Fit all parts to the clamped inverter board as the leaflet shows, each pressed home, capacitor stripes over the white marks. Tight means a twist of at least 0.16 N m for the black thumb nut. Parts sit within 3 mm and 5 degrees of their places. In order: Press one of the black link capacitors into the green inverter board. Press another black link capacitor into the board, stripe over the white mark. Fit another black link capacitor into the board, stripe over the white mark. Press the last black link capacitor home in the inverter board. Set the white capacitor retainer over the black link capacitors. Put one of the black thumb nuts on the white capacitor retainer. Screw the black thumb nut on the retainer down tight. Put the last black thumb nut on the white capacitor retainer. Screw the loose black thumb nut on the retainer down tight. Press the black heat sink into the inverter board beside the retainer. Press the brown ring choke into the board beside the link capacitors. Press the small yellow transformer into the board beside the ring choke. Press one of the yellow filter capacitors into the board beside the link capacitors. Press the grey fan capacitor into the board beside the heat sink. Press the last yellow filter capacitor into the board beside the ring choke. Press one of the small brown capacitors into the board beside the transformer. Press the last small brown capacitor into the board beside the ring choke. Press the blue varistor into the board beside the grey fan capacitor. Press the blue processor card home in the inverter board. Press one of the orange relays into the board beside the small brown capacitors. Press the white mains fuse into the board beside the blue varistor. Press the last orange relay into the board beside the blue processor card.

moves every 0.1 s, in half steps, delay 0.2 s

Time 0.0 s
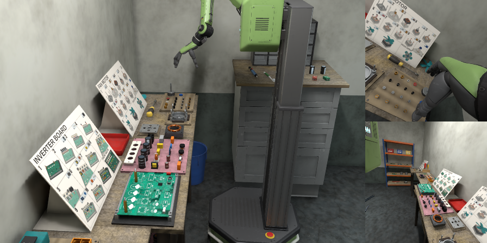C526 R499648733500600500401500511096t515488623i521606624m504606625r487607622e536537768

hold
R500494500e500494500
R500482500e500482500
R500466500e502466501
R500450500e507458503
R500442500e514454508
R500442500e512454507
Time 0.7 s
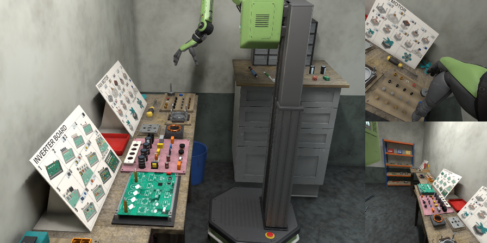C526 R499643733500600500401500511096t515488623i521606624m504606625r487607622e536534767

R502448501e505454504
R502456501e497456497
R500468500e486458492
R500482500e488474493
Re495492496
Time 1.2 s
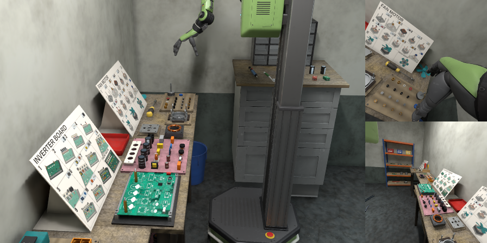C526 R499630733499600500401499510096t515488623i521606624m504606625r487607622e538521768

hold
hold
hold
hold
Rr500499500
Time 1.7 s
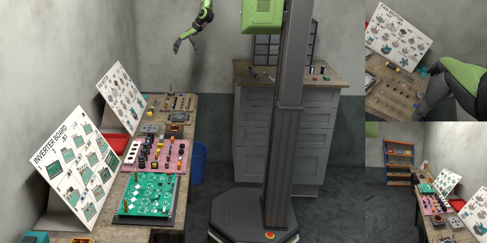C526 R499629733500600500401500511096t515488623i521606624m504606625r487607622e536518768

Ri501500500m501500500r500482501
Ri502500500r501452490
Rm502500500r502437461
Ri502500500r502455449
Rr502481460
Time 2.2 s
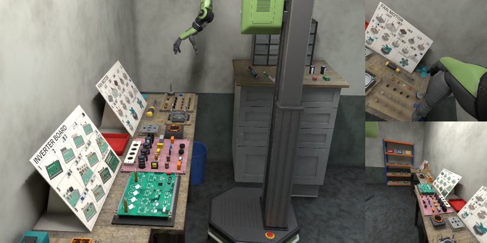C526 R499628733500600500401500511096t515488623i522605624m505606625r488573619e536518768

Rr501497479
Rr500500492
Rr500500495
B499500504
B496500511
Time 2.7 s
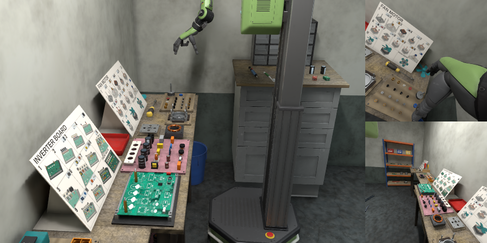C526 R499628733500600500401500511096t515488623i524605624m506606625r490540568e536518768

B492500520
B488500528
R501498496 B485500537
B482499545
B480499553
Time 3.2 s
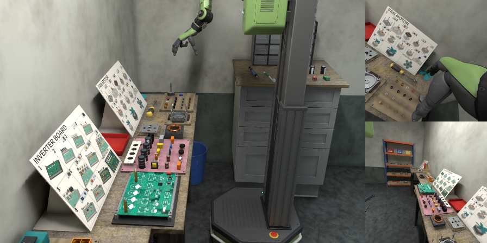C526 R498629727500600500400500504096t515488623i524605624m506606625r490540566e534518764

B477499558
B474498563
B472498570
B471498574
B469498578
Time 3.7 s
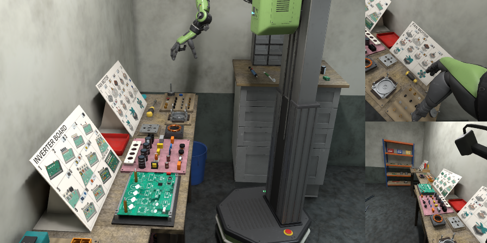C526 R497629705500600500401500483096t515488623i524605624m506606625r490540566e524518750

R498500499 B467497581
B466497583
B466497584
B467497583
B466497584
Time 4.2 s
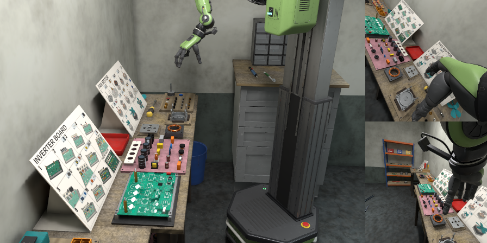C526 R503628675500600500411500455096t515488623i524605624m506606625r490540566e516517726

B467497582
B468497579
B469497577
B470498572
B472498568
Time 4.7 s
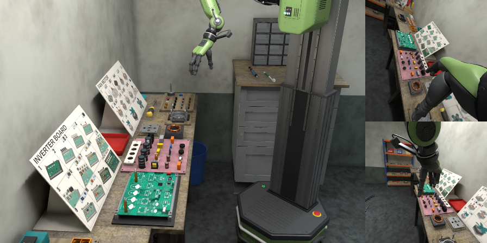C526 R517628651500600500426500432096t515488623i524605624m506606625r490540566e516517701

B475498562
B478498557
B480499550
B483499543
R499500502 B486499535
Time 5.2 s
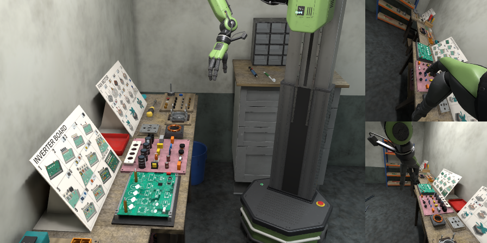C526 R536628632500600500447500415096t515488623i524605624m506606625r490540566e522517681

B489499528
B493499519
B496499511
R500502500 B500499505
B506499504
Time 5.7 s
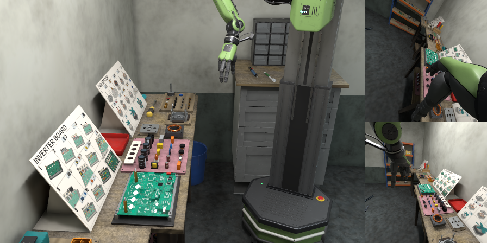C526 R545628626500600500456500410096t515488623i524605624m506606625r490540566e526518673

R500500500 B513499506
B520499511
B526500516
B532500520
B538500522
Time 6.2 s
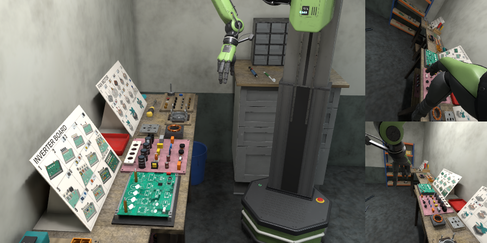C526 R543628621500600500456500410096t515488623i524605624m506606625r490540566e524518669

B544501524
B549501527
B554502528
B559502529
B563503531
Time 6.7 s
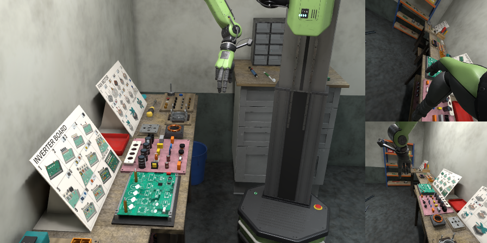C526 R538628593500600500463500407096t515488623i524605624m506606625r490540566e516518642

B567503531
B569503531
B572503530
B573503531
B575503531
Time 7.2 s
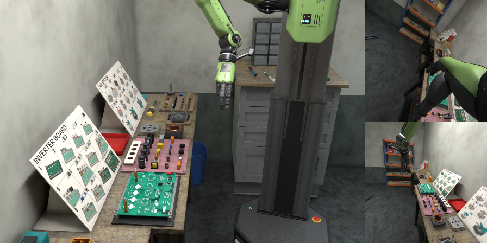C526 R535628550500600500473500404096t515488623i524605624m506606625r490540566e508518597

B575503530
B576503530
B575503529
B574503529
B571503527
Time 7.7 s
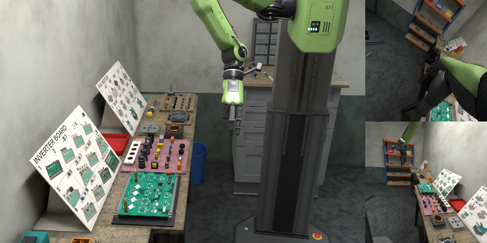C526 R536628501500600500484500401096t515488623i524605624m506606625r490540566e504518545

B569502526
B567502525
B564502525
B559502524
B554502521
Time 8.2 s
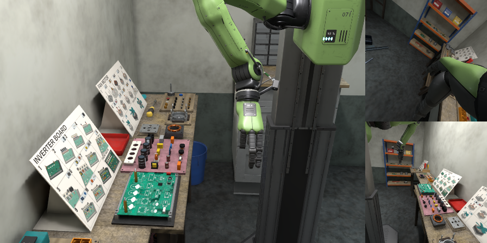C526 R542629460500600500494500400096t515488623i524605624m506606625r490540566e506518496

B550502519
B544501516
B538501514
B532501512
B526501510
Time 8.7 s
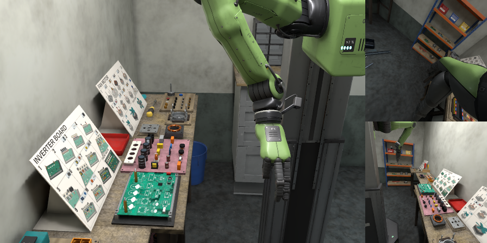C526 R550629424500600500502500400096t515488623i524605624m506606625r490540566e511518459

B520501507
B513501504
B506501502
B503501499
B503501493
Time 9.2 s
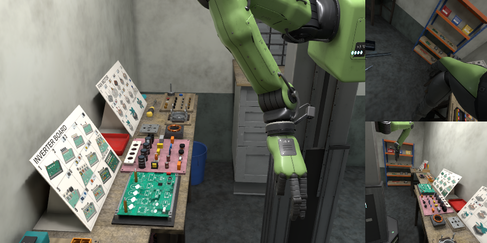C526 R553629411500600500505500400096t515488623i524605624m506606625r490540566e513518443

B507500485
B511500475
R498502496 B515500466
B518500458
B521500450
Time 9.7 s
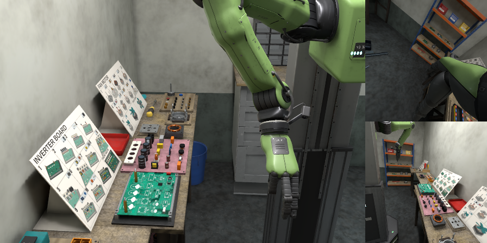C526 R549628411500600500502500400096t515488623i524605624m506606625r490540566e511518444

B524499441
B527499433
R500502500 B529498427
B531498421
R499500502 B533497417
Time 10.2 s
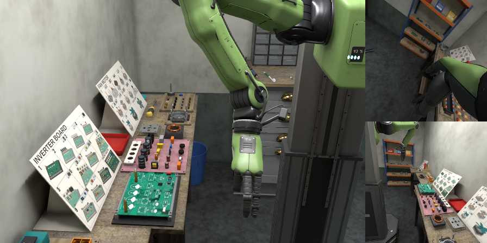C526 R530628413500600500482500402096t515488623i524605624m506606625r490540566e499518452

B535497414
R499500502 B537496411
B538496410
B538496411
B538496411
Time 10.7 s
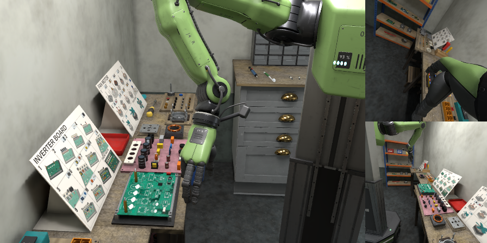C526 R502629424500600500454500411096t515488623i524605624m506606625r490540566e485518470

B538496411
B538496413
B537496416
B535496421
B534497426
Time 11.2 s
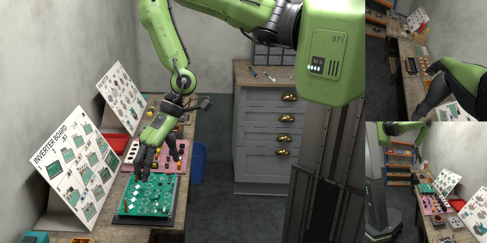C526 R477629445500600500428500430096t515488623i524605624m506606625r490540566e475518494

B532497431
B530497434
B527497440
B524498447
R501500498 B521498454
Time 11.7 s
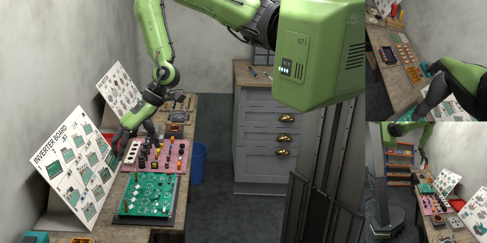C526 R462629467500600500412500452096t515488623i524605624m506606625r490540566e473518516

B518498460
B515498467
R501498498 B512498474
B508499482
B504499490
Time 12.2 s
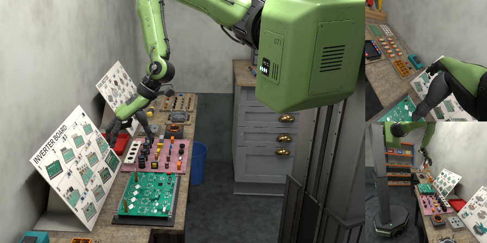C526 R456629481500600500406500466096t515488623i524605624m506606625r490540566e474518528

hold
hold
R501500498
hold
hold
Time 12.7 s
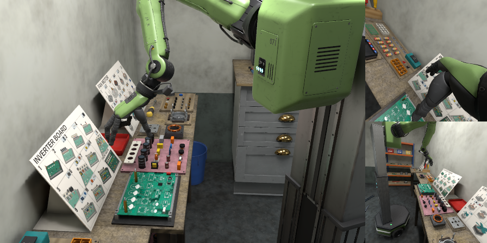C526 R455628483500600500405500468096t515488623i524605624m506606625r490540566e475518531

hold
hold
hold
R496506517496508502500t500507501i500490501m500492500 B500500500
R490514538495518503500t500512501i500485501m500488500
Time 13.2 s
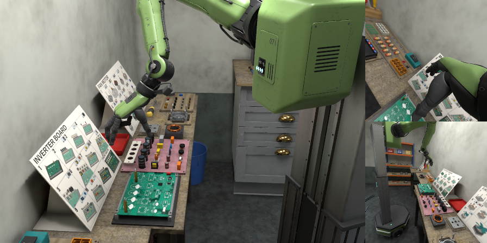C526 R455629484500600500405500468096t515488623i524605624m506606625r490540566e475518531

R485522560492528507500t500512501i500486500m500488500
R482524573492534509500t500513500i500489500m500488500
R482524580494538511500t500513500i500488500m500488500
R481522577494538511500t500513500i500487500m500488500
R481520577497538510500t500513500i500488500m500488500
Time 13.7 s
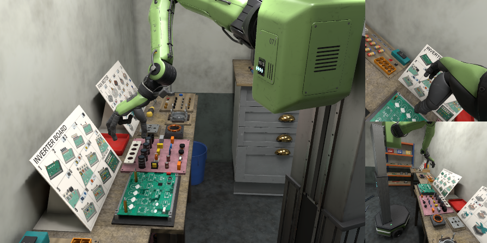C526 R452633495496600495401495486074t515501624i524589625m506593625r490540566e484528546

R482520580498538512500t500511500i500495500m500488500
R485520583500536513500t500503500i500496500m500495500
R486518584501536511500t500502500m500496500
R487518582501538511500
R489518581501538511500t501510498i499495499m500494498r500500498
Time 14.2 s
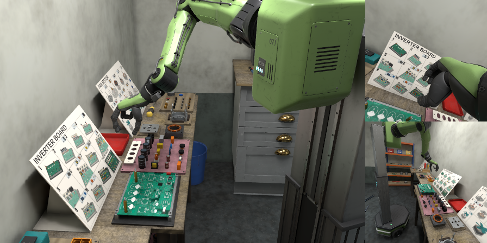C526 R446639518483598496404484524041t515518624i524574625m506575625r490540566e504545563

R490520579501538508500t500502500i500498500m500498500r500500499
R491520578501538508500t501510498i499495499m500495499r500500498
R492522576501538508500t499497501i500503501m500502501r500500501
R497524574502538507500
R498522573502538507500
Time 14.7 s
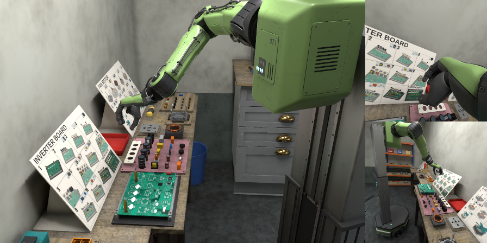C526 R443644540474597504420477555029t516525623i523569625m506570625r490540564e518560567

R496522569501540506500
R496522566501540506500
R498524563501538506500
R501524562500538503500
R502526558500540503500
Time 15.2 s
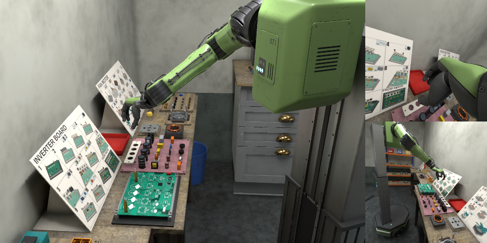C526 R443651559473595514445473579037t515521624i523573626m506573625r490540566e529579564

R503526551499540502500
R504526547499538502500
R503526544497538500500
R503526541497538500500
R502524535496538499500
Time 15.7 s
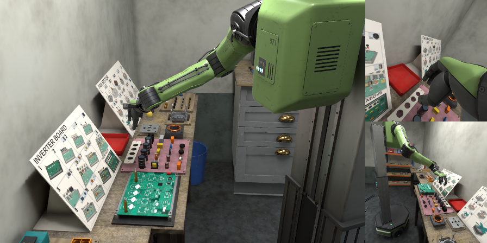C526 R443659573478595521476474594037t515521624i523573626m506573625r490540566e529593557

R503522531496538499500
R503520525497538497500
R504516524495538496500
R504514521495538496500
R505512517495538496500
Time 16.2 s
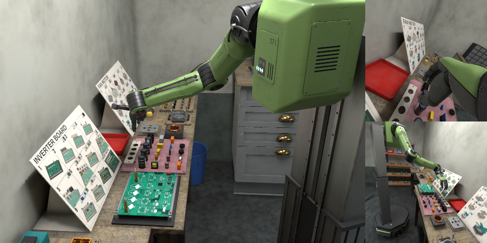C526 R444666581487596523510478597037t515521624i523573626m506573625r490540566e521602547

R507508513495538496500
R508504512494538495500
R510500510494538495500
R512496507495538493500
R517494504493538492500
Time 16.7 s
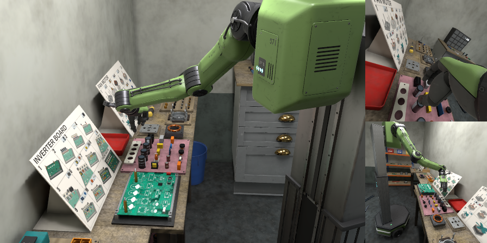C526 R446669585499598520542482589037t515521624i523573626m506573625r490540566e507604539

R519490502493538492500
R519488502495534493500
R520486501495530493500
R518488499497524495500
R514490498498518496500
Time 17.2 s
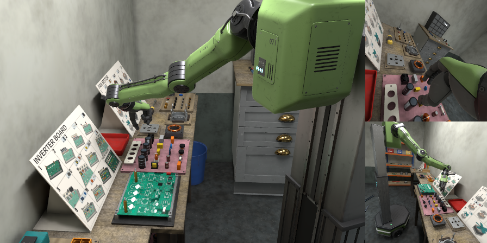C526 R451667586510599513568484572037t515521624i523573626m506573625r490540566e494599533

hold
R503498500
hold
hold
R501510498499502502500
R501522496497502503500
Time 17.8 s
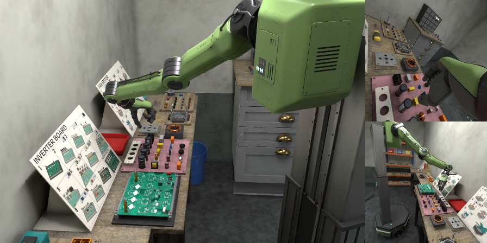C526 R453665586514599510575483564037t515521624i523573626m506573625r490540566e489595532

R501526496499500504500
R500520497499500504500
R500510500
R500502500
hold
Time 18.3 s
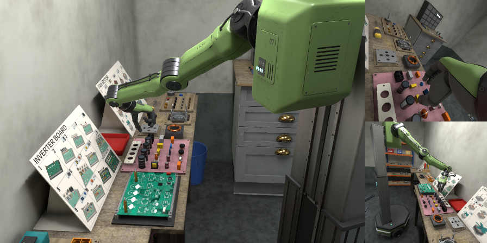C526 R454670585511599509576486564037t515521624i523573626m506573625r490540566e488595531

hold
R500504500
R500516500e500516500
R500532500e500534500
R498546499e500546500
R497554500e498546499
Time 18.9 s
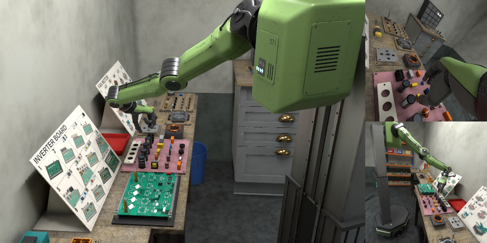C526 R454672585510599509576486564037t515521624i523573626m506573625r490540566e488596531

R500558500e498546496
R500550500e498546499
R498546499e500546500
R497544500e500546500
R499536502e500544503
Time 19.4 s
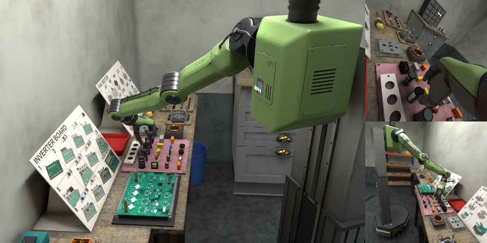C526 R454685585510599508576487564037t515521624i523573626m506573625r490540566e487609530

R499520502e500528503
hold
hold
hold
hold
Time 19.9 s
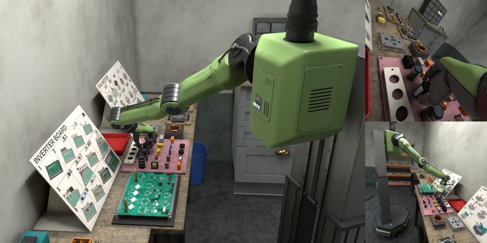C526 R453693585511599509576486564037t515521624i523573626m506573625r490540566e488617531

Rt500502500i500498500m500499500
R500502500t500506500i500493500m500495500
hold
Rt500505500i500493500m500495500
Rt500505500i500493500m500495500
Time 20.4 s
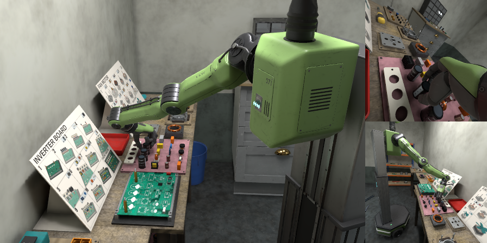C526 R453693585511599509576486564030t515524624i523569626m506570625r490540566e488617531

Rt500499500i500498499m500495500
Rm500495500
Rt501504499i500495499m500499500
Rt502516496i499491498m500497498r500500499
R500498500t502525493i499487497m500493496r500500497
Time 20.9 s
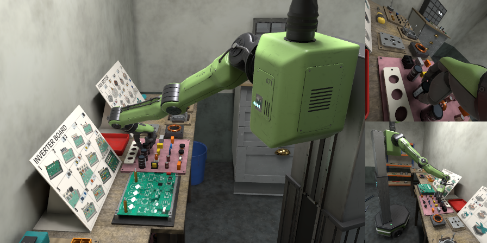C526 R454693585511599509576486564026t515524625i524566625m506564626r490540566e488617531

R500490500501502498500i498487496m500492496
R497478500501500496500i498486496m500492497r500500497
R489470507501494498500t503522493m500491497r500500497
R476466517505488504500t504523493
R465464528505480509500t504524492r500500497
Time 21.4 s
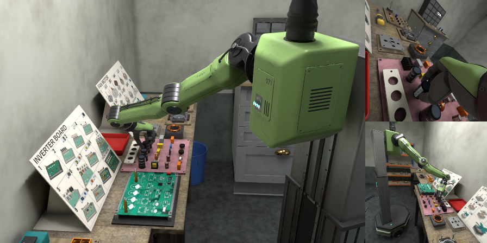C526 R453690585512599509575485564022t514527624i525564626m506564625r490540562e488617531

R457466537507472513500i497486495m499491496r500501497
R453464542510468516500t504525492
R455464540511466514500t505525492i497485495m499490496r500501498
R457462540511466512500t505526491r500501498
R461462535512466510500m500490496
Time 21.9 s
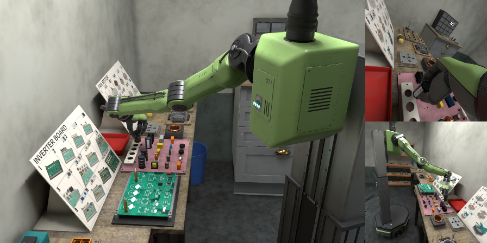C526 R442680595499598518561486578022t514527624i524564626m506563625r490541558e493617537

R462462531514464508500t504527491i497484495r500501499
R465464528514464508500r500501499
R467464525513466506500t504528490
R469464519515466504500i497483494m500489495
R470466515514464501500t505529489
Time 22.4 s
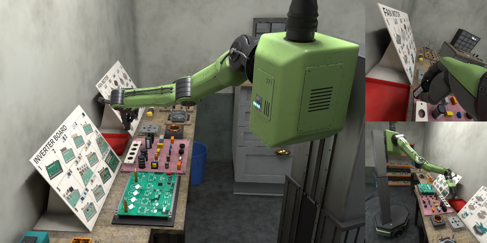C526 R432671604485595526534480592021t514527624i524564626m506563625r490543556e499615544

R471468510514464501500t505530489
R473470504514464501500
R474470500514464498500
R475474496513464497500
R475474493513466497500
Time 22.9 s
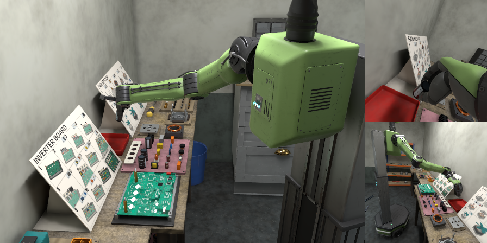C526 R425663607475592532507469595021t515527624i525564626m507563625r490543556e506612551

R479480488513466497500
R480480484514464496500
R481484479512464494500
R482484475511464493500
R483490471512464492500
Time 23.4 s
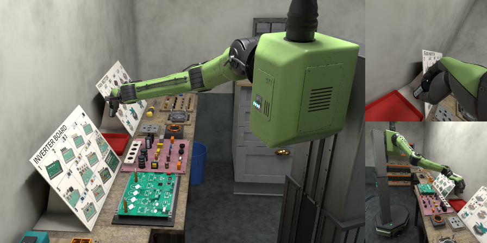C526 R418656604467588534473457586021t515527624i525564626m507563625r490543556e512607556

R485492467512464492500
R486494463509464492500
R489498460509464492500
R491502457509464489500
R494504454509464489500
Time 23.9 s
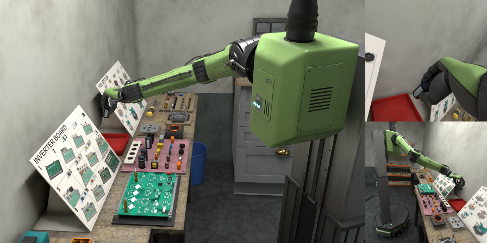C526 R413653596463588531444452568021t515527624i525564626m507563625r490543556e516601561

R496506451508464491500
R500508449506464489500
R506510445506466489500
R507512444504466488500
R509516441504464488500
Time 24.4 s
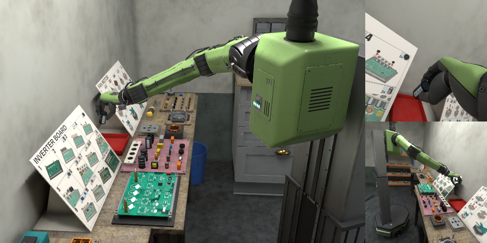C526 R412655583462589526421455542021t515527624i525564626m507563625r490543556e518595564

R513516439504462488500
R517518437503464487500e495470506
R520518437503464487500
R523520434501464486500
R526518433501464486500
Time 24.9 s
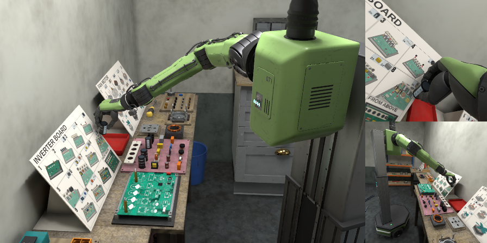C526 R415659567465592518408463512021t515527624i525564626m507563625r490543556e518588566

R533520434500464484500
R536520434498464486500t506530489i497482494
R538520433498466486500
R542520431497466485500
R545518431497464485500
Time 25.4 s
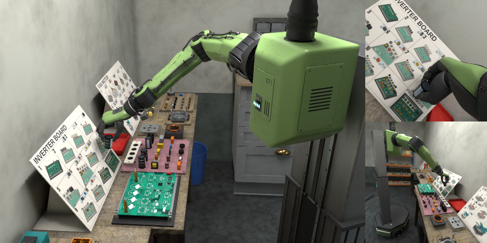C526 R423665549473596508405475480021t515527624i525564626m507563625r490543556e515581567

R550518432497464485500
R554518433495466483500
R558516434494466482500
R557512438493468484500
R551510446493472487500
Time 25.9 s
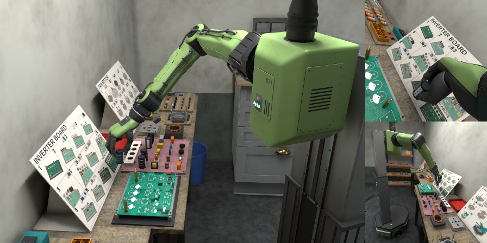C526 R437670530486599499413487452021t516527625i525564626m507563625r490543556e511575566

R541506459495478491500
R531504471496484492500
R517500485
hold
hold
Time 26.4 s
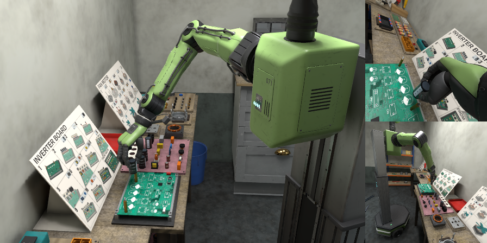C526 R448672519496600493424492436021t516527625i525564626m507563625r490543556e508572565

R500500500
R501500498
R508502491498498499500
R511502486496498499500
R491494495496504505500
R472486509498508509500
R483496512499508504500
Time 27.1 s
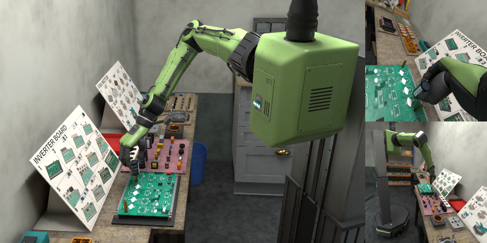C526 R450673517497600491425492435021t516527625i525564626m507563625r490543556e508572565

R505508507500504500500
R512510502
hold
Rm499490496
R501500498
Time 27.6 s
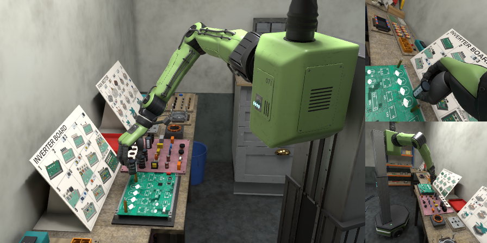C526 R448673519494599490422489438021t516527625i525564626m507563625r490543556e510574566

hold
hold
R500504500
R500516500e496514499
R500534500e498530499
R498546499e500542500
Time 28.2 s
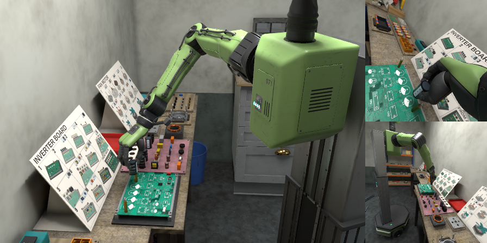C526 R448673519494599490422489438021t516527625i525564626m506563625r490543556e511574566

R498550499e500546500
R498544499e496542499
R498528499e496528499
hold
R501500498500500500500
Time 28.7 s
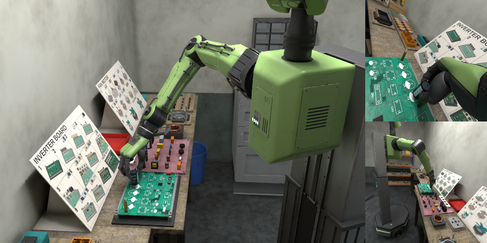C526 R448685519494599490422489438021t516527625i525564626m506563625r490543556e510585566

hold
hold
hold
R502502501500500503500
R503504500
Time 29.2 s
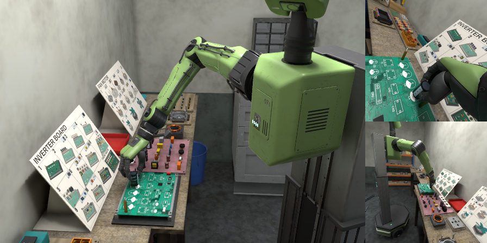C526 R448685519494599490422489438021t516527625i525564626m506563625r490543556e510586566

R504504498500500503500t504530488i496481493
R501502498
hold
hold
hold
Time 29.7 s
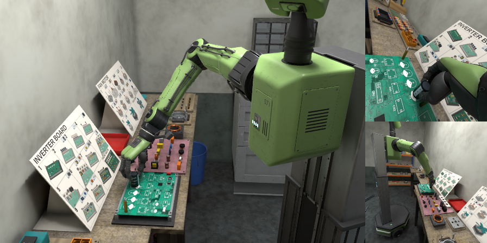C526 R449686519492599490422488438021t516528624i525565626m506563625r490543556e512588566

hold
R500496500
R500494500
R500494500
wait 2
R501500498
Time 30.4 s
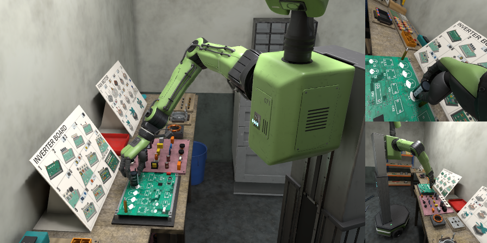C526 R449685519492599491422488438021t515528624i525565626m506563625r490543556e512587566

R503502500
hold
R501500498
hold
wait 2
R500502500
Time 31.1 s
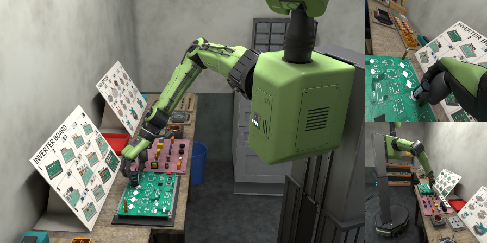C526 R449685519492599490422488438021t515528624i525565626m506563625r490543556e512587566

R500508500
R500512500
hold
Rt504529489m500490496
hold
hold
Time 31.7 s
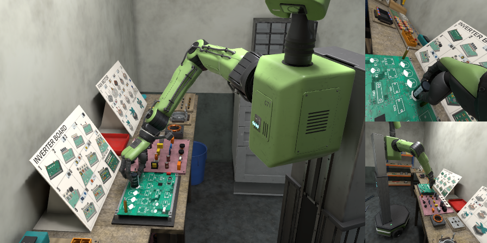C526 R449687519492599491422488438021t515528624i525564626m506563625r490543556e512589566

R502500501
R502496501
R500490500
hold
hold
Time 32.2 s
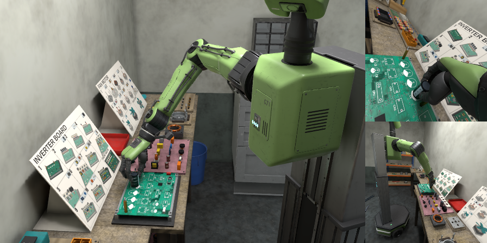C526 R449686519492599491422488438021t515528624i525564626m507563625r490543556e512588566

hold
hold
R499500502500502503500
R497500500499504504500
hold
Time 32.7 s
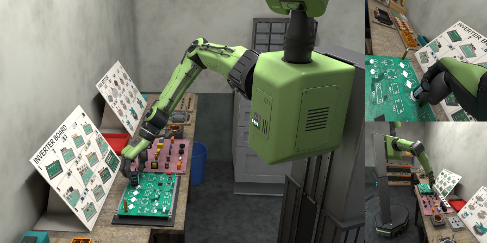C526 R449685519492599491422488438021t515528624i525564626m507563625r490543556e512587566

hold
hold
hold
R501500498
hold
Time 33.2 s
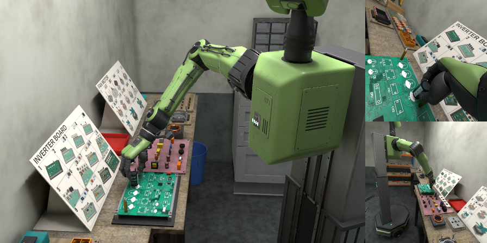C526 R448685519490599490421486440021t515528624i525564626m507563625r490543556e514589567

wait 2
R500502500
R500508500e500510500
R500514500e500514500
Re498510499
hold
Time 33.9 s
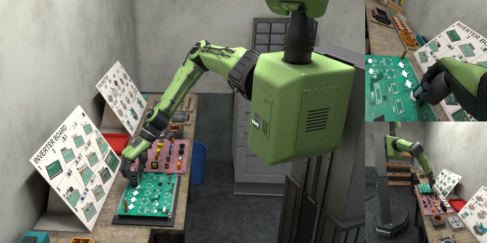C526 R449687519490599490421486440021t515528624i525564626m507563625r490543556e514590567

hold
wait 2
R500502500
R500504500
R500506500
R500508500
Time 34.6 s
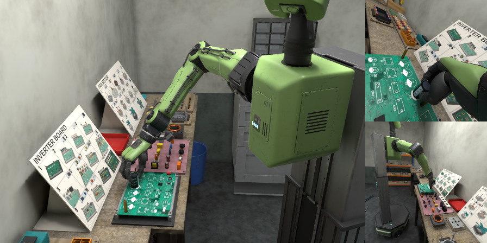C526 R449687519490599490421486440021t515528624i525564626m507563625r490543556e514591567

R500512500
R502516501
R502516501t503530489i497484494m499489495
R494502501
hold
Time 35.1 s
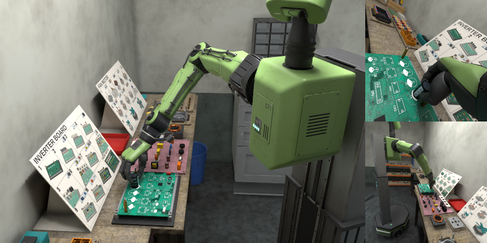C526 R449688518490599490421486440021t514527624i525563626m507563624r490543556e513592567

hold
hold
hold
R496500502498500496500t503527492i497487496m500492497
R494498501496500489500t501512498i499495499m500497499
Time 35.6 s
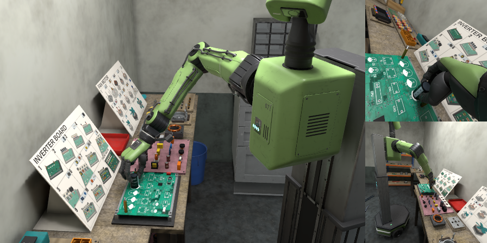C526 R448688518491599491421487440021t514526624i525563625m506561624r490543556e513591566

R496498499t500499500i500501500m500501500
Rt500499500i500502500m500502500
Rt500498499i500504500m500504500
R499500502t500498499i500504500m500505500
Rt500498500i500506500m500506501r500499504
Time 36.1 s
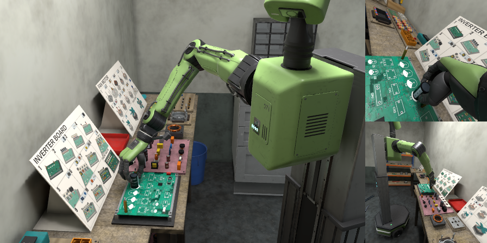C526 R448688518496599489421490440025t514522625i525564625m506562624r490543556e509589565

Rm500505501r500499505
R501498498t501501500i499503500m500504501r500499505
R501488498t501502500r500499505e500490500
R500472500i499501500r500499505e500474500
R500460500r500499504e500460500
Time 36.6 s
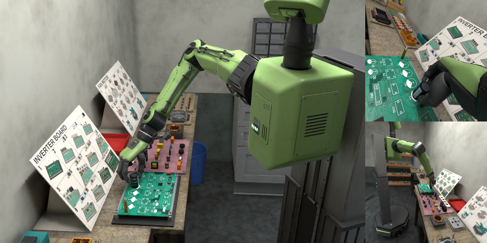C526 R448688518495599489421489440035t514520624i525570625m506570625r490542560e510589565

R501456498r500499503e500456500
R501462498t500501500e500462500
R500476500e500476500
hold
R500500500
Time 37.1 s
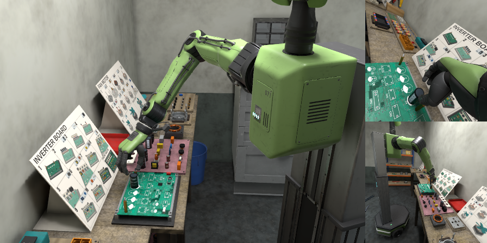C526 R448678518495599489421489440034t515522624i524571625m506571625r490540566e510580565

hold
hold
R503500500498498499500t500499500i500501500m500502500
R506502505496496492500t500498500i500502500
R510504516493494487500
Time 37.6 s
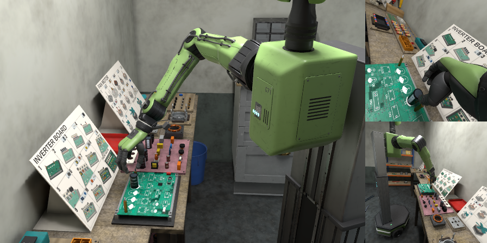C526 R448677518495599489421489440033t515522624i524571625m506571625r490540566e510579565

R507504539491496480500i500501500
R500502564492502475500
R485498583497510482500
R474496592502518491500
R472498595506524499500
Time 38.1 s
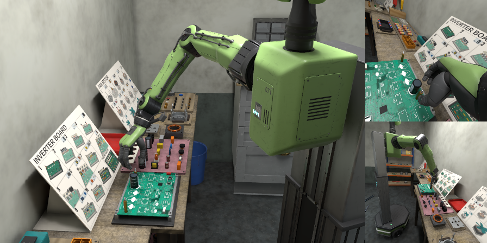C526 R449678528511598482421498439037t515521624i524573625m506573625r490540566e506575564

R472500595507526503500
R476500596511528506500
R481502597511530506500
R488506598511530509500
R495508599511530509500
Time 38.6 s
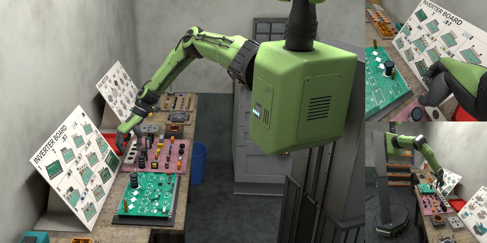C526 R443678551507599485410500456037t515521624i524573625m506573625r490540566e508577565

R505510599511532506500
R513512598510532503500
R524516594509532502500
R534518589510530500500
R541520580507526498500
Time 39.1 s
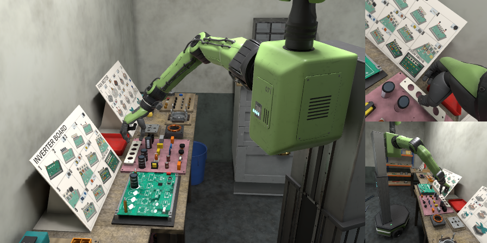C526 R443680580498600494401497486037t515521624i524573625m506573625r490540566e515583567

R544518566505522497500
R541514548504516495500
R532510531503512497500
R516504515
R506502505
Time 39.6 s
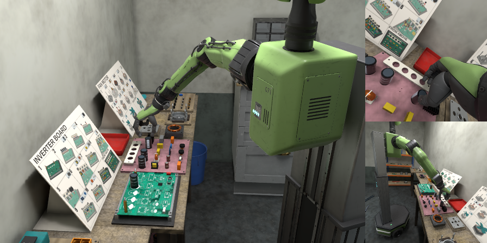C526 R454685598500600499400500506037t515521624i524573625m506573625r490540566e521587568

R500500500
hold
hold
R498510499e497508500
R500524500e497524500
R500536500e497536500
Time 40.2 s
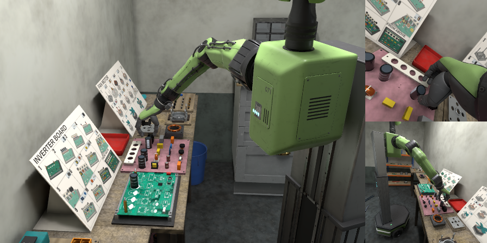C526 R455685599500600499400500508037t515521624i524573625m506573625r490540566e522588568

R500536500e497534500
R500524500e497524500
hold
R501498498500500500500
hold
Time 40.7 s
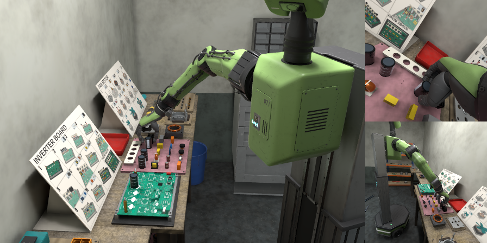C526 R455693599500600499400500508037t515521624i524573625m506573625r490540566e522595568

hold
R500500500
R498500499t500505500i500495500m500495500
R497500500503502500500
R497500500i500495500
Rt500504500i500495500m500495500
Rt500504500i500495500m500495500
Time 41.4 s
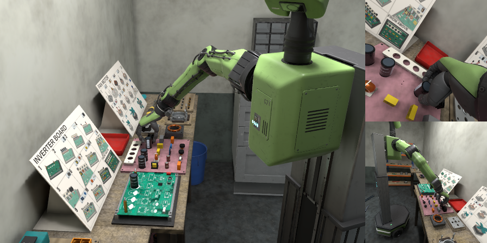C526 R455693599500600499400500508033t515523624i524571626m506570625r490540566e521595568

Rt500499500i500497500
Rt500504499i500497499m500498499
Rt501516496i499492498m500494498r500501498
Rt503527491i498488496m499490495r500500497
Rt503529490i498487496m499489495
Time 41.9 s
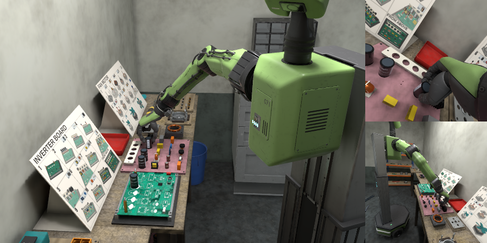C526 R455692599500600500400500508026t515525625i524566626m506565625r490540566e521595568

Rt503528490i498485495m499487495r500500497
Rr500500497
hold
Rr500500497
hold
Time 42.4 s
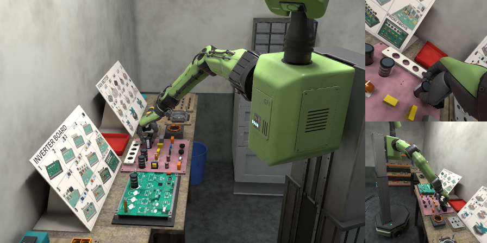C526 R455693599500600500400500508021t515528624i524565625m506564625r490540562e521595568

hold
R499492502497500497500r500501497
R496482502494500495500
R490474500492496494500
R483468489492490494500r500501499
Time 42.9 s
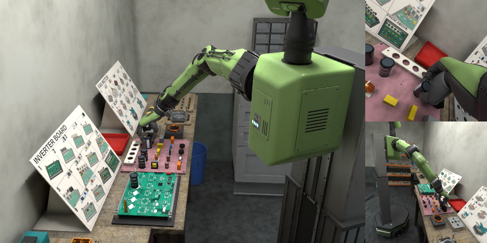C526 R455693599500600500400500509021t515528624i524565625m506564625r490540559e521594568

R472470467495478493500
R462474449499470494500
R457478432500464497500
R458482425501462498500
R462484420500462500500
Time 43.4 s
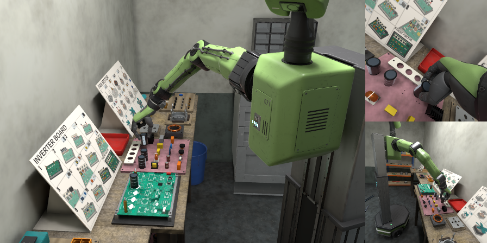C526 R449685594507600495400507494021t515528624i524565625m506564625r490542556e513589567

R467484417498462499500
R472484413497462500500
R476486412497462500500
R480486410497464500500
R484486408497464500500
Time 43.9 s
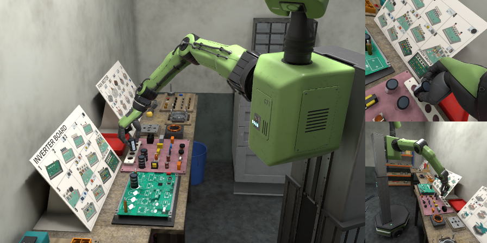C526 R440681573509600498408507461021t515528624i524565625m506564625r490542556e504582563

R490486404496462502500
R495484404496462502500
R500484405496462502500
R504482406497464503500
R509480407496464505500
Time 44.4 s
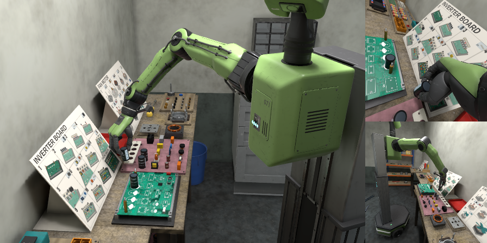C526 R436678551509600499425506435021t515528624i524565625m506564625r490542556e496577559

R514478409496464505500
R519478410496462505500
R522478412497462503500
R527478416496464502500
R528476420496464505500
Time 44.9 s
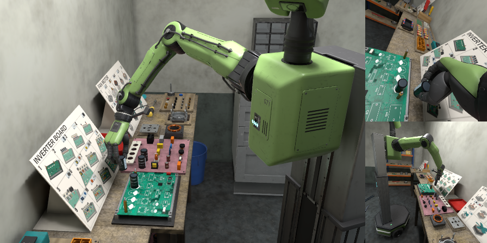C526 R438673524505600499454501411021t515528624i524565625m506564625r490542556e490570553

R529476429496466505500
R528478440497470503500
R524482455499476502500
R517488470499482502500
R510492485
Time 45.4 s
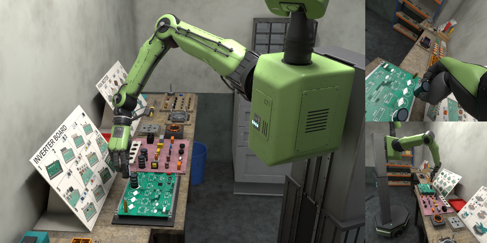C526 R445667504502600498484499401021t515528624i524565625m506564625r490542556e485563547

hold
hold
Ri497484495r500501500
R500500500500500500500
R500510500e500510500
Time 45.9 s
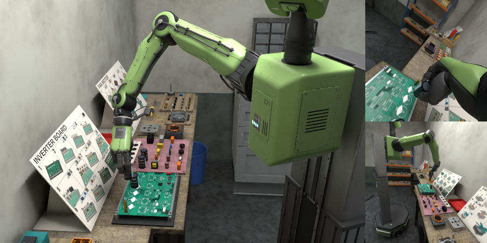C526 R447665500502600498492498400021t515528624i524565625m506564625r490542556e484561545

R500524500e500526500
R500540500e500538500
R498552499e500546500
R498556499e498548499
R498554499e500548500
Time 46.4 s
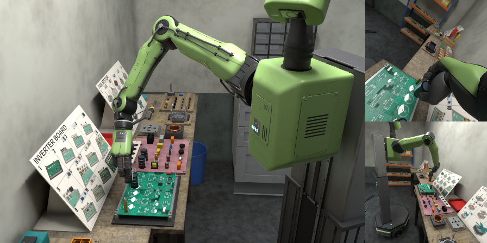C526 R447670500502600498492498400021t515528624i524565626m505564625r490543556e484565546

R500550497e500546500
R498544496e500544500
R497532497e500538500
hold
hold
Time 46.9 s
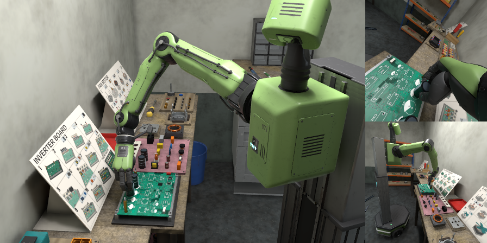C526 R447684500502600498492498400021t515528624i524565626m505564625r490543556e484578546

hold
hold
hold
R502502501499496502500
R504502501499492502500t502527490
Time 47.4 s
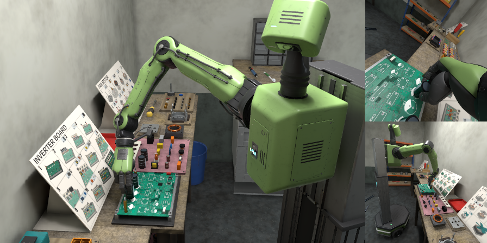C526 R447685500502600498492498400021t515528624i524565626m505564625r490543556e484581546

R503504500500494503500
R501506496503498505500
R499506494
R501504496502500504500
R503506497
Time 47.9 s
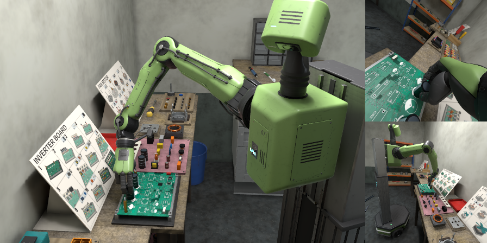C526 R447686500499600498495498400021t515528624i524565626m505564625r490543556e484581545

R503506500502500501500
R500504500
hold
hold
hold
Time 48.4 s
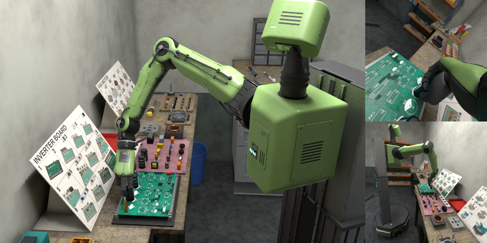C526 R447687499498600499496499400021t514528624i524565626m505564625r490543556e483581545

R500504500
hold
R500508500
R500510500500500500500
R502512501
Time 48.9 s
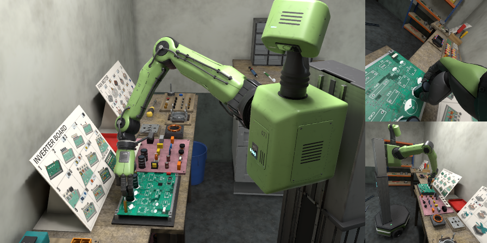C526 R448687499497600500495500400021t514528624i524565626m505564625r490543556e483581545

R502516501e500512503
R502518501e500516503
R502520501t504529490i498487495e500516503
R496502502e502498501
hold
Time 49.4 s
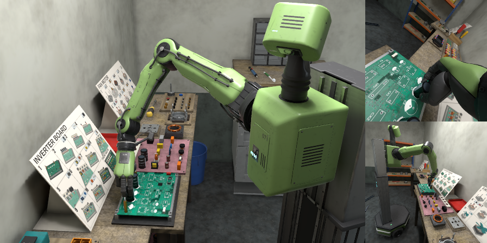C526 R447688499497600500496500400021t514526624i523563625m505562624r490543556e483583545

hold
hold
hold
R497500500498500499500t502518495i499492498m500494497
R497496500497500497500t500503500i500499500m500499500
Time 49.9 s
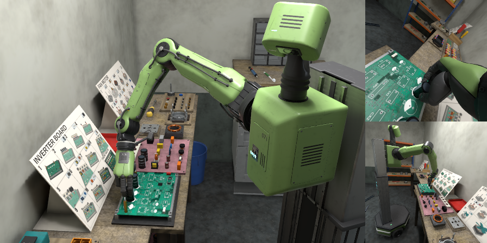C526 R447688499497600500496500400021t515526624i523563624m506562624r490543556e483582545

Rt500499500i500501500m500501500
Rt500498500i500502500m500502500
Rt500497500i500503500m500503500
Rt500497500i500504500m500504500
hold
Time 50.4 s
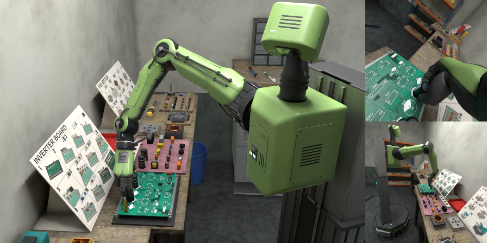C526 R447688499499600499496498400026t515523624i524565625m506563624r490543556e483582545

Rt500499500m500504500r500499503
Rt500501500i500502500m500504500r500499505
R500492500r500499505e502494501
R500480500m501502501r500499505e502482501
R502466501t500501500r500499505e502468501
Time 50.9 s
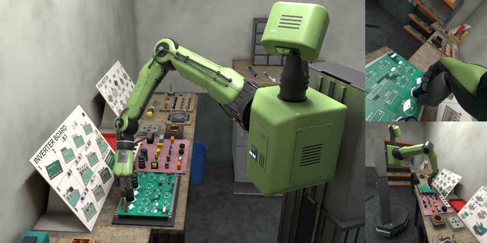C526 R447687499498600498496498400033t515521624i524569625m506569625r490542559e483582545

R503454500r500499504e502458501
R503444500i500501500e502452501
R503442500r500499501e502452501
R502446501e500452500
R503448503e500454500
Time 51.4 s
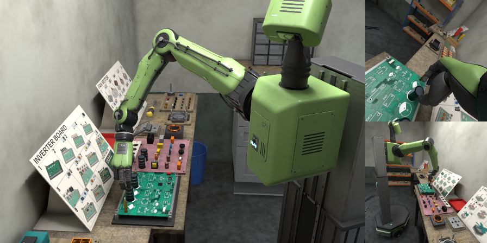C526 R447678499499600498496498400033t515522624i524570625m507571626r490541565e484573545

R503452503e500456500
R503450503e500454500
R504452501e500456500
R504452501e500454500
R504452501e500456500
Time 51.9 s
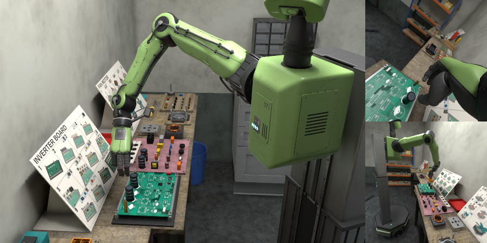C526 R447665499499600497496497400034t515522624i524571625m507571626r490540566e484561545

R503460503e500456500
R502472501e500468500
hold
hold
hold
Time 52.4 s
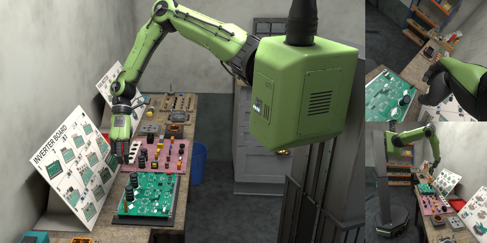C526 R447655499499600498496498400034t515522624i524571625m507571626r490540566e484549545

hold
hold
R497510516500510500500t500499500i500502500m500502500
R494522533498520499500
R493534553500528497500
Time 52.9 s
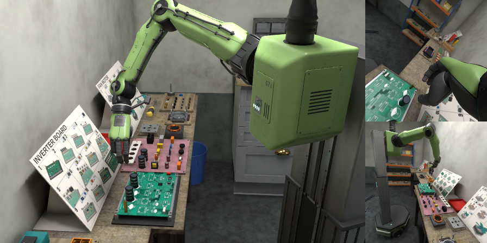C526 R447654499499600498496498400034t515522624i524571625m507571626r490540566e483549545

R493540563500534497500t500499500
R496544569500538497500
R498542570501538498500
R499540571501538498500
R501538572501538498500
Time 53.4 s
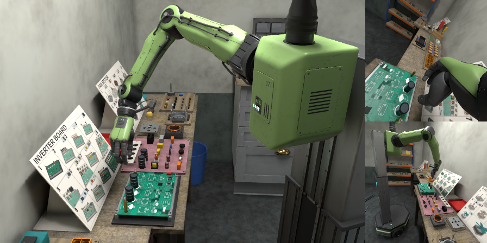C526 R445663513500600497470498405037t515521624i524573625m507573626r490540566e490558553

R504538575501538498500
R507536575501538498500
R509534574501538498500
R511532573503538500500
R512534574503538500500
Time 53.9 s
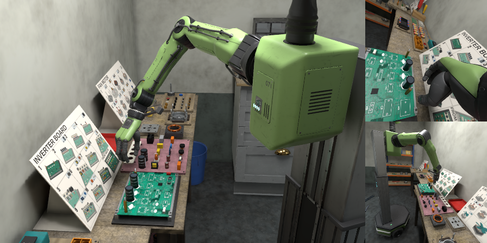C526 R446673532501600497439498421037t515521624i524573625m507573626r490540566e501568562

R515532574501536498500
R516528569501534498500
R515526561501532498500
R512520546502524501500
R510514532502516501500
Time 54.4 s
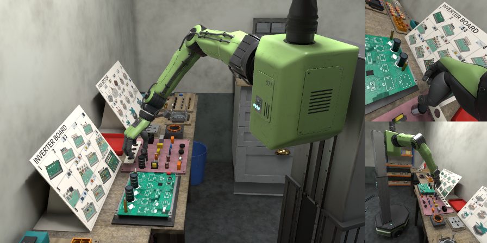C526 R450681551502600498416500445037t515521624i524573625m507573626r490540566e512577566

R505506517500508500500
hold
R500500500
hold
hold
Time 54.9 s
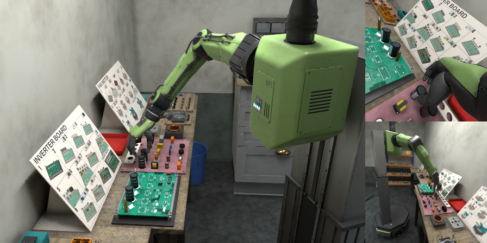C526 R452685559501600497410500457037t515521624i524573625m507573626r490540566e517580567

hold
R498504499
R498518499e497516500
R498532499e498532499
R500540500e500538500
R500532500e500532500
R500516500e498516499
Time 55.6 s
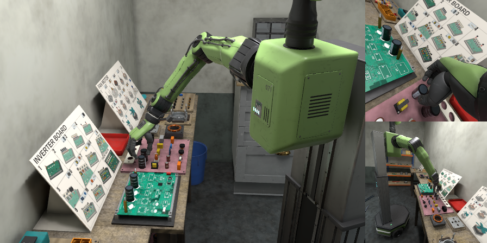C526 R452688559501600498410500457037t515521624i524573625m507573626r490540566e516584567

hold
hold
hold
hold
R498502499503502500500t500504500i500498500m500496500
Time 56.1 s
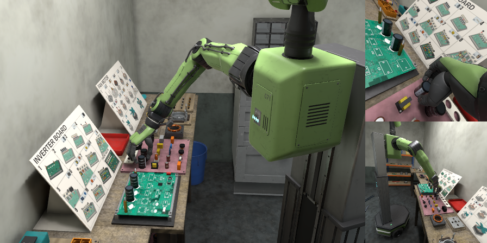C526 R452692559501600497410500457037t515521624i524573625m507573626r490540566e516588567

R497502497506504499500t500505500i500496500m500494500
R498500499504502498500t500505500
Rt500504500i500496500m500494500
Rt500504500i500496500m500494500
Rt500499500m500499500
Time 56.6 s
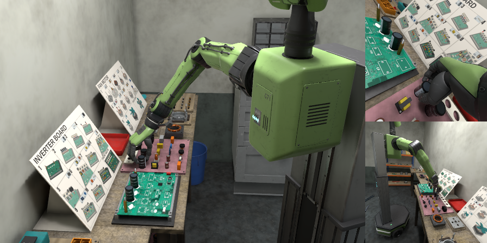C526 R451693559502600500409502458028t515526624i524570625m507567626r490540566e516587567

Ri500496500
Ri500496500
R498498499t500502499i500501500m500498499
R500490500t501513497i499497499m499493498r500500499e500492500
R500478500t501519495i499494498m499491496r500500497e502480501
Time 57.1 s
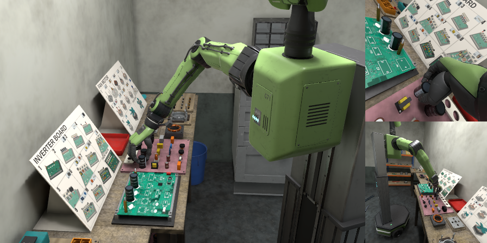C526 R451693559502600500409502458026t515524625i524565625m507566626r490540566e515587567

R501470498t501520495i499491498m499490496e502472501
R501476498t501519494i499490497m500489495r500500497e502478501
Rt501520494m500489496r500500497
hold
Rt501521493r500500497
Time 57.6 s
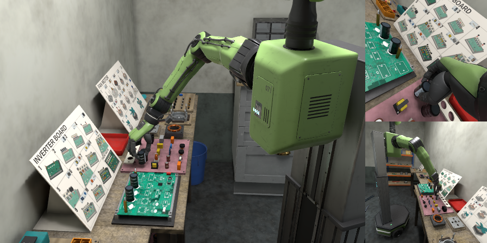C526 R451688559502600500409502458022t516528624i524565625m506565625r490540562e515582567

Rt501522493i498490497m500488495r500501497
hold
R495494491t501522493r500501498
R480486474502500501500t501523493r500501498
R465476451500498503500t502524492i498489497m499487495
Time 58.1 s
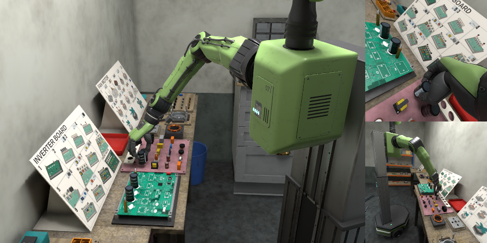C526 R451688559502600500409502458022t516528624i524565625m507565625r490541558e515582567

R455466425500498503500r500501499
R456462408500498503500r500501499
R464460399t502525491i498488496m499486494
R475460397t502527491i498487496
R486460396500500503500
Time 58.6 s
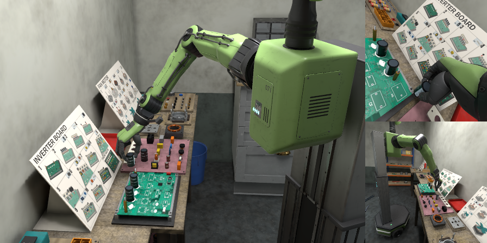C526 R442680542500600501410500457022t516528624i524565625m506565625r490543556e508576565

R497462395
R507460395499498502500
R516456397
R522452400499500502500
R527450406497500503500
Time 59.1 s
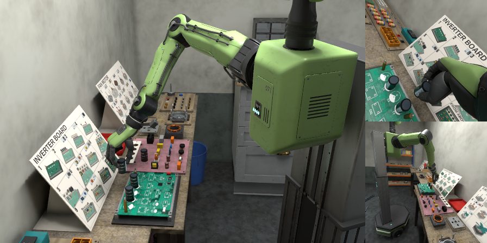C526 R440671517499600501410499457022t516528624i524565625m506565625r490543556e495565558

R529450416499498504500
R527454432499498504500
R520464449499498504500
R514474467
R507488485
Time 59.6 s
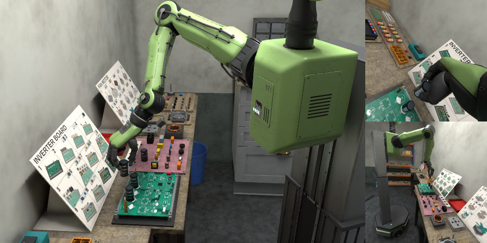C526 R447657493496600501410496456022t516528624i524565625m506565625r490543556e486553548

hold
hold
R500502500
R500510500e500510500
R500524500e500526500
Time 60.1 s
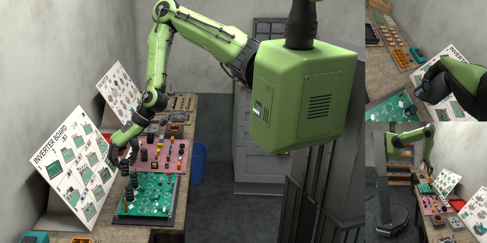C526 R448655490495600500411495455022t516528624i524565625m506565625r490543556e484551545

R500540500t501526491e498536499
R498552499e495542493
R500558497e492544491
R500554497e495544493
R500550497e497544497
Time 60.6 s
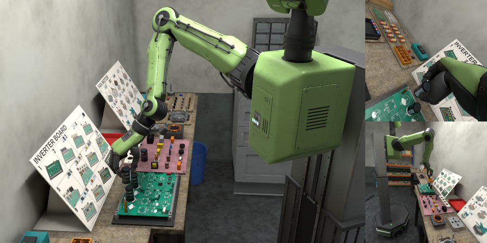C526 R448664490496600500411496455022t515528624i524565625m506565625r490543556e484558545

R500550497e498544499
R500548497e500544500
R498548496e500544500
R498548496e500546500
R500546497e503546503
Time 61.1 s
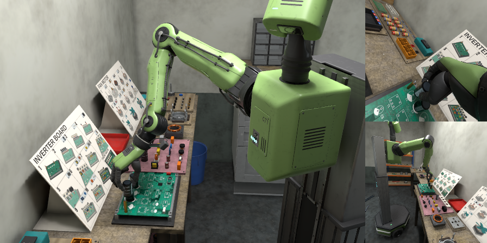C526 R448677490496600501411497455022t515528624i524565625m506565625r490543556e483570544

R500536497e507546508
R500520497e505530507
R501506498
hold
hold
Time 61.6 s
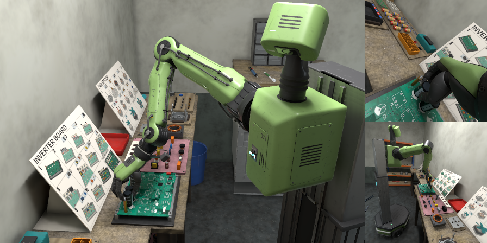C526 R448686490495600500411495455022t515528624i524565625m506565625r490543556e484581545

hold
hold
hold
R502502501498500499500
R499504502
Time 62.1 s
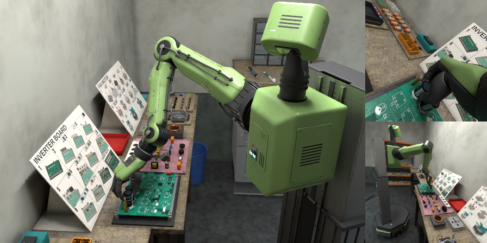C526 R448686490495600500411495455022t515528624i524565625m506565625r490543556e484581545

R494504501500500497500
R494506501499500494500
R494506498
R497504500500500497500
R500502500500500497500
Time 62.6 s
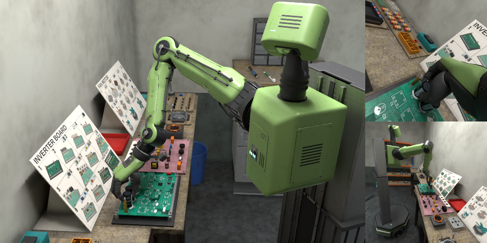C526 R447687490498600499410498456022t515528624i524565625m506565625r490543556e483581544

hold
hold
R500502500
hold
hold
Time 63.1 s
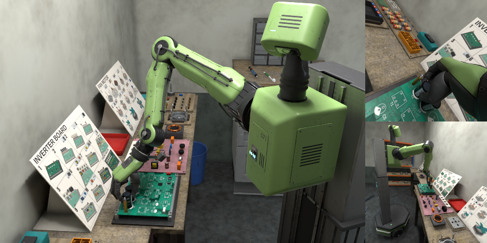C526 R447687490499600499410499456022t515528624i524565625m506565625r490543556e483580543

hold
R500504500
R500506500
R500508500
R499512502
R499514502
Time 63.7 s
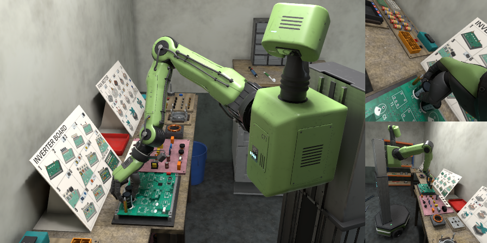C526 R447688490499600499410499455022t515528624i524565625m506565625r490543556e482580543

R500516503501500498500t503527490i499489496
R500518503e500514503
R496502499500500500500e503502505
hold
hold
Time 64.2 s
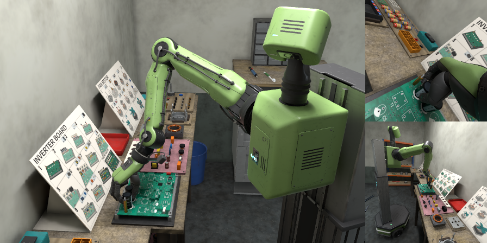C526 R447689489498600500410498456021t514526624i524562624m506563623r490543556e481581541

hold
hold
R499498502499500502500t502518495i499495498m500493497
R499494502497500503500t500503500i500499500m500499500
R499494502497500503500t500499500i500501500m500501500
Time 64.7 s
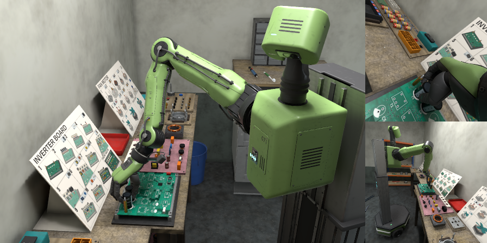C526 R446688489498600500410498456022t514526624i524562624m506562624r490543556e481581541

Rt500498500i500502500m500502500
Rt500497500i500504500m500504500
hold
Rt500498499i500502500
hold
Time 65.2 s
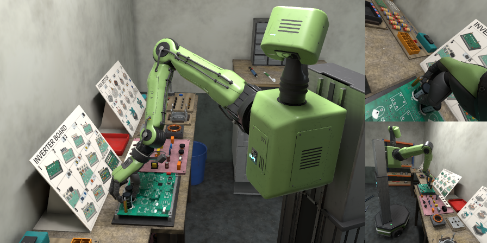C526 R446688489497600499410496456029t514521624i524565624m506566624r490543556e483582544

Rt500501500i500501500m500502500r500499503
R500490500i500503501m500503501r500499505e500490500
R500472500i500504501r500499506e500472500
R501458498r500499506e500458500
R503454500t501501500r500499505e502456501
R502462501m501501500e502464501
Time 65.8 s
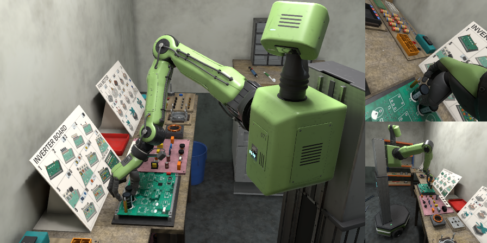C526 R446684489497600498410496456034t514521624i524570625m506570625r490541561e483579544

R500480500e502480501
Rt500501500r500500501e500494500
hold
hold
hold
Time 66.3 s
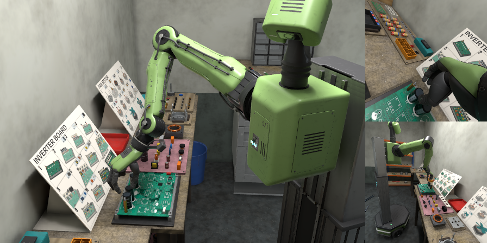C526 R446678489497600498410496456033t515522624i524570625m507571625r490541565e484572544

R485500509500492500500t500498500i500502500m500502500
R468504520500482500500
R457506534498476499500
R454506545498470499500
R456506554498468499500
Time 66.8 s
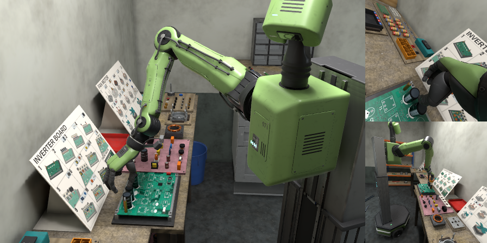C526 R443678491497600498413496450036t515521624i524572625m507572625r490541566e485573546

R464506561498468499500
R474506567498468499500
R482504573498466499500
R490504579498468499500
R499502584497468500500
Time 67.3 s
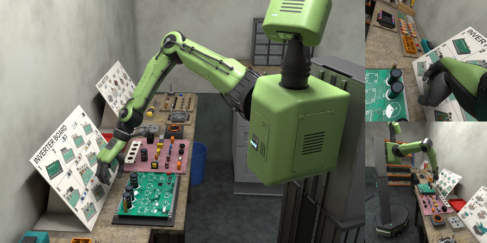C526 R433680508499600496433496426037t515521624i524572625m507573625r490541566e490578552

R507500590497468500500
R516498595497470500500
R523494598497470500500
R529490601494470501500
R535484600494472501500
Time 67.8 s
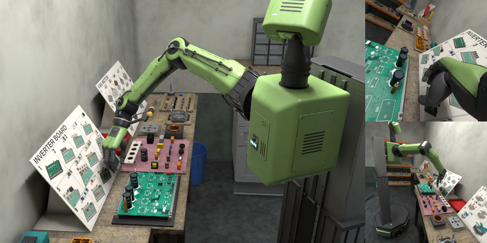C526 R434680531500600492457493410037t515521624i524572625m507573625r490541566e493585556

R539480598496474502500
R544474595497476503500
R546470589497478503500
R546466580499482502500
R543468571500484503500
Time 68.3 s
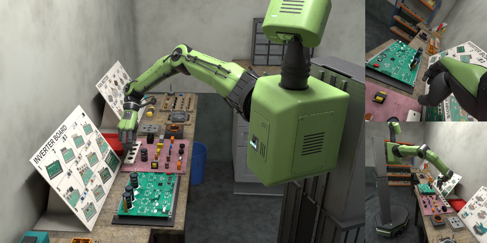C526 R444675558499599487480487403037t515521624i524572625m507573625r490541566e497591559

R534472550500488503500
R526478534502492501500
R515488517500496500500
hold
hold
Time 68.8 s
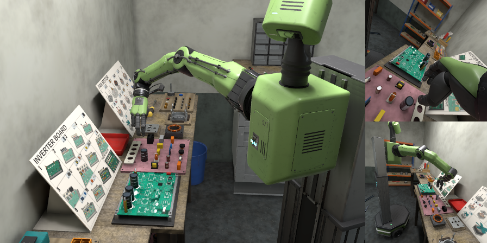C526 R453668572498599486492486401037t515521624i524572625m507573625r490541566e499593561

hold
hold
R496492499501498498500
R494488501503496497500
R494490501
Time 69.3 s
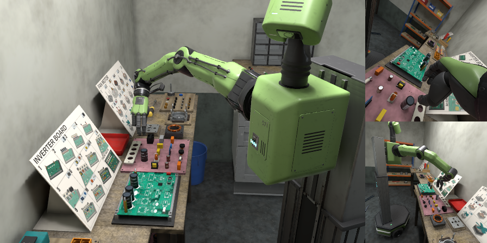C526 R453668572498599486492486401037t515521624i524572625m507573625r490541566e499593561

hold
hold
hold
R500504500e500508500
R498516499e500518500
R500530500e500532500
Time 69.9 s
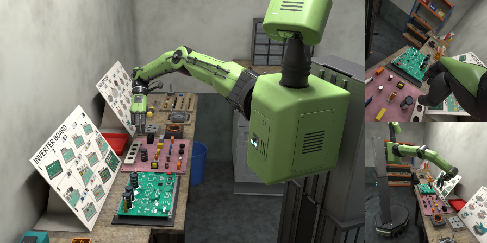C526 R452666573499599487493487401037t515521624i524572625m507573625r490541566e498593560

R500542500e500540500
R500554500e502546501
R500556500e502548501
R500552500e500546500
R499548502e500546500
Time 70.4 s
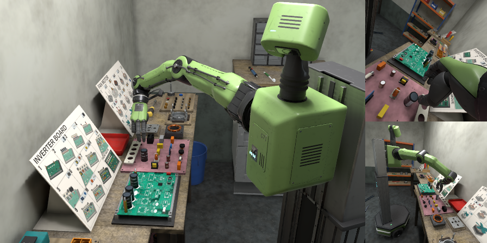C526 R452676572499599487493487401037t515521624i524572625m507573625r490541566e498601560

R499548502e500546500
R499546502e500544500
R497542500e498544499
R498532499e498542499
R498516499e498524499
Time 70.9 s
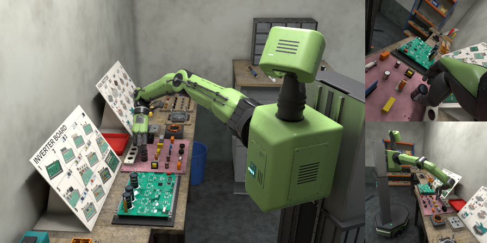C526 R452689573499599488493488401037t515521624i524572625m507573625r490541566e498614560

R500504500
hold
hold
hold
Rt500502500i500499500m500498500
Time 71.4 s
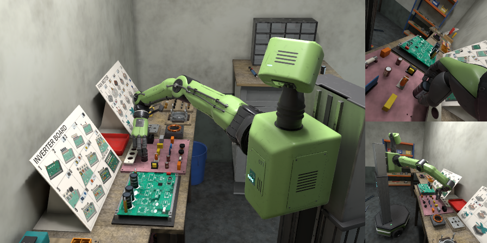C526 R452692573499599487493487401037t515521624i524572625m507573625r490541566e498619560

Rt500505500i500496500m500495500
R501498498t500505500m500495500
Rt500505500i500496500m500495500
Rt500504500i500496500m500495500
R500500500t500504500i500496500m500495500
Rt500499500i500498500m500499500
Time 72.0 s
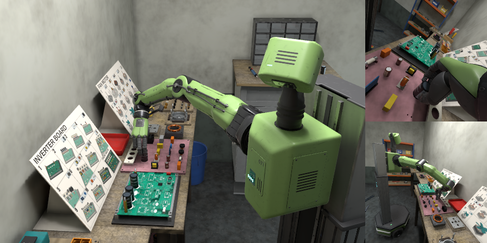C526 R452692573499599487494487401028t515525624i524568625m507568625r490541566e498619560

Rt501510497i499497499m499495498r500500499
Rt502521493i498492497m499491495r500500497
R500494500t503529489i498488496m499487494e500494500
R501480498t502527490i498487496r500500497e500482500
R501466498t502526491m500487495r500500497e500468500
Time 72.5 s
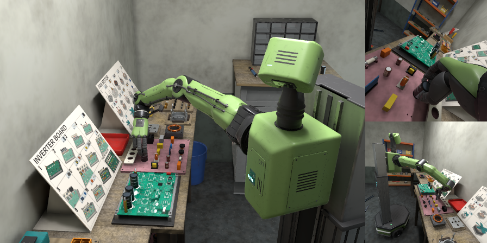C526 R452692573499599487493487401023t516528624i524566625m506565625r490541565e498619560

R501456498e500458500
R501446498r500500497e500454500
R501440498e498452499
R501444498r500501497e498454499
R501452498e500454500
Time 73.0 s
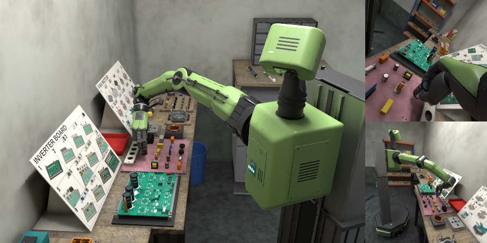C526 R452683573500599487494487401022t516529624i524566625m506565625r490541560e498611560

R501454498e500456500
R501452498t501526491r500501498e500454500
R501454498e500454500
R503452497e500454500
R503454497e500456500
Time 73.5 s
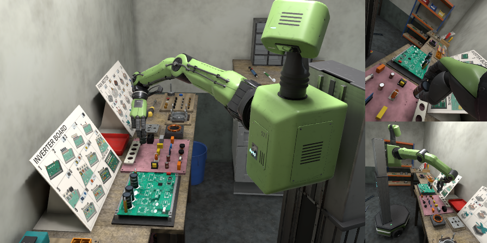C526 R452670573500599486494486401022t516529624i524566625m506565625r490542557e498598560

R501454498e500456500
R501454498e500456500
R501460498e502456501
R501474498e502466501
R501488498
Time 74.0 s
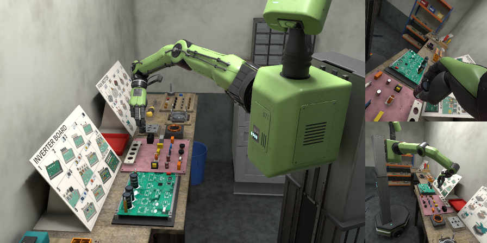C526 R452657573500599487494487401022t515529624i524566625m506565625r490542556e498586560

hold
R500498500
hold
hold
R490516484503508497500
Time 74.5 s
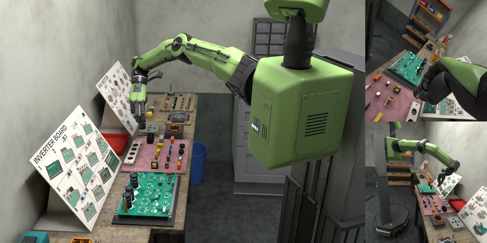C526 R452654573499599487493487401022t515529624i524566625m506565625r490542556e498581560

R478536467505516497500
R465554451507526495500
R459560439508532496500
R459558433508534499500
R462550433507536501500
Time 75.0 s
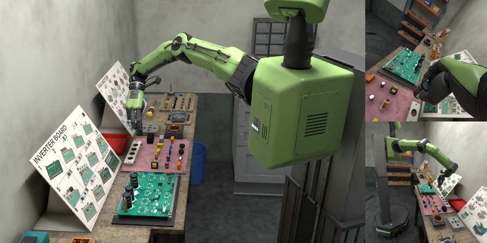C526 R448661567501599490483490402022t515529624i524566625m506565625r490542556e498581560

R463542434506538502500
R465536436506538502500
R469530436503538503500
R472522436502538504500
R478516438501538506500
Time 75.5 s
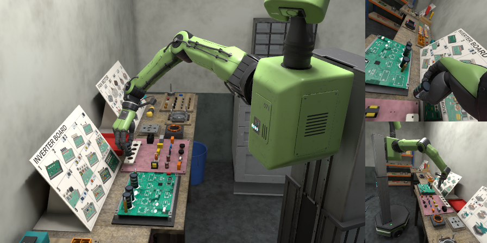C526 R438674550500600496452496412022t515529624i524566625m506565625r490542556e498579560

R481510441501536506500
R485506442501536506500
R487502443498538506500
R493498445498538506500
R499494448498536506500
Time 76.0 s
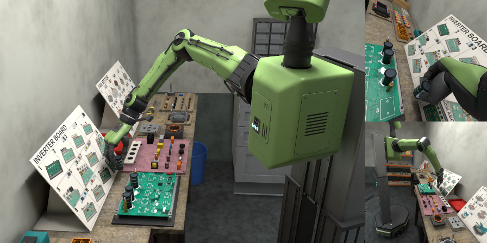C526 R432678534496600498426496433022t515529624i524566625m506565625r490542556e499578560

R506492451498536506500
R512488453498536506500
R519486454498536506500
R527484457496536505500
R536484462496536505500
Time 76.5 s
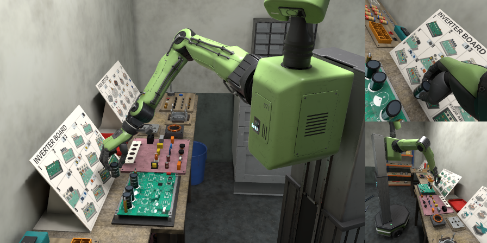C526 R432677520491600498408491461022t515529624i524566625m506565625r490542556e499578560

R545484467496536505500
R551484472497532503500
R553486479499528502500
R545490485500520500500
R536494490501514498500
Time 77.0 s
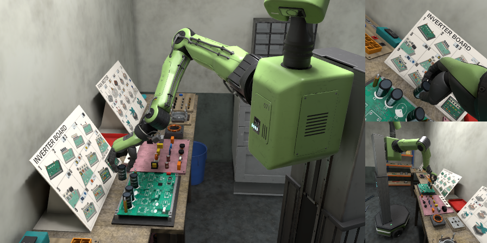C526 R442673510486599499401486493022t515529624i524566625m506565625r490542556e499577560

R519498495501508498500
R507500498
hold
hold
hold
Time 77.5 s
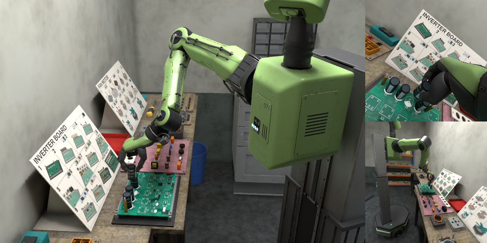C526 R450671508486599501401486505022t515529624i524566625m506565625r490542556e496576558

R500500500
R500510500e500510500
R500526500e500526500
R500542500e495536496
R500550500e492540494
R500550497e494542495
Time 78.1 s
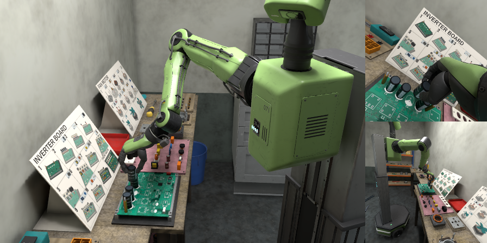C526 R450674508486599501401486505022t515529624i524566625m506565625r490542556e496579558

R500544497e502546501
R501528498e505536504
Re505516504
hold
hold
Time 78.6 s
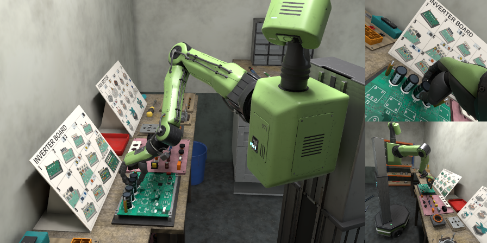C526 R450686508486599501401486505022t515529624i524566625m506565625r490542556e496590558

hold
hold
R499502502500502500500
R496504502498502499500
R494504501
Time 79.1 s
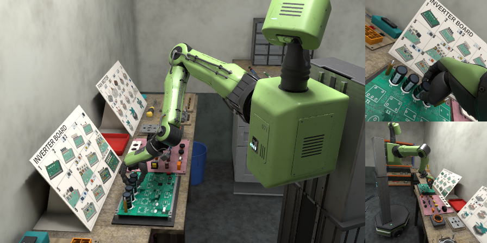C526 R450685508486599501401486505022t515529624i524566625m506565625r490542556e496590558

R496506502
R497506503
R499506502498500499500
R498504499
hold
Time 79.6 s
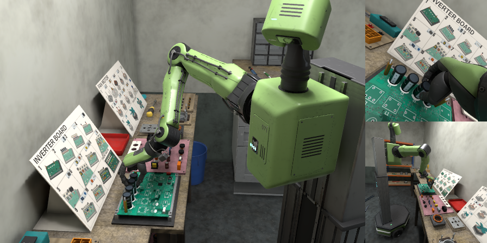C526 R449687509487599500401487505022t515529624i524566625m506565625r490542556e495589557

R500500500501500498500
hold
hold
hold
R500502500
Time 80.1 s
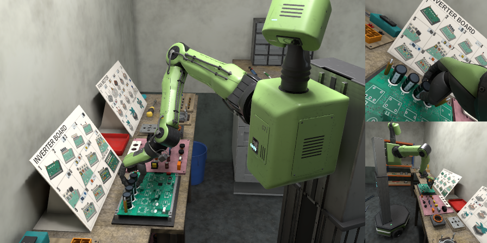C526 R449687509487599500401487506022t514529624i524566625m506565625r490542556e494589556

hold
R500504500
R500508500e502506501
R499512502e503512503
R499514502e503514503
R499514502t504526491r500501500e503512503
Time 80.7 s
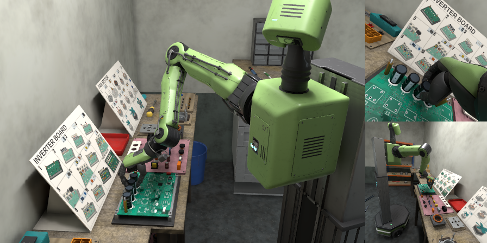C526 R449688509487599500401488506022t514529624i524566625m506565625r490542556e493589556

R499518502e505514504
R494502501500500500500e502500501
hold
hold
hold
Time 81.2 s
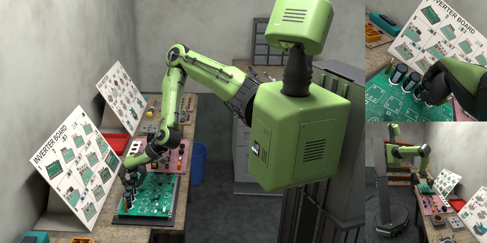C526 R449688509486599501401486506021t513530623i524566625m506566625r490543556e492590555

hold
R496498499t503520494i499491498m500490497
R497492500500500503500t501507498i500497499m500496499
R497492500t500499500i500501500m500501500
Rt500498500i500502500m500502500
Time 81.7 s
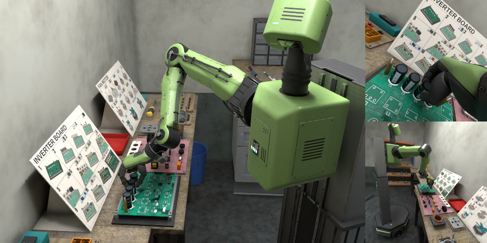C526 R449688509486599501401486506022t513529624i524566625m506565625r490543556e492590555

Rt500498500i500504500m500504500
R498496499
Ri500501500
R499498502
hold
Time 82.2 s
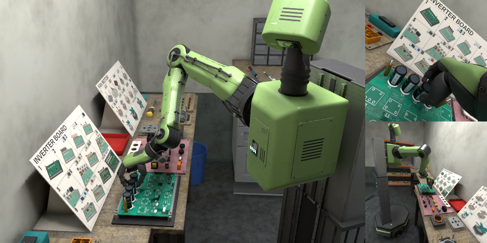C526 R448687508485599501401485506030t513524624i524569625m506569625r490543556e494591557

R500498500500500500500
Rt500501499
hold
hold
R497498500
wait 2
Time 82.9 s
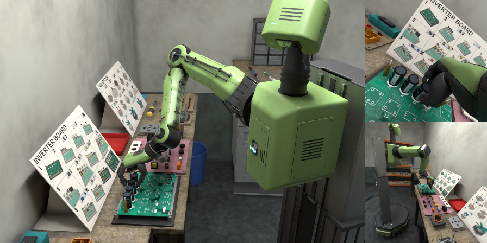C526 R448687509485599501401485506030t513524623i524569625m506570625r490543556e495591557

R500500500
Rt501502500
R500496500t501503500
R500488500e505490504
R500474500t500503500e506480505
R500460500e505466504
R500448500t500503500e506458505
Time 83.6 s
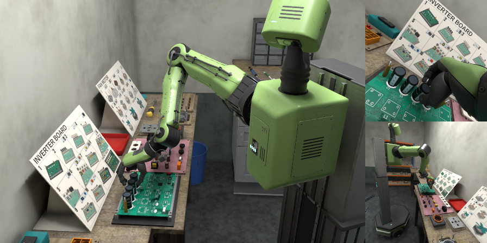C526 R448686509485599501401485506031t514523624i524569625m506570625r490543556e495590557

R501440498500500500500t501500500r500499502e511460509
R500442500t501498500i500501500m500501500r500498506e509460508
R500446503t501497501r500497507e505458504
R499452502i500502501r500498507e500454500
R500452500e498454499
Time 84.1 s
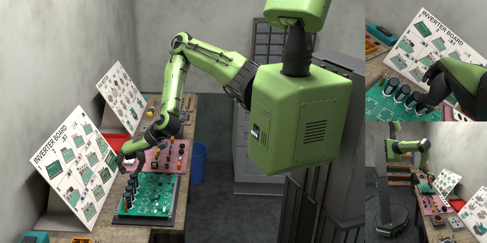C526 R448673508483599501402483506029t514525624i524569625m506570625r490542558e497579559

R500452500i500501500r500500503e500454500
R502450501e502456501
R500450503e502456501
R500450503e500454500
R499456502e495452496
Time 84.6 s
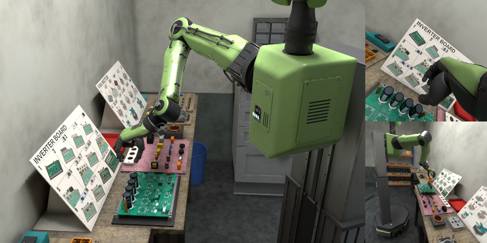C526 R448660508483599501402483506033t515523625i524571625m506571625r490540565e497567559

R500468500e489452491
R500482500e491470492
hold
hold
hold
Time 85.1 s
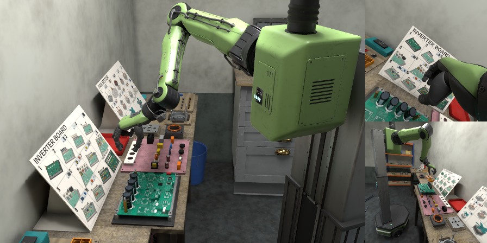C526 R448651509484599501401484506033t515523625i524571625m506571625r490540566e496556558

hold
B500500501
B499500511
B498500529
R500500497 B497500548
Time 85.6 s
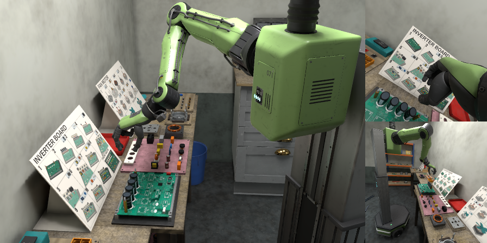C526 R448651508484599501401484506033t515523625i524571625m506571625r490540566e495556558

R498500496 B497500559
B496500563
R500500497 B496500560
B497500549
B498500532
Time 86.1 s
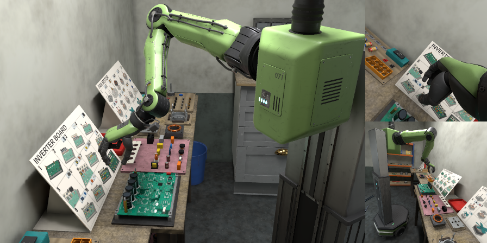C526 R441651488485599498402485490033t515523625i524571625m506571625r490540566e480555543

hold
R500500503
hold
hold
hold
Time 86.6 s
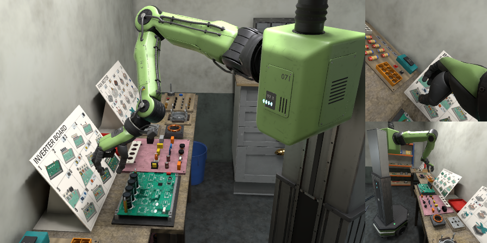C526 R439651475485599497403485480033t515523625i524571625m506571625r490540566e472555534

hold
hold
R500494500e500494500
R500488500e500488500
R500488500e500488500
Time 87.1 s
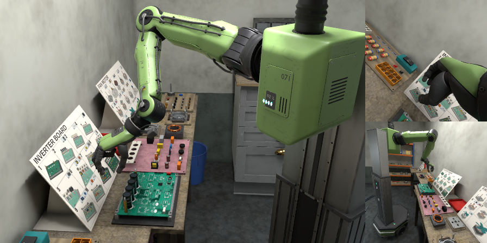C526 R439651475485599497403484480033t515523625i524571625m506571625r490540566e472555535

Re500494500
hold
hold
R491516518500502497500
R483534537501506496500
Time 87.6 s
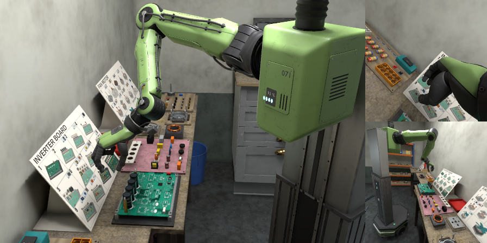C526 R439649475485599497403484480033t515523625i524571625m506571625r490540566e472554534

R475552560501508493500
R471560574502510491500
R472562585502510491500
R477560586502510491500
R481556590501508493500
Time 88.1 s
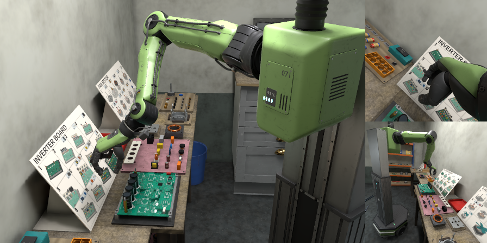C526 R434661489490600498401490486033t515523625i524571625m506571625r490540566e477560540

R486552591501508493500
R490548595501508493500
R493546597501508493500
R498544598499508494500
R501540601499508494500
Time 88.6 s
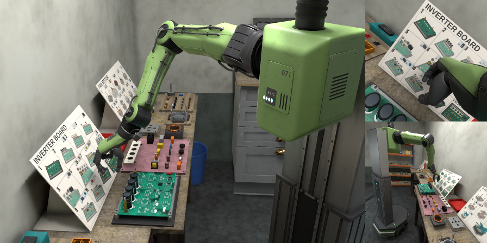C526 R430675513497600499400497493033t515523625i524571625m506571625r490540566e486569547

R507534603501506496500
R511530601500506497500
R516526601500506497500
R521522604500506497500
R524518604500506497500
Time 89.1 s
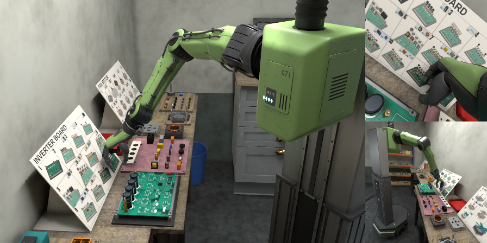C526 R432685540502600498400502499033t515523625i524571625m506571625r490540566e496576553

R530514604500506497500
R535510600500506497500
R539508598501506498500
R538504590
R538500580500504500500
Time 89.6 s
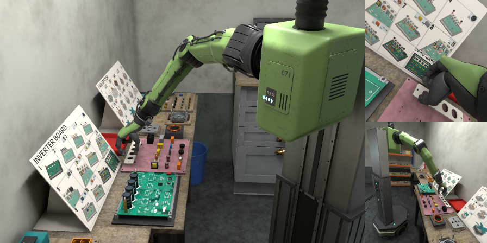C526 R440689567504600497400504504033t515523625i524571625m506571625r490540566e505583555

R532498562500504500500
R524498543
R512498523
hold
hold
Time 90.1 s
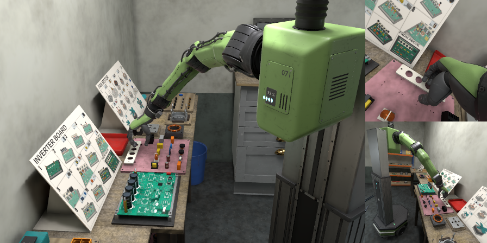C526 R448689584504600497400504507033t515523625i524571625m506571625r490540566e510588556

hold
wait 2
R501506498e499504502
R501512498e499512502
R500514500e497514500
hold
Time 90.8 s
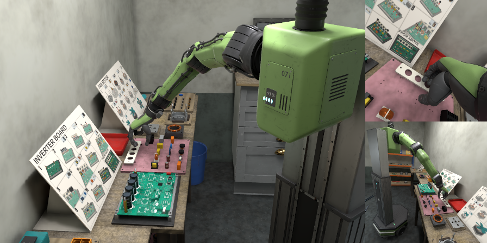C526 R448690584504600497400504507033t515523625i524571625m506571625r490540566e511588556

hold
hold
hold
hold
R497502497502502501500
R494504498
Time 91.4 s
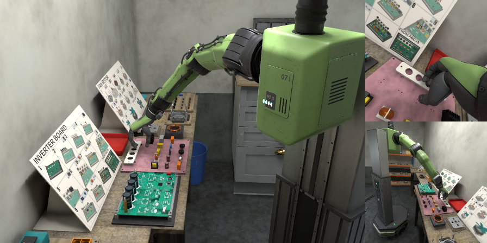C526 R448691584504600497400504507033t515523625i524571625m506571625r490540566e511590556

R496512499503502505500
R500520500504500508500
R503520500502500507500
R501514498502500504500
R501508498
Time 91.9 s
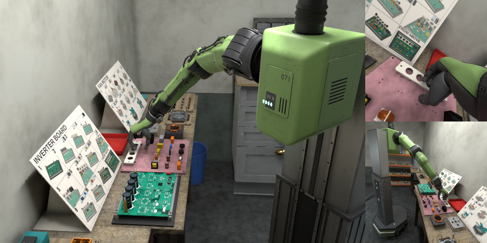C526 R447694584500600499400500508033t515523625i524571625m506571625r490540566e512593555

hold
R500500500
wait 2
R502504501502500501500
R502508501502500504500
R502508501
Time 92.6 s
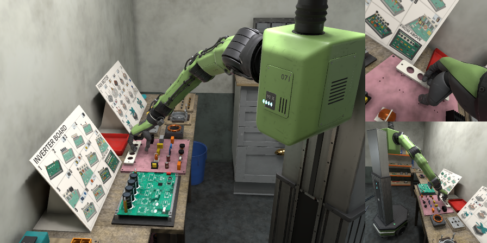C526 R447695584499600500400499508033t515523625i524571625m506571625r490540566e513596554

R501506498
R506506499m501501501
R508506499500500497500i500501501m501502501
R511506499498500496500
R514506498
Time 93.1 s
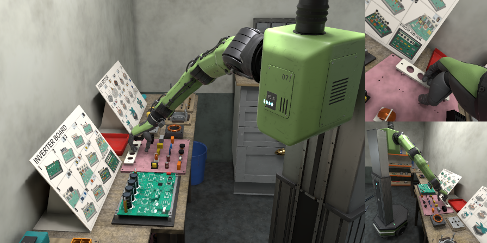C526 R447696584497600501400497508032t515523625i524570625m506570625r490540566e514598554

R511504499498500496500
R510502498i499499500
R507498498498500493500i499498500
R503492500i499498500
R487492500502500501500i500498500
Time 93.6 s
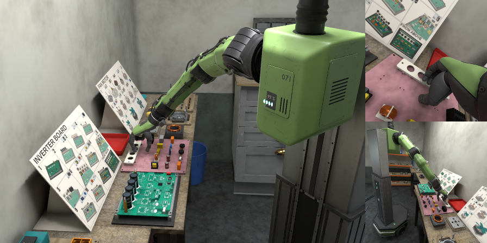C526 R448696584498600500400498508035t515523625i524573626m507572625r490540566e514597554

R472492500505500509500
R463498498507500511500i501500500m499499500
R464502500507500511500
R476502501504500508500
R492500501502500504500
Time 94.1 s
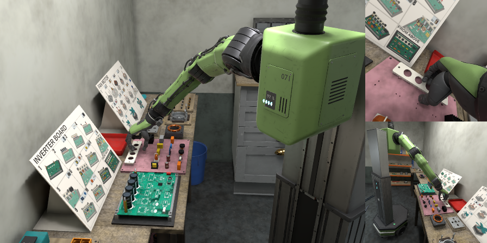C526 R444695584495600502400495508033t515523625i523570626m507572626r490540566e512598554

hold
hold
Rt500497500i500503500m500503500
Rt500493500i500507500m500507500
hold
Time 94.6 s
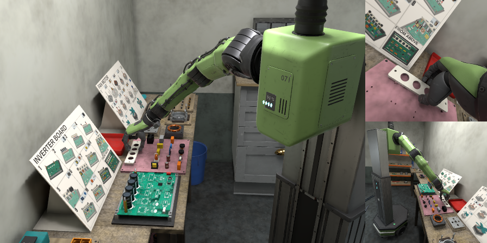C526 R441695585492600504401492508033t515523625i524571626m506571626r490540566e512600553

hold
hold
hold
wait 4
R497480500498500496500
R493462502496500492500
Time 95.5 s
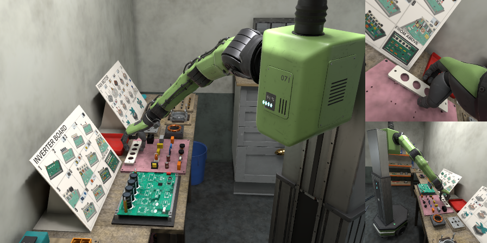C526 R441695585492600504401492508047t514516625i524578626m506578626r490540566e512600552

R492458501496500492500
R493470499495500493500
R497482497
hold
hold
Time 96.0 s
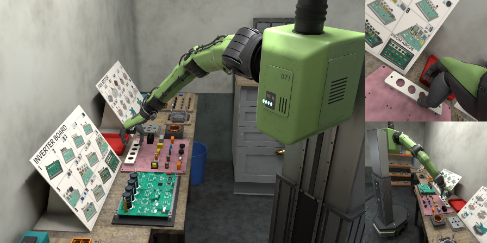C526 R439688585497600501400497508047t514516625i524578626m506578626r490540566e508591555

hold
hold
R500500500
R500504500e497504500
R500518500e497516500
R500534500e499532502
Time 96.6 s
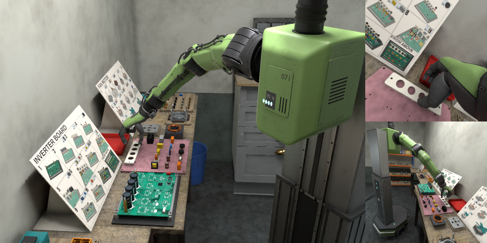C526 R439687585498600500400498508047t514516625i524578626m506578626r490540566e508590555

R500546500e500544500
R499548502e500546500
R499538502e497538500
R500522500e497522500
hold
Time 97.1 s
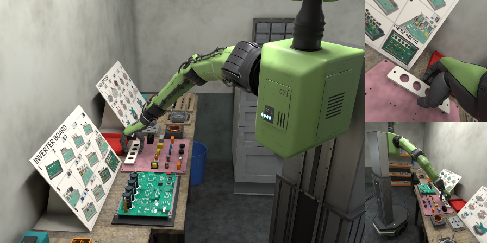C526 R439697585498600500400498508047t514516625i524578626m506578626r490540566e508599555

hold
hold
hold
Rt501506500i500495500m500495500
Rt501507500i500494500m500494500
Ri500493500
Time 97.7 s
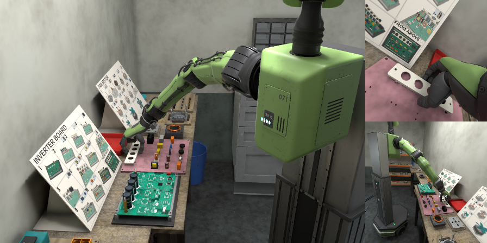C526 R439699585498600500400498508047t514516625i524578626m506578626r490540566e508602555

Rt500505500i500493500m500494500
Rt500504499i499497499m500498499
Rt500510498i499495498m500496498r500500498
Rt501516496i499494498m500495497r500500497
Ri499493499m500494498
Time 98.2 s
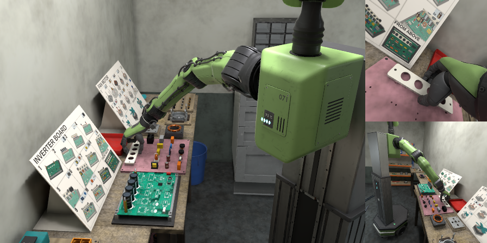C526 R439699585498600500400498508037t515520625i524571626m506572626r490540566e508602555

R500498500i499492499m500493498r500500497
R500492500r500500497
R500480500501500498500e497480500
R500468497r500500497e497466500
R500456497e497456500
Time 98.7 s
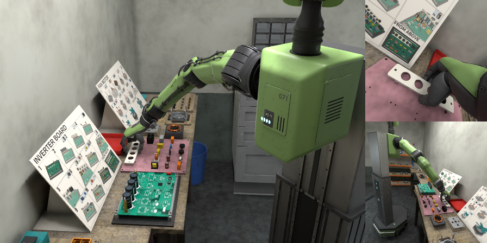C526 R439698585498600500400498508035t515522624i524572626m506572625r490540561e508602555

R501446498e497448500
R503440500r500501498e494444501
R501444498e494446501
R503450497e500454500
R503452497r500501499e500454500
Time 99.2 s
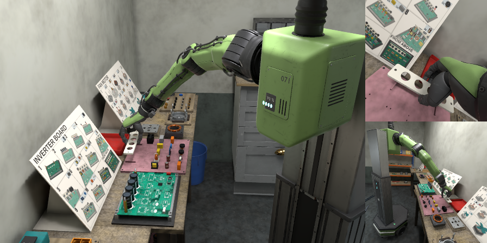C526 R439685585500600500400500508035t515522624i524572626m506572625r490541558e507590555

R504452498e500456500
R503450497e500454500
R503450497r500501499e500454500
R503450497e500454500
R504450498e500454500
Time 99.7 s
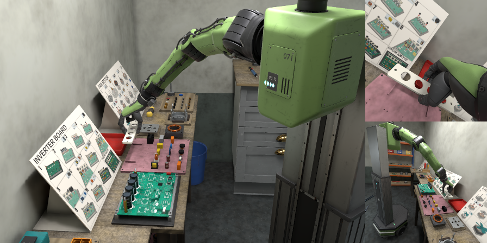C526 R439673585500600500400500508035t515522624i524572626m506572625r490542556e507577555

R504450498e500454500
R503452500e500456500
R501460498e506462499
R503472497e506474499
R501486498
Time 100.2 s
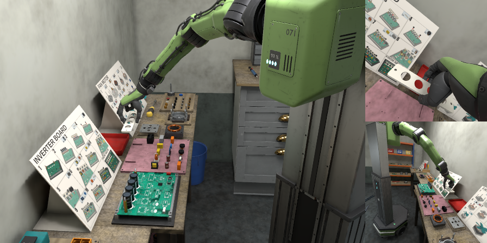C526 R439661585499600500400499508035t515522624i524572626m506572625r490543556e507565555

hold
hold
hold
hold
R502512478
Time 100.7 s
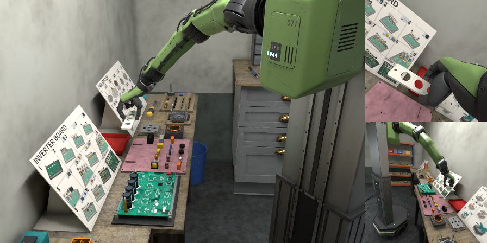C526 R439659585499600500400499508035t515522624i524572626m506572625r490543556e508561555

R502528453499498502500
R501538429499496502500
R498538413500494503500
R497534402500492503500
R496530399500492503500
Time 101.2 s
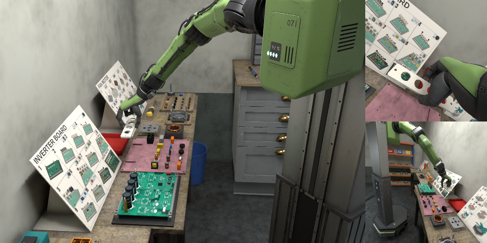C526 R439665574498600500400498506035t515522624i524572626m506572625r490543556e509563555

R498524398500494503500
R499518396500494503500
R499512396502494504500
R503510397500496503500
R508506398
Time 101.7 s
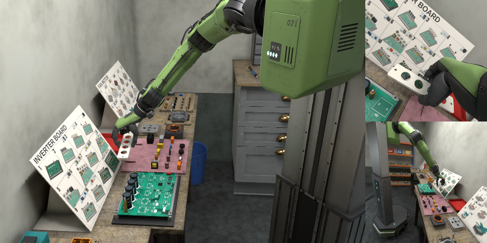C526 R438671547495600501400495500035t515522624i524572626m506572625r490543556e512569554

R512506396499500502500
R520508398499504502500
R526510400497506497500
R529510410495508496500
R530512421494510495500
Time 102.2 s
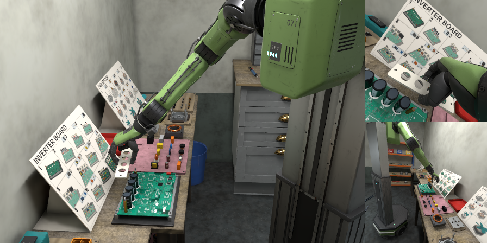C526 R441674523493600501400493500035t515522624i524572626m506572625r490543556e518579550

R526514442495508493500
R523512459497506495500
R512506479
R505502494
hold
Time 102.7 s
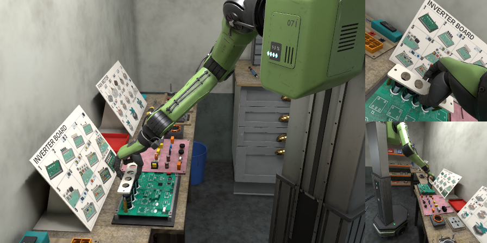C526 R447677505496600498400497508035t515522624i524572626m506572625r490543556e526592542

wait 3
R500502500
R500506500
R500508500
R500512500500502500500
R500514500
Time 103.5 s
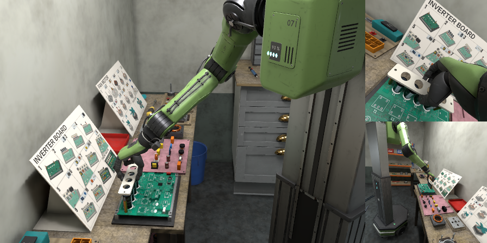C526 R448678504497600497400497508035t515522624i524572626m506572625r490543556e526593541

R501510498500500500500
hold
hold
hold
R497502500
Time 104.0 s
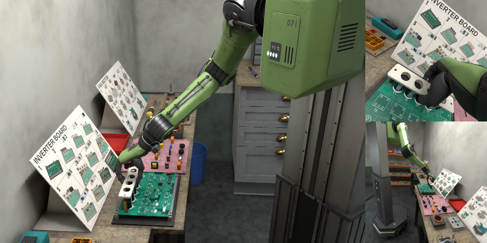C526 R448680504497600497400498508035t515522624i524572626m506572625r490543556e527595539

R497504500
R500506500
R500506500
R500506500
R500506500
hold
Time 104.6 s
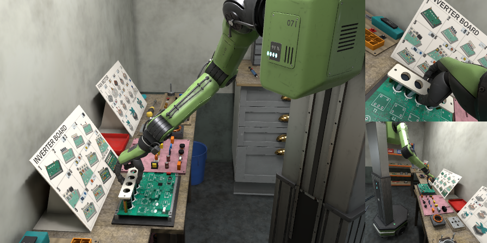C526 R448682504497600497400498508035t515522624i524572626m506572625r490543556e527596538

hold
Rt502515497i500492498m499494499
hold
R500500500
R500506500
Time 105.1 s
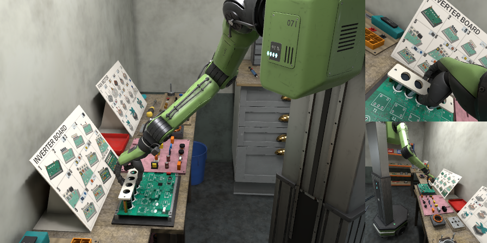C526 R448682504498600497400498508035t515522624i524572626m506572625r490543556e527596538

R501514498e501514498
R501514498e499516502
hold
R500500500500500500500
hold
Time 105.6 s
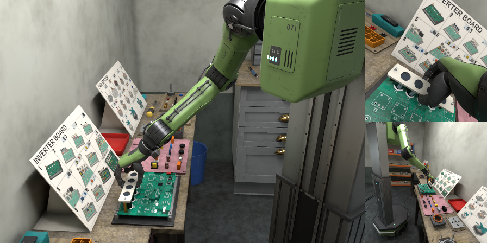C526 R448685504497600497400498508035t515522624i525572625m505572626r490543556e527599538

hold
R500498500t501510498i499495499m500496499
R500496500t500502500i500499500m500499500
R500494500t500499500i500501500m500501500
R500490500t500498500i500502500m500503500
R500484500t500497500i500503500m500504500
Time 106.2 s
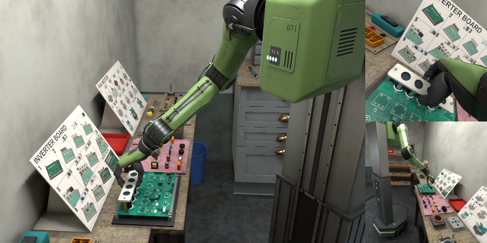C526 R448684504497600497400498508037t515521624i524572626m505573626r490543556e527598538

R501480498
R501478498500500500500i500502500r500499502
R502478501r500499505
R500484500m501500500r500497506
R500494500500500500500i499500500r500498506
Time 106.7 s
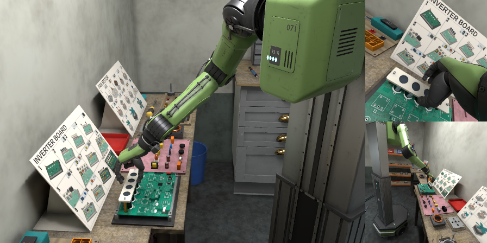C526 R448680504497600497400497509043t515518624i524576626m505577626r490542557e526595541

Rr500499505
Rr500500504
hold
Rt500497501i499505501m500495498
Rt500488501i497514501m499482487
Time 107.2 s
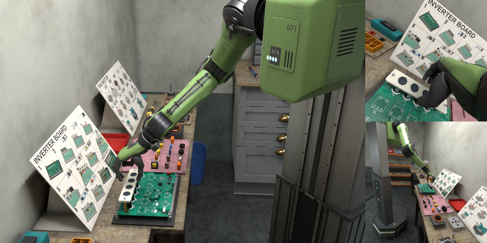C526 R448678504497600497400497509044t515517624i524576626m506577626r490540565e526594542

Rt500478500i495523500m499469468
Rt500475498i494522498m500474458
Rt500481498i494516497m501485466
Rm501499482
Rm500499491
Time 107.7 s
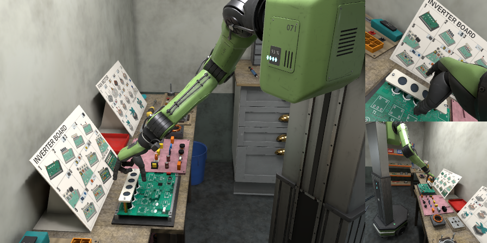C526 R448678504497600497400497509064t515494624i518601625m506545588r490540566e526594542

Rm500500495
hold
hold
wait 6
R500492500e501494498
R500484500e501484498
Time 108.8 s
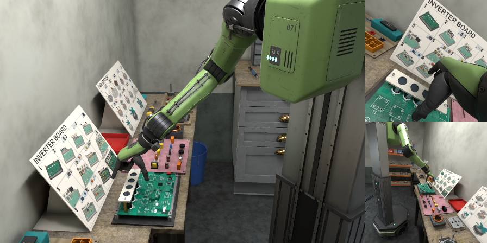C526 R448678504497600497400497509072t515488623i515606624m506544574r490540566e526594542

R500484500e501484498
R501492498
hold
hold
hold
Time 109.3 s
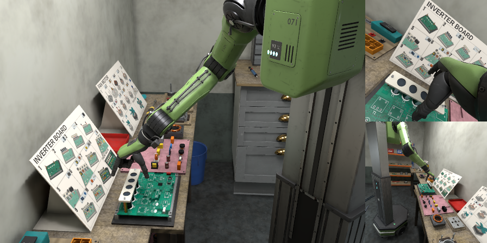C526 R448676504497600497400497509072t515488623i515606624m506544574r490540566e526591542

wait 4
R499500504t500502501i500499500
R500502526504494501500t500514502i500491502
R501506550507488501500t500517501i500489501
R502508577510480500500i500484501
R506510592510476500500t500509499i500488500
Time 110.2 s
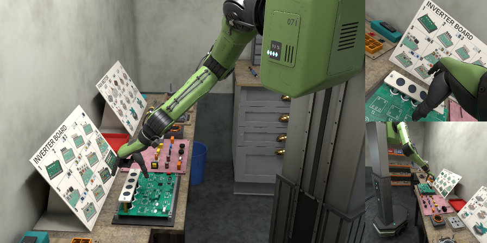C526 R448676506497600498400497507067t515491624i515603624m506544574r490540566e525590543

R512510600508472499500t500513500i500487500
R518512599505470497500t500516500i500488500
R526510598504470495500t500514500i500488500
R533508596502472494500t500505500
R542506591501472496500t501508499i501489499m500500499r500500499
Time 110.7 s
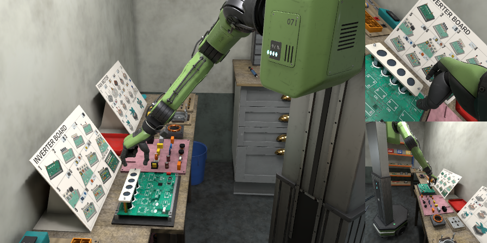C526 R450678530497600505401498484033t515514624i515581625m506544574r490540566e522577551

R551504587498474496500t500499500i500497500m500500501r500500501
R557500585495476496500t500502500i500497500m500500501
R563494581495476496500t501511498i501488498m500500499r500500499
R569488577495478496500t500501500i500499500m500500499r499500500
R572484573496478499500t501509498i501491498r500500499
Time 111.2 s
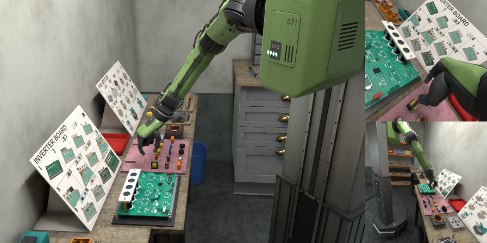C526 R460680552500600505407501463019t515523624i516571625m506544574r490540566e522571555

R573478569496480499500t499494501i499506501m500500501r500500501
R574472565496480499500
R566468558497482500500
R558468552500484500500
R545470539500488500500
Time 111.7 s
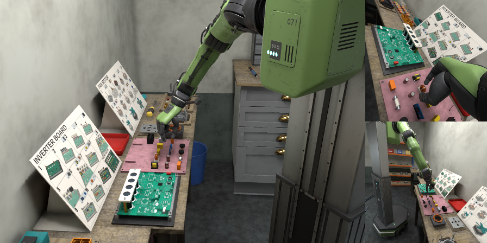C526 R481675573500600500418500443015t515526624i516567625m506544574r490540566e527570556

R533476526500492500500
R517488511500496500500
R506496502500498500500
hold
hold
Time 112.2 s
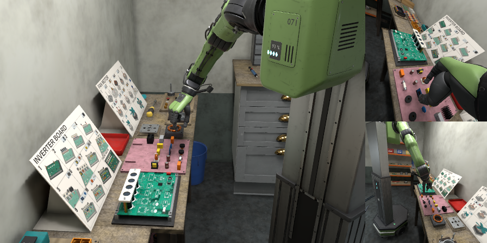C526 R491669582500600500424500435018t515523624i515569625m506544574r490540566e529569557

R500500500
R500508500e500508500
R500520500e500522500
R500536500e500536500
R500548500e501546498
R500558500e504552498
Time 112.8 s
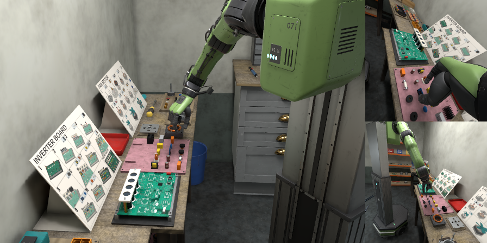C526 R491672582500600500424500435018t515523624i515569625m506544574r490540566e529571557

R499556502e501550498
R499550502e501548498
R499548502e500544500
R499546502e500544500
R499548502e500546500
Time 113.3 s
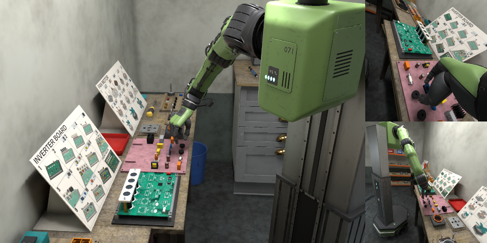C526 R491685582499600501423500436018t515523624i515569625m506544574r490540566e529584556

R499548502e500546500
R499544502e499544502
R499530502e496536502
R500514503
hold
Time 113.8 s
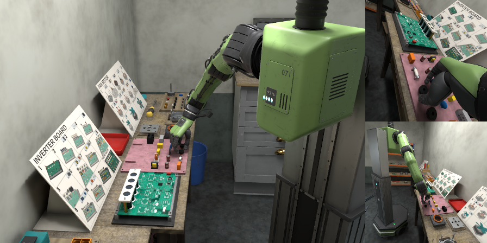C526 R491697582500600500424500435018t515523624i515569625m506544574r490540566e529596556

hold
hold
hold
Rt500504500i499498500
R501502498t500505500i499496500
Ri500496500
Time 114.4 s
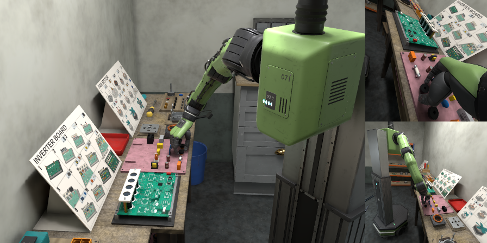C526 R491698582500600500424500435018t515523624i515569625m506544574r490540566e529598557

Rt500504500i500495500
R500500500t500504500i500495500
Rt500499500i500499500
Rt501504499i501495499m500500499r500500499
Rt501508498i502491497m500500497r500500497
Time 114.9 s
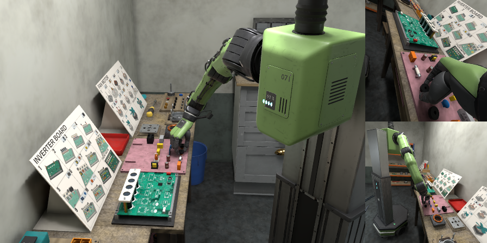C526 R491698582500600500424500435011t515528624i515565626m506544574r490540566e529598556

R500498500t501511497i502490497
R499490502497500497500t500512497i501490497m500500497r500500497
R497478500494498495500t501512497m500500497r500500497
R492468494489496494500m500500497
R483460483485492493500m500500497r500500497
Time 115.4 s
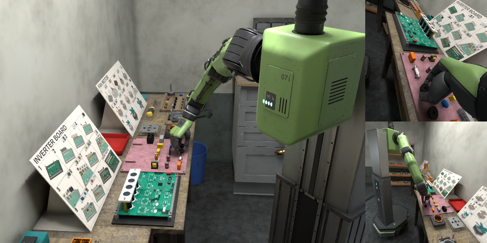C526 R491697582501600499424500435010t515529624i516564625m506544571r490540563e529598557

R462460464485486493500
R440464444487480494500m500500497r500501497
R428472434492478494500
R419478432497480495500
R416484432501482498500m500500497r500501498
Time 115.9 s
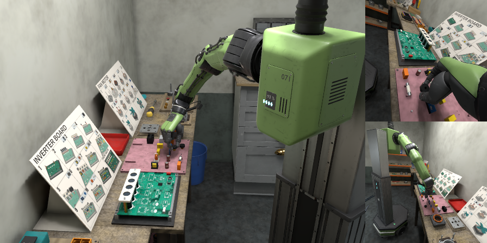C526 R484688575507599488431496428010t515529624i515564625m506544567r490541559e521591558

R416486432504484501500
R419488432506484502500
R418490429507486503500m500501499r500501499
R421492426511488506500
R425490424509490508500
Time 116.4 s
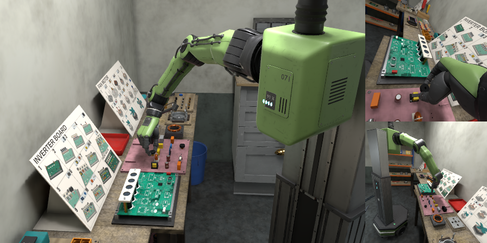C526 R460683556510599493444499417010t515529624i515564625m507544563r490542556e506582556

R432488419509490508500
R437488413508490509500
R443486408508490509500
R451484404507492508500
R464484401505492509500
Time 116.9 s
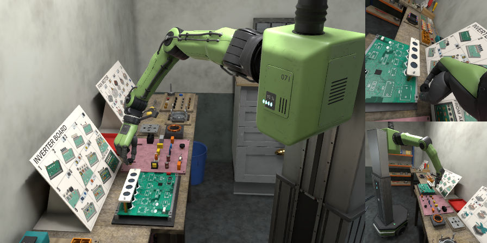C526 R442681535504600502452504412010t515529624i515564625m507545563r490543556e492575551

R476482399504492508500
R492480396501490506500
R505478396499490504500
R519480400496492502500
R531480404494492498500
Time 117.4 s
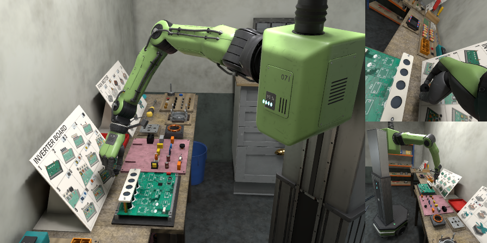C526 R435676508497600506459505409010t515529624i515564625m507545563r490543556e482567544

R539480413493492497500
R542482426493494497500
R537484445494496498500
R529490464495496496500
R517494483
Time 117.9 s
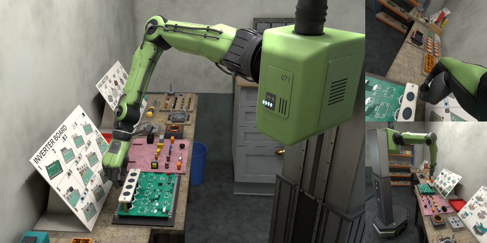C526 R443671486499600502465501406010t515529624i515564625m507545563r490543556e477563540

hold
R501500498
hold
hold
R500508500e502510501
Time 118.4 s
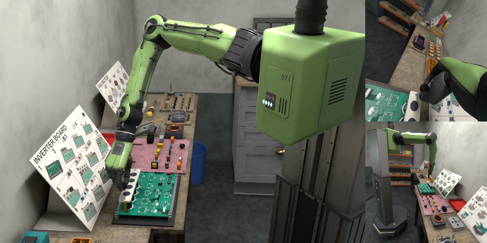C526 R446670482500600500467500406010t515529624i515564625m507545563r490543556e477563540

R500524500e502526501
R500536500e500538500
R498534499e500534500
R498520499e500520500
hold
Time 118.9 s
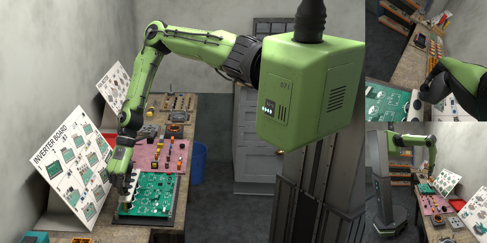C526 R446675482500600500467500406010t515529624i515564625m507545563r490543556e477567540

hold
hold
hold
R500498500
hold
hold
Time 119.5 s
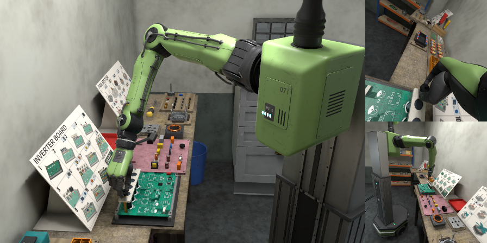C526 R446677482500600500467500406010t515529624i515564625m507545563r490543556e477570540

hold
R502500501
R500502503
hold
hold
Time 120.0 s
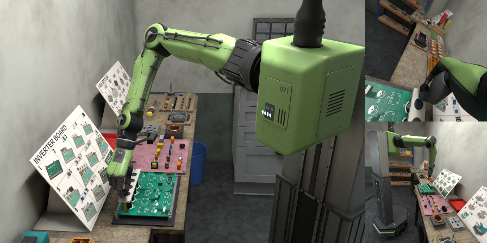C526 R446677482500600500467500406010t515529624i515564625m507545563r490543556e477569540

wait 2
R500502500
R500504500
R500506500
R500508500
R500508500
R500506500
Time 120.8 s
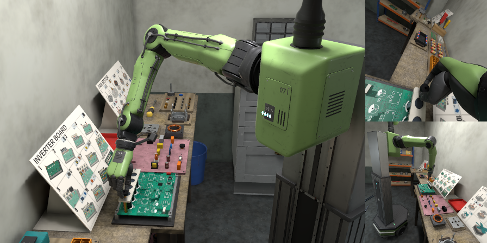C526 R446678483500600500467500406010t515529624i515564625m507545563r490543556e477570540

R500504500
hold
hold
hold
Rt501512497i502489497
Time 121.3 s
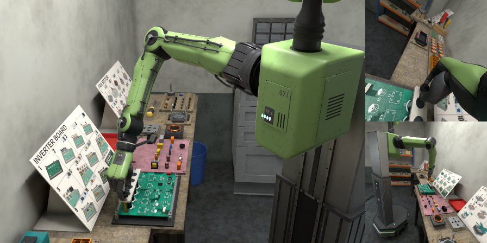C526 R446679483500600500467500406010t515529624i515564625m507545563r490543556e477572540

Rt500502499i500498499m500500502r500500501
Rt500495500i500505500r500499502
Rt497496500i503504500m500500503r500499503
Rt491498500i508502500m500500503
Rt486503500i513497500r500500502
Rt486507500i513493500r500500502
Rt492508500i508492500m500500501
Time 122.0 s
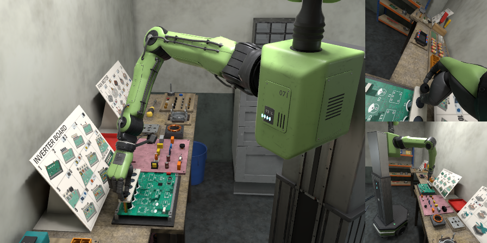C526 R446679483500600500467500406016t510526624i520568625m507545566r490542558e477572540

Rt501510500i500491499m500500501
Rt508512499i495488497m500500502r500500501
Rt510512499i494488497
Rt510507500i495492498
Rt510506499i495493497
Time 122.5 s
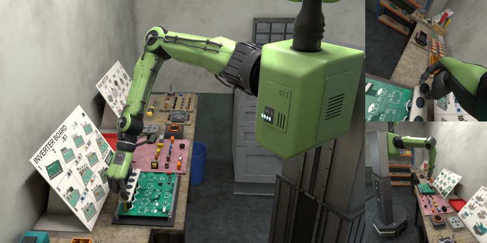C526 R446679483500600500467500406000t501536624i529557625m507545568r490542561e477572540

Rt511506499i494493497
Rt511507497i494493496
Rt512508497i494493496
Ri494492496r500500501
Rt511510497i495491497
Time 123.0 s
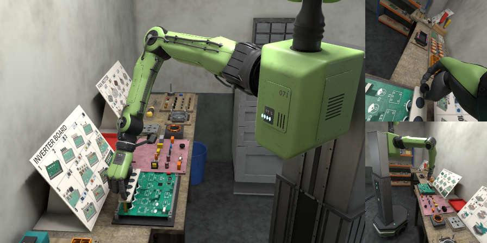C526 R446679483500600500467500406005t506532624i524561625m507545569r490542561e477572540

Ri495490497
Rt508511496
Rt502497500i498502500
Rt501494500i500505500
Rt498494500i501505500
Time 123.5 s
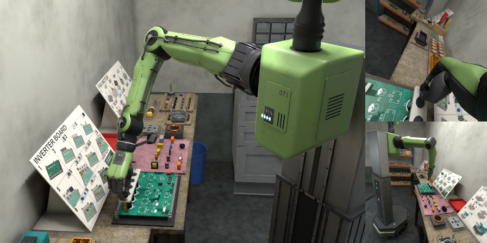C526 R446679483500600500467500406009t515531624i515564625m507545569r490542562e477572540

Rt494497500i506503500
Rt487502500i511498500
Rt485507500i514494500
Rt489508500i510492500
Rt498509499i503492499
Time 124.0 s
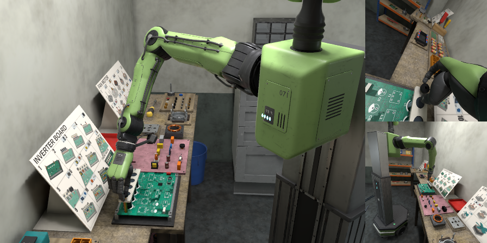C526 R446679483500600500467500406015t506526624i524567625m507545569r490542562e477572540

Rt506511499i496489498
Rt510512499i494488497
Rt510507500i495492498
hold
Rt510506499i495494497
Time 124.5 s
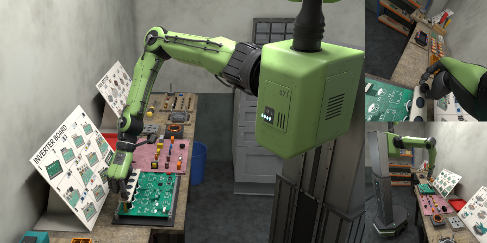C526 R446679483500600500467500406000t502536624i528557625m507545569r490542562e477572540

Rt510506498i494493497
Rt511507497i494493496
Rt512508497i494492497
Rt512509497i495492497
Ri495491497
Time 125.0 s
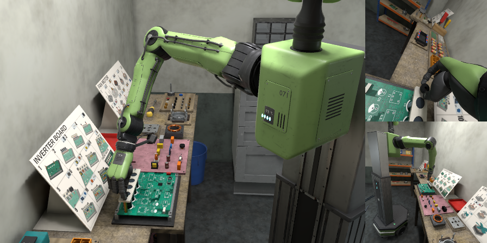C526 R446679483500600500467500406006t506532624i523561625m507545569r490542562e477572540

Rt509511496
Rt504499500i497502500
Rt502496500i499505500m500500501
R501500498t501495500i500505500
Rt496496500i503503500
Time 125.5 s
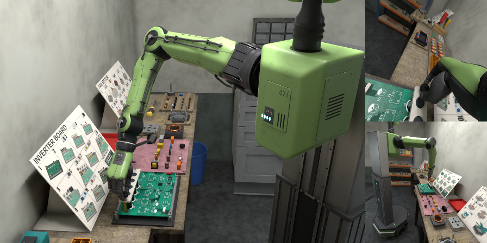C526 R446679483500600500467500406010t514530624i516564625m507545569r490542562e477572540

Rt490500500i509500500
Rt485505500i513495500
Rt487508500i513493500
Rt494509499i506492499
Rt503510499i499490498
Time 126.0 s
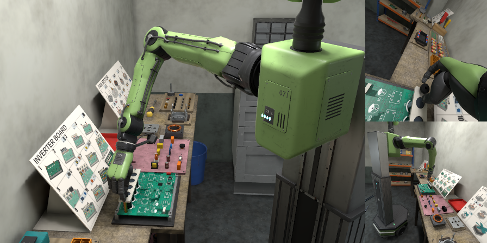C526 R446679483500600500467500406013t503528625i527566626m507545570r490542562e477572540

Rt509512499i494488497
Rt511508500i494491498
hold
Rt510507499i495493497
Rt510507498i495493497
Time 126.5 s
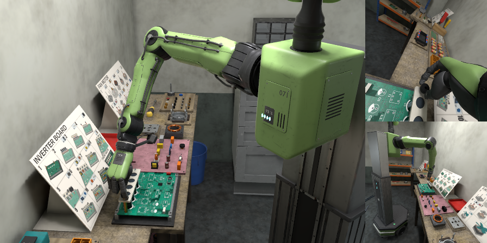C526 R446679483500600500466500406001t502535625i528558625m507545570r490542562e477572540

Rt511507497i494493496
Rt512508497i494493496
Rt512509497i494492497
Rt512510497i495491497
Ri496490497
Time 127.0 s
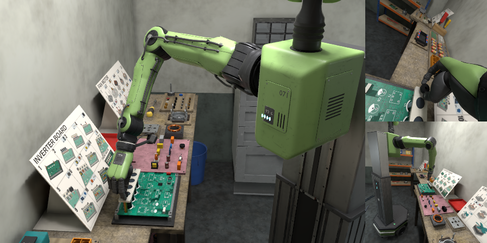C526 R446679482500600500467500406007t507531624i522562625m507545570r490542562e477572540

Rt505499500i497501500
Rt503497500i499503500
Rt502496500i500505500
Rt499497500i502504500
Rt493499500i507501500
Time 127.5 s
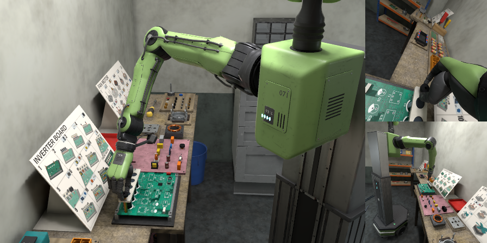C526 R446679482500600500467500406013t514527625i516566626m507545570r490542562e477572540

Rt487503500i512497500
Rt485507500i513493500
Rt490508499i508492499
Rt499510499i501491499
Rt507512499i495489498
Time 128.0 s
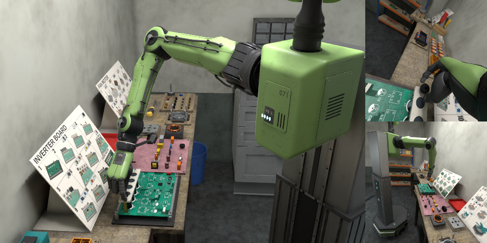C526 R446679483500600500467500406010t501529625i529564626m507545570r490542562e477572540

Rt510512499i494488497
Rt510507500i495492498
Rt510507499i495493497
Rt511507499
Rt511508497i494493496
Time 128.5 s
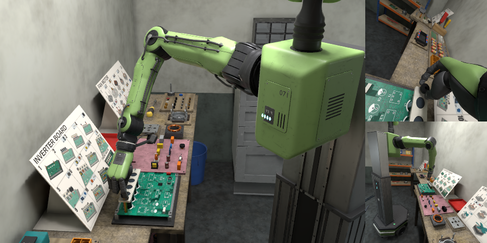C526 R446679483500600500467500406002t502535625i527558625m507545570r490542562e477572540

Rt512508497i494493496
Rt512509496i494492496
Rt511511497i495491497
Rt509511497i496490497
hold
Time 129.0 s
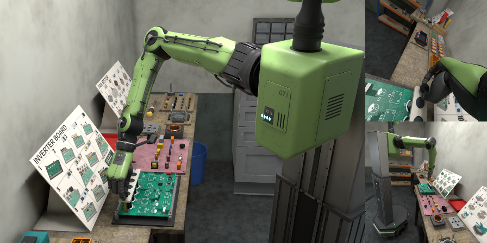C526 R446679483500600500467500406008t510531624i520563625m507545570r490542562e477572540

Rt502498500i497502500
Rt501495500i499505500
Rt500495500i500505500
Rt496497500i505503500
Rt489501500i510499500
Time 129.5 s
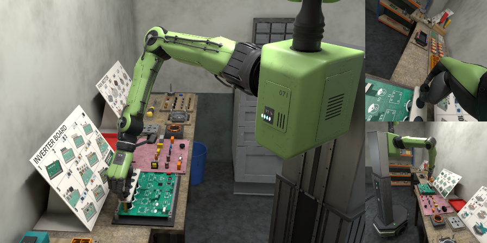C526 R446679483500600500467500406012t514528624i515565625m507545570r490542562e477572540

Rt485506500i514495500
Rt487507500i512493500
Rt496509499i505492499
Rt504511499i497490498
Rt509513499i493488497
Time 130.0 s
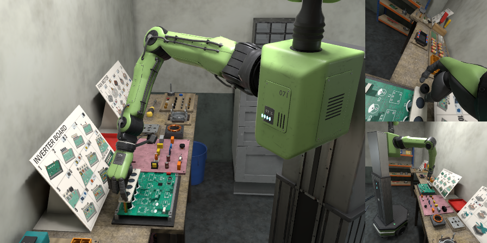C526 R446679483500600500467500406008t499530625i531563626m507545570r490542562e477572540

Rt510507500
Rt510506499i496493498
Ri496494498
Rt511507498i495494497
Rt511507498i494494497
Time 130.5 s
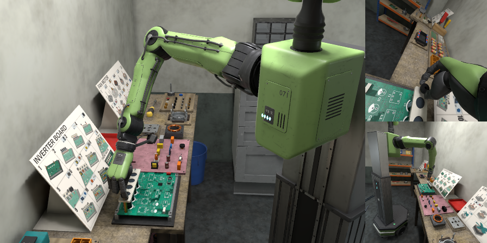C526 R446679483500600500467500406001t503535624i527558625m507545570r490542562e477572540

Rt512508497i494493496
Rt511509497i494492497
Rt510510497i495491497
Rt509511496
Rt504499500i497502500
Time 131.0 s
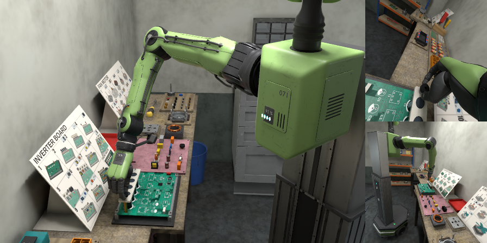C526 R446679482500600500467500406008t510531624i519562625m507545570r490542562e477572540

Rt502496500i498504500
Rt501495500i499506500
Rt498496500i503504500
Rt492499500i509501500
Rt486504500i513496500
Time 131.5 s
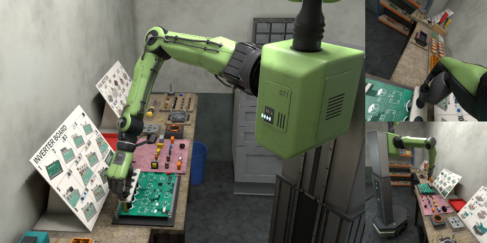C526 R446679483500600500467500406015t515526624i515568625m507545570r490542562e477572540

Rt486507500i513493500
Rt492509500i507492500
Rt501510499i500491498
Rt508512499i495488497
Rt510512498i494488496
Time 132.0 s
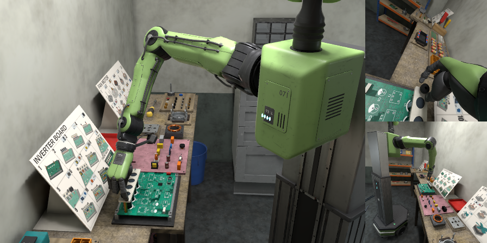C526 R446679483500600500467500406006t499532625i531561625m507545570r490542562e477572540

Rt510506499i495493498
hold
Rt510506498i494494497
Rt511507498i494494497
Rt512508498i494493497
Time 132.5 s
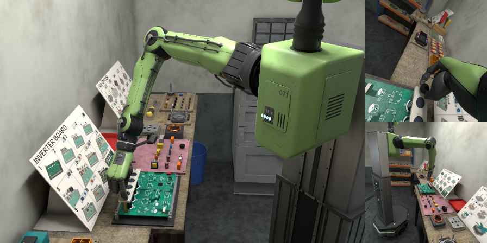C526 R446679483500600500467500406002t503534624i527558625m507545570r490542562e477572540

Rt512509497i495492497
Rt511510497i495491497
Rt511511497i496490497
hold
Rt503498500i498503500
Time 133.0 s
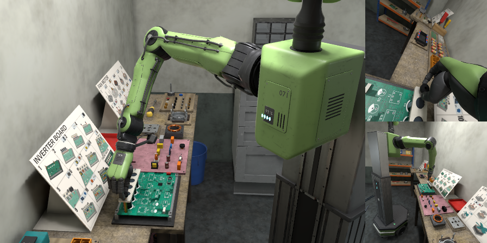C526 R446679482500600500467500406009t511530624i518563625m507545570r490542562e477572540

Rt501495499i499506499
Rt499495499i500505499
Rt494498500i505503500
Rt488502500i511498500
Rt485507500i514494500
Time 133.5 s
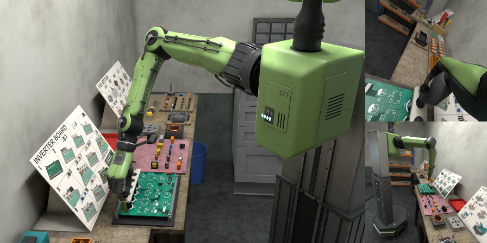C526 R446679483500600500467500406016t514525624i516568625m507545570r490542562e477572540

Rt490508500i511492500
Rt497509500i503491500
Rt506511499i497489498
Rt509512499i493488497
Rt511507499i495492497
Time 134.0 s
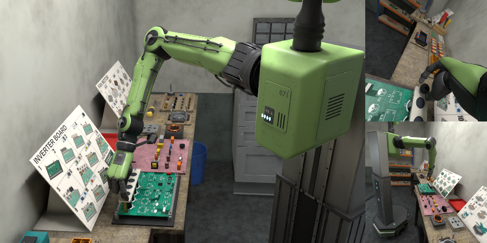C526 R446679483500600500467500406003t500534624i530560625m507545570r490542562e477572540

Ri495493497
Ri495493497
Rt510507498i494493497
Rt512508498i494493497
Rt512508497i494492497
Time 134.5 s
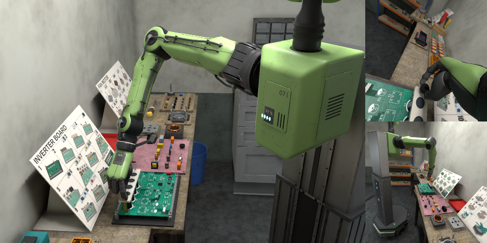C526 R446679482500600500467500406003t503534624i526559625m507545570r490542562e477572540

Rt512509497i494491497
Rt511511496
Rt510512496i497490496
Rt504500500i497502500
Rt502496500i499504500
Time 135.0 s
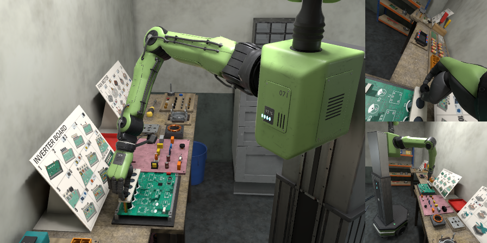C526 R446679482500600500467500406010t512529624i517564626m507545570r490542562e477572540

Rt500495500i500505500
Rt496497500i504503500
Rt490500500i509500500
Rt485505500i513495500
Rt487508500i513493500
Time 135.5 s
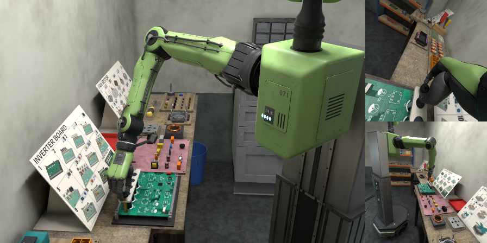C526 R446679482500600500467500406016t514525624i516568626m507545570r490542562e477572540

Rt494509499i506492499
Rt503510499i499490498
Rt509512499i494488497
Rt511508500i494491498
hold
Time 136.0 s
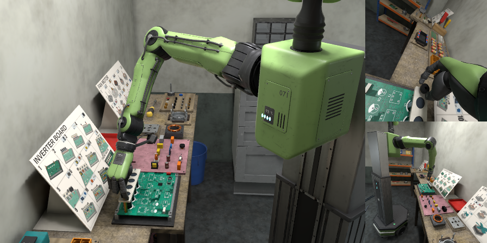C526 R446679483500600500466500406001t501535624i529558625m507545570r490542562e477572540

Rt510506499i495494497
Rt510507498i495493497
Rt511508497i495493496
Rt511508497i494493497
Rt511509497i494492497
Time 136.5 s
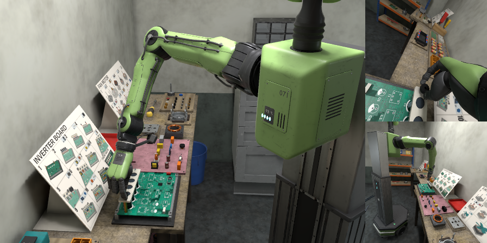C526 R446679482500600500467500406004t505533624i525559625m507545570r490542562e477572540

Rt511510497i495491497
Ri496490497
Rt504499500i497502500
Rt502497500i498504500
Rt501495500i499506500
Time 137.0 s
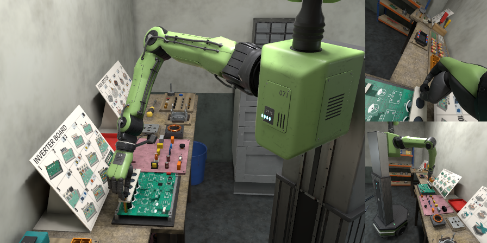C526 R446679482500600500467500406009t514530625i516563625m507545570r490542562e477572540

Rt499496500i502504500
Rt493499500i507502500
Rt487503500i512497500
Rt485507500i513493500
Rt490508499i509492499
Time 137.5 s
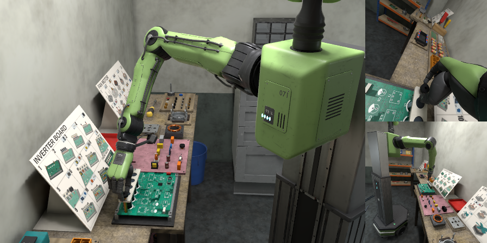C526 R446679483500600500467500406016t511525625i520568626m507545570r490542562e477572540

R500500500t499510499i502491499
Rt507512499i496489498
Rt510512499i493488497
Rt510506500i495493498
Rt510506499
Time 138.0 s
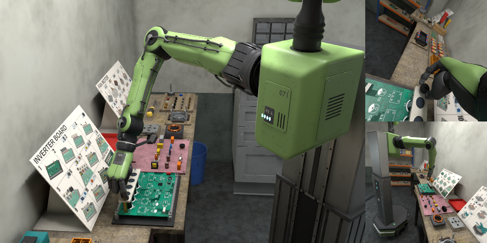C526 R446679483500600500467500406000t501536624i529558625m507545570r490542562e477572540

Rt510506499i495494497
Rt511506498i495494497
Rt512507497i494493496
Rt512508497i494492497
Rt511509497i494491497
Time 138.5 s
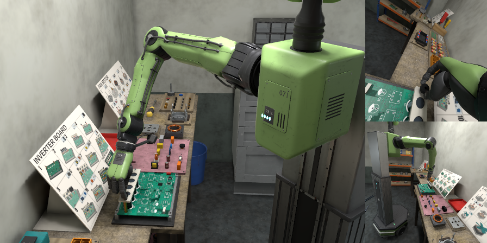C526 R446679483500600500467500406004t505533624i524560625m507545570r490542562e477572540

Rt510510497
Rt509512496i498490496
Rt504498500i498502500
Rt502495500i498505500
Ri500505500
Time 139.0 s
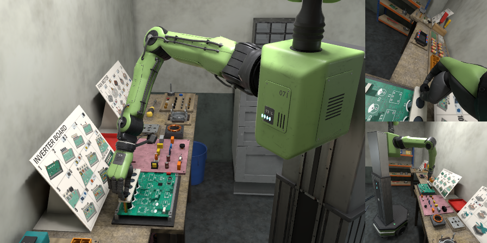C526 R446679483500600500467500406009t513530624i516564625m507545570r490542562e477572540

Rt495497500i504503500
Rt489501500i510499500
Rt485505500i514495500
Rt487507500i512493500
Rt496509500i505492499
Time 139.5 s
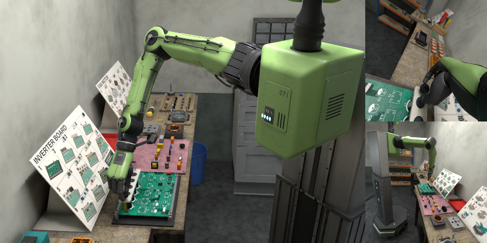C526 R446679483500600500467500406015t507526624i522568626m507545570r490542562e477572540

Rt504511499i497489498
Rt510513499i493487497
Rt510508499i494491497
Rt510506499i495493497
hold
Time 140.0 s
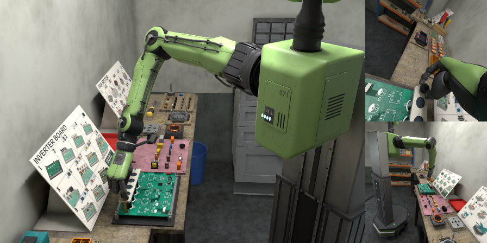C526 R446679483500600500467500406001t501536624i528558625m507545570r490542562e477572540

Rt511507498i495493497
Rt511507498i494493497
Rt512508497i494492496
Rt512509497i494491497
Rt511511496i495490496
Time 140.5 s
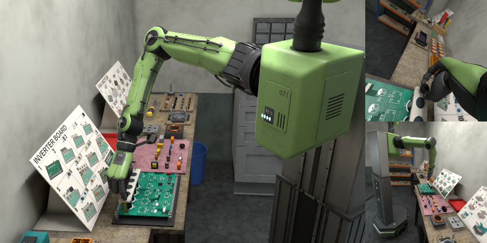C526 R446679483500600500467500406006t506532624i523561625m507545570r490542562e477572540

Rt510511497
Rt504499500i497501500
Rt502497500i499503500
Rt501495500i500505500
Rt498497500i503503500
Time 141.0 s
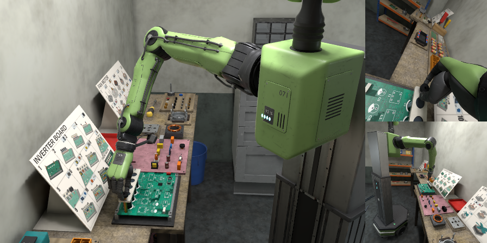C526 R446679483500600500467500406011t514529624i516565625m507545570r490542562e477572540

Rt492500500i508501500
Rt486504500i513496500
Rt486507500i513493500
Rt492508499i508492499
Rt501510499i500491498
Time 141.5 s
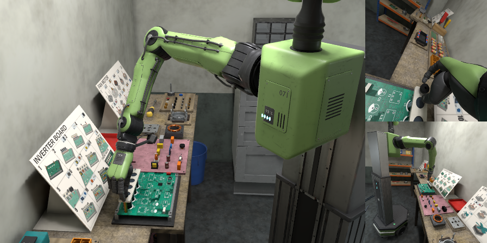C526 R446679483500600500467500406013t504527625i526567626m507545570r490542562e477572540

Rt508512498i494488497
Rt509512499i493488497
Rt510507499i495493498
hold
Rt511507498i495494497
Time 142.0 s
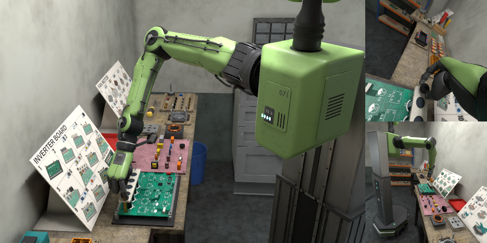C526 R446679483500600500467500406001t501535624i528557625m507545570r490542562e477572540

Rt511508498i494493497
Rt512508498i494493497
Rt511509497i494492497
Rt511510497i495491497
Ri496490496
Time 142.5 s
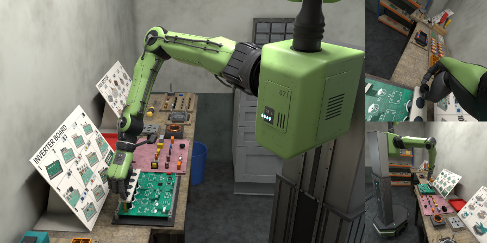C526 R446679483500600500467500406007t508531625i522561625m507545570r490542562e477572540

Rt508512496
Rt502498500i498503500
Rt501495499i499506500
Rt499495500i501505500
Rt494497500i506503500
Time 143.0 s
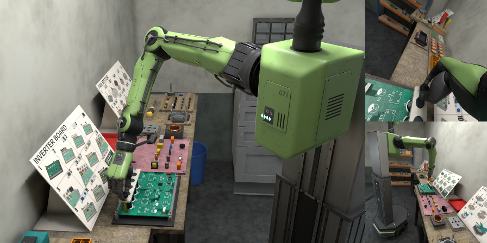C526 R446679483500600500467500406009t515530624i516564625m507545570r490542562e477572540

Rt488502500i511498500
Rt485506500i514494500
Rt489508500i510492500
Rt497509499i503492499
Rt505511499i496489498
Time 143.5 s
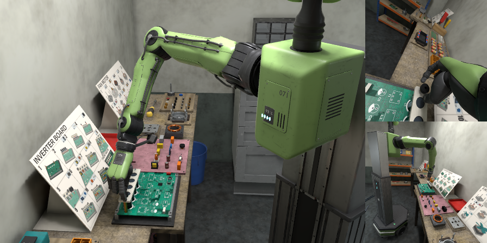C526 R446679483500600500467500406011t502529624i529565625m507545570r490542562e477572540

Rt509512499i493488497
Rt510507500i495492498
hold
Rt510506499i495494497
Rt511506498
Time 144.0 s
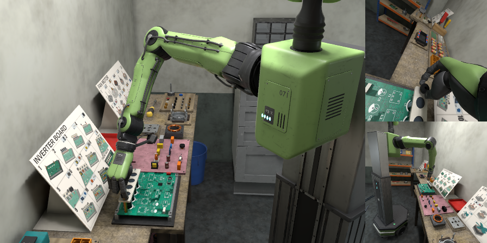C526 R446679483500600500467500406000t502536624i527557625m507545570r490542562e477572540

Rt512507497i494494496
Rt512508497i494493497
Rt511509497i494492497
Rt510510497i495491497
Rt509511497i497490497
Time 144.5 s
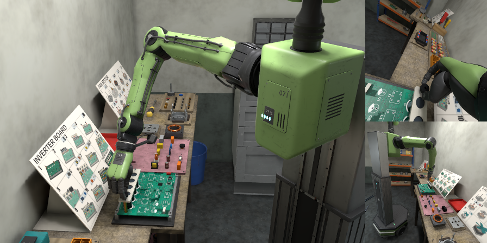C526 R446679483500600500467500406007t509531624i521562625m507545570r490542562e477572540

Rt504498500i497502500
Rt502496500i499505500
Rt500495500i499505500
Rt496497500i503503500
Rt490500500i509500500
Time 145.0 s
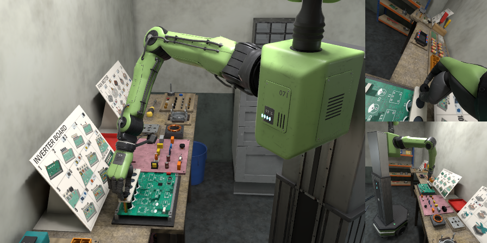C526 R446679483500600500467500406013t515528624i515566625m507545570r490542562e477572540

Rt486505500i514495500
Rt487507500i513493500
Rt494508499i506492499
Rt502510499i498490498
Rt509512498i494488497
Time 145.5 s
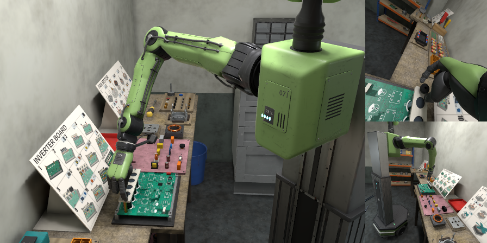C526 R446679483500600500467500406009t500530625i530563625m507545570r490542562e477572540

Rt511508500i494491498
hold
Rt509506499i495493497
Rt510507498i495493497
R500502500t511507498i494493497
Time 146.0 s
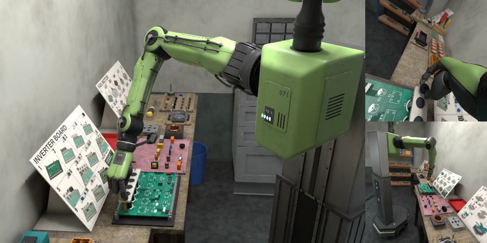C526 R446679483500600500467500406002t503535624i527558625m507545570r490542562e477572540

Rt512508497
Rt512509497i494492496
Rt512510497
Ri496490497
Rt505500500i496501500
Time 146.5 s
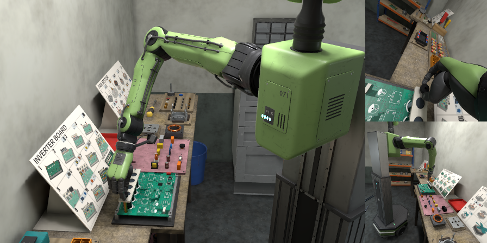C526 R446679482500600500467500406008t509530624i520562625m507545570r490542562e477572540

Rt503497500i498503500
Rt502495500i499505500
Rt499496500i502504500
Rt493499500i507502500
Rt487504500i512497500
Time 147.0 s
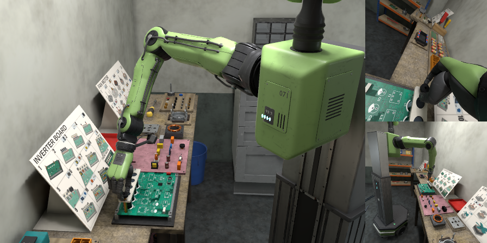C526 R446679483500600500467500406015t515526624i515567625m507545570r490542562e477572540

Rt486507500i514493500
Rt491508499i509492499
Rt499509499i501491499
Rt506512499i495489498
Rt509512499i493488497
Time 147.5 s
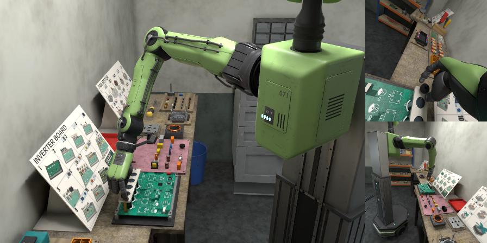C526 R446679483500600500467500406006t499532624i531562625m507545570r490542562e477572540

Rt510507500i495492498
Rt510507499i495493497
Rt510507499i495493497
Rt511507498i495493497
Rt512508497i495493496
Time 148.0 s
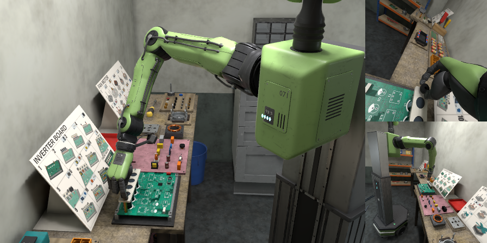C526 R446679483500600500467500406002t503535624i526559625m507545570r490542562e477572540

Rt512508497i494492496
Rt512509496i494491496
Rt511511497i495490497
hold
Rt504499500i498502500
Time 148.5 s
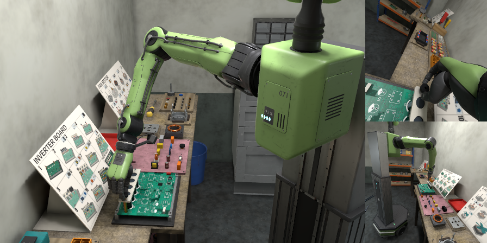C526 R446679483500600500467500406009t510530624i518563625m507545570r490542562e477572540

Rt501496500i499504500
Rt500495500i500505500
Rt495497500i504503500
Rt489501500i510499500
Rt485506500i514494500
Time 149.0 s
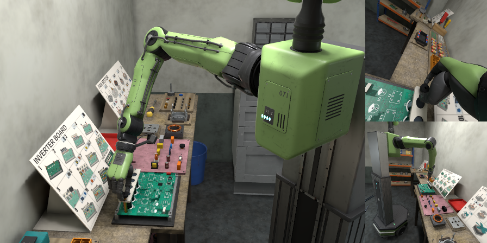C526 R446679483500600500467500406016t515526624i516568625m507545570r490542562e477572540

Rt487507500i512493500
Rt496509499i505492499
Rt504511499i497490498
Rt510513499i493487497
Rt510507500i494491498
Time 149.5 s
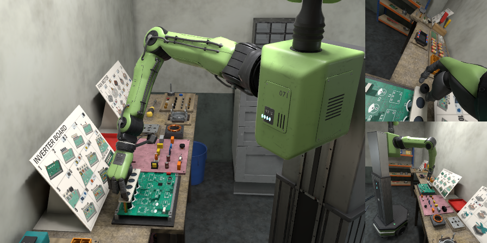C526 R446679483500600500467500406004t499533624i531561625m507545570r490542562e477572540

Rt510506500
Rt511506499i496493497
Rt511507498i495493497
Rt511508497i494493496
Rt511508497i494493496
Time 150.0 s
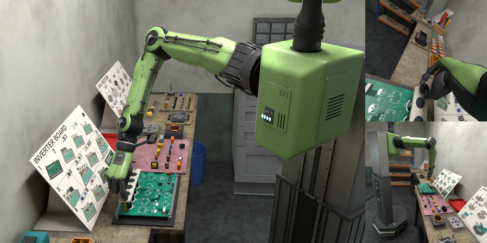C526 R446679483500600500467500406003t504534625i526559625m507545570r490542562e477572540

Rt511509496i494492496
Rt510510497i495491497
Rt509511497
Rt503499500i497501500
Rt502496500i499504500
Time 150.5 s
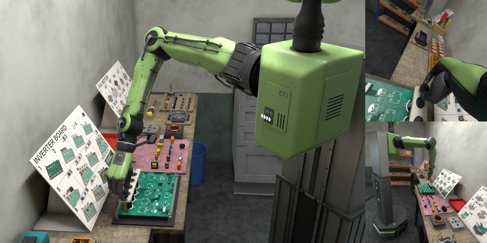C526 R446679483500600500467500406009t513530624i517563625m507545570r490542562e477572540

Rt501494500i500505500
Rt498496500i503504500
Rt491499500i508501500
Rt486504500i513496500
Rt486507500i513493500
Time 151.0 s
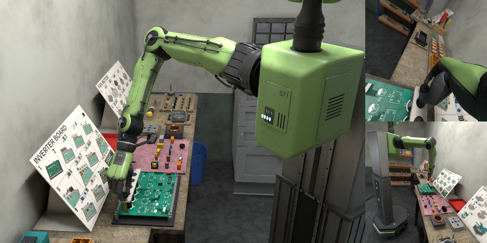C526 R446679483500600500467500406016t514525624i517568625m507545570r490542562e477572540

Rt492509500i507492500
Rt501510499i500491498
Rt508512498i494488497
Rt510512498i494488497
Rt509506499i495493498
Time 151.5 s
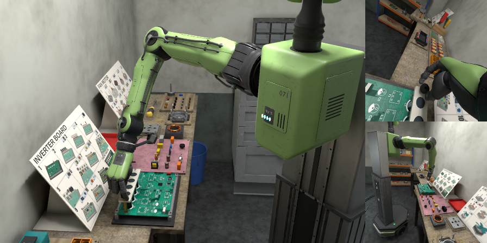C526 R446679483500600500467500406003t499534624i530560625m507545570r490542562e477572540

Rt509506500
Rt511506499i495494497
Rt511507498i494494497
Rt512507498i494494497
Rt512508497i494492497
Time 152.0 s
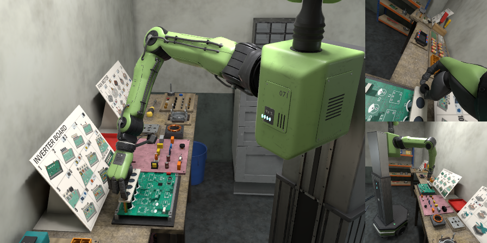C526 R446679483500600500467500406003t504534624i526559625m507545570r490542562e477572540

Rt511510497i495491497
R502500501t510511496i496490496
Rt509512496
Rt503498500i497503500
Rt502495500i499505500
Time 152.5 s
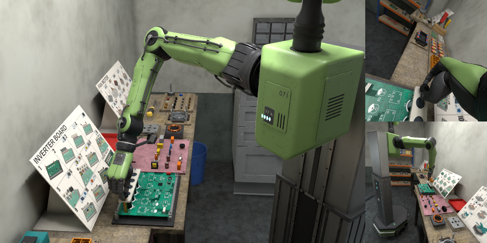C526 R446679483500600500467500406009t513530624i517563625m507545570r490542562e477572540

Rt500495500i501505500
Rt494497500i506502500
Rt488502500i512498500
Rt485506500i514494500
Rt489508500i510493500
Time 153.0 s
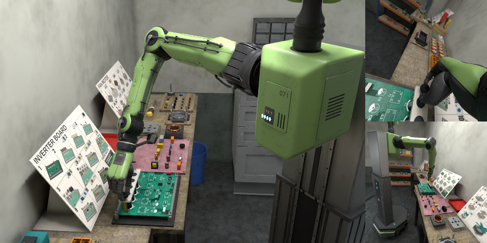C526 R446679483500600500467500406016t514525624i517568625m507545570r490542562e477572540

Rt497509499i503492499
Rt505511499i496489498
Rt509512499i493488497
Rt510507500i494492498
Rt510506499
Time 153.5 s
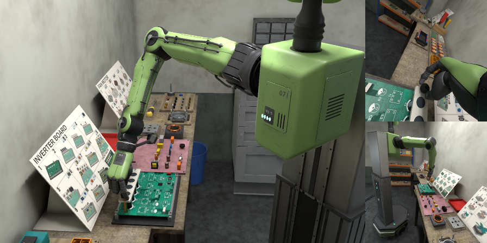C526 R446679483500600500467500406001t501536624i529558625m507545570r490542562e477572540

Rt510506499
Rt511507498i495493497
Rt511507497i494493496
Rt512508497i493492496
Rt512509497i494491496
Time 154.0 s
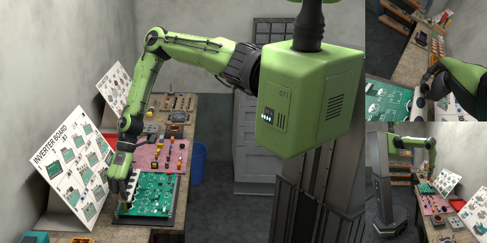C526 R446679483500600500467500406003t504534624i526559626m507545570r490542562e477572540

Rt511510497
Ri497489497
Rt504499500i498501500
Rt502496500i499504500
Rt500495500i500504500
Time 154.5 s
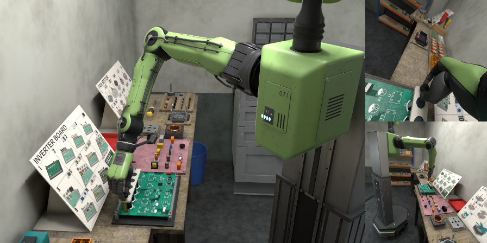C526 R446679483500600500467500406010t513530624i516564625m507545570r490542562e477572540

Rt496497500i504503500
Rt490500500i509500500
Rt485505500i513495500
Rt486507500i512493500
Rt494509499i506492499
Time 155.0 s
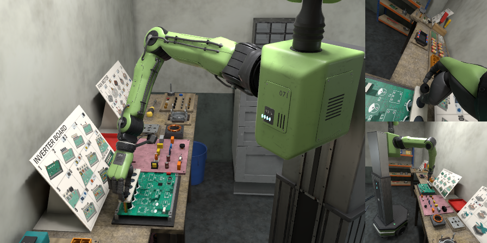C526 R446679483500600500467500406016t509526624i522568626m507545570r490542562e477572540

Rt503511499i499490498
Rt509512499i494488497
Rt511508500
Ri495493498
Rt510506499
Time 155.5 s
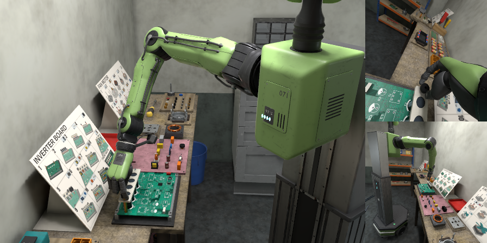C526 R446679483500600500467500406000t501536624i528557625m507545570r490542562e477572540

Rt511507498i495493497
Rt511507497i494493496
Rt512508497i494493496
Rt511509497i494492497
Rt510510497i495491497
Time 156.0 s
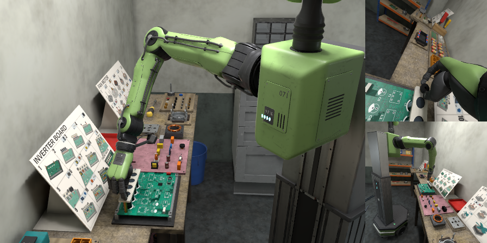C526 R446679483500600500467500406006t507532624i523561625m507545570r490542562e477572540

Rt509511497i496490497
Rt503499500i496501500
Rt502496500i499503500
Rt501494500i500505500
Rt499496500i502504500
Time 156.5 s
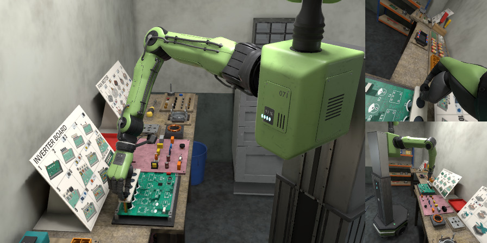C526 R446679483500600500467500406010t514530625i515565625m507545570r490542562e477572540

Rt493499500i507502500
Rt487503500i512497500
Rt485507500i514493500
Rt490508499i509492499
Rt499510499i502491499
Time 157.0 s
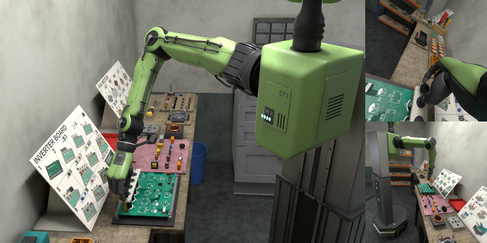C526 R446679483500600500467500406014t506527625i525567626m507545570r490542562e477572540

Rt507512499i495489498
Rt510512499i493488497
Rt510506500i495493498
Ri495493497
Rt510506499i495494497
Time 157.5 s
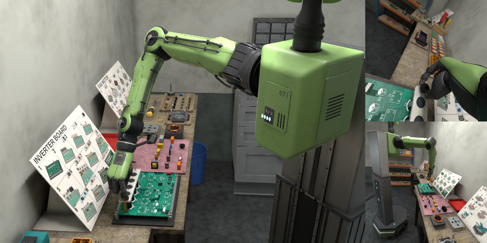C526 R446679483500600500467500406000t502536624i528557625m507545570r490542562e477572540

Rt511506498i495493497
Rt511507497i494493497
Rt512508497i494492497
Rt511509497i494491497
Rt510511496i495490496
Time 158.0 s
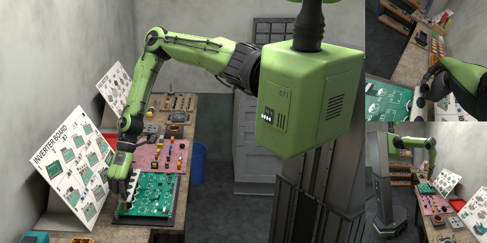C526 R446679483500600500467500406005t506533624i524561625m507545570r490542562e477572540

hold
Rt503498500i498502500
Rt501495500i499505500
Rt500495500i501505500
Rt495497500i505503500
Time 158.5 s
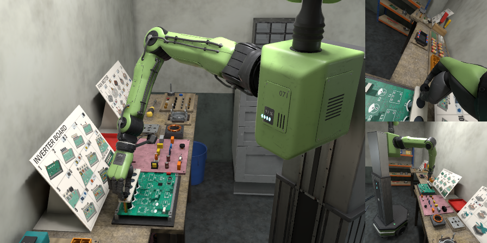C526 R446679483500600500467500406011t514529624i515565626m507545570r490542562e477572540

Rt489501500i510499500
Rt486505500i514494500
Rt488507500i512493500
Rt496509500i505492499
Rt504511499i497490498
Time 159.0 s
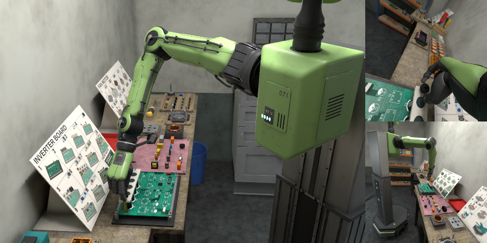C526 R446679483500600500467500406012t503528624i528565626m507545570r490542562e477572540

Rt509513499i493487497
Rt510507500i494491498
Rt509506499
Rt510506499i495493497
Rt511507498i495493497
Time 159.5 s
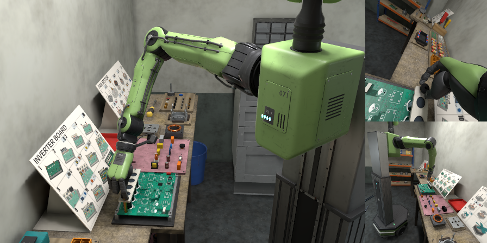C526 R446679483500600500467500406001t502535625i527558625m507545570r490542562e477572540

Ri494493496
Rt512508497i494492496
Rt512509497i494491496
Rt511510496i495490496
Rt510511496
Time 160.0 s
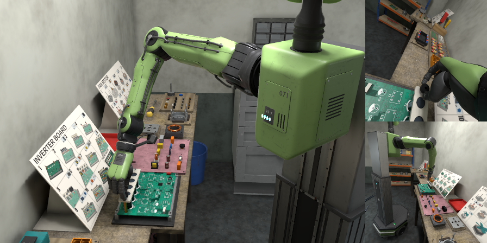C526 R446679483500600500467500406007t508531624i521563625m507545570r490542562e477572540

Rt504499500i497501500
Rt502497500i499503500
Rt500495500i500504500
Rt497496500i503503500
Rt491499500i508500500
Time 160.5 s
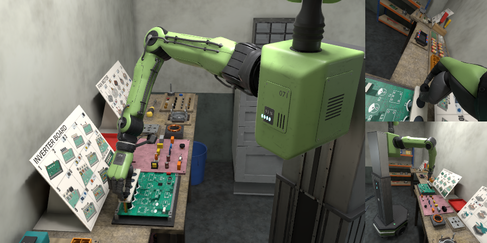C526 R446679483500600500467500406013t515528624i515567625m507545570r490542562e477572540

Rt486504500i513496500
Rt486508500i513493500
Rt492509500i507493500
Rt501510499i500491498
Rt508512499i494488497
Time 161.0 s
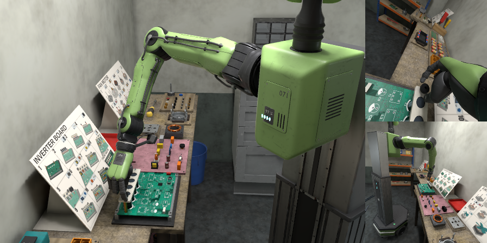C526 R446679483500600500467500406009t500530625i530564626m507545570r490542562e477572540

Rt510511498i494488496
Rt510506499i495493498
Rt510506499
Rt511506499i495494498
Rt511507498i494493497
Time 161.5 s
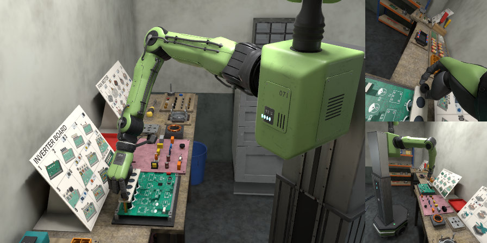C526 R446679483500600500467500406001t502535624i527558625m507545570r490542562e477572540

Rt512508498i494493497
Rt512509497i494492496
Ri495491496
Rt510511496i496490496
hold
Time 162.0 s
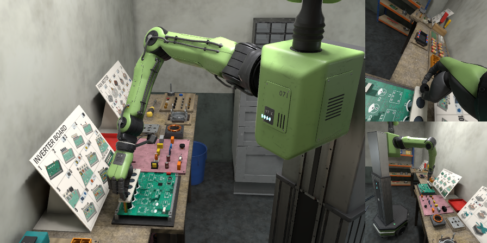C526 R446679483500600500467500406007t510531625i520563625m507545570r490542562e477572540

Rt502497499i498503500
Rt500494500i499505500
Rt499494500i501505500
Rt494497500i506502500
Rt488502500i511498500
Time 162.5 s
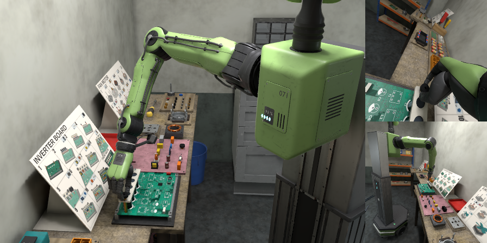C526 R446679483500600500467500406014t515527624i515567625m507545570r490542562e477572540

Rt485506500i514494500
Rt489508500i510493500
Rt497509500i503492500
Rt505511499i496489498
Rt509512499i493488497
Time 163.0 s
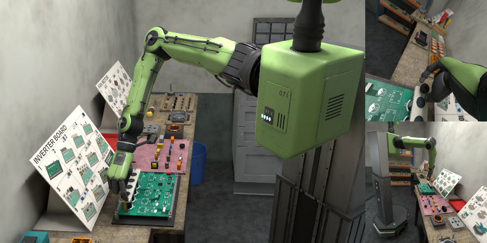C526 R446679483500600500467500406008t499531624i531562625m507545570r490542562e477572540

Rt510507500i495492498
hold
Rt509506499i496493497
Rt510507499i496493497
Rt510507498i496493497
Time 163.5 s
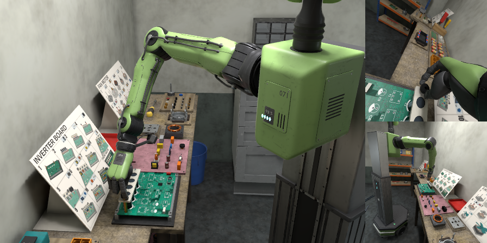C526 R446679483500600500467500406001t503535625i527558625m507545570r490542562e477572540

Ri496493497
Rt509508498i495493497
Rt509508498
hold
Rt501498500i500502500
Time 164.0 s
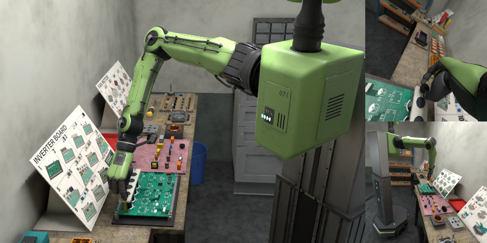C526 R446679483500600500467500406005t506533624i523561626m507545570r490542562e477572540

Rt499496500i502504500
Rt498495500i502505500
Rt497497500i503503500
Rt495501500i505499500
Rt493504500i506496500
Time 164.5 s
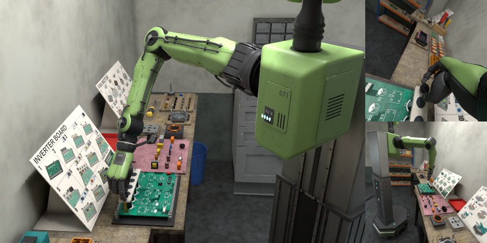C526 R446679483500600500467500406012t506528624i524566626m507545570r490542562e477572540

Rt494505500i506495500
Rt498506499i502494499
Rt504509499i497491498
Rt509512499i493488497
Rt511508500
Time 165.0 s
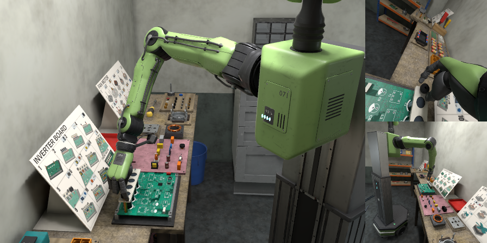C526 R446679483500600500467500406004t499533624i531560625m507545570r490542562e477572540

Ri496493498
hold
Rt509507499i496493497
hold
Ri496493497
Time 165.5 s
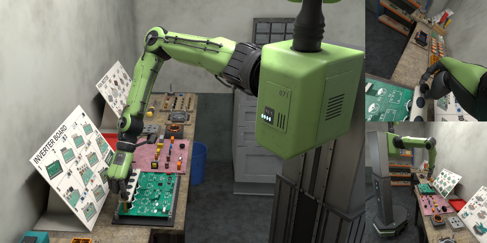C526 R446679483500600500467500406001t503535625i528557625m507545570r490542562e477572540

hold
Rt508508499
Ri497493497
Rt506510498i497491497
Rt503507498i499495498
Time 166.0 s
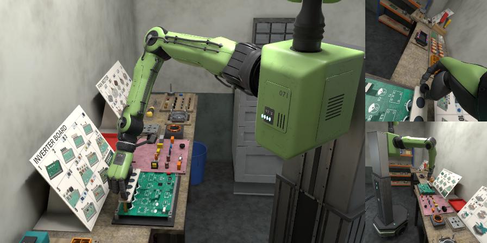C526 R446679483500600500467500406003t504534625i526559625m507545570r490542562e477572540

Rt497500499i502501499
Rt495497500i504504500
Rt498495500i501505500
Rt504493500i496507501
Rt511493500i490506501
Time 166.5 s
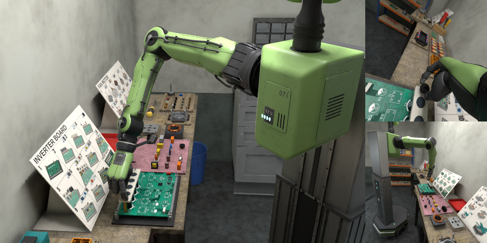C526 R446679483500600500467500406006t501532624i529561625m507545570r490542562e477572540

Rt513495500i488505500
Rt499501500i501499500
Rt502500500i497501500m500499503r500499502
Rt504499500i497501500m500499504r500498504
Rt507501500i493503500
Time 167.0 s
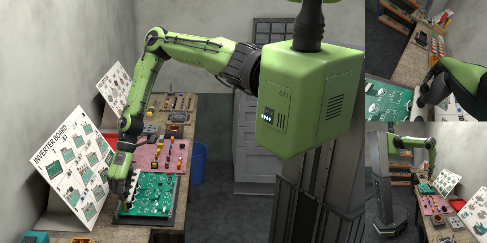C526 R446679483500600500467500406016t511526624i519569625m507545570r490542562e477572540

Rt504506500i497496500
Rt501505500i499495500r500500501
Rt500505500i500494500
Rt500499500i500494500
Rt500503499i500496499
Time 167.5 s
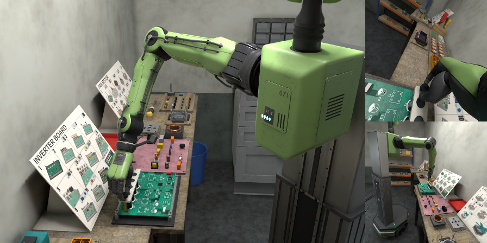C526 R446679483500600500467500406010t515529625i515566626m507544574r490540566e477572540

Rt501507498i501493498m500500499r500500498
Rt501513496i501489496m500500497r500500497
Rt501512497
Ri502489497m500500497r500500497
Rm500500497r500500497
Rm500500497
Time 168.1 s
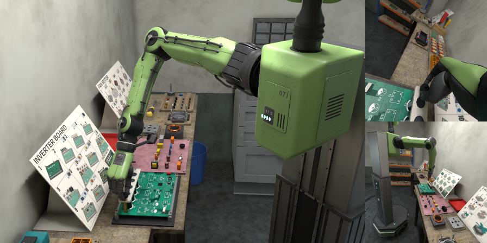C526 R446680483500600500467500406008t515531624i515564625m507544571r490540563e477572540

Rm500500497r500500497
hold
Rm500500497r500501497
hold
hold
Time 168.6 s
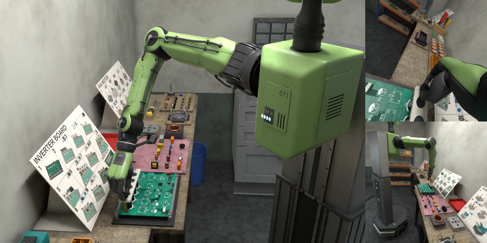C526 R446679483500600500467500406008t515531624i516564626m507544567r490540559e477572540

Rm500500497r500501498
hold
hold
hold
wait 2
Rt501510498i501491498m500500501r500500501
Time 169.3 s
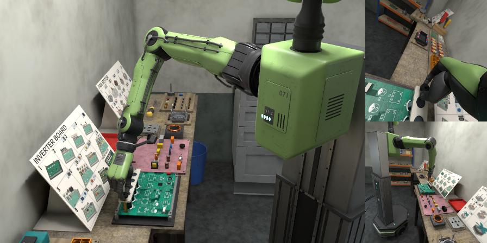C526 R446679483500600500467500406008t515531624i516564626m507544563r490542556e477572540

Rt500499500i500501500m500500502
Rt500495500i501505500m500500503r500499502
Rt495496500i504504500r500499503
Rt490500500i510500500m500500502
Rt486505500i513495500m500500502r500500502
Rt488507500i512493500
Rt495508499i505492499m500500502r500500501
Rt504510499i498490498r500500501
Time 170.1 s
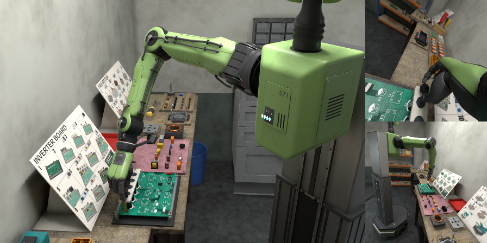C526 R446679483500600500467500406012t506528625i525566626m507544566r490541559e477572540

Rt509512499i493488497
Rt511508500m500500501r500500501
Ri495493498
Rt510507499
Rt511507498i495493497r500500501
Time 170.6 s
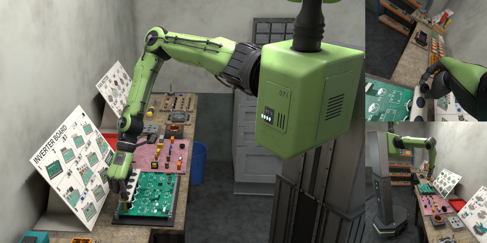C526 R446679483500600500467500406000t502536624i528557625m507544568r490541561e477572540

Rt512508497i494493496
Rt512509497i493493497m500500501
Rt512510497i493492497
Rt512511496
Ri497489496
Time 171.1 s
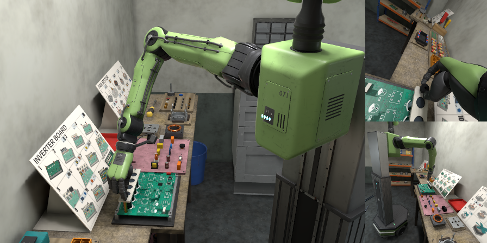C526 R446679483500600500467500406004t506533624i524561626m507544569r490541562e477572540

Rt505500500i497501500
Rt503498500i498503500
Rt502496500i499505500
Rt499497499i502503499
Rt492499500i508501500
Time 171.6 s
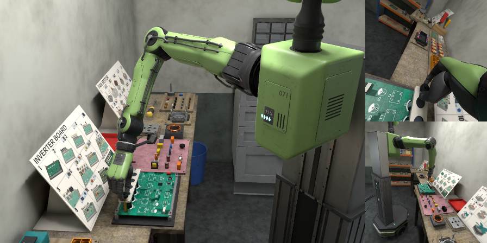C526 R446679483500600500467500406010t515529625i515566626m507544570r490541562e477572540

Rt486503500i513497500
Rt485507500i514493500
Rt491509500i509492500
Rt500510500i501491499
Rt507512499i494489498
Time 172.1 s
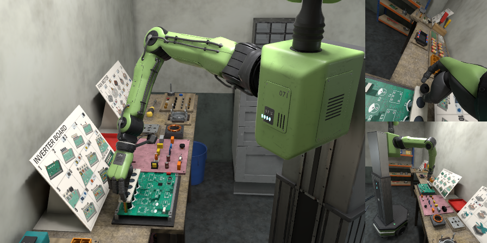C526 R446679483500600500467500406010t503529625i527565626m507544570r490541562e477572540

Rt510512498i493488496
Rt511508499i495492498
Ri495492497
Rt511507498
Rt512508497i494492496
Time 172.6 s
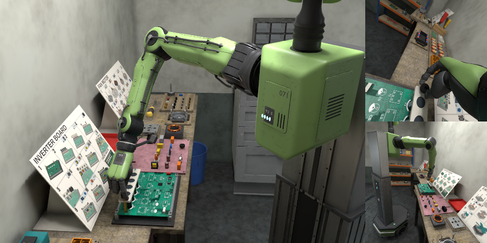C526 R446679483500600500467500406000t502536625i528558626m507544570r490541562e477572540

Rt513509497i494492496
Ri493491496
Rt512511496i494490496
Rt511512496
Ri498488497
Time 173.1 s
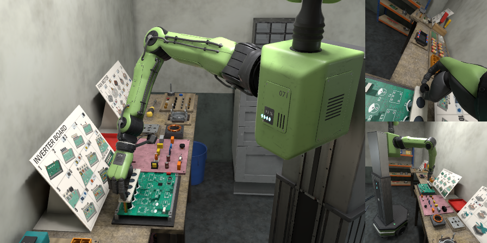C526 R446680483500600500467500406007t508532625i521563626m507544570r490541562e477572540

Rt504500500i498501500
Rt501496500i498504500
R501498498t499496500i500504500
Rt494498500i505502500
Rt488502500i511498500
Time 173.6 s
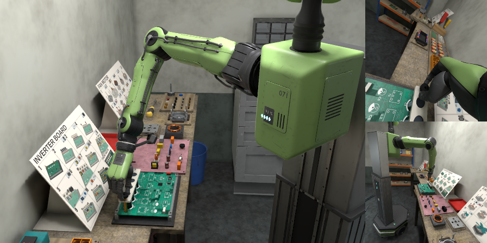C526 R446680483500600500467500406011t516529625i515566626m507544570r490541562e477572540

Rt485506500i515494500
Rt488508499i511492499
Rt496509499i504492499
Rt505511499i497490498
Rt510512499i494488497
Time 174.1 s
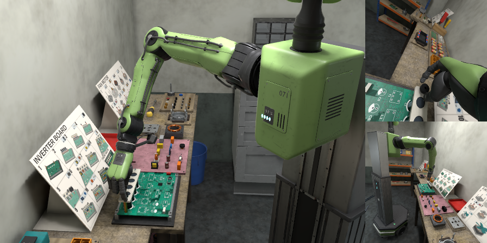C526 R446679483500600500467500406007t501531625i530563626m507544570r490541562e477572540

Rt511508500i495492498
Ri495493498
Rt511507498i495493497
Rt511508498i494493497
Rt512509497i494493496
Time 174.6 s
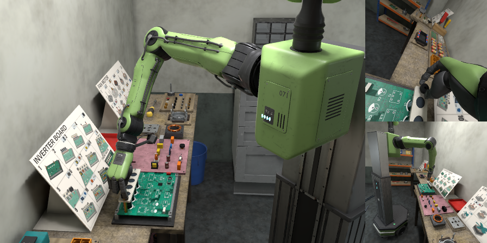C526 R446679483500600500467500406001t503535625i527558626m507544570r490541562e477572540

Rt512509497i494492497
Rt512511496i495491496
Rt511512496i496490497
Ri497489497
Rt504500500i497501500
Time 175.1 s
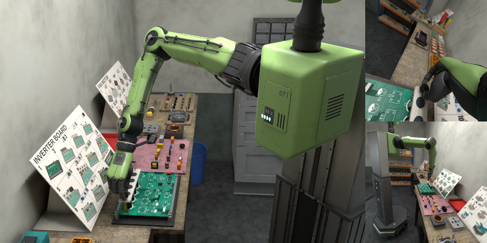C526 R446679483500600500467500406007t510531625i520563626m507544570r490541562e477572540

Rt503497500i498504500
Rt502496500i498505500
Rt498497500i502504500
Rt491500500i509500500
Rt485504500i514496500
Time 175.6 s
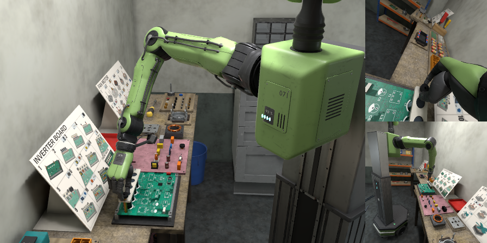C526 R446679483500600500467500406012t516528625i515567626m507544570r490541562e477572540

Rt486507499i514493499
Rt492509499i507492499
Rt502510499i500490498
Rt508512499i494488498
Rt510511499i493489497
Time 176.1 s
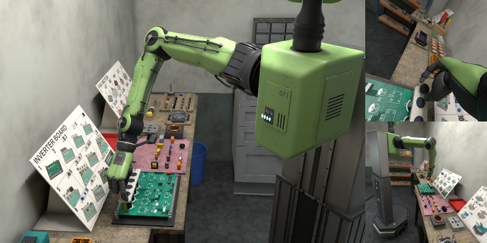C526 R446679483500600500467500406005t500533624i531562625m507544570r490541562e477572540

Rt511507500i495493498
Rt511507499
Rt512507498i495493497
Rt512508498i494493497
Rt513508497i493493496
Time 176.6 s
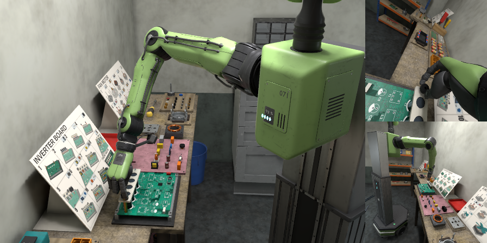C526 R446679483500600500467500406000t503536625i527558625m507544570r490541562e477572540

Rt513510497i494492497
Rt513511496i495491496
Ri496490497
Rt511513496
Rt506498500i497503500
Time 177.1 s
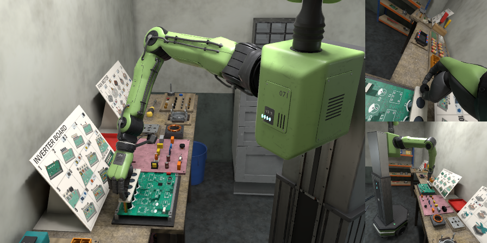C526 R446679483500600500467500406007t509531624i519563626m507544570r490541562e477572540

Rt505495500i498505500
Rt502496500i500505500
Rt494498500i506502500
Rt488503500i513498500
Rt485507500i514494500
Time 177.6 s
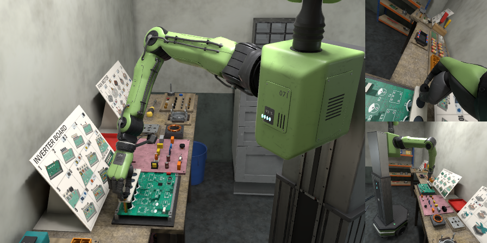C526 R446679483500600500467500406013t515527624i515567626m507544570r490541562e477572540

Rt490508500i510492500
Rt498509500i502491499
Rt506511499i496489498
Rt510512498i494488496
Rt511507499i495492498
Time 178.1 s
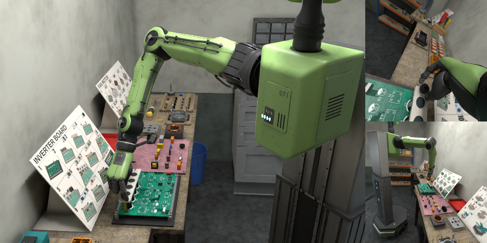C526 R446679483500600500467500406003t500534625i530560626m507544570r490541562e477572540

hold
Rt511507499i495493497
Rt511507498i494493496
Rt512508497i493493496
Rt514508497i493493496
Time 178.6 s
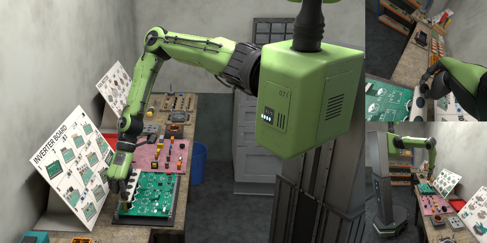C526 R446679483500600500467500406000t503536624i527558626m507544570r490541562e477572540

Rt515509497i494492497
Rt515510497i495491497
hold
R497498500502502501500t510498501i496503500
Rt510495501i498505500
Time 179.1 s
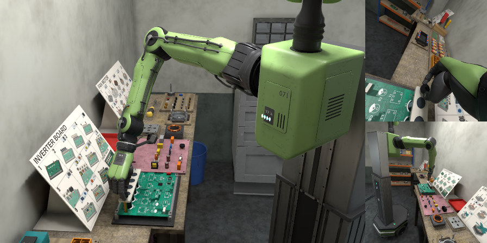C526 R447680482500600500467500406006t506532623i518562625m507544570r490541562e477572540

Rt508495500i498506500
Rt500497500i504503500
Rt490501500i510499500
Rt485505500i514495500
Rt486508500i512492500
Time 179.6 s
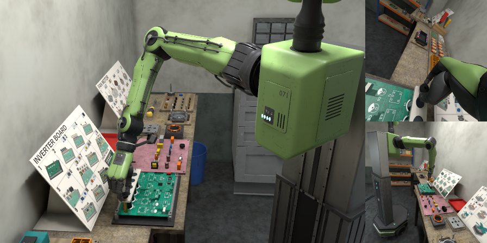C526 R446679483500600500466500406015t515527624i516569626m507544570r490541562e477572540

Rt494509500i505492500
Rt503511499i498490498
Rt510513499i494488497
Rt512508499
Ri495492497
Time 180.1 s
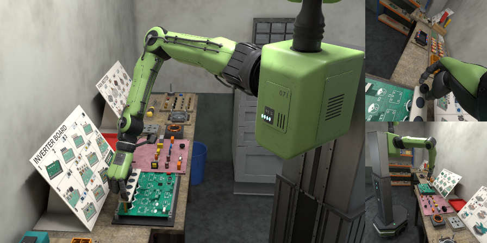C526 R446679483500600500466500406001t500535625i529559626m507544570r490541562e477572540

Rt511507499
Rt512507498i494492496
Rt513508498i493492497
Rt514509497i493492496
Rt515509497i494491496
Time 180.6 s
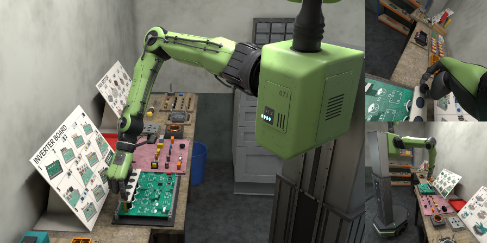C526 R446679483500600500466500406002t502535624i527559625m507544570r490541562e477572540

Rt515510497i495491497
Rt514511497i496490497
Rt510511497
Rt510505499i498495498
Rt510498500i498503499
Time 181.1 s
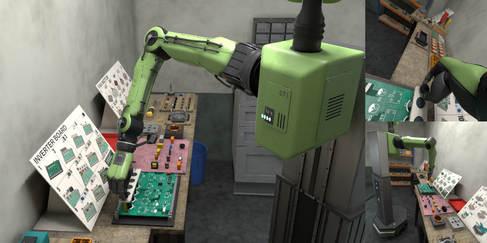C526 R446679482500600500467500406006t506532624i519563626m507544570r490541562e477572540

Rt510495501i498506500
hold
Rt503498500
Rt500499500i501501500
Rt499499500
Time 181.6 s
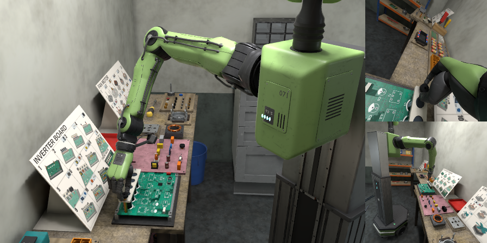C526 R446679483500600500467500406014t516527624i515568625m507544570r490541562e477572540

Rt500500501i500499500
Rt499499500m499500503r500499502
Rm499500504r500499504
Ri500501500m499500502
R503500500502494507500t500498500m500500502
R505502497506486512500
R505502497508482512500
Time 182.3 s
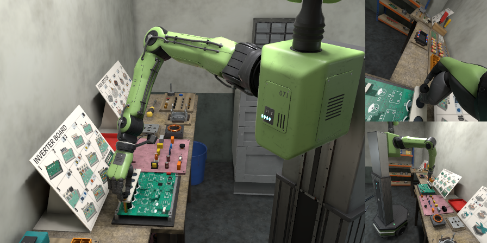C526 R446679483499600500467500406016t515525624i515569626m506544573r490540565e477572540

R503500497512482504500
R500498497511482499500
R498500496510482498500
R500502497507486498500
R500500500
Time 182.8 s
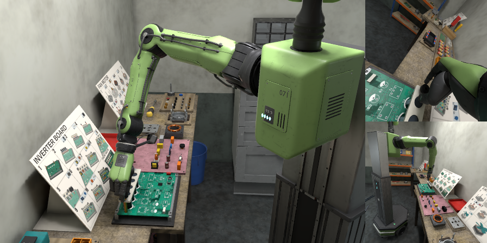C526 R447680482493599508482507402017t515524624i515569626m506544574r490540566e473569536

hold
hold
Rt500502500i500498500
Rt500506500i500495500
Ri500495500
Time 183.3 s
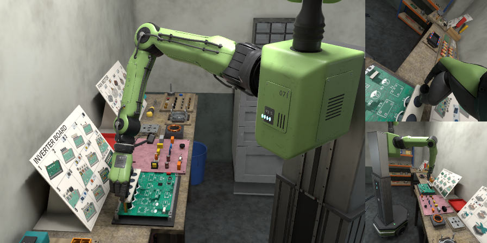C526 R447680482494599510486509401017t515524624i515569626m506544574r490540566e470567533

Rt500505500i500494500
Rt500500499i500494500
Rt500502499i500497499
R501500498502500501500t501513496i502488496m500500499r500500499
Rt502524493i503479492m500500497r500500497
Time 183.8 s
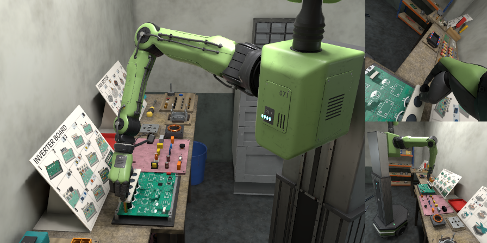C526 R447680482494599510486509401011t515527625i515564626m506544574r490540566e471567533

Rt503530489i505474489
Rm500500497r500500497
R500498500i505474489m500500497r500500497
Rm500500497
Rm500500497r500500497
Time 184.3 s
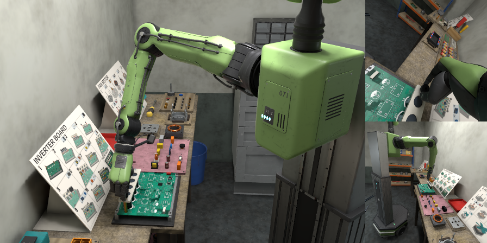C526 R447680482493599510486509401008t514529624i515562625m506544571r490540562e470567533

hold
Rt505528489m500500497r500501497
hold
hold
R500498500497508500500m500500497r500501499
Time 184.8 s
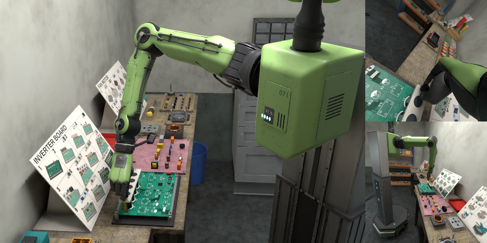C526 R447680482493599510486509401008t514530624i515562625m506544567r490541558e471567533

R500498500493516502500
R500498500490520502500
R499498502489518501500m500501499r500501499
R499500502488518498500
R497500500493520497500
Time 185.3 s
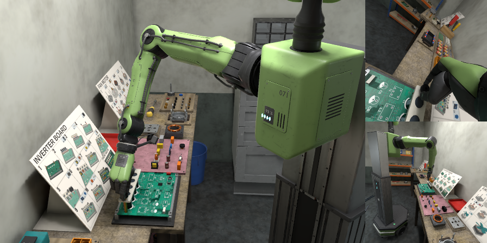C526 R447680482493600505476504403008t513530624i515562625m507544563r490542557e474570537

R496500499495520493500
R496500499496520492500
R494498501496520492500
R494498501499520492500
R493500502499520492500t507527490
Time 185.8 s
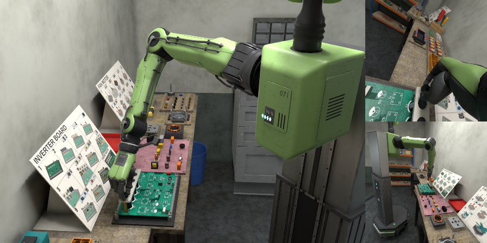C526 R447680482499600500460500408008t513531624i516562625m507545563r490543556e478573541

R493500502499520492500
R493500502498520493500
R493500502496520492500
R490500502496520492500
R490500502498518490500t510526490
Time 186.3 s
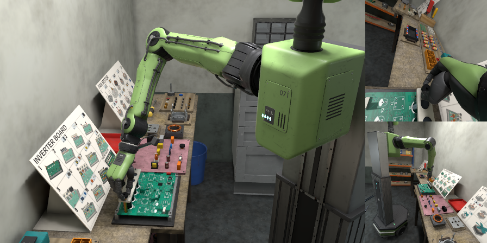C526 R447680482507600497445502416007t512531624i516562625m507545563r490543556e478573541

R492500504499512494500
hold
hold
R492498504500502500500t507521493i502481492
R492498504498502496500t502507498i500493498
Rt500499500i500501500
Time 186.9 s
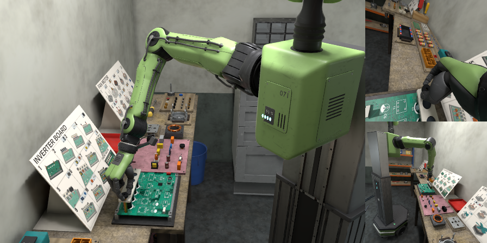C526 R447680482512599494437503422007t513531624i517561625m507545563r490543556e478573541

Rt500498500i500502500
Rt500497500i500503500
Rt500497500i500503500
Rt501496500i499505500m500499505r500498504
Rt502497500m500499506r500497506
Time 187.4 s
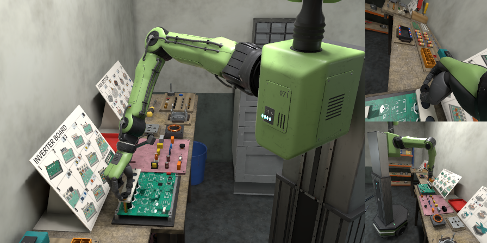C526 R446679482514599493437504422012t513528624i516565626m507545563r490543556e477572540

Rm500500506r500497507
Rm500500506r500499506
R501496498m500500505
R501484498m500499504e502486501
R500474500r500501501e502474501
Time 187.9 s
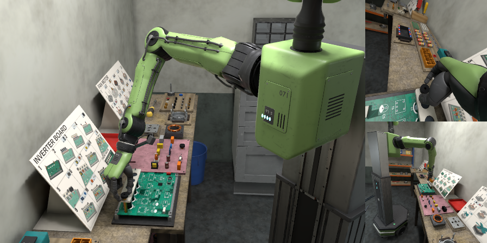C526 R446679482514599493437504423018t514524624i516570626m507544570r490539563e477572540

R502472501e502474501
R502482501e502484501
hold
hold
R481504518500500503500
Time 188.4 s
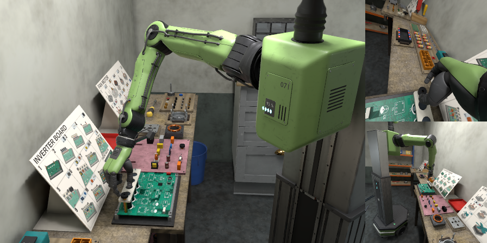C526 R446674482514599493437504423017t514524624i516570626m507543574r490540566e478567541

R463506540499498507500
R453510565499498507500
R454514586499498507500
R464520599502498507500
R478522603503496505500
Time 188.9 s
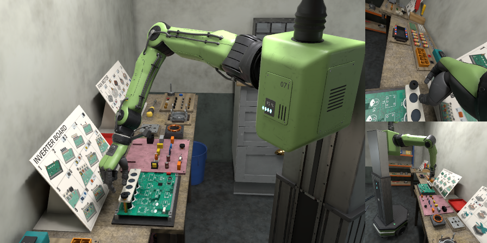C526 R440676490510599493437501422017t515524624i516570626m507543574r490540566e480569543

R494522603
R504522606503498503500
R514522607503498503500
R523520606503498503500
R530516604504498501500
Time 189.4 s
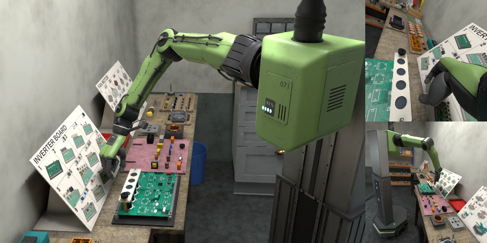C526 R435680514507600495439500421017t515524624i516570626m507543574r490540566e487576548

R534512602504498501500
R535508600503498503500
R539506598505500504500
R538504593505500504500
R537500581503500505500
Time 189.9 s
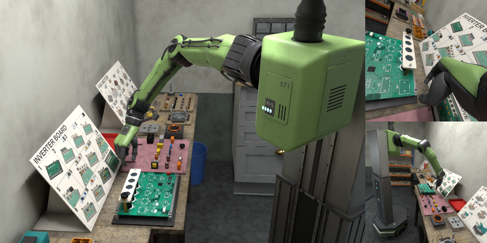C526 R443685545504600497441500419017t515524624i516570626m507543574r490540566e496582553

R529498562
R520496545502502504500
R510498523
hold
hold
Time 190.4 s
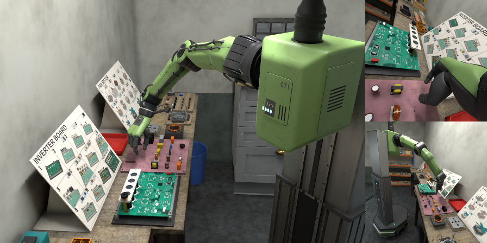C526 R451685564500600500440500420017t515524624i516570626m507543574r490540566e503587555

hold
R500500500
B498500495
B491500482
B482501463
R506500505 B475501448
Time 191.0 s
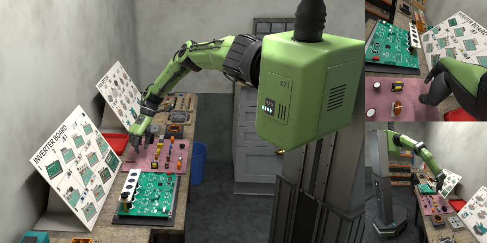C526 R451685565500600500440500420017t515524624i516570626m507543574r490541566e504587556

R511498509 B473501443
B474501446
B479501457
R493500492 B488500475
hold
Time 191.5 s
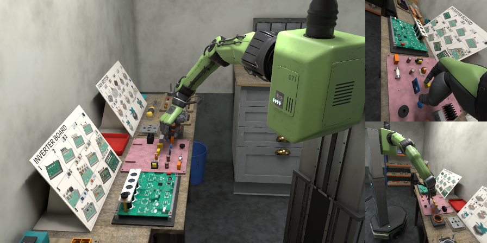C526 R481685589500600500428500431017t515524624i516570626m507543574r490541566e534587572

R491500495
hold
R500500500
hold
hold
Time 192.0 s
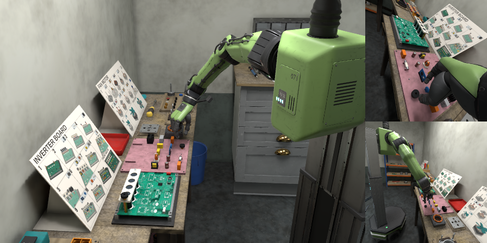C526 R492685596500600500424500435017t515524624i516570626m507543574r490541566e541587575

hold
hold
R500500497
R501500496
hold
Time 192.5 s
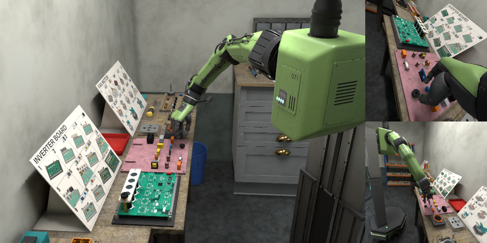C526 R492685596500600500424500435017t515524624i516570626m507543574r490541566e541587575

R498498499
R498498499
hold
hold
R501504498
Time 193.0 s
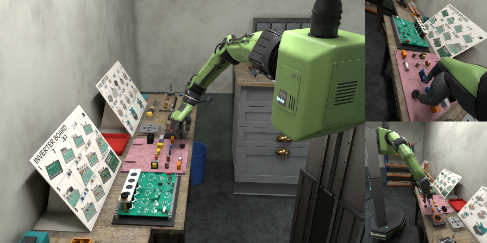C526 R492685596500600500424500435017t515524624i516570626m507543574r490541566e541587575

R501518498e500518500
R500536500e500534500
R499548502e500546500
R499550502e500546500
R499544502e497544500
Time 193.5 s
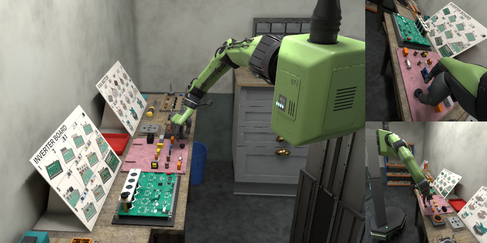C526 R492690596500600500424500435017t515524624i516570626m507543574r490541566e542590575

R500530500e497532500
hold
hold
hold
hold
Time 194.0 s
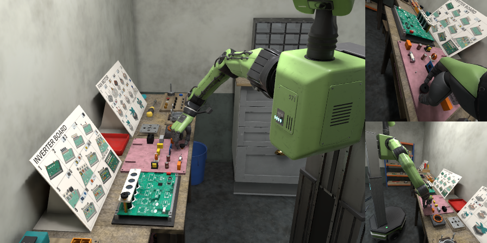C526 R492698596500600500424500435017t515524624i516570626m507543574r490541566e541600575

hold
Rt500504501i499494500
hold
Ri500494499
Rt501506500i501493500
Rt501504499i501496499
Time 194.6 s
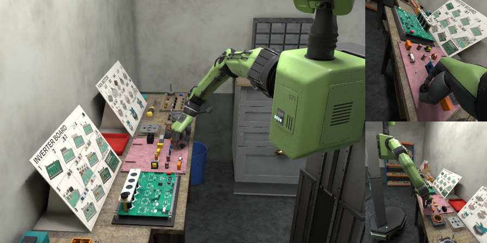C526 R492698596500600500424500435013t515526625i515566626m507543574r490541566e541599575

Rt501508498i501492498m500500499r500500499
Rt501512496i502488496m500500497r500500497
hold
Rt501512497i502488497m500500497r500500497
Rm500500497r500500497
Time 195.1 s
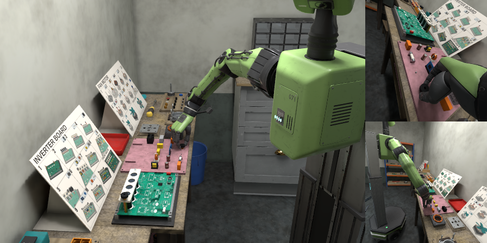C526 R492698596500600500424500435010t515528624i515563626m507543572r490541564e541600575

R501500498m500500497
Rm500500497r500500497
hold
Rm500500497r500501497
hold
hold
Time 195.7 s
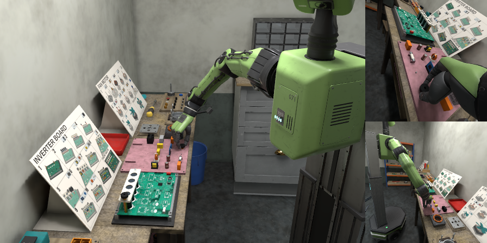C526 R492698596500600500424500435010t515529624i516563626m507544567r490541559e541600575

R501496498m500501498r500501498
R501484498e500484500
R501470498e497470500
R501466498e497466500
R501474498e497478500
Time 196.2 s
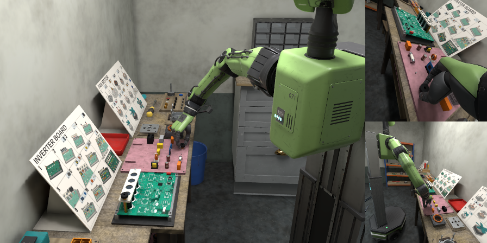C526 R492697596500600500424500435010t515529624i516563626m507544564r490542556e542598575

Rt501507499i500493498r500501500e497492500
R500500500t502506499i500494498m500500501r500500502
Rm500500502
Rr500499503
Rm499500502
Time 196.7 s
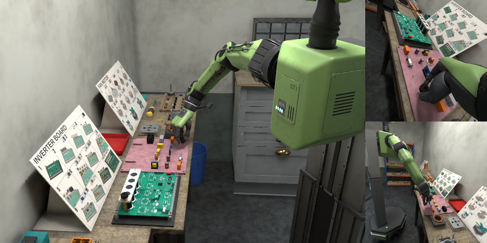C526 R493692596500600500424500435011t515528625i515563626m507545564r490543556e542593575

R488492498501498498500
R464482497505496497500
R438472488508494496500
R415468472509492495500t499507499i501494499m500500501r500500501
R406468455508494496500
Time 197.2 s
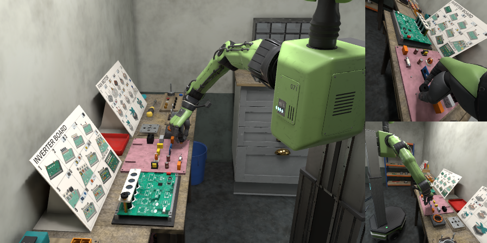C526 R491691596500600501424501435011t516528625i515564625m506544566r490542559e539592575

R408476439
R418484426500504500500
R431490413497508503500
R441492404493510505500t501506498i501492498
R451492399491510505500t501507498i501491498
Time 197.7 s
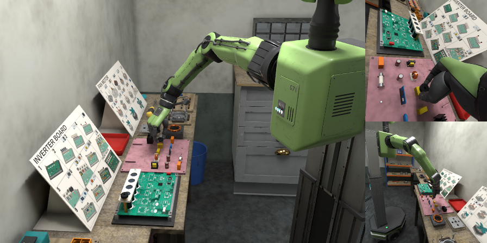C526 R469684585503600507427507432011t515529625i515564626m506544567r490542560e524583572

R458490396491508505500t501508497i501490497m500500499r500500499
R463484396491508505500t501510498i501489497m500500498r500500498
R469480395490506502500t501511497m500500497r500501497
R473474393t501512497i502488497
R480470394497498500500t500509498i501492498m500501498r500501498
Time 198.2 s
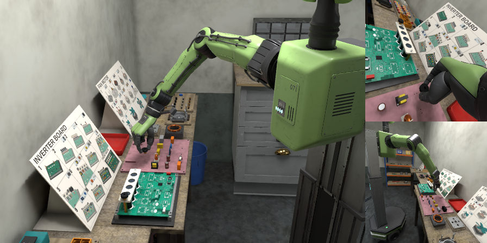C526 R454681556500600500421500438010t515528624i515563626m506544566r490542559e518578570

R488470403500496500500t500507498m500501500r500500499
R494474418503494500500t501505499i501494498m500500501r500499501
R499478438503492500500m500499503r500499502
R500486459503494500500t501506499r500499503
hold
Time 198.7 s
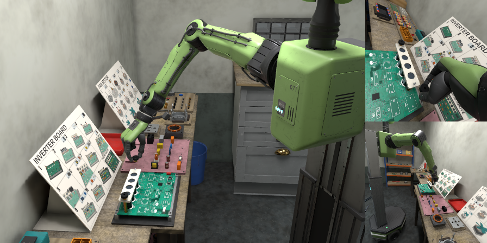C526 R449675532500600498422499438011t515528624i515563626m506545564r490543556e509570564

Rm500500501
R502500501m500500501
hold
R501502498
R501514498e500514500
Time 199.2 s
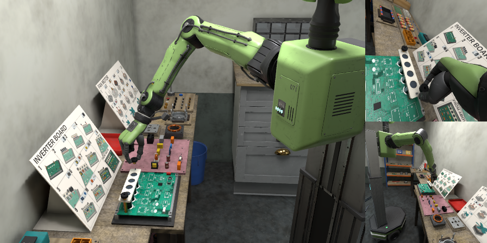C526 R449672525500600500424500435011t515528625i515564625m506544566r490542559e506567562

R500524500e500526500
R499526502e498526499
R497514500e498516499
hold
R501498498
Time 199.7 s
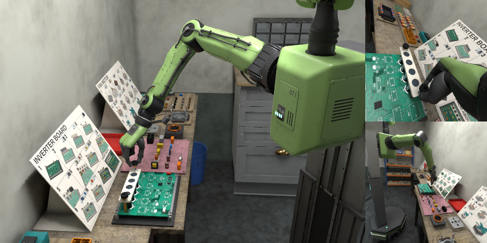C526 R449676525500600500424500435011t515528625i515564625m506544567r490542559e507571562

hold
hold
R502500501499498502500
R502500501499498504500
R502500501499500504500
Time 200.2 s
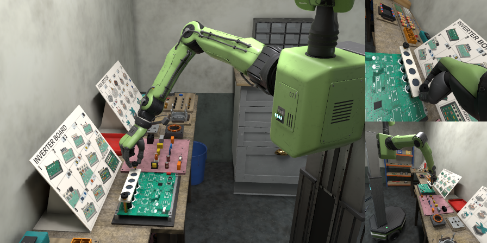C526 R449677525500600500424500435011t515528625i515564625m506544567r490542559e507572562

hold
hold
hold
hold
R500502500
R500504500
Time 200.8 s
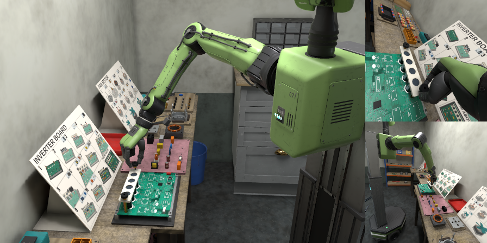C526 R449677526498600499424498435011t515528625i515564625m506544567r490542559e508573564

R500506500
R500508500
R501508498
R501506498t499507499
R500504500
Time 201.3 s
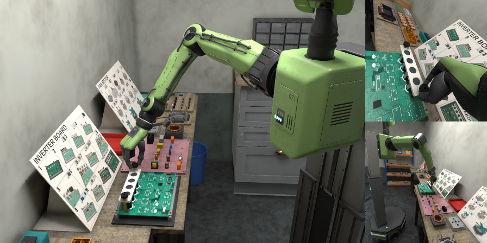C526 R449679526498600499424498435011t515528625i515564625m506544567r490542559e508575564

R500502500
Rt500507498
Rt500508498i501492498
Rt500509498i501491498m500501499r500500499
Rt500510498i501490498m500501498r500501498
Rt501513497i502488497m500500501r500500499
Rt501504499i501496499r500500502
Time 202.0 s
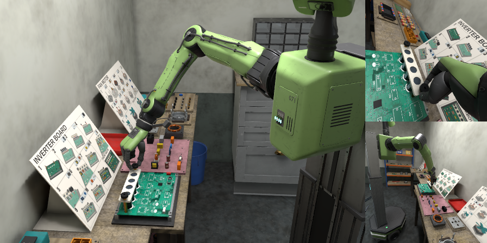C526 R449679526498600499424498435010t515528625i515564625m506544567r490542559e508576564

Rt500495500i500505500m500499504r500499504
Rt498495500i502505500m500500503
Rt492497500i507503500m500500503r500499503
Rt487503500i512497500m500500502r500500502
Rt485507500i513493500m500500502r500500502
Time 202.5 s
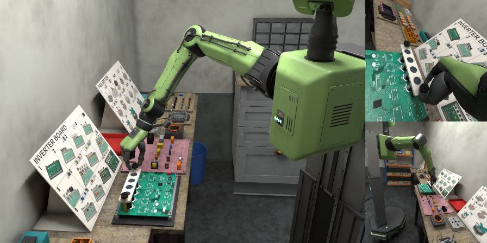C526 R449679526498600499424498435016t514525625i516567626m506544569r490541562e508576564

Rt491509500i509492500m500500502
Rt499510500i501491499r500500502
Rt507512499i495489497
Rt510512499i493488496m500501501
Rt510506499i494491497
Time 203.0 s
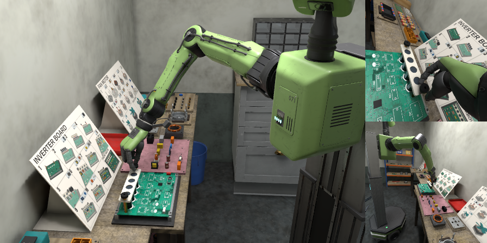C526 R449679526498600499424498435002t500534625i530558626m506544572r490541564e508576564

Rt510505500i495492497
Rt511505499i495492497m500500501
Rt510506498i494491496
Rt511507497i494491496r500500501
Rt511508497i493491496
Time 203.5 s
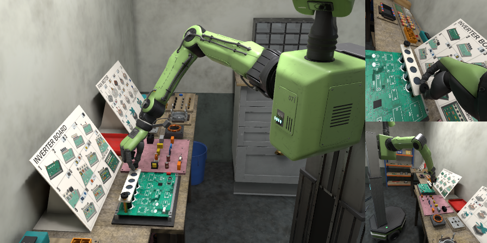C526 R449679526498600499424498435003t504534625i527559626m506544573r490541565e508576564

Rt511509497i494490496
hold
Rt508512497
Rt503498500i499502500
Rt502495500i499505500
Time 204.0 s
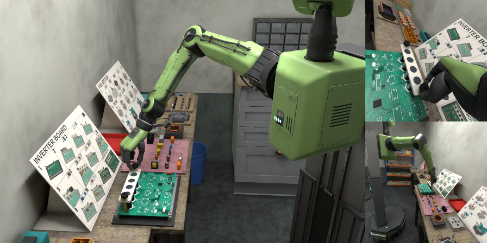C526 R449679526498600499424498435009t514530625i516563626m506544574r490541566e508576564

Rt501494500i499505500
Rt495496500i503503500
Rt488501500i510499500
Rt484506500i515495500
Rt486508500i513493500
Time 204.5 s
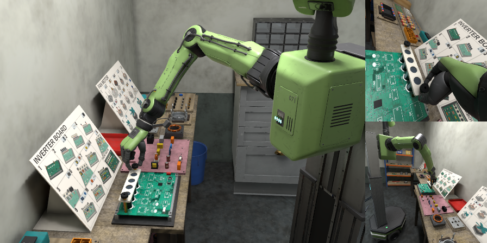C526 R449679526498600499424498435017t513524625i517568626m506544574r490541566e508576564

Rt495509499i505492499
Rt504511499i497489498
Rt510513499i493487497
Rt510507500i494491498
Rt509505500
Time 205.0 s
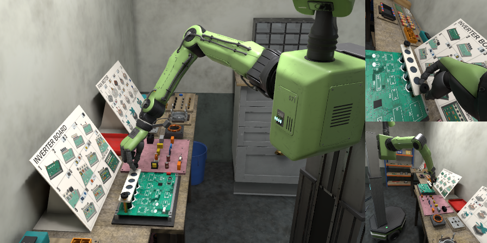C526 R449679526498600499424498435000t501536625i529557625m506544574r490541566e508576564

Rt510505499i495493497
Rt510506498i494493496
Rt511506498i493493496
Rt511508497i493492496
Rt511509497i494491496
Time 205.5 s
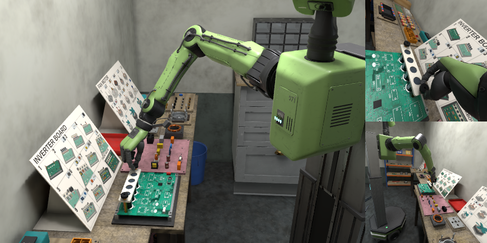C526 R449679525498600499424498435004t505533625i525559626m506544574r490541566e508576564

Rt511510497i496490497
hold
Rt504499500i498501500
Rt502496500i498504500
Rt502495500i499505500
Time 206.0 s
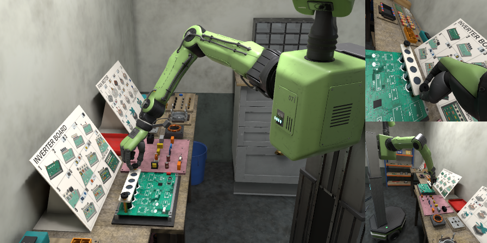C526 R449679526498600499424498435009t514529625i516563626m506544574r490541566e508576564

Rt498496500i501504500
Rt491499500i508501500
Rt485504500i513496500
Rt485508500i515493500
Rt491509499i508492499
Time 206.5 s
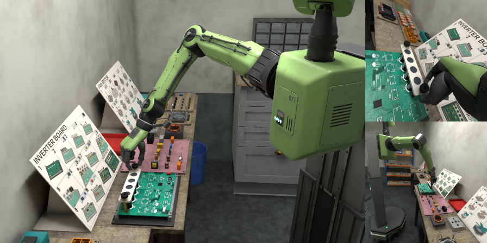C526 R449679526498600499424498435017t510524625i520567626m506544574r490541566e508576564

Rt501511499i501491498
Rt508512499i494488497
Rt510511499i493488497
Rt510506500i494492498
hold
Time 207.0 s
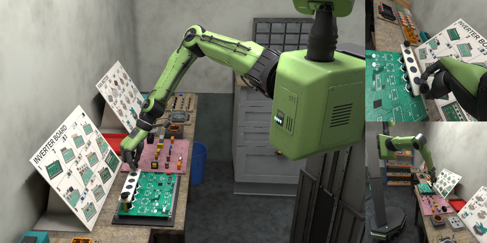C526 R449679526498600499424498435000t502536625i529557625m506544574r490541566e508576564

Rt511506499i495493497
Rt511506498i494492496
Rt512507497i493492496
Rt512508497i493491496
Rt512510497i494490496
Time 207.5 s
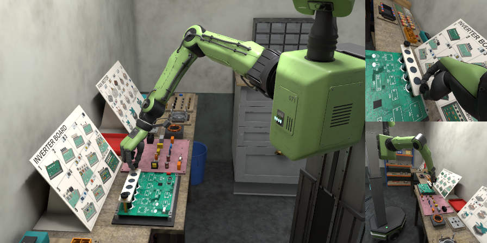C526 R449679525498600499424498435005t505532625i524560626m506544574r490541566e508576564

Rt511511497
Ri499489497
Rt503497500i499503500
Rt502494500i499505500
R503500497t500494500i500505500
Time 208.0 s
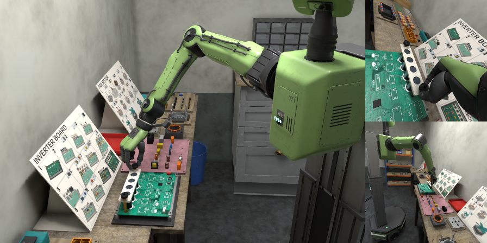C526 R449679526498600499424498435009t515529625i515563625m506544574r490541566e508576564

Rt494497500i505503500
Rt487502500i512498500
Rt484507500i515494500
Rt488509500i511492500
Rt497510499i503491499
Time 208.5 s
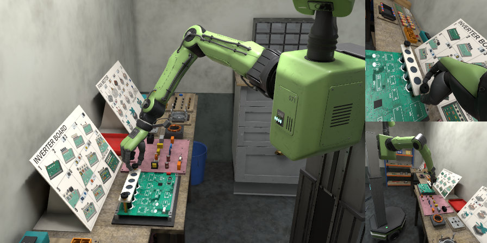C526 R449679526498600499424498435016t507525625i523567626m506544574r490541566e508576564

Rt506512499i496489498
Rt510512499i493488497
Rt510506500i494491497
Rt510505500i495492497
Rt510506499i495492497
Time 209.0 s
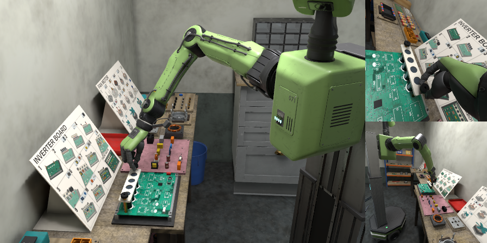C526 R449679525498600499424498435000t502536625i528558626m506544574r490541566e508576564

Rt510506498i494492496
Rt511507497i494492496
Rt511508497i494491496
Rt510509497i494490496
Rt509510497
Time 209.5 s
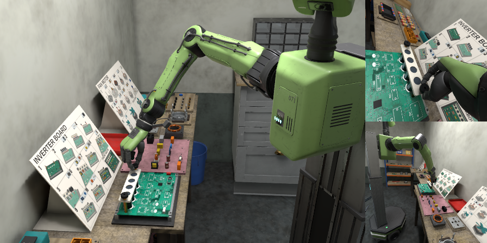C526 R449679526498600499424498435006t508531625i523561626m506544574r490541566e508576564

Rt508511497
Rt503498500i498502500
Rt502495500i498505500
Rt502494500i499505500
Rt497496500i503504500
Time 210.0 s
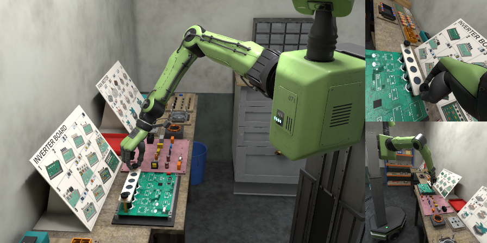C526 R449679526498600499424498435009t515529625i516563625m506544574r490541566e508576564

Rt489500500i509500500
Rt484505500i514496500
Rt485508500i513492500
Rt493509500i507492500
Rt503511499i499490498
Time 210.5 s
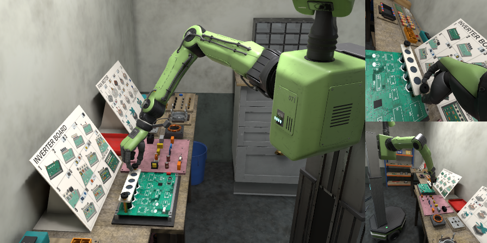C526 R449679526498600499424498435014t503526625i526565626m506544574r490541566e508576564

Rt510513499i494488497
Rt512508499i494490497
Ri495492498
Ri494493497
Rt510506499
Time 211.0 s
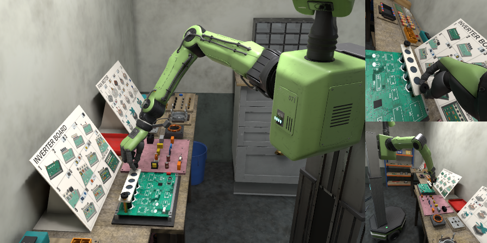C526 R449679526498600499424498435000t503536625i528557625m506544574r490541566e508576564

Rt511506498i494492496
Rt512507497i494492496
Rt512509497i494491496
Rt511510497i494490497
Rt509511497
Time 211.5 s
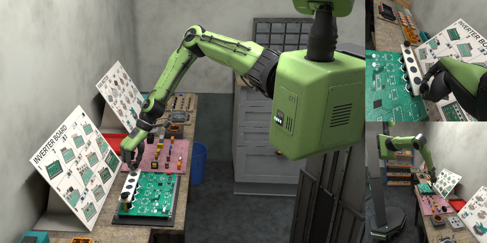C526 R449679526498600499424498435007t509531625i522561626m506544574r490541566e508576564

Rt505499500i497501500
Rt503497500i499503500
Rt502495500i499505500
Rt499496500i501504500
Rt492498500i506502500
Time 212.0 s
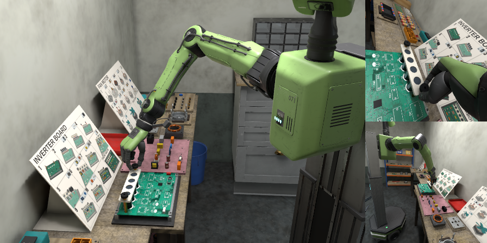C526 R449679526498600499424498435013t516527625i515565626m506544574r490541566e508576564

Rt486503500i513497500
Rt484507500i515493500
Rt490509499i510492499
Rt498510499i501491498
Rt507512499i495489497
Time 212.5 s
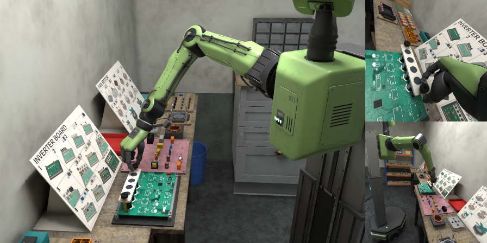C526 R449679526498600499424498435011t501528625i530563626m506544574r490541566e508576564

Rt510512499i493488497
Rt510506500i494491498
hold
Rt510506499i494492497
Rt511506498i494492496
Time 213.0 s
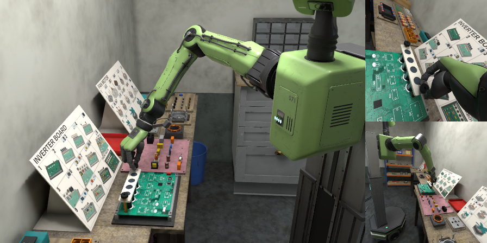C526 R449679525498600499424498435001t503535625i528558626m506544574r490541566e508576564

Rt512507498i493492496
Rt513509497i494492496
Rt512510497i494490496
Rt511511496i496489496
hold
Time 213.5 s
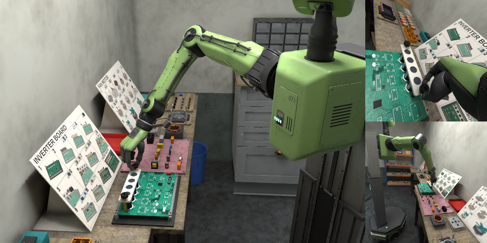C526 R449679526498600499424498435008t509530625i520562626m506544574r490541566e508576564

Rt503498500i499502500
Rt502495500i499505500
Rt501495500
Rt496497500i504503500
Rt488501500i511499500
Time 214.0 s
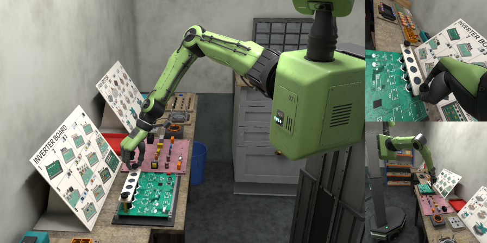C526 R449679526498600499424498435012t515527625i515565626m506544574r490541566e508576564

Rt484506500i515495500
Rt486508500i513493500
Rt495509500i505492499
Rt504511499i497489498
Rt510513499i493487497
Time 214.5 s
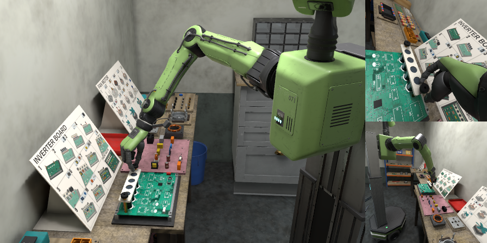C526 R449679526498600499424498435009t499530625i531562626m506544574r490541566e508576564

Rt511507500i494491498
hold
Rt510505499i495492497
Rt510506498i494492496
Rt510507497i493492496
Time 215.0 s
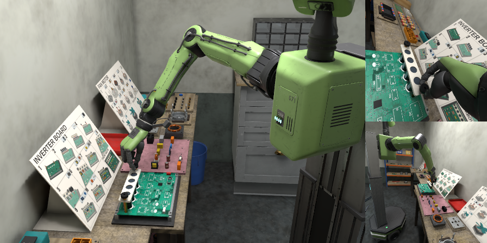C526 R449679526498600499424498435002t504534625i527558626m506544574r490541566e508576564

Rt511508497i493492496
Rt511509497i494491496
Rt510511497i495490497
Rt509511497
Rt503499500i498501500
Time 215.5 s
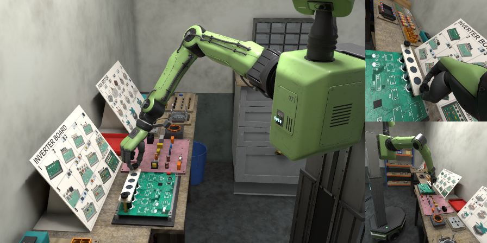C526 R449679526498600499424498435008t512530625i518562626m506544574r490541566e508576564

Rt501496500i499504500
Rt501494500i500505500
Rt498496500i502504500
R500500500t491499500i508501500
Rt485504500i513496500
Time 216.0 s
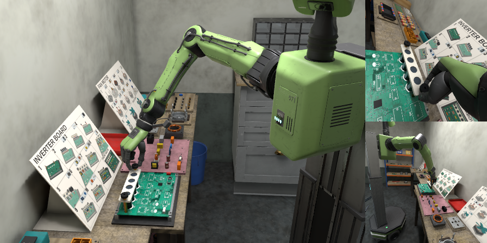C526 R449679526498600499424498435015t516525625i515566626m506544574r490541566e508576564

Rt484508500i514493500
Rt491509499i508492499
Rt500510499i500491498
Rt508512499i494488497
Rt510511499i493488497
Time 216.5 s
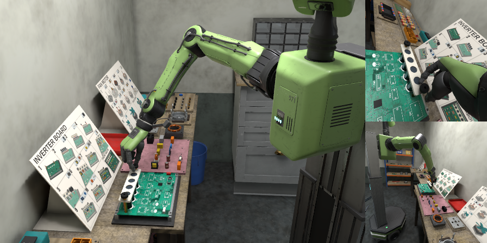C526 R449679526498600499424498435005t498532625i531560625m506544574r490541566e508576564

Rt510505500i495492498
Ri495492497
Rt511505499i495493497
Rt511506498i494492496
Rt512507497i494492496
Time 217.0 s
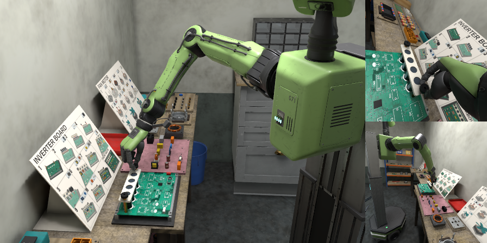C526 R449679525498600499424498435002t503534625i527558626m506544574r490541566e508576564

Rt512508497i494491496
Rt511510497i494490496
Rt510511497
Ri498489497
Rt504498500i499503500
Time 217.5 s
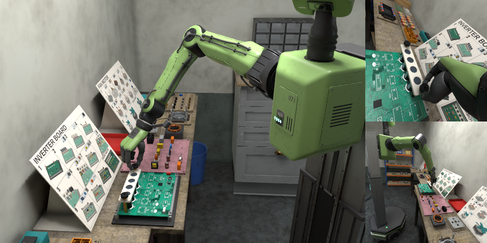C526 R449679526498600499424498435009t512529625i517562626m506544574r490541566e508576564

Rt502495500i499505500
Rt500495500
Rt494497500i505502500
Rt487502500i512498500
Rt484506500i515494500
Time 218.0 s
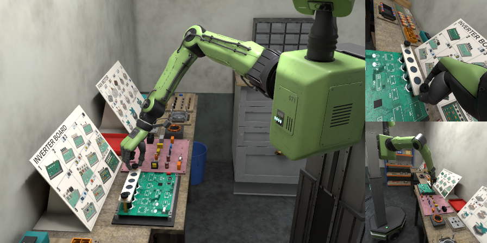C526 R449679526498600499424498435016t516525625i515567626m506544574r490541566e508576564

Rt488509500i511492500
Rt497510499i504492499
Rt505512499i496489498
Rt510512499i493488497
Rt510506500i494491497
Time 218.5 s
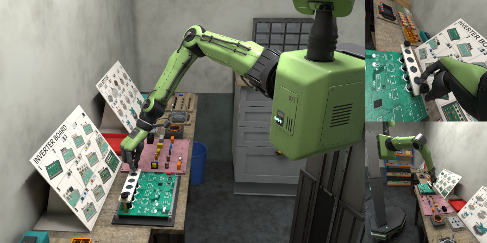C526 R449679526498600499424498435003t500534625i531559625m506544574r490541566e508576564

Rt510505500
Rt510505499i494492496
Rt511506498i494492496
Rt511507497i493491496
Rt511508497i493491496
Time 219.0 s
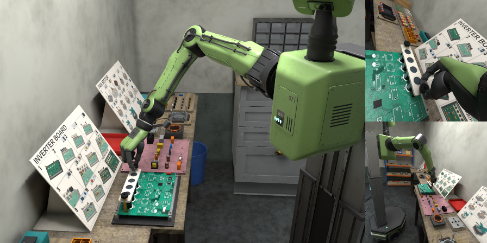C526 R449679526498600499424498435003t504534625i526560626m506544574r490541566e508576564

Rt511509497i494490496
Ri495489496
Rt508511497
Rt503498500i498501500
Rt501495500i499504500
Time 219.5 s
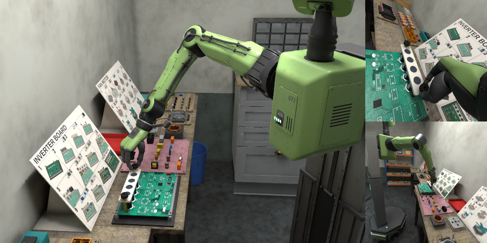C526 R449680526498600499424498435009t514530625i516563625m506544574r490541566e508576564

Rt500494500i499505500
Rt497496500i503503500
Rt489500500i509500500
Rt484505500i514496500
Rt485508500i514493500
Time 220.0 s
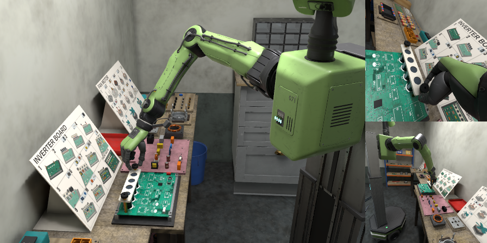C526 R449679526498600499424498435017t514524625i516567626m506544574r490541566e508576564

Rt493509500i507492500
Rt503511499i499490498
Rt509513499i493488497
Rt512508499
hold
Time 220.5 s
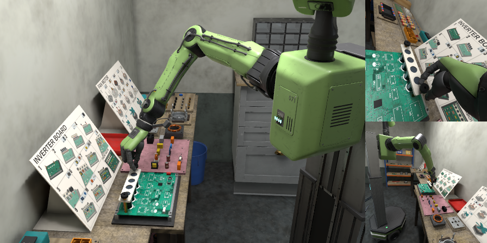C526 R449679526498600499424498435000t501536625i530558625m506544574r490541566e508576564

Ri495492497
Rt509506499i494492497
Rt510506498i493492496
Rt511507497i493492496
Rt512508497i494491496
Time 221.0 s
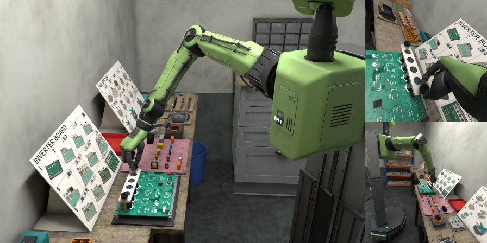C526 R449679525498600499424498435003t505533625i525559626m506544574r490541566e508576564

Rt511510497i495490497
Rt510511497
Rt504499500i497501500
Rt502497500i499503500
Rt501495500i499505500
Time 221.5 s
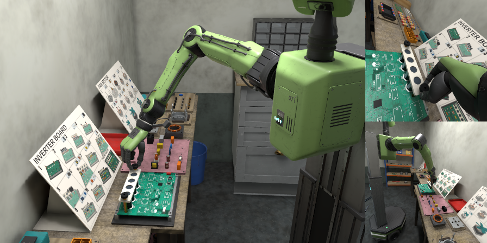C526 R449679526498600499424498435010t515529625i515563626m506544574r490541566e508576564

Rt499496500i501504500
Rt493498500i507502500
Rt486503500i513497500
Rt484507499i515493499
Rt490509499i510492499
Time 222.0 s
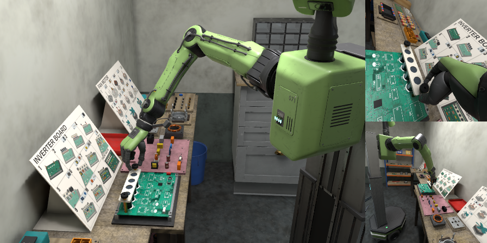C526 R449679526498600499424498435017t512524625i519568626m506544574r490541566e508576564

Rt499510500i502491499
Rt507512500i495489498
Rt510512499i493488497
Rt510506499i494491497
Ri494492497
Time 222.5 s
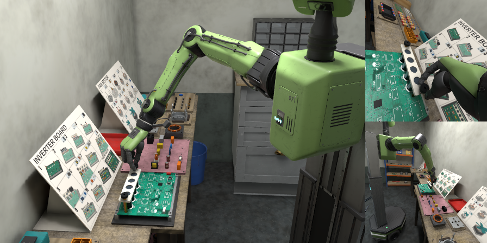C526 R449679526498600499424498435001t502535625i529558625m506544574r490541566e508576564

Rt510506499
Rt511507498i494492496
Rt511507498i493492496
Rt512508497i493491496
Rt512510497i494490496
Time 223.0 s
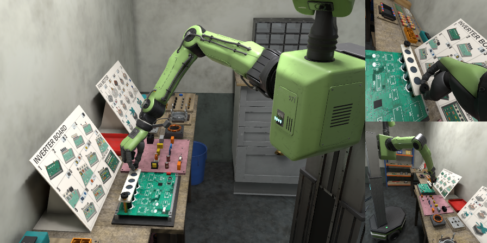C526 R449679526498600499424498435005t505532625i525560626m506544574r490541566e508576564

Rt511511497i496489497
hold
Rt503498500i498501500
R501500498t501495500i499504500
Rt499494500i499505500
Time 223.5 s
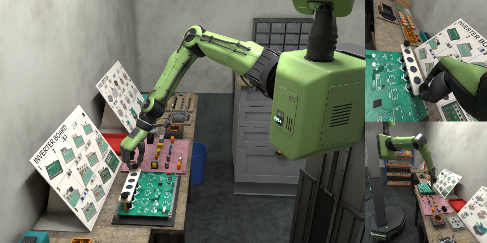C526 R449679526498600499424498435009t516530625i515563626m506544574r490541566e508576564

Rt495496500i504503500
Rt488501500i510499500
Rt484506499i515494499
Rt486508499i513493499
Rt495509500i505492499
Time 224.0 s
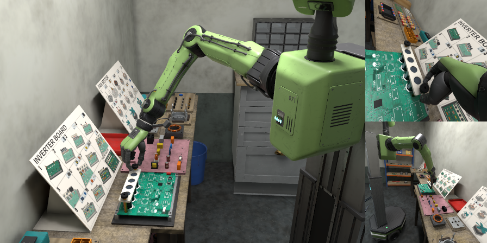C526 R449679526498600499424498435016t508525625i522567626m506544574r490541566e508576564

Rt504511500i497490498
Rt510513499i493487497
Rt511507500i494491498
hold
Rt510505499i495492497
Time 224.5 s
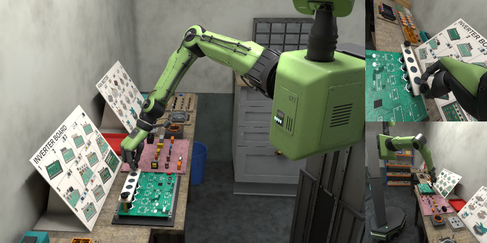C526 R449679526498600499424498435000t502536625i529557625m506544574r490541566e508576564

Rt510506498i495492496
Rt511507497i494492496
Rt511507497i493492496
Rt511509497i493491496
Rt510510497
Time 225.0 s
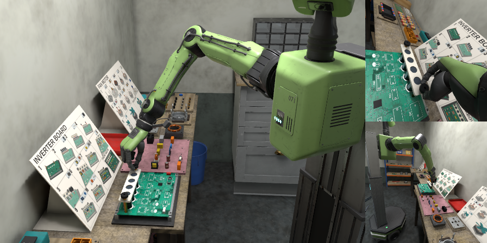C526 R449679526498600499424498435005t507532625i524561626m506544574r490541566e508576564

Rt509511497i498489497
Rt504498500i498501500
Rt502496500i498504500
Rt501494500i498505500
Rt497496500i501504500
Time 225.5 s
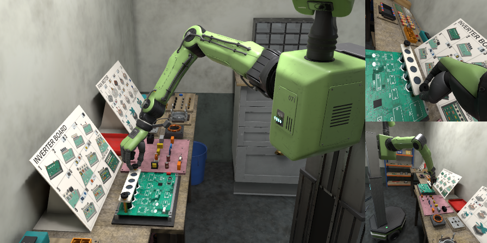C526 R449679526498600499424498435011t515528625i516564626m506544574r490541566e509576564

Rt491499500i508501500
Rt485504500i514496500
Rt485508500i515493500
Rt491509500i508492500
Rt501510499i500490498
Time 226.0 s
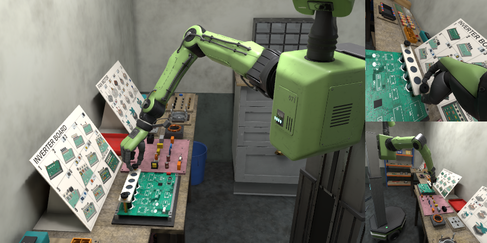C526 R449679526498600499424498435014t505526625i525566626m506544574r490541566e508576564

Rt508512499i494488497
Rt510512498i493488496
Rt509505500i494492498
Rt510505499i495492497
Rt510505499i494492497
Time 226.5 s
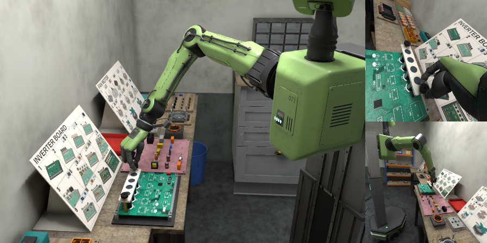C526 R449679526498600499424498435000t502536625i528557625m506544574r490541566e508576564

Rt511506498i494492496
Rt511507498i493492496
Rt512509497i494491496
Rt512510497i495490496
hold
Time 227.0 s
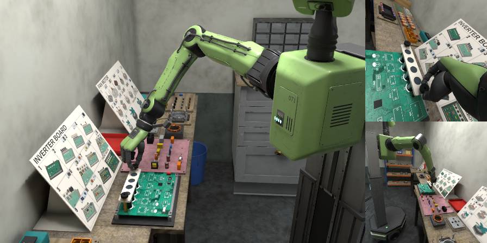C526 R449679525498600499424498435006t507531625i523561626m506544574r490541566e508576564

hold
Rt503497500i498502500
Rt502494500i498505500
Rt500495500i499505500
Rt494497500i505502500
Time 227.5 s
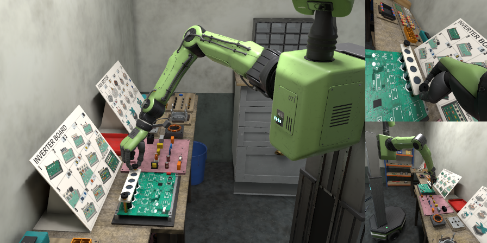C526 R449680526498600499424498435011t515528625i515564626m506544574r490541566e508576564

Rt487502500i512498500
Rt484506500i515494500
Rt488509500i511492500
Rt497510499i504491499
Rt506512499i496489498
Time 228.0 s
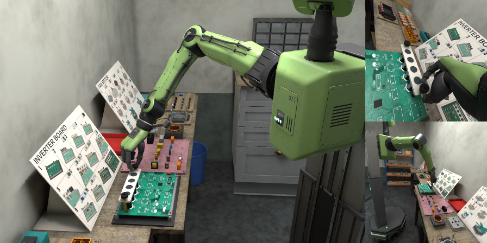C526 R449679526498600499424498435014t504526625i526565626m506544574r490541566e508576564

Rt510512499i493488497
Rt510506500i494491497
hold
Rt510506499i494492496
Rt510506498i493492496
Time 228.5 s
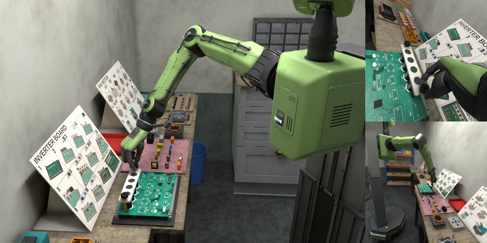C526 R449679526498600499424498435001t502535625i528558626m506544574r490541566e508576564

Rt511507497i493492496
Rt511508497i494491496
Rt510509497i494490496
Rt509510497
Rt508511497
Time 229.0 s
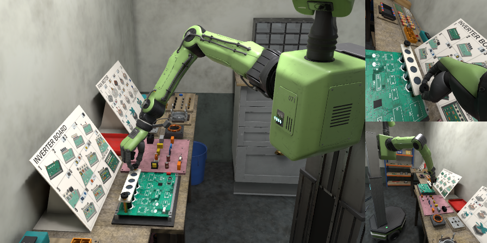C526 R449680526498600499424498435008t510531625i521562626m506544574r490541566e508576564

Rt503498500i498501500
Rt502495500i499504500
Rt501494500i499505500
Rt496496500i502503500
Rt489500500i509500500
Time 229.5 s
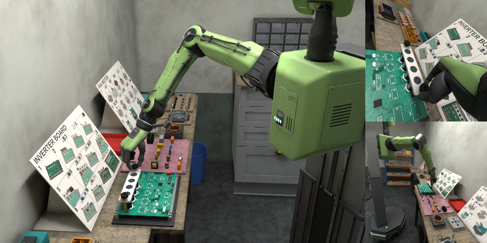C526 R449679526498600499424498435013t516527625i515565625m506544574r490541566e508576564

Rt484505500i514495500
Rt485508500i514493500
Rt493509500i507492500
Rt503511499i499490498
Rt509512499i493488497
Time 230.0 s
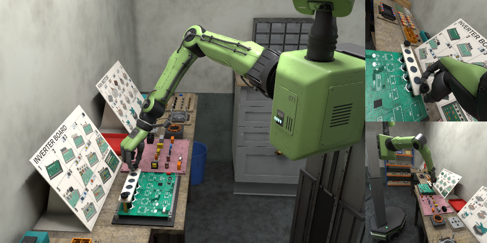C526 R449679526498600499424498435009t499529625i530562626m506544574r490541566e508576564

Rt511508499
hold
Rt509505499i495492497
Rt510506499i495492497
Rt511506498i494492496
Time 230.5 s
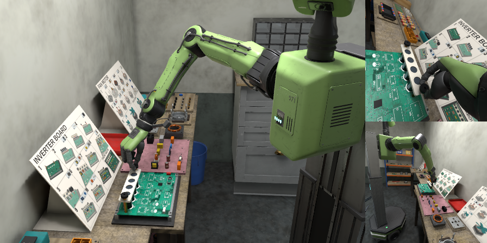C526 R449679526498600499424498435001t503535625i527558626m506544574r490541566e508576564

Rt511507497i493492496
Rt511508497i493491496
Rt511510497i494490496
Rt509511497
Rt505499500i498501500
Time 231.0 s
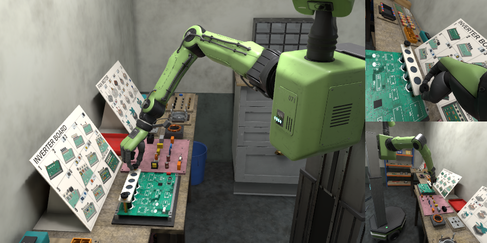C526 R449680526498600499424498435008t511530625i518562626m506544574r490541566e508576564

Rt502497500i499503500
Rt501495500i499505500
Rt499496500i501504500
Rt493498500i507502500
Rt486503500i513497500
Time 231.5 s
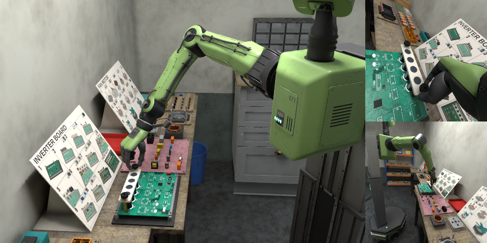C526 R449679526498600499424498435015t516526625i515566625m506544574r490541566e508576564

Rt484507500i515493500
Rt489509500i509492500
Rt499510499i502491499
Rt507512499i495489497
Rt510512498i493488496
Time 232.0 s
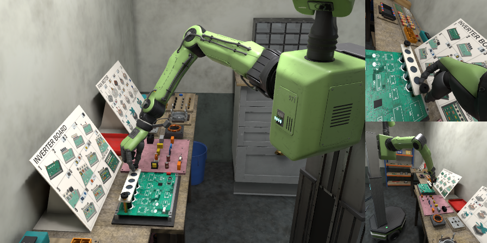C526 R449679526498600499424498435007t499531625i531561626m506544574r490541566e508576564

Rt510506499i494491497
hold
Rt510506499i494492497
Rt511506499i494492497
Rt512507498i493492496
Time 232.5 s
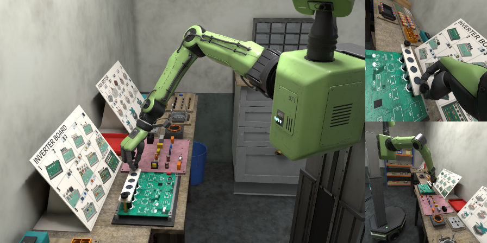C526 R449679526498600499424498435002t503535625i528558626m506544574r490541566e508576564

Rt512508497i493491496
Rt512509497i494490496
Rt511511497
Ri499488497
Rt503498500i498502500
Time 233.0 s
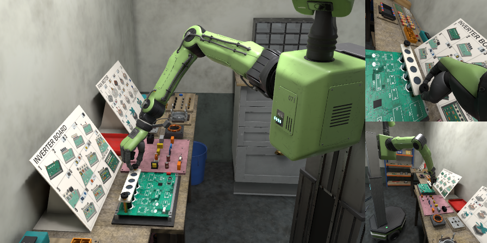C526 R449680526498600499424498435009t512530625i517563626m506544574r490541566e508576564

Rt502495500i498504500
Rt501494500i499504500
Rt496496500i504502500
Rt488501500i510499500
Rt484506500i515495500
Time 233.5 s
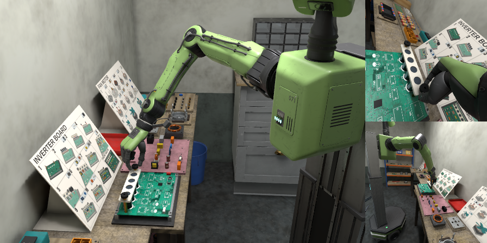C526 R449679526498600499424498435016t516525625i515567626m506544574r490541566e509576564

Rt486508500i513493500
Rt495509500i506492499
Rt504511499i497489498
Rt510513499i493487497
Rt511507499i494491497
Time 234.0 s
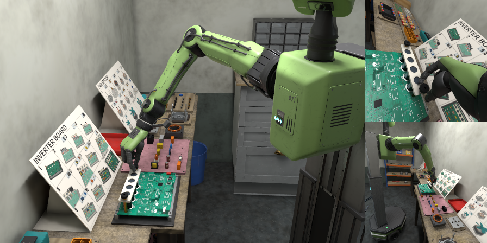C526 R449679526498600499424498435005t499532625i531559626m506544574r490541566e508576564

hold
Rt510505499i494492496
Rt510506498i494492496
Rt510507498i493492496
Rt511508497i494491496
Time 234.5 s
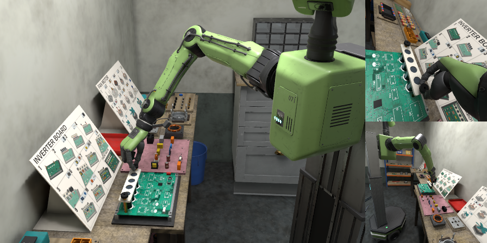C526 R449679526498600499424498435003t505534625i527559626m506544574r490541566e508576564

Rt511509497i494491496
Rt510510497i495490497
Rt509511497
Rt503498500i497501500
R501500498t502495500i499504500
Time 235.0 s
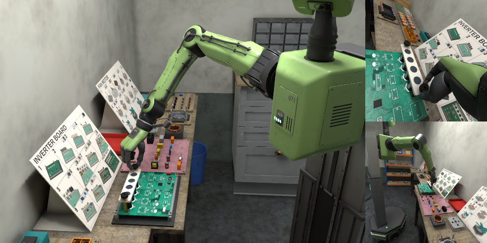C526 R449680526498600499424498435009t514530625i517563626m506544574r490541566e508576564

Rt501494500i499505500
Rt498496500i502504500
Rt491499500i508501500
Rt485504500i513496500
Rt484508500i514492500
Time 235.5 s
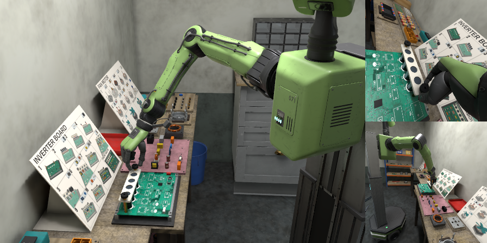C526 R449680526498600499424498435017t515524625i516568626m506544574r490541566e509576564

Rt491509499i508492499
Rt500510499i500490498
Rt508512499i494488497
Rt510511499i493488497
Rt510505500i495492498
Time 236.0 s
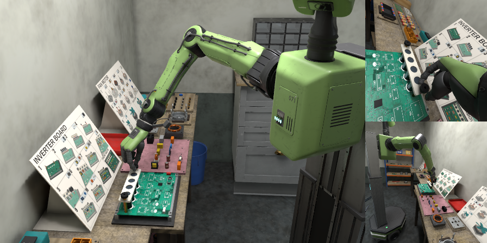C526 R449680526498600499424498435003t499533625i530559625m506544574r490541566e509576564

Ri495492497
Rt510505499i494493497
Rt511506498i494493496
Rt511507497i493492496
Rt512508497i494491496
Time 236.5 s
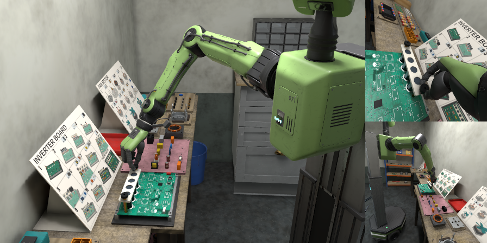C526 R449679525498600499424498435003t504533625i525559626m506544574r490541566e508576564

Rt511510497i494490496
Rt510511497
Ri499489497
Rt503497500i499502500
Rt502495500i499505500
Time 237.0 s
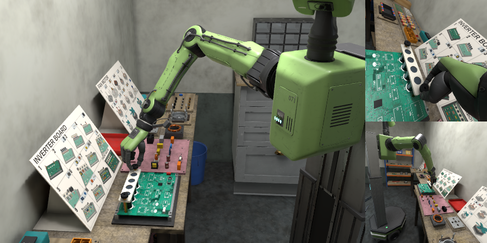C526 R449680526498600499424498435009t514529625i516563625m506544574r490541566e509576564

Rt500495500
Rt494497500i505502500
Rt487502500i512498500
Rt483506500i515494500
Rt488508500i511492500
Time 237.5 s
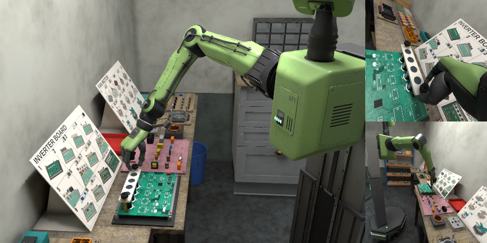C526 R449680526498600499424498435017t513524625i518568626m506544574r490541566e509576564

Rt497510499i504491499
Rt506512499i496489498
Rt510512499i493488497
Rt510506500i494491497
Ri495491497
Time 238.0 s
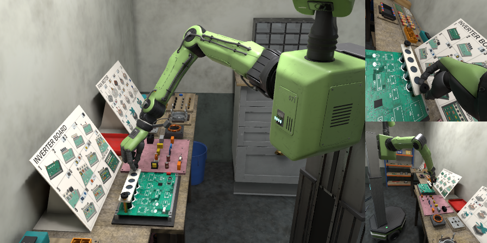C526 R449680526498600499424498435001t501536625i530558625m506544574r490541566e509576564

Rt510506499i494492496
Rt511506498i493492496
Rt512507498i493492496
Rt513508497i494491496
Rt512509497i495489496
Ri496489496
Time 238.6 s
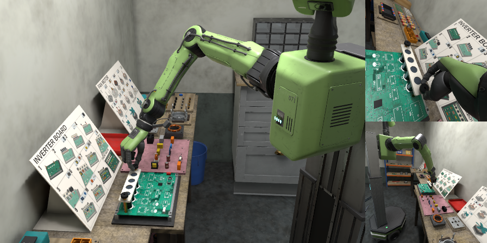C526 R449680525498600499424498435006t506532625i523562626m506544574r490541566e508576564

Rt507511497
Rt502498500i497501500
Rt501495500i498504500
Rt501494500i499505500
Rt497496500i503503500
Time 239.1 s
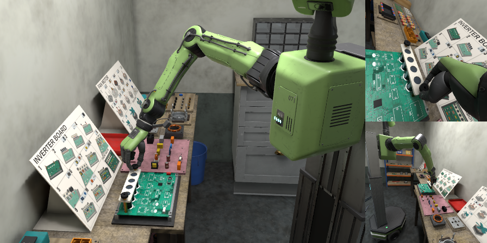C526 R449680526498600499424498435009t515530625i516564626m506544574r490541566e509576564

Rt489500500i509500500
Rt484505500i514495500
Rt485508500i513492500
Rt493509499i507492499
Rt503511499i499490498
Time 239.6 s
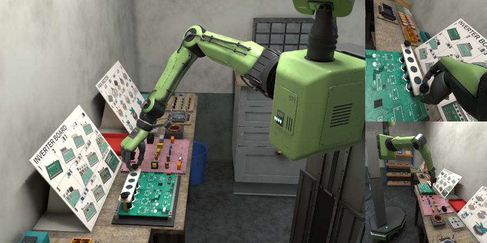C526 R449680526498600499424498435015t506525625i524567626m506544574r490541566e509576564

Rt509512499i494488497
Rt511507500i494490498
Ri495492498
Rt509505500
Ri495492497
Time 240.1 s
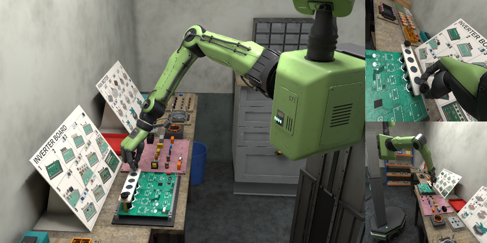C526 R449680526498600499424498435000t502536625i528557625m506544574r490541566e508576564

Rt509506499
Ri495492496
Rt509507498i495492496
Rt509507498
Ri496491497
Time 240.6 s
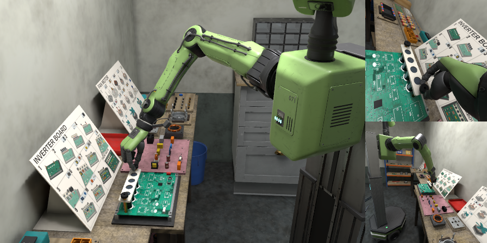C526 R449679525498600499424498435003t505533625i526559626m506544574r490541566e508576564

Rt505510497
Rt502506499i499494498
Rt498498500i502501499
Rt497495500i503504499
Rt499494500i501504500
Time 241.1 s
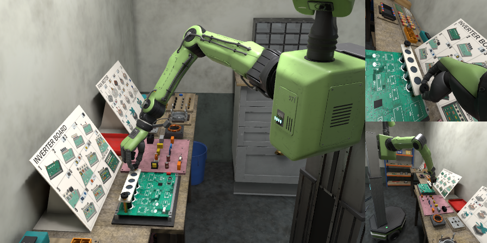C526 R449680526498600499424498435006t507532625i522561626m506544574r490541566e509576564

Rt503494500i497504500
Rt507496500i493504500
Rt509497500i492503500
Rt499500500i501500500
Rt501500500i498501500
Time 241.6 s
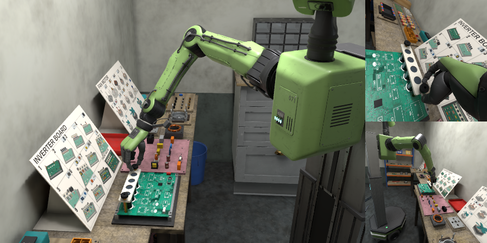C526 R449680526498600499424498435016t508525625i521567625m506544574r490541566e509576564

Rt502501500i497501500m500499501r500499500
hold
hold
R501500496502500501500
hold
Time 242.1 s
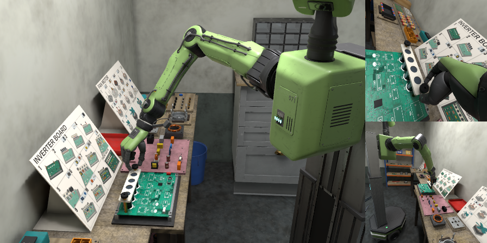C526 R449680526498600499424498435017t514525625i516569625m506544575r490540566e509576564

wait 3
Rt501502500i500499500
Rt501506500i500495500
Rt501506500
Rt500503500i500495500
Rt500500499i500495500
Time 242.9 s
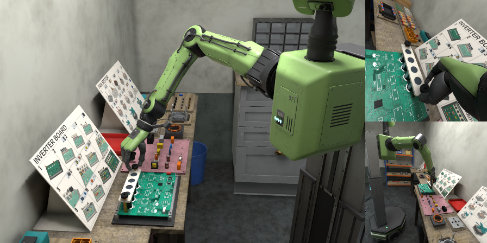C526 R450680525498600500424498435014t515527625i515568626m506543575r490540566e508576564

Rt500505499i500497499
Rt501509498i501493498m500500498r500500499
Rt501514497i502490497m500500497r500500497
Rt501514496
Ri502490497m500500497r500500497
Rm500500497r500500497
Rt500512497i501489497m500500497
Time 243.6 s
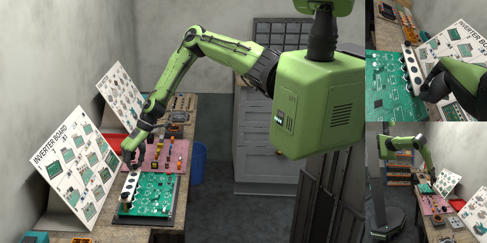C526 R450680525498600500424498435009t515529625i516564625m507544572r490540563e508576564

Rm500500497r500500497
Rt500509498i500493498m500500497r500501497
Rt500507498i501494498m500500497
Rm500500497
Rt500508498m500501498r500501500
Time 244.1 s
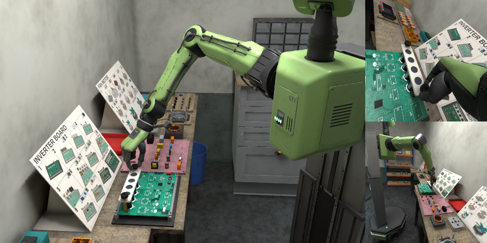C526 R450680525498600500424498435010t515529625i515564625m507544567r490541559e508576564

Rr500501500
hold
Rt500509498
hold
Ri500493498r500500499
hold
Rt500510498i501492498m500500499
hold
Rr500501499
hold
Ri501491498m500500499
Rt501510498m500500501r500500501
Rt500499500i500501500m500500502r500499502
Rt500495500i501505500m500500503r500499503
Rt495496500i504504500m500500503
Rt489500500i510501500m500500503r500500502
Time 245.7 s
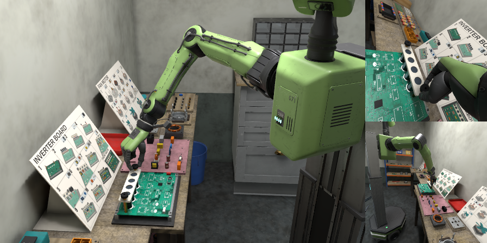C526 R450680525498600500424498435012t515528625i515565625m507544565r490542558e508576564

Rt485505500i514496500r500500502
Rt487507500i513493500m500500502
Rt495509499i506492499
Rt504511499i498490498r500500501
Rt509513499i493488497m500500501
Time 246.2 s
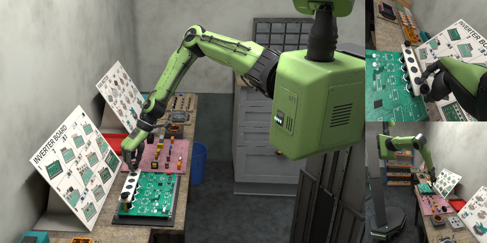C526 R449680525498600500424498435009t499530625i531563625m507544569r490542561e508576564

Rt511508500
Ri495493498m500500501r500499501
Rt511507499i495493497
Rt511508498i494494497
Rt512508498i494493497
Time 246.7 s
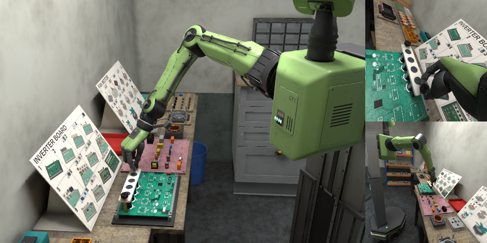C526 R450680525498600500424498435002t502534625i527558625m507544570r490542562e508576564

Rt513509497i494493497m500500501
Rt512510497i494492497
Rt511511496i495491496
Rt510512496
Rt504500500i497502500r500500501
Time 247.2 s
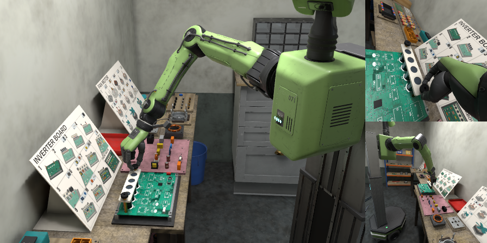C526 R449680525498600500424498435008t511530625i519562625m507544571r490541562e508576564

Rt503497500i499504500
Rt502495500i499506500
Rt499496500i501504500
Rt492499500i507502500
Rt485503500i513497500
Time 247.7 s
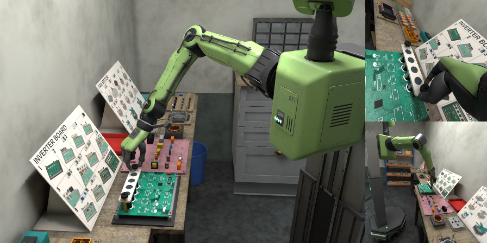C526 R450680525498600500424498435015t517526625i515567625m507544571r490541563e508576564

Rt484507500i515493500
Rt490508500i509492500
Rt499510499i501491499
Rt508513499i495489498
Rt510513499i493488497
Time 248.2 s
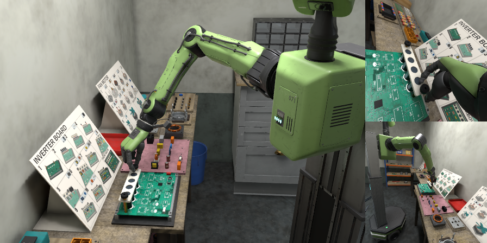C526 R450680525498600500424498435007t499531625i531561625m507544571r490541563e508576564

Rt510507500i495493498
Rt510506499
Rt511506498i495494497
Rt512507498i495494497
Rt512508497i494494496
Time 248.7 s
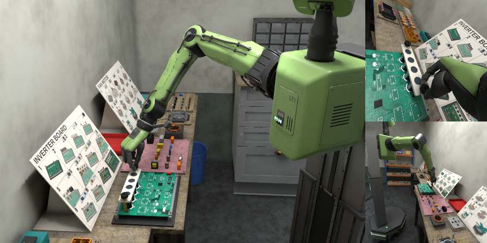C526 R450680525498600500424498435002t503534625i526558625m507544571r490541563e508576564

Rt512510497i494493496
Rt511511497i494492497
Rt510512497
Rt509512496
Rt504498499i498503500
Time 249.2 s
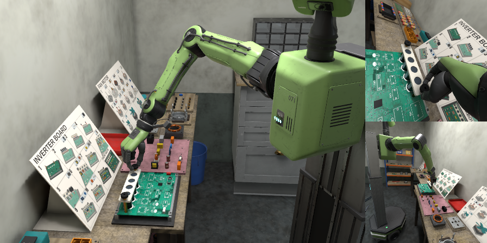C526 R449680525498600500424498435009t512530625i517563625m507544571r490541563e508576564

Rt503495500i499506500
Rt501495500
Rt495497500i505503500
Rt488501500i511499500
Rt484506500i515494500
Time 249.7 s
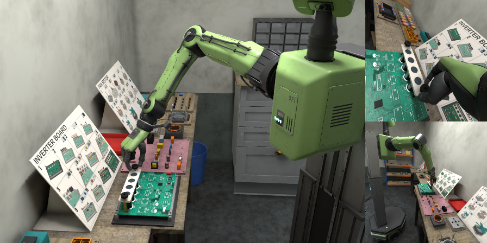C526 R450680525498600500424498435016t516525625i515568625m507544571r490541563e508576564

Rt487508500i511492500
Rt495509500i504491499
Rt505511499i497489498
Rt510513499i494488497
Rt511508500i495492498
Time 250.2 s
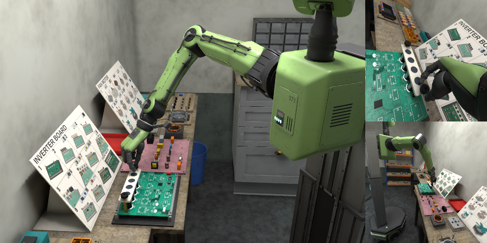C526 R450680525498600500424498435006t499531625i531561625m507544571r490541563e508576564

Rt510507499
Rt510507499i495494497
Rt511507498i494494497
Rt512508498i493494497
Rt513509497i494493497
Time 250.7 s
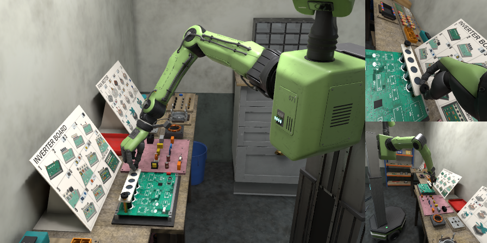C526 R449680525498600500424498435003t504533625i527558625m507544571r490541563e508576564

Rt512510497i494492497
Rt512512496
hold
Rt505500500i497502500
Rt504497500i498505500
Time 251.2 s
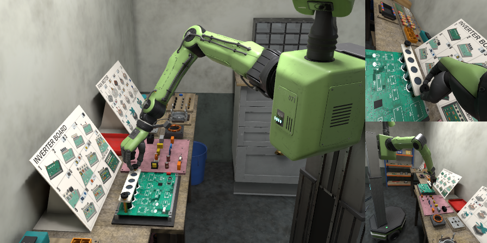C526 R449680525498600500424498435010t512529625i517563625m507544571r490541563e508576564

Rt503496500i498506500
Rt498497500i502504500
Rt490499500i508500500
Rt485504500i514496500
Rt485507500i514493500
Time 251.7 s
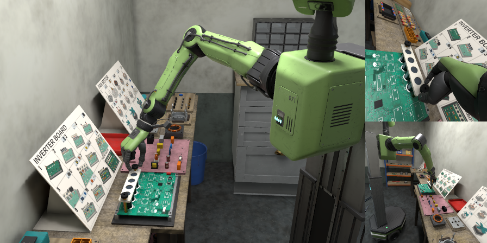C526 R450680525498600500424498435017t515525625i516569625m507544571r490541563e508576564

Rt492509499i508492499
Rt501511499i500490498
Rt508513499i494488497
Rt509512499i493489497
Rt510507500i495493498
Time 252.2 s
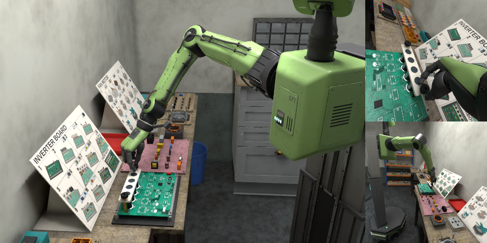C526 R450680525498600500424498435002t500534625i530558624m507544571r490541563e508576564

Rt510507499i495493497
Rt511507498i495493497
Rt512508498i494493497
Rt513509497i494493496
Rt513510497i494492497
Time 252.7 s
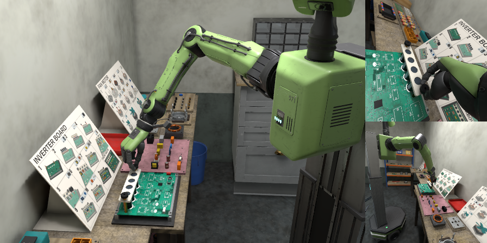C526 R450680525498600500424498435004t504533625i525559625m507544571r490541563e508576564

Rt513511497i495491497
hold
Rt509513496
Rt503498500i498503500
Rt502495500i498506500
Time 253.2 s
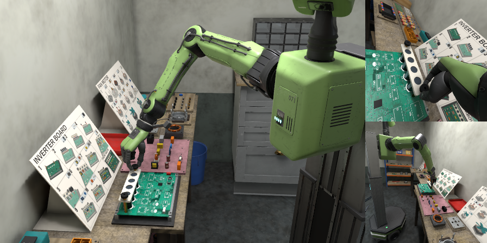C526 R449680525498600500424498435010t515529625i516563625m507544571r490541563e508576564

Rt500496500i500505500
Rt494498500i506503500
Rt486502500i512498500
Rt484506500i515494500
Rt489508499i511492499
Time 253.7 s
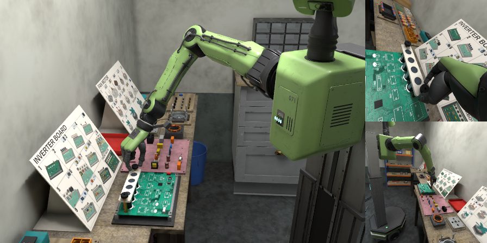C526 R450680525498600500424498435016t513525625i518568625m507544571r490541563e508576564

Rt498510499i503491499
Rt506512499i496489498
Rt509512499i493488497
Rt510508500i494492498
Rt510507499i495494497
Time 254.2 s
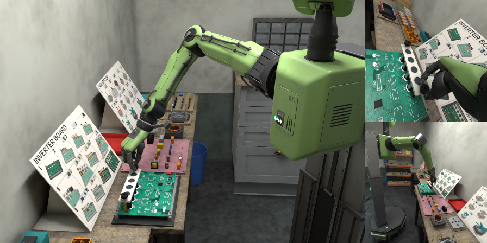C526 R450680525498600500424498435002t501534625i529557625m507544571r490541563e508576564

Rt511507499i495494497
Rt511508498i495494497
Rt511509498i494493497
Rt512509497i494493497
Rt512510497i494492497
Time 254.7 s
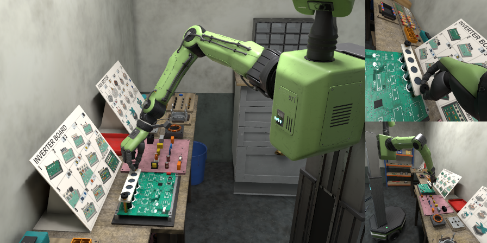C526 R450680525498600500424498435005t506532625i524560625m507544571r490541563e508576564

Rt512511496
hold
Rt506499500i498503500
Rt504496500i498506500
Rt503495500i498506500
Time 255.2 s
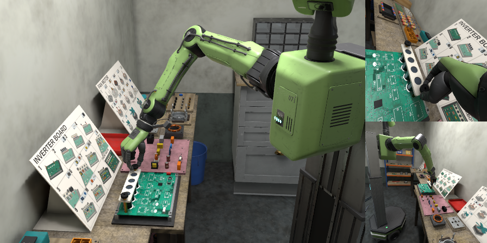C526 R449680525498600500424498435009t513529625i516562625m507544571r490541563e508576564

Rt497497500i503504500
Rt489500500i510500500
Rt485505500i515495500
Rt486508500i514493500
Rt494509500i506492500
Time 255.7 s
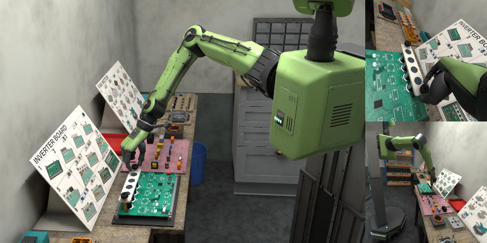C526 R449680525498600500424498435016t509525625i521568625m507544571r490541563e508576564

Rt503511499i498490498
Rt509513499i493488497
Rt511508499
Ri495494498
Rt510506499
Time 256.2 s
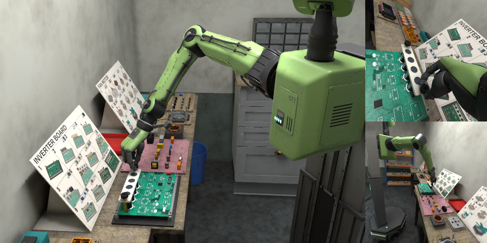C526 R450680525498600500424498435000t502535625i528557625m507544571r490541563e508576564

Rt511507499i495494497
Rt512507498i494494497
Rt514508498i494494497
Rt514508497i493493497
Rt514509497
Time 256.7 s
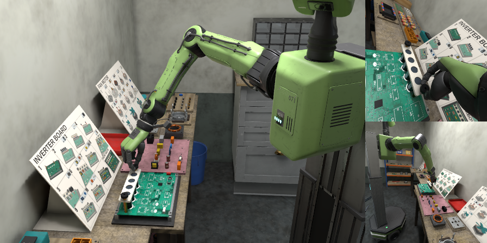C526 R450680525498600500424498435004t504533624i523559625m507544571r490541563e508576564

Rt514511497i496491497
Rt510498500i496503500
Rt509496500i497505500
Rt509495500i498507500
Rt502497500i501504500
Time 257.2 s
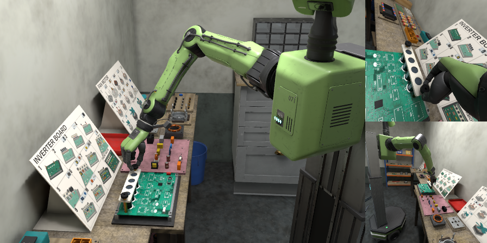C526 R450680525498600500424498435011t510528624i516563625m507544571r490541563e508576564

Rt492499500i507502500
Rt485503501i513497500
Rt484507500i515493500
Rt491509500i510492500
Rt500511500i501491499
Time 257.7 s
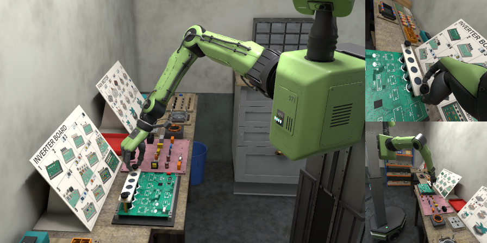C526 R449680525498600500424498435015t505526625i525567625m507544571r490541563e508576564

Rt508512499i495488497
Rt510512499i493488497
Rt511508499i495493497
Rt511507499i495493497
Rt511507499i494493497
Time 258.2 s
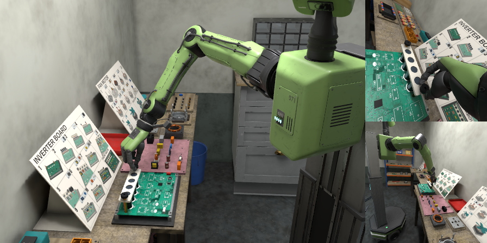C526 R450680525498600500424498435001t502535625i528557625m507544571r490541563e508576564

Rt512508498i494493497
Rt513508498i494493497
Rt514509497i494493496
Rt514510497i494492497
Rt514510497
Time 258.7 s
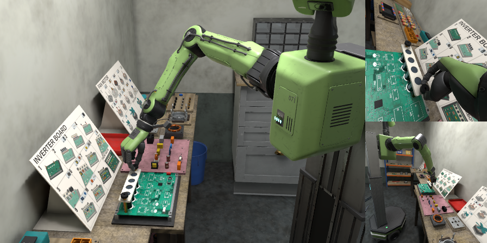C526 R450680525498600500424498435005t504532624i523560625m507544571r490541563e508576564

Rt514511497
Rt511508499i499493498
Rt510500500i498501499
Rt510494501i497507500
hold
hold
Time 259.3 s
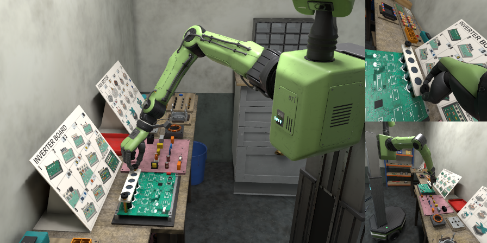C526 R450680525498600500424498434008t508530624i517562625m507544571r490541563e508576564

Rt500498500i500502500
Rt499499500
Rt500501500
Rt499500500m500500501r500500501
Rm499500502r500499503
hold
R501500498500496500500i500501500
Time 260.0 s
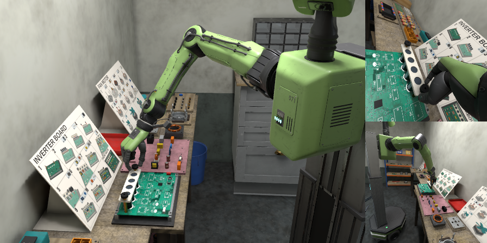C526 R450680525498600500424498435017t516525625i515569625m507544572r490541564e508576564

R501500498506490499500m500499501
R500500497510484500500
R501500496510482500500m500499501
R501500496508482499500m500500501
R501500498508480499500
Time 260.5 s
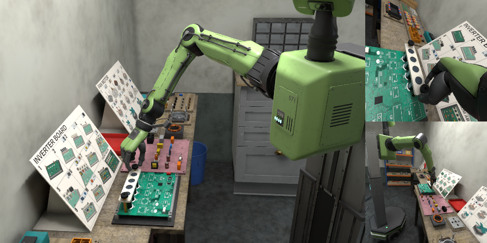C526 R450680525497600503428500430017t515525625i515570625m506544574r490540566e507574562

R501500498508478499500
R501500498510472500500
R500500497511470499500
hold
hold
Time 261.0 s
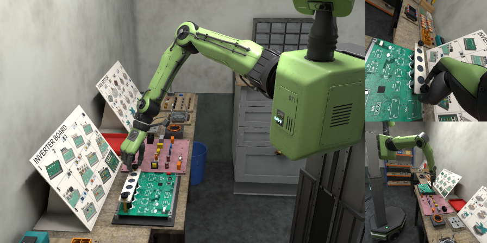C526 R450680525496599512446508416017t515525625i515570625m506544574r490540566e502571558

R502500501500500500500
R502500501
hold
hold
Rt500504499i500499500
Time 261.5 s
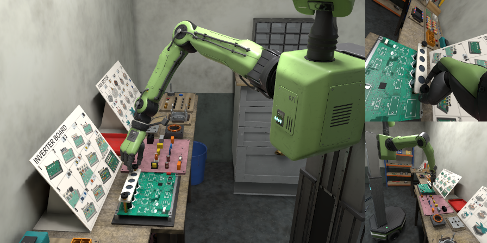C526 R450680525496599514451510413017t515525625i515570625m506544574r490540566e500570556

Rt500507499i500496500
hold
Rt500499500i500496500
Ri500496500
Ri500496500
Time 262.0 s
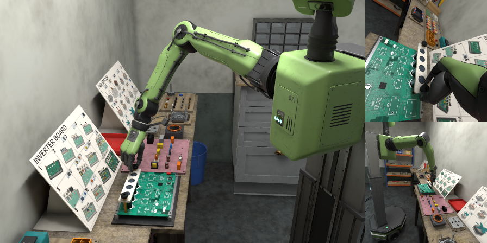C526 R450680525496599514451510414012t515528624i515567625m506544574r490540566e500570556

Ri500496500
Ri500496500
Ri500497500
Rt500509498i501492497m500500499r500500499
Rt501520494i503482493m500500497r500500497
Rt503529490i505474488
Rt503527490m500500497r500500497
Rm500500497r500500497
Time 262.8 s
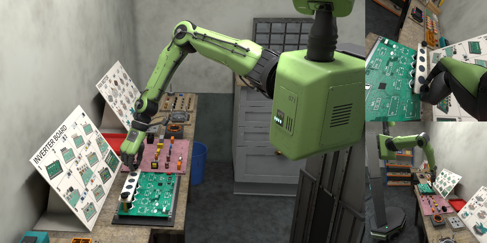C526 R450680525496599514451510414010t515528624i515561625m506544573r490540565e500570556

Ri505475489m500500497
Rm500500497r500500497
Rm500500497r500501497
hold
Rm500500497r500501497
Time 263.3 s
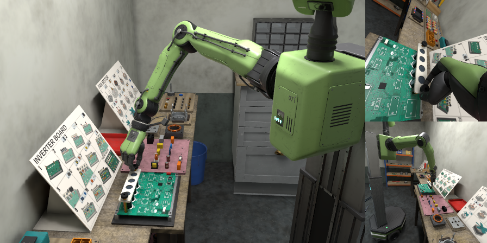C526 R450680525496599513451510413008t515529624i515561625m506544568r490540560e500570556

hold
Rm500500497r500501498
R500500500500502500500
R500500500497510500500
R500500500494516501500m500501499r500501499
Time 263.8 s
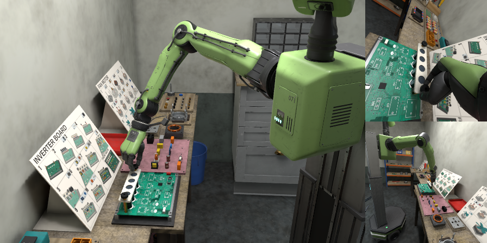C526 R450680525496599513451510414008t515529624i515561625m507544564r490542556e500570556

R500500500492520501500
R499500502492520501500
R499498502494520501500
R499498502494518501500t507526490
R499500502492520501500
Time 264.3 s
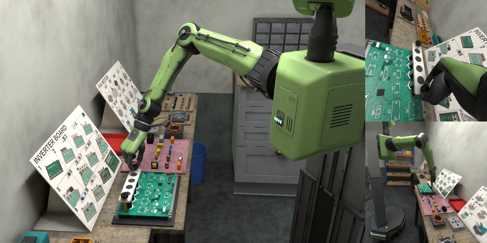C526 R450680525497600508438504421009t512529624i515561625m507545563r490543555e503572559

R497500503492520501500
R497498503492520501500
R497500503492520501500t511526491i505475490
R497500503491520498500
R496498505491520498500
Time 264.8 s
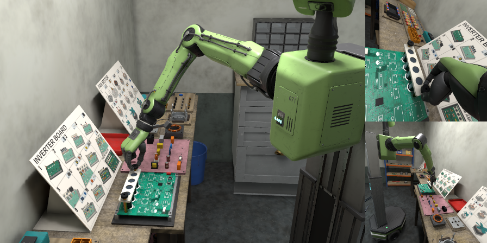C526 R450680525498600501426499433009t510529623i515561625m507545563r490543555e507575563

R496500505491520498500
R495500506490520497500
R497500507490520497500
R495500509493518497500
R495500506497512497500
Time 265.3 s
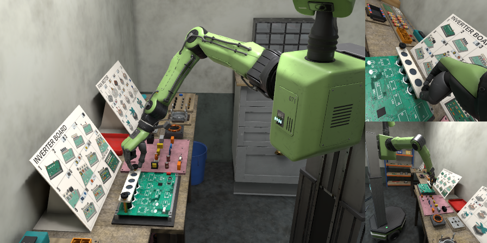C526 R450680524500600492416496446007t515530624i516560625m507545563r490543555e510577565

hold
hold
R494498508497502500500t506522492i503480491
Rt503509497i502491497
R494498508t500499500i500501500
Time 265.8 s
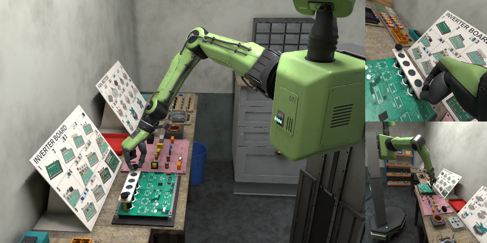C526 R450680524502599489413496452007t514531624i516560625m507545563r490543555e511578566

R495498506500500500500t500498500i500501500
R495498506t500497500i499503500
Rt500497500i499503500
Rt500495500i499505499m500498503r500498504
Ri500505500m500498505r500499505
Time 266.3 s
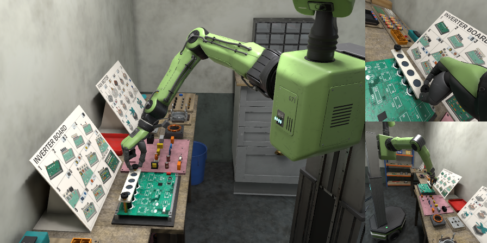C526 R449679525502599488412496452012t515527624i515564625m507545563r490543555e511578566

Rt501499501m500499508r500500506
Rr500499506
R501494498m500501506r500499505
R501482498m500500502r500498504e500484500
R500470500m500500502e502472501
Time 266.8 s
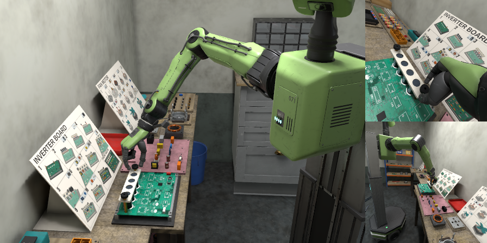C526 R449679525502599488412496452017t515524625i515570625m507543571r490541563e511578566

R500468500m500500501e502468501
R503476500e502478501
hold
hold
hold
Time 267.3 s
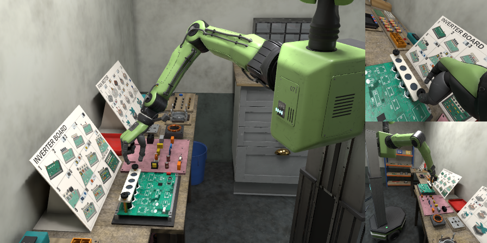C526 R450673525502599488412496452017t515525625i515570625m507543574r490540566e511572566

R498500499
hold
Rt500499500i500501500m499500501
Rt500492501i501509502m499501510
Rt500480502i502521502m498509530
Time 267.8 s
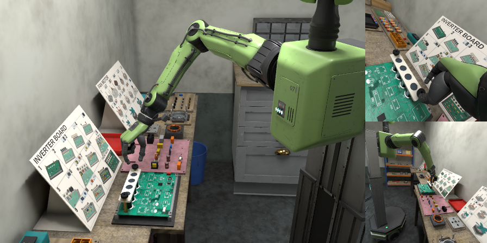C526 R450673525502599488412496452017t515524625i515570625m507543574r490540566e511572566

Rt500470500i505529500m498536547
Rt500471497i504525497m499558540
Ri506516496m501547521
Rm502532504
Rm502513500
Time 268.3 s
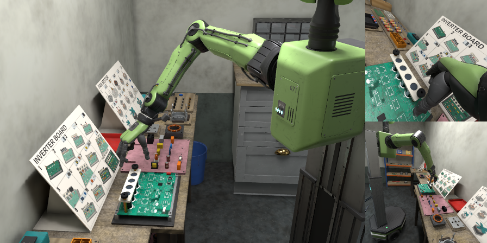C526 R450673525502599488412496452085t515493625i520601626m504586625r490540566e511572566

hold
hold
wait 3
R499502504500502500500t500502501i501502500m500499500
R493506525500506500500t500514502i501494500m500491500
R487510551500510500500t500516502i501490500m500488500
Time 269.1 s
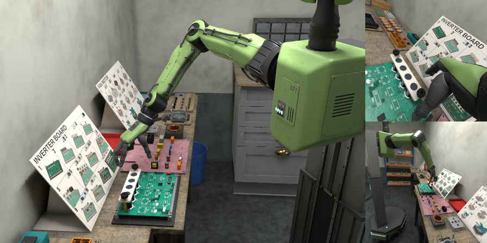C526 R450673525502599488412496452096t515488623i523601626m506606626r490540566e511572566

R484514580503514500500t500513501i500489500m500489500
R485516598503518500500i500490500m500489500
R487516605503520500500i500490500m500488500
R491514606504520501500t500501498i500490500m500488500
R496508607506520499500t500506499i500490500m500488500
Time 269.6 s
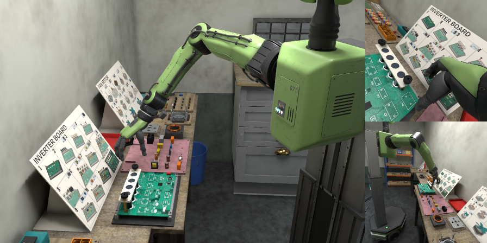C526 R447675538501599489409497459074t515504627i524591626m506594626r490540566e514575568

R500504608506520499500t500509500i500489500m500488500
R506502607504520501500t500510500i500494500m500494500
R509500607504520501500t500510500i500495500m500495500
R513496608506522499500t500505500m500499500
R517492606506522499500t501508498i499493498m500492498r500500499
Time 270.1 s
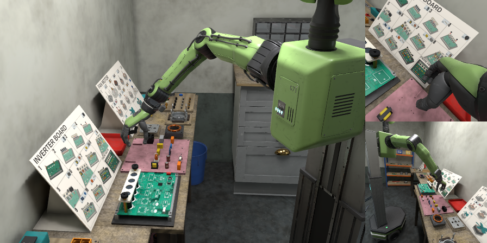C526 R446678569499600492402498478047t515512625i524574626m506574626r490540566e520580570

R521488604506520502500t500502500i500499500m500499500r500501500
R526484601506520502500t500507499i500497499m500496499
R527482594506520502500t501516497i500494499m500494498r500501498
R526484583506518502500t500501500i500502500m500502500r500500501
R521486563504514501500
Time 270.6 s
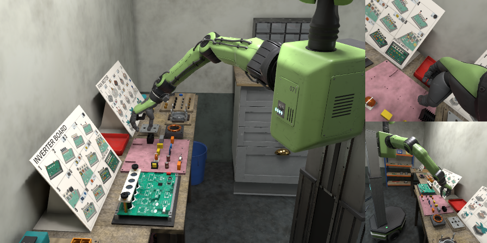C526 R451676598497600496400497497034t515521624i524570625m506570625r490541566e524584572

R516490544503510500500
R508494522
hold
R499500502
hold
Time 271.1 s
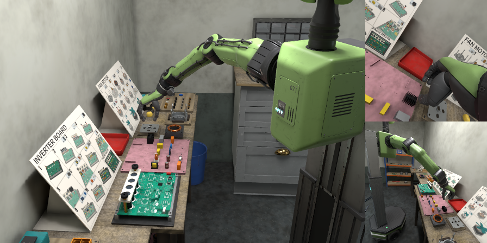C526 R456673612496600500400496508034t515522624i524572625m506572625r490541566e527585573

hold
hold
R501498498
R501502498
R501514498e500512500
R500532500e500530500
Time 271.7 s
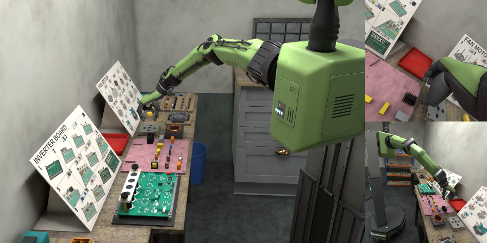C526 R456673613496600500400496508035t515522624i524572625m506572625r490541566e526586573

R499546502e500546500
R499556502e503550500
R497558500e504550501
R498552499e503548500
R499550502e502546501
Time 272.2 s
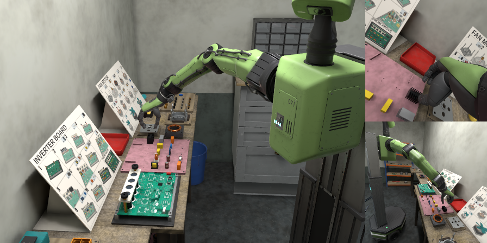C526 R456682613496600500400496508035t515522624i524572625m506572625r490541566e527594573

R497548503e500546500
R497542503e498544499
R497528503e496534499
hold
R498500499
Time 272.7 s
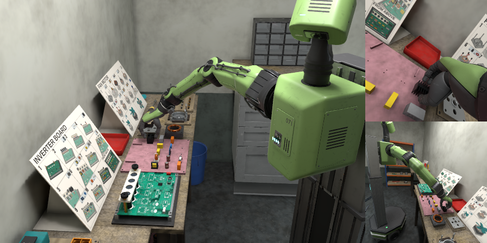C526 R456695613496600500400496508035t515522624i524572625m506572625r490541566e527607573

hold
hold
hold
R500502500502500501500t500504500i500495500m500495500
R501504498
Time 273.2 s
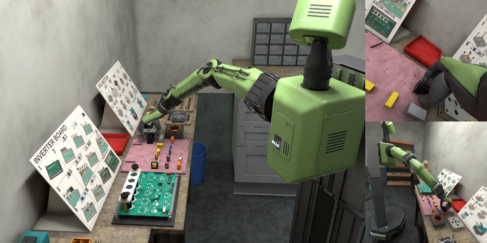C526 R456696613496600500400496508035t515522624i524572625m506572625r490541566e526609573

Rt500504500i500495500
Rt500504500i500495500m500495500
Ri500495500
Rt500499500i500499500m499500500
Rt501511497i499496498m500497498r500500498
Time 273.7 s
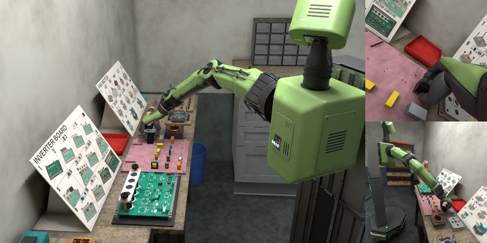C526 R456696613496600500400496508025t515526624i524566626m506567625r490541566e527609573

Rt502522493i499491497m500492496r500500497
R500498500t503529490i498487496m500488495
R500488500t502526491r500500497e498488499
R500472497t502526491i498485496m499487495r500500497e498470499
R500456497e498456499
R501448498r500500497e497450500
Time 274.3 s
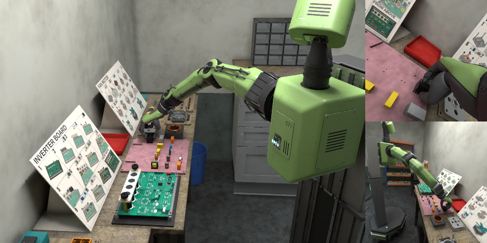C526 R456695613496600500400496508022t515528624i523566625m507566625r490541563e527609573

R501448498i498486495e496450499
R501454498e498454499
R501466498r500501497e500462500
hold
hold
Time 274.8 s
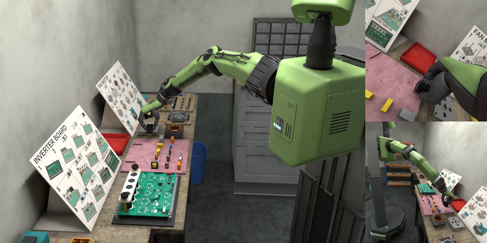C526 R455682613496600500400496508022t515528624i523565625m506565625r490541559e526596573

Rt503527490r500501499
hold
hold
R492508478501500498500
R482518452500498497500
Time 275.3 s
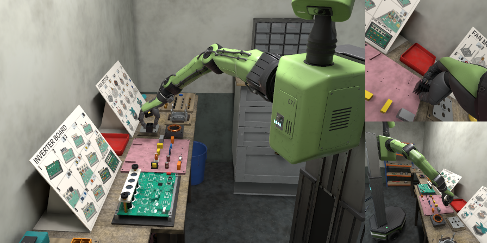C526 R456682613496600500400496508022t515528624i523565625m506565625r490542556e527594573

R468522428
R462522413500498500500
R460516403500498503500
R461508402499498504500
R462500400499498504500
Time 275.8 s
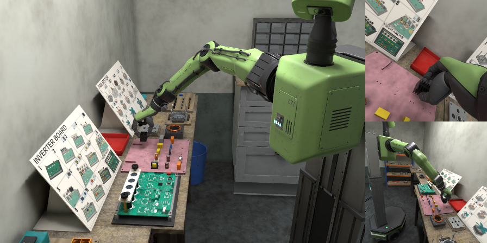C526 R450686599497600500400497507022t515528624i523565625m506565625r490542556e523592572

R466496398499498507500
R470490396499498507500
R478486397499500507500
R486486396499500507500
R497486395498500506500
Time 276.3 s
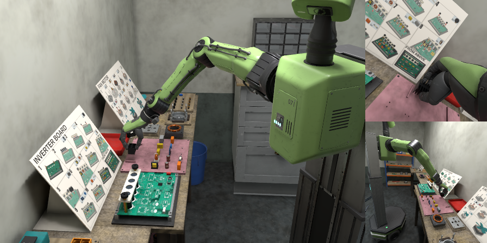C526 R439686570492600500400492505022t515528624i523565625m506565625r490542556e518587570

R513490398497502503500
R529494403
R544504417498502499500
R551508433501502496500
R549512455499502494500
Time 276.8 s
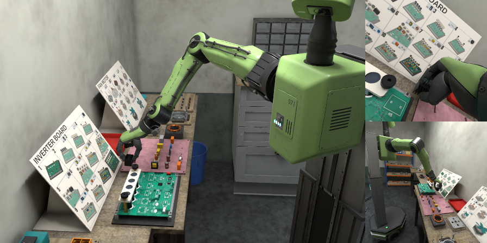C526 R442684543488599500401488507022t515528624i523565625m506565625r490542556e513582567

R538512472499502494500
R520508488
hold
hold
R500500500
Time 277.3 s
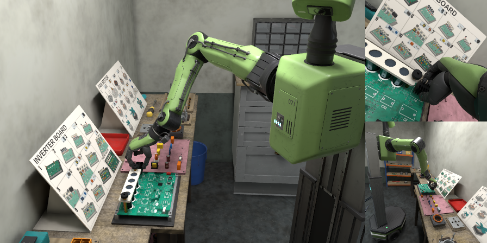C526 R452686535492600500401492509022t515528624i523565625m506565625r490542556e511582566

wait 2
R500508500e497506497
R500518500e497516497
R500522500e497520497
Re498512499
R501504498
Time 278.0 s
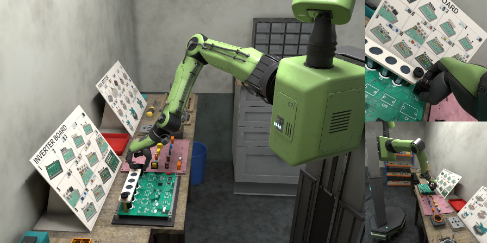C526 R452688535492600500401492509022t515528624i523565625m506565625r490542556e511583566

hold
hold
hold
R497500500
R496500502
R496502502500500497500
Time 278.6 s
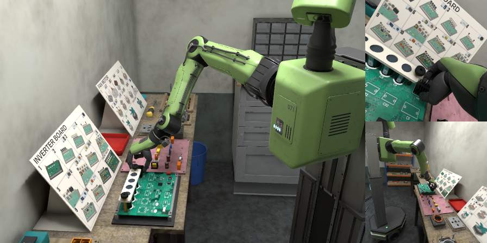C526 R452690535492600500401492509022t515528624i523565625m506565625r490542556e511585566

R496504502498500496500
R496504502
R496504502498500496500
R499504502
R500504500500500497500
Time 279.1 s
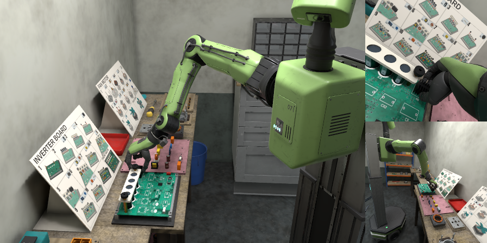C526 R451690535494600499401494509022t515528624i523565625m506565625r490542556e509584564

hold
R500504500
hold
Rt505527490m500488496r500501499
hold
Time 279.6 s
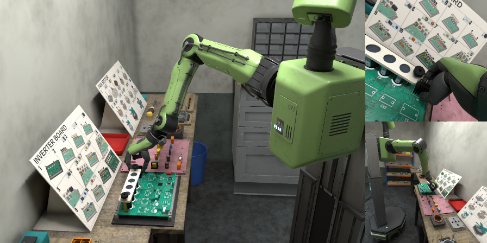C526 R450691535496600499400496509022t514528624i523565625m506565625r490542556e507583563

R503496500502500504500
R506490499504500508500
hold
hold
hold
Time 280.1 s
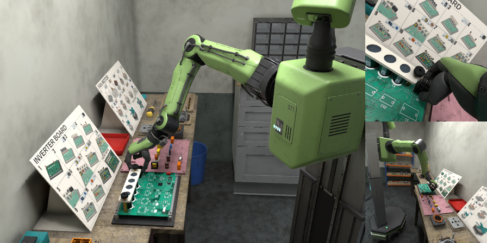C526 R451690535493600500401493509022t516528624i524565625m507565625r490543555e510584565

hold
hold
R500498500
R500498500502500501500
R501498498504498501500
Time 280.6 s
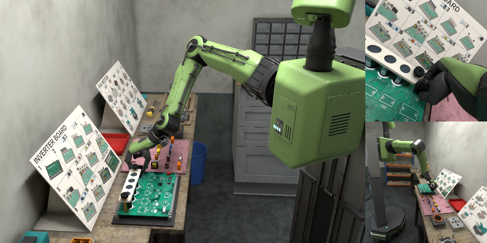C526 R451689535492600500401492509022t516528624i524565625m507565625r490543555e511585566

R504500498506496499500
R501504498503496497500
R499506502501498496500
R495506503499500494500t502527490
R495506503
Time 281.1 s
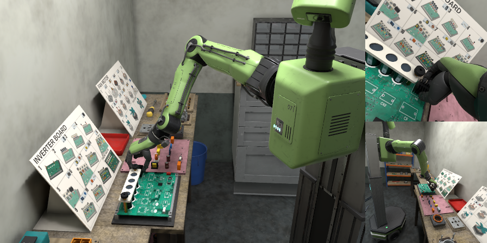C526 R451689535492600503401492506022t516528624i524565625m507565625r490543555e510584565

R497504500500500497500
R500504500500500497500
hold
hold
R500504503
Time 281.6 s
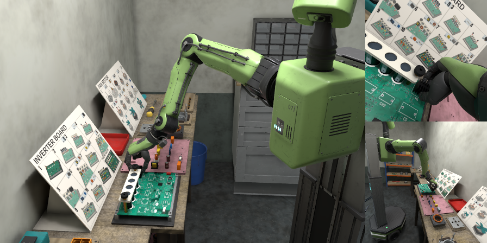C526 R451691536495600502400495506022t515528624i524565625m507565625r490543555e506582562

hold
R500502503
R503496503502500504500
R503490503504500508500
R502490501502500507500
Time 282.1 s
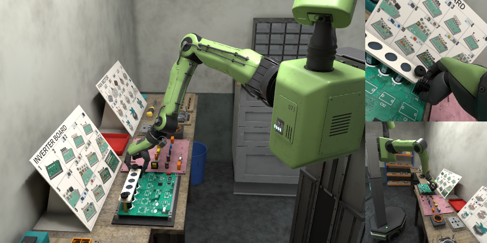C526 R451691536495600502400495506022t515528624i524565625m507565625r490543555e505582561

hold
hold
hold
hold
hold
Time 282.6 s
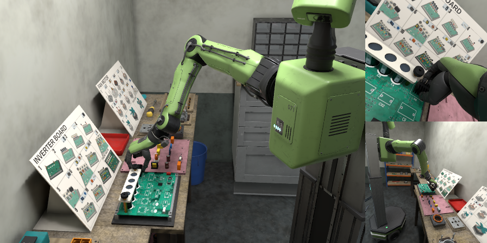C526 R451689536492600504401492506022t515528624i524565625m507566625r490543555e510584565

R504500498497502500500
R505502497497504500500
R503504497497504497500
R497506500498502496500
R493506502499500494500
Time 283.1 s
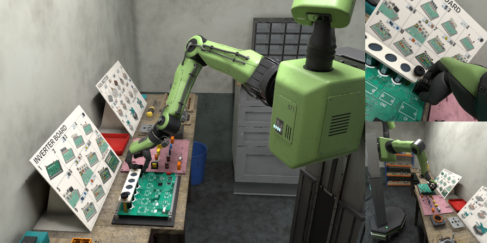C526 R451689536492600502401492508022t515528624i524565625m507566625r490543555e510585565

R493506502
R497504500500500497500
R499504502500500497500
R499504502
hold
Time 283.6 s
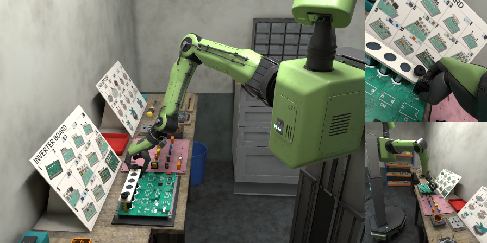C526 R451691536496600501400496509022t515528624i524565625m507565625r490543555e505582562

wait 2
R500502500
R500504500e498504499
R500508500e500506500
R499510502e502510501
R499512502e502510501
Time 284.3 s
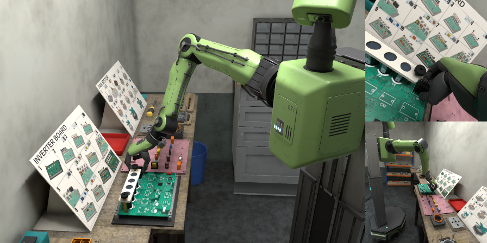C526 R451691536496600502400496508022t515528624i524565625m507565625r490543555e504582561

R500516503e502512501
R500516503e503512503
R494504501e502498501
hold
hold
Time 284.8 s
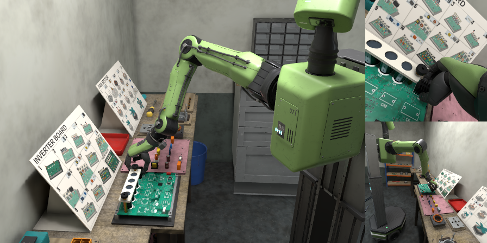C526 R450692535495600502400495509022t514527624i523564624m507564624r490543555e504584560

hold
R497502503
R497502503500500500500t502520494i499492498m499493497
R499496502500500503500t501506499i500498499m500498499
R499492502501500506500t500499500i500501500m500501500
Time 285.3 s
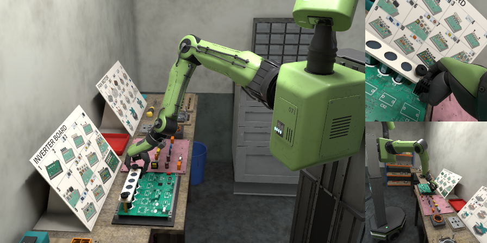C526 R450692535496600501400496508022t514526624i523563624m507563624r490543555e504583560

Rt500498500i500502500m500502500
R500494500500500503500t500498500i500503500m500503500
hold
R500498500
hold
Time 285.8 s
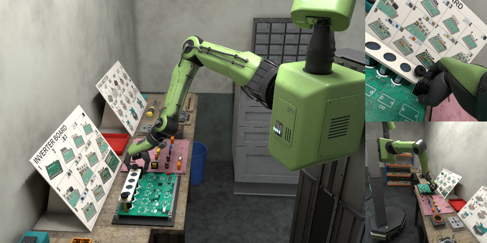C526 R450691536493600502401493509029t515522624i523566624m507566624r490543555e507585563

hold
R500498500
R500488500t500500499e500488500
R500472500e498470499
R500456497t500501499e502460501
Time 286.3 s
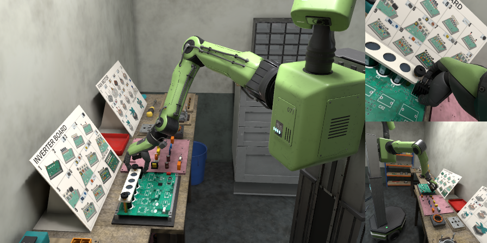C526 R450691536493600502401493509030t515522624i523567624m507567624r490543555e508585563

R501450498e505458504
R501454498t500501500i500501500m500502500r500498504e498454499
R502468501t500501501i500502501r500499505e497464497
R500486500i500503501m500502501r500499505
Rm500502501r500499506
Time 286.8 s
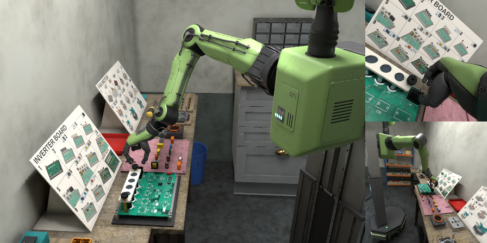C526 R450680536493600502401493508030t515522623i523567624m507568624r490542557e508575563

hold
Rr500499504
Rr500499502
Ri500501500
Rt500496501i500507501m499495497
Rt500485502i497519502m498483485
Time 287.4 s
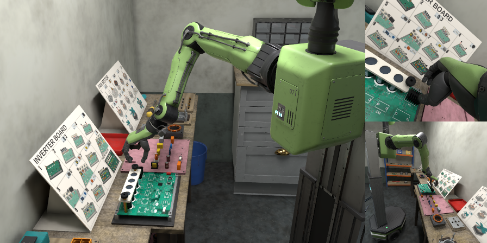C526 R450679536493600502401493509032t515523624i523570625m507570625r490540565e507573563

Rt500473501i494527501m499476468
Rt500470498i493527498m500480459
Rt500478497i494518496m501490466
Rm501498484
Rm501499494
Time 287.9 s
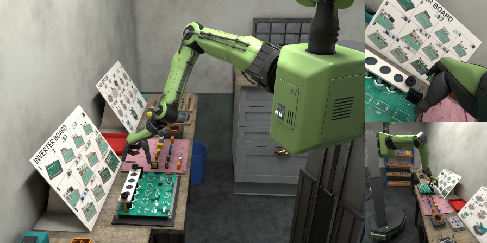C526 R450679536493600502401493509063t515495625i517600626m505544587r490540566e507573563

Rm500500496
R498500506t500510502i500496502
R490498525499498504500t500518502i500489502m500500498
R478496549500498510500i500489501
R471500574500498516500t500512500i500490500
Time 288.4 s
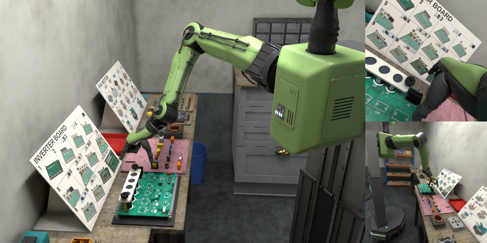C526 R449679536493600502401492508066t515492624i515604624m506544574r490540566e508573563

R465506585499498520500t500510500
R466514578501500521500t500513499i500492499
R470518563502500520500t500513500i500489500
R475520544502500517500t500511500i500488500
R481518531501502511500t500509500i500488500
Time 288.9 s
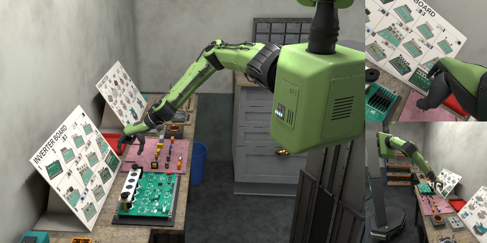C526 R441681555478597502403478507036t515514624i515587625m506543574r490540566e528591573

R489510514t500508500i500488500
R495502503500500503500t500507500i500488500e505514497
Rt500502500i500495500
Rt500502500i500494500
Rt501504499i501494499m500500499
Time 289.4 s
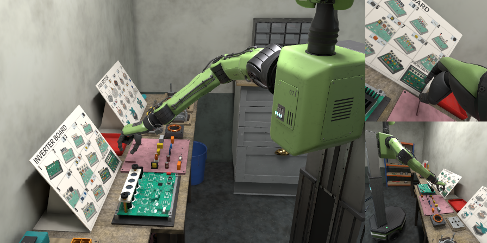C526 R437683561471596502405471507014t515527625i515569626m506543574r490540566e534604572

Rt500501500i500497500m500501500 B498500500
Rt501508498i501492498m500500499r500500499 B490500500
Rt500499500i499500500m500500501r500500501 B475500499
Ri499501500 B459500497
Ri499504501r500500501 B450501494
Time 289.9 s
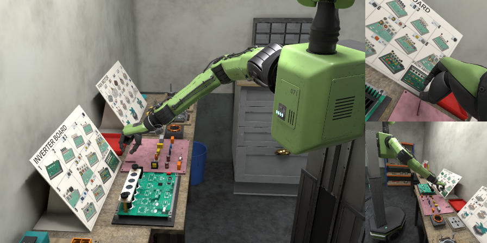C526 R437684560471596502405471507008t515530624i516563625m506544574r490540565e535604572

B448501495
R502500501 B454501497
B467501499
B484501499
hold
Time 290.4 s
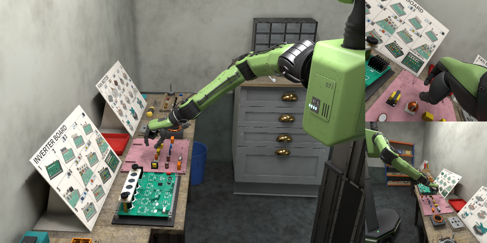C526 R463683571471596502405470507010t515529624i515564625m506543575r490540566e558604581

hold
hold
hold
hold
hold
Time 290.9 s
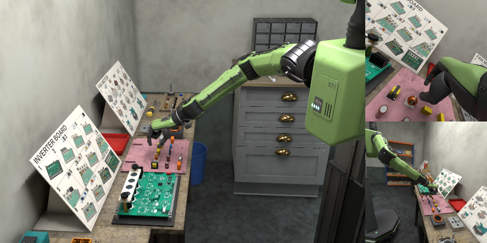C526 R464684572471596502405471507010t515529624i515564625m506544575r490540566e562604582

hold
R503508497500502500500 B500500500
R508514496500504500500
R508510496
hold
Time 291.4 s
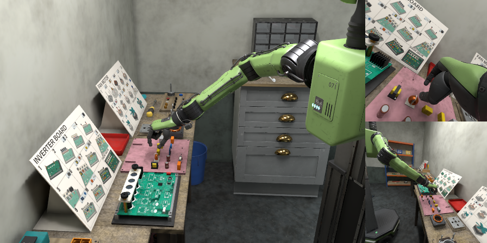C526 R465685571471596503405471508010t515529624i515564625m506544575r490540566e562605582

hold
hold
hold
R502500501
hold
hold
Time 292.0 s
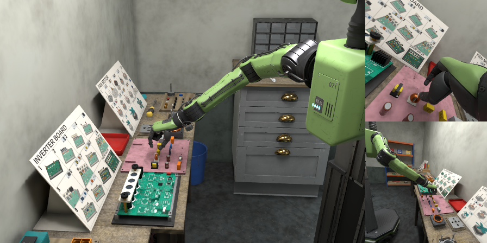C526 R466685571471596503405471509010t515529624i515564625m506544575r490540566e563607582

R500500500
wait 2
R500504500
R500518500e500518500
R500534500e499534502
R500544500e500544500
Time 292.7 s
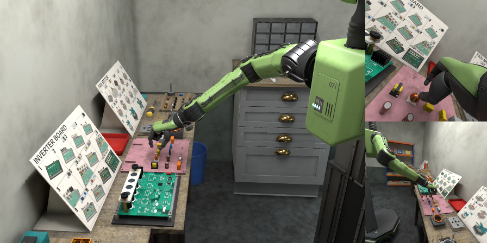C526 R466686571471596503405471509010t515529624i515564625m506544575r490540566e563607581

R497542500e500544500
R500532500e496530502
R500514500e496512502
hold
hold
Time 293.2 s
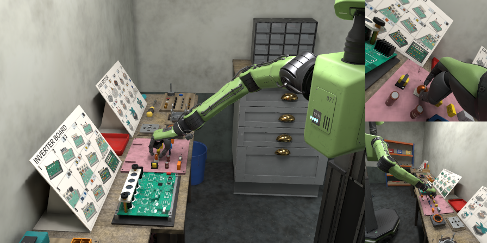C526 R466696572471596503405471509010t515529624i515564625m506544575r490540566e563617582

hold
hold
R501502498500502500500t500504500i500496500
R503502497i500495500
R501502496503502500500t500504500i501495500
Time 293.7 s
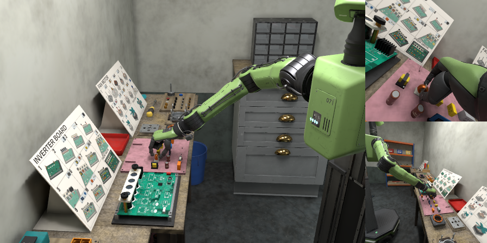C526 R466696572471596503405471509010t515529624i515564625m506544575r490540566e563617582

Rt500503500i501495500
R500500500500500500500t500501500i500497499
Rt501505499i501493498m500500498r500500498
Rt501510497i501490496m500500497r500500497
hold
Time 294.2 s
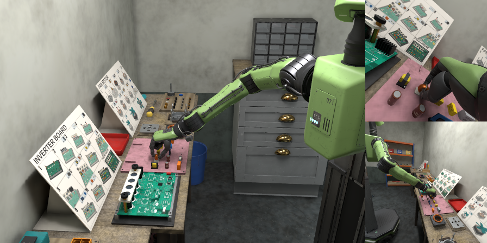C526 R466696571471596504405471510005t515532624i516560626m506543575r490540566e564618581

R500498500t501512497i502490497m500500497r500500497
R498492499t501511497m500500497r500500497
R497484497501500498500t501509498i501492498m500500497
R495472496503500497500t500505499i500495499m500500497r500500497
R491464492507502498500t501504499i500497499m500500497r500501498
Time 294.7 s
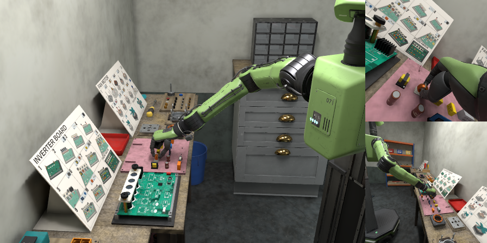C526 R466695571472596504405471510002t515534624i516558625m507544570r490540561e563617582

R484458472513504503500m500500497
R481458451519508508500m500500499r500501500
R489470427515510510500
R503484407508510506500
R509496397500508503500
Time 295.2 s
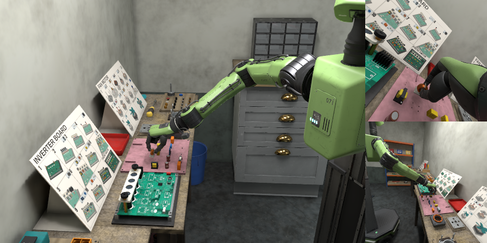C526 R462686564469594515406468511003t515533624i516558625m507544567r490541559e559612582

R509504394494506498500
R505506391490502497500
R504502393488500496500
R501498393488498496500t501506498i501495498
R500496395487496494500t501505499i501497499
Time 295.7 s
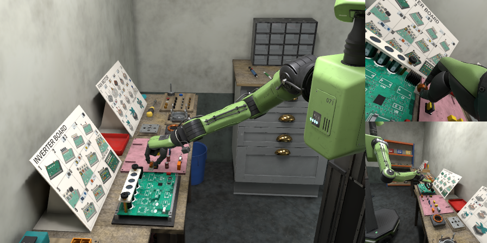C526 R464685537470594514407468517003t515533624i516558625m507544567r490541560e564640569

R497492392488494493500
R495486395491492492500
R491484403495488491500i500496499
R491484413498488490500
R491484431498490490500
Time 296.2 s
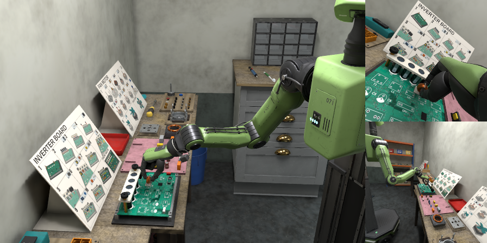C526 R463683510476597503404476515003t516534624i516559625m507544567r490541560e561659545

R492486450499492492500
R496494473501494496500
R498498490
hold
hold
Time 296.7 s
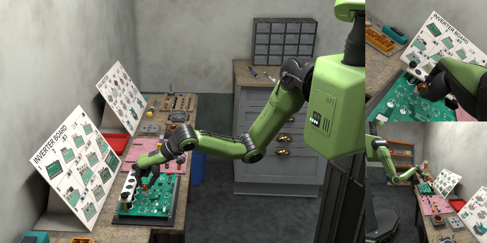C526 R461680496482598502402482507003t516534624i516559625m507544567r490541560e554665528

R500498500
R500492500e502494501
R500480500e502480501
R500464500e502466501
R500452500e499458502
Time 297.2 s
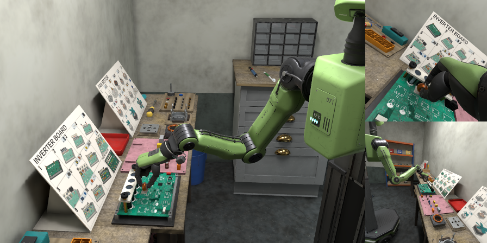C526 R461679496482598501402482507003t516534624i516559625m507544567r490541560e554664528

R500444500e496454499
R502446501e497454500
R502450501e499454502
R502456501e502456501
R500456500e500456500
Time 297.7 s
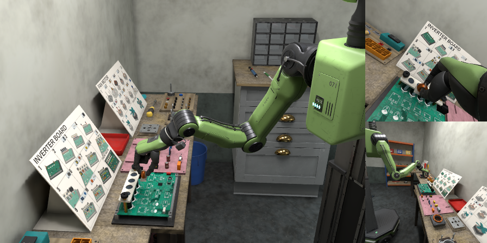C526 R461666496482598502402482508003t516534624i516559625m507544567r490541560e554653528

R500456500e500456500
R500454500e500456500
R500456500e500456500
R500458500e500456500
R500464500e504458501
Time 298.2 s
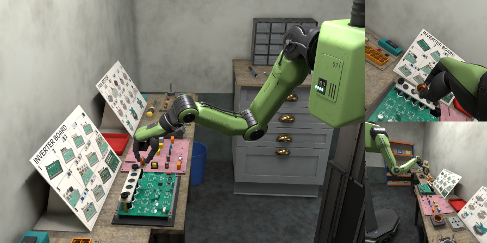C526 R461654496482598502402482508003t516534624i516559625m507544567r490541560e554641528

R500476500e504468501
hold
hold
hold
hold
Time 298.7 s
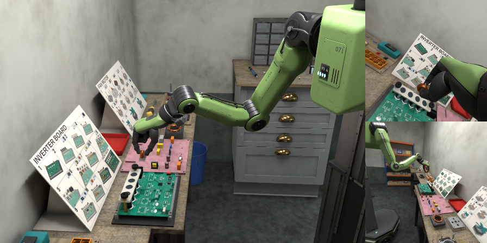C526 R461648496482598501402482507003t516534624i516559625m507544567r490541560e555632528

hold
R497526500497500500500
R494558501496498499500
R495588503494498498500t500505498
R496602505494498498500
R501604506493498499500t500506498i501495499
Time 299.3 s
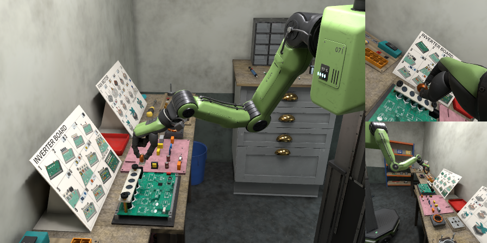C526 R461651496482598500402482508003t516534624i516559625m507544567r490541560e556633528

R503594505493500499500t500507498i501493498m500500499r500501499
R505572507494500501500t500508498i501492498m500501498r500501498
R505550504t500509497i501491497m500500497
R503526503497500500500t500508498i501493498m500500497r500501498
Rt501504499i501496499m500500499
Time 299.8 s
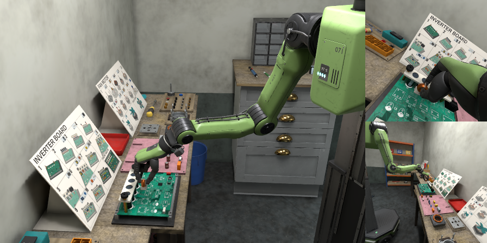C526 R461678497483598494402484507002t515534624i516558625m507544566r490542559e562635526

Ri501497499m500500501r500500501
R500498500m500500502r500499502
R500500500m500500503
R500510500i500496499e500510500
R500524500e500526500
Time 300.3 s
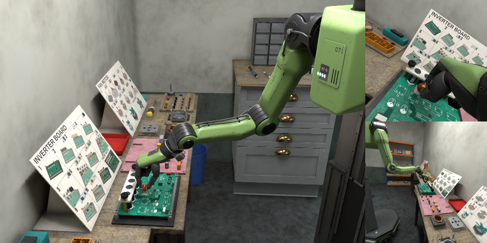C526 R461681498483598493402484508003t515534624i516559626m507544565r490542558e563635526

R501536498e500538500
R500534500e500538500
R500522500e500526500
hold
hold
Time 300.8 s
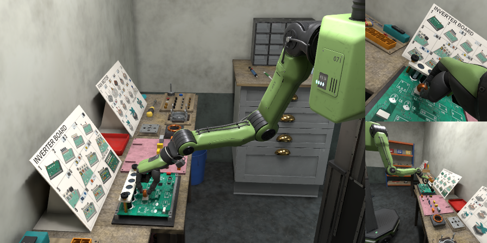C526 R461688498483598493402484508003t515534624i516559626m507544567r490542559e563642526

hold
hold
R500502500496500505500
R502502501494500508500
R502504501
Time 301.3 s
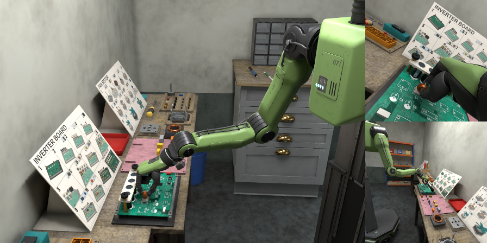C526 R461689498483598493402484508003t515534624i516559626m507544567r490542559e563643526

R499504502
R496506502499500502500
R496506502
R499506502
hold
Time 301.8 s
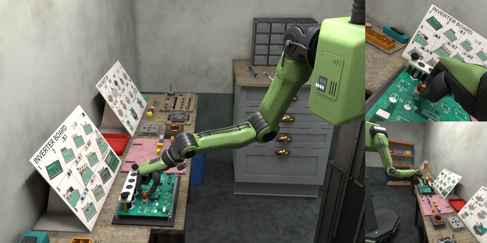C526 R461690498479597490402480508003t515534624i516559626m507544567r490542559e564643527

R501502498
hold
hold
hold
Rt501508498i501492498r500500501
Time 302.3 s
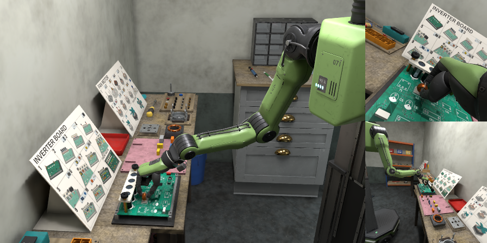C526 R460691498479597490402480508003t515534624i516559626m507544567r490542559e564643527

Rt501512496i502488496m500500499r500500499
Ri502487496m500500497r500501498
Rt501513496i502487496
Rm500500497r500501498
Ri502487495
hold
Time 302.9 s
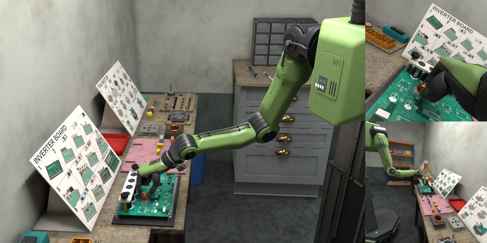C526 R460691498479597490402480508001t515535624i516558626m507545564r490543557e564643527

hold
hold
R500502500
R500504500
R500506500e498508499
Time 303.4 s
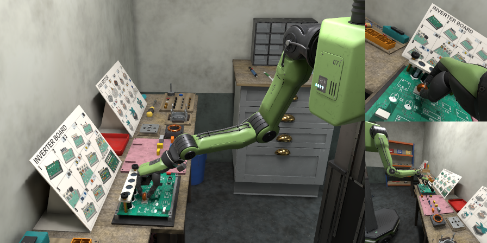C526 R460691498479597490402480508001t515535624i516558625m507545563r490543556e564643527

R500508500t502515495i503486495e498510499
R500512500t502518494i503483494e500512500
R500514500t503520492i504480492e498510499
R500518500t503522491i504477490e500510497
R500520500t503524490i504474488e500510497
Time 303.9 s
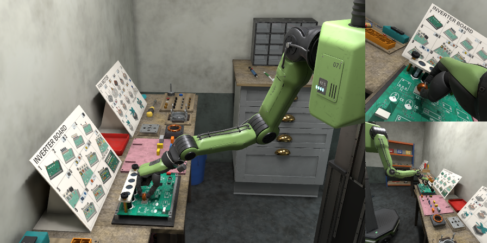C526 R460691498479597490403479508001t515536624i516558626m507545563r490543556e564645527

R498522499t502526489i502470485m500501500e500510497
R499524502i506471486e500508497
Re500506497
R497524500t503525489
hold
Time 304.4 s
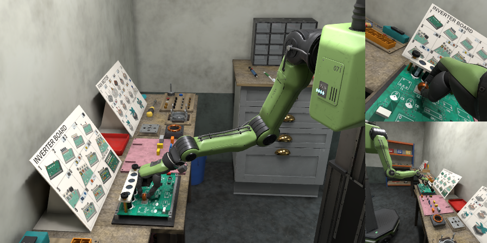C526 R461692498478597490403479508000t515537623i516558626m507545563r490543556e564647528

hold
R496504499500500500500
hold
hold
hold
hold
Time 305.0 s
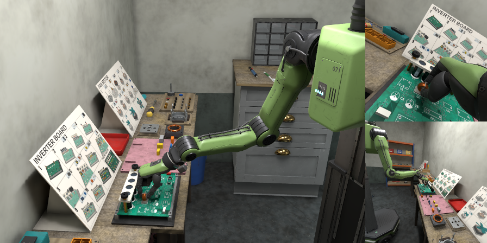C526 R461692498478597490403479508000t515537623i516558626m507545563r490543556e564647528

R494502498t502515495i503483494
R494500498t500501500i500498500
Rt500499500i500501500
R497500497t500498500i500503500
Rt501498499i500504499
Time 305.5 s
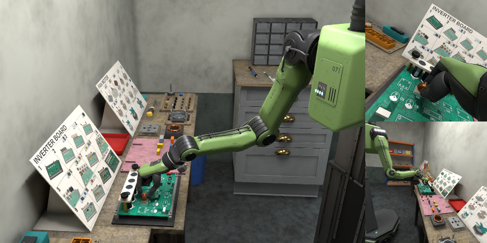C526 R461692498478597490403479508001t515536624i516559626m507545563r490543556e564647528

hold
hold
hold
Rt501500500
R500490500e498490499
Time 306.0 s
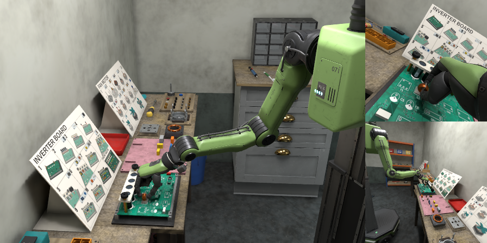C526 R460692498478597490403479508007t515532623i516563625m507545563r490543556e564647528

R500474500e498472499
R500460500e498460499
R500460500e498458499
R500470500e498468499
Rt500500501m500500502r500498504
Rm500497505r500499505
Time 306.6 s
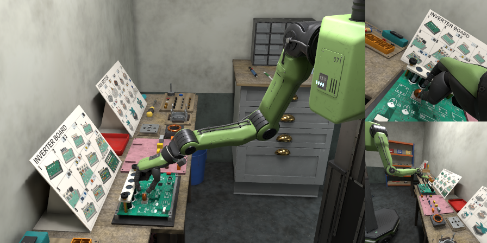C526 R460685498478597490403479508008t515531623i516563625m507545563r490543556e564640528

R500500500t500499501m499498508r500499505
Rm499499504r500499505
Rm500500502r500499505
R502502507t500494500i500505500m500500502r500499504
R509510528501498506500
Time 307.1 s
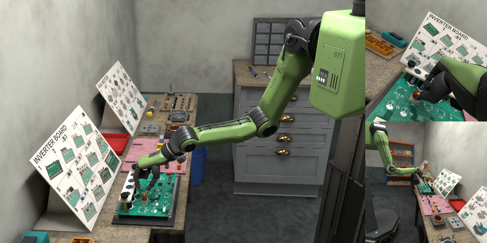C526 R460683498478597490403479508007t515531624i516563625m506543570r490541562e564638528

R519520553504496511500m500500502
R529524582505492517500i499502500m500500502
R535520600504488521500t500499500m500500502
R539512608504482521500m500500502
R536502609505476519500m500501502
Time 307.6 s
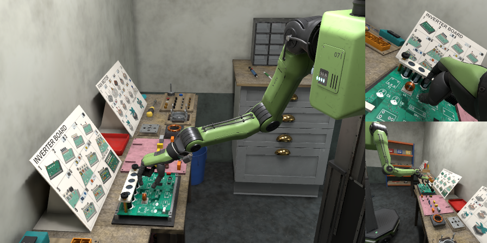C526 R463686508471595491404472505015t515525624i516568625m506543572r490540566e569636537

R534492607506470518500
R532482600506466515500
R533474593506464512500
R531468586505462509500
R528460579505462507500
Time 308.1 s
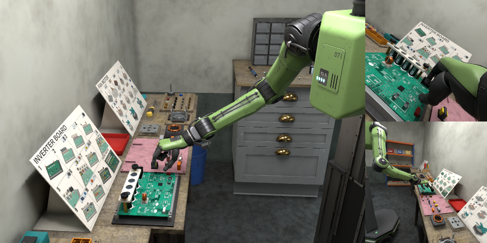C526 R473686536458590487412456481016t515525624i515569625m506544574r490540566e576619564

R529454575505460504500
R529450569506460502500
R528446567506462499500
R527440563505462497500
R525436561505462497500
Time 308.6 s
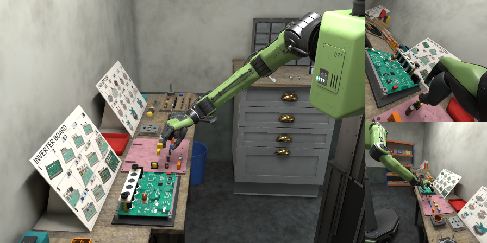C526 R481675557459588477427453450016t515525624i515569625m506544575r490540566e571598579

R525430559507462495500
R526426554505462494500
R527420553506460492500
R528418551505462491500
R526418544505466491500
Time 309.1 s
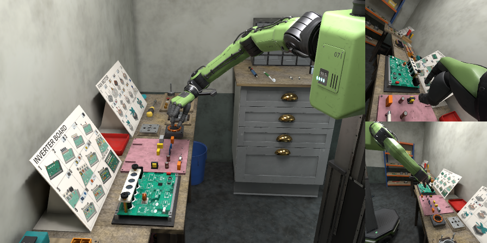C526 R487660572471591470445459428016t515525624i515569625m506544575r490540566e561579584

R524426537503470493500
R519438528502476494500
R515456517501482496500
R509478508
hold
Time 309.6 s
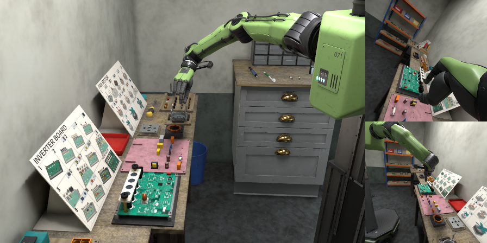C526 R494639584487594468468465412016t515525624i515569625m506544575r490540566e552567583

hold
hold
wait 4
B501500500
B511500499
B526500498
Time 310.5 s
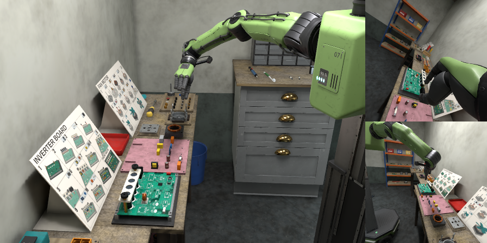C526 R496636585490594467472466411016t515525624i515569625m506544575r490540566e550566582

R495502496501500498500 B541500496
B549500496
B550500496
B544500496
R506498502 B530500496
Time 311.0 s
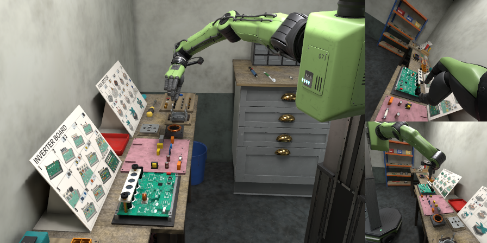C526 R483636581490594467471466411016t515525624i515569625m506544575r490540566e537566578

B513500500
B502500512
B500500530
R500498497 B502500547
B504500559
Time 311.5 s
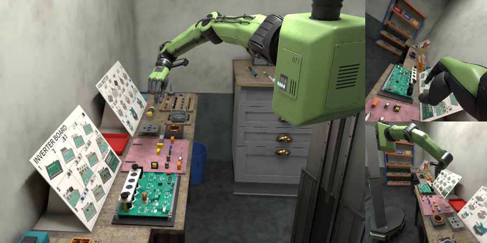C526 R470636576490594468471466411016t515525624i515569625m506544575r490540566e525566573

R491502492 B504500563
R498500496 B504500559
B503500547
B501500528
R505500504 B497500510
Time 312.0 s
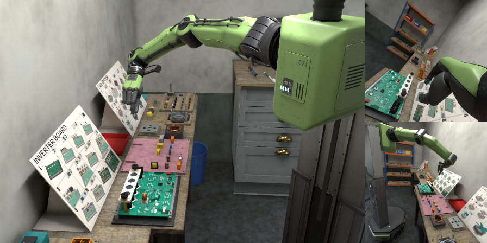C526 R447636549497594466489466407016t515525624i515569625m506544575r490540566e502566557

R503500505 B486500499
B471500495
B458500494
B454500494
B458500495
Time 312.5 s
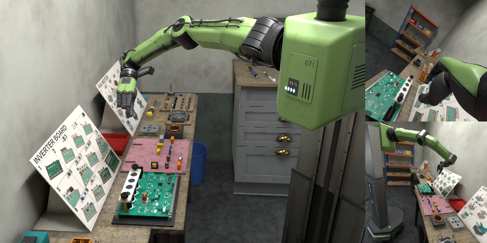C526 R447636545499594466494466406016t515525624i515569625m506544575r490540566e502566556

B470500496
hold
hold
hold
hold
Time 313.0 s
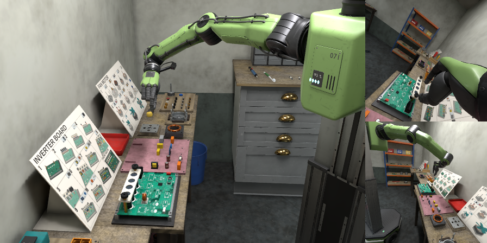C526 R466636559497594466492465406016t515525624i515569625m506544575r490540566e519566568

hold
hold
hold
hold
hold
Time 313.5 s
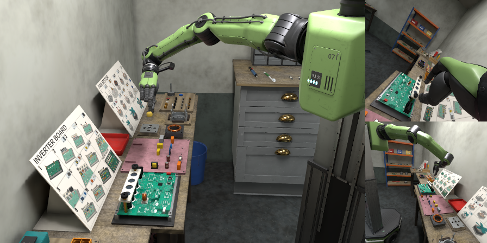C526 R464636558498594466492466406016t515525624i515569625m506544575r490540566e518566567

hold
hold
R503504500
R503508500
hold
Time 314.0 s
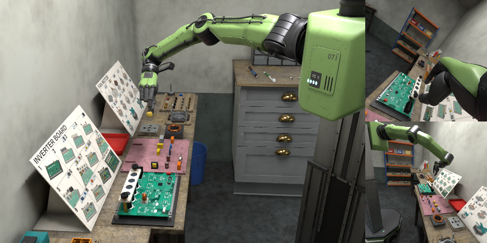C526 R464636558498594466492466406016t515525624i515569625m506544575r490540566e518566567

R502502501499500502500
hold
hold
hold
hold
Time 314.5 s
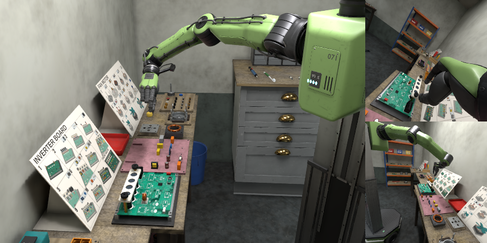C526 R465637558497594466492466406016t515525624i515569625m506544575r490540566e519567568

hold
R498498499
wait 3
R498502499
R498508499
R500518500e500516500
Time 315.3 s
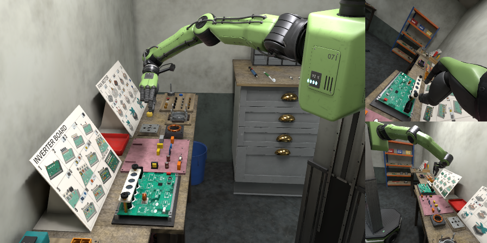C526 R464637558497594466492466406016t515525624i515569625m506544575r490540566e518566568

R500528500e500524500
R501538498e500536500
R500546500e500542500
R500554500e502546501
R500558500e502548501
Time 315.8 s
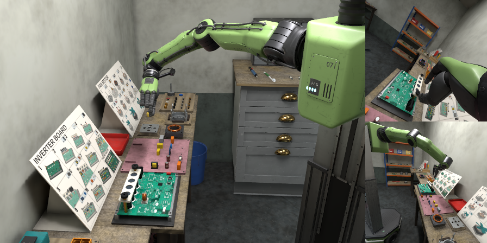C526 R464643558497594466492466406016t515525624i515569625m506544575r490540566e518572568

R499554502e502546501
R499550502e500546500
R497546500e500544500
R497546500e500544500
R497546500e500544500
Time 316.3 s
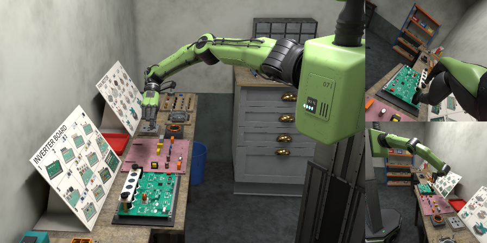C526 R465657558496594466492466406016t515525624i515569625m506544575r490540566e519585568

R499546502e500544500
R499550502e500546500
R499550502e500546500
R499548502e500546500
R497544500e498544499
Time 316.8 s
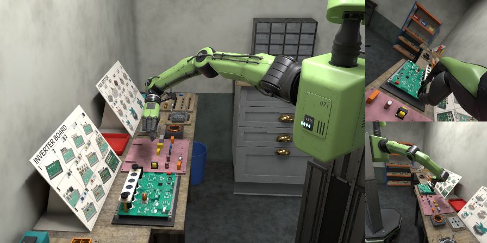C526 R464669558496594466492466406016t515525624i515569625m506544575r490540566e519598568

R497546500e500544500
R497548500e500546500
R499548502e500546500
R500548500e500546500
R500548500e500546500
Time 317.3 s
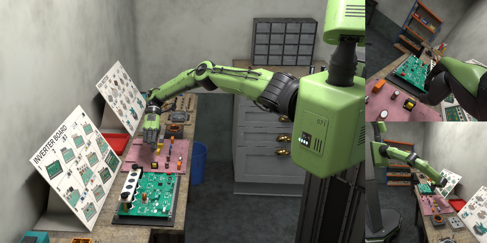C526 R464680558496594466492466406016t515525624i515569625m506544575r490540566e519610568

R497546500e500544500
R497542500e498544499
R497536500e497542497
R499528502e498532499
R500516500500500500500
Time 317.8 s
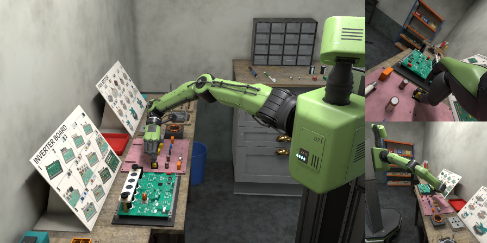C526 R464694558496594466492466406016t515525624i515569625m506544575r490540566e519623568

hold
hold
hold
hold
R500504500t500504500i500495500
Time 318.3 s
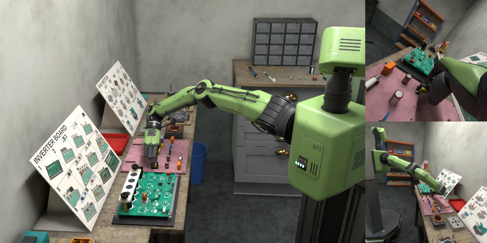C526 R464697558497594466492466406016t515525624i515569625m506544575r490540566e518627568

R500504500502498501500
Rt500504500i500495500
Rt500503500i501495500
Rt500501500i501497499
Rt500506499i501493498m500500498r500500498
Rt501510497i502489496m500500497r500500497
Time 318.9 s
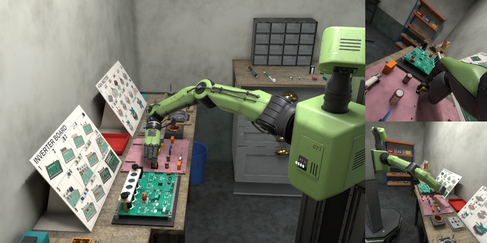C526 R464698558496594467493467406011t515529624i515565626m506544575r490540566e518627568

Rt501511497i501489497
Rt501512497i501489497m500500497r500500497
R501492498m500500497r500500497e498492499
R500476500m500500497e498476499
R498458499m500500497r500500497e498462499
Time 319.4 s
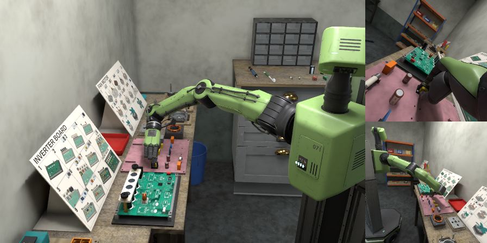C526 R464698558496594467493467406009t515530624i516563625m507544572r490540563e518627567

R501446498e497452497
R501444498m500500497r500501497e497450497
R501450498e498452499
R501456498m500500497r500501498e500454500
R503464500e502456501
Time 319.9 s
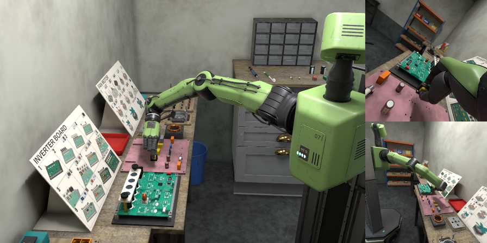C526 R464687558497594466493466406009t515529624i515563625m507544567r490541559e518617567

R503480500m500500497r500501499e502472501
hold
hold
hold
hold
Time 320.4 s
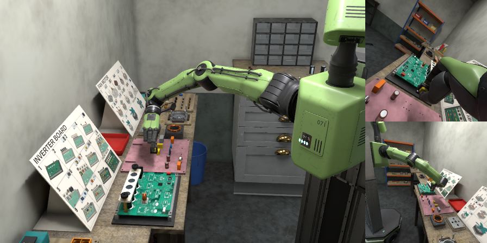C526 R464680558496594467493466406009t515529624i515563625m507544564r490542556e518609567

R485510496506508502500
R469522490510516503500
R451530484515524504500
R440534482518530507500
R435532478517534508500
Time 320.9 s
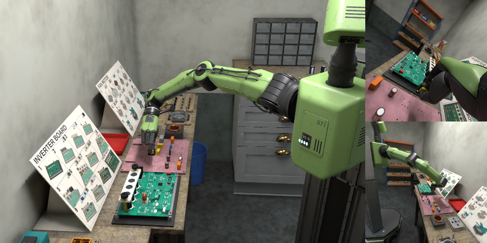C526 R461682557494595470488470405009t515529624i515563625m507544563r490542556e518609567

R433528474514534511500
R433522469513534513500
R435516463513536513500
R437508457510536513500
R442500451506534515500
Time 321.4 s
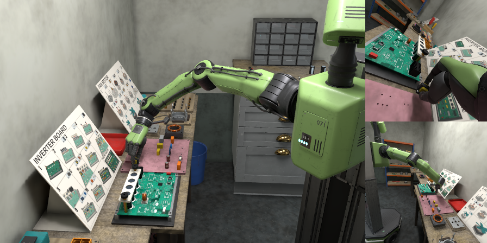C526 R444690552481597487463481409009t515529624i515563625m507544563r490542556e517608567

R447494444503532515500
R454490440500532516500
R462484436499532517500
R474478433496532517500
R484472431493530518500
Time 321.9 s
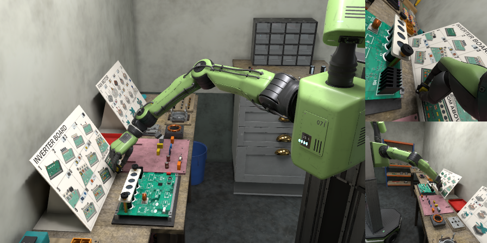C526 R429690539468595500439479424009t515529624i515563625m507544563r490542556e516607566

R494470431491530518500
R503470433489530517500
R510470436489530514500
R521470439487530513500
R528474440488530511500
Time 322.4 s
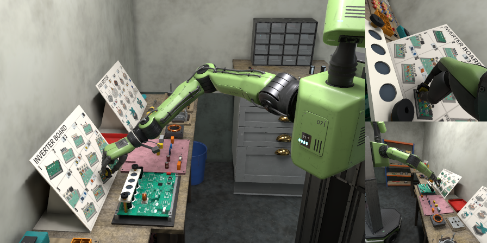C526 R425683522455589506424465445009t515529624i515563625m507544563r490542556e519612567

R536476442487532507500
R544478443486532504500
R551482443486530499500
R556484443485530493500
R565486442486528489500
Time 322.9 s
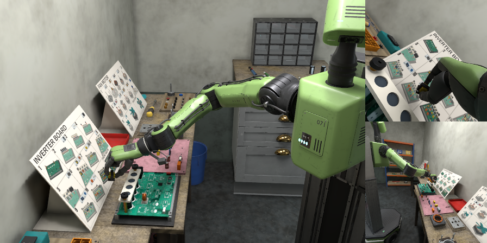C526 R433676506450586509415454473009t515529624i515563625m507544563r490542556e525632565

R572490443485524483500
R572492445487520482500
R569494450488516480500
R555498460491510482500
R539500470494506485500
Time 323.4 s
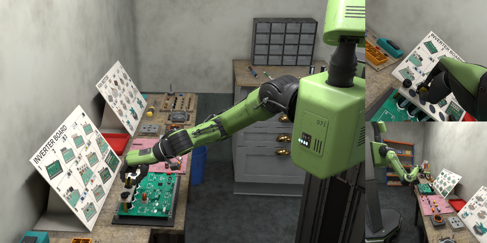C526 R451673491463592507407463499009t515529624i515563625m507544563r490542556e530658550

R521500484
hold
hold
hold
hold
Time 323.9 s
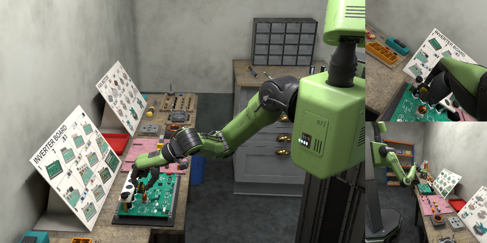C526 R460673484472596504404472506009t515529624i515563625m507544563r490542556e531667539

R500502500
R500510500e502510501
R502526501e500526500
R501542498e502540501
R501550498e503546503
R501556498e506546502
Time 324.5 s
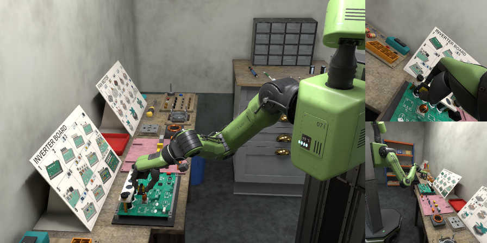C526 R460676485473596504404472506009t515529624i515563625m507544563r490542556e531669539

R500552500e503546503
R498544499e498546499
R500530497e494544495
R501514498e495526496
R501504498
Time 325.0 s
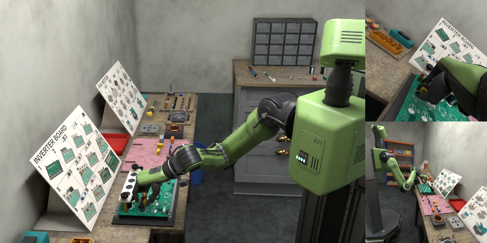C526 R460689485473596504404473506009t515529624i515563625m507544563r490542556e532681540

hold
hold
hold
R500500503499502502500
R502500504
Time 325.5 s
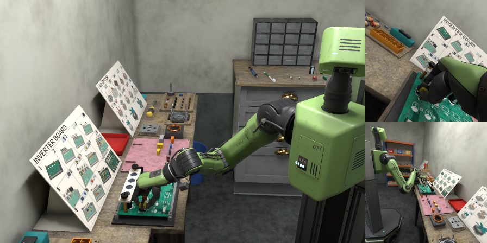C526 R460691485472596504404472506009t515529624i515563625m507544563r490542556e531685539

R499502504
R497504503
R496504502
R496504502
R499504502
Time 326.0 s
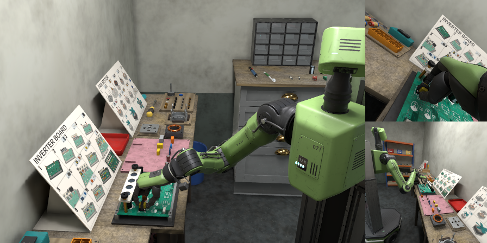C526 R460692486472596504404472507009t515529624i515563625m507544563r490542556e531684541

R500504500
hold
R501502498
hold
hold
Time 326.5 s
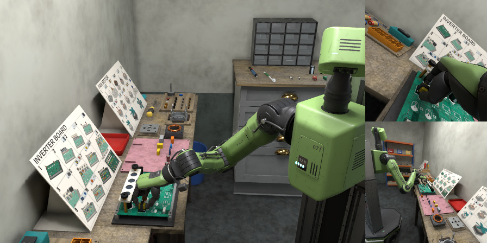C526 R460692486472596504404472507009t515529624i515563625m507544563r490542556e532684541

Rt502515495i502488496m500501500
Rt503524491i504479492m500501501
Rt503529488i505474489
R500500500t503529488i505473489r500501500
Rm500500499
hold
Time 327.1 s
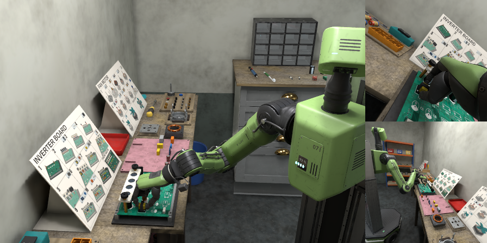C526 R460693486472596504404472507008t516531624i516562625m507545563r490542556e532684541

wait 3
R500502500
R500504500
R499506502e499506502
R499508502e499510502
R499512502e500510500
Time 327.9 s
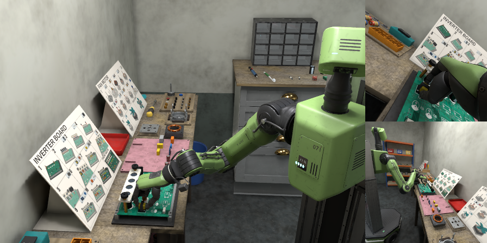C526 R460693486472596503404472507007t516531624i515563625m507545562r490543556e532684541

R497516500e503508503
R499518502e503508503
R497520503e505508504
R496522502t504525490r500500499e505508504
R495524503t503524490i506470487e505508504
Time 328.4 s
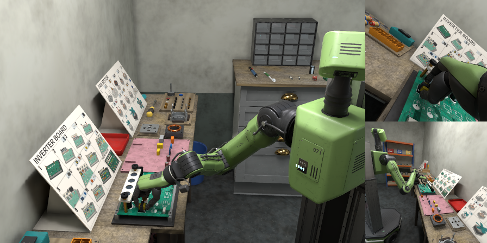C526 R460693485471596503405471507007t515533623i515564625m507545562r490543556e531686541

R495524503
hold
hold
hold
R495514503t502513496i503482495
R495504503501502498500t500501500i500498500
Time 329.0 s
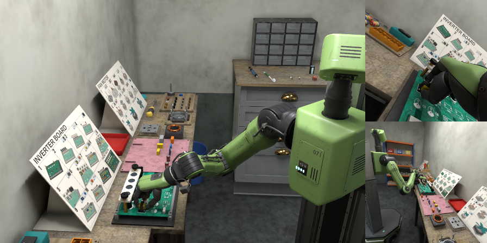C526 R460694485471596503405470507005t514535622i515565626m507545562r490543555e531688541

Rt500499500i500501500
Rt500498500i500503500
R496506502
Rt500499500
hold
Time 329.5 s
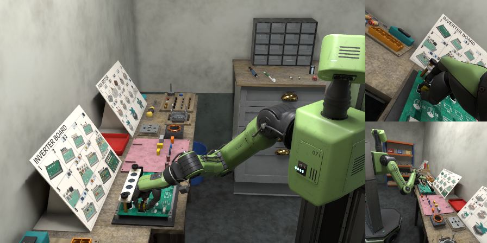C526 R460694485471596504405471507009t514532622i515567626m507545562r490543555e530688540

hold
R497504503
R497496503e501488506
R497480503e501474506
R497462503e499460504
R500448500e496454502
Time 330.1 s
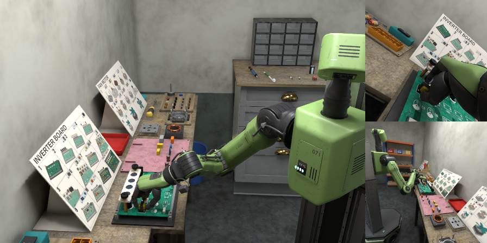C526 R460693485471596504405471507012t514530623i515568626m507545562r490543555e530687540

R500442500t501503499e494452498
R500446500500498500500t500499501m500499504r500498504e496452499
R499450502t500497501m500499506r500497506e499452502
R499452502t500496502i500499500m499500507r500498508e499454502
R500460500t501497501e503456503
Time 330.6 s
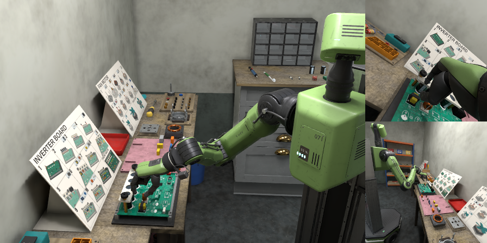C526 R460679485471596504405470507011t514530623i515568626m507544564r490542557e530676540

R500474500m499501504r500500504e506462505
R502490501m500500502r500500503
Rm500500502
Rm500500502
hold
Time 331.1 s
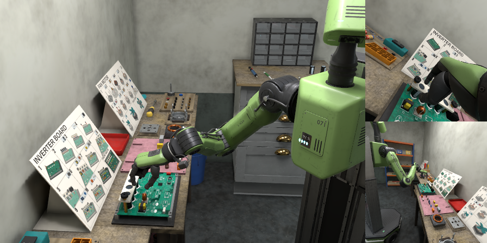C526 R460672486471596504405471507014t515527624i515568626m506544571r490541565e531665541

Rm500500502
R493500502500498503500t500496500i500503499
R471502507502494507500
R447504514504490514500i500503500m500499501
R429508525508484519500
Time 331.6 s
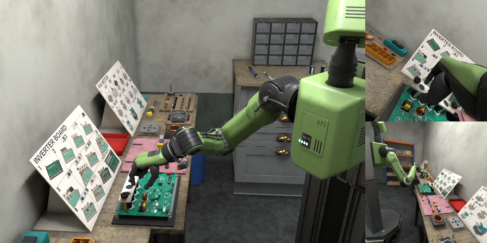C526 R459672486470595504405470506015t515526624i515568626m506544573r490541566e531665541

R421512531509478520500
R424516537509476520500
R432518540509474518500
R440520546511472514500
R446524551514470511500
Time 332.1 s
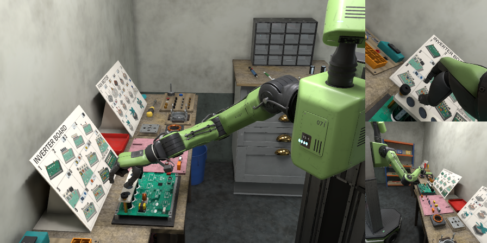C526 R440675493454589505412455487019t515523624i515571626m506543574r490541566e528655552

R456526554514468508500
R465528556513468506500
R472530560516466503500
R481532565516466500500
R490532569515466497500
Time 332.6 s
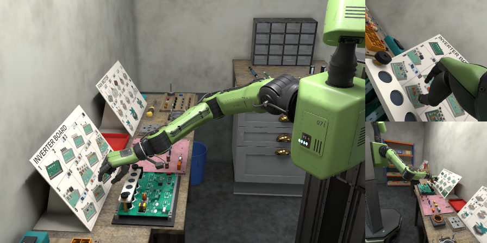C526 R427682507446584501423452458019t515523624i515571626m506543574r490541566e526637564

R498530573515468494500
R507530577516466493500
R516526579516466490500
R525522584514466489500
R531518586516466487500
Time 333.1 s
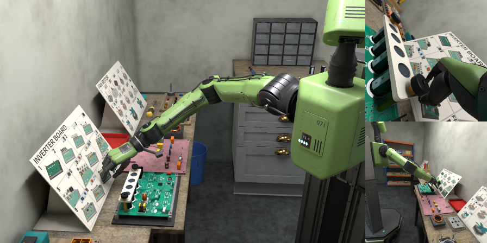C526 R426691526450586497439463430019t515523624i515571626m506543574r490541566e524623568

R539514588514468486500
R545506590514468486500
R551500593513468484500
R558494591511470483500
R562488589509472482500
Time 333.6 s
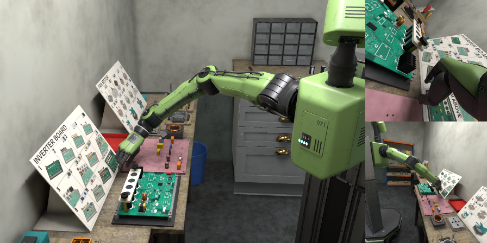C526 R436695550461592496460479411019t515523624i515571626m506543574r490541566e521614569

R566482587508472483500
R568476581508474483500
R569472577505478484500
R566470568504482485500
R558472555502484488500
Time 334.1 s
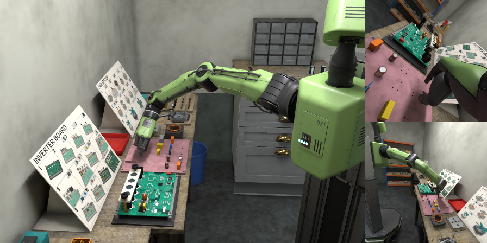C526 R452691571474596495480489403019t515523624i515571626m506543574r490541566e519610568

R547476540500488490500
R533482526501492493500
R516492513
hold
R501500498
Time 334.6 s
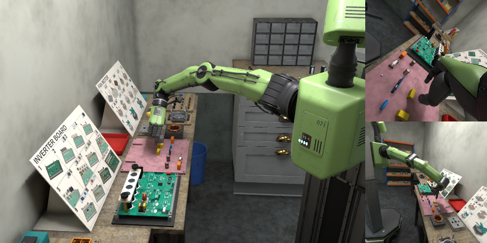C526 R466684585484599494492493401019t515523624i515571626m506543574r490541566e520610569

hold
R501502498
R500512500e500514500
R500530500e500532500
R500544500e500544500
R500550500e502546501
R500548500e500546500
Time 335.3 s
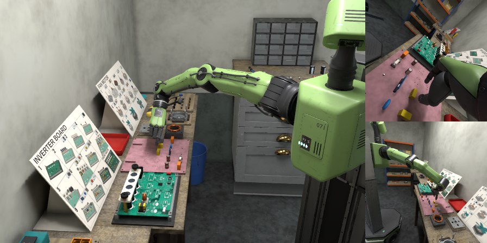C526 R467687585484599494492493401019t515523624i515571626m506543574r490541566e520613569

R500538500e498542499
R500520500e498526499
hold
hold
hold
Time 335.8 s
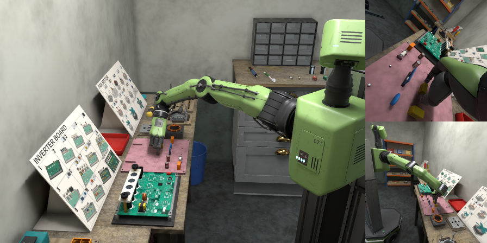C526 R466698585485599494492493401019t515523624i515571626m506543574r490541566e520624569

hold
Rt500501500i500498500
Rt500505500i500494500
R501500498498500499500
Ri500494500
Rt500504500i500494500
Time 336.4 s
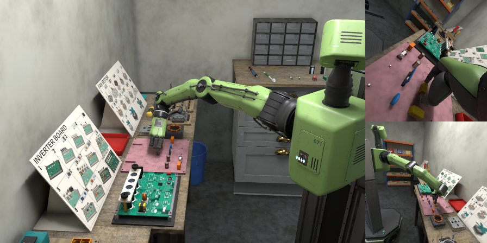C526 R466698585485599494492493401017t515524624i515569626m506543574r490541566e520624569

Rt500501500i500497499
Rt501505499i501493498m500500499r500500499
Rt501510497i502490496m500500497r500500497
Rt501511497
Rt501512497i501490497m500500497r500500497
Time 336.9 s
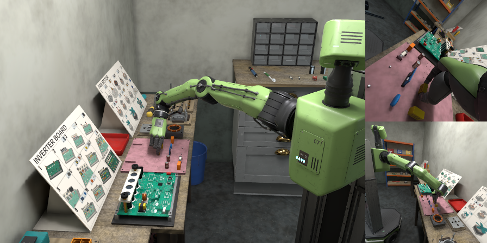C526 R467698585485599493492492401012t515527625i515565626m506543574r490541566e520624569

R500492500m500500497r500500497e500494500
R500478500m500500497e500480500
R500460500m500500497r500500497e500466500
R501448498e500456500
R501446498m500500497r500501497e500454500
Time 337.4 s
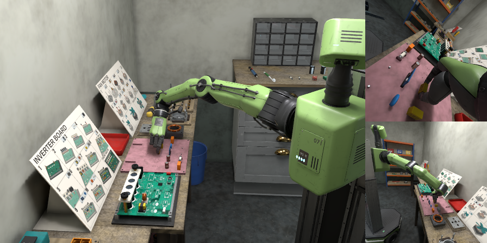C526 R467697585485599493492492401011t515528624i515564625m506543570r490541561e520622569

R501452498e500454500
R501454498e500456500
R501454498m500501497r500501498e500456500
R501454498e500456500
R501454498e500456500
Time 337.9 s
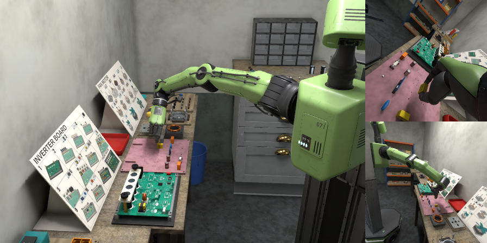C526 R467683585485599493492492401011t515528624i515564625m506543566r490542558e520610568

R501460498e502456501
R501474498e503466503
Re503484503
hold
hold
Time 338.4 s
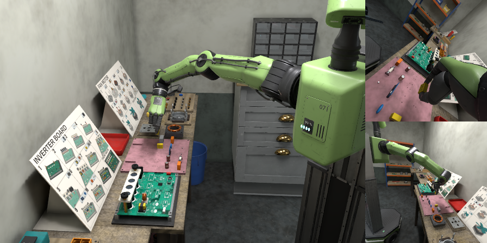C526 R467672584485599493492492401011t515528624i515564625m507544563r490542556e520598569

hold
hold
R492510475500498500500
R485522449500494497500
R483530419498488493500
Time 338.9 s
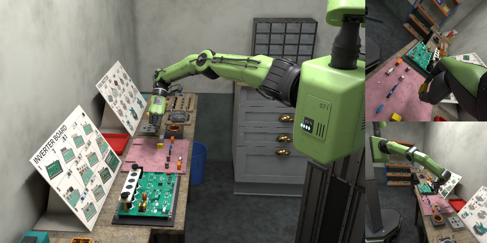C526 R467673584485599493492492401011t515528624i515564625m507544563r490542556e520598569

R489534402496486492500
R494532393493486492500
R501526390491488492500
R507522390492490494500
R510520389493494492500
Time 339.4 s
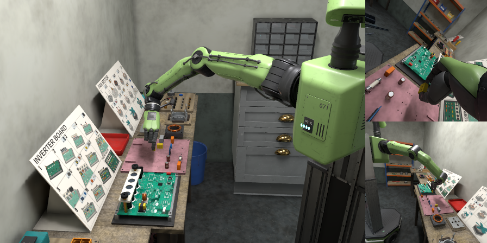C526 R464681561492599488502488401011t515528624i515564625m507544563r490542556e515595566

R508518388495498493500
R502516389498502496500
R495514401501510498500
R488510416504516501500
R484506441505518504500
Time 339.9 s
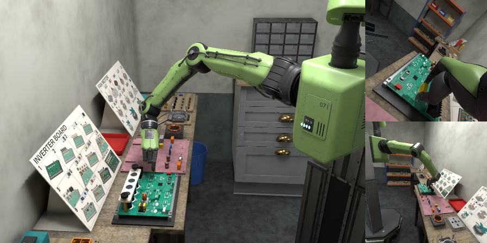C526 R465686531498599485504485401011t515528624i515564625m507544563r490542556e511590562

R483502463505516507500
R490502484
hold
Rt500511497m500501500r500501500
hold
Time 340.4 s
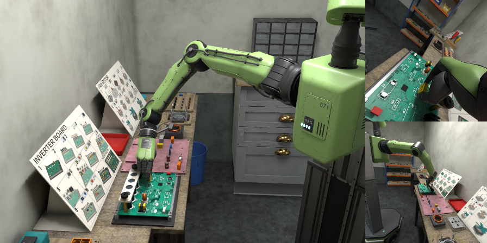C526 R462688520494599490493489401011t515528624i515564625m507544563r490542556e509588561

R498500499500500500500
R501504498502500501500
R501510498505500504500
R501516498506502505500
R501516498507502508500
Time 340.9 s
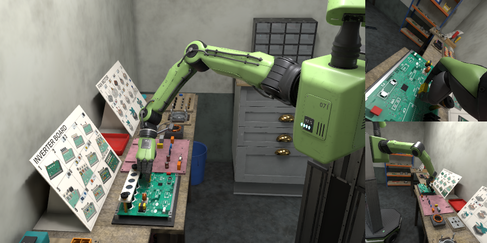C526 R462688520493599490492489401011t515528624i515564625m507545563r490543556e509588561

R501512496505500507500
R501508496505500507500
R499508494505500507500
R499506494503500505500
R500504497502500504500
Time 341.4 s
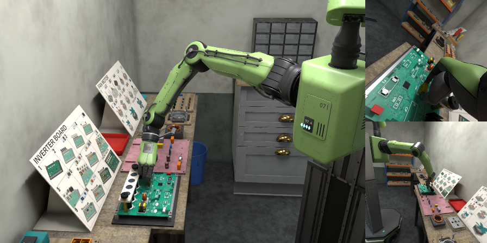C526 R462692520487599496492495400011t515528624i515564625m507545563r490543556e509589561

R500504500
hold
hold
hold
Rt501518495i503482495r500499501
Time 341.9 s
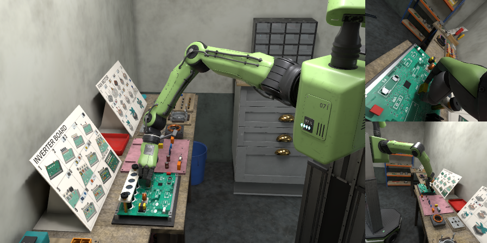C526 R462693519485599497492496400011t515528624i515564625m507545563r490543556e510589561

Rt503527490i505473490
Rt503529489i505471488
Rt503529489r500500499
hold
hold
R501500498r500501500
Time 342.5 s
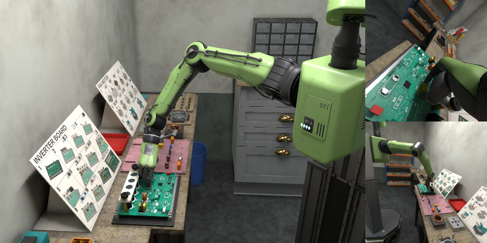C526 R462693519485599497492496400010t515529624i517564626m507545563r490542557e510589561

hold
hold
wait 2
R501502498
R501504498
R501506498
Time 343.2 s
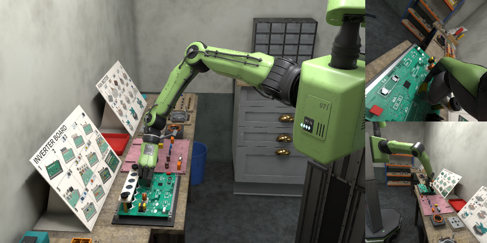C526 R462693519485599497492496400010t515529624i518564626m507545563r490543556e510589561

R500508500t504529489
R502512501
R502514501
R502516501
R502518501
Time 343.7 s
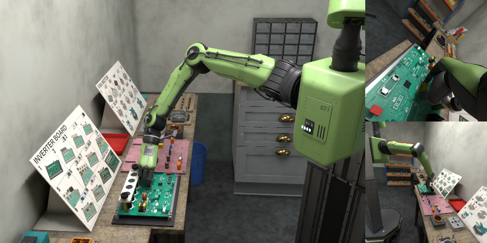C526 R462693519484599497492495400010t515529624i518563625m507545563r490543556e510591561

R496502499e500498500
hold
hold
hold
hold
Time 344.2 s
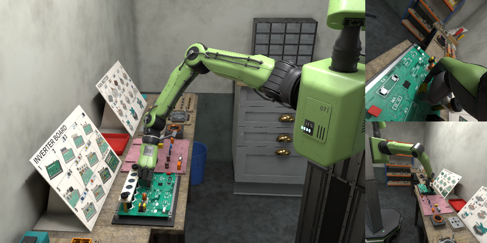C526 R461693519484599496493495400011t516527624i518561625m507545563r490543556e509591561

R497500503498500496500t501518495i501484494
R497494503495500493500t500502500i500499500
R496492502495500493500t500499500i500501500
R496490502497500495500t500498500i500503500
R496486502497500495500t500498500
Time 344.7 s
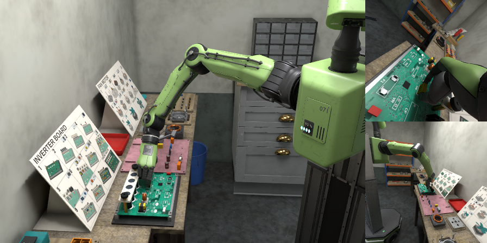C526 R462693519486599495493494400012t516526625i518562625m507545563r490543556e510591561

R497486503497500495500
R499492502498500496500t500499500
Ri500501500m500499502r500499502
Rt499500499i499502500m500499505r500498504
Ri498503500m500500506r500497506
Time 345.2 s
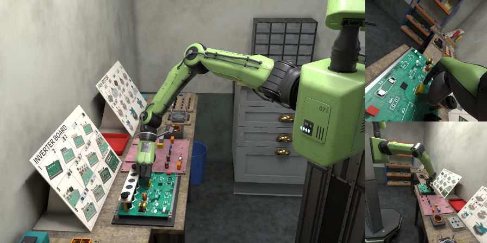C526 R461691519491599492493491401017t517523625i518565625m507545563r490543556e509590560

Rt499501500m500500506r500498507
R501498498i498502500m500500505
R501494498m500499505r500500504
R501484498e500484500
R501474498e500474500
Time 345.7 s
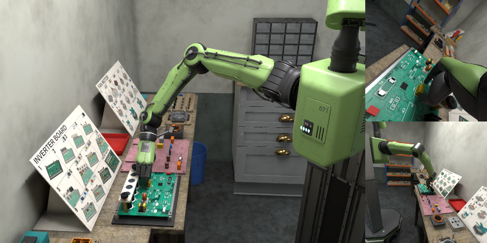C526 R461690519491599492493491401017t516524624i516568625m507544571r490540564e509590560

R501472498e500474500
R500484500
hold
hold
R500500500
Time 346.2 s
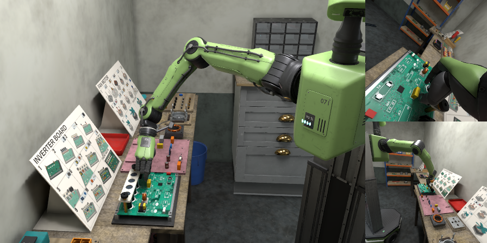C526 R461685519491599492492491401017t516524625i515569625m507544574r490540566e509585560

hold
R500498500498500499500t500503500i500498500
R500488510495502493500t500506499i501496499
R498478522489504488500t499503500i500499500
R494476549487512482500t500507498i501495499
R492482576489522478500t501514496i502487497m500500497r500500497
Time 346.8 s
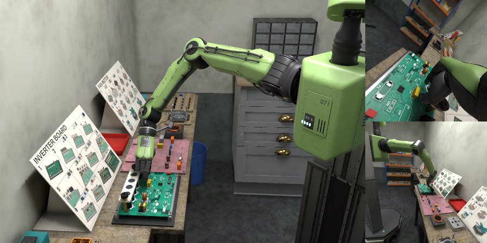C526 R461685520493599490492490401014t516527624i515567625m507544574r490540566e509586560

R491492593495530478500t500501500i499500500m499500500r500499500
R495500596501534483500t499494501r500500501
R496506594504536485500i498508502m500500502r500500502
R497510593507536488500
R498512591506536489500t500498501
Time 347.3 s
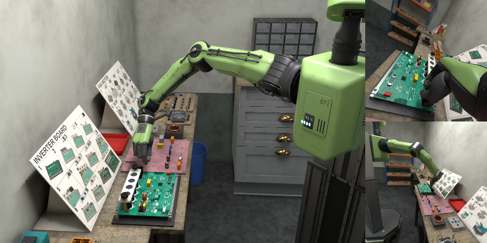C526 R460681539506598483469485406006t515533623i516563624m506544573r490540565e514590564

R500512590508538491500
R502512587508538493500
R505510586508538493500
R508512586507538495500
R507510583507538495500
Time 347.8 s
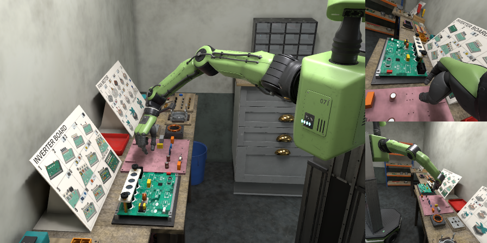C526 R460684563510598485439494421013t515527625i515566625m506544574r490540566e519595568

R510508580505538497500
R511508578505538497500
R512508577504538498500
R515506574503538500500
R515506571500540500500
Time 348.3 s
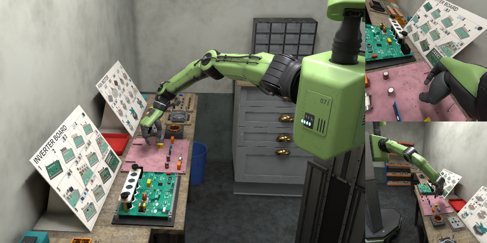C526 R462686584509599486415501447013t515527625i515566625m506544574r490540566e525600571

R516506567499540502500
R517508562499538502500
R515508558497538503500
R514508550496534505500
R511508540495530503500
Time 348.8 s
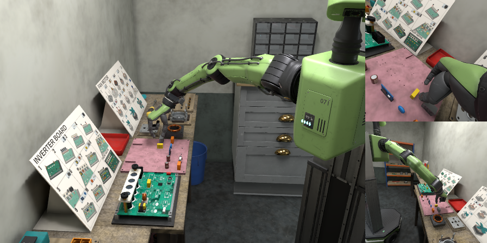C526 R466688603504599484402500481013t515527625i515566625m506544574r490540566e531605573

R509508528495524503500
R506506518496518502500
R502502510499510502500
hold
hold
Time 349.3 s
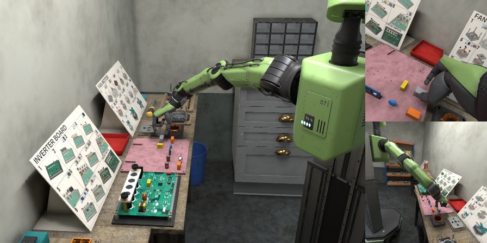C526 R469690612496598479400497506013t515527625i515566625m506544574r490540566e534611574

R501500498
hold
R500500497
R499502494
R499508494502500501500
R501516496503500503500
R501524498505502504500
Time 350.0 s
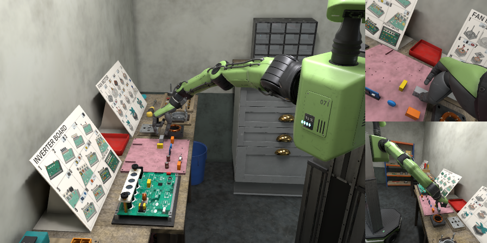C526 R469690612496598479400497507013t515527625i515566625m506544574r490540566e535611574

R501524498506502505500
R500520500506500502500
R500514500506500502500
hold
hold
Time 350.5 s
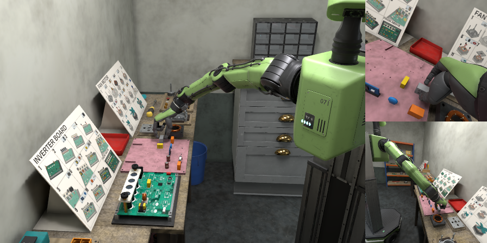C526 R469696612493598483400494508013t515527625i515566625m506544574r490540566e536613573

hold
Rt500507500i500496501
hold
Ri500495500
Rt500506500i501492500
Rt500502499i500496499
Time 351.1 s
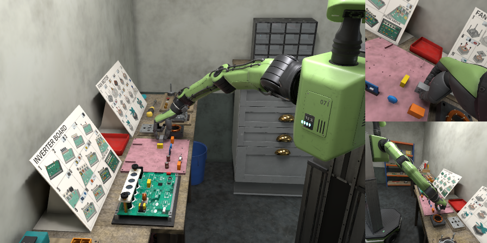C526 R469697612492598485401493508007t515532625i515564626m506544574r490540566e537614573

Rt501506498i501493498m500500499r500500499
Rt501511496i502490496m500500497r500500497
Rt502513496i502489496
R501498498t501513496i502489496m500500497r500500497
R501490498m500500497r500500497e500488500
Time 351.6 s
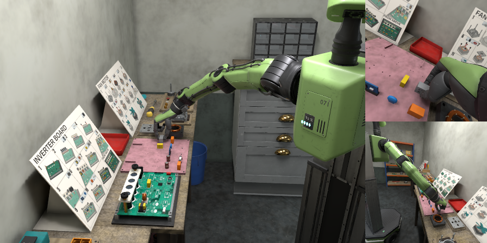C526 R469697612492599485401493508004t515533625i515561626m507544573r490540565e537614573

R500474497m500500497e500474500
R500460497500498500500m500500497r500500497e500460500
R501446498e497452500
R503440500m500500497r500501497e497448500
R501444498e497450500
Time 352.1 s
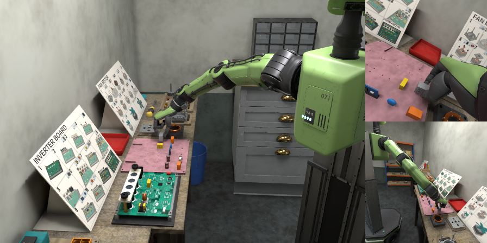C526 R469693612492599485401493508003t515534624i516561625m507544569r490540561e537609573

R503452497e500454500
R503456497m500500497r500501498e500456500
R501464498e503460500
R501480498e503474500
R501494498
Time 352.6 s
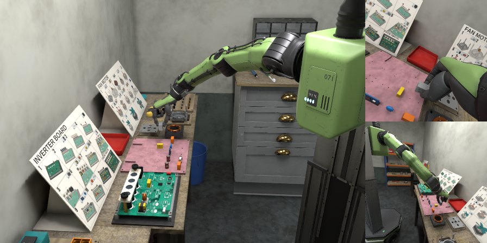C526 R469678612493598484400494507003t515534624i516561625m507544565r490542558e536596573

hold
hold
hold
R498498496
R491508480
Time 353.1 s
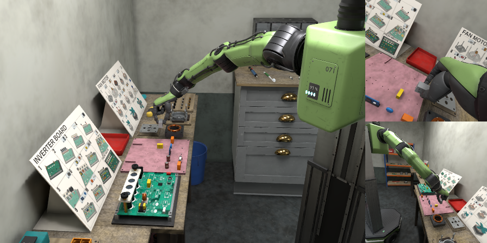C526 R469676612492599485400493507003t515534624i516561625m507544563r490542556e537593573

R480520458500500497500
R470528435500498497500
R468530418500498497500
R472530408500498497500t502512497m500501499r500501499
R476526406
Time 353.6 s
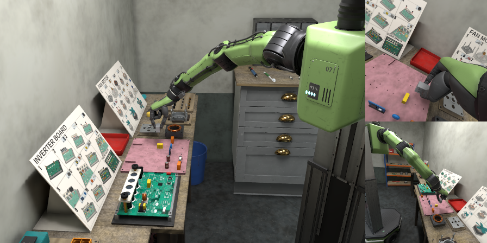C526 R465680604494599484400495506003t515534624i516561625m507544563r490542556e536592573

R480522404503498497500
R485518401
R491514400
R496510399501500498500
R502504399
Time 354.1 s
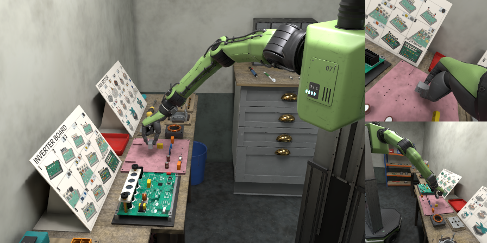C526 R459686579496599485400497505004t515534625i516561625m507545562r490543555e534588574

R506500400500502500500
R510494398
R515490402499504502500
R519486410499506502500
R518482420499506502500
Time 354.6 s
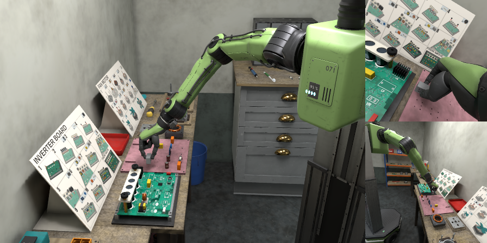C526 R460687552496599486400497506004t515534625i516561625m507545562r490543555e531585573

R515482437499504502500
R511486458499502502500
R505494478
hold
R501500498
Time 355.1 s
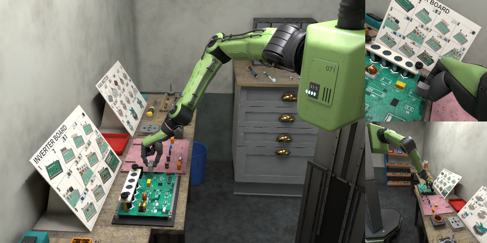C526 R464683534494599486401495511004t515534625i516561625m507545562r490543555e530584573

hold
R500502500
R500508500e498508499
R500518500e496518499
R500522500e496522499
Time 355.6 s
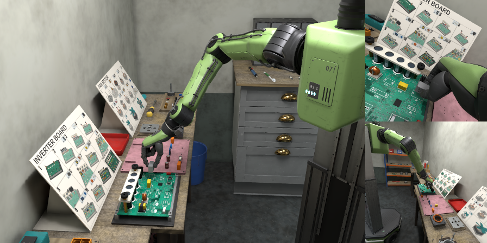C526 R464683533494599485401495510004t515534625i516561625m507545562r490543555e530585573

R498514499e498516499
Re498506499
hold
hold
R500500500500502500500
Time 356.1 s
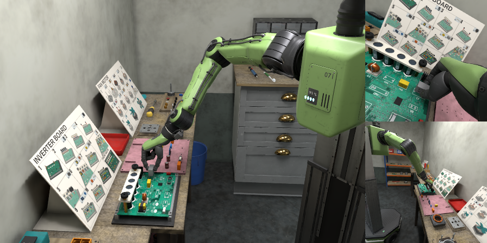C526 R464687533494599485401495510004t515534625i516561625m507545562r490543555e530588573

hold
R499502502495494496500
R499504504492488491500
R499508507491490495500
R502516504493494502500
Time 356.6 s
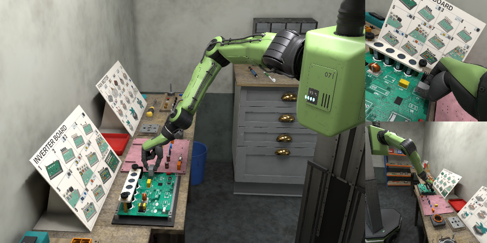C526 R464687533496598483400497508004t515534625i516561625m507545562r490543555e529588572

R502516501495498506500
R500512500498500506500
R497508500497500503500
R497508500499500502500
R497506500t502512496i501489497
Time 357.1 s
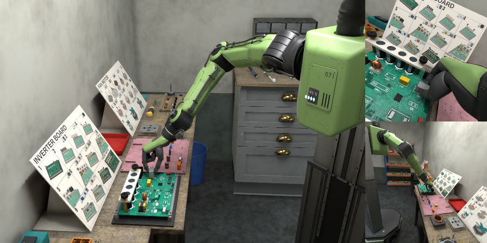C526 R464690534494597478400495505004t515534625i516561625m507545562r490543555e534593573

R500504500500500503500
hold
R502502501
hold
hold
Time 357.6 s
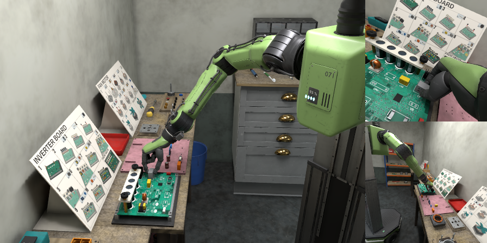C526 R464691534493597478400494504004t516535624i515561626m507545562r490543555e536596573

hold
Rt501519493i503481493m500500501r500500501
Rt502528488i505472488
Rt503529487i506470487
Rt502529487
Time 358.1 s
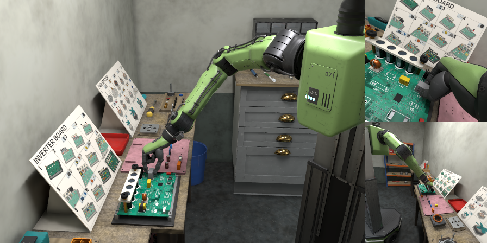C526 R463691534493597478400494504003t517535624i515561626m507545563r490543556e537596573

Ri505471486
hold
hold
hold
R500502500
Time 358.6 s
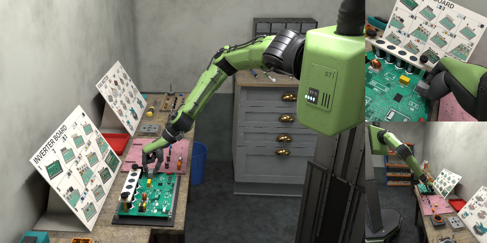C526 R463691534493597478400494504002t517535624i516561626m507545563r490543556e537596573

R500504500e494500501
R500506500e494502501
R500508500e497506500
R500512503e500508500
R500514503e502512501
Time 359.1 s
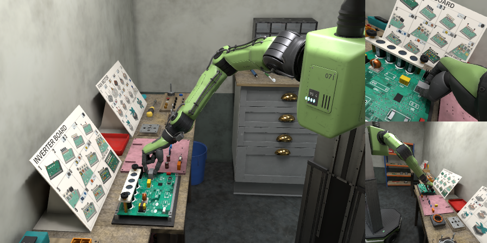C526 R463692534493597478400494505003t517535624i516560626m507545563r490543556e536597573

R500518503e504514501
R502518504e502514501
R502522504e507516501
R494504501e503500500
hold
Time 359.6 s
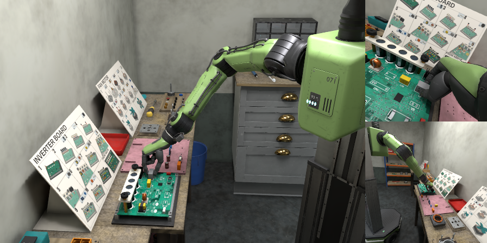C526 R463692533493597478400493504003t517535624i516560625m507545563r490543556e535598573

hold
hold
hold
R497500500t501516495i502486495
R497496500500500497500t501500500i500499500
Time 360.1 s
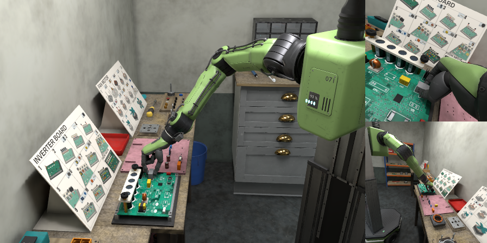C526 R463692533493597478400494505004t516533624i516558625m507545563r490543556e535597573

Rt500498500i500501500
R497498500501500498500t500498500i500502500
Rt500498500i500503500
hold
Ri500501500
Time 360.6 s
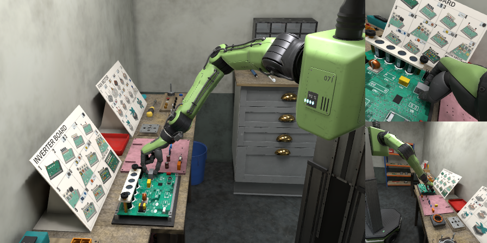C526 R463692534494597478400495505008t516529625i516560625m507545563r490543556e533595573

Rt500500499
hold
R500492500e502494501
R500476500e500478500
R501460498e497460500
R501448498t500501500e490444500
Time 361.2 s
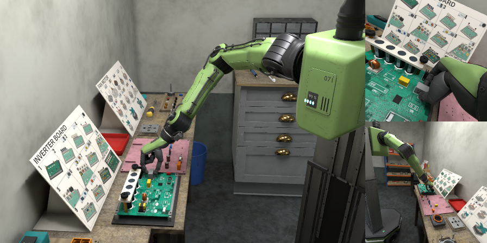C526 R462691534494597478400495505010t516528624i516562625m507545563r490543556e533594573

R503444500t499500500i499501500m500500502r500499503e486436499
R503444500t499500500i499502500m500499506r500499505e488440498
R503450500t499500500m500499504r500499505e496450499
R503452500t499501500m500497505r500499505e500454500
R503452503m499498504r500499504e502456501
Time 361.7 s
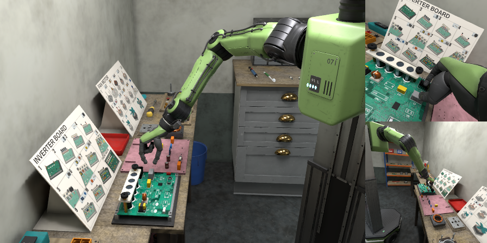C526 R462680534495598479400496505010t516528624i516562625m507545564r490542558e531580573

R502460501r500499504e512468502
R503476500m500500502e516486503
Rm500501502e510498500
R500500500
R497500500
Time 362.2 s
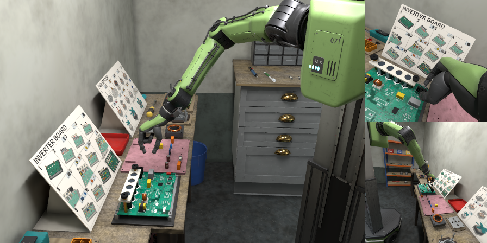C526 R463668533494597478400495505009t515529624i515564625m506542571r490541565e533571573

Rm500501502
hold
B500500502
B500500508
B499500519
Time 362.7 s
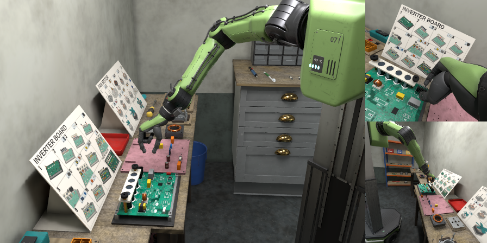C526 R462668533494597478400495505009t515529624i515564625m506543574r490541566e533571573

B499500531
R500498497 B499500542
B499500551
B498500560
R500500497 B498500566
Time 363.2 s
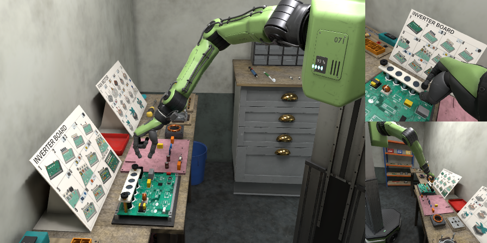C526 R458668522496597478400495496009t515529624i515564625m506543574r490541566e525571567

B498500572
R501498498500498500500 B498500577
B497500580
B497500582
B498500582
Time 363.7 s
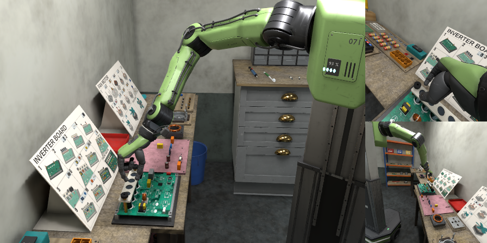C526 R452668485502597477404495472009t515529624i515564625m506543574r490541566e505571545

B498500581
R501500498 B498500577
B498500572
B498500566
B498500559
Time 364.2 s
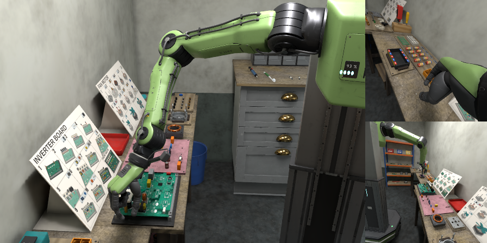C526 R456668440508597479417495444009t515529624i515564625m506543574r490541566e490571513

B498500550
R499500502 B499500541
B499500531
B500500519
R499500502500502500500 B499500508
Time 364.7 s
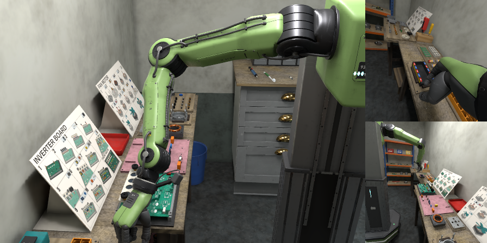C526 R467668411512597481430495429009t515529624i515564625m506543574r490541566e485571489

B496500501
R500500503 B488500498
B479500497
B469500496
B460500495
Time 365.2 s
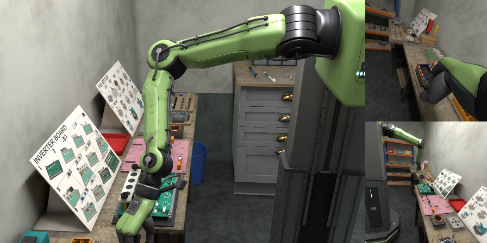C526 R469668408513597482432496427009t515529624i515564625m506543574r490541566e484571487

B452500494
B445500494
B439501493
B435501493
B432501494
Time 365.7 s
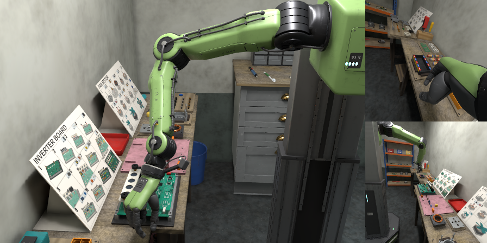C526 R471668432513597482431496428009t515529624i515564625m506543574r490541566e487571511

B429500495
B428500493
B429501492
B431501492
B434500494
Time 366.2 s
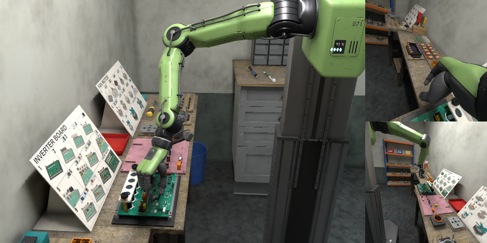C526 R474668471512597481429495430009t515529624i515564625m506543574r490541566e493571550

B439500496
B445500494
B451500494
B459500495
B467500496
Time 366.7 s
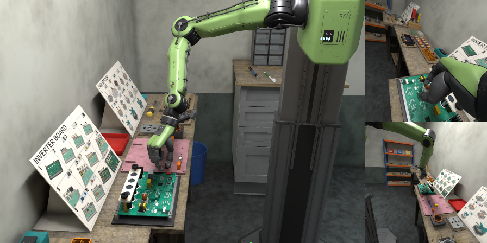C526 R478668508512597481427495431009t515529624i515564625m506543574r490541566e499571586

B477500498
B486500499
hold
hold
hold
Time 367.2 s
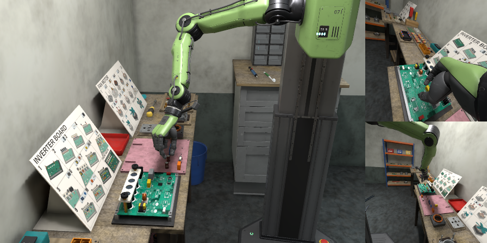C526 R480668526512597480427495432009t515529624i515564625m506543574r490541566e502571603

hold
hold
R490510515502492501500
R478522531502482501500t500503499i500497499
R467532548502474504500t500499500i500501500
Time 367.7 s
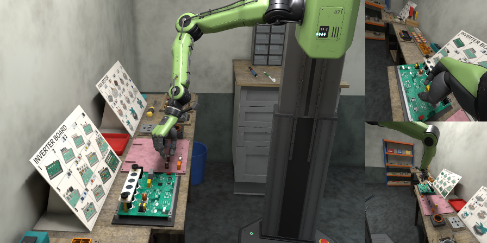C526 R480668525512597481427495432009t515529624i515564625m506543574r490541566e502571603

R461534561501470506500t500504499i500496499m500500499
R462530572499468504500t501508498i501492498m500500497r500500497
R467526579498468506500t501515496i502486496
R469522583497470507500i502488496m500500497r500500497
R474518587494472508500t499492502i498508502m500500502r500499503
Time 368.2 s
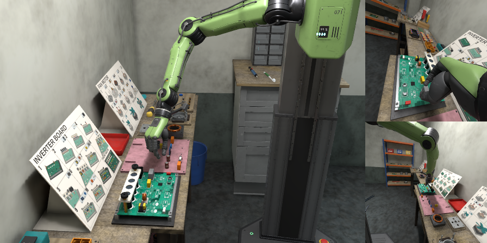C526 R472676539512598484444494417004t515533623i516560624m507543573r490541565e505576607

R478512590491472508500i498511503
R485508596491474511500r500500503
R491504601491476511500m500500501
R497500603490478512500
R503494605490480512500
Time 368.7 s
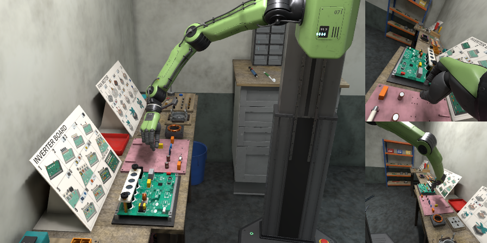C526 R465680562509598481468485406007t515531624i515562625m507543574r490540566e510583612

R508490602490484512500
R513488593493486512500
R517488581494488511500
R515488564495492509500
R512490546497496507500
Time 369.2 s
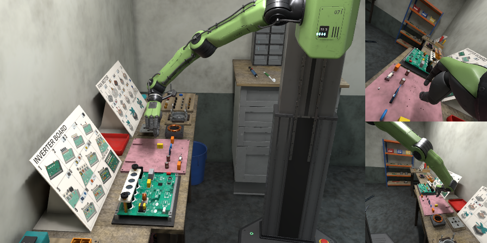C526 R466678588501596473487474404009t515529624i515563625m507543574r490540566e516591615

R505494522
hold
hold
R503500500
R503508500e500508500
R501522498500500500500e500522500
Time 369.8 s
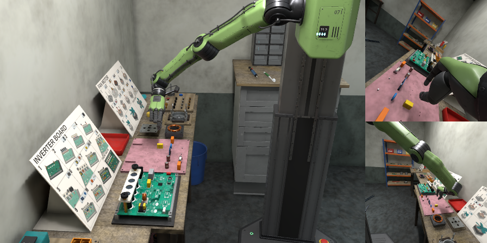C526 R468677599497596471492471405009t515529624i515563625m507543574r490540566e519593615

R500540500e500538500
R497552500e502546501
R499554502e502548501
R500552500e502546501
R500548500e500546500
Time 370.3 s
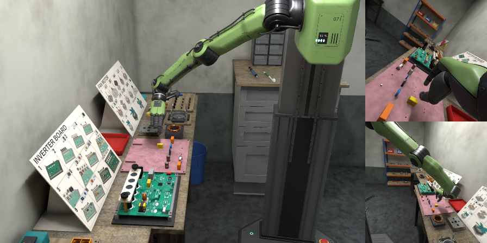C526 R468684598497596471492471405009t515529624i515563625m507543574r490540566e519600615

R497546500e500544500
R497540500e498542499
R497528500e496534499
hold
hold
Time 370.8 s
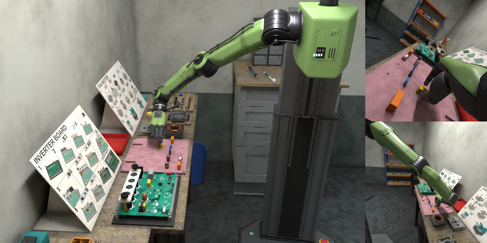C526 R468697598497596471492471405009t515529624i515563625m507543574r490540566e519613615

hold
hold
hold
Rt500504501i500497501
R500500497501500498500
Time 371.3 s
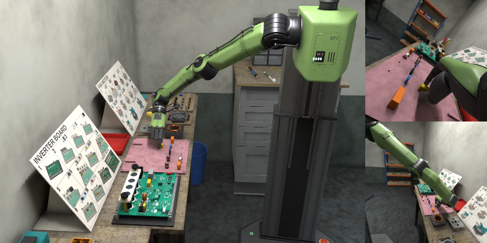C526 R468698599497596471492471405009t515530624i515563625m507543574r490540566e519615615

Rt500504500i500496500
Rt500506500i501493500
Rt500506500i501493500
Rt500501499i500498499
Rt500505498i501494497r500500499
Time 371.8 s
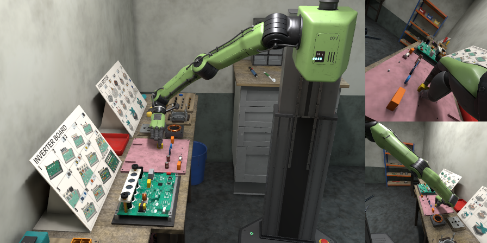C526 R468698598498596471492471405002t515534625i516559626m507543574r490540566e518614615

Rt501509496i502490495m500500497r500500497
Rt501512496i502490496
Rm500500497r500500497
R501496498m500500497r500500497
R501482498i501491497m500500497e501484498
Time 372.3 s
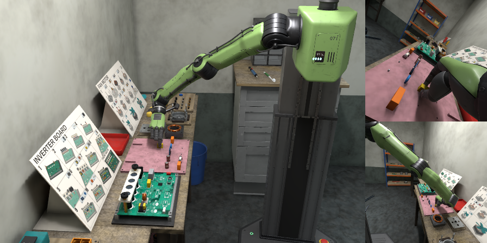C526 R468698598498596471492471404001t515535624i516557625m507543571r490540564e518614615

R500464500m500500497r500500497e501466498
R501450498e500456500
R503446500m500500497r500501497e498452499
R503446500e498454499
R503454500e500456500
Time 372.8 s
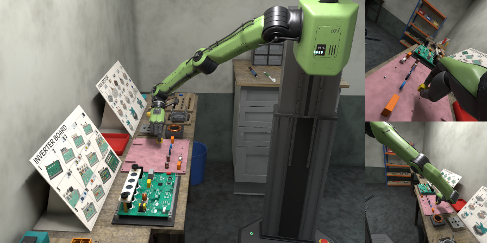C526 R468692598498596471492471405001t515535624i516557625m507544568r490541560e518608615

R501468498t502511497m500500497r500501498e503464500
Re503482500
hold
R500500500m500501499r500501499
hold
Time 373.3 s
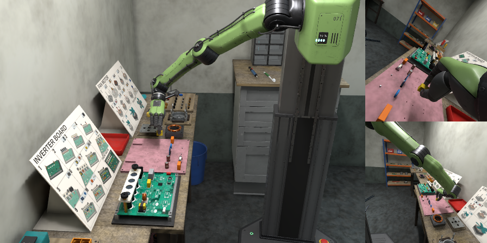C526 R468682598498596471492471405001t515535624i516557625m507544564r490542557e518598615

hold
R492514481503508500500
R480528458504516501500
R467538435507524501500
R460540422510528500500
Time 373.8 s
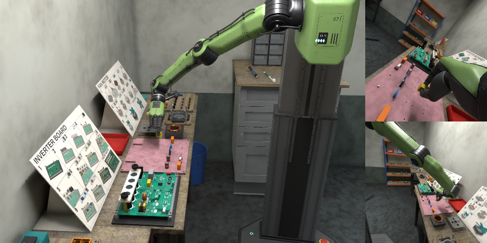C526 R467684596497596472489472405001t515535624i516557625m507545563r490543556e518598615

R455534412509530502500
R454524411509532505500
R454512411508532506500
R455502410506532505500
R456494411505530507500
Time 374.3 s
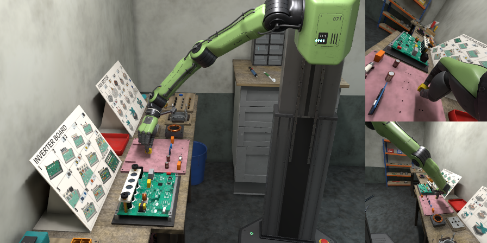C526 R455692575490598481465479409001t515535624i516557625m507545563r490543556e516599611

R458486412505530507500
R461478412504532508500
R467472414501532508500
R473466419499534507500
R478462423499534507500
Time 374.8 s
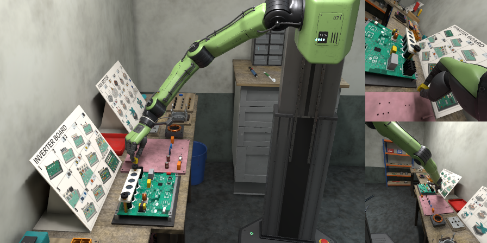C526 R445689552480597489441479422001t515535624i516557625m507545563r490543556e513598605

R485460426497536507500
R491458431497536507500
R501458439496536505500
R507460444495536503500
R514460447493536502500
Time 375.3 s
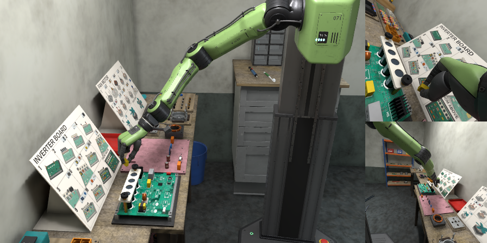C526 R440679532472596495421474445001t515535624i516557625m507545563r490543556e511598599

R521460452494536501500
R528462456494536498500
R535466456494536495500
R544466458494534495500
R550466461493534492500
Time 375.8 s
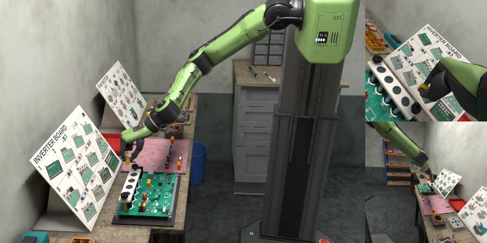C526 R444669521471596499408472472001t515535624i516557625m507545563r490543556e512603591

R553468463495532491500
R553474466496528489500
R545478472498520490500
R534484481498514493500
R518492491500508497500
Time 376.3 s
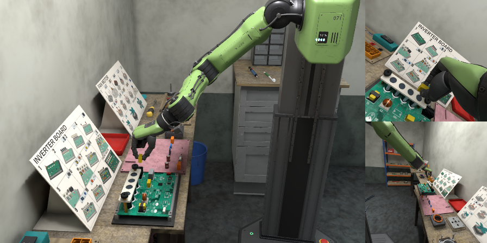C526 R459660510480598500402480504001t515535624i516557625m507545563r490543556e515610581

R505498497
hold
R501502498500500500500
R501500498
hold
R500502500e498506499
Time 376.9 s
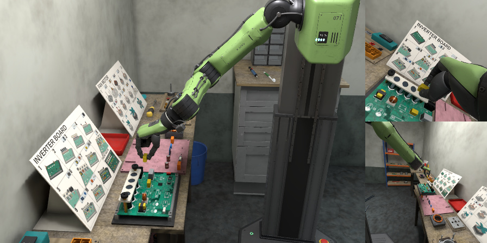C526 R462659508483599501402483508001t515535624i516557625m507545563r490543556e517611577

R500514500e498516499
R500528500e500530500
R500542500e500540500
R500554500e503548500
R501554498e503550500
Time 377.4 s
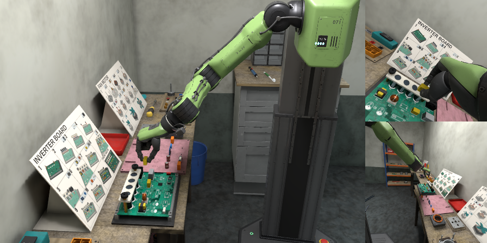C526 R462663508483598501402483509001t515535624i516557625m507545563r490543556e517615577

R501550498e501548498
R501546498e501546498
R500546500e500546500
R500546500e500546500
R500546500e500546500
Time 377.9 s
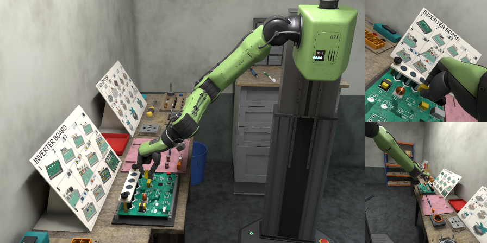C526 R462677508483599500402483508001t515535624i516557625m507545563r490543556e517627577

R501546498e500546500
R501538498e498544499
R501526498e497534500
hold
hold
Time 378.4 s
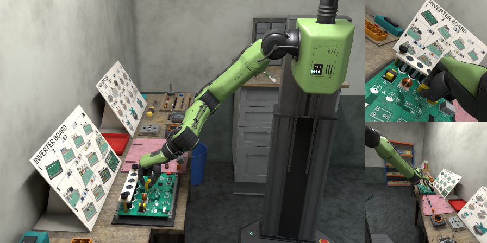C526 R462688508483598501402483509001t515535624i516557625m507545563r490543556e517640577

hold
hold
hold
R502510501501502498500
R503518500502502494500
R500516500
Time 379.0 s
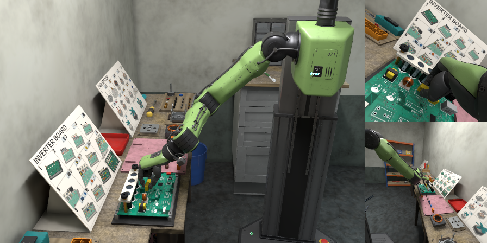C526 R462689508483598501402483508001t515535624i516557625m507545563r490543556e517642577

R496510502
R495506503
R496506505
R499504502
R499506502
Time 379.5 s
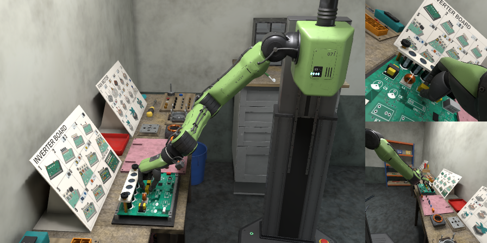C526 R462692508485599502402485509001t515535624i516557625m507545563r490543556e518643576

R500502500
hold
hold
hold
hold
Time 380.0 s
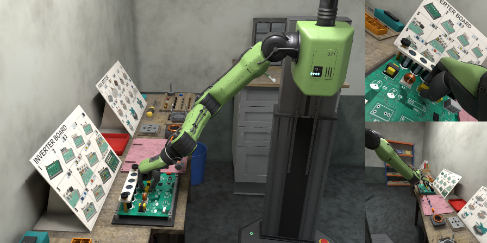C526 R461693508485599502402485509001t516535624i516557625m507545563r490543556e518643576

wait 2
R500502503
hold
R502500501500502500500
Rt500511496i501491497
R500502500t500514495i502488496
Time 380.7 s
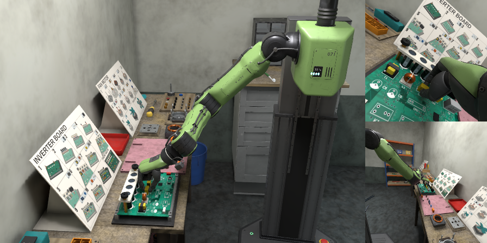C526 R461693508485599502402485509001t516535624i516557625m507545563r490543556e518643576

Rt502523491i504480492m500500501r500500501
Rt503529487i505474488
Ri503473487
Rm500500499
Rr500500499
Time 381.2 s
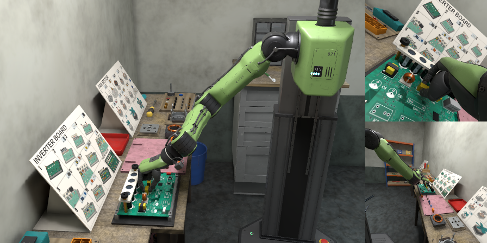C526 R462693509485599502402485510000t517537624i520557625m507545564r490543556e518643576

hold
hold
hold
hold
R499504502
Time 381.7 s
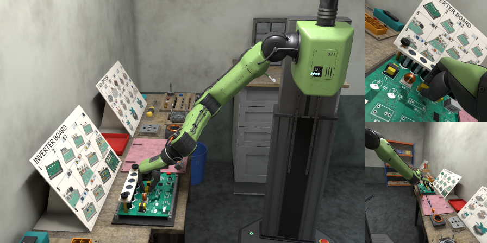C526 R462693508485599502402485510000t515537624i517557625m507545563r490543556e518643576

R499508502e499508502
R500510503
R499512502
R499516502e502510501
R499520502e500514503
R497522503e500514503
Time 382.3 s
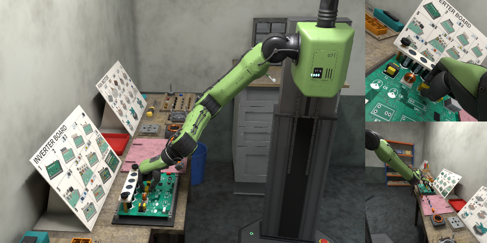C526 R462693508485599501402485510000t515537624i517557625m507545563r490543556e518644576

R497524503t504526488i505471486e503510503
R496526505
R496526505
R498528506
R495506496500500500500
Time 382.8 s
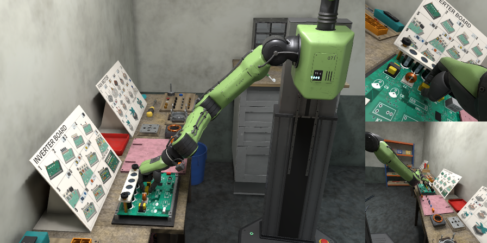C526 R462694508484599501402484510000t514538623i516558625m507545563r490543556e517646576

hold
hold
hold
hold
R497504497t503516495i503484494
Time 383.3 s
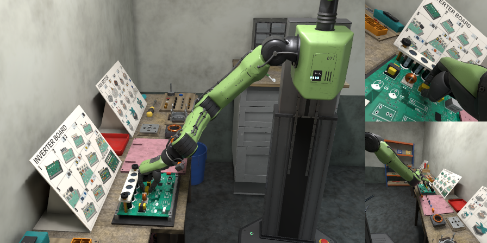C526 R462694508484599501402484510000t514537623i516557625m507545563r490543556e517646576

R497500497t500502500i500498500
R497500497t500499500i500501500
Rt500498500i499503500
Rt501498499i500503499
hold
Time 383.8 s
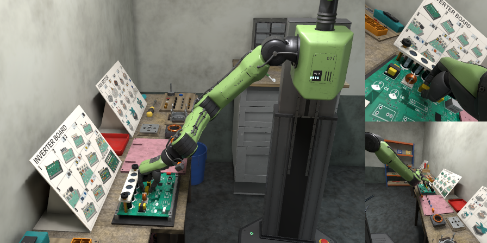C526 R461693508484599501402484510002t513535624i516558626m507545563r490543556e517646576

hold
hold
R497498500i499503501
R497490500500500500500e498490499
R497474500e500474497
R500458500e500460497
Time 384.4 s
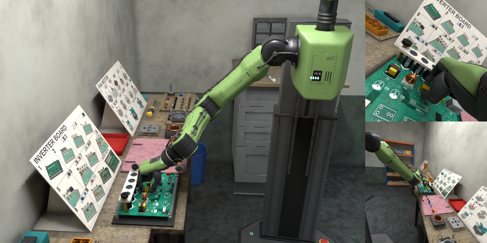C526 R461693507484599501402483510004t514533623i516560625m507545563r490543556e517646576

R501448498e500454497
R501450498t500500501m500500502r500499503e500454497
R501460498t501499501m500499507r500497506e501456498
R500476500m499500506r500498508e503472500
Rm499500504r500498506
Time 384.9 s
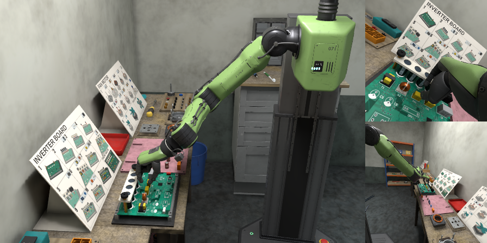C526 R461683507483599501402483510006t514533623i515562626m507545563r490543556e517636576

Rm500498504r500500504
Rm500499504r500500503
Rm500500505
Rm500500502
R500496500499496502500t501496500i500503499m500501502
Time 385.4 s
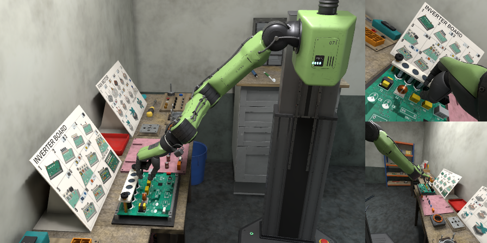C526 R461680507484599501402484510006t514532624i515563626m507542571r490540565e517632576

R498496496499488504500
R496494492497480507500i500503500
R494492488494472511500t500499500
R493494489494466511500
R495494491496464512500
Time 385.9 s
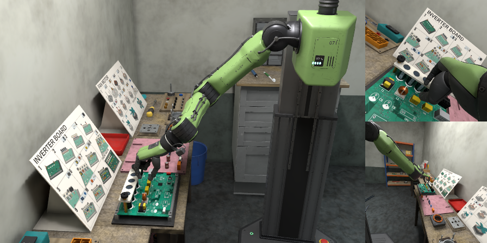C526 R461679507482598499402482505011t515529624i515565625m507544574r490540566e516631578

R496496492496464512500
R501498493495464509500
R501500496498464509500
R501500498499464507500
R503502500501464508500
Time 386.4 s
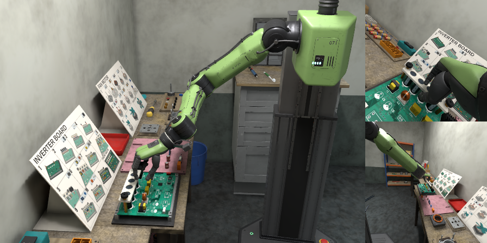C526 R459678504473596487408471473012t515528624i515566626m507544574r490540566e512625588

R503504503502462507500
R503506505503462505500
R505506509505464504500
R506506512506464502500
R506508515506464502500
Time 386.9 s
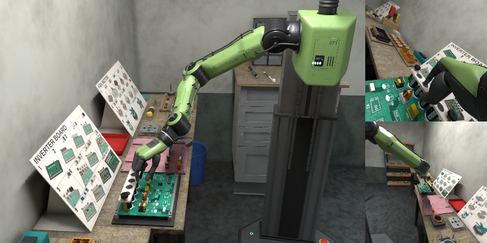C526 R459678503473594479425466443012t515528624i515566626m507544574r490540566e508616595

R505510519507464501500
R507510523508464499500
R507508526510464500500
R506508528511464499500
R506506531511464499500
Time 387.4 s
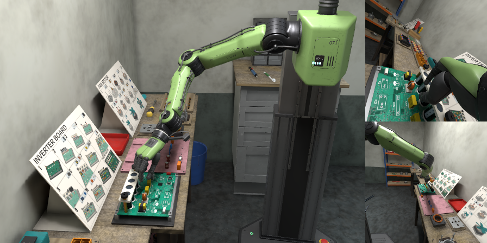C526 R461681508478595477448469420012t515528624i515566626m507544574r490540566e503605599

R506506533513464497500
R507506536513464497500
R505504538513464497500
R506502541513466497500
R508502545514466496500
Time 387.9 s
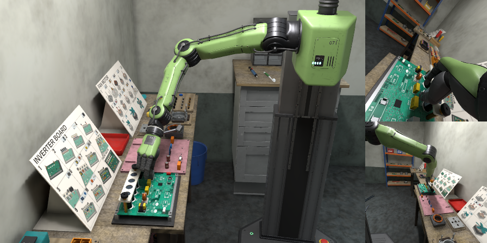C526 R463683516487597481477478405012t515528624i515566626m507544574r490540566e499594597

R508500548512466494500
R509500549512466494500
R511500553512466494500
R514500555511464496500
R519502556509464495500
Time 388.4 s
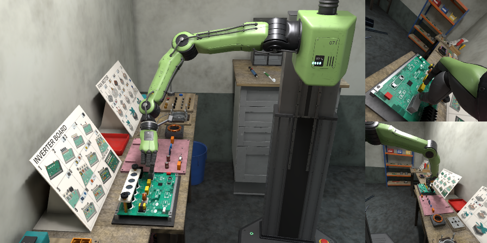C526 R465684527494599488505488401012t515528624i515566626m507544574r490540566e497587594

R523506554507468495500
R525508549504472495500
R524510540503480497500
R519508528501486498500
R510504513
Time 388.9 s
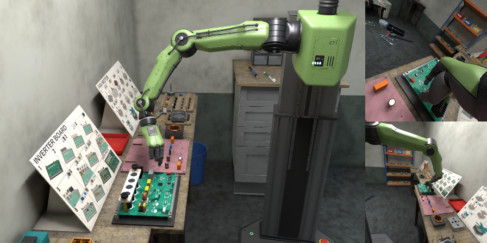C526 R470685543501600495537495407012t515528624i515566626m507544574r490540566e496584593

hold
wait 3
R501498498
hold
hold
hold
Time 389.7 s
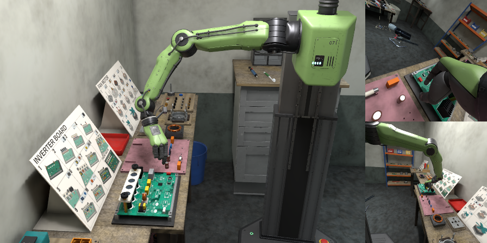C526 R473686546502600496543495410012t515528624i515566626m507544574r490540566e497584593

B496500500
B485500500
B469500501
B456500502
B452500502
B457500501
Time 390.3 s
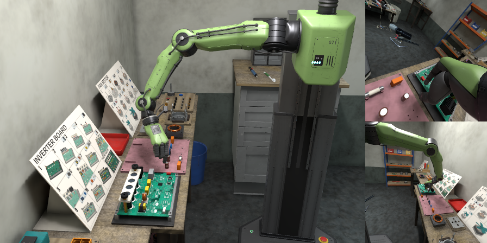C526 R474686551503600496543496410012t515528624i515566626m507544574r490540566e498584599

B469500501
B485500501
hold
hold
hold
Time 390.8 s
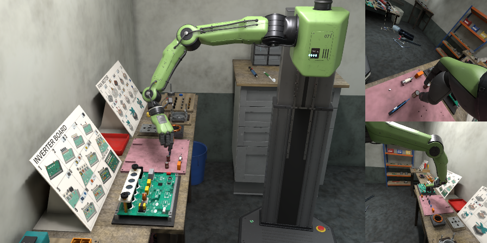C526 R478686570502600495543495410012t515528624i515566626m507544574r490540566e501584617

hold
hold
hold
hold
R502502501
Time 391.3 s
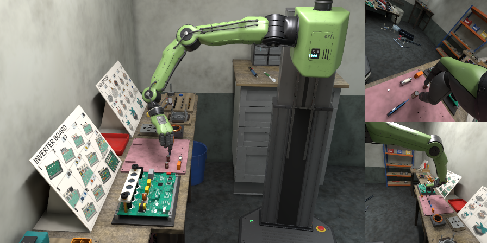C526 R478686569502600495543495410012t515528624i515566626m507544574r490540566e501584617

R503502505500498500500
hold
hold
hold
hold
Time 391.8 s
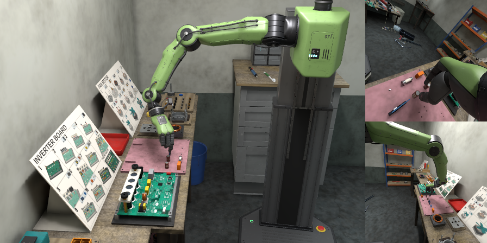C526 R478686570502600496544495410012t515528624i515566626m507544574r490540566e501584617

hold
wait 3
R500506500
R500518500e500518500
R500534500e500534500
R500546500e500544500
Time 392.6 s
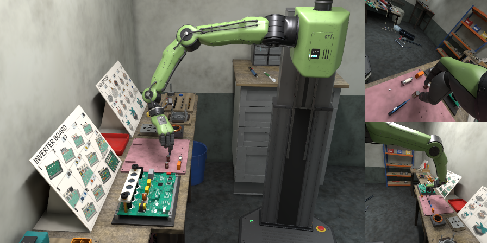C526 R478687570502600496544495410012t515528624i515566626m507544574r490540566e501585617

R500546500e500546500
R498534499e500536500
R498516499
hold
R503498500
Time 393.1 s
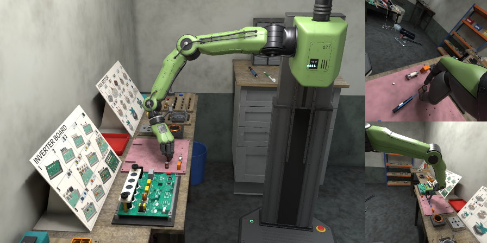C526 R478696570503600496544495410012t515528624i515566626m507544574r490540566e501595617

hold
hold
R499502502501504498500t500503500i500496500
R500500503501508496500t500505500i500495500
Ri500495500
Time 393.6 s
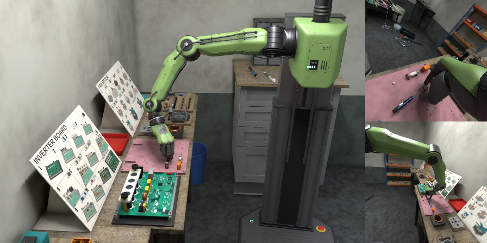C526 R478697570502600496544495410012t515528624i515566626m507544574r490540566e501595617

Rt500504500i501494500
Rt500504500i501494500
Rt500502499i501497499
R500500500t501506498i501494497m500500498r500500498
Rt501511497i502490496m500500497r500500497
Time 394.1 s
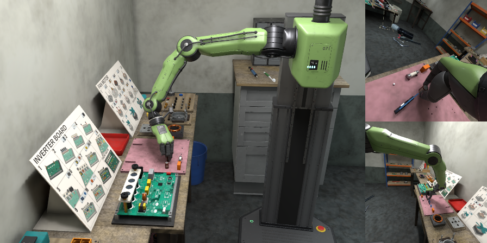C526 R478697570504600496541495409005t515532624i516560626m507544574r490540566e501595618

R500498500t501511497i501490497m500500497
R500490500m500500497r500500497e500490500
R500476500i501490497m500500497r500500497e500478500
R503468500m500500497e500468500
R503472500m500500497r500500497e500474500
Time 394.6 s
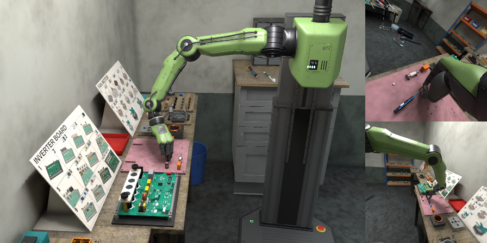C526 R478697570504600496541495409003t515533624i516559625m507544572r490540563e501595617

hold
Rm500500497r500501497
hold
hold
Rm500500497r500501498
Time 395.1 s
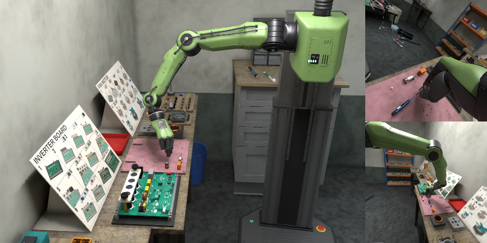C526 R478692570504600496541495409003t515533624i516559626m507544567r490541559e501590618

R497498497500502500500
R483500489496510505500
R469500478494518511500
R455498469492526514500
R446496462489530517500
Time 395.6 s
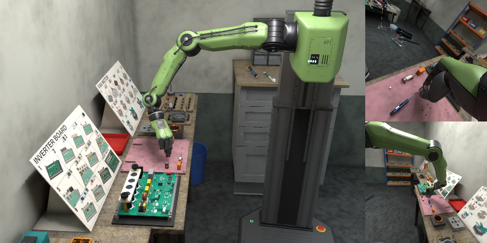C526 R477691570504600496540495408003t515533624i516559626m507544563r490542556e501590618

R443494459486534517500
R443492459485534516500
R445492460486534514500
R446490459486534514500
R449488459484534513500
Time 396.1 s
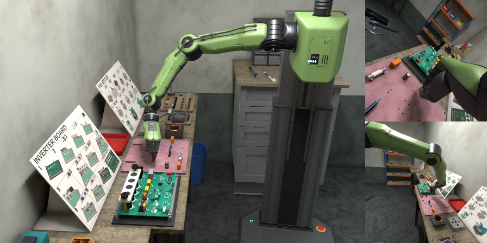C526 R462690559487598486513488402003t515533624i516559626m507544563r490542556e503596621

R450488460483534512500
R453486460484534510500
R456486459484536510500
R459486459484536507500
R463484457484536507500
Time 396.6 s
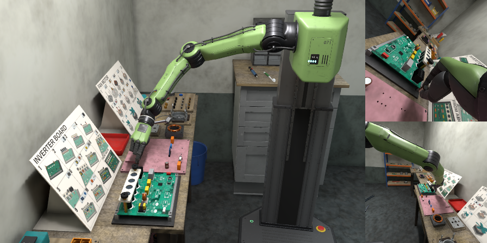C526 R448687549472594480484475405003t515533624i516559626m507544563r490542556e505604621

R466484457485536506500
R471484453483536505500
R476486450483536502500
R480484445484536500500
R488484442487536497500
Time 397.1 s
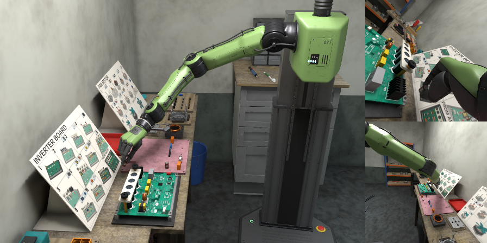C526 R438682538460589478456461419003t515533624i516559626m507544563r490542556e508614617

R495482437488536496500
R507482428489536491500
R516480423491534485500
R531476414494532482500
R543470411498530478500
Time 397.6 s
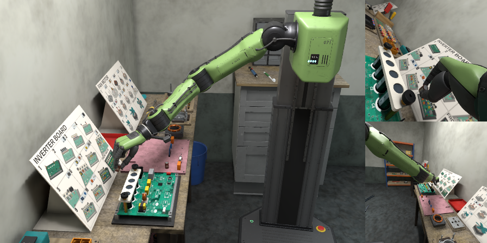C526 R436679522457589482431455443003t515533624i516559626m507544563r490542556e513627604

R558468413502524476500
R568466416503518474500
R574464421506512474500
R576464428509508473500
R573466438509504476500
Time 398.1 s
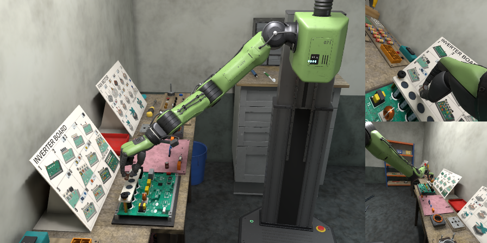C526 R449672500473596489412471463003t515533624i516559626m507544563r490542556e521633579

R567468449506502479500
R551472462505500484500t502510497m500501499r500501500
R536480475504500488500
R518490487
R507498495
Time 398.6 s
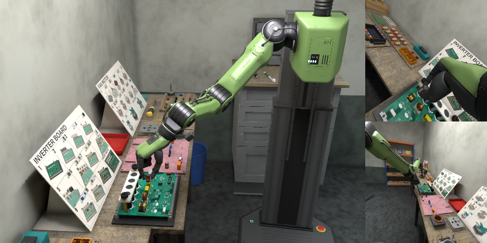C526 R466664485491599495407490465003t515533624i516559626m507544563r490542556e527630561

hold
hold
R499514502503502497500
R497526500502504494500
R497528500502504494500
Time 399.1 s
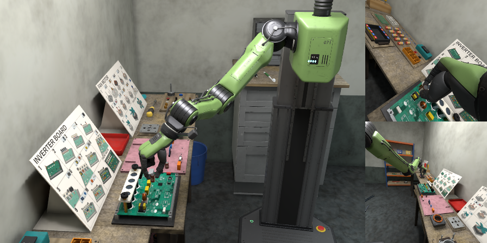C526 R470662483495600497406494465004t516533624i516559626m507545562r490543556e528630559

R499522502
R499512502501502498500
R500506503
hold
hold
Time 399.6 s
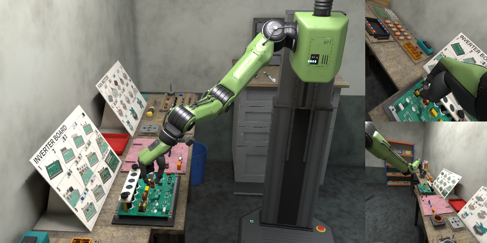C526 R469668483499600499405499468004t516533624i516559626m507545562r490543556e529629558

hold
R500508500e500508500
R500522500e500524500
R500540500e500538500
R498550499e500544500
R500556500e503546500
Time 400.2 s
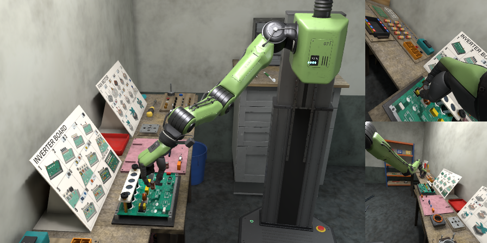C526 R469670484499600499405499468004t516533624i516559626m507545562r490543556e529631558

R501550498e502546501
R501546498e500546500
R500544500e500544500
R500542500e500544500
R500530500e498542499
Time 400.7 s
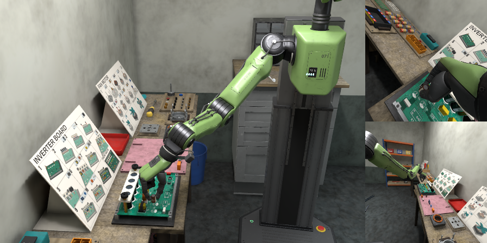C526 R469684484499600499405499468004t516533624i516559626m507545562r490543556e529643558

R500514500e498526499
hold
hold
hold
hold
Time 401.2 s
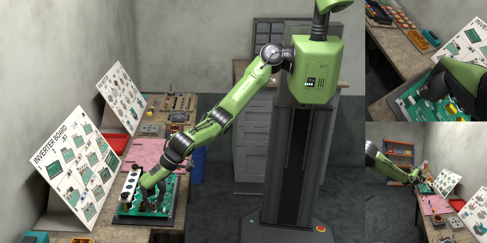C526 R469690484499600499405498468004t516533624i516559626m507545562r490543556e528652558

R501502498497498503500
R503502500496496505500
R499504502498496506500
R496504502
R497506500
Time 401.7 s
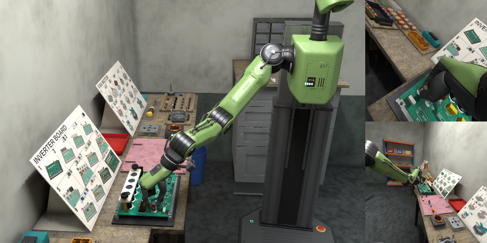C526 R469690484497600497406496466004t516533624i516559626m507545562r490543556e528653559

R497506500
R500506500
R500504500
R500504500
hold
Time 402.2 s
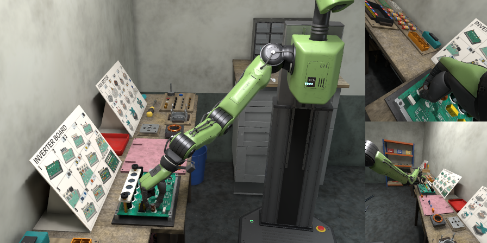C526 R469692484496600497406495465004t516533624i516559626m507545562r490543556e528653560

hold
Rt500505499i501495499
Rt500499500i500499500
Rt500498500i500501500
Rt500497500i499503500
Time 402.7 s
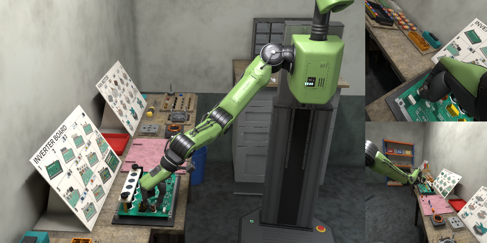C526 R469692484496600497406495465004t516533624i516560626m507545562r490543556e529653560

hold
R500500500500500500500
Ri500502500m500500502r500499503
Rt499500500m500498507r500498506
Rm500499505r500497507
Rm499499508r500498506
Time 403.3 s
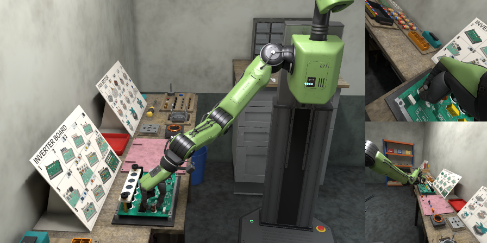C526 R468692484496600497406495465009t516530624i515563626m507545562r490543556e529653560

Rr500499504
R500496500m499500505r500500503
R500494500m500500502
R500492500m500500502
R500490500
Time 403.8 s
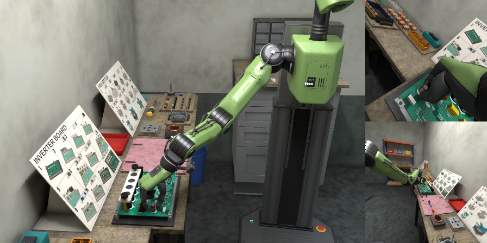C526 R468692484496600497406495465009t515530624i515564626m506543572r490540565e528653560

R500484500
R500482500
R503484500500500500500
R503488500
R500494500
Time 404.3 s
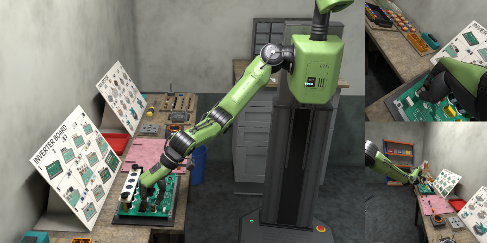C526 R468689484496600497406495466009t515530624i515564626m506543574r490540566e528652559

hold
R500500500500500500500
hold
Rt500505500i501493500
R503500500
Ri501493500
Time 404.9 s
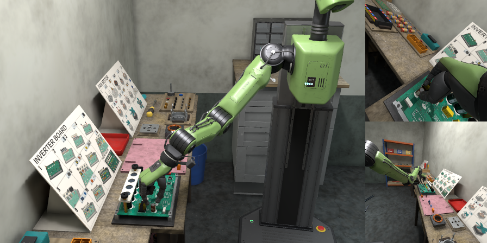C526 R468687484495600497406495466009t515530624i515564626m506543574r490540566e528652559

Rt500504500i501493499
Rt499504500i500493499
Rt500504500
R500502500t500505500i500497500
R500506500t500505500
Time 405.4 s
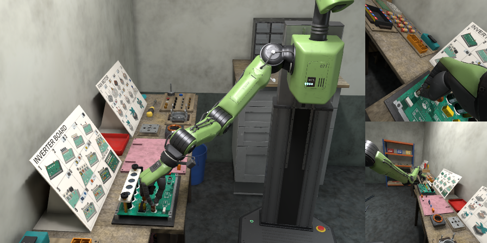C526 R469687484495600497406495466000t515537624i517553625m506543574r490540566e528652559

R503510500t500504500
R506512502t500504499i501495499m500500499r500500499
R507516503m500500498r500500498
R507522503m500500497
R507524503501500498500i501494498r500501498
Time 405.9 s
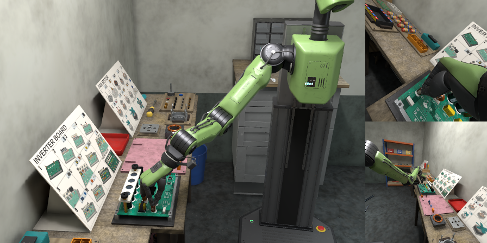C526 R469688484495600497406494466000t515541625i517552626m506543574r490540565e528653559

Rm500500498
R502518501
R497510500r500500499
R496504499504500498500
R496496499
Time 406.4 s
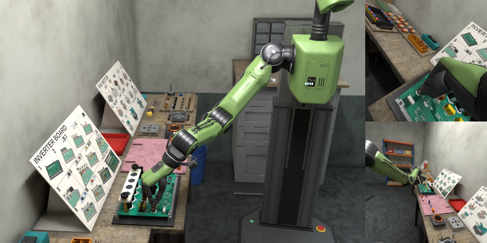C526 R470688484495600496406494466000t515541625i517553626m506543570r490541563e528653560

R496494499
hold
Ri500496499
hold
hold
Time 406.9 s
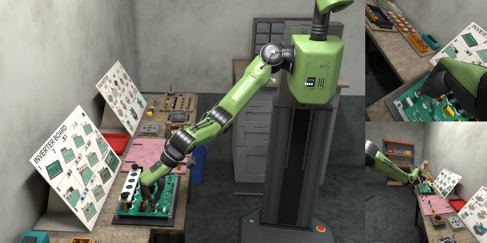C526 R469688484496600497406495465000t515540625i517551626m506543570r490541562e528652559

hold
Rt501504499
R502502501
R502506501
R504512501
R509518502
R512524504
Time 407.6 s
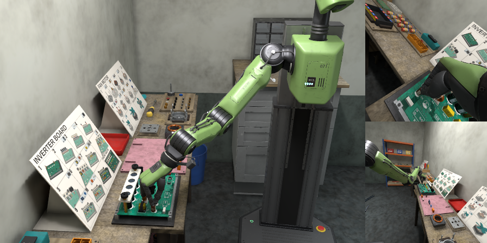C526 R469688484495600497406495465000t515540625i517551626m506543570r490541562e528652559

R511530506501500498500
hold
R505528504i501494498
R500520500
R496508499
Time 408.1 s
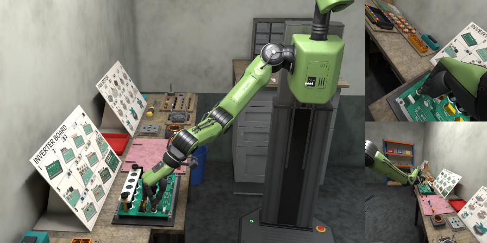C526 R470688484494600495406493465000t515541624i516553626m506543570r490541562e528654561

R494500498504500498500
R496494499
R497494500
hold
Ri501496499
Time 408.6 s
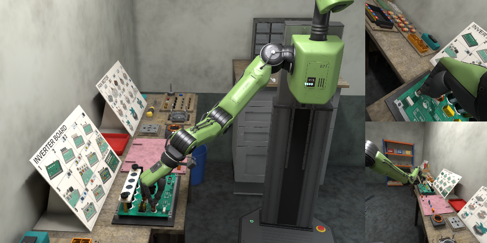C526 R469688484495600498406495465000t515540625i517552626m506543570r490541562e528653559

hold
hold
R500502500
R501506498
R504512501
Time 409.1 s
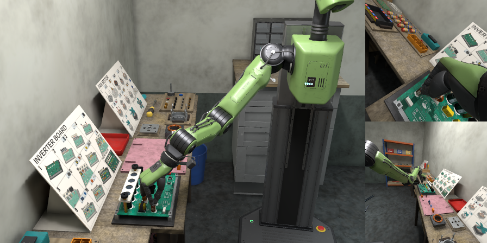C526 R469687484495600498406495465000t515540625i517552626m506543570r490541562e528652559

R507516503
R509522505
R509528505501500498500i500495499
R507528503
hold
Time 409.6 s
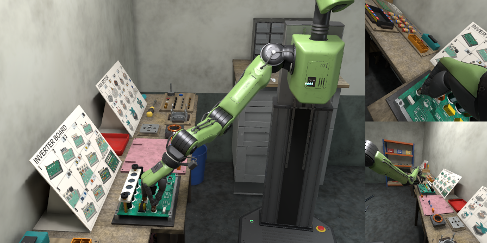C526 R470688484495600496407494465000t515541625i517552626m506543570r490541562e528653560

hold
R503528503
R500528503
R500528503
R499528502
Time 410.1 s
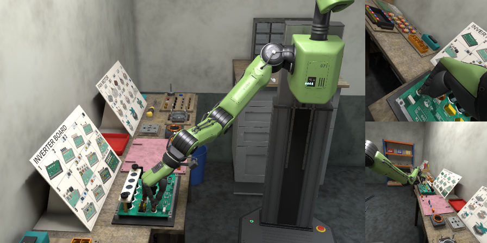C526 R470689484495600496407493465000t515541624i516552626m506543570r490541562e528654560

hold
hold
hold
R502530504
R502532504
R502536504
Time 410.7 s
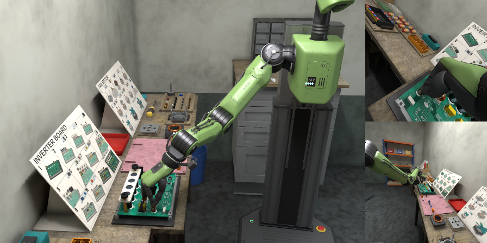C526 R470689483495600496407494465000t514541624i517552626m506543570r490541562e528653560

R502538504
hold
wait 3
R499536504
R498536506
hold
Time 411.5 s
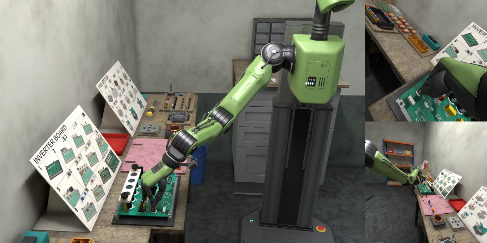C526 R470689483495600495407493465000t514541624i516552626m506543570r490541562e528653560

R497536507
R497534507
hold
hold
hold
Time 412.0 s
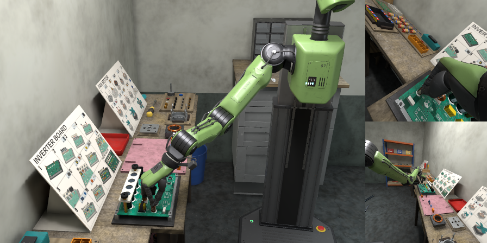C526 R469689483495600496407493465000t514541624i516552626m506543570r490541562e528653560

R498520506t501501499i501496499
R498508506t501496500i500503500m500500502r500500502
R498506506t500490500i498512501m500500503r500499503
R501506506503500500500t500489501i498515501m500500504r500499503
Rt500488501i497517500
Rt500494500i498517498r500500501
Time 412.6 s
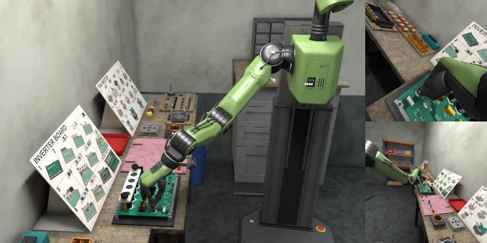C526 R469689484495600497406495465000t515537624i516553626m506543573r490540565e528653560

Rt500498500i499510497
Ri500500499
Rt500501500i500495501
R502492501e499494502
R500484500e499484502
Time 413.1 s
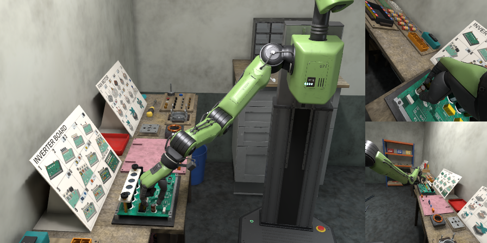C526 R469690484495600498406495465012t515529625i515569624m506543575r490540566e528653560

R500472500i500498500e500472500
R500462500e500464500
R500452500e500458500
R500450500e499456502
R500450500e499456502
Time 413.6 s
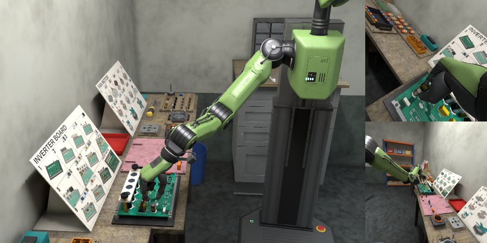C526 R469683484495600498406495465009t515529624i515564626m506543574r490540566e528648560

R502456501e500458500
R500458500e500458500
R500458500e500458500
R500460500e502460501
R502458501e500460503
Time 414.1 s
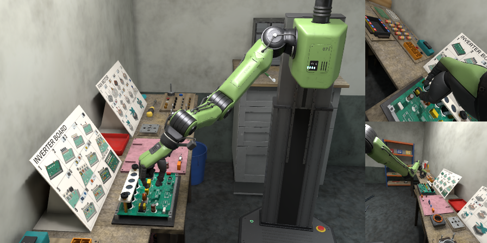C526 R469670484495600498406495465009t515529624i515564626m506543574r490540566e528636560

R502458501e502458501
R500456500e500456500
R500458500e500458500
R500456500e500458500
R500458500e500458500
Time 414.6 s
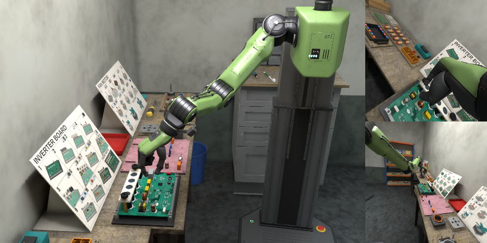C526 R469659484495600498406495465009t515529624i515564626m506543574r490540566e528625560

R500458500e500458500
R500460500e500460500
R500458500e500460500
R502460501e502460501
R502462501e502460501
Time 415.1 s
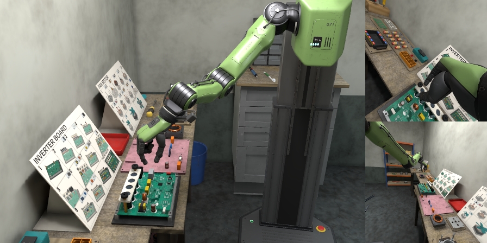C526 R469648484495600498406495465009t515529624i515564626m506543574r490540566e528614560

R500472500e503462503
R500482500e502474501
hold
hold
hold
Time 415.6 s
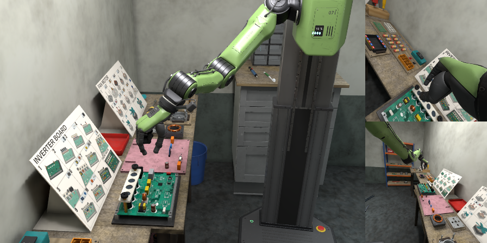C526 R469640485495600498406495465009t515529624i515564626m506543574r490540566e528604560

R501498498
hold
R501502506500502500500t500498500i500501500
R500514523498510499500
R500526544500520497500
R501538562501528496500
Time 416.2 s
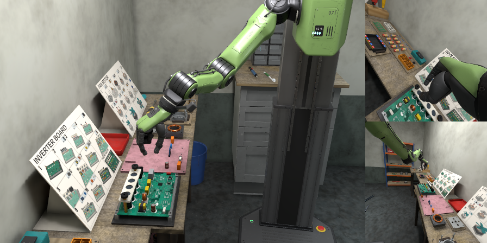C526 R469641485495600498406495466010t515529624i515565626m506543575r490540566e528604560

R502544574501534496500
R507548577501536496500
R511546578501536496500
R513544580501536498500
R514544578501536498500
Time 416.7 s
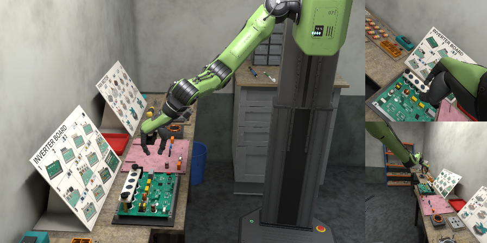C526 R470652503499600499400499494012t515528624i515565626m506543575r490540566e527610572

R517544578503536500500
R518542579503536500500
R520540578503536503500
R524538576503536503500
R523536570503532503500
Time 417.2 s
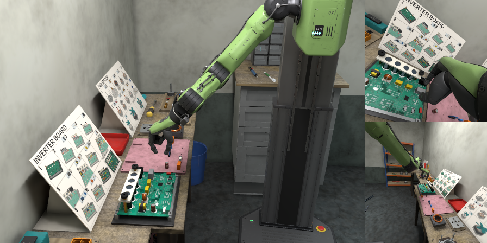C526 R475664524499600500404499527012t515528624i515565626m506543575r490540566e527615585

R522532562503528503500
R518522548502522504500
R512516533502516501500
R506508518502508501500
R502502504
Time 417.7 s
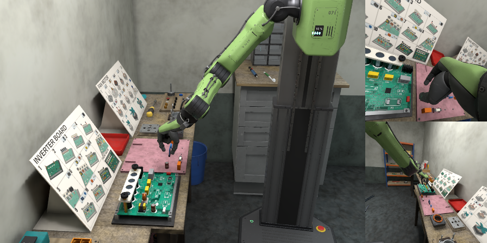C526 R480671539496600502413496549012t515528624i515565626m506543575r490540566e529618595

hold
hold
hold
B504500499
B510500499
B517500498
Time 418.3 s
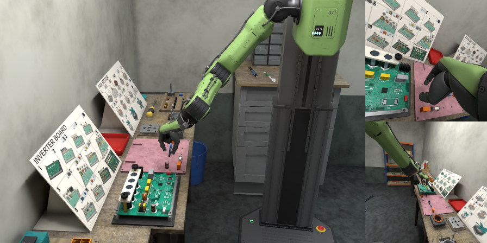C526 R480672541496600503415495552012t515528624i515565626m506543575r490540566e529618596

B523500497
B530500496
B536500495
B541500494
B546500494
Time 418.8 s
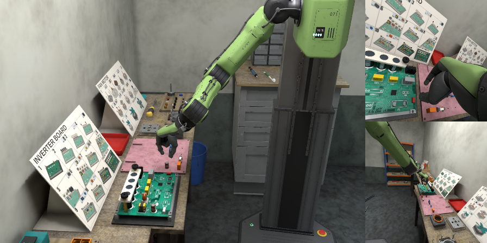C526 R478672533496600503415495552012t515528624i515565626m506543575r490540566e527618588

B551500493
B557500492
B561499492
B564499492
B567499492
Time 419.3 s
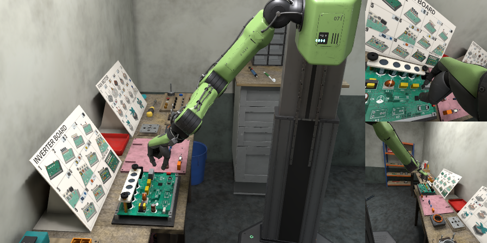C526 R471672511496600503416495554012t515528624i515565626m506543575r490540566e522618565

B570499492
B572499492
B574500492
B576500491
B575499490
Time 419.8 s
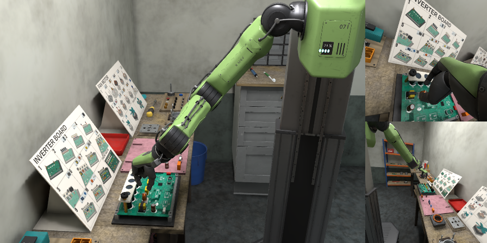C526 R461672481496600503418495557012t515528624i515565626m506543575r490540566e514618534

B576499489
B575499491
B574499492
B573499491
B570500492
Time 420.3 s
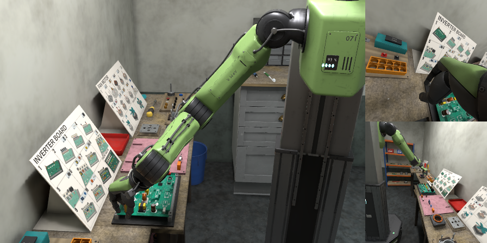C526 R449672448496600503420495560012t515528624i515565626m506543575r490540566e503618499

B566500492
B563500492
B560499491
B556499492
B551500494
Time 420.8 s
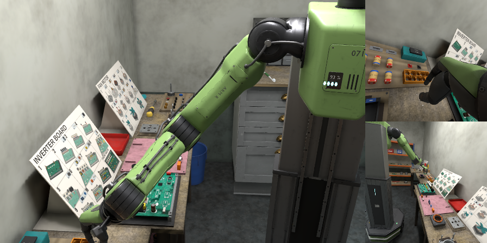C526 R437672418496600503422495562012t515528624i515565626m506543575r490540566e493618467

B546500496
B541500495
B534500495
B528500496
B522500497
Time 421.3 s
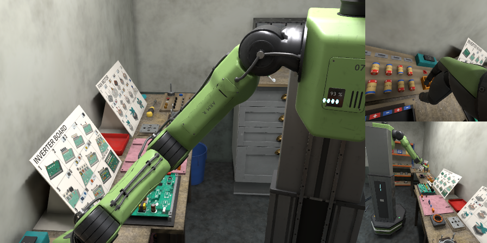C526 R428672398496600504423495564012t515528624i515565626m506543575r490540566e484618444

B516500498
B510500499
B504500498
B501500494
B500500487
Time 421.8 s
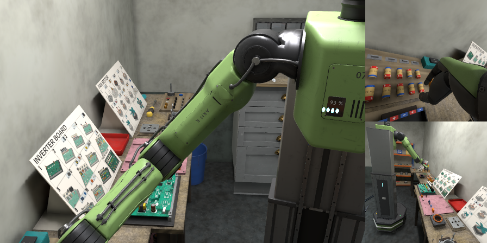C526 R423672388496600504424495565012t515528624i515565626m506543575r490540566e481618435

B501500477
R500500500 B502500468
B502500460
B503500453
R500500503 B503500446
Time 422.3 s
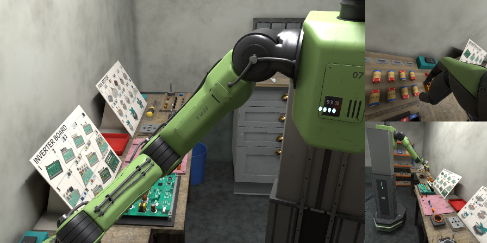C526 R421672397496600504428495569012t515528624i515565626m506543575r490540566e481618441

B504500439
B504500433
B505500428
B505500423
B505499420
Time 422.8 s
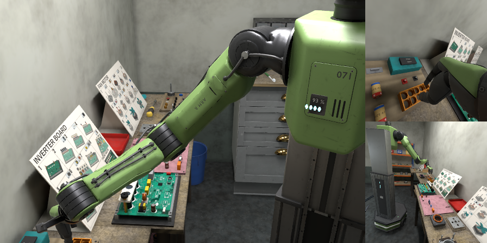C526 R417672429497600505444495582012t515528624i515565626m506543575r490540566e484618459

R502500501 B505499418
B505499415
B505499415
B505499415
B505499416
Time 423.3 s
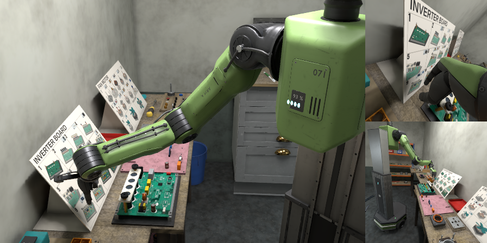C526 R422672475499600505470495595012t515528624i515565626m506543575r490540566e496618484

B505499418
B505499421
B505499425
B504499430
B504499435
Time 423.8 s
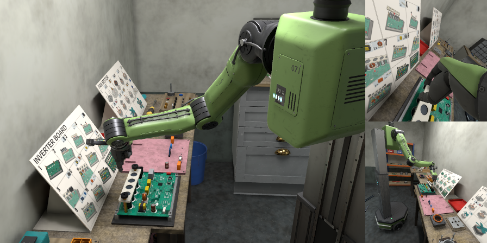C526 R441672519500600505500495600012t515528624i515565626m506543575r490540566e514618505

B503499441
R500498500 B503499447
B502499455
B502499463
R498498499 B502499471
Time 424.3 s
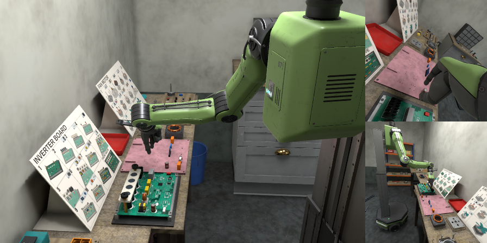C526 R464672547501600505524495597012t515528624i515565626m506543575r490540566e532618517

B501499479
B500499488
R500500497
hold
hold
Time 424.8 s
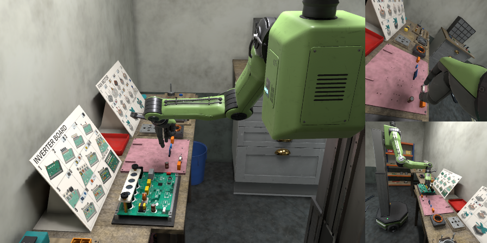C526 R475672557502600505533495594012t515528624i515565626m506543575r490540566e540618520

hold
R503504500 B500500500
R507508501
hold
hold
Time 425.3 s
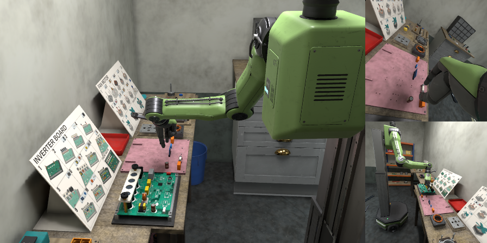C526 R476673557502600505533495594012t515528624i515565626m506543575r490540566e541618520

hold
R498504499
R500516500e500516500
R500530500e502532501
R501546498e501544498
R498554499e500546497
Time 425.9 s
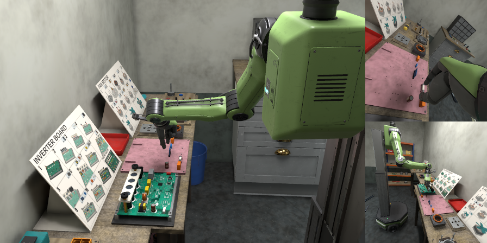C526 R477675557502600505533495594012t515528624i515565626m506543575r490540566e541619520

R498556499e500548497
R498548499e500546500
R500546500e500546500
R500546500e500546500
R500544500e502544501
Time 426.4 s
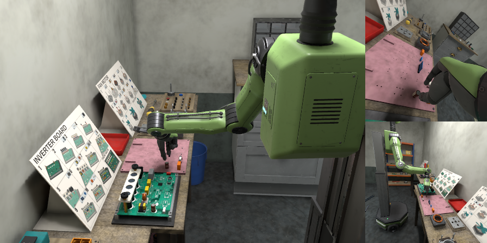C526 R477687557502600504533496594012t515528624i515565626m506543575r490540566e541632520

R498532499e500542503
R498516499
R500504500
hold
hold
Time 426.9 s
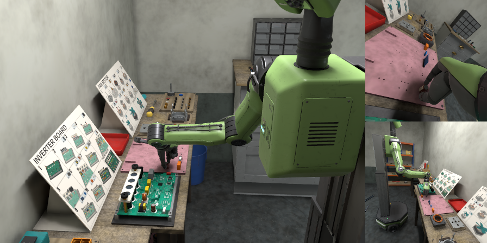C526 R477697557502600505533495594012t515528624i515565626m506543575r490540566e541643520

hold
Rt500502500i500497500
Rt500506500i500494500
hold
Rt500505500i501494500
Rt500501500i500497500
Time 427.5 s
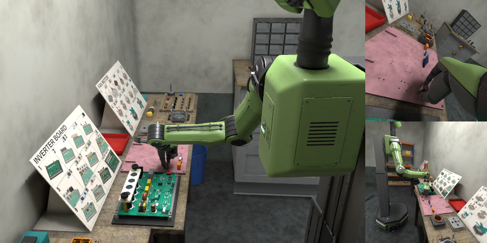C526 R477697557502600505533495594009t515529624i515563626m506543575r490540566e541642520

Rt501504499i501494498m500500499r500500499
Rt501509497i502490496m500500497r500500497
Rt501511496i502489496
Rm500500497r500500497
R501490498t501512497m500500497r500500497
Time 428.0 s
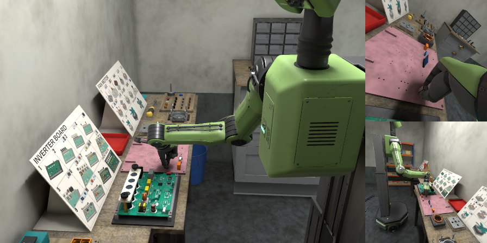C526 R477697557502600505533495594004t515532625i516559626m506543574r490540566e541642520

R500478497503498500500m500500497
R497474500504492501500m500500497r500500497
R497478503506486502500
R495486503506478505500i501489497m500500497r500501497
R493490502507470508500
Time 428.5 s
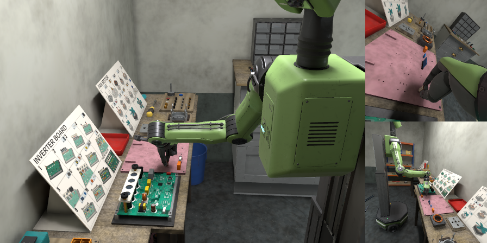C526 R476694557501600507531493595003t515533624i516559625m506544569r490540560e542641521

R492492501507466508500
R492492501508464506500i502489496m500500497r500501498
R491490498508462506500
R491490495506462505500
R491490492506464505500m500501498r499501499
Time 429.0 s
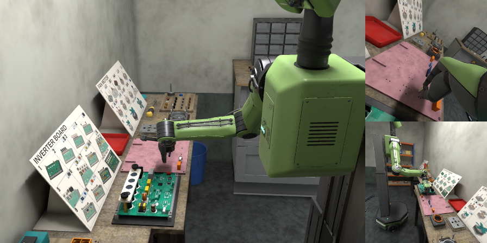C526 R474691558493599512505488599003t515533624i516559626m506544566r490541557e551638526

R490488490506464505500
R490488487506462505500
R491488485506462502500
R491488482506464502500
R491488482506462502500
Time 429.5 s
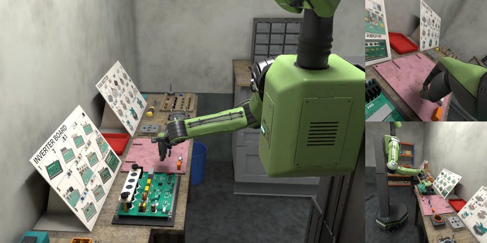C526 R472688556485598514476483595004t515533624i516559626m506545563r489543556e560631532

R491488480506462499500
R492488475506462499500
R493488474504462501500
R493488474504462501500
R494488472504464498500
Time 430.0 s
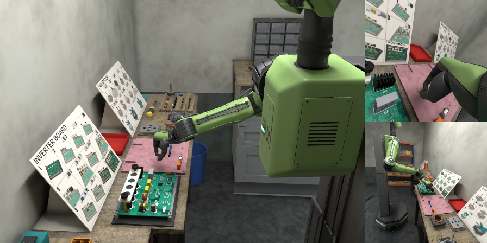C526 R469684551479597513442477578004t515533624i516559626m506545563r489543555e564622539

R494488469504464498500
R494488469504462498500
R495488468503462497500
R496488466503462497500
R495488465503462497500
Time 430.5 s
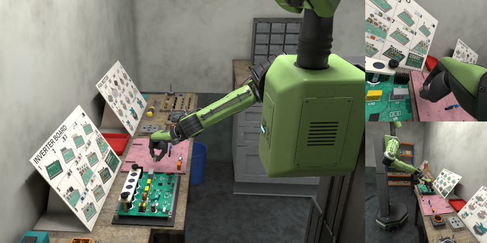C526 R467681543476597510419475553004t515533624i516559626m506545563r489543555e564611545

R496488463503462497500
R496488463503462497500
R497488462501462496500
R497488462501464496500
R497488462502464494500
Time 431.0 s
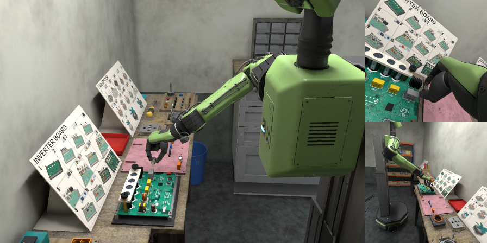C526 R466678534477597505405476521004t515533624i516559626m506545563r489543555e560599549

R499486460502462494500
R499486460501462496500
R500486462501462496500
R502484463501462496500
R503484461501462496500
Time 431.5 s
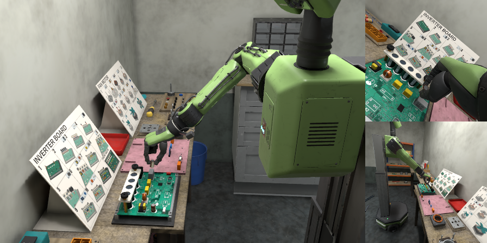C526 R466675523480598499403480488004t515533624i516559626m506545563r489543555e552587552

R501484460502462494500
R501482460502462494500
R502480463501464493500
R503478464499464494500
R505476463501462496500
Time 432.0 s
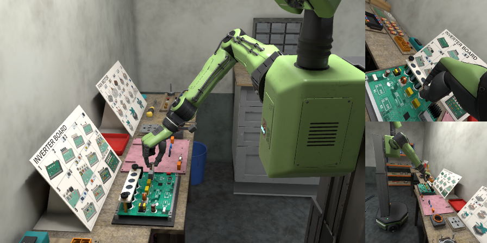C526 R466670513486599495412485455004t515533624i516559626m506545563r489543555e541576551

R505476463501462496500
R505474463502462494500
R505474465502462494500
R505472465502462494500
R506470467502464494500t502511497
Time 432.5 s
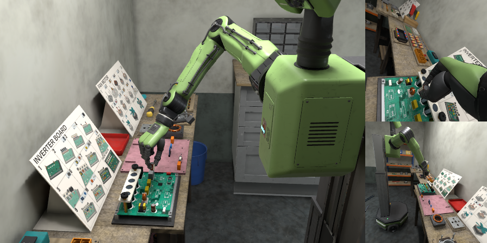C526 R468664503493599493432490427004t515533624i516559626m506545563r489543555e529565548

R507470469501466496500
R506472474501470496500
R505478481501476496500
R504484485500482497500
hold
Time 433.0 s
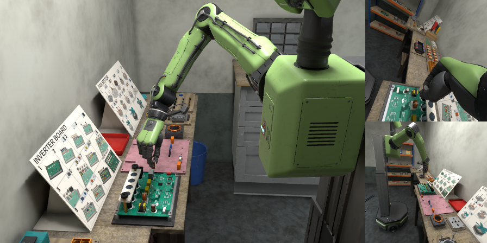C526 R469657495500600494458494409004t516533625i516558626m506545563r489543555e518554541

R501496498500498500500
hold
hold
R498496499500498500500
R497492497499496502500
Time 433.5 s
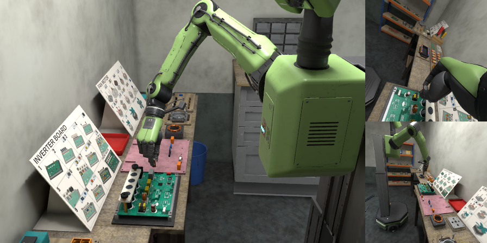C526 R470655493501600494465495406004t516533625i516558626m506545563r489543555e515551539

R496492499499496502500
hold
hold
hold
R500504497
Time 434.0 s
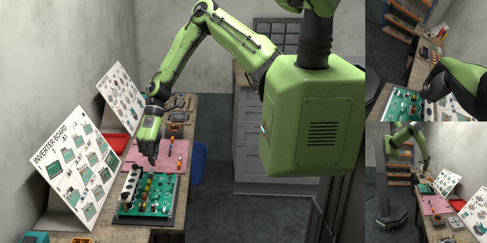C526 R470653493501600493467494406004t516533625i516558626m506545563r489543555e515551538

R500512497e500512500
R500524500e500524500
R500538500e500536500
R500550500e500546500
R498558499e499550502
R498556499e500548500
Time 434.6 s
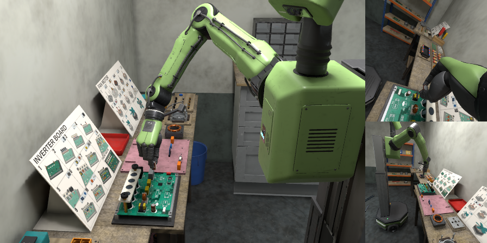C526 R470658493501600493467494406004t516533625i516558626m506545563r489543555e515556538

R497550497e500546500
R497548497e500544500
R497548497e500546500
R497550497e500546500
R497550497e500546500
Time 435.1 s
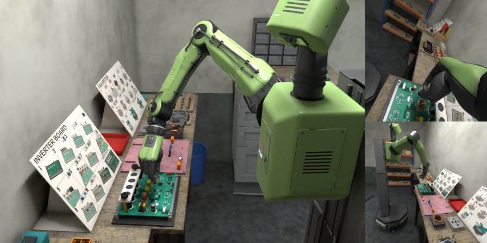C526 R470672493500600494467495406004t516533625i516558626m506545563r489543555e515569539

R497548497e500546500
R497548497e500546500
R496546499e500544500
R496538499e501542498
R497524497e501530498
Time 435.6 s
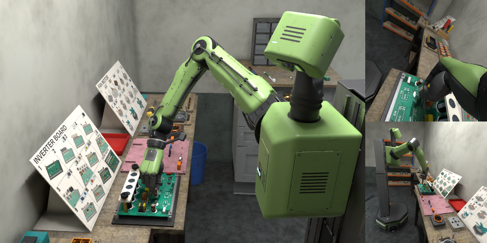C526 R470685493500600494467494406004t516533625i516558626m506545563r489543555e515581539

R498510499
R501502498
hold
hold
hold
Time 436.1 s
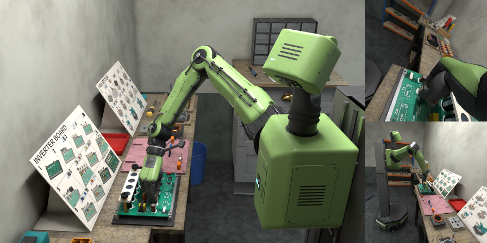C526 R469690493501600493467494406004t516533625i516558626m506545563r489543555e515587538

R500502500500500503500
hold
R498502499502502504500
R498504496503502505500
R499506494505500504500
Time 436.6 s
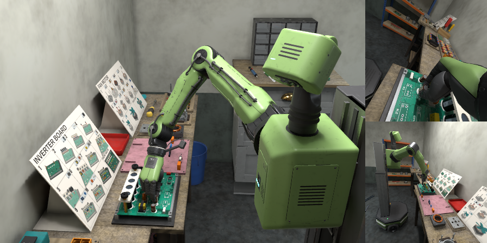C526 R470690493499600493467494406004t516533625i516558626m506545563r489543555e516588539

R501506496505500504500
R500506497
R500504500500500503500
R500502500
R500500500502500501500
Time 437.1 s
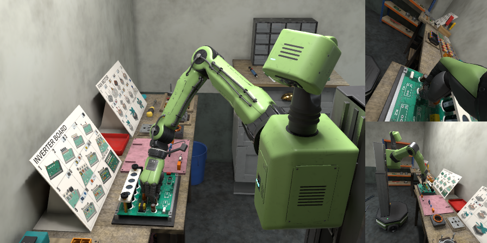C526 R469692492496600497467495406004t516533625i516558626m506545563r489543555e515588539

hold
hold
Rt501509497i501493498
Rt500503499i500498499
Rt500499500i500501500
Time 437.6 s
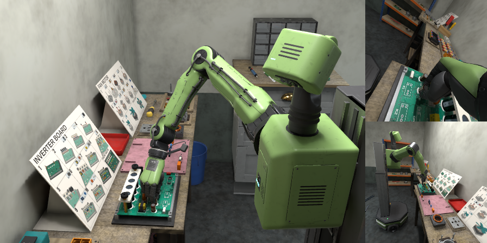C526 R469692492495600497467496406004t516533625i516558626m506545563r489543555e516588539

Rt500498500i500502500
Rt500497500i500503500
Rt500497500
Rt500497500
Rt500499500i499502500m500499505r500498505
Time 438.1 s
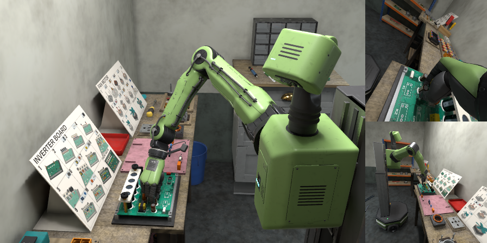C526 R469692492495600497467496406008t516530624i516561626m506545563r489543555e516588539

Rt499501500m500499504r501499505
Rm500499508r500500507
Rm500500505r501499506
R500498500498500499500r500499505
Rm500500502
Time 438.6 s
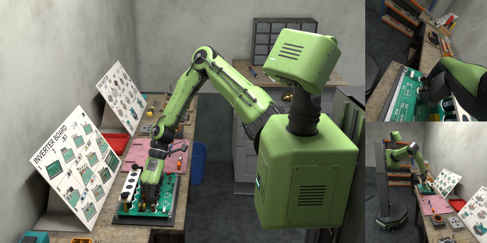C526 R469692492495600497467496406010t515529625i515564626m507543569r490542562e516588539

R500498500m500500502
Rm500500502
Rm500500502
Rm500500502
R500498500
R500490500e500492500
R500480500e500480500
R501474498e500474500
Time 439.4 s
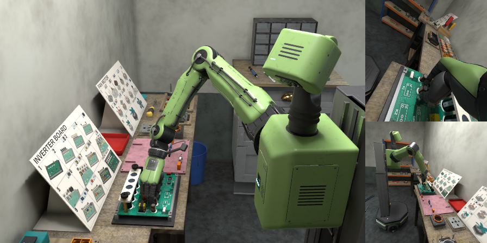C526 R469691492496600496467495406009t515529625i515564626m507543574r490541565e516588539

R501482498e500482500
hold
hold
hold
R500498500
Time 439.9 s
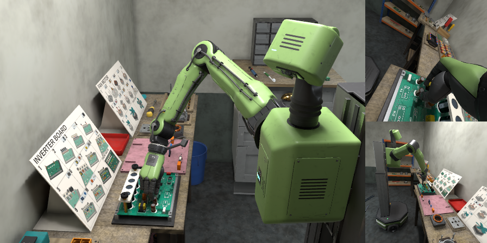C526 R469687492496600497467495406009t515529625i515564626m507543574r490541565e516584539

hold
R500498500498500499500t500506500i501494500
R502498501
R502498501498500499500i501494500
Rt500505500i500494500
Rt500505500i500494500
R500500500500500500500t500505500i501494500
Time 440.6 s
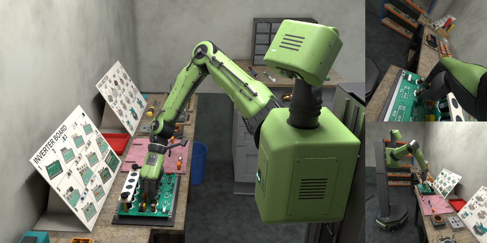C526 R469687492497600495467494406001t515535625i516558626m507544574r490541565e516584539

Rt500505500i501495499
R500504500502500501500t500503499i501495499
R502508501505500504500t500504499i500495499m500500498r500500499
R503512503i500497499r500500498
R503514505504500501500t500505499m500500497
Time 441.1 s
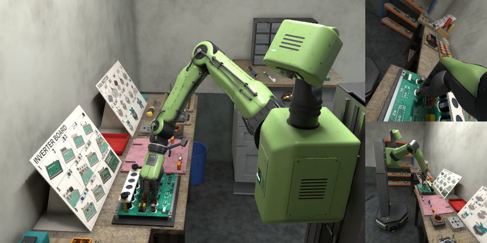C526 R469688493496600496467495406000t515539625i517551626m507544574r490541565e516584539

R502518507506500502500i501495499r500500498
R502518507
R502518507
Rm500500499
hold
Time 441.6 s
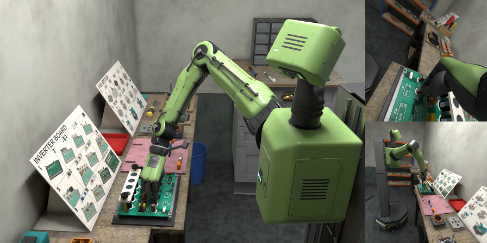C526 R470689493493600500467498406000t514541625i517553626m507544571r490541563e515584539

hold
R501506508494500495500t501502499i501496499
R500494510488500490500t501497500i500502500m500500502r500500501
R500494510489500491500t501490500i499509500m500500504r500500503
R502494504t500489500i498511499
hold
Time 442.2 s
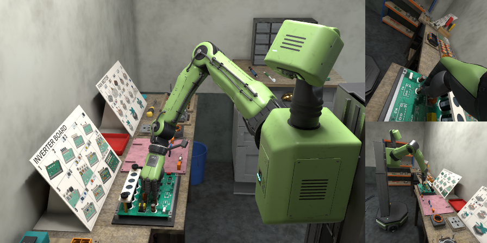C526 R470689493496600497467496406000t515541624i517554626m507544570r490541563e516585539

hold
Ri500502500
Rt500499500
hold
R500490500e498490499
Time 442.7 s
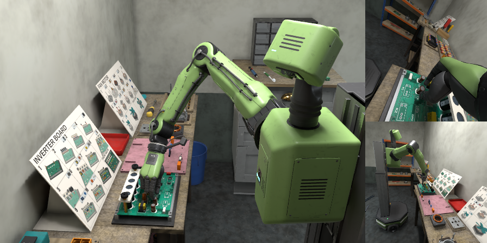C526 R470688494498600494467493406009t515530624i515564625m507544574r490541566e516585540

R500474500e498472499
R500458500e500458500
R503448500e500452500
R503448500e500452500
R502456501e500456500
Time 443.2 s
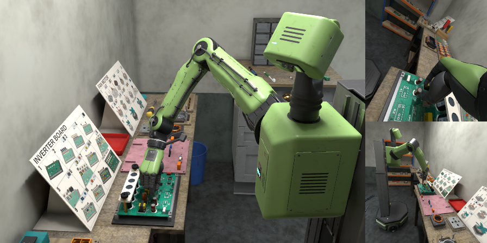C526 R470683494498600494467493406009t515530624i515564625m507544574r490541566e516580539

R502470501e500466500
R503486500
hold
hold
hold
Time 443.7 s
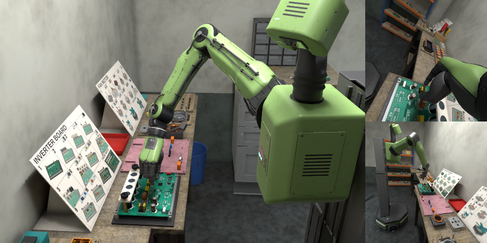C526 R470673494498600494467493406009t515530624i515564625m507544574r490541566e516570540

hold
R496508517497508497500t500503500i500497500
R491516539495518496500t501508498i501493498m500500499
R487524564493528497500t500503500i500497500m499500500
R480528582494534498500t501508498i501492498m500500499r500500499
R477528595498538499500t499498501i499502501m500500501r500500501
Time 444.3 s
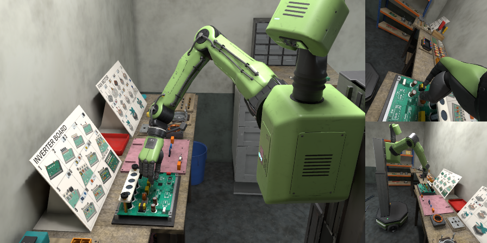C526 R469674496499600492463493407007t515531624i515563625m507544574r490541566e518573541

R475524601503538500500t500506498i501494498m500500499r500500499
R477518605504538501500t499496501i499504501m500500501r500500501
R479516606506538502500
R482514609507536503500
R485510608509536505500
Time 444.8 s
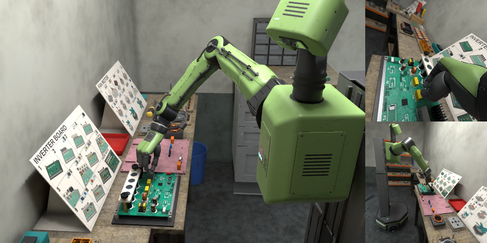C526 R464681522497600491433491426000t515538623i516556624m506544573r490541565e528583547

R489508609510536503500
R495506609510536503500
R502506609510536503500
R509506610512536504500
R517506609510536503500
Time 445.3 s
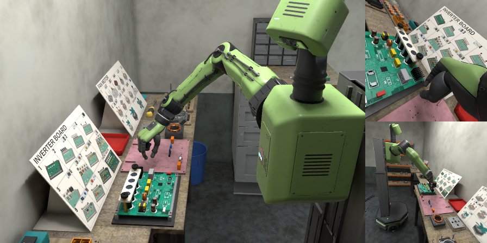C526 R460684552492600500413493451004t515533624i516560625m507544574r490541566e534588550

R525508605507536503500
R538514603509538502500
R547518595507538501500
R553522581506534499500
R554524567503530500500
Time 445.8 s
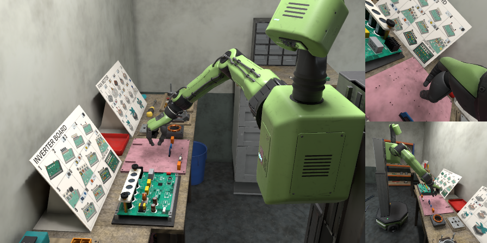C526 R466686581491599510402493482004t515533624i516560625m507544574r490541566e541594551

R546522548501522498500
R535518530501516498500
R519510515
hold
hold
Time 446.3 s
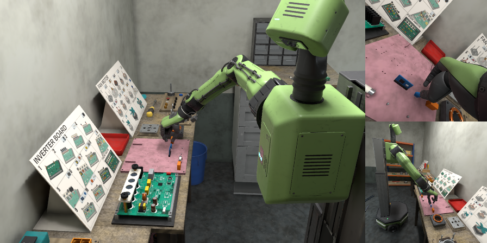C526 R479692597495599514400494506004t515533624i516560625m507544574r490541566e547600552

hold
hold
R501500498
R501508498e500508500
R501522498e500522500
R500532500e500534500
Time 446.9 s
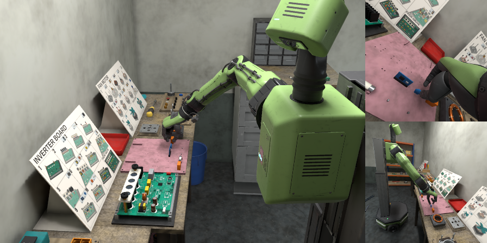C526 R480692597495599514400494507004t515533624i516560625m507544574r490541566e547600552

R499530502e498532499
R499516502
hold
hold
hold
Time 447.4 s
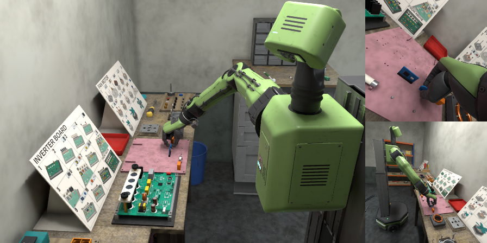C526 R480698597495599514400494507004t515533624i516560625m507544574r490541566e547606552

hold
R500502500t500503500i500498500
R501502498t500505500i500496500
R500502497
Rt500504500i500496500
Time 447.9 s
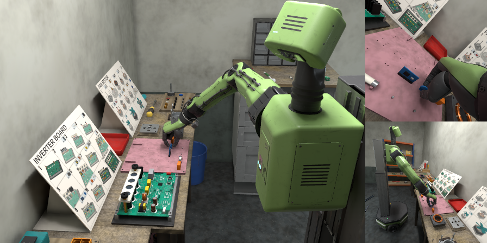C526 R480698597495599514400494507002t515534624i516560625m507544574r490541566e547606552

Rt500504500i500496500
Rt500499500
Rt501503499i501496499m500500499r500500499
Rt501507497i501494497m500500497r500500497
hold
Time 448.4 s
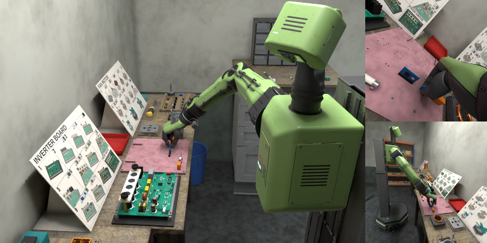C526 R480698597495599514400494507000t515537625i516556626m507544574r490541566e547606552

R500490500t501509498i501494498m500500497r500500497e500490500
R500472500i501493498m500500497r500500497e500472500
R501456498t501507498m500500497e500460500
R503452497m500500497r500500497e500454500
R501460498e503460500
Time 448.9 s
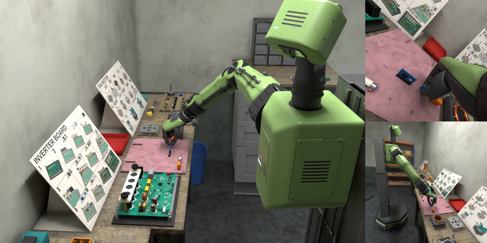C526 R480695597495599514400494507000t515539624i516556625m507544570r490541562e547604552

R501476498m500500497r500501497e502474501
hold
hold
Rm500501498r500501499
hold
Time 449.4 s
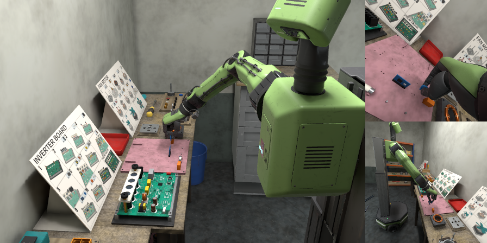C526 R480688597495599514400494507000t515539624i516555625m507544566r490542558e548596552

hold
R482500488504502501500
R466504472510504500500
R454508452514506501500
R453510437516508503500
R460510422515510504500
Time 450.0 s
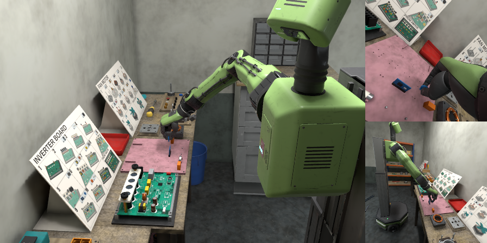C526 R477688594495598518401493509000t515539624i516555625m507545565r490542557e546595552

R472508413512510504500
R484504402508510506500
R492500396505510507500
R500496392501508506500
R507494393497504503500
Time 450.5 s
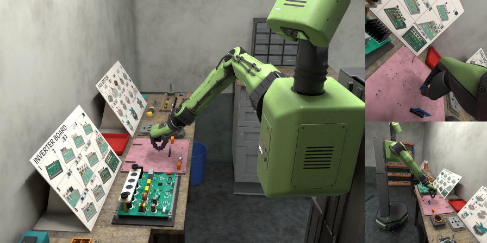C526 R468691574494595529402489516000t515539624i516555625m507545565r490542557e544593552

R513492392494500501500
R516492394490496500500
R518494404488492498500
R519496415488490496500
R517498434488492496500
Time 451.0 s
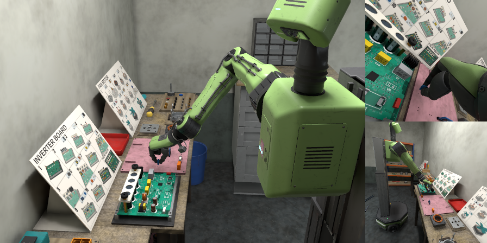C526 R470689546492596527403487519000t515539624i516555625m507545565r490542557e544593552

R512500453491494495500
R506500474494494498500
hold
hold
hold
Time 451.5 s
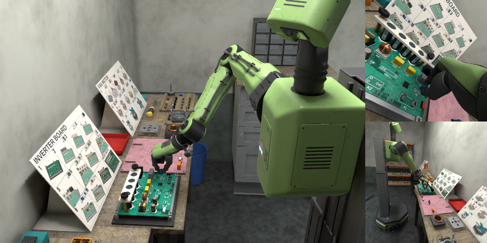C526 R473688530494598519401491513000t515539624i516555625m507545565r490542557e541591552

hold
R500506500e496504499
R502516501e496514499
R502520501e497518500
R500512500e497512500
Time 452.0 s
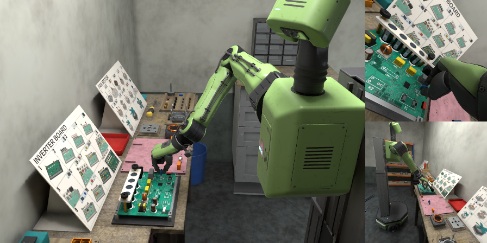C526 R473689530493598518401491513000t515539624i516555625m507545565r490542557e542591552

hold
hold
hold
hold
hold
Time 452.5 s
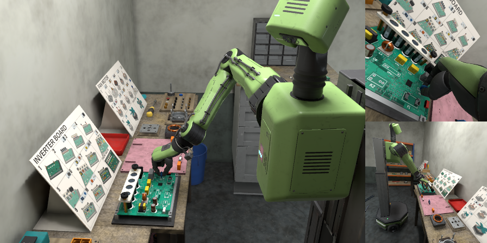C526 R473691530494598518401491513000t515539624i516555625m507545565r490542557e541594552

R500492500e498492499
R500484500e498484499
R500482500e500482500
hold
R500496500
hold
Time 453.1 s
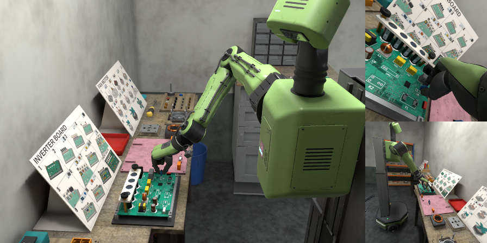C526 R473689530494598518401491513000t515539624i516555625m507545565r490542557e541591552

hold
R501500498500502500500
R502500501497506500500
R500502503493510502500
R497504503492508501500
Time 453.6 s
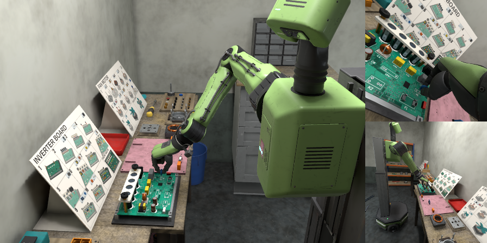C526 R473689530493598518401491514000t515539624i516555625m507545565r490542557e542591552

R499508502493504499500
R500512503493500497500
R499514502488498496500
R499508502
R499504502497500497500
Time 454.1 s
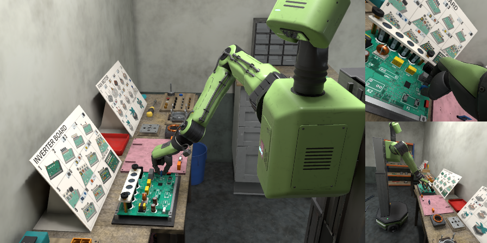C526 R473691530495599511402493519000t515539624i516555625m507545565r490542557e540591551

hold
R500500500
hold
hold
hold
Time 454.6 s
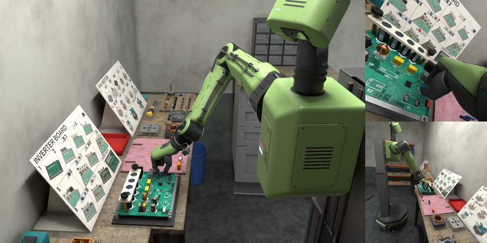C526 R473692531496600508402495519000t515539624i516555625m507545565r490542557e538589551

R498500499
R497502500497500500500
R497504503496500499500
R496504505496500499500
R497504503495500496500
R499506502495500496500
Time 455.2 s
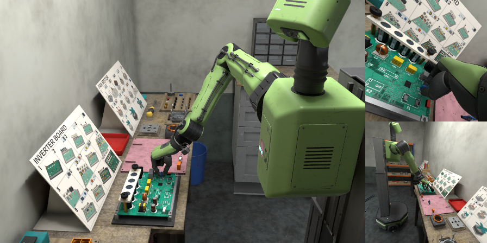C526 R473692531497600506402496519000t515539624i516555625m507545565r490542557e538589551

hold
R502506501498500499500
hold
R500504503
hold
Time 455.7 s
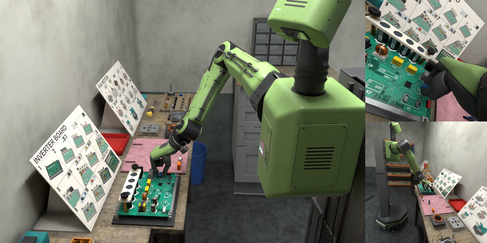C526 R472693531499600503402498519000t515539624i516555625m507545565r490542557e535587550

hold
R503496500506500502500
R504490498511500506500
R504492498
R504496498503500503500
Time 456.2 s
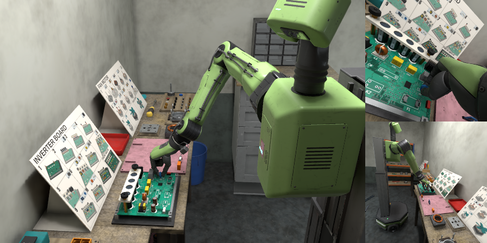C526 R472692531498600505402497519000t515539624i516556625m507545565r490542557e535587550

hold
R498498499
hold
hold
R504500501499502507500
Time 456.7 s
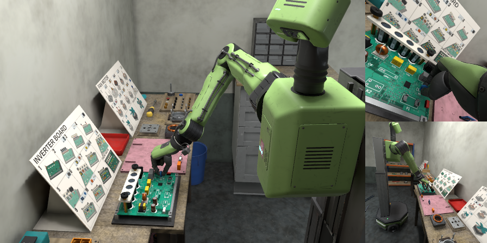C526 R473691531496600509402494519000t515539624i516556625m507545565r490542557e539589551

R507502498500502513500
R506506499498500512500
R499506502497500507500
R495506503496500505500
R496506502497500503500
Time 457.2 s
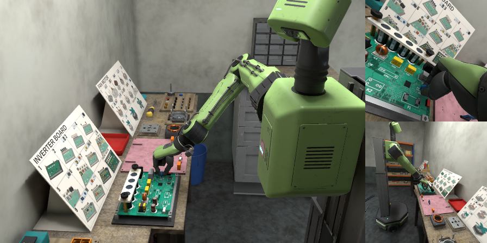C526 R473692531489599508403488519000t515539624i516556625m507545565r490542557e550599552

R499506502
R502506501499500502500
R502506501499500502500
hold
hold
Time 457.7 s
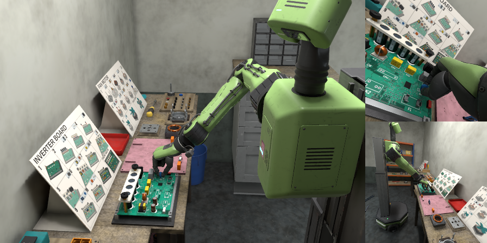C526 R473693531487599506403486520000t515539624i516556625m507545565r490542557e554603552

hold
R502496504503500497500
R500490503505502497500
hold
R500496497501500498500
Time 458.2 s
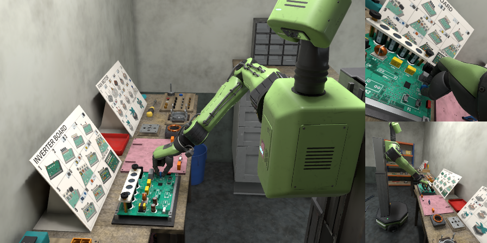C526 R473692531488599507403486519000t515539624i516556625m507545565r490542557e554602552

R501498498
hold
hold
hold
R501500496504496498500
R503500493507490498500
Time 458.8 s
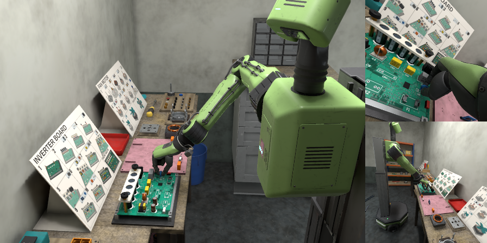C526 R473692531488599508403487520000t515539624i516556625m507545565r490542557e552600552

R501504496503492500500
R499506502497496503500
R496506505
R497506503497500503500
R499506502
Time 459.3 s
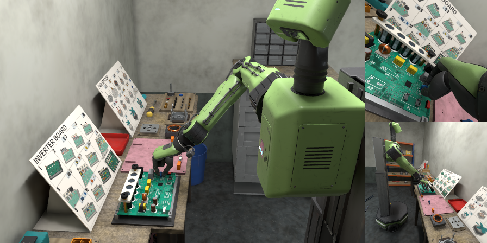C526 R473692531488599509402487514000t515539624i516556625m507545565r490542557e553602552

R500504500499500502500
R500502500
hold
hold
R500500503496506499500
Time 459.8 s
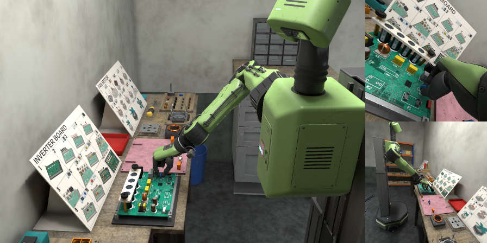C526 R473693531486599508402485514000t515539624i516555625m507545565r490542557e556605551

R500500503490510497500
R500500503491508498500
hold
hold
Rt500505499i501494498
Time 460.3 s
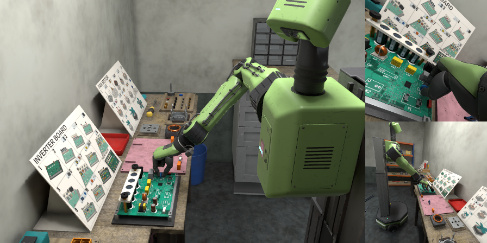C526 R473693531488599504403487520000t515539624i516555625m507545565r490542557e553602552

Rt500502500i500498500
Rt500499500i500501500
Rt500498500i500502500
Ri500502499
Ri500502500
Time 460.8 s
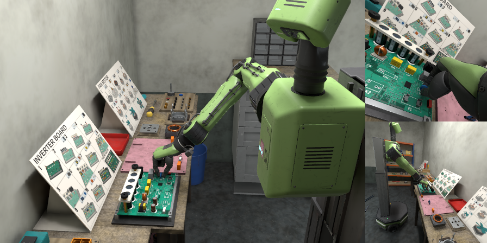C526 R473693531488599504403487520000t515538625i516556626m507545565r490542557e553602552

hold
R501500498m500500502r500499502
Rt500499500r500499505
Rm500498505r500498506
Rm500499504r500499505
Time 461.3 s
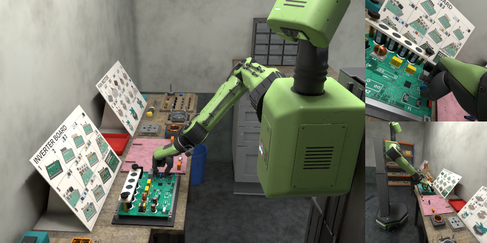C526 R473693531488599504403487520000t515536624i516558625m507545565r490542558e554602552

R498498499501500498500t500499500r500499504
R498496499m500500502
R498496499501500498500i499501500m500500502r500500502
hold
Rm499500502
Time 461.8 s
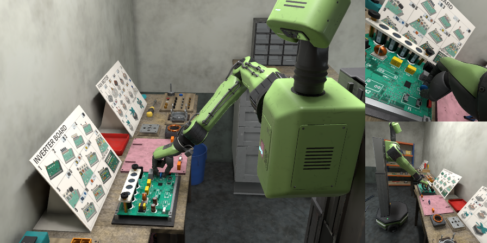C526 R473693531488599504403488520001t515535624i516558626m507544570r490540565e552601552

R503500500m499500502
Rm500500502
Rm500500502
R500498500
R500490500e497490500
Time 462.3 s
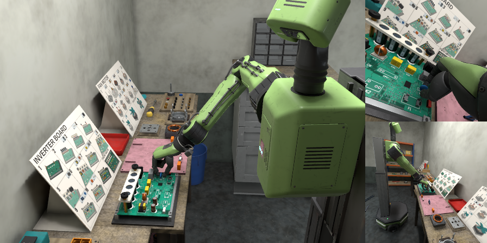C526 R473693531489599504403488520002t515535624i516559626m506544573r490540566e552600552

R500478500e497476500
R500470500e500470500
R501478498e500478500
R500490500e500490500
hold
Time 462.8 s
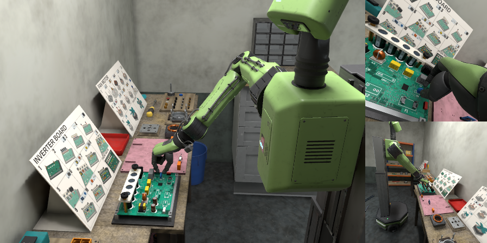C526 R473688531489599504403488520002t515535624i516559626m506544574r490540566e552596552

hold
hold
hold
Rt500505500i501495500
R500500497
Rt500505500i501494500
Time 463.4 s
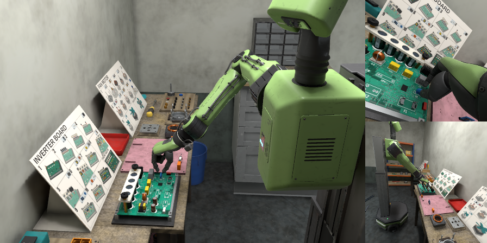C526 R473688531489599504403488520001t515535624i516559626m506544574r490540566e552595552

Rt500505500i500494500
Rt500502499i500497499
Rt500504499i500495499m500500498r500500498
R500506500499500504500t501505499i501495499m500500497
R503512500498500506500r500500497
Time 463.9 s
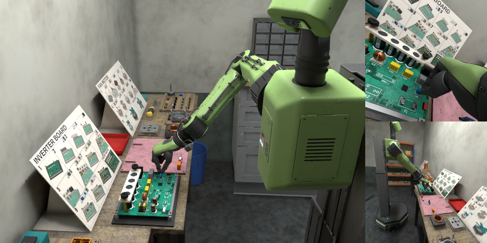C526 R473688531488599504403488520000t515540625i517552626m506544574r490540566e552595552

R506514499498500506500m500500498
R507516498t500505499
R508520499500500503500m500500499
R510522500
R509522502
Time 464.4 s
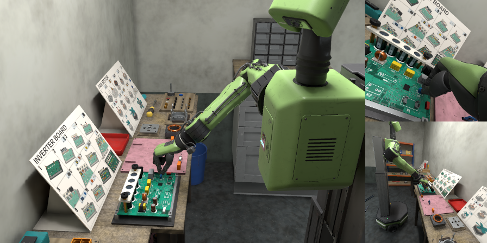C526 R473690530484599503403484520000t514542625i517551625m506544571r490540563e559603551

hold
Ri501494498
hold
R508516506t502502499i501495499
R508506506502502494500t501501500i500499500
R506496505502502491500t500499500i500501501
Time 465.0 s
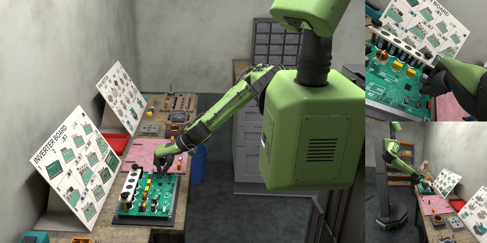C526 R473690530483598504404482520000t513543624i516553626m506544570r490540563e561607550

R505494504503500493500t500498500i500502500
R504492501505500494500t499496500i499503500
R503486500507500495500t499495500i499505500
R501480498509502495500t501494500i499509499m500500502r500500501
R500480497511502496500i499507500m500500503r500500502
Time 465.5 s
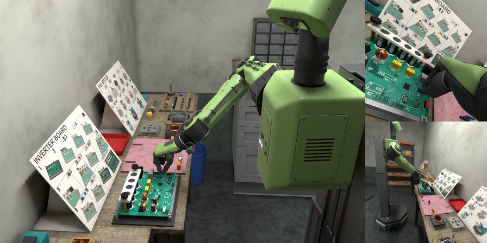C526 R474689531488599506403487520000t513541624i517554626m506544570r490540563e555600551

R498484496510500498500t502497500i500503499r500500503
R501492498506500499500m500500502
hold
hold
hold
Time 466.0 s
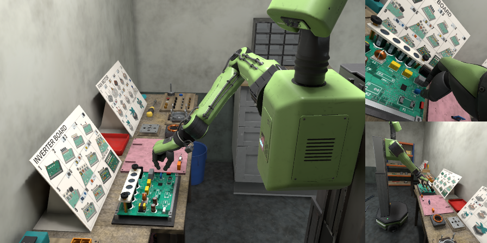C526 R474685530490599514403488520002t514535624i516559626m506544573r490540565e549593552

R485500519502498501500
R470500543500496503500
R462502567500494503500
R462504582500494503500
R470504591497492500500
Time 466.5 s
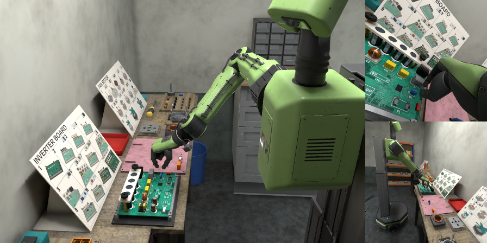C526 R471685535489598515403487518002t515535624i516559626m506544574r490540566e549592552

R481504593494492501500
R497506593493492499500
R511506591491492498500
R527506591491492495500
R539504588491494495500
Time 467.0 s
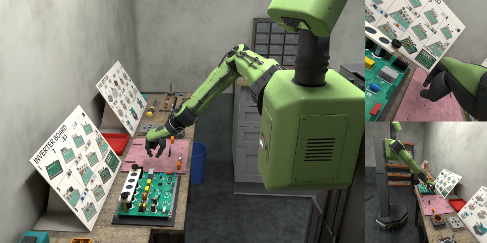C526 R465686558488599510402487512002t515535624i516559626m506544574r490540566e546590552

R545504578492496494500
R545502565494498495500
R538500549495500496500
R529500534497500497500
R517500517
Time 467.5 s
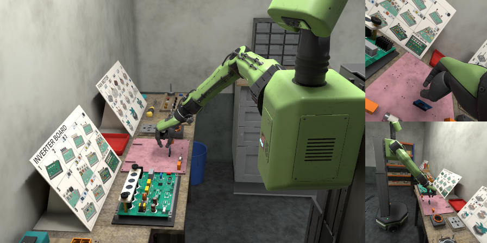C526 R475688579492600502401492508002t515535624i516559626m506544574r490540566e548592552

R506500505
hold
hold
R498504499
R498516499e500516500
R500532500e500530500
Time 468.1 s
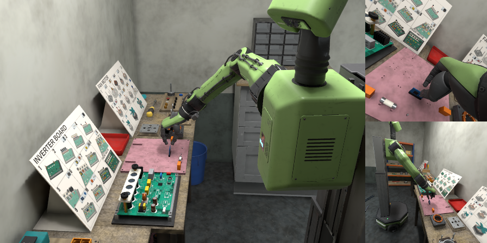C526 R479688584493600500401493508002t515535624i516559626m506544574r490540566e550593552

R500538500e500538500
R499532502e498532499
R500516500
hold
hold
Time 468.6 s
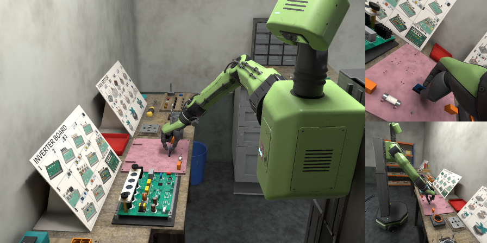C526 R479695584493600500401493508002t515535624i516559626m506544574r490540566e550600552

R501500498498500499500t500505500i500494500
R501500498
Rt501505500i501493500
Rt501505500i501495499
Rt501504499i501494498
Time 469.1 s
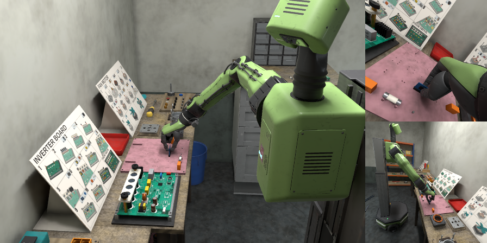C526 R479695584493600500401494508000t515538625i516556626m506544574r490540566e549601552

Rt501508497i502491497m500500497r500500498
Rt501509496i502490496r500500497
Rt501511496i502489496m500500497
Ri501490497m500500497r500500497
R501488498t501510497m500500497r500500497e500488500
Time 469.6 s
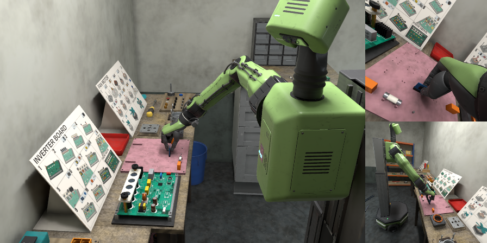C526 R479695584494600500401494508000t515539624i517553626m506544572r490540564e549600552

R500472500e500472500
R500460500m500500497r500501497e500460500
R501460498e500460500
R501468498m500500497r500501497e500468500
hold
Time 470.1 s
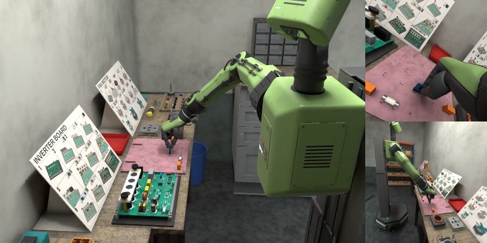C526 R479691584494600500401494508000t515539624i517553626m506544568r490541560e549596552

Rm500500497r500501498
hold
hold
Rm500501499r500501499
R497498495
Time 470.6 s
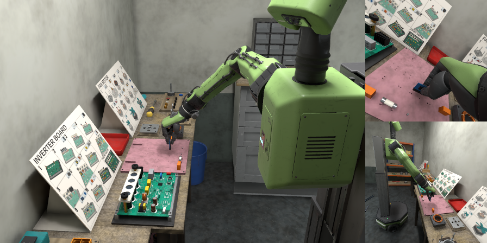C526 R479687584494600500401494508000t515539624i517553626m506544564r490542557e549592552

R482498478
R463496457500502503500
R446492436501504506500
R442488422502504507500
R445484412503504505500
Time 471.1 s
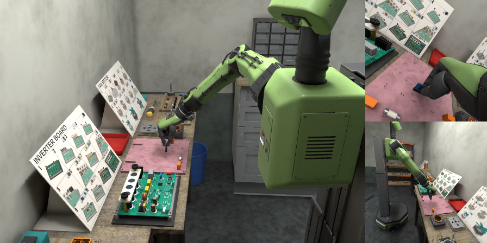C526 R474686578492600500401492509000t515539624i517553626m506545563r490543556e548591552

R452482407503506505500
R460480403502506507500
R470478401502506507500
R482476398502504504500
R493474397502504504500
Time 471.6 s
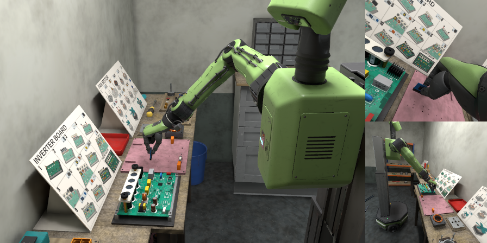C526 R461682554487599503402487514000t515539624i517553626m506545563r490543556e543586552

R506474400
R516474400500502503500
R528474402
R533474405497500500500
R537474416
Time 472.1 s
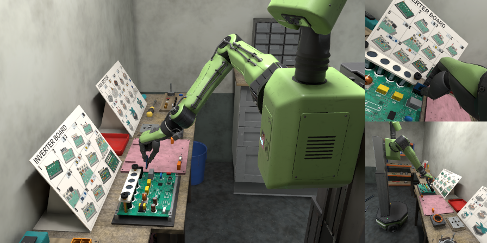C526 R461675527484599505403484516000t515539624i517553626m506545563r490543556e538581551

R538478428
R531482445497500497500
R523488462
R512494482498498499500
hold
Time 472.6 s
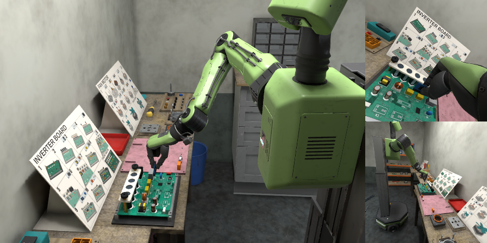C526 R470669509485599503403484517000t515539624i517553626m506545563r490543556e535579550

R500500500
hold
R500502500
R500510500e500510500
R500526500e498524499
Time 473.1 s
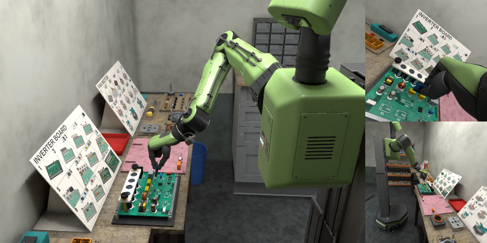C526 R471669507485599503403485516000t515539624i517553626m506545563r490543556e535579550

R500542500e498538499
R498554499e500548500
R500556497e502548501
R500554497e502548501
R500550497t502510497e500546500
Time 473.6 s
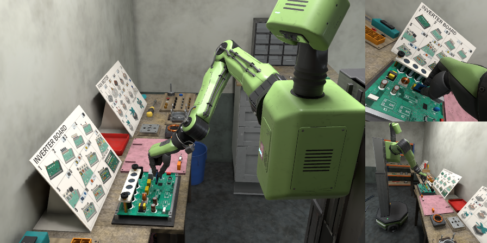C526 R471678507486599502402486516000t515539624i517553626m506545563r490543556e535586550

R498542496e497542500
R498528496e496532499
hold
hold
hold
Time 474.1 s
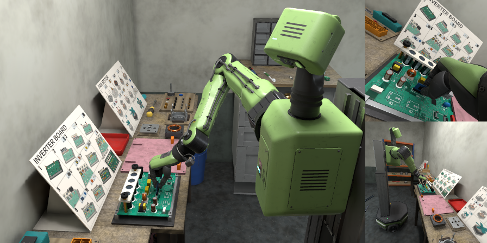C526 R471689507485599502402485516000t515539625i517553626m506545563r490543556e535598550

hold
hold
R499502502
R499502502
R497504503
R497506503498500499500
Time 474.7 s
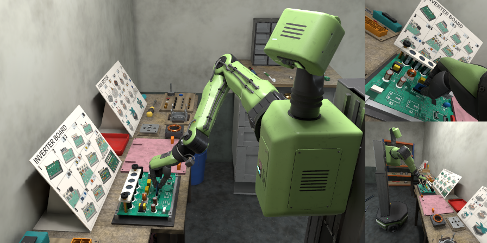C526 R471688507485599502402485516000t515539625i517553626m506545563r490543556e535598550

R496506502
R496504502497500500500
R499504502496500499500
R500504503
hold
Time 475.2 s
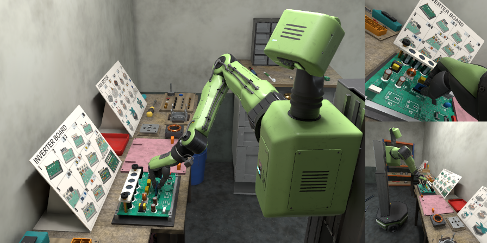C526 R470690508486599502402486516000t515539625i517553626m506545563r490543556e535598550

R498502499
hold
hold
R503500500t503513496i502489496
Rt504519493i503482493m500500501r500500501
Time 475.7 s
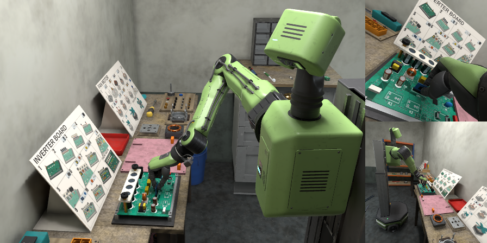C526 R470690508486599500402486517000t515539625i517553626m506545563r490543556e535598550

R503500500t504521491i503479491
Rt504521491
Rm500500499r500500499
hold
hold
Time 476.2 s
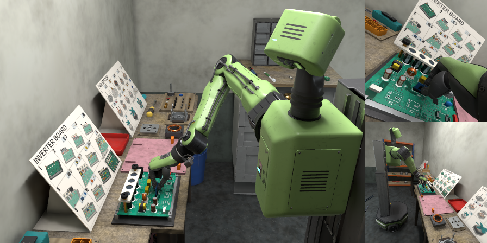C526 R471690508486599500402486517000t516540624i517553626m506545564r490543557e536599550

hold
Ri503478490
R501504498
R501506498
R502508501
R502510501e502512501
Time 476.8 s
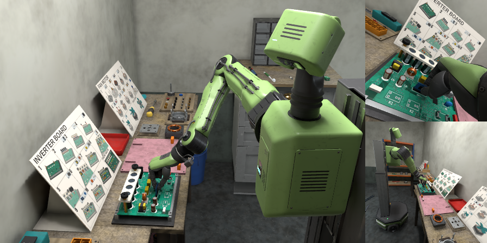C526 R471690508486599500402486517000t515540624i516553626m506545562r490543555e536599550

R502512501e500512500
R502516501e502514501
R497502500500500500500t502519492e500500500
hold
hold
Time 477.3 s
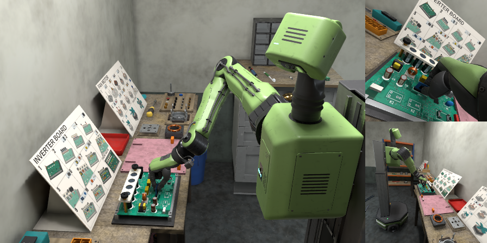C526 R471691508485599500402486517000t514542624i516554626m506545562r490543555e535600550

hold
hold
R499500502t503518493i504480492
R499498502502500501500t501508497i501491497
R499494502503500503500t500499500i500501500
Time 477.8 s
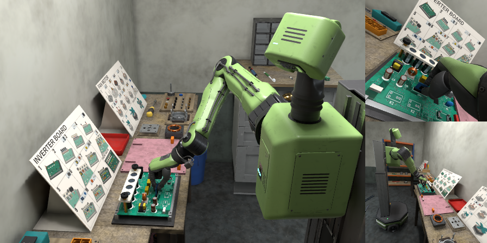C526 R471691508485599500403486517000t514541624i516553626m506545562r490543555e535600550

R500492500505500504500t500498500i500502500
R498486499507500503500t500498500i500503500
R500482497509502505500t500498500i500503500
R500482497507502503500
R501488498505500504500t500499500i499503500m500499503r500499503
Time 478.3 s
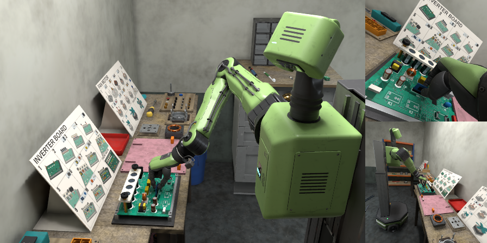C526 R470689508484599503403483516000t514537624i516555626m506545562r490543555e537601551

Rt501500500m500499504r500497506
R501498498i500501499m500499508r500498507
Rm500500505r500498506
R498500499r500500505
Rm500500502
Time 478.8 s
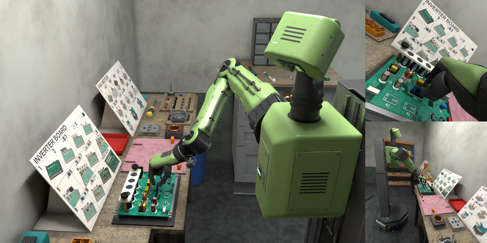C526 R471686508481598507403480516000t514536624i516558626m506543567r490541561e538602551

Rm500500502r500500502
R500492500m500500502
R500484500m500500502e496482499
R501482498m500500502e496480499
R501490498m500500502
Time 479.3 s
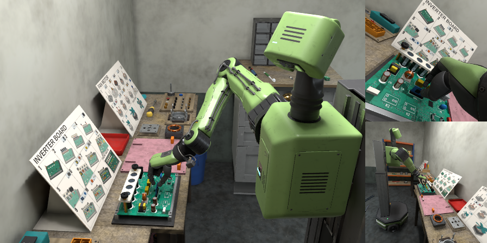C526 R470686508481598507403480516000t515536624i516558625m506543572r490540566e538601551

hold
hold
hold
hold
R492494517502508504500t500490500i499509500
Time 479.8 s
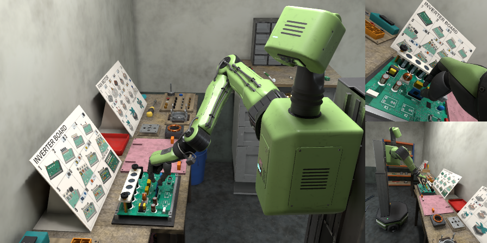C526 R471684508481598507403480516000t515536624i516558625m506543574r490540566e538599551

R484488536505516509500t500485500i499514500
R479484555507524513500
R478484569509528515500
R478488578510532513500e546554504
R483492581510534513500e540556499
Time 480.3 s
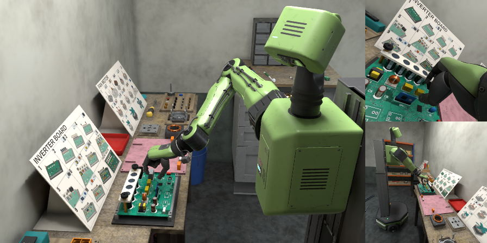C526 R467681516475596514408473528019t515523624i515571625m506544574r490540566e542603552

R486498584510534510500e537560496
R489502586509536508500e540566491
R495506589508536506500e533568488
R497510590506536505500e525564484
R500512592506536502500
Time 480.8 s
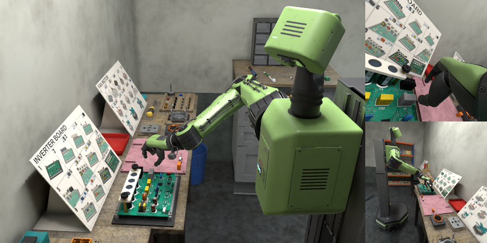C526 R463681539474592529423462551021t515521624i515572625m506543574r490540566e552617551

R506516592506536499500
R510518593504538498500
R513520593503536497500
R517522593503536497500
R520520593501536496500
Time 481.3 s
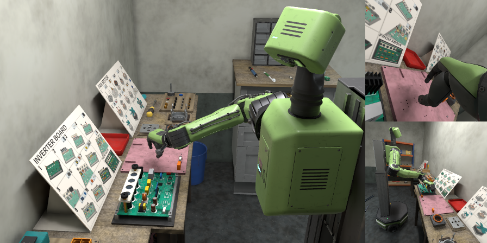C526 R465686563486591540444459572021t515521624i515572625m506543574r490540566e556634547

R522518590501538496500
R524514588499536494500
R525510587499536494500
R527504584498536496500
R528498579497536497500
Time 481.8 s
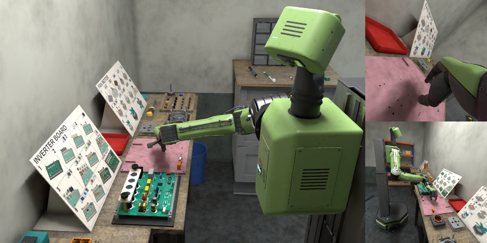C526 R471692587504591541469462587021t515521624i515572625m506544574r490540566e552644542

R529490575497536497500
R528486564496534499500
R526482554497530500500
R521482540497522500500
R516486528497516500500
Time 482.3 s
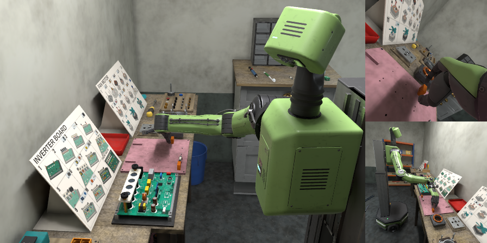C526 R478692606518592533497466594021t515521624i515572625m506544574r490540566e541647539

R510492513
R505496504
hold
hold
R501512498500502503500
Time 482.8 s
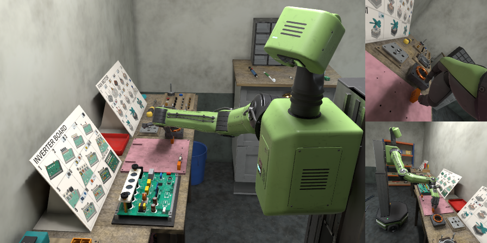C526 R481690611521593530507468595021t515521624i515572625m506543574r490540566e536645539

R503526500499502504500
R503530500497500503500
R501526498497500503500
R500520497497500503500
R501514498
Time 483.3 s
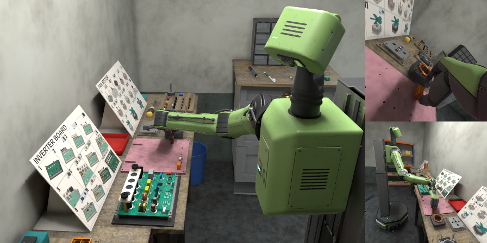C526 R481694611519594529508469595021t515521624i515572625m506543574r490540566e536646539

R500506500
hold
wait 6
Rt501505500i500496500
R498500499500498500500
Ri500496500
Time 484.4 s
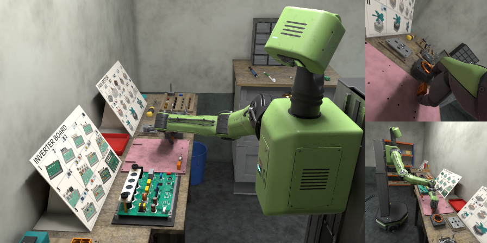C526 R481697610518594528508470595021t515521624i515572625m506543574r490540566e536647538

R500500500t500504500i500496500
Rt500501500i500499500
Rt500505499i500495499m500500499r500500499
Rt501509498i501491498m500500497r500500497
Rt501510498i501490498
Rt500511498i501489498m500500497r500500497
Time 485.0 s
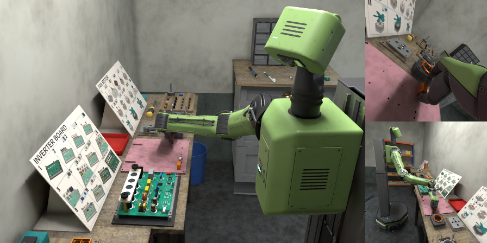C526 R481697610518594528507470595015t515526624i515568625m506543573r490540565e536647538

R500490500m500500497r500500497e498488499
R500476500m500500497e498474499
R500466500t501511497m500500497r500500497e500466500
R501470498m500500497r500501497e500470500
R501482498
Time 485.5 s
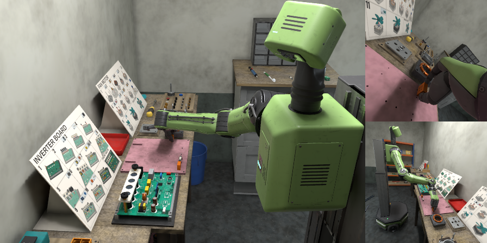C526 R481694610518594528507470595014t515526625i515567625m507544569r490540561e536645538

Rm500500497r500501497
hold
hold
Rm500501498r500501499
hold
R500490500
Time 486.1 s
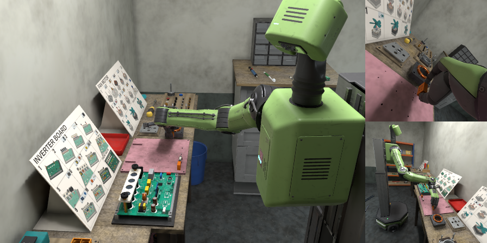C526 R481691610518594528507470595014t515527624i515567625m507544564r490541556e536641538

R498480499501500498500
R493476497503494497500
R487482494504486498500
R478494492506478499500
R469504490506468502500
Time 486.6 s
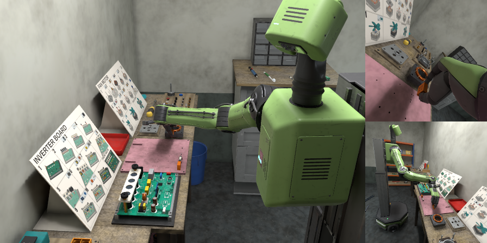C526 R480688610519594530506469595014t515527624i515567625m507545563r490542556e536640539

R463504485506464502500
R460502483506462502500
R458498479506462502500
R458496476506462502500
R457492473506462502500
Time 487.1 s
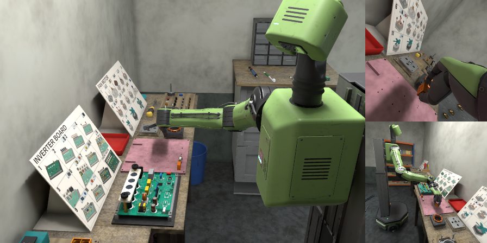C526 R472687608509592539480463591014t515527624i515567625m507545563r490542556e542640540

R459488472506462502500
R458486469507462503500
R459486465505462504500
R460482460505462504500
R460480457506462502500
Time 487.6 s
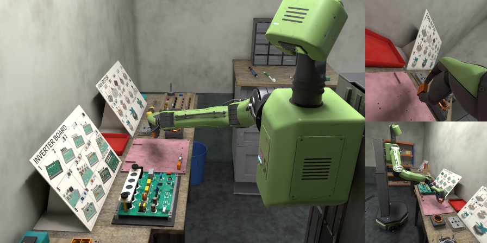C526 R460684601492589545451458576014t515527624i515567625m507545563r490542556e547637542

R462480454506462502500
R464480453506460502500
R468480451507460501500
R470478448507462501500
R471478443506462499500
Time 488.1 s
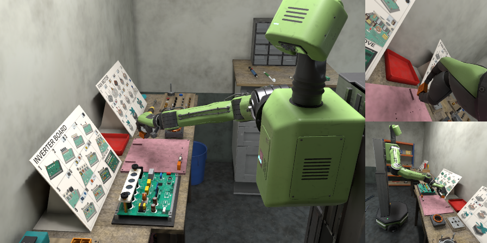C526 R449679589475586544429453552014t515527624i515567625m507545563r490542556e551632545

R474478443506462499500
R477478440506462499500
R481480438506462499500
R482482437506462499500
R486482435506462499500
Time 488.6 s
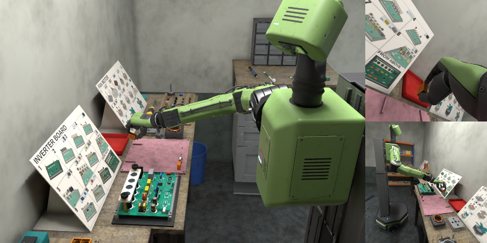C526 R441673575460584538416450522014t515527624i515567625m507545563r490542556e552625548

R489484434507462498500
R493484433507462498500
R497488433505462497500
R501488432505462497500
R506492433507462495500
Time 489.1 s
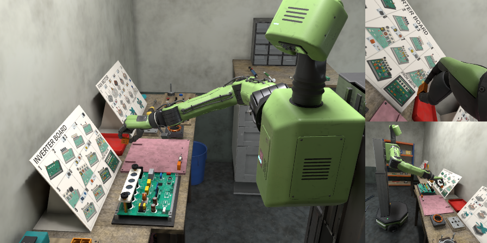C526 R437669557450582528413451489014t515527624i515567625m507545563r490542556e551617550

R508494432507462495500
R513496433505462494500
R516498433505462494500
R520502434503462493500
R523504436505462491500
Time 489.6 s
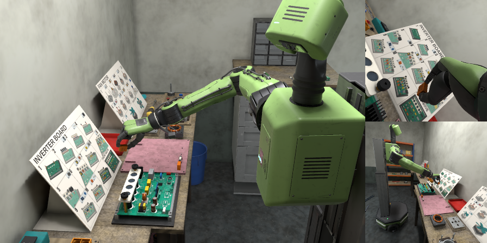C526 R439667539446583515421456457014t515527624i515567625m507545563r490542556e549608552

R529506439505462491500
R532508438505462491500
R538510441503462490500
R541512443503462490500
R544514446502464488500
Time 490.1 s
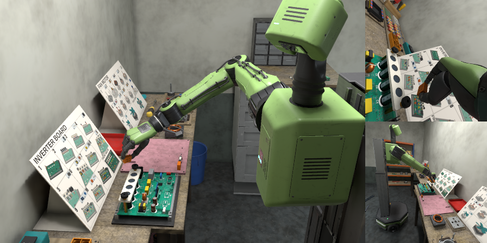C526 R445669521450586501438464431014t515527624i515567625m507545563r490542556e545599552

R549516449502464488500
R552516452501462486500
R555518454501462486500
R558520457500464484500
R561520459497466485500
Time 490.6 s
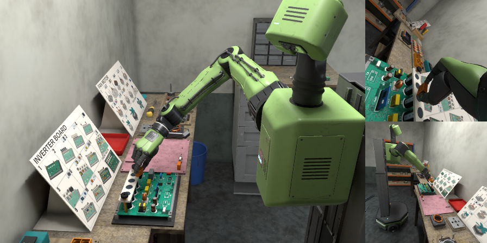C526 R458673507461591487461471412014t515527624i515567625m507545563r490542556e538591551

R562518465497468485500
R557518471498470486500
R546514478499476489500
R534510486498484490500
R519504492499492494500
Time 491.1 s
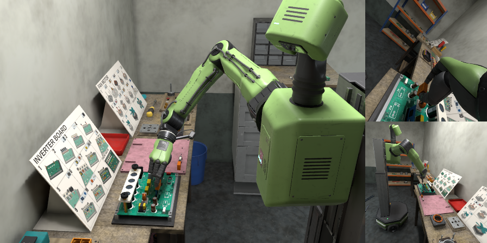C526 R473678497477595477484473405014t515527624i515567625m507545563r490542556e530586548

R507500498500496497500
hold
R500500500
hold
hold
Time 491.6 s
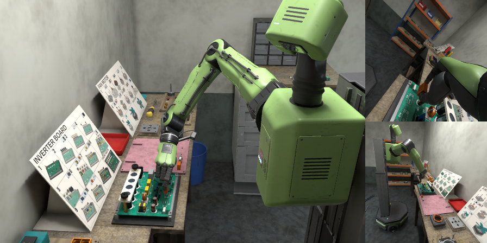C526 R479680494485595474492473404014t515527624i515567625m507545563r490542556e527584547

hold
R501500498
hold
hold
R500500500
hold
R499496502497500500500
R496486502494498501500
R494484501493498502500
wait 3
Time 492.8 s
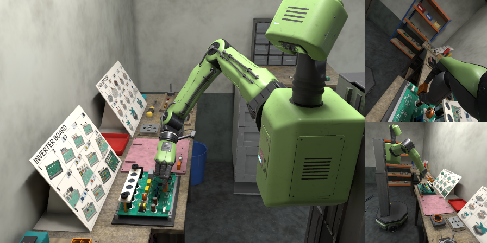C526 R479678494484594471493470405014t515527624i515567625m507545563r490542556e528585548

R500502500
R500516500e500516500
R500534500e500534500
R498546499e500544500
R498548499e500546500
R498542499e498544499
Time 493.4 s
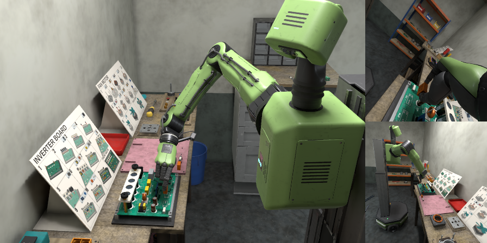C526 R479681494484594471493469405014t515527624i515567625m507545563r490542556e529589548

R498528499t500510498i502490497r500501500e498530499
hold
hold
hold
hold
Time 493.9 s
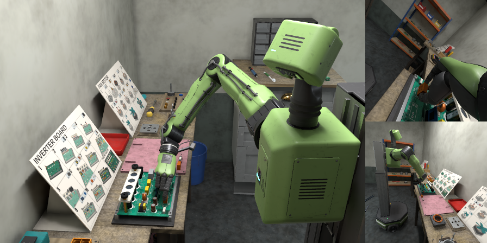C526 R478690494484594471493469405014t515526624i515566625m507545563r490543556e529597548

hold
R500502500500504497500
R500502497501506496500
R498502496501506498500
R499502494503502503500t501512497
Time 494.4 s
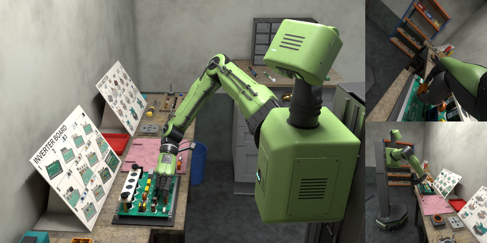C526 R478690494485594471491469405014t514526624i516566625m507545563r490543556e529597548

R499504494505502504500
R499506494
R498506496503500503500
R498504499
hold
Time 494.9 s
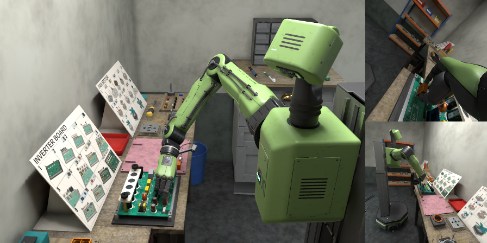C526 R478691493483595474490472405014t514526624i516567625m507545563r490543556e529597548

hold
hold
Rt503519495i502484496m500500501r500499501
Rt504528490i504475491
Rt504530489i504473490
Rt504531489i504472489r500500499
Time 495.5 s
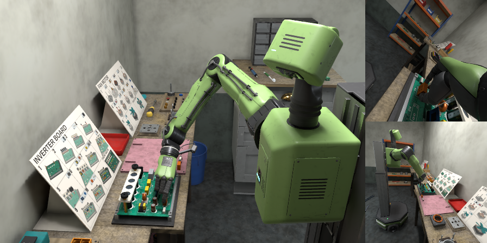C526 R478691493482595474490472404014t514526624i516566625m507545563r490543556e529598548

R501500498t504530489m500500499r500501499
hold
hold
hold
hold
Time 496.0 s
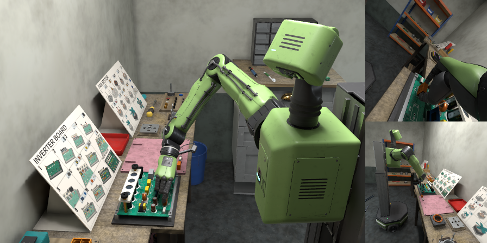C526 R478691493482595474490473404013t515527624i515565625m507545563r490543556e529598548

R500502500
R500504500
R500508500
R500510500
R500512500
R501514498
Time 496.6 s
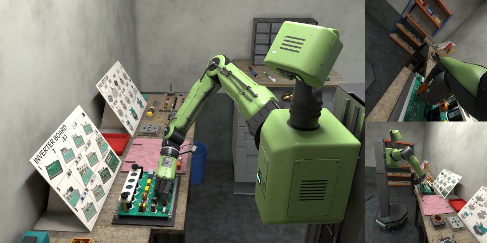C526 R478692493482595474490472404013t515527624i515566625m507545563r490543556e529598548

R501516498
R497500500e500500500
R497500500
hold
hold
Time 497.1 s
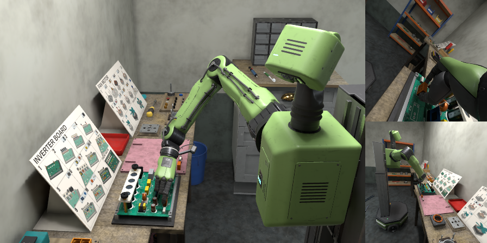C526 R478692493482595475490473404013t516527624i516566625m507545563r490543556e528599547

hold
R497500500497500497500t501520494i502481494
R499496502t500505499i500496499
R497496500496500499500t500499500i500501500
Rt500498500i500502500
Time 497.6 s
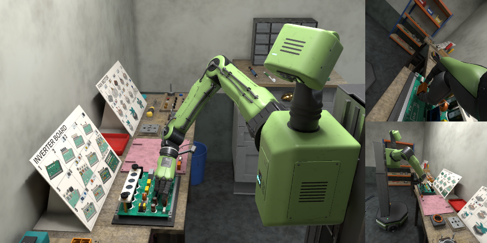C526 R478692493483595474490472404013t516527624i515566625m507545563r490543556e528599547

Rt500498500i500503500
R500498500
Rt499499500
Ri501500500
hold
R502490501t500499500i500499500m500499503r500499502e500488500
R502474501i499501500m500499506r500499505e500472500
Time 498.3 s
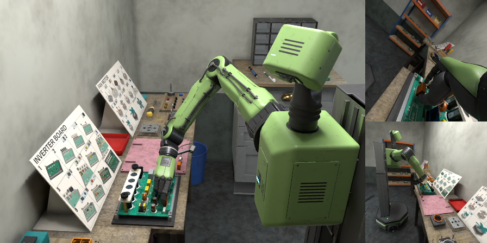C526 R477692493483595472490471405019t516523624i516569625m507545563r490543556e529599548

R501460498r500499505e498458499
R503458497t499500500m500500506r500499505e498456499
R501466498m500500506r500499505e498464499
Rr500499504
Rr500499503
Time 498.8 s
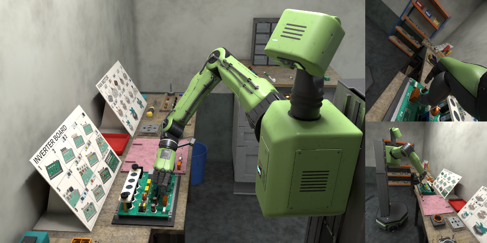C526 R477683493483595473490471405019t515522624i515570625m507543570r490542562e529592548

Rr500499502
hold
R500498500
B499500499
B491500493
B477500480
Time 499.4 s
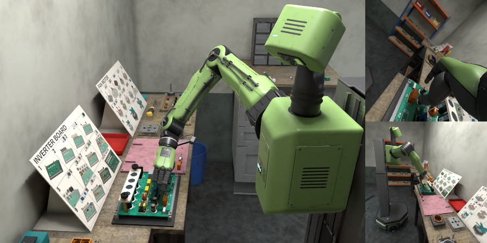C526 R477682493483595472490471405020t515522624i515570625m507543574r490540566e529590548

B463501468
B457501463
B462501467
B476501479
hold
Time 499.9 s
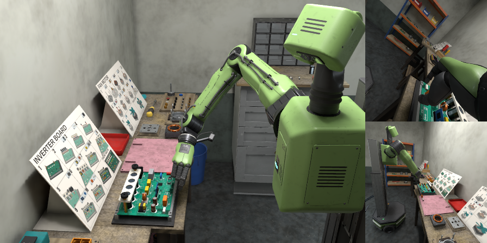C526 R497682501481595474483470406019t515522624i515570625m507543574r490540566e552590551

hold
R494502498501500498500
R501498498
hold
hold
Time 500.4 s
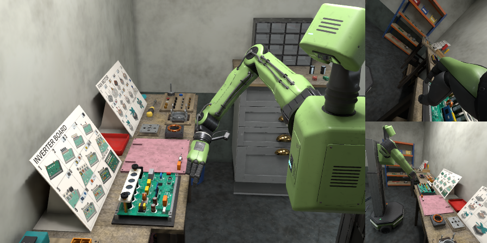C526 R504683503481595475479471407019t515522624i515570625m507543574r490540566e562590551

hold
R490504512503508497500t501504500i500497500
R486508527504518495500t501506500i500495500
R479512539505526494500t500505500
R473514550506532492500t500505500i500495500
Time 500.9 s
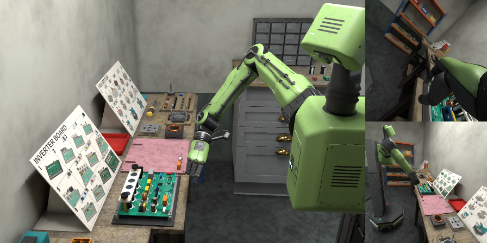C526 R504683504481595476477472407019t515523624i515570625m507543574r490540566e562590551

R470512556505534491500t500504499i500496499
R472512557505536491500t501515496i502485496m500500498r500500498
R473510555505536491500t500503499i500496499m500500501r500500499
R475508557506534492500t501510497i502490497m500500499r500500498
R475506557505534494500t499497501i499504501m499500501r500500501
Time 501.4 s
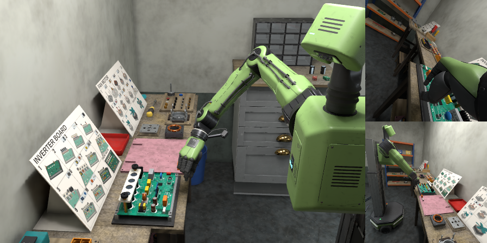C526 R498686517483597485450478416005t516532623i516561624m507543573r490540566e565592552

R476506558503536493500t500505499i500495499m500500498r500500499
R479506558503536493500t499492503i498508503m500500501r500500502
R481506559503536493500r500500501
R484504559502536494500
R485504560502536494500
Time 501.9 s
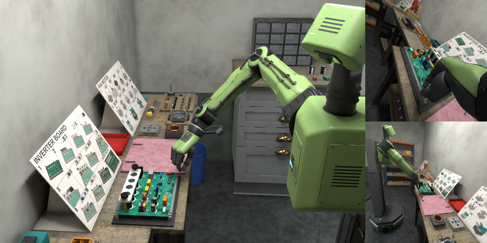C526 R492688533486599493425485436000t515538623i516555624m507543572r490540565e566593552

R488504560501536496500t500499500
R489504558501536496500i500501500
R492504558501536496500
R495504557499536494500
R499506556499534494500
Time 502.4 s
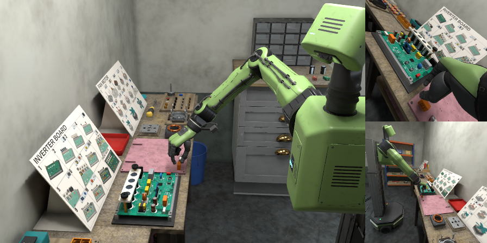C526 R489689549490599498407490464007t515531625i515562626m507543574r490540566e566593552

R502508555500534497500
R504510552500534497500
R508510545500530497500
R505508535500522497500
R506506525501516498500
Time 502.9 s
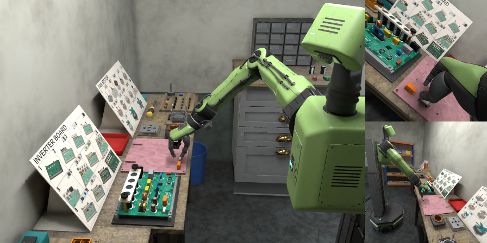C526 R488690563493600499401493492007t515531625i515563625m507543574r490540566e565594552

R503504513500510500500
R502502504500504500500
hold
hold
hold
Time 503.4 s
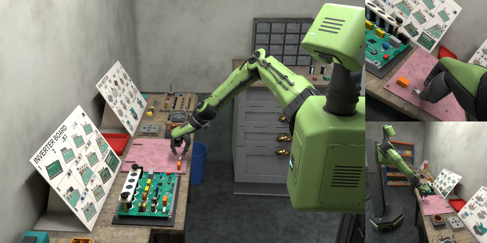C526 R490692570495600499400495508007t515531625i515563625m507543574r490540566e565594552

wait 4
R501500498500498500500
R503500497499498502500
R503500497
hold
hold
hold
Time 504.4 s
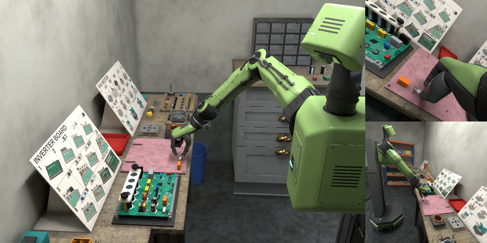C526 R490692569494600499400494507007t515531625i515563625m507543574r490540566e566595553

hold
R500500500
R500508500e500510500
R500524500e500524500
R500534500e498534499
R497530500e498530499
R497514500
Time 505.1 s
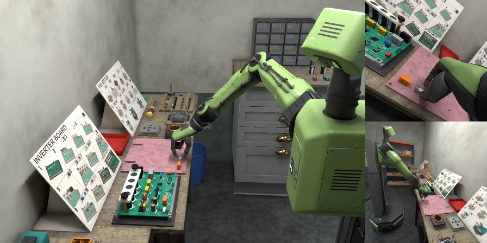C526 R490696569494600499400494507007t515531625i515563625m507543574r490540566e566597553

hold
R501498498
hold
hold
R502502501t500504500i500497500
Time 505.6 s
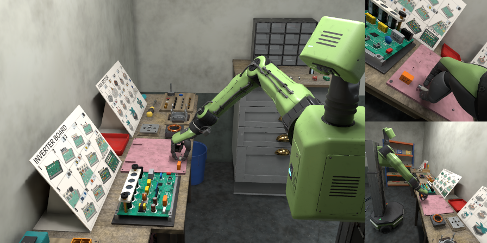C526 R490698569494600499400494507007t515531625i515563625m507543574r490540566e566601553

R502502501499502502500t500506500i500495500
hold
Rt500505500i501494500
Rt500501500
Rt500504498i501495498
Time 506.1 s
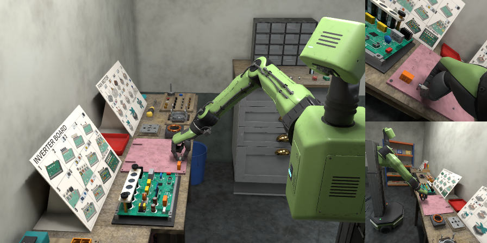C526 R490699569494600498401494508001t515535625i516559626m507543574r490540566e566602553

Rt501509497i501492497m500500497r500500497
Rt501513496i501490496
Rt501512496m500500497r500500497
R501490498i502490496m500500497r500500497e497488500
R500478500m500500497e497476500
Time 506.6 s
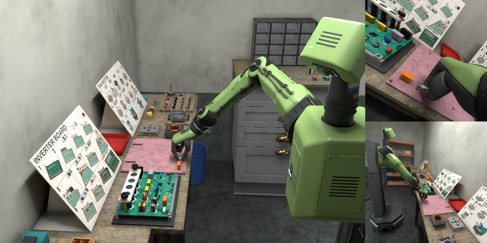C526 R490699569494600498401494508000t515537624i516557625m507544571r490540563e566602553

R500470500t501510497m500500497r500500497e497468500
R501476498e498476499
Rm500500497r500501497
hold
hold
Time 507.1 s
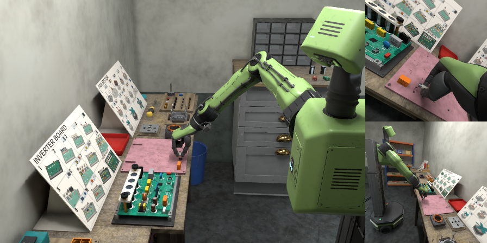C526 R490694569494600499400494508000t515537624i516557625m507544568r490540560e566597553

Rm500500497r500501498
hold
R494496495501502498500
R477490481504506498500t502510497m500501499r500501499
R462484461504508498500
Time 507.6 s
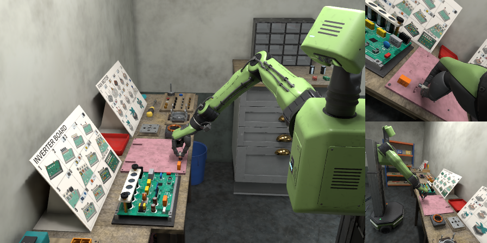C526 R490694569494600499401494508000t515537624i516557625m507544564r490542556e566596553

R457480439503506500500
R460480422500504503500
R471480412499502504500
R482482408496502505500
R491484406495500503500
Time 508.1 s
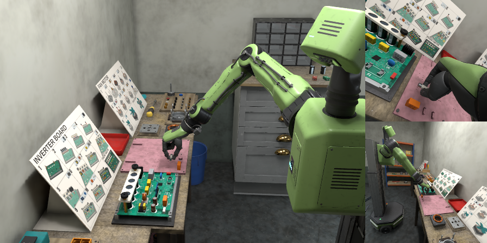C526 R481690555494600501401493513000t515537624i516557625m507545563r490543556e557589550

R497486408
R504492416497498497500
R509500428498498496500
R510508446501500493500
R509510466502500494500
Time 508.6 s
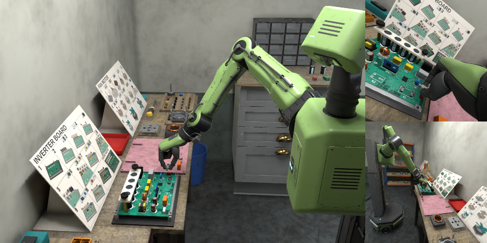C526 R479687532493600498401493513000t515537624i516557625m507545563r490543556e550582546

R505508484
R501502496
hold
hold
R499510502501500496500
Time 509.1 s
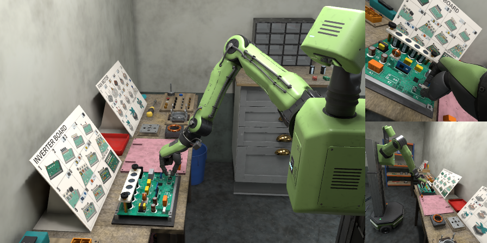C526 R481688526496600499401496513000t515537624i516557625m507545563r490543556e543580542

R497518500502500491500
R497522500502500491500
R497518500501502493500
R498514499502502494500
R500512497
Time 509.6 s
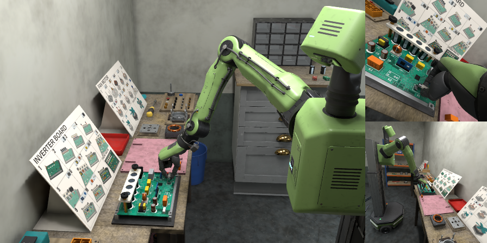C526 R481692526501600500401501513000t515537624i516557625m507545563r490543556e538579539

R500508500503500497500
R500506500
R500504500
hold
hold
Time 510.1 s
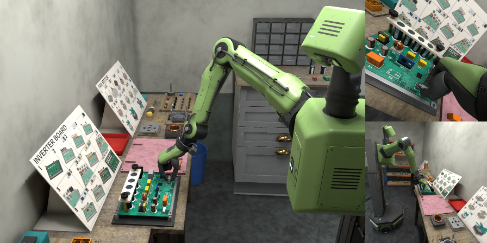C526 R481694526504600501401504514000t515537624i516557625m507545563r490543556e533580537

Rt501505499i500495499
Rt500501500i500500501
Rt500499500i500502500
Rt500497500i500503500
Ri500502499
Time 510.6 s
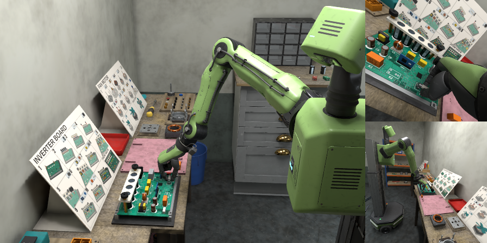C526 R481694526504600501401504514000t515537624i516557626m507545563r490543556e533580536

hold
Ri500501500
Rt500499500m500500502r500499503
Rm500500504r500499505
Ri499501500m500499504r500499505
Rr500499505
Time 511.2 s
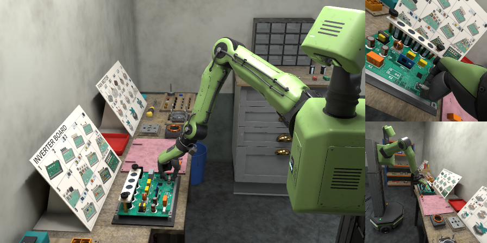C526 R481694526504600501401504514003t515534624i516560625m507545563r490543556e533580536

R500498500m500500502
R500494500m500500502
R501492498499500502500r500499502
R501490498497500503500m499500502r500499502
R500488500497500503500m499500502r500500502
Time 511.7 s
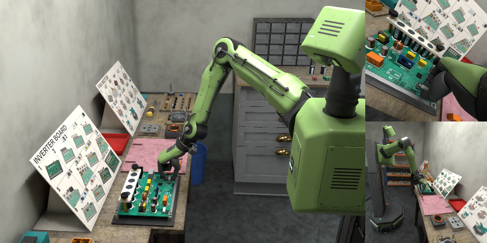C526 R481694526504600501401504514004t515533624i515561625m507544568r490541563e533580537

R500488500499500504500r500500502
Rm500500502
Rm500500502
Rm500500502
Rm500500502
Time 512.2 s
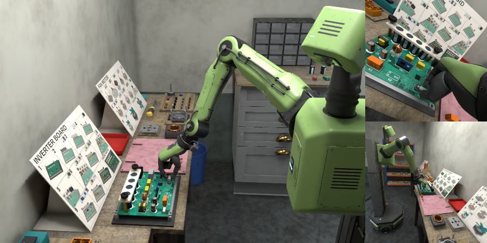C526 R481691526501600500401501514004t515533624i515561625m506544570r490540566e537579539

Rt500505500i500496500m500500503
Rm500500502
R498500499
Rt500503499i500498499
Rt500507498i501494498m500500498r500500498
Ri501494498m500500497r500500497
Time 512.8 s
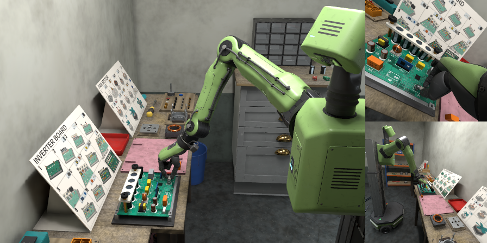C526 R481691526501600500401501514000t515537624i516558625m506544574r490540566e537579539

Rm500500497
Rm500500497r500500497
Rm500500497r500500497
Rm500500497
Rt501505498m500500497r500501498
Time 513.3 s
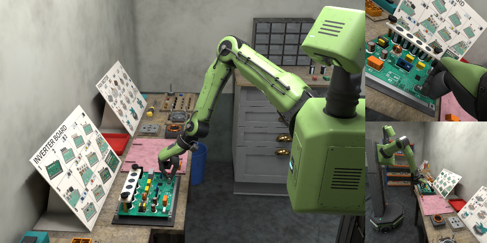C526 R481691526501600500401501514000t515540624i517553624m506544571r490540562e537579539

R500502500
hold
R500504500
R500506500e500506500
R500510500e502510501
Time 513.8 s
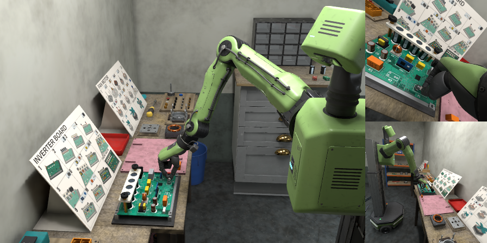C526 R481691526501600500401501514000t515540623i517553624m506544567r490541560e536579539

R500512500e500508500
R500512500e498508499
R502512501e502510501
R502514501e502510501
R502516501e500510500
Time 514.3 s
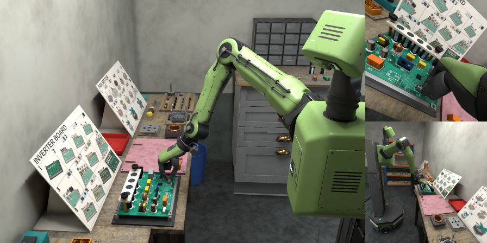C526 R480693526501600500401501514000t515540623i517553624m506544567r490541560e536581538

R496502502e500498500
hold
hold
hold
hold
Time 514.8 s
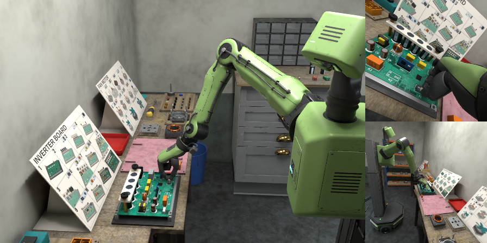C526 R480693526501600500401501514000t514538624i517552623m506544567r490541560e536581538

Ri500498500
R500494503e503494503
R500480503e503480503
R499468502t501506499e503468503
R500466500t500497501i499504501m500500502r500499506e502468501
R504478498e502480501
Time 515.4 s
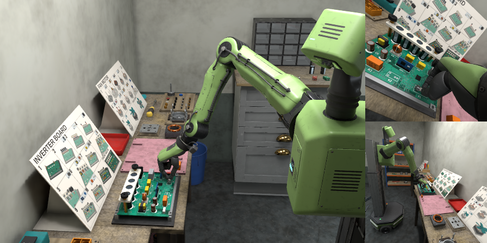C526 R480692526501600500401501514000t515541623i517552624m506544567r490541560e536579538

R500506500m500500502e500506500
Rm500500502
R497508500m500500502
Rm500500502
Rm500500502
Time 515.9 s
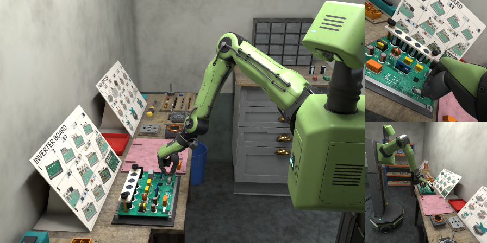C526 R480689526501600500401501514000t515538624i516556625m506544569r490540566e536577538

Rm500500502
R500494500m500500502e498494499
R500488500m500500502e498488499
R500488500e500488500
hold
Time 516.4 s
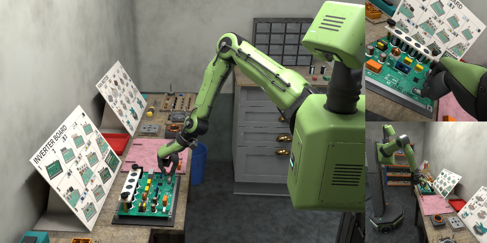C526 R480688526501600500401501514000t515538624i516556625m506544573r490540566e536576538

hold
hold
R504494524499498504500t500491500i499508500
R510488552498496509500
R519492582499494514500
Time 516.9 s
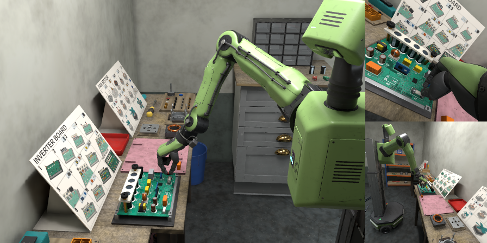C526 R480687526501600500401501514000t515538624i516556625m506544574r490540566e536575538

R526504601499492517500
R532516598500494516500
R533524580500496513500
R530524558501498511500
R524520540501500508500
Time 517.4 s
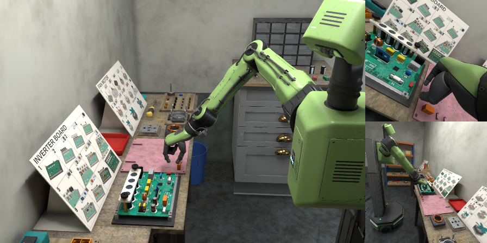C526 R485687547489599499401489509009t515529624i515564625m506544574r490540566e563588552

R514512521
R505504507
hold
hold
hold
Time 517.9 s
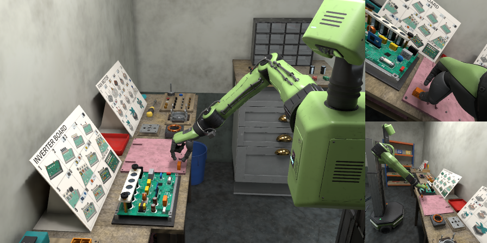C526 R490691556483599499402483508010t515529624i515564625m506544574r490540566e575599554

hold
hold
R497498500
hold
R500500500
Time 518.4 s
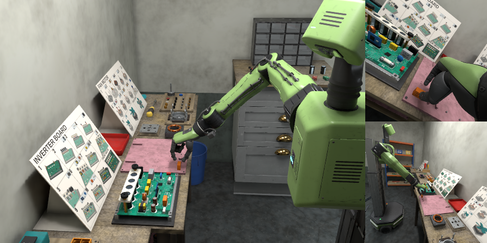C526 R490691556483599499402484508010t515529624i515564625m506544574r490540566e575599554

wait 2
R500504500
R500516500e500516500
R500528500e500530500
R498532499e500532500
R498522499e500522500
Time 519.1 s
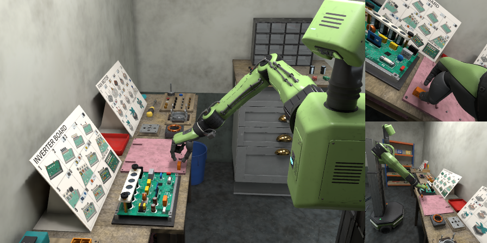C526 R490692556483599499402484508010t515529624i515564625m506544574r490540566e575600554

hold
hold
hold
hold
hold
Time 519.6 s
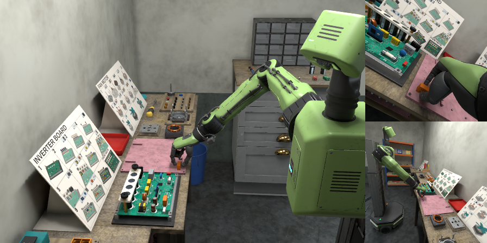C526 R489697556483599499402484508010t515529624i515564625m506544574r490540566e575604554

R500500500502500501500t500504500i500496500
hold
R501500498503500500500t500504500i500496500
Rt500504500i500496500
Ri500496500
R500500500t500499500i500499500
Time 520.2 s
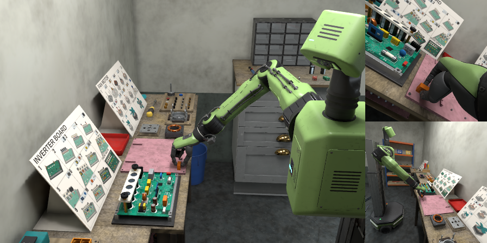C526 R489697556483599500402483508004t515533624i516560625m506544574r490540566e575605554

Rt501504498i501496498m500500499
Rt501508497i501492496m500500497r500500497
Rt501511497i502490497
Ri501492497m500500497r500500497
R500496500m500500497r500500497
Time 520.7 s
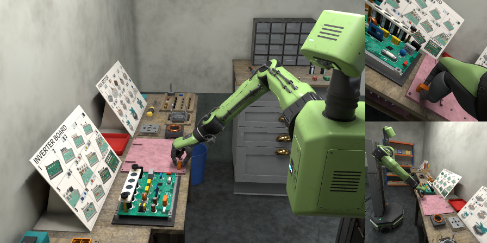C526 R489697556483599500402483508003t515533624i516558625m506544574r490540566e575605554

R500484500t501509497m500500497e500486500
R500474500m500500497r500500497e500474500
R501472498e502474501
R501482498m500500497r500501497
hold
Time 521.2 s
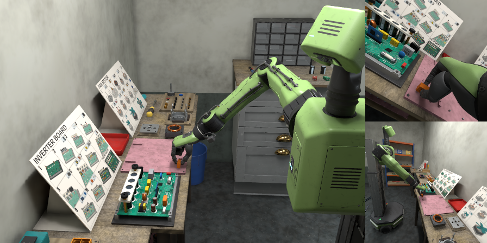C526 R489695556483599500402483508001t515535624i516558625m507544569r490540561e575602554

hold
R488490477498500499500m500500497r500501498
R475478451498500496500
R466466424499502494500
R463460409499502494500
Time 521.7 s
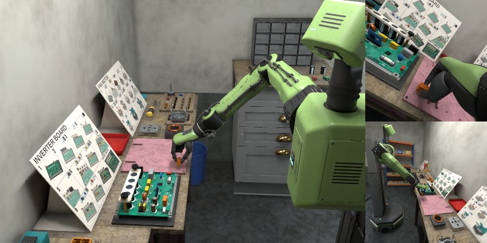C526 R489692555483599500402484508001t515535624i516558625m507544565r490541557e574599554

R468456402498502496500
R474456399498502496500m500501499r500501500
R482458398
R488458397
R495460404500502500500
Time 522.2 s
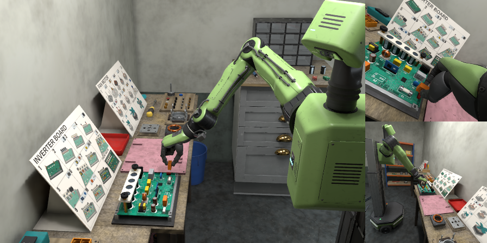C526 R481681532488599499401488510002t515535624i516558625m507545563r490542556e556582548

R501464413
R506472433
R506480454
R503488477
hold
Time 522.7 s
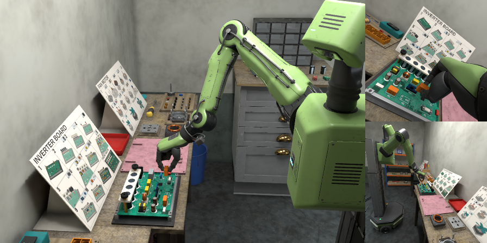C526 R479672508488599500401488511002t515535624i516558625m507545562r490543556e537566534

hold
R500500500500500500500
hold
hold
hold
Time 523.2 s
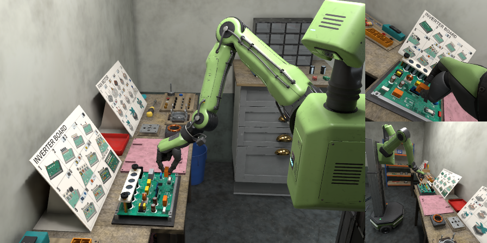C526 R480671505488599499401488511002t515535624i516558625m507545562r490543556e535563532

R500510500e500510500
R500524500e500526500
R500542500e497538497
R500554500e489546494
R500560500e485548490
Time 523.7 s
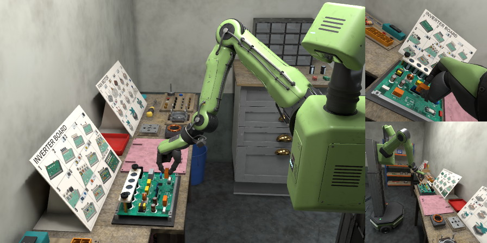C526 R480673505488599499401488511002t515535624i516558625m507545562r490543556e535566532

R498554499e492546494
R498548499e497546497
R498538499e507544503
R500524500e512534507
Re508516506
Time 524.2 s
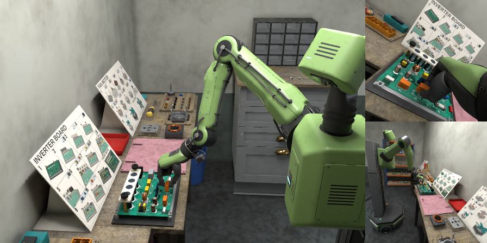C526 R480687505489599500401489511002t515535624i516558625m507545562r490543556e533578531

hold
R501498498
hold
hold
R501502498
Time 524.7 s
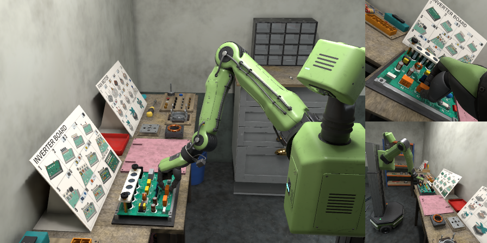C526 R480690505488599499401488511002t515535624i516558625m507545562r490543556e535583532

R501502498498498499500
R500504500500498497500
R496506502
R495506503501500498500
R496506502
R497506500500500497500
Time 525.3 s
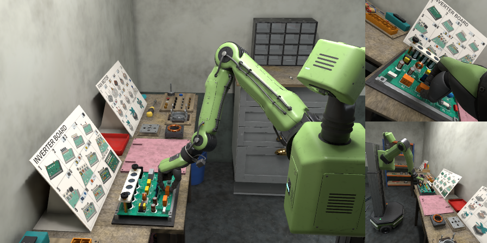C526 R480691505489599499401489510002t515535624i516558625m507545562r490543556e534583531

hold
R501502498
hold
R500500500
hold
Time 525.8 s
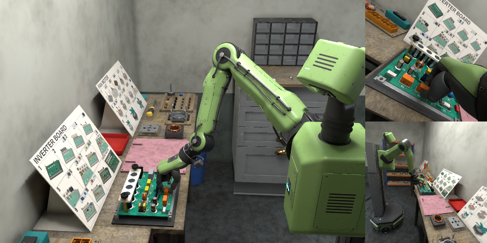C526 R479692505491600499401491510002t515535624i516558625m507545562r490543556e533583530

Rt502512496i502489496m500500501
Rt503521492i504480492r500500501
Rt504527489i505475489
Ri503474488r499500500
Rt503527488r500500499
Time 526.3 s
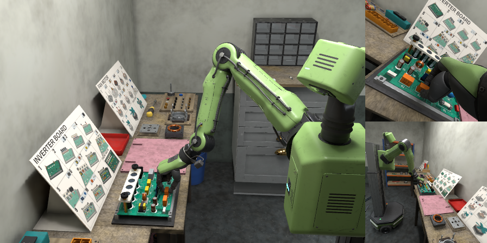C526 R479692505491600499401491510001t515535623i518558625m507545563r490543556e532583530

hold
Rm500500499
Rt504526488
hold
hold
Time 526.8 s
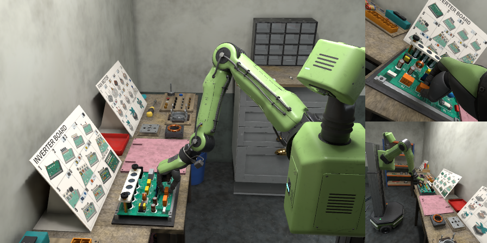C526 R479692505491600499401491510000t515536623i517558625m507545563r490543556e532583530

hold
R500502500
R500506500e502506501
R500508500e502510501
R500510500e500510500
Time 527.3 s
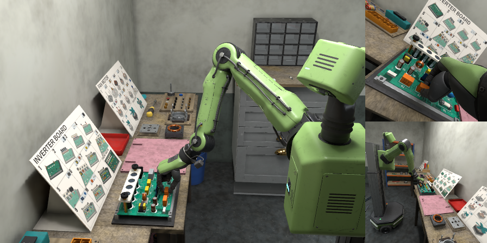C526 R479692505491600499401491510000t515536623i517558625m507545562r490543556e532583530

R500514500e500510500
R500516500e499512502
R502518501e500514503
R496502502500500500500t503525489i504474487e502498501
Re502496501
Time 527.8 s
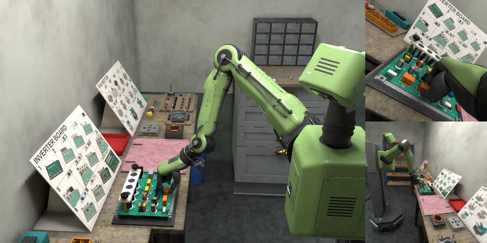C526 R479693505489599500401489510000t515536623i517557625m507545562r490543556e533584530

R497504503500500497500
hold
hold
R499498502500500500500t502517494i502485493
R499494502499500502500t500503499i500497499
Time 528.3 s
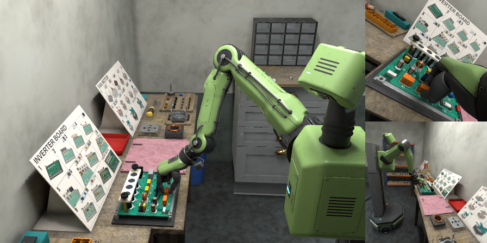C526 R479693505489599500401489510001t514535623i517556624m507545562r490543556e533584530

R499494502t500499500i500501500
Rt500499500i500502500
hold
Ri500501500
hold
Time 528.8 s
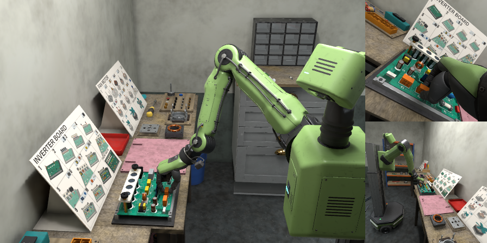C526 R479692505488599499401488510005t514531624i516557624m507545562r490543556e534584531

hold
Rt500502499
hold
R500490500e498490499
R500476500t500502499e498474499
R500458500e502460501
R501446498e509454505
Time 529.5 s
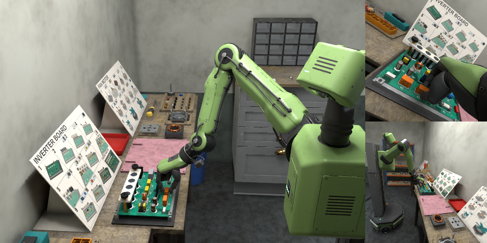C526 R479691505488599499401488510006t514531623i516558624m507545562r490543556e534584531

R501440498t500500501i499502501m500499504r500499504e514452508
R502444501t500499502i499503501r500498506e511454506
R502452501m500499508r500498508e503454503
R500456500t501499501i500502500m499500505e498456499
R500462500i500501500m499500503r500499504e489456494
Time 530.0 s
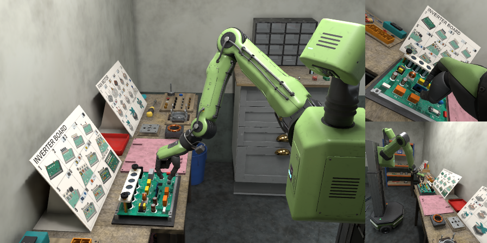C526 R479677505487599499401487510005t514532624i516561625m507544566r490541560e536572532

R500476500m500500502e489468494
Rm500500502
Rm500500502r500500501
Rm500500502
Rm500500502
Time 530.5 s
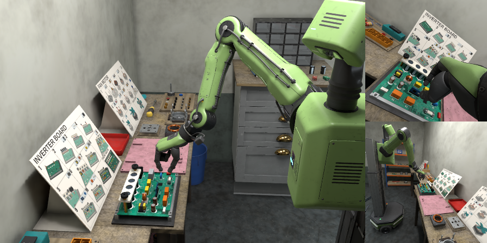C526 R479671505488599499401489510006t515532625i516562625m506544571r490540565e534563531

Rm500500502
R501496498t500492500i499508500
R500490500499500504500t500483500i499517500
R500486500t500479500i499521500
R502484501499500504500
R503484500499498504500
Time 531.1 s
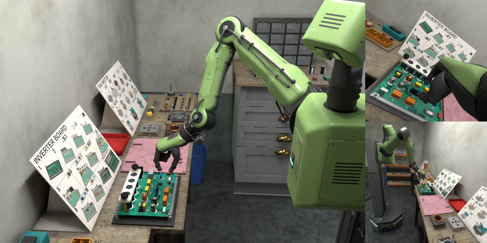C526 R479670505488599499401488510016t515525625i515569626m506544574r490540566e535563532

R501484498501500506500
R500484500501500506500
R500486500501500506500
R500490500499500504500
R501494498
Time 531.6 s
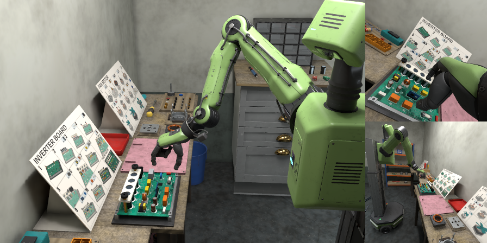C526 R479666505483598499402483510039t515510625i515584625m506544574r490540566e540563535

R501498498
hold
R500500500
hold
hold
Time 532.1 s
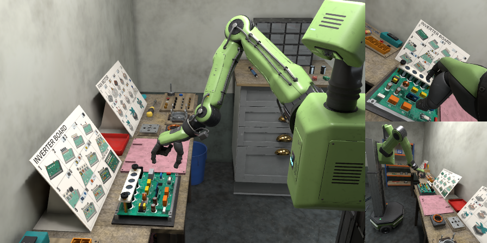C526 R479664505481598498402481510039t515509625i515584625m506544574r490540566e542563536

hold
hold
hold
hold
hold
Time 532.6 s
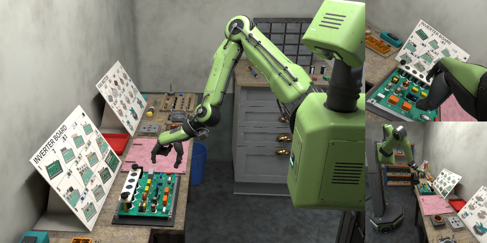C526 R479664505481598498402481510039t515509625i515584625m506544574r490540566e543563536

done
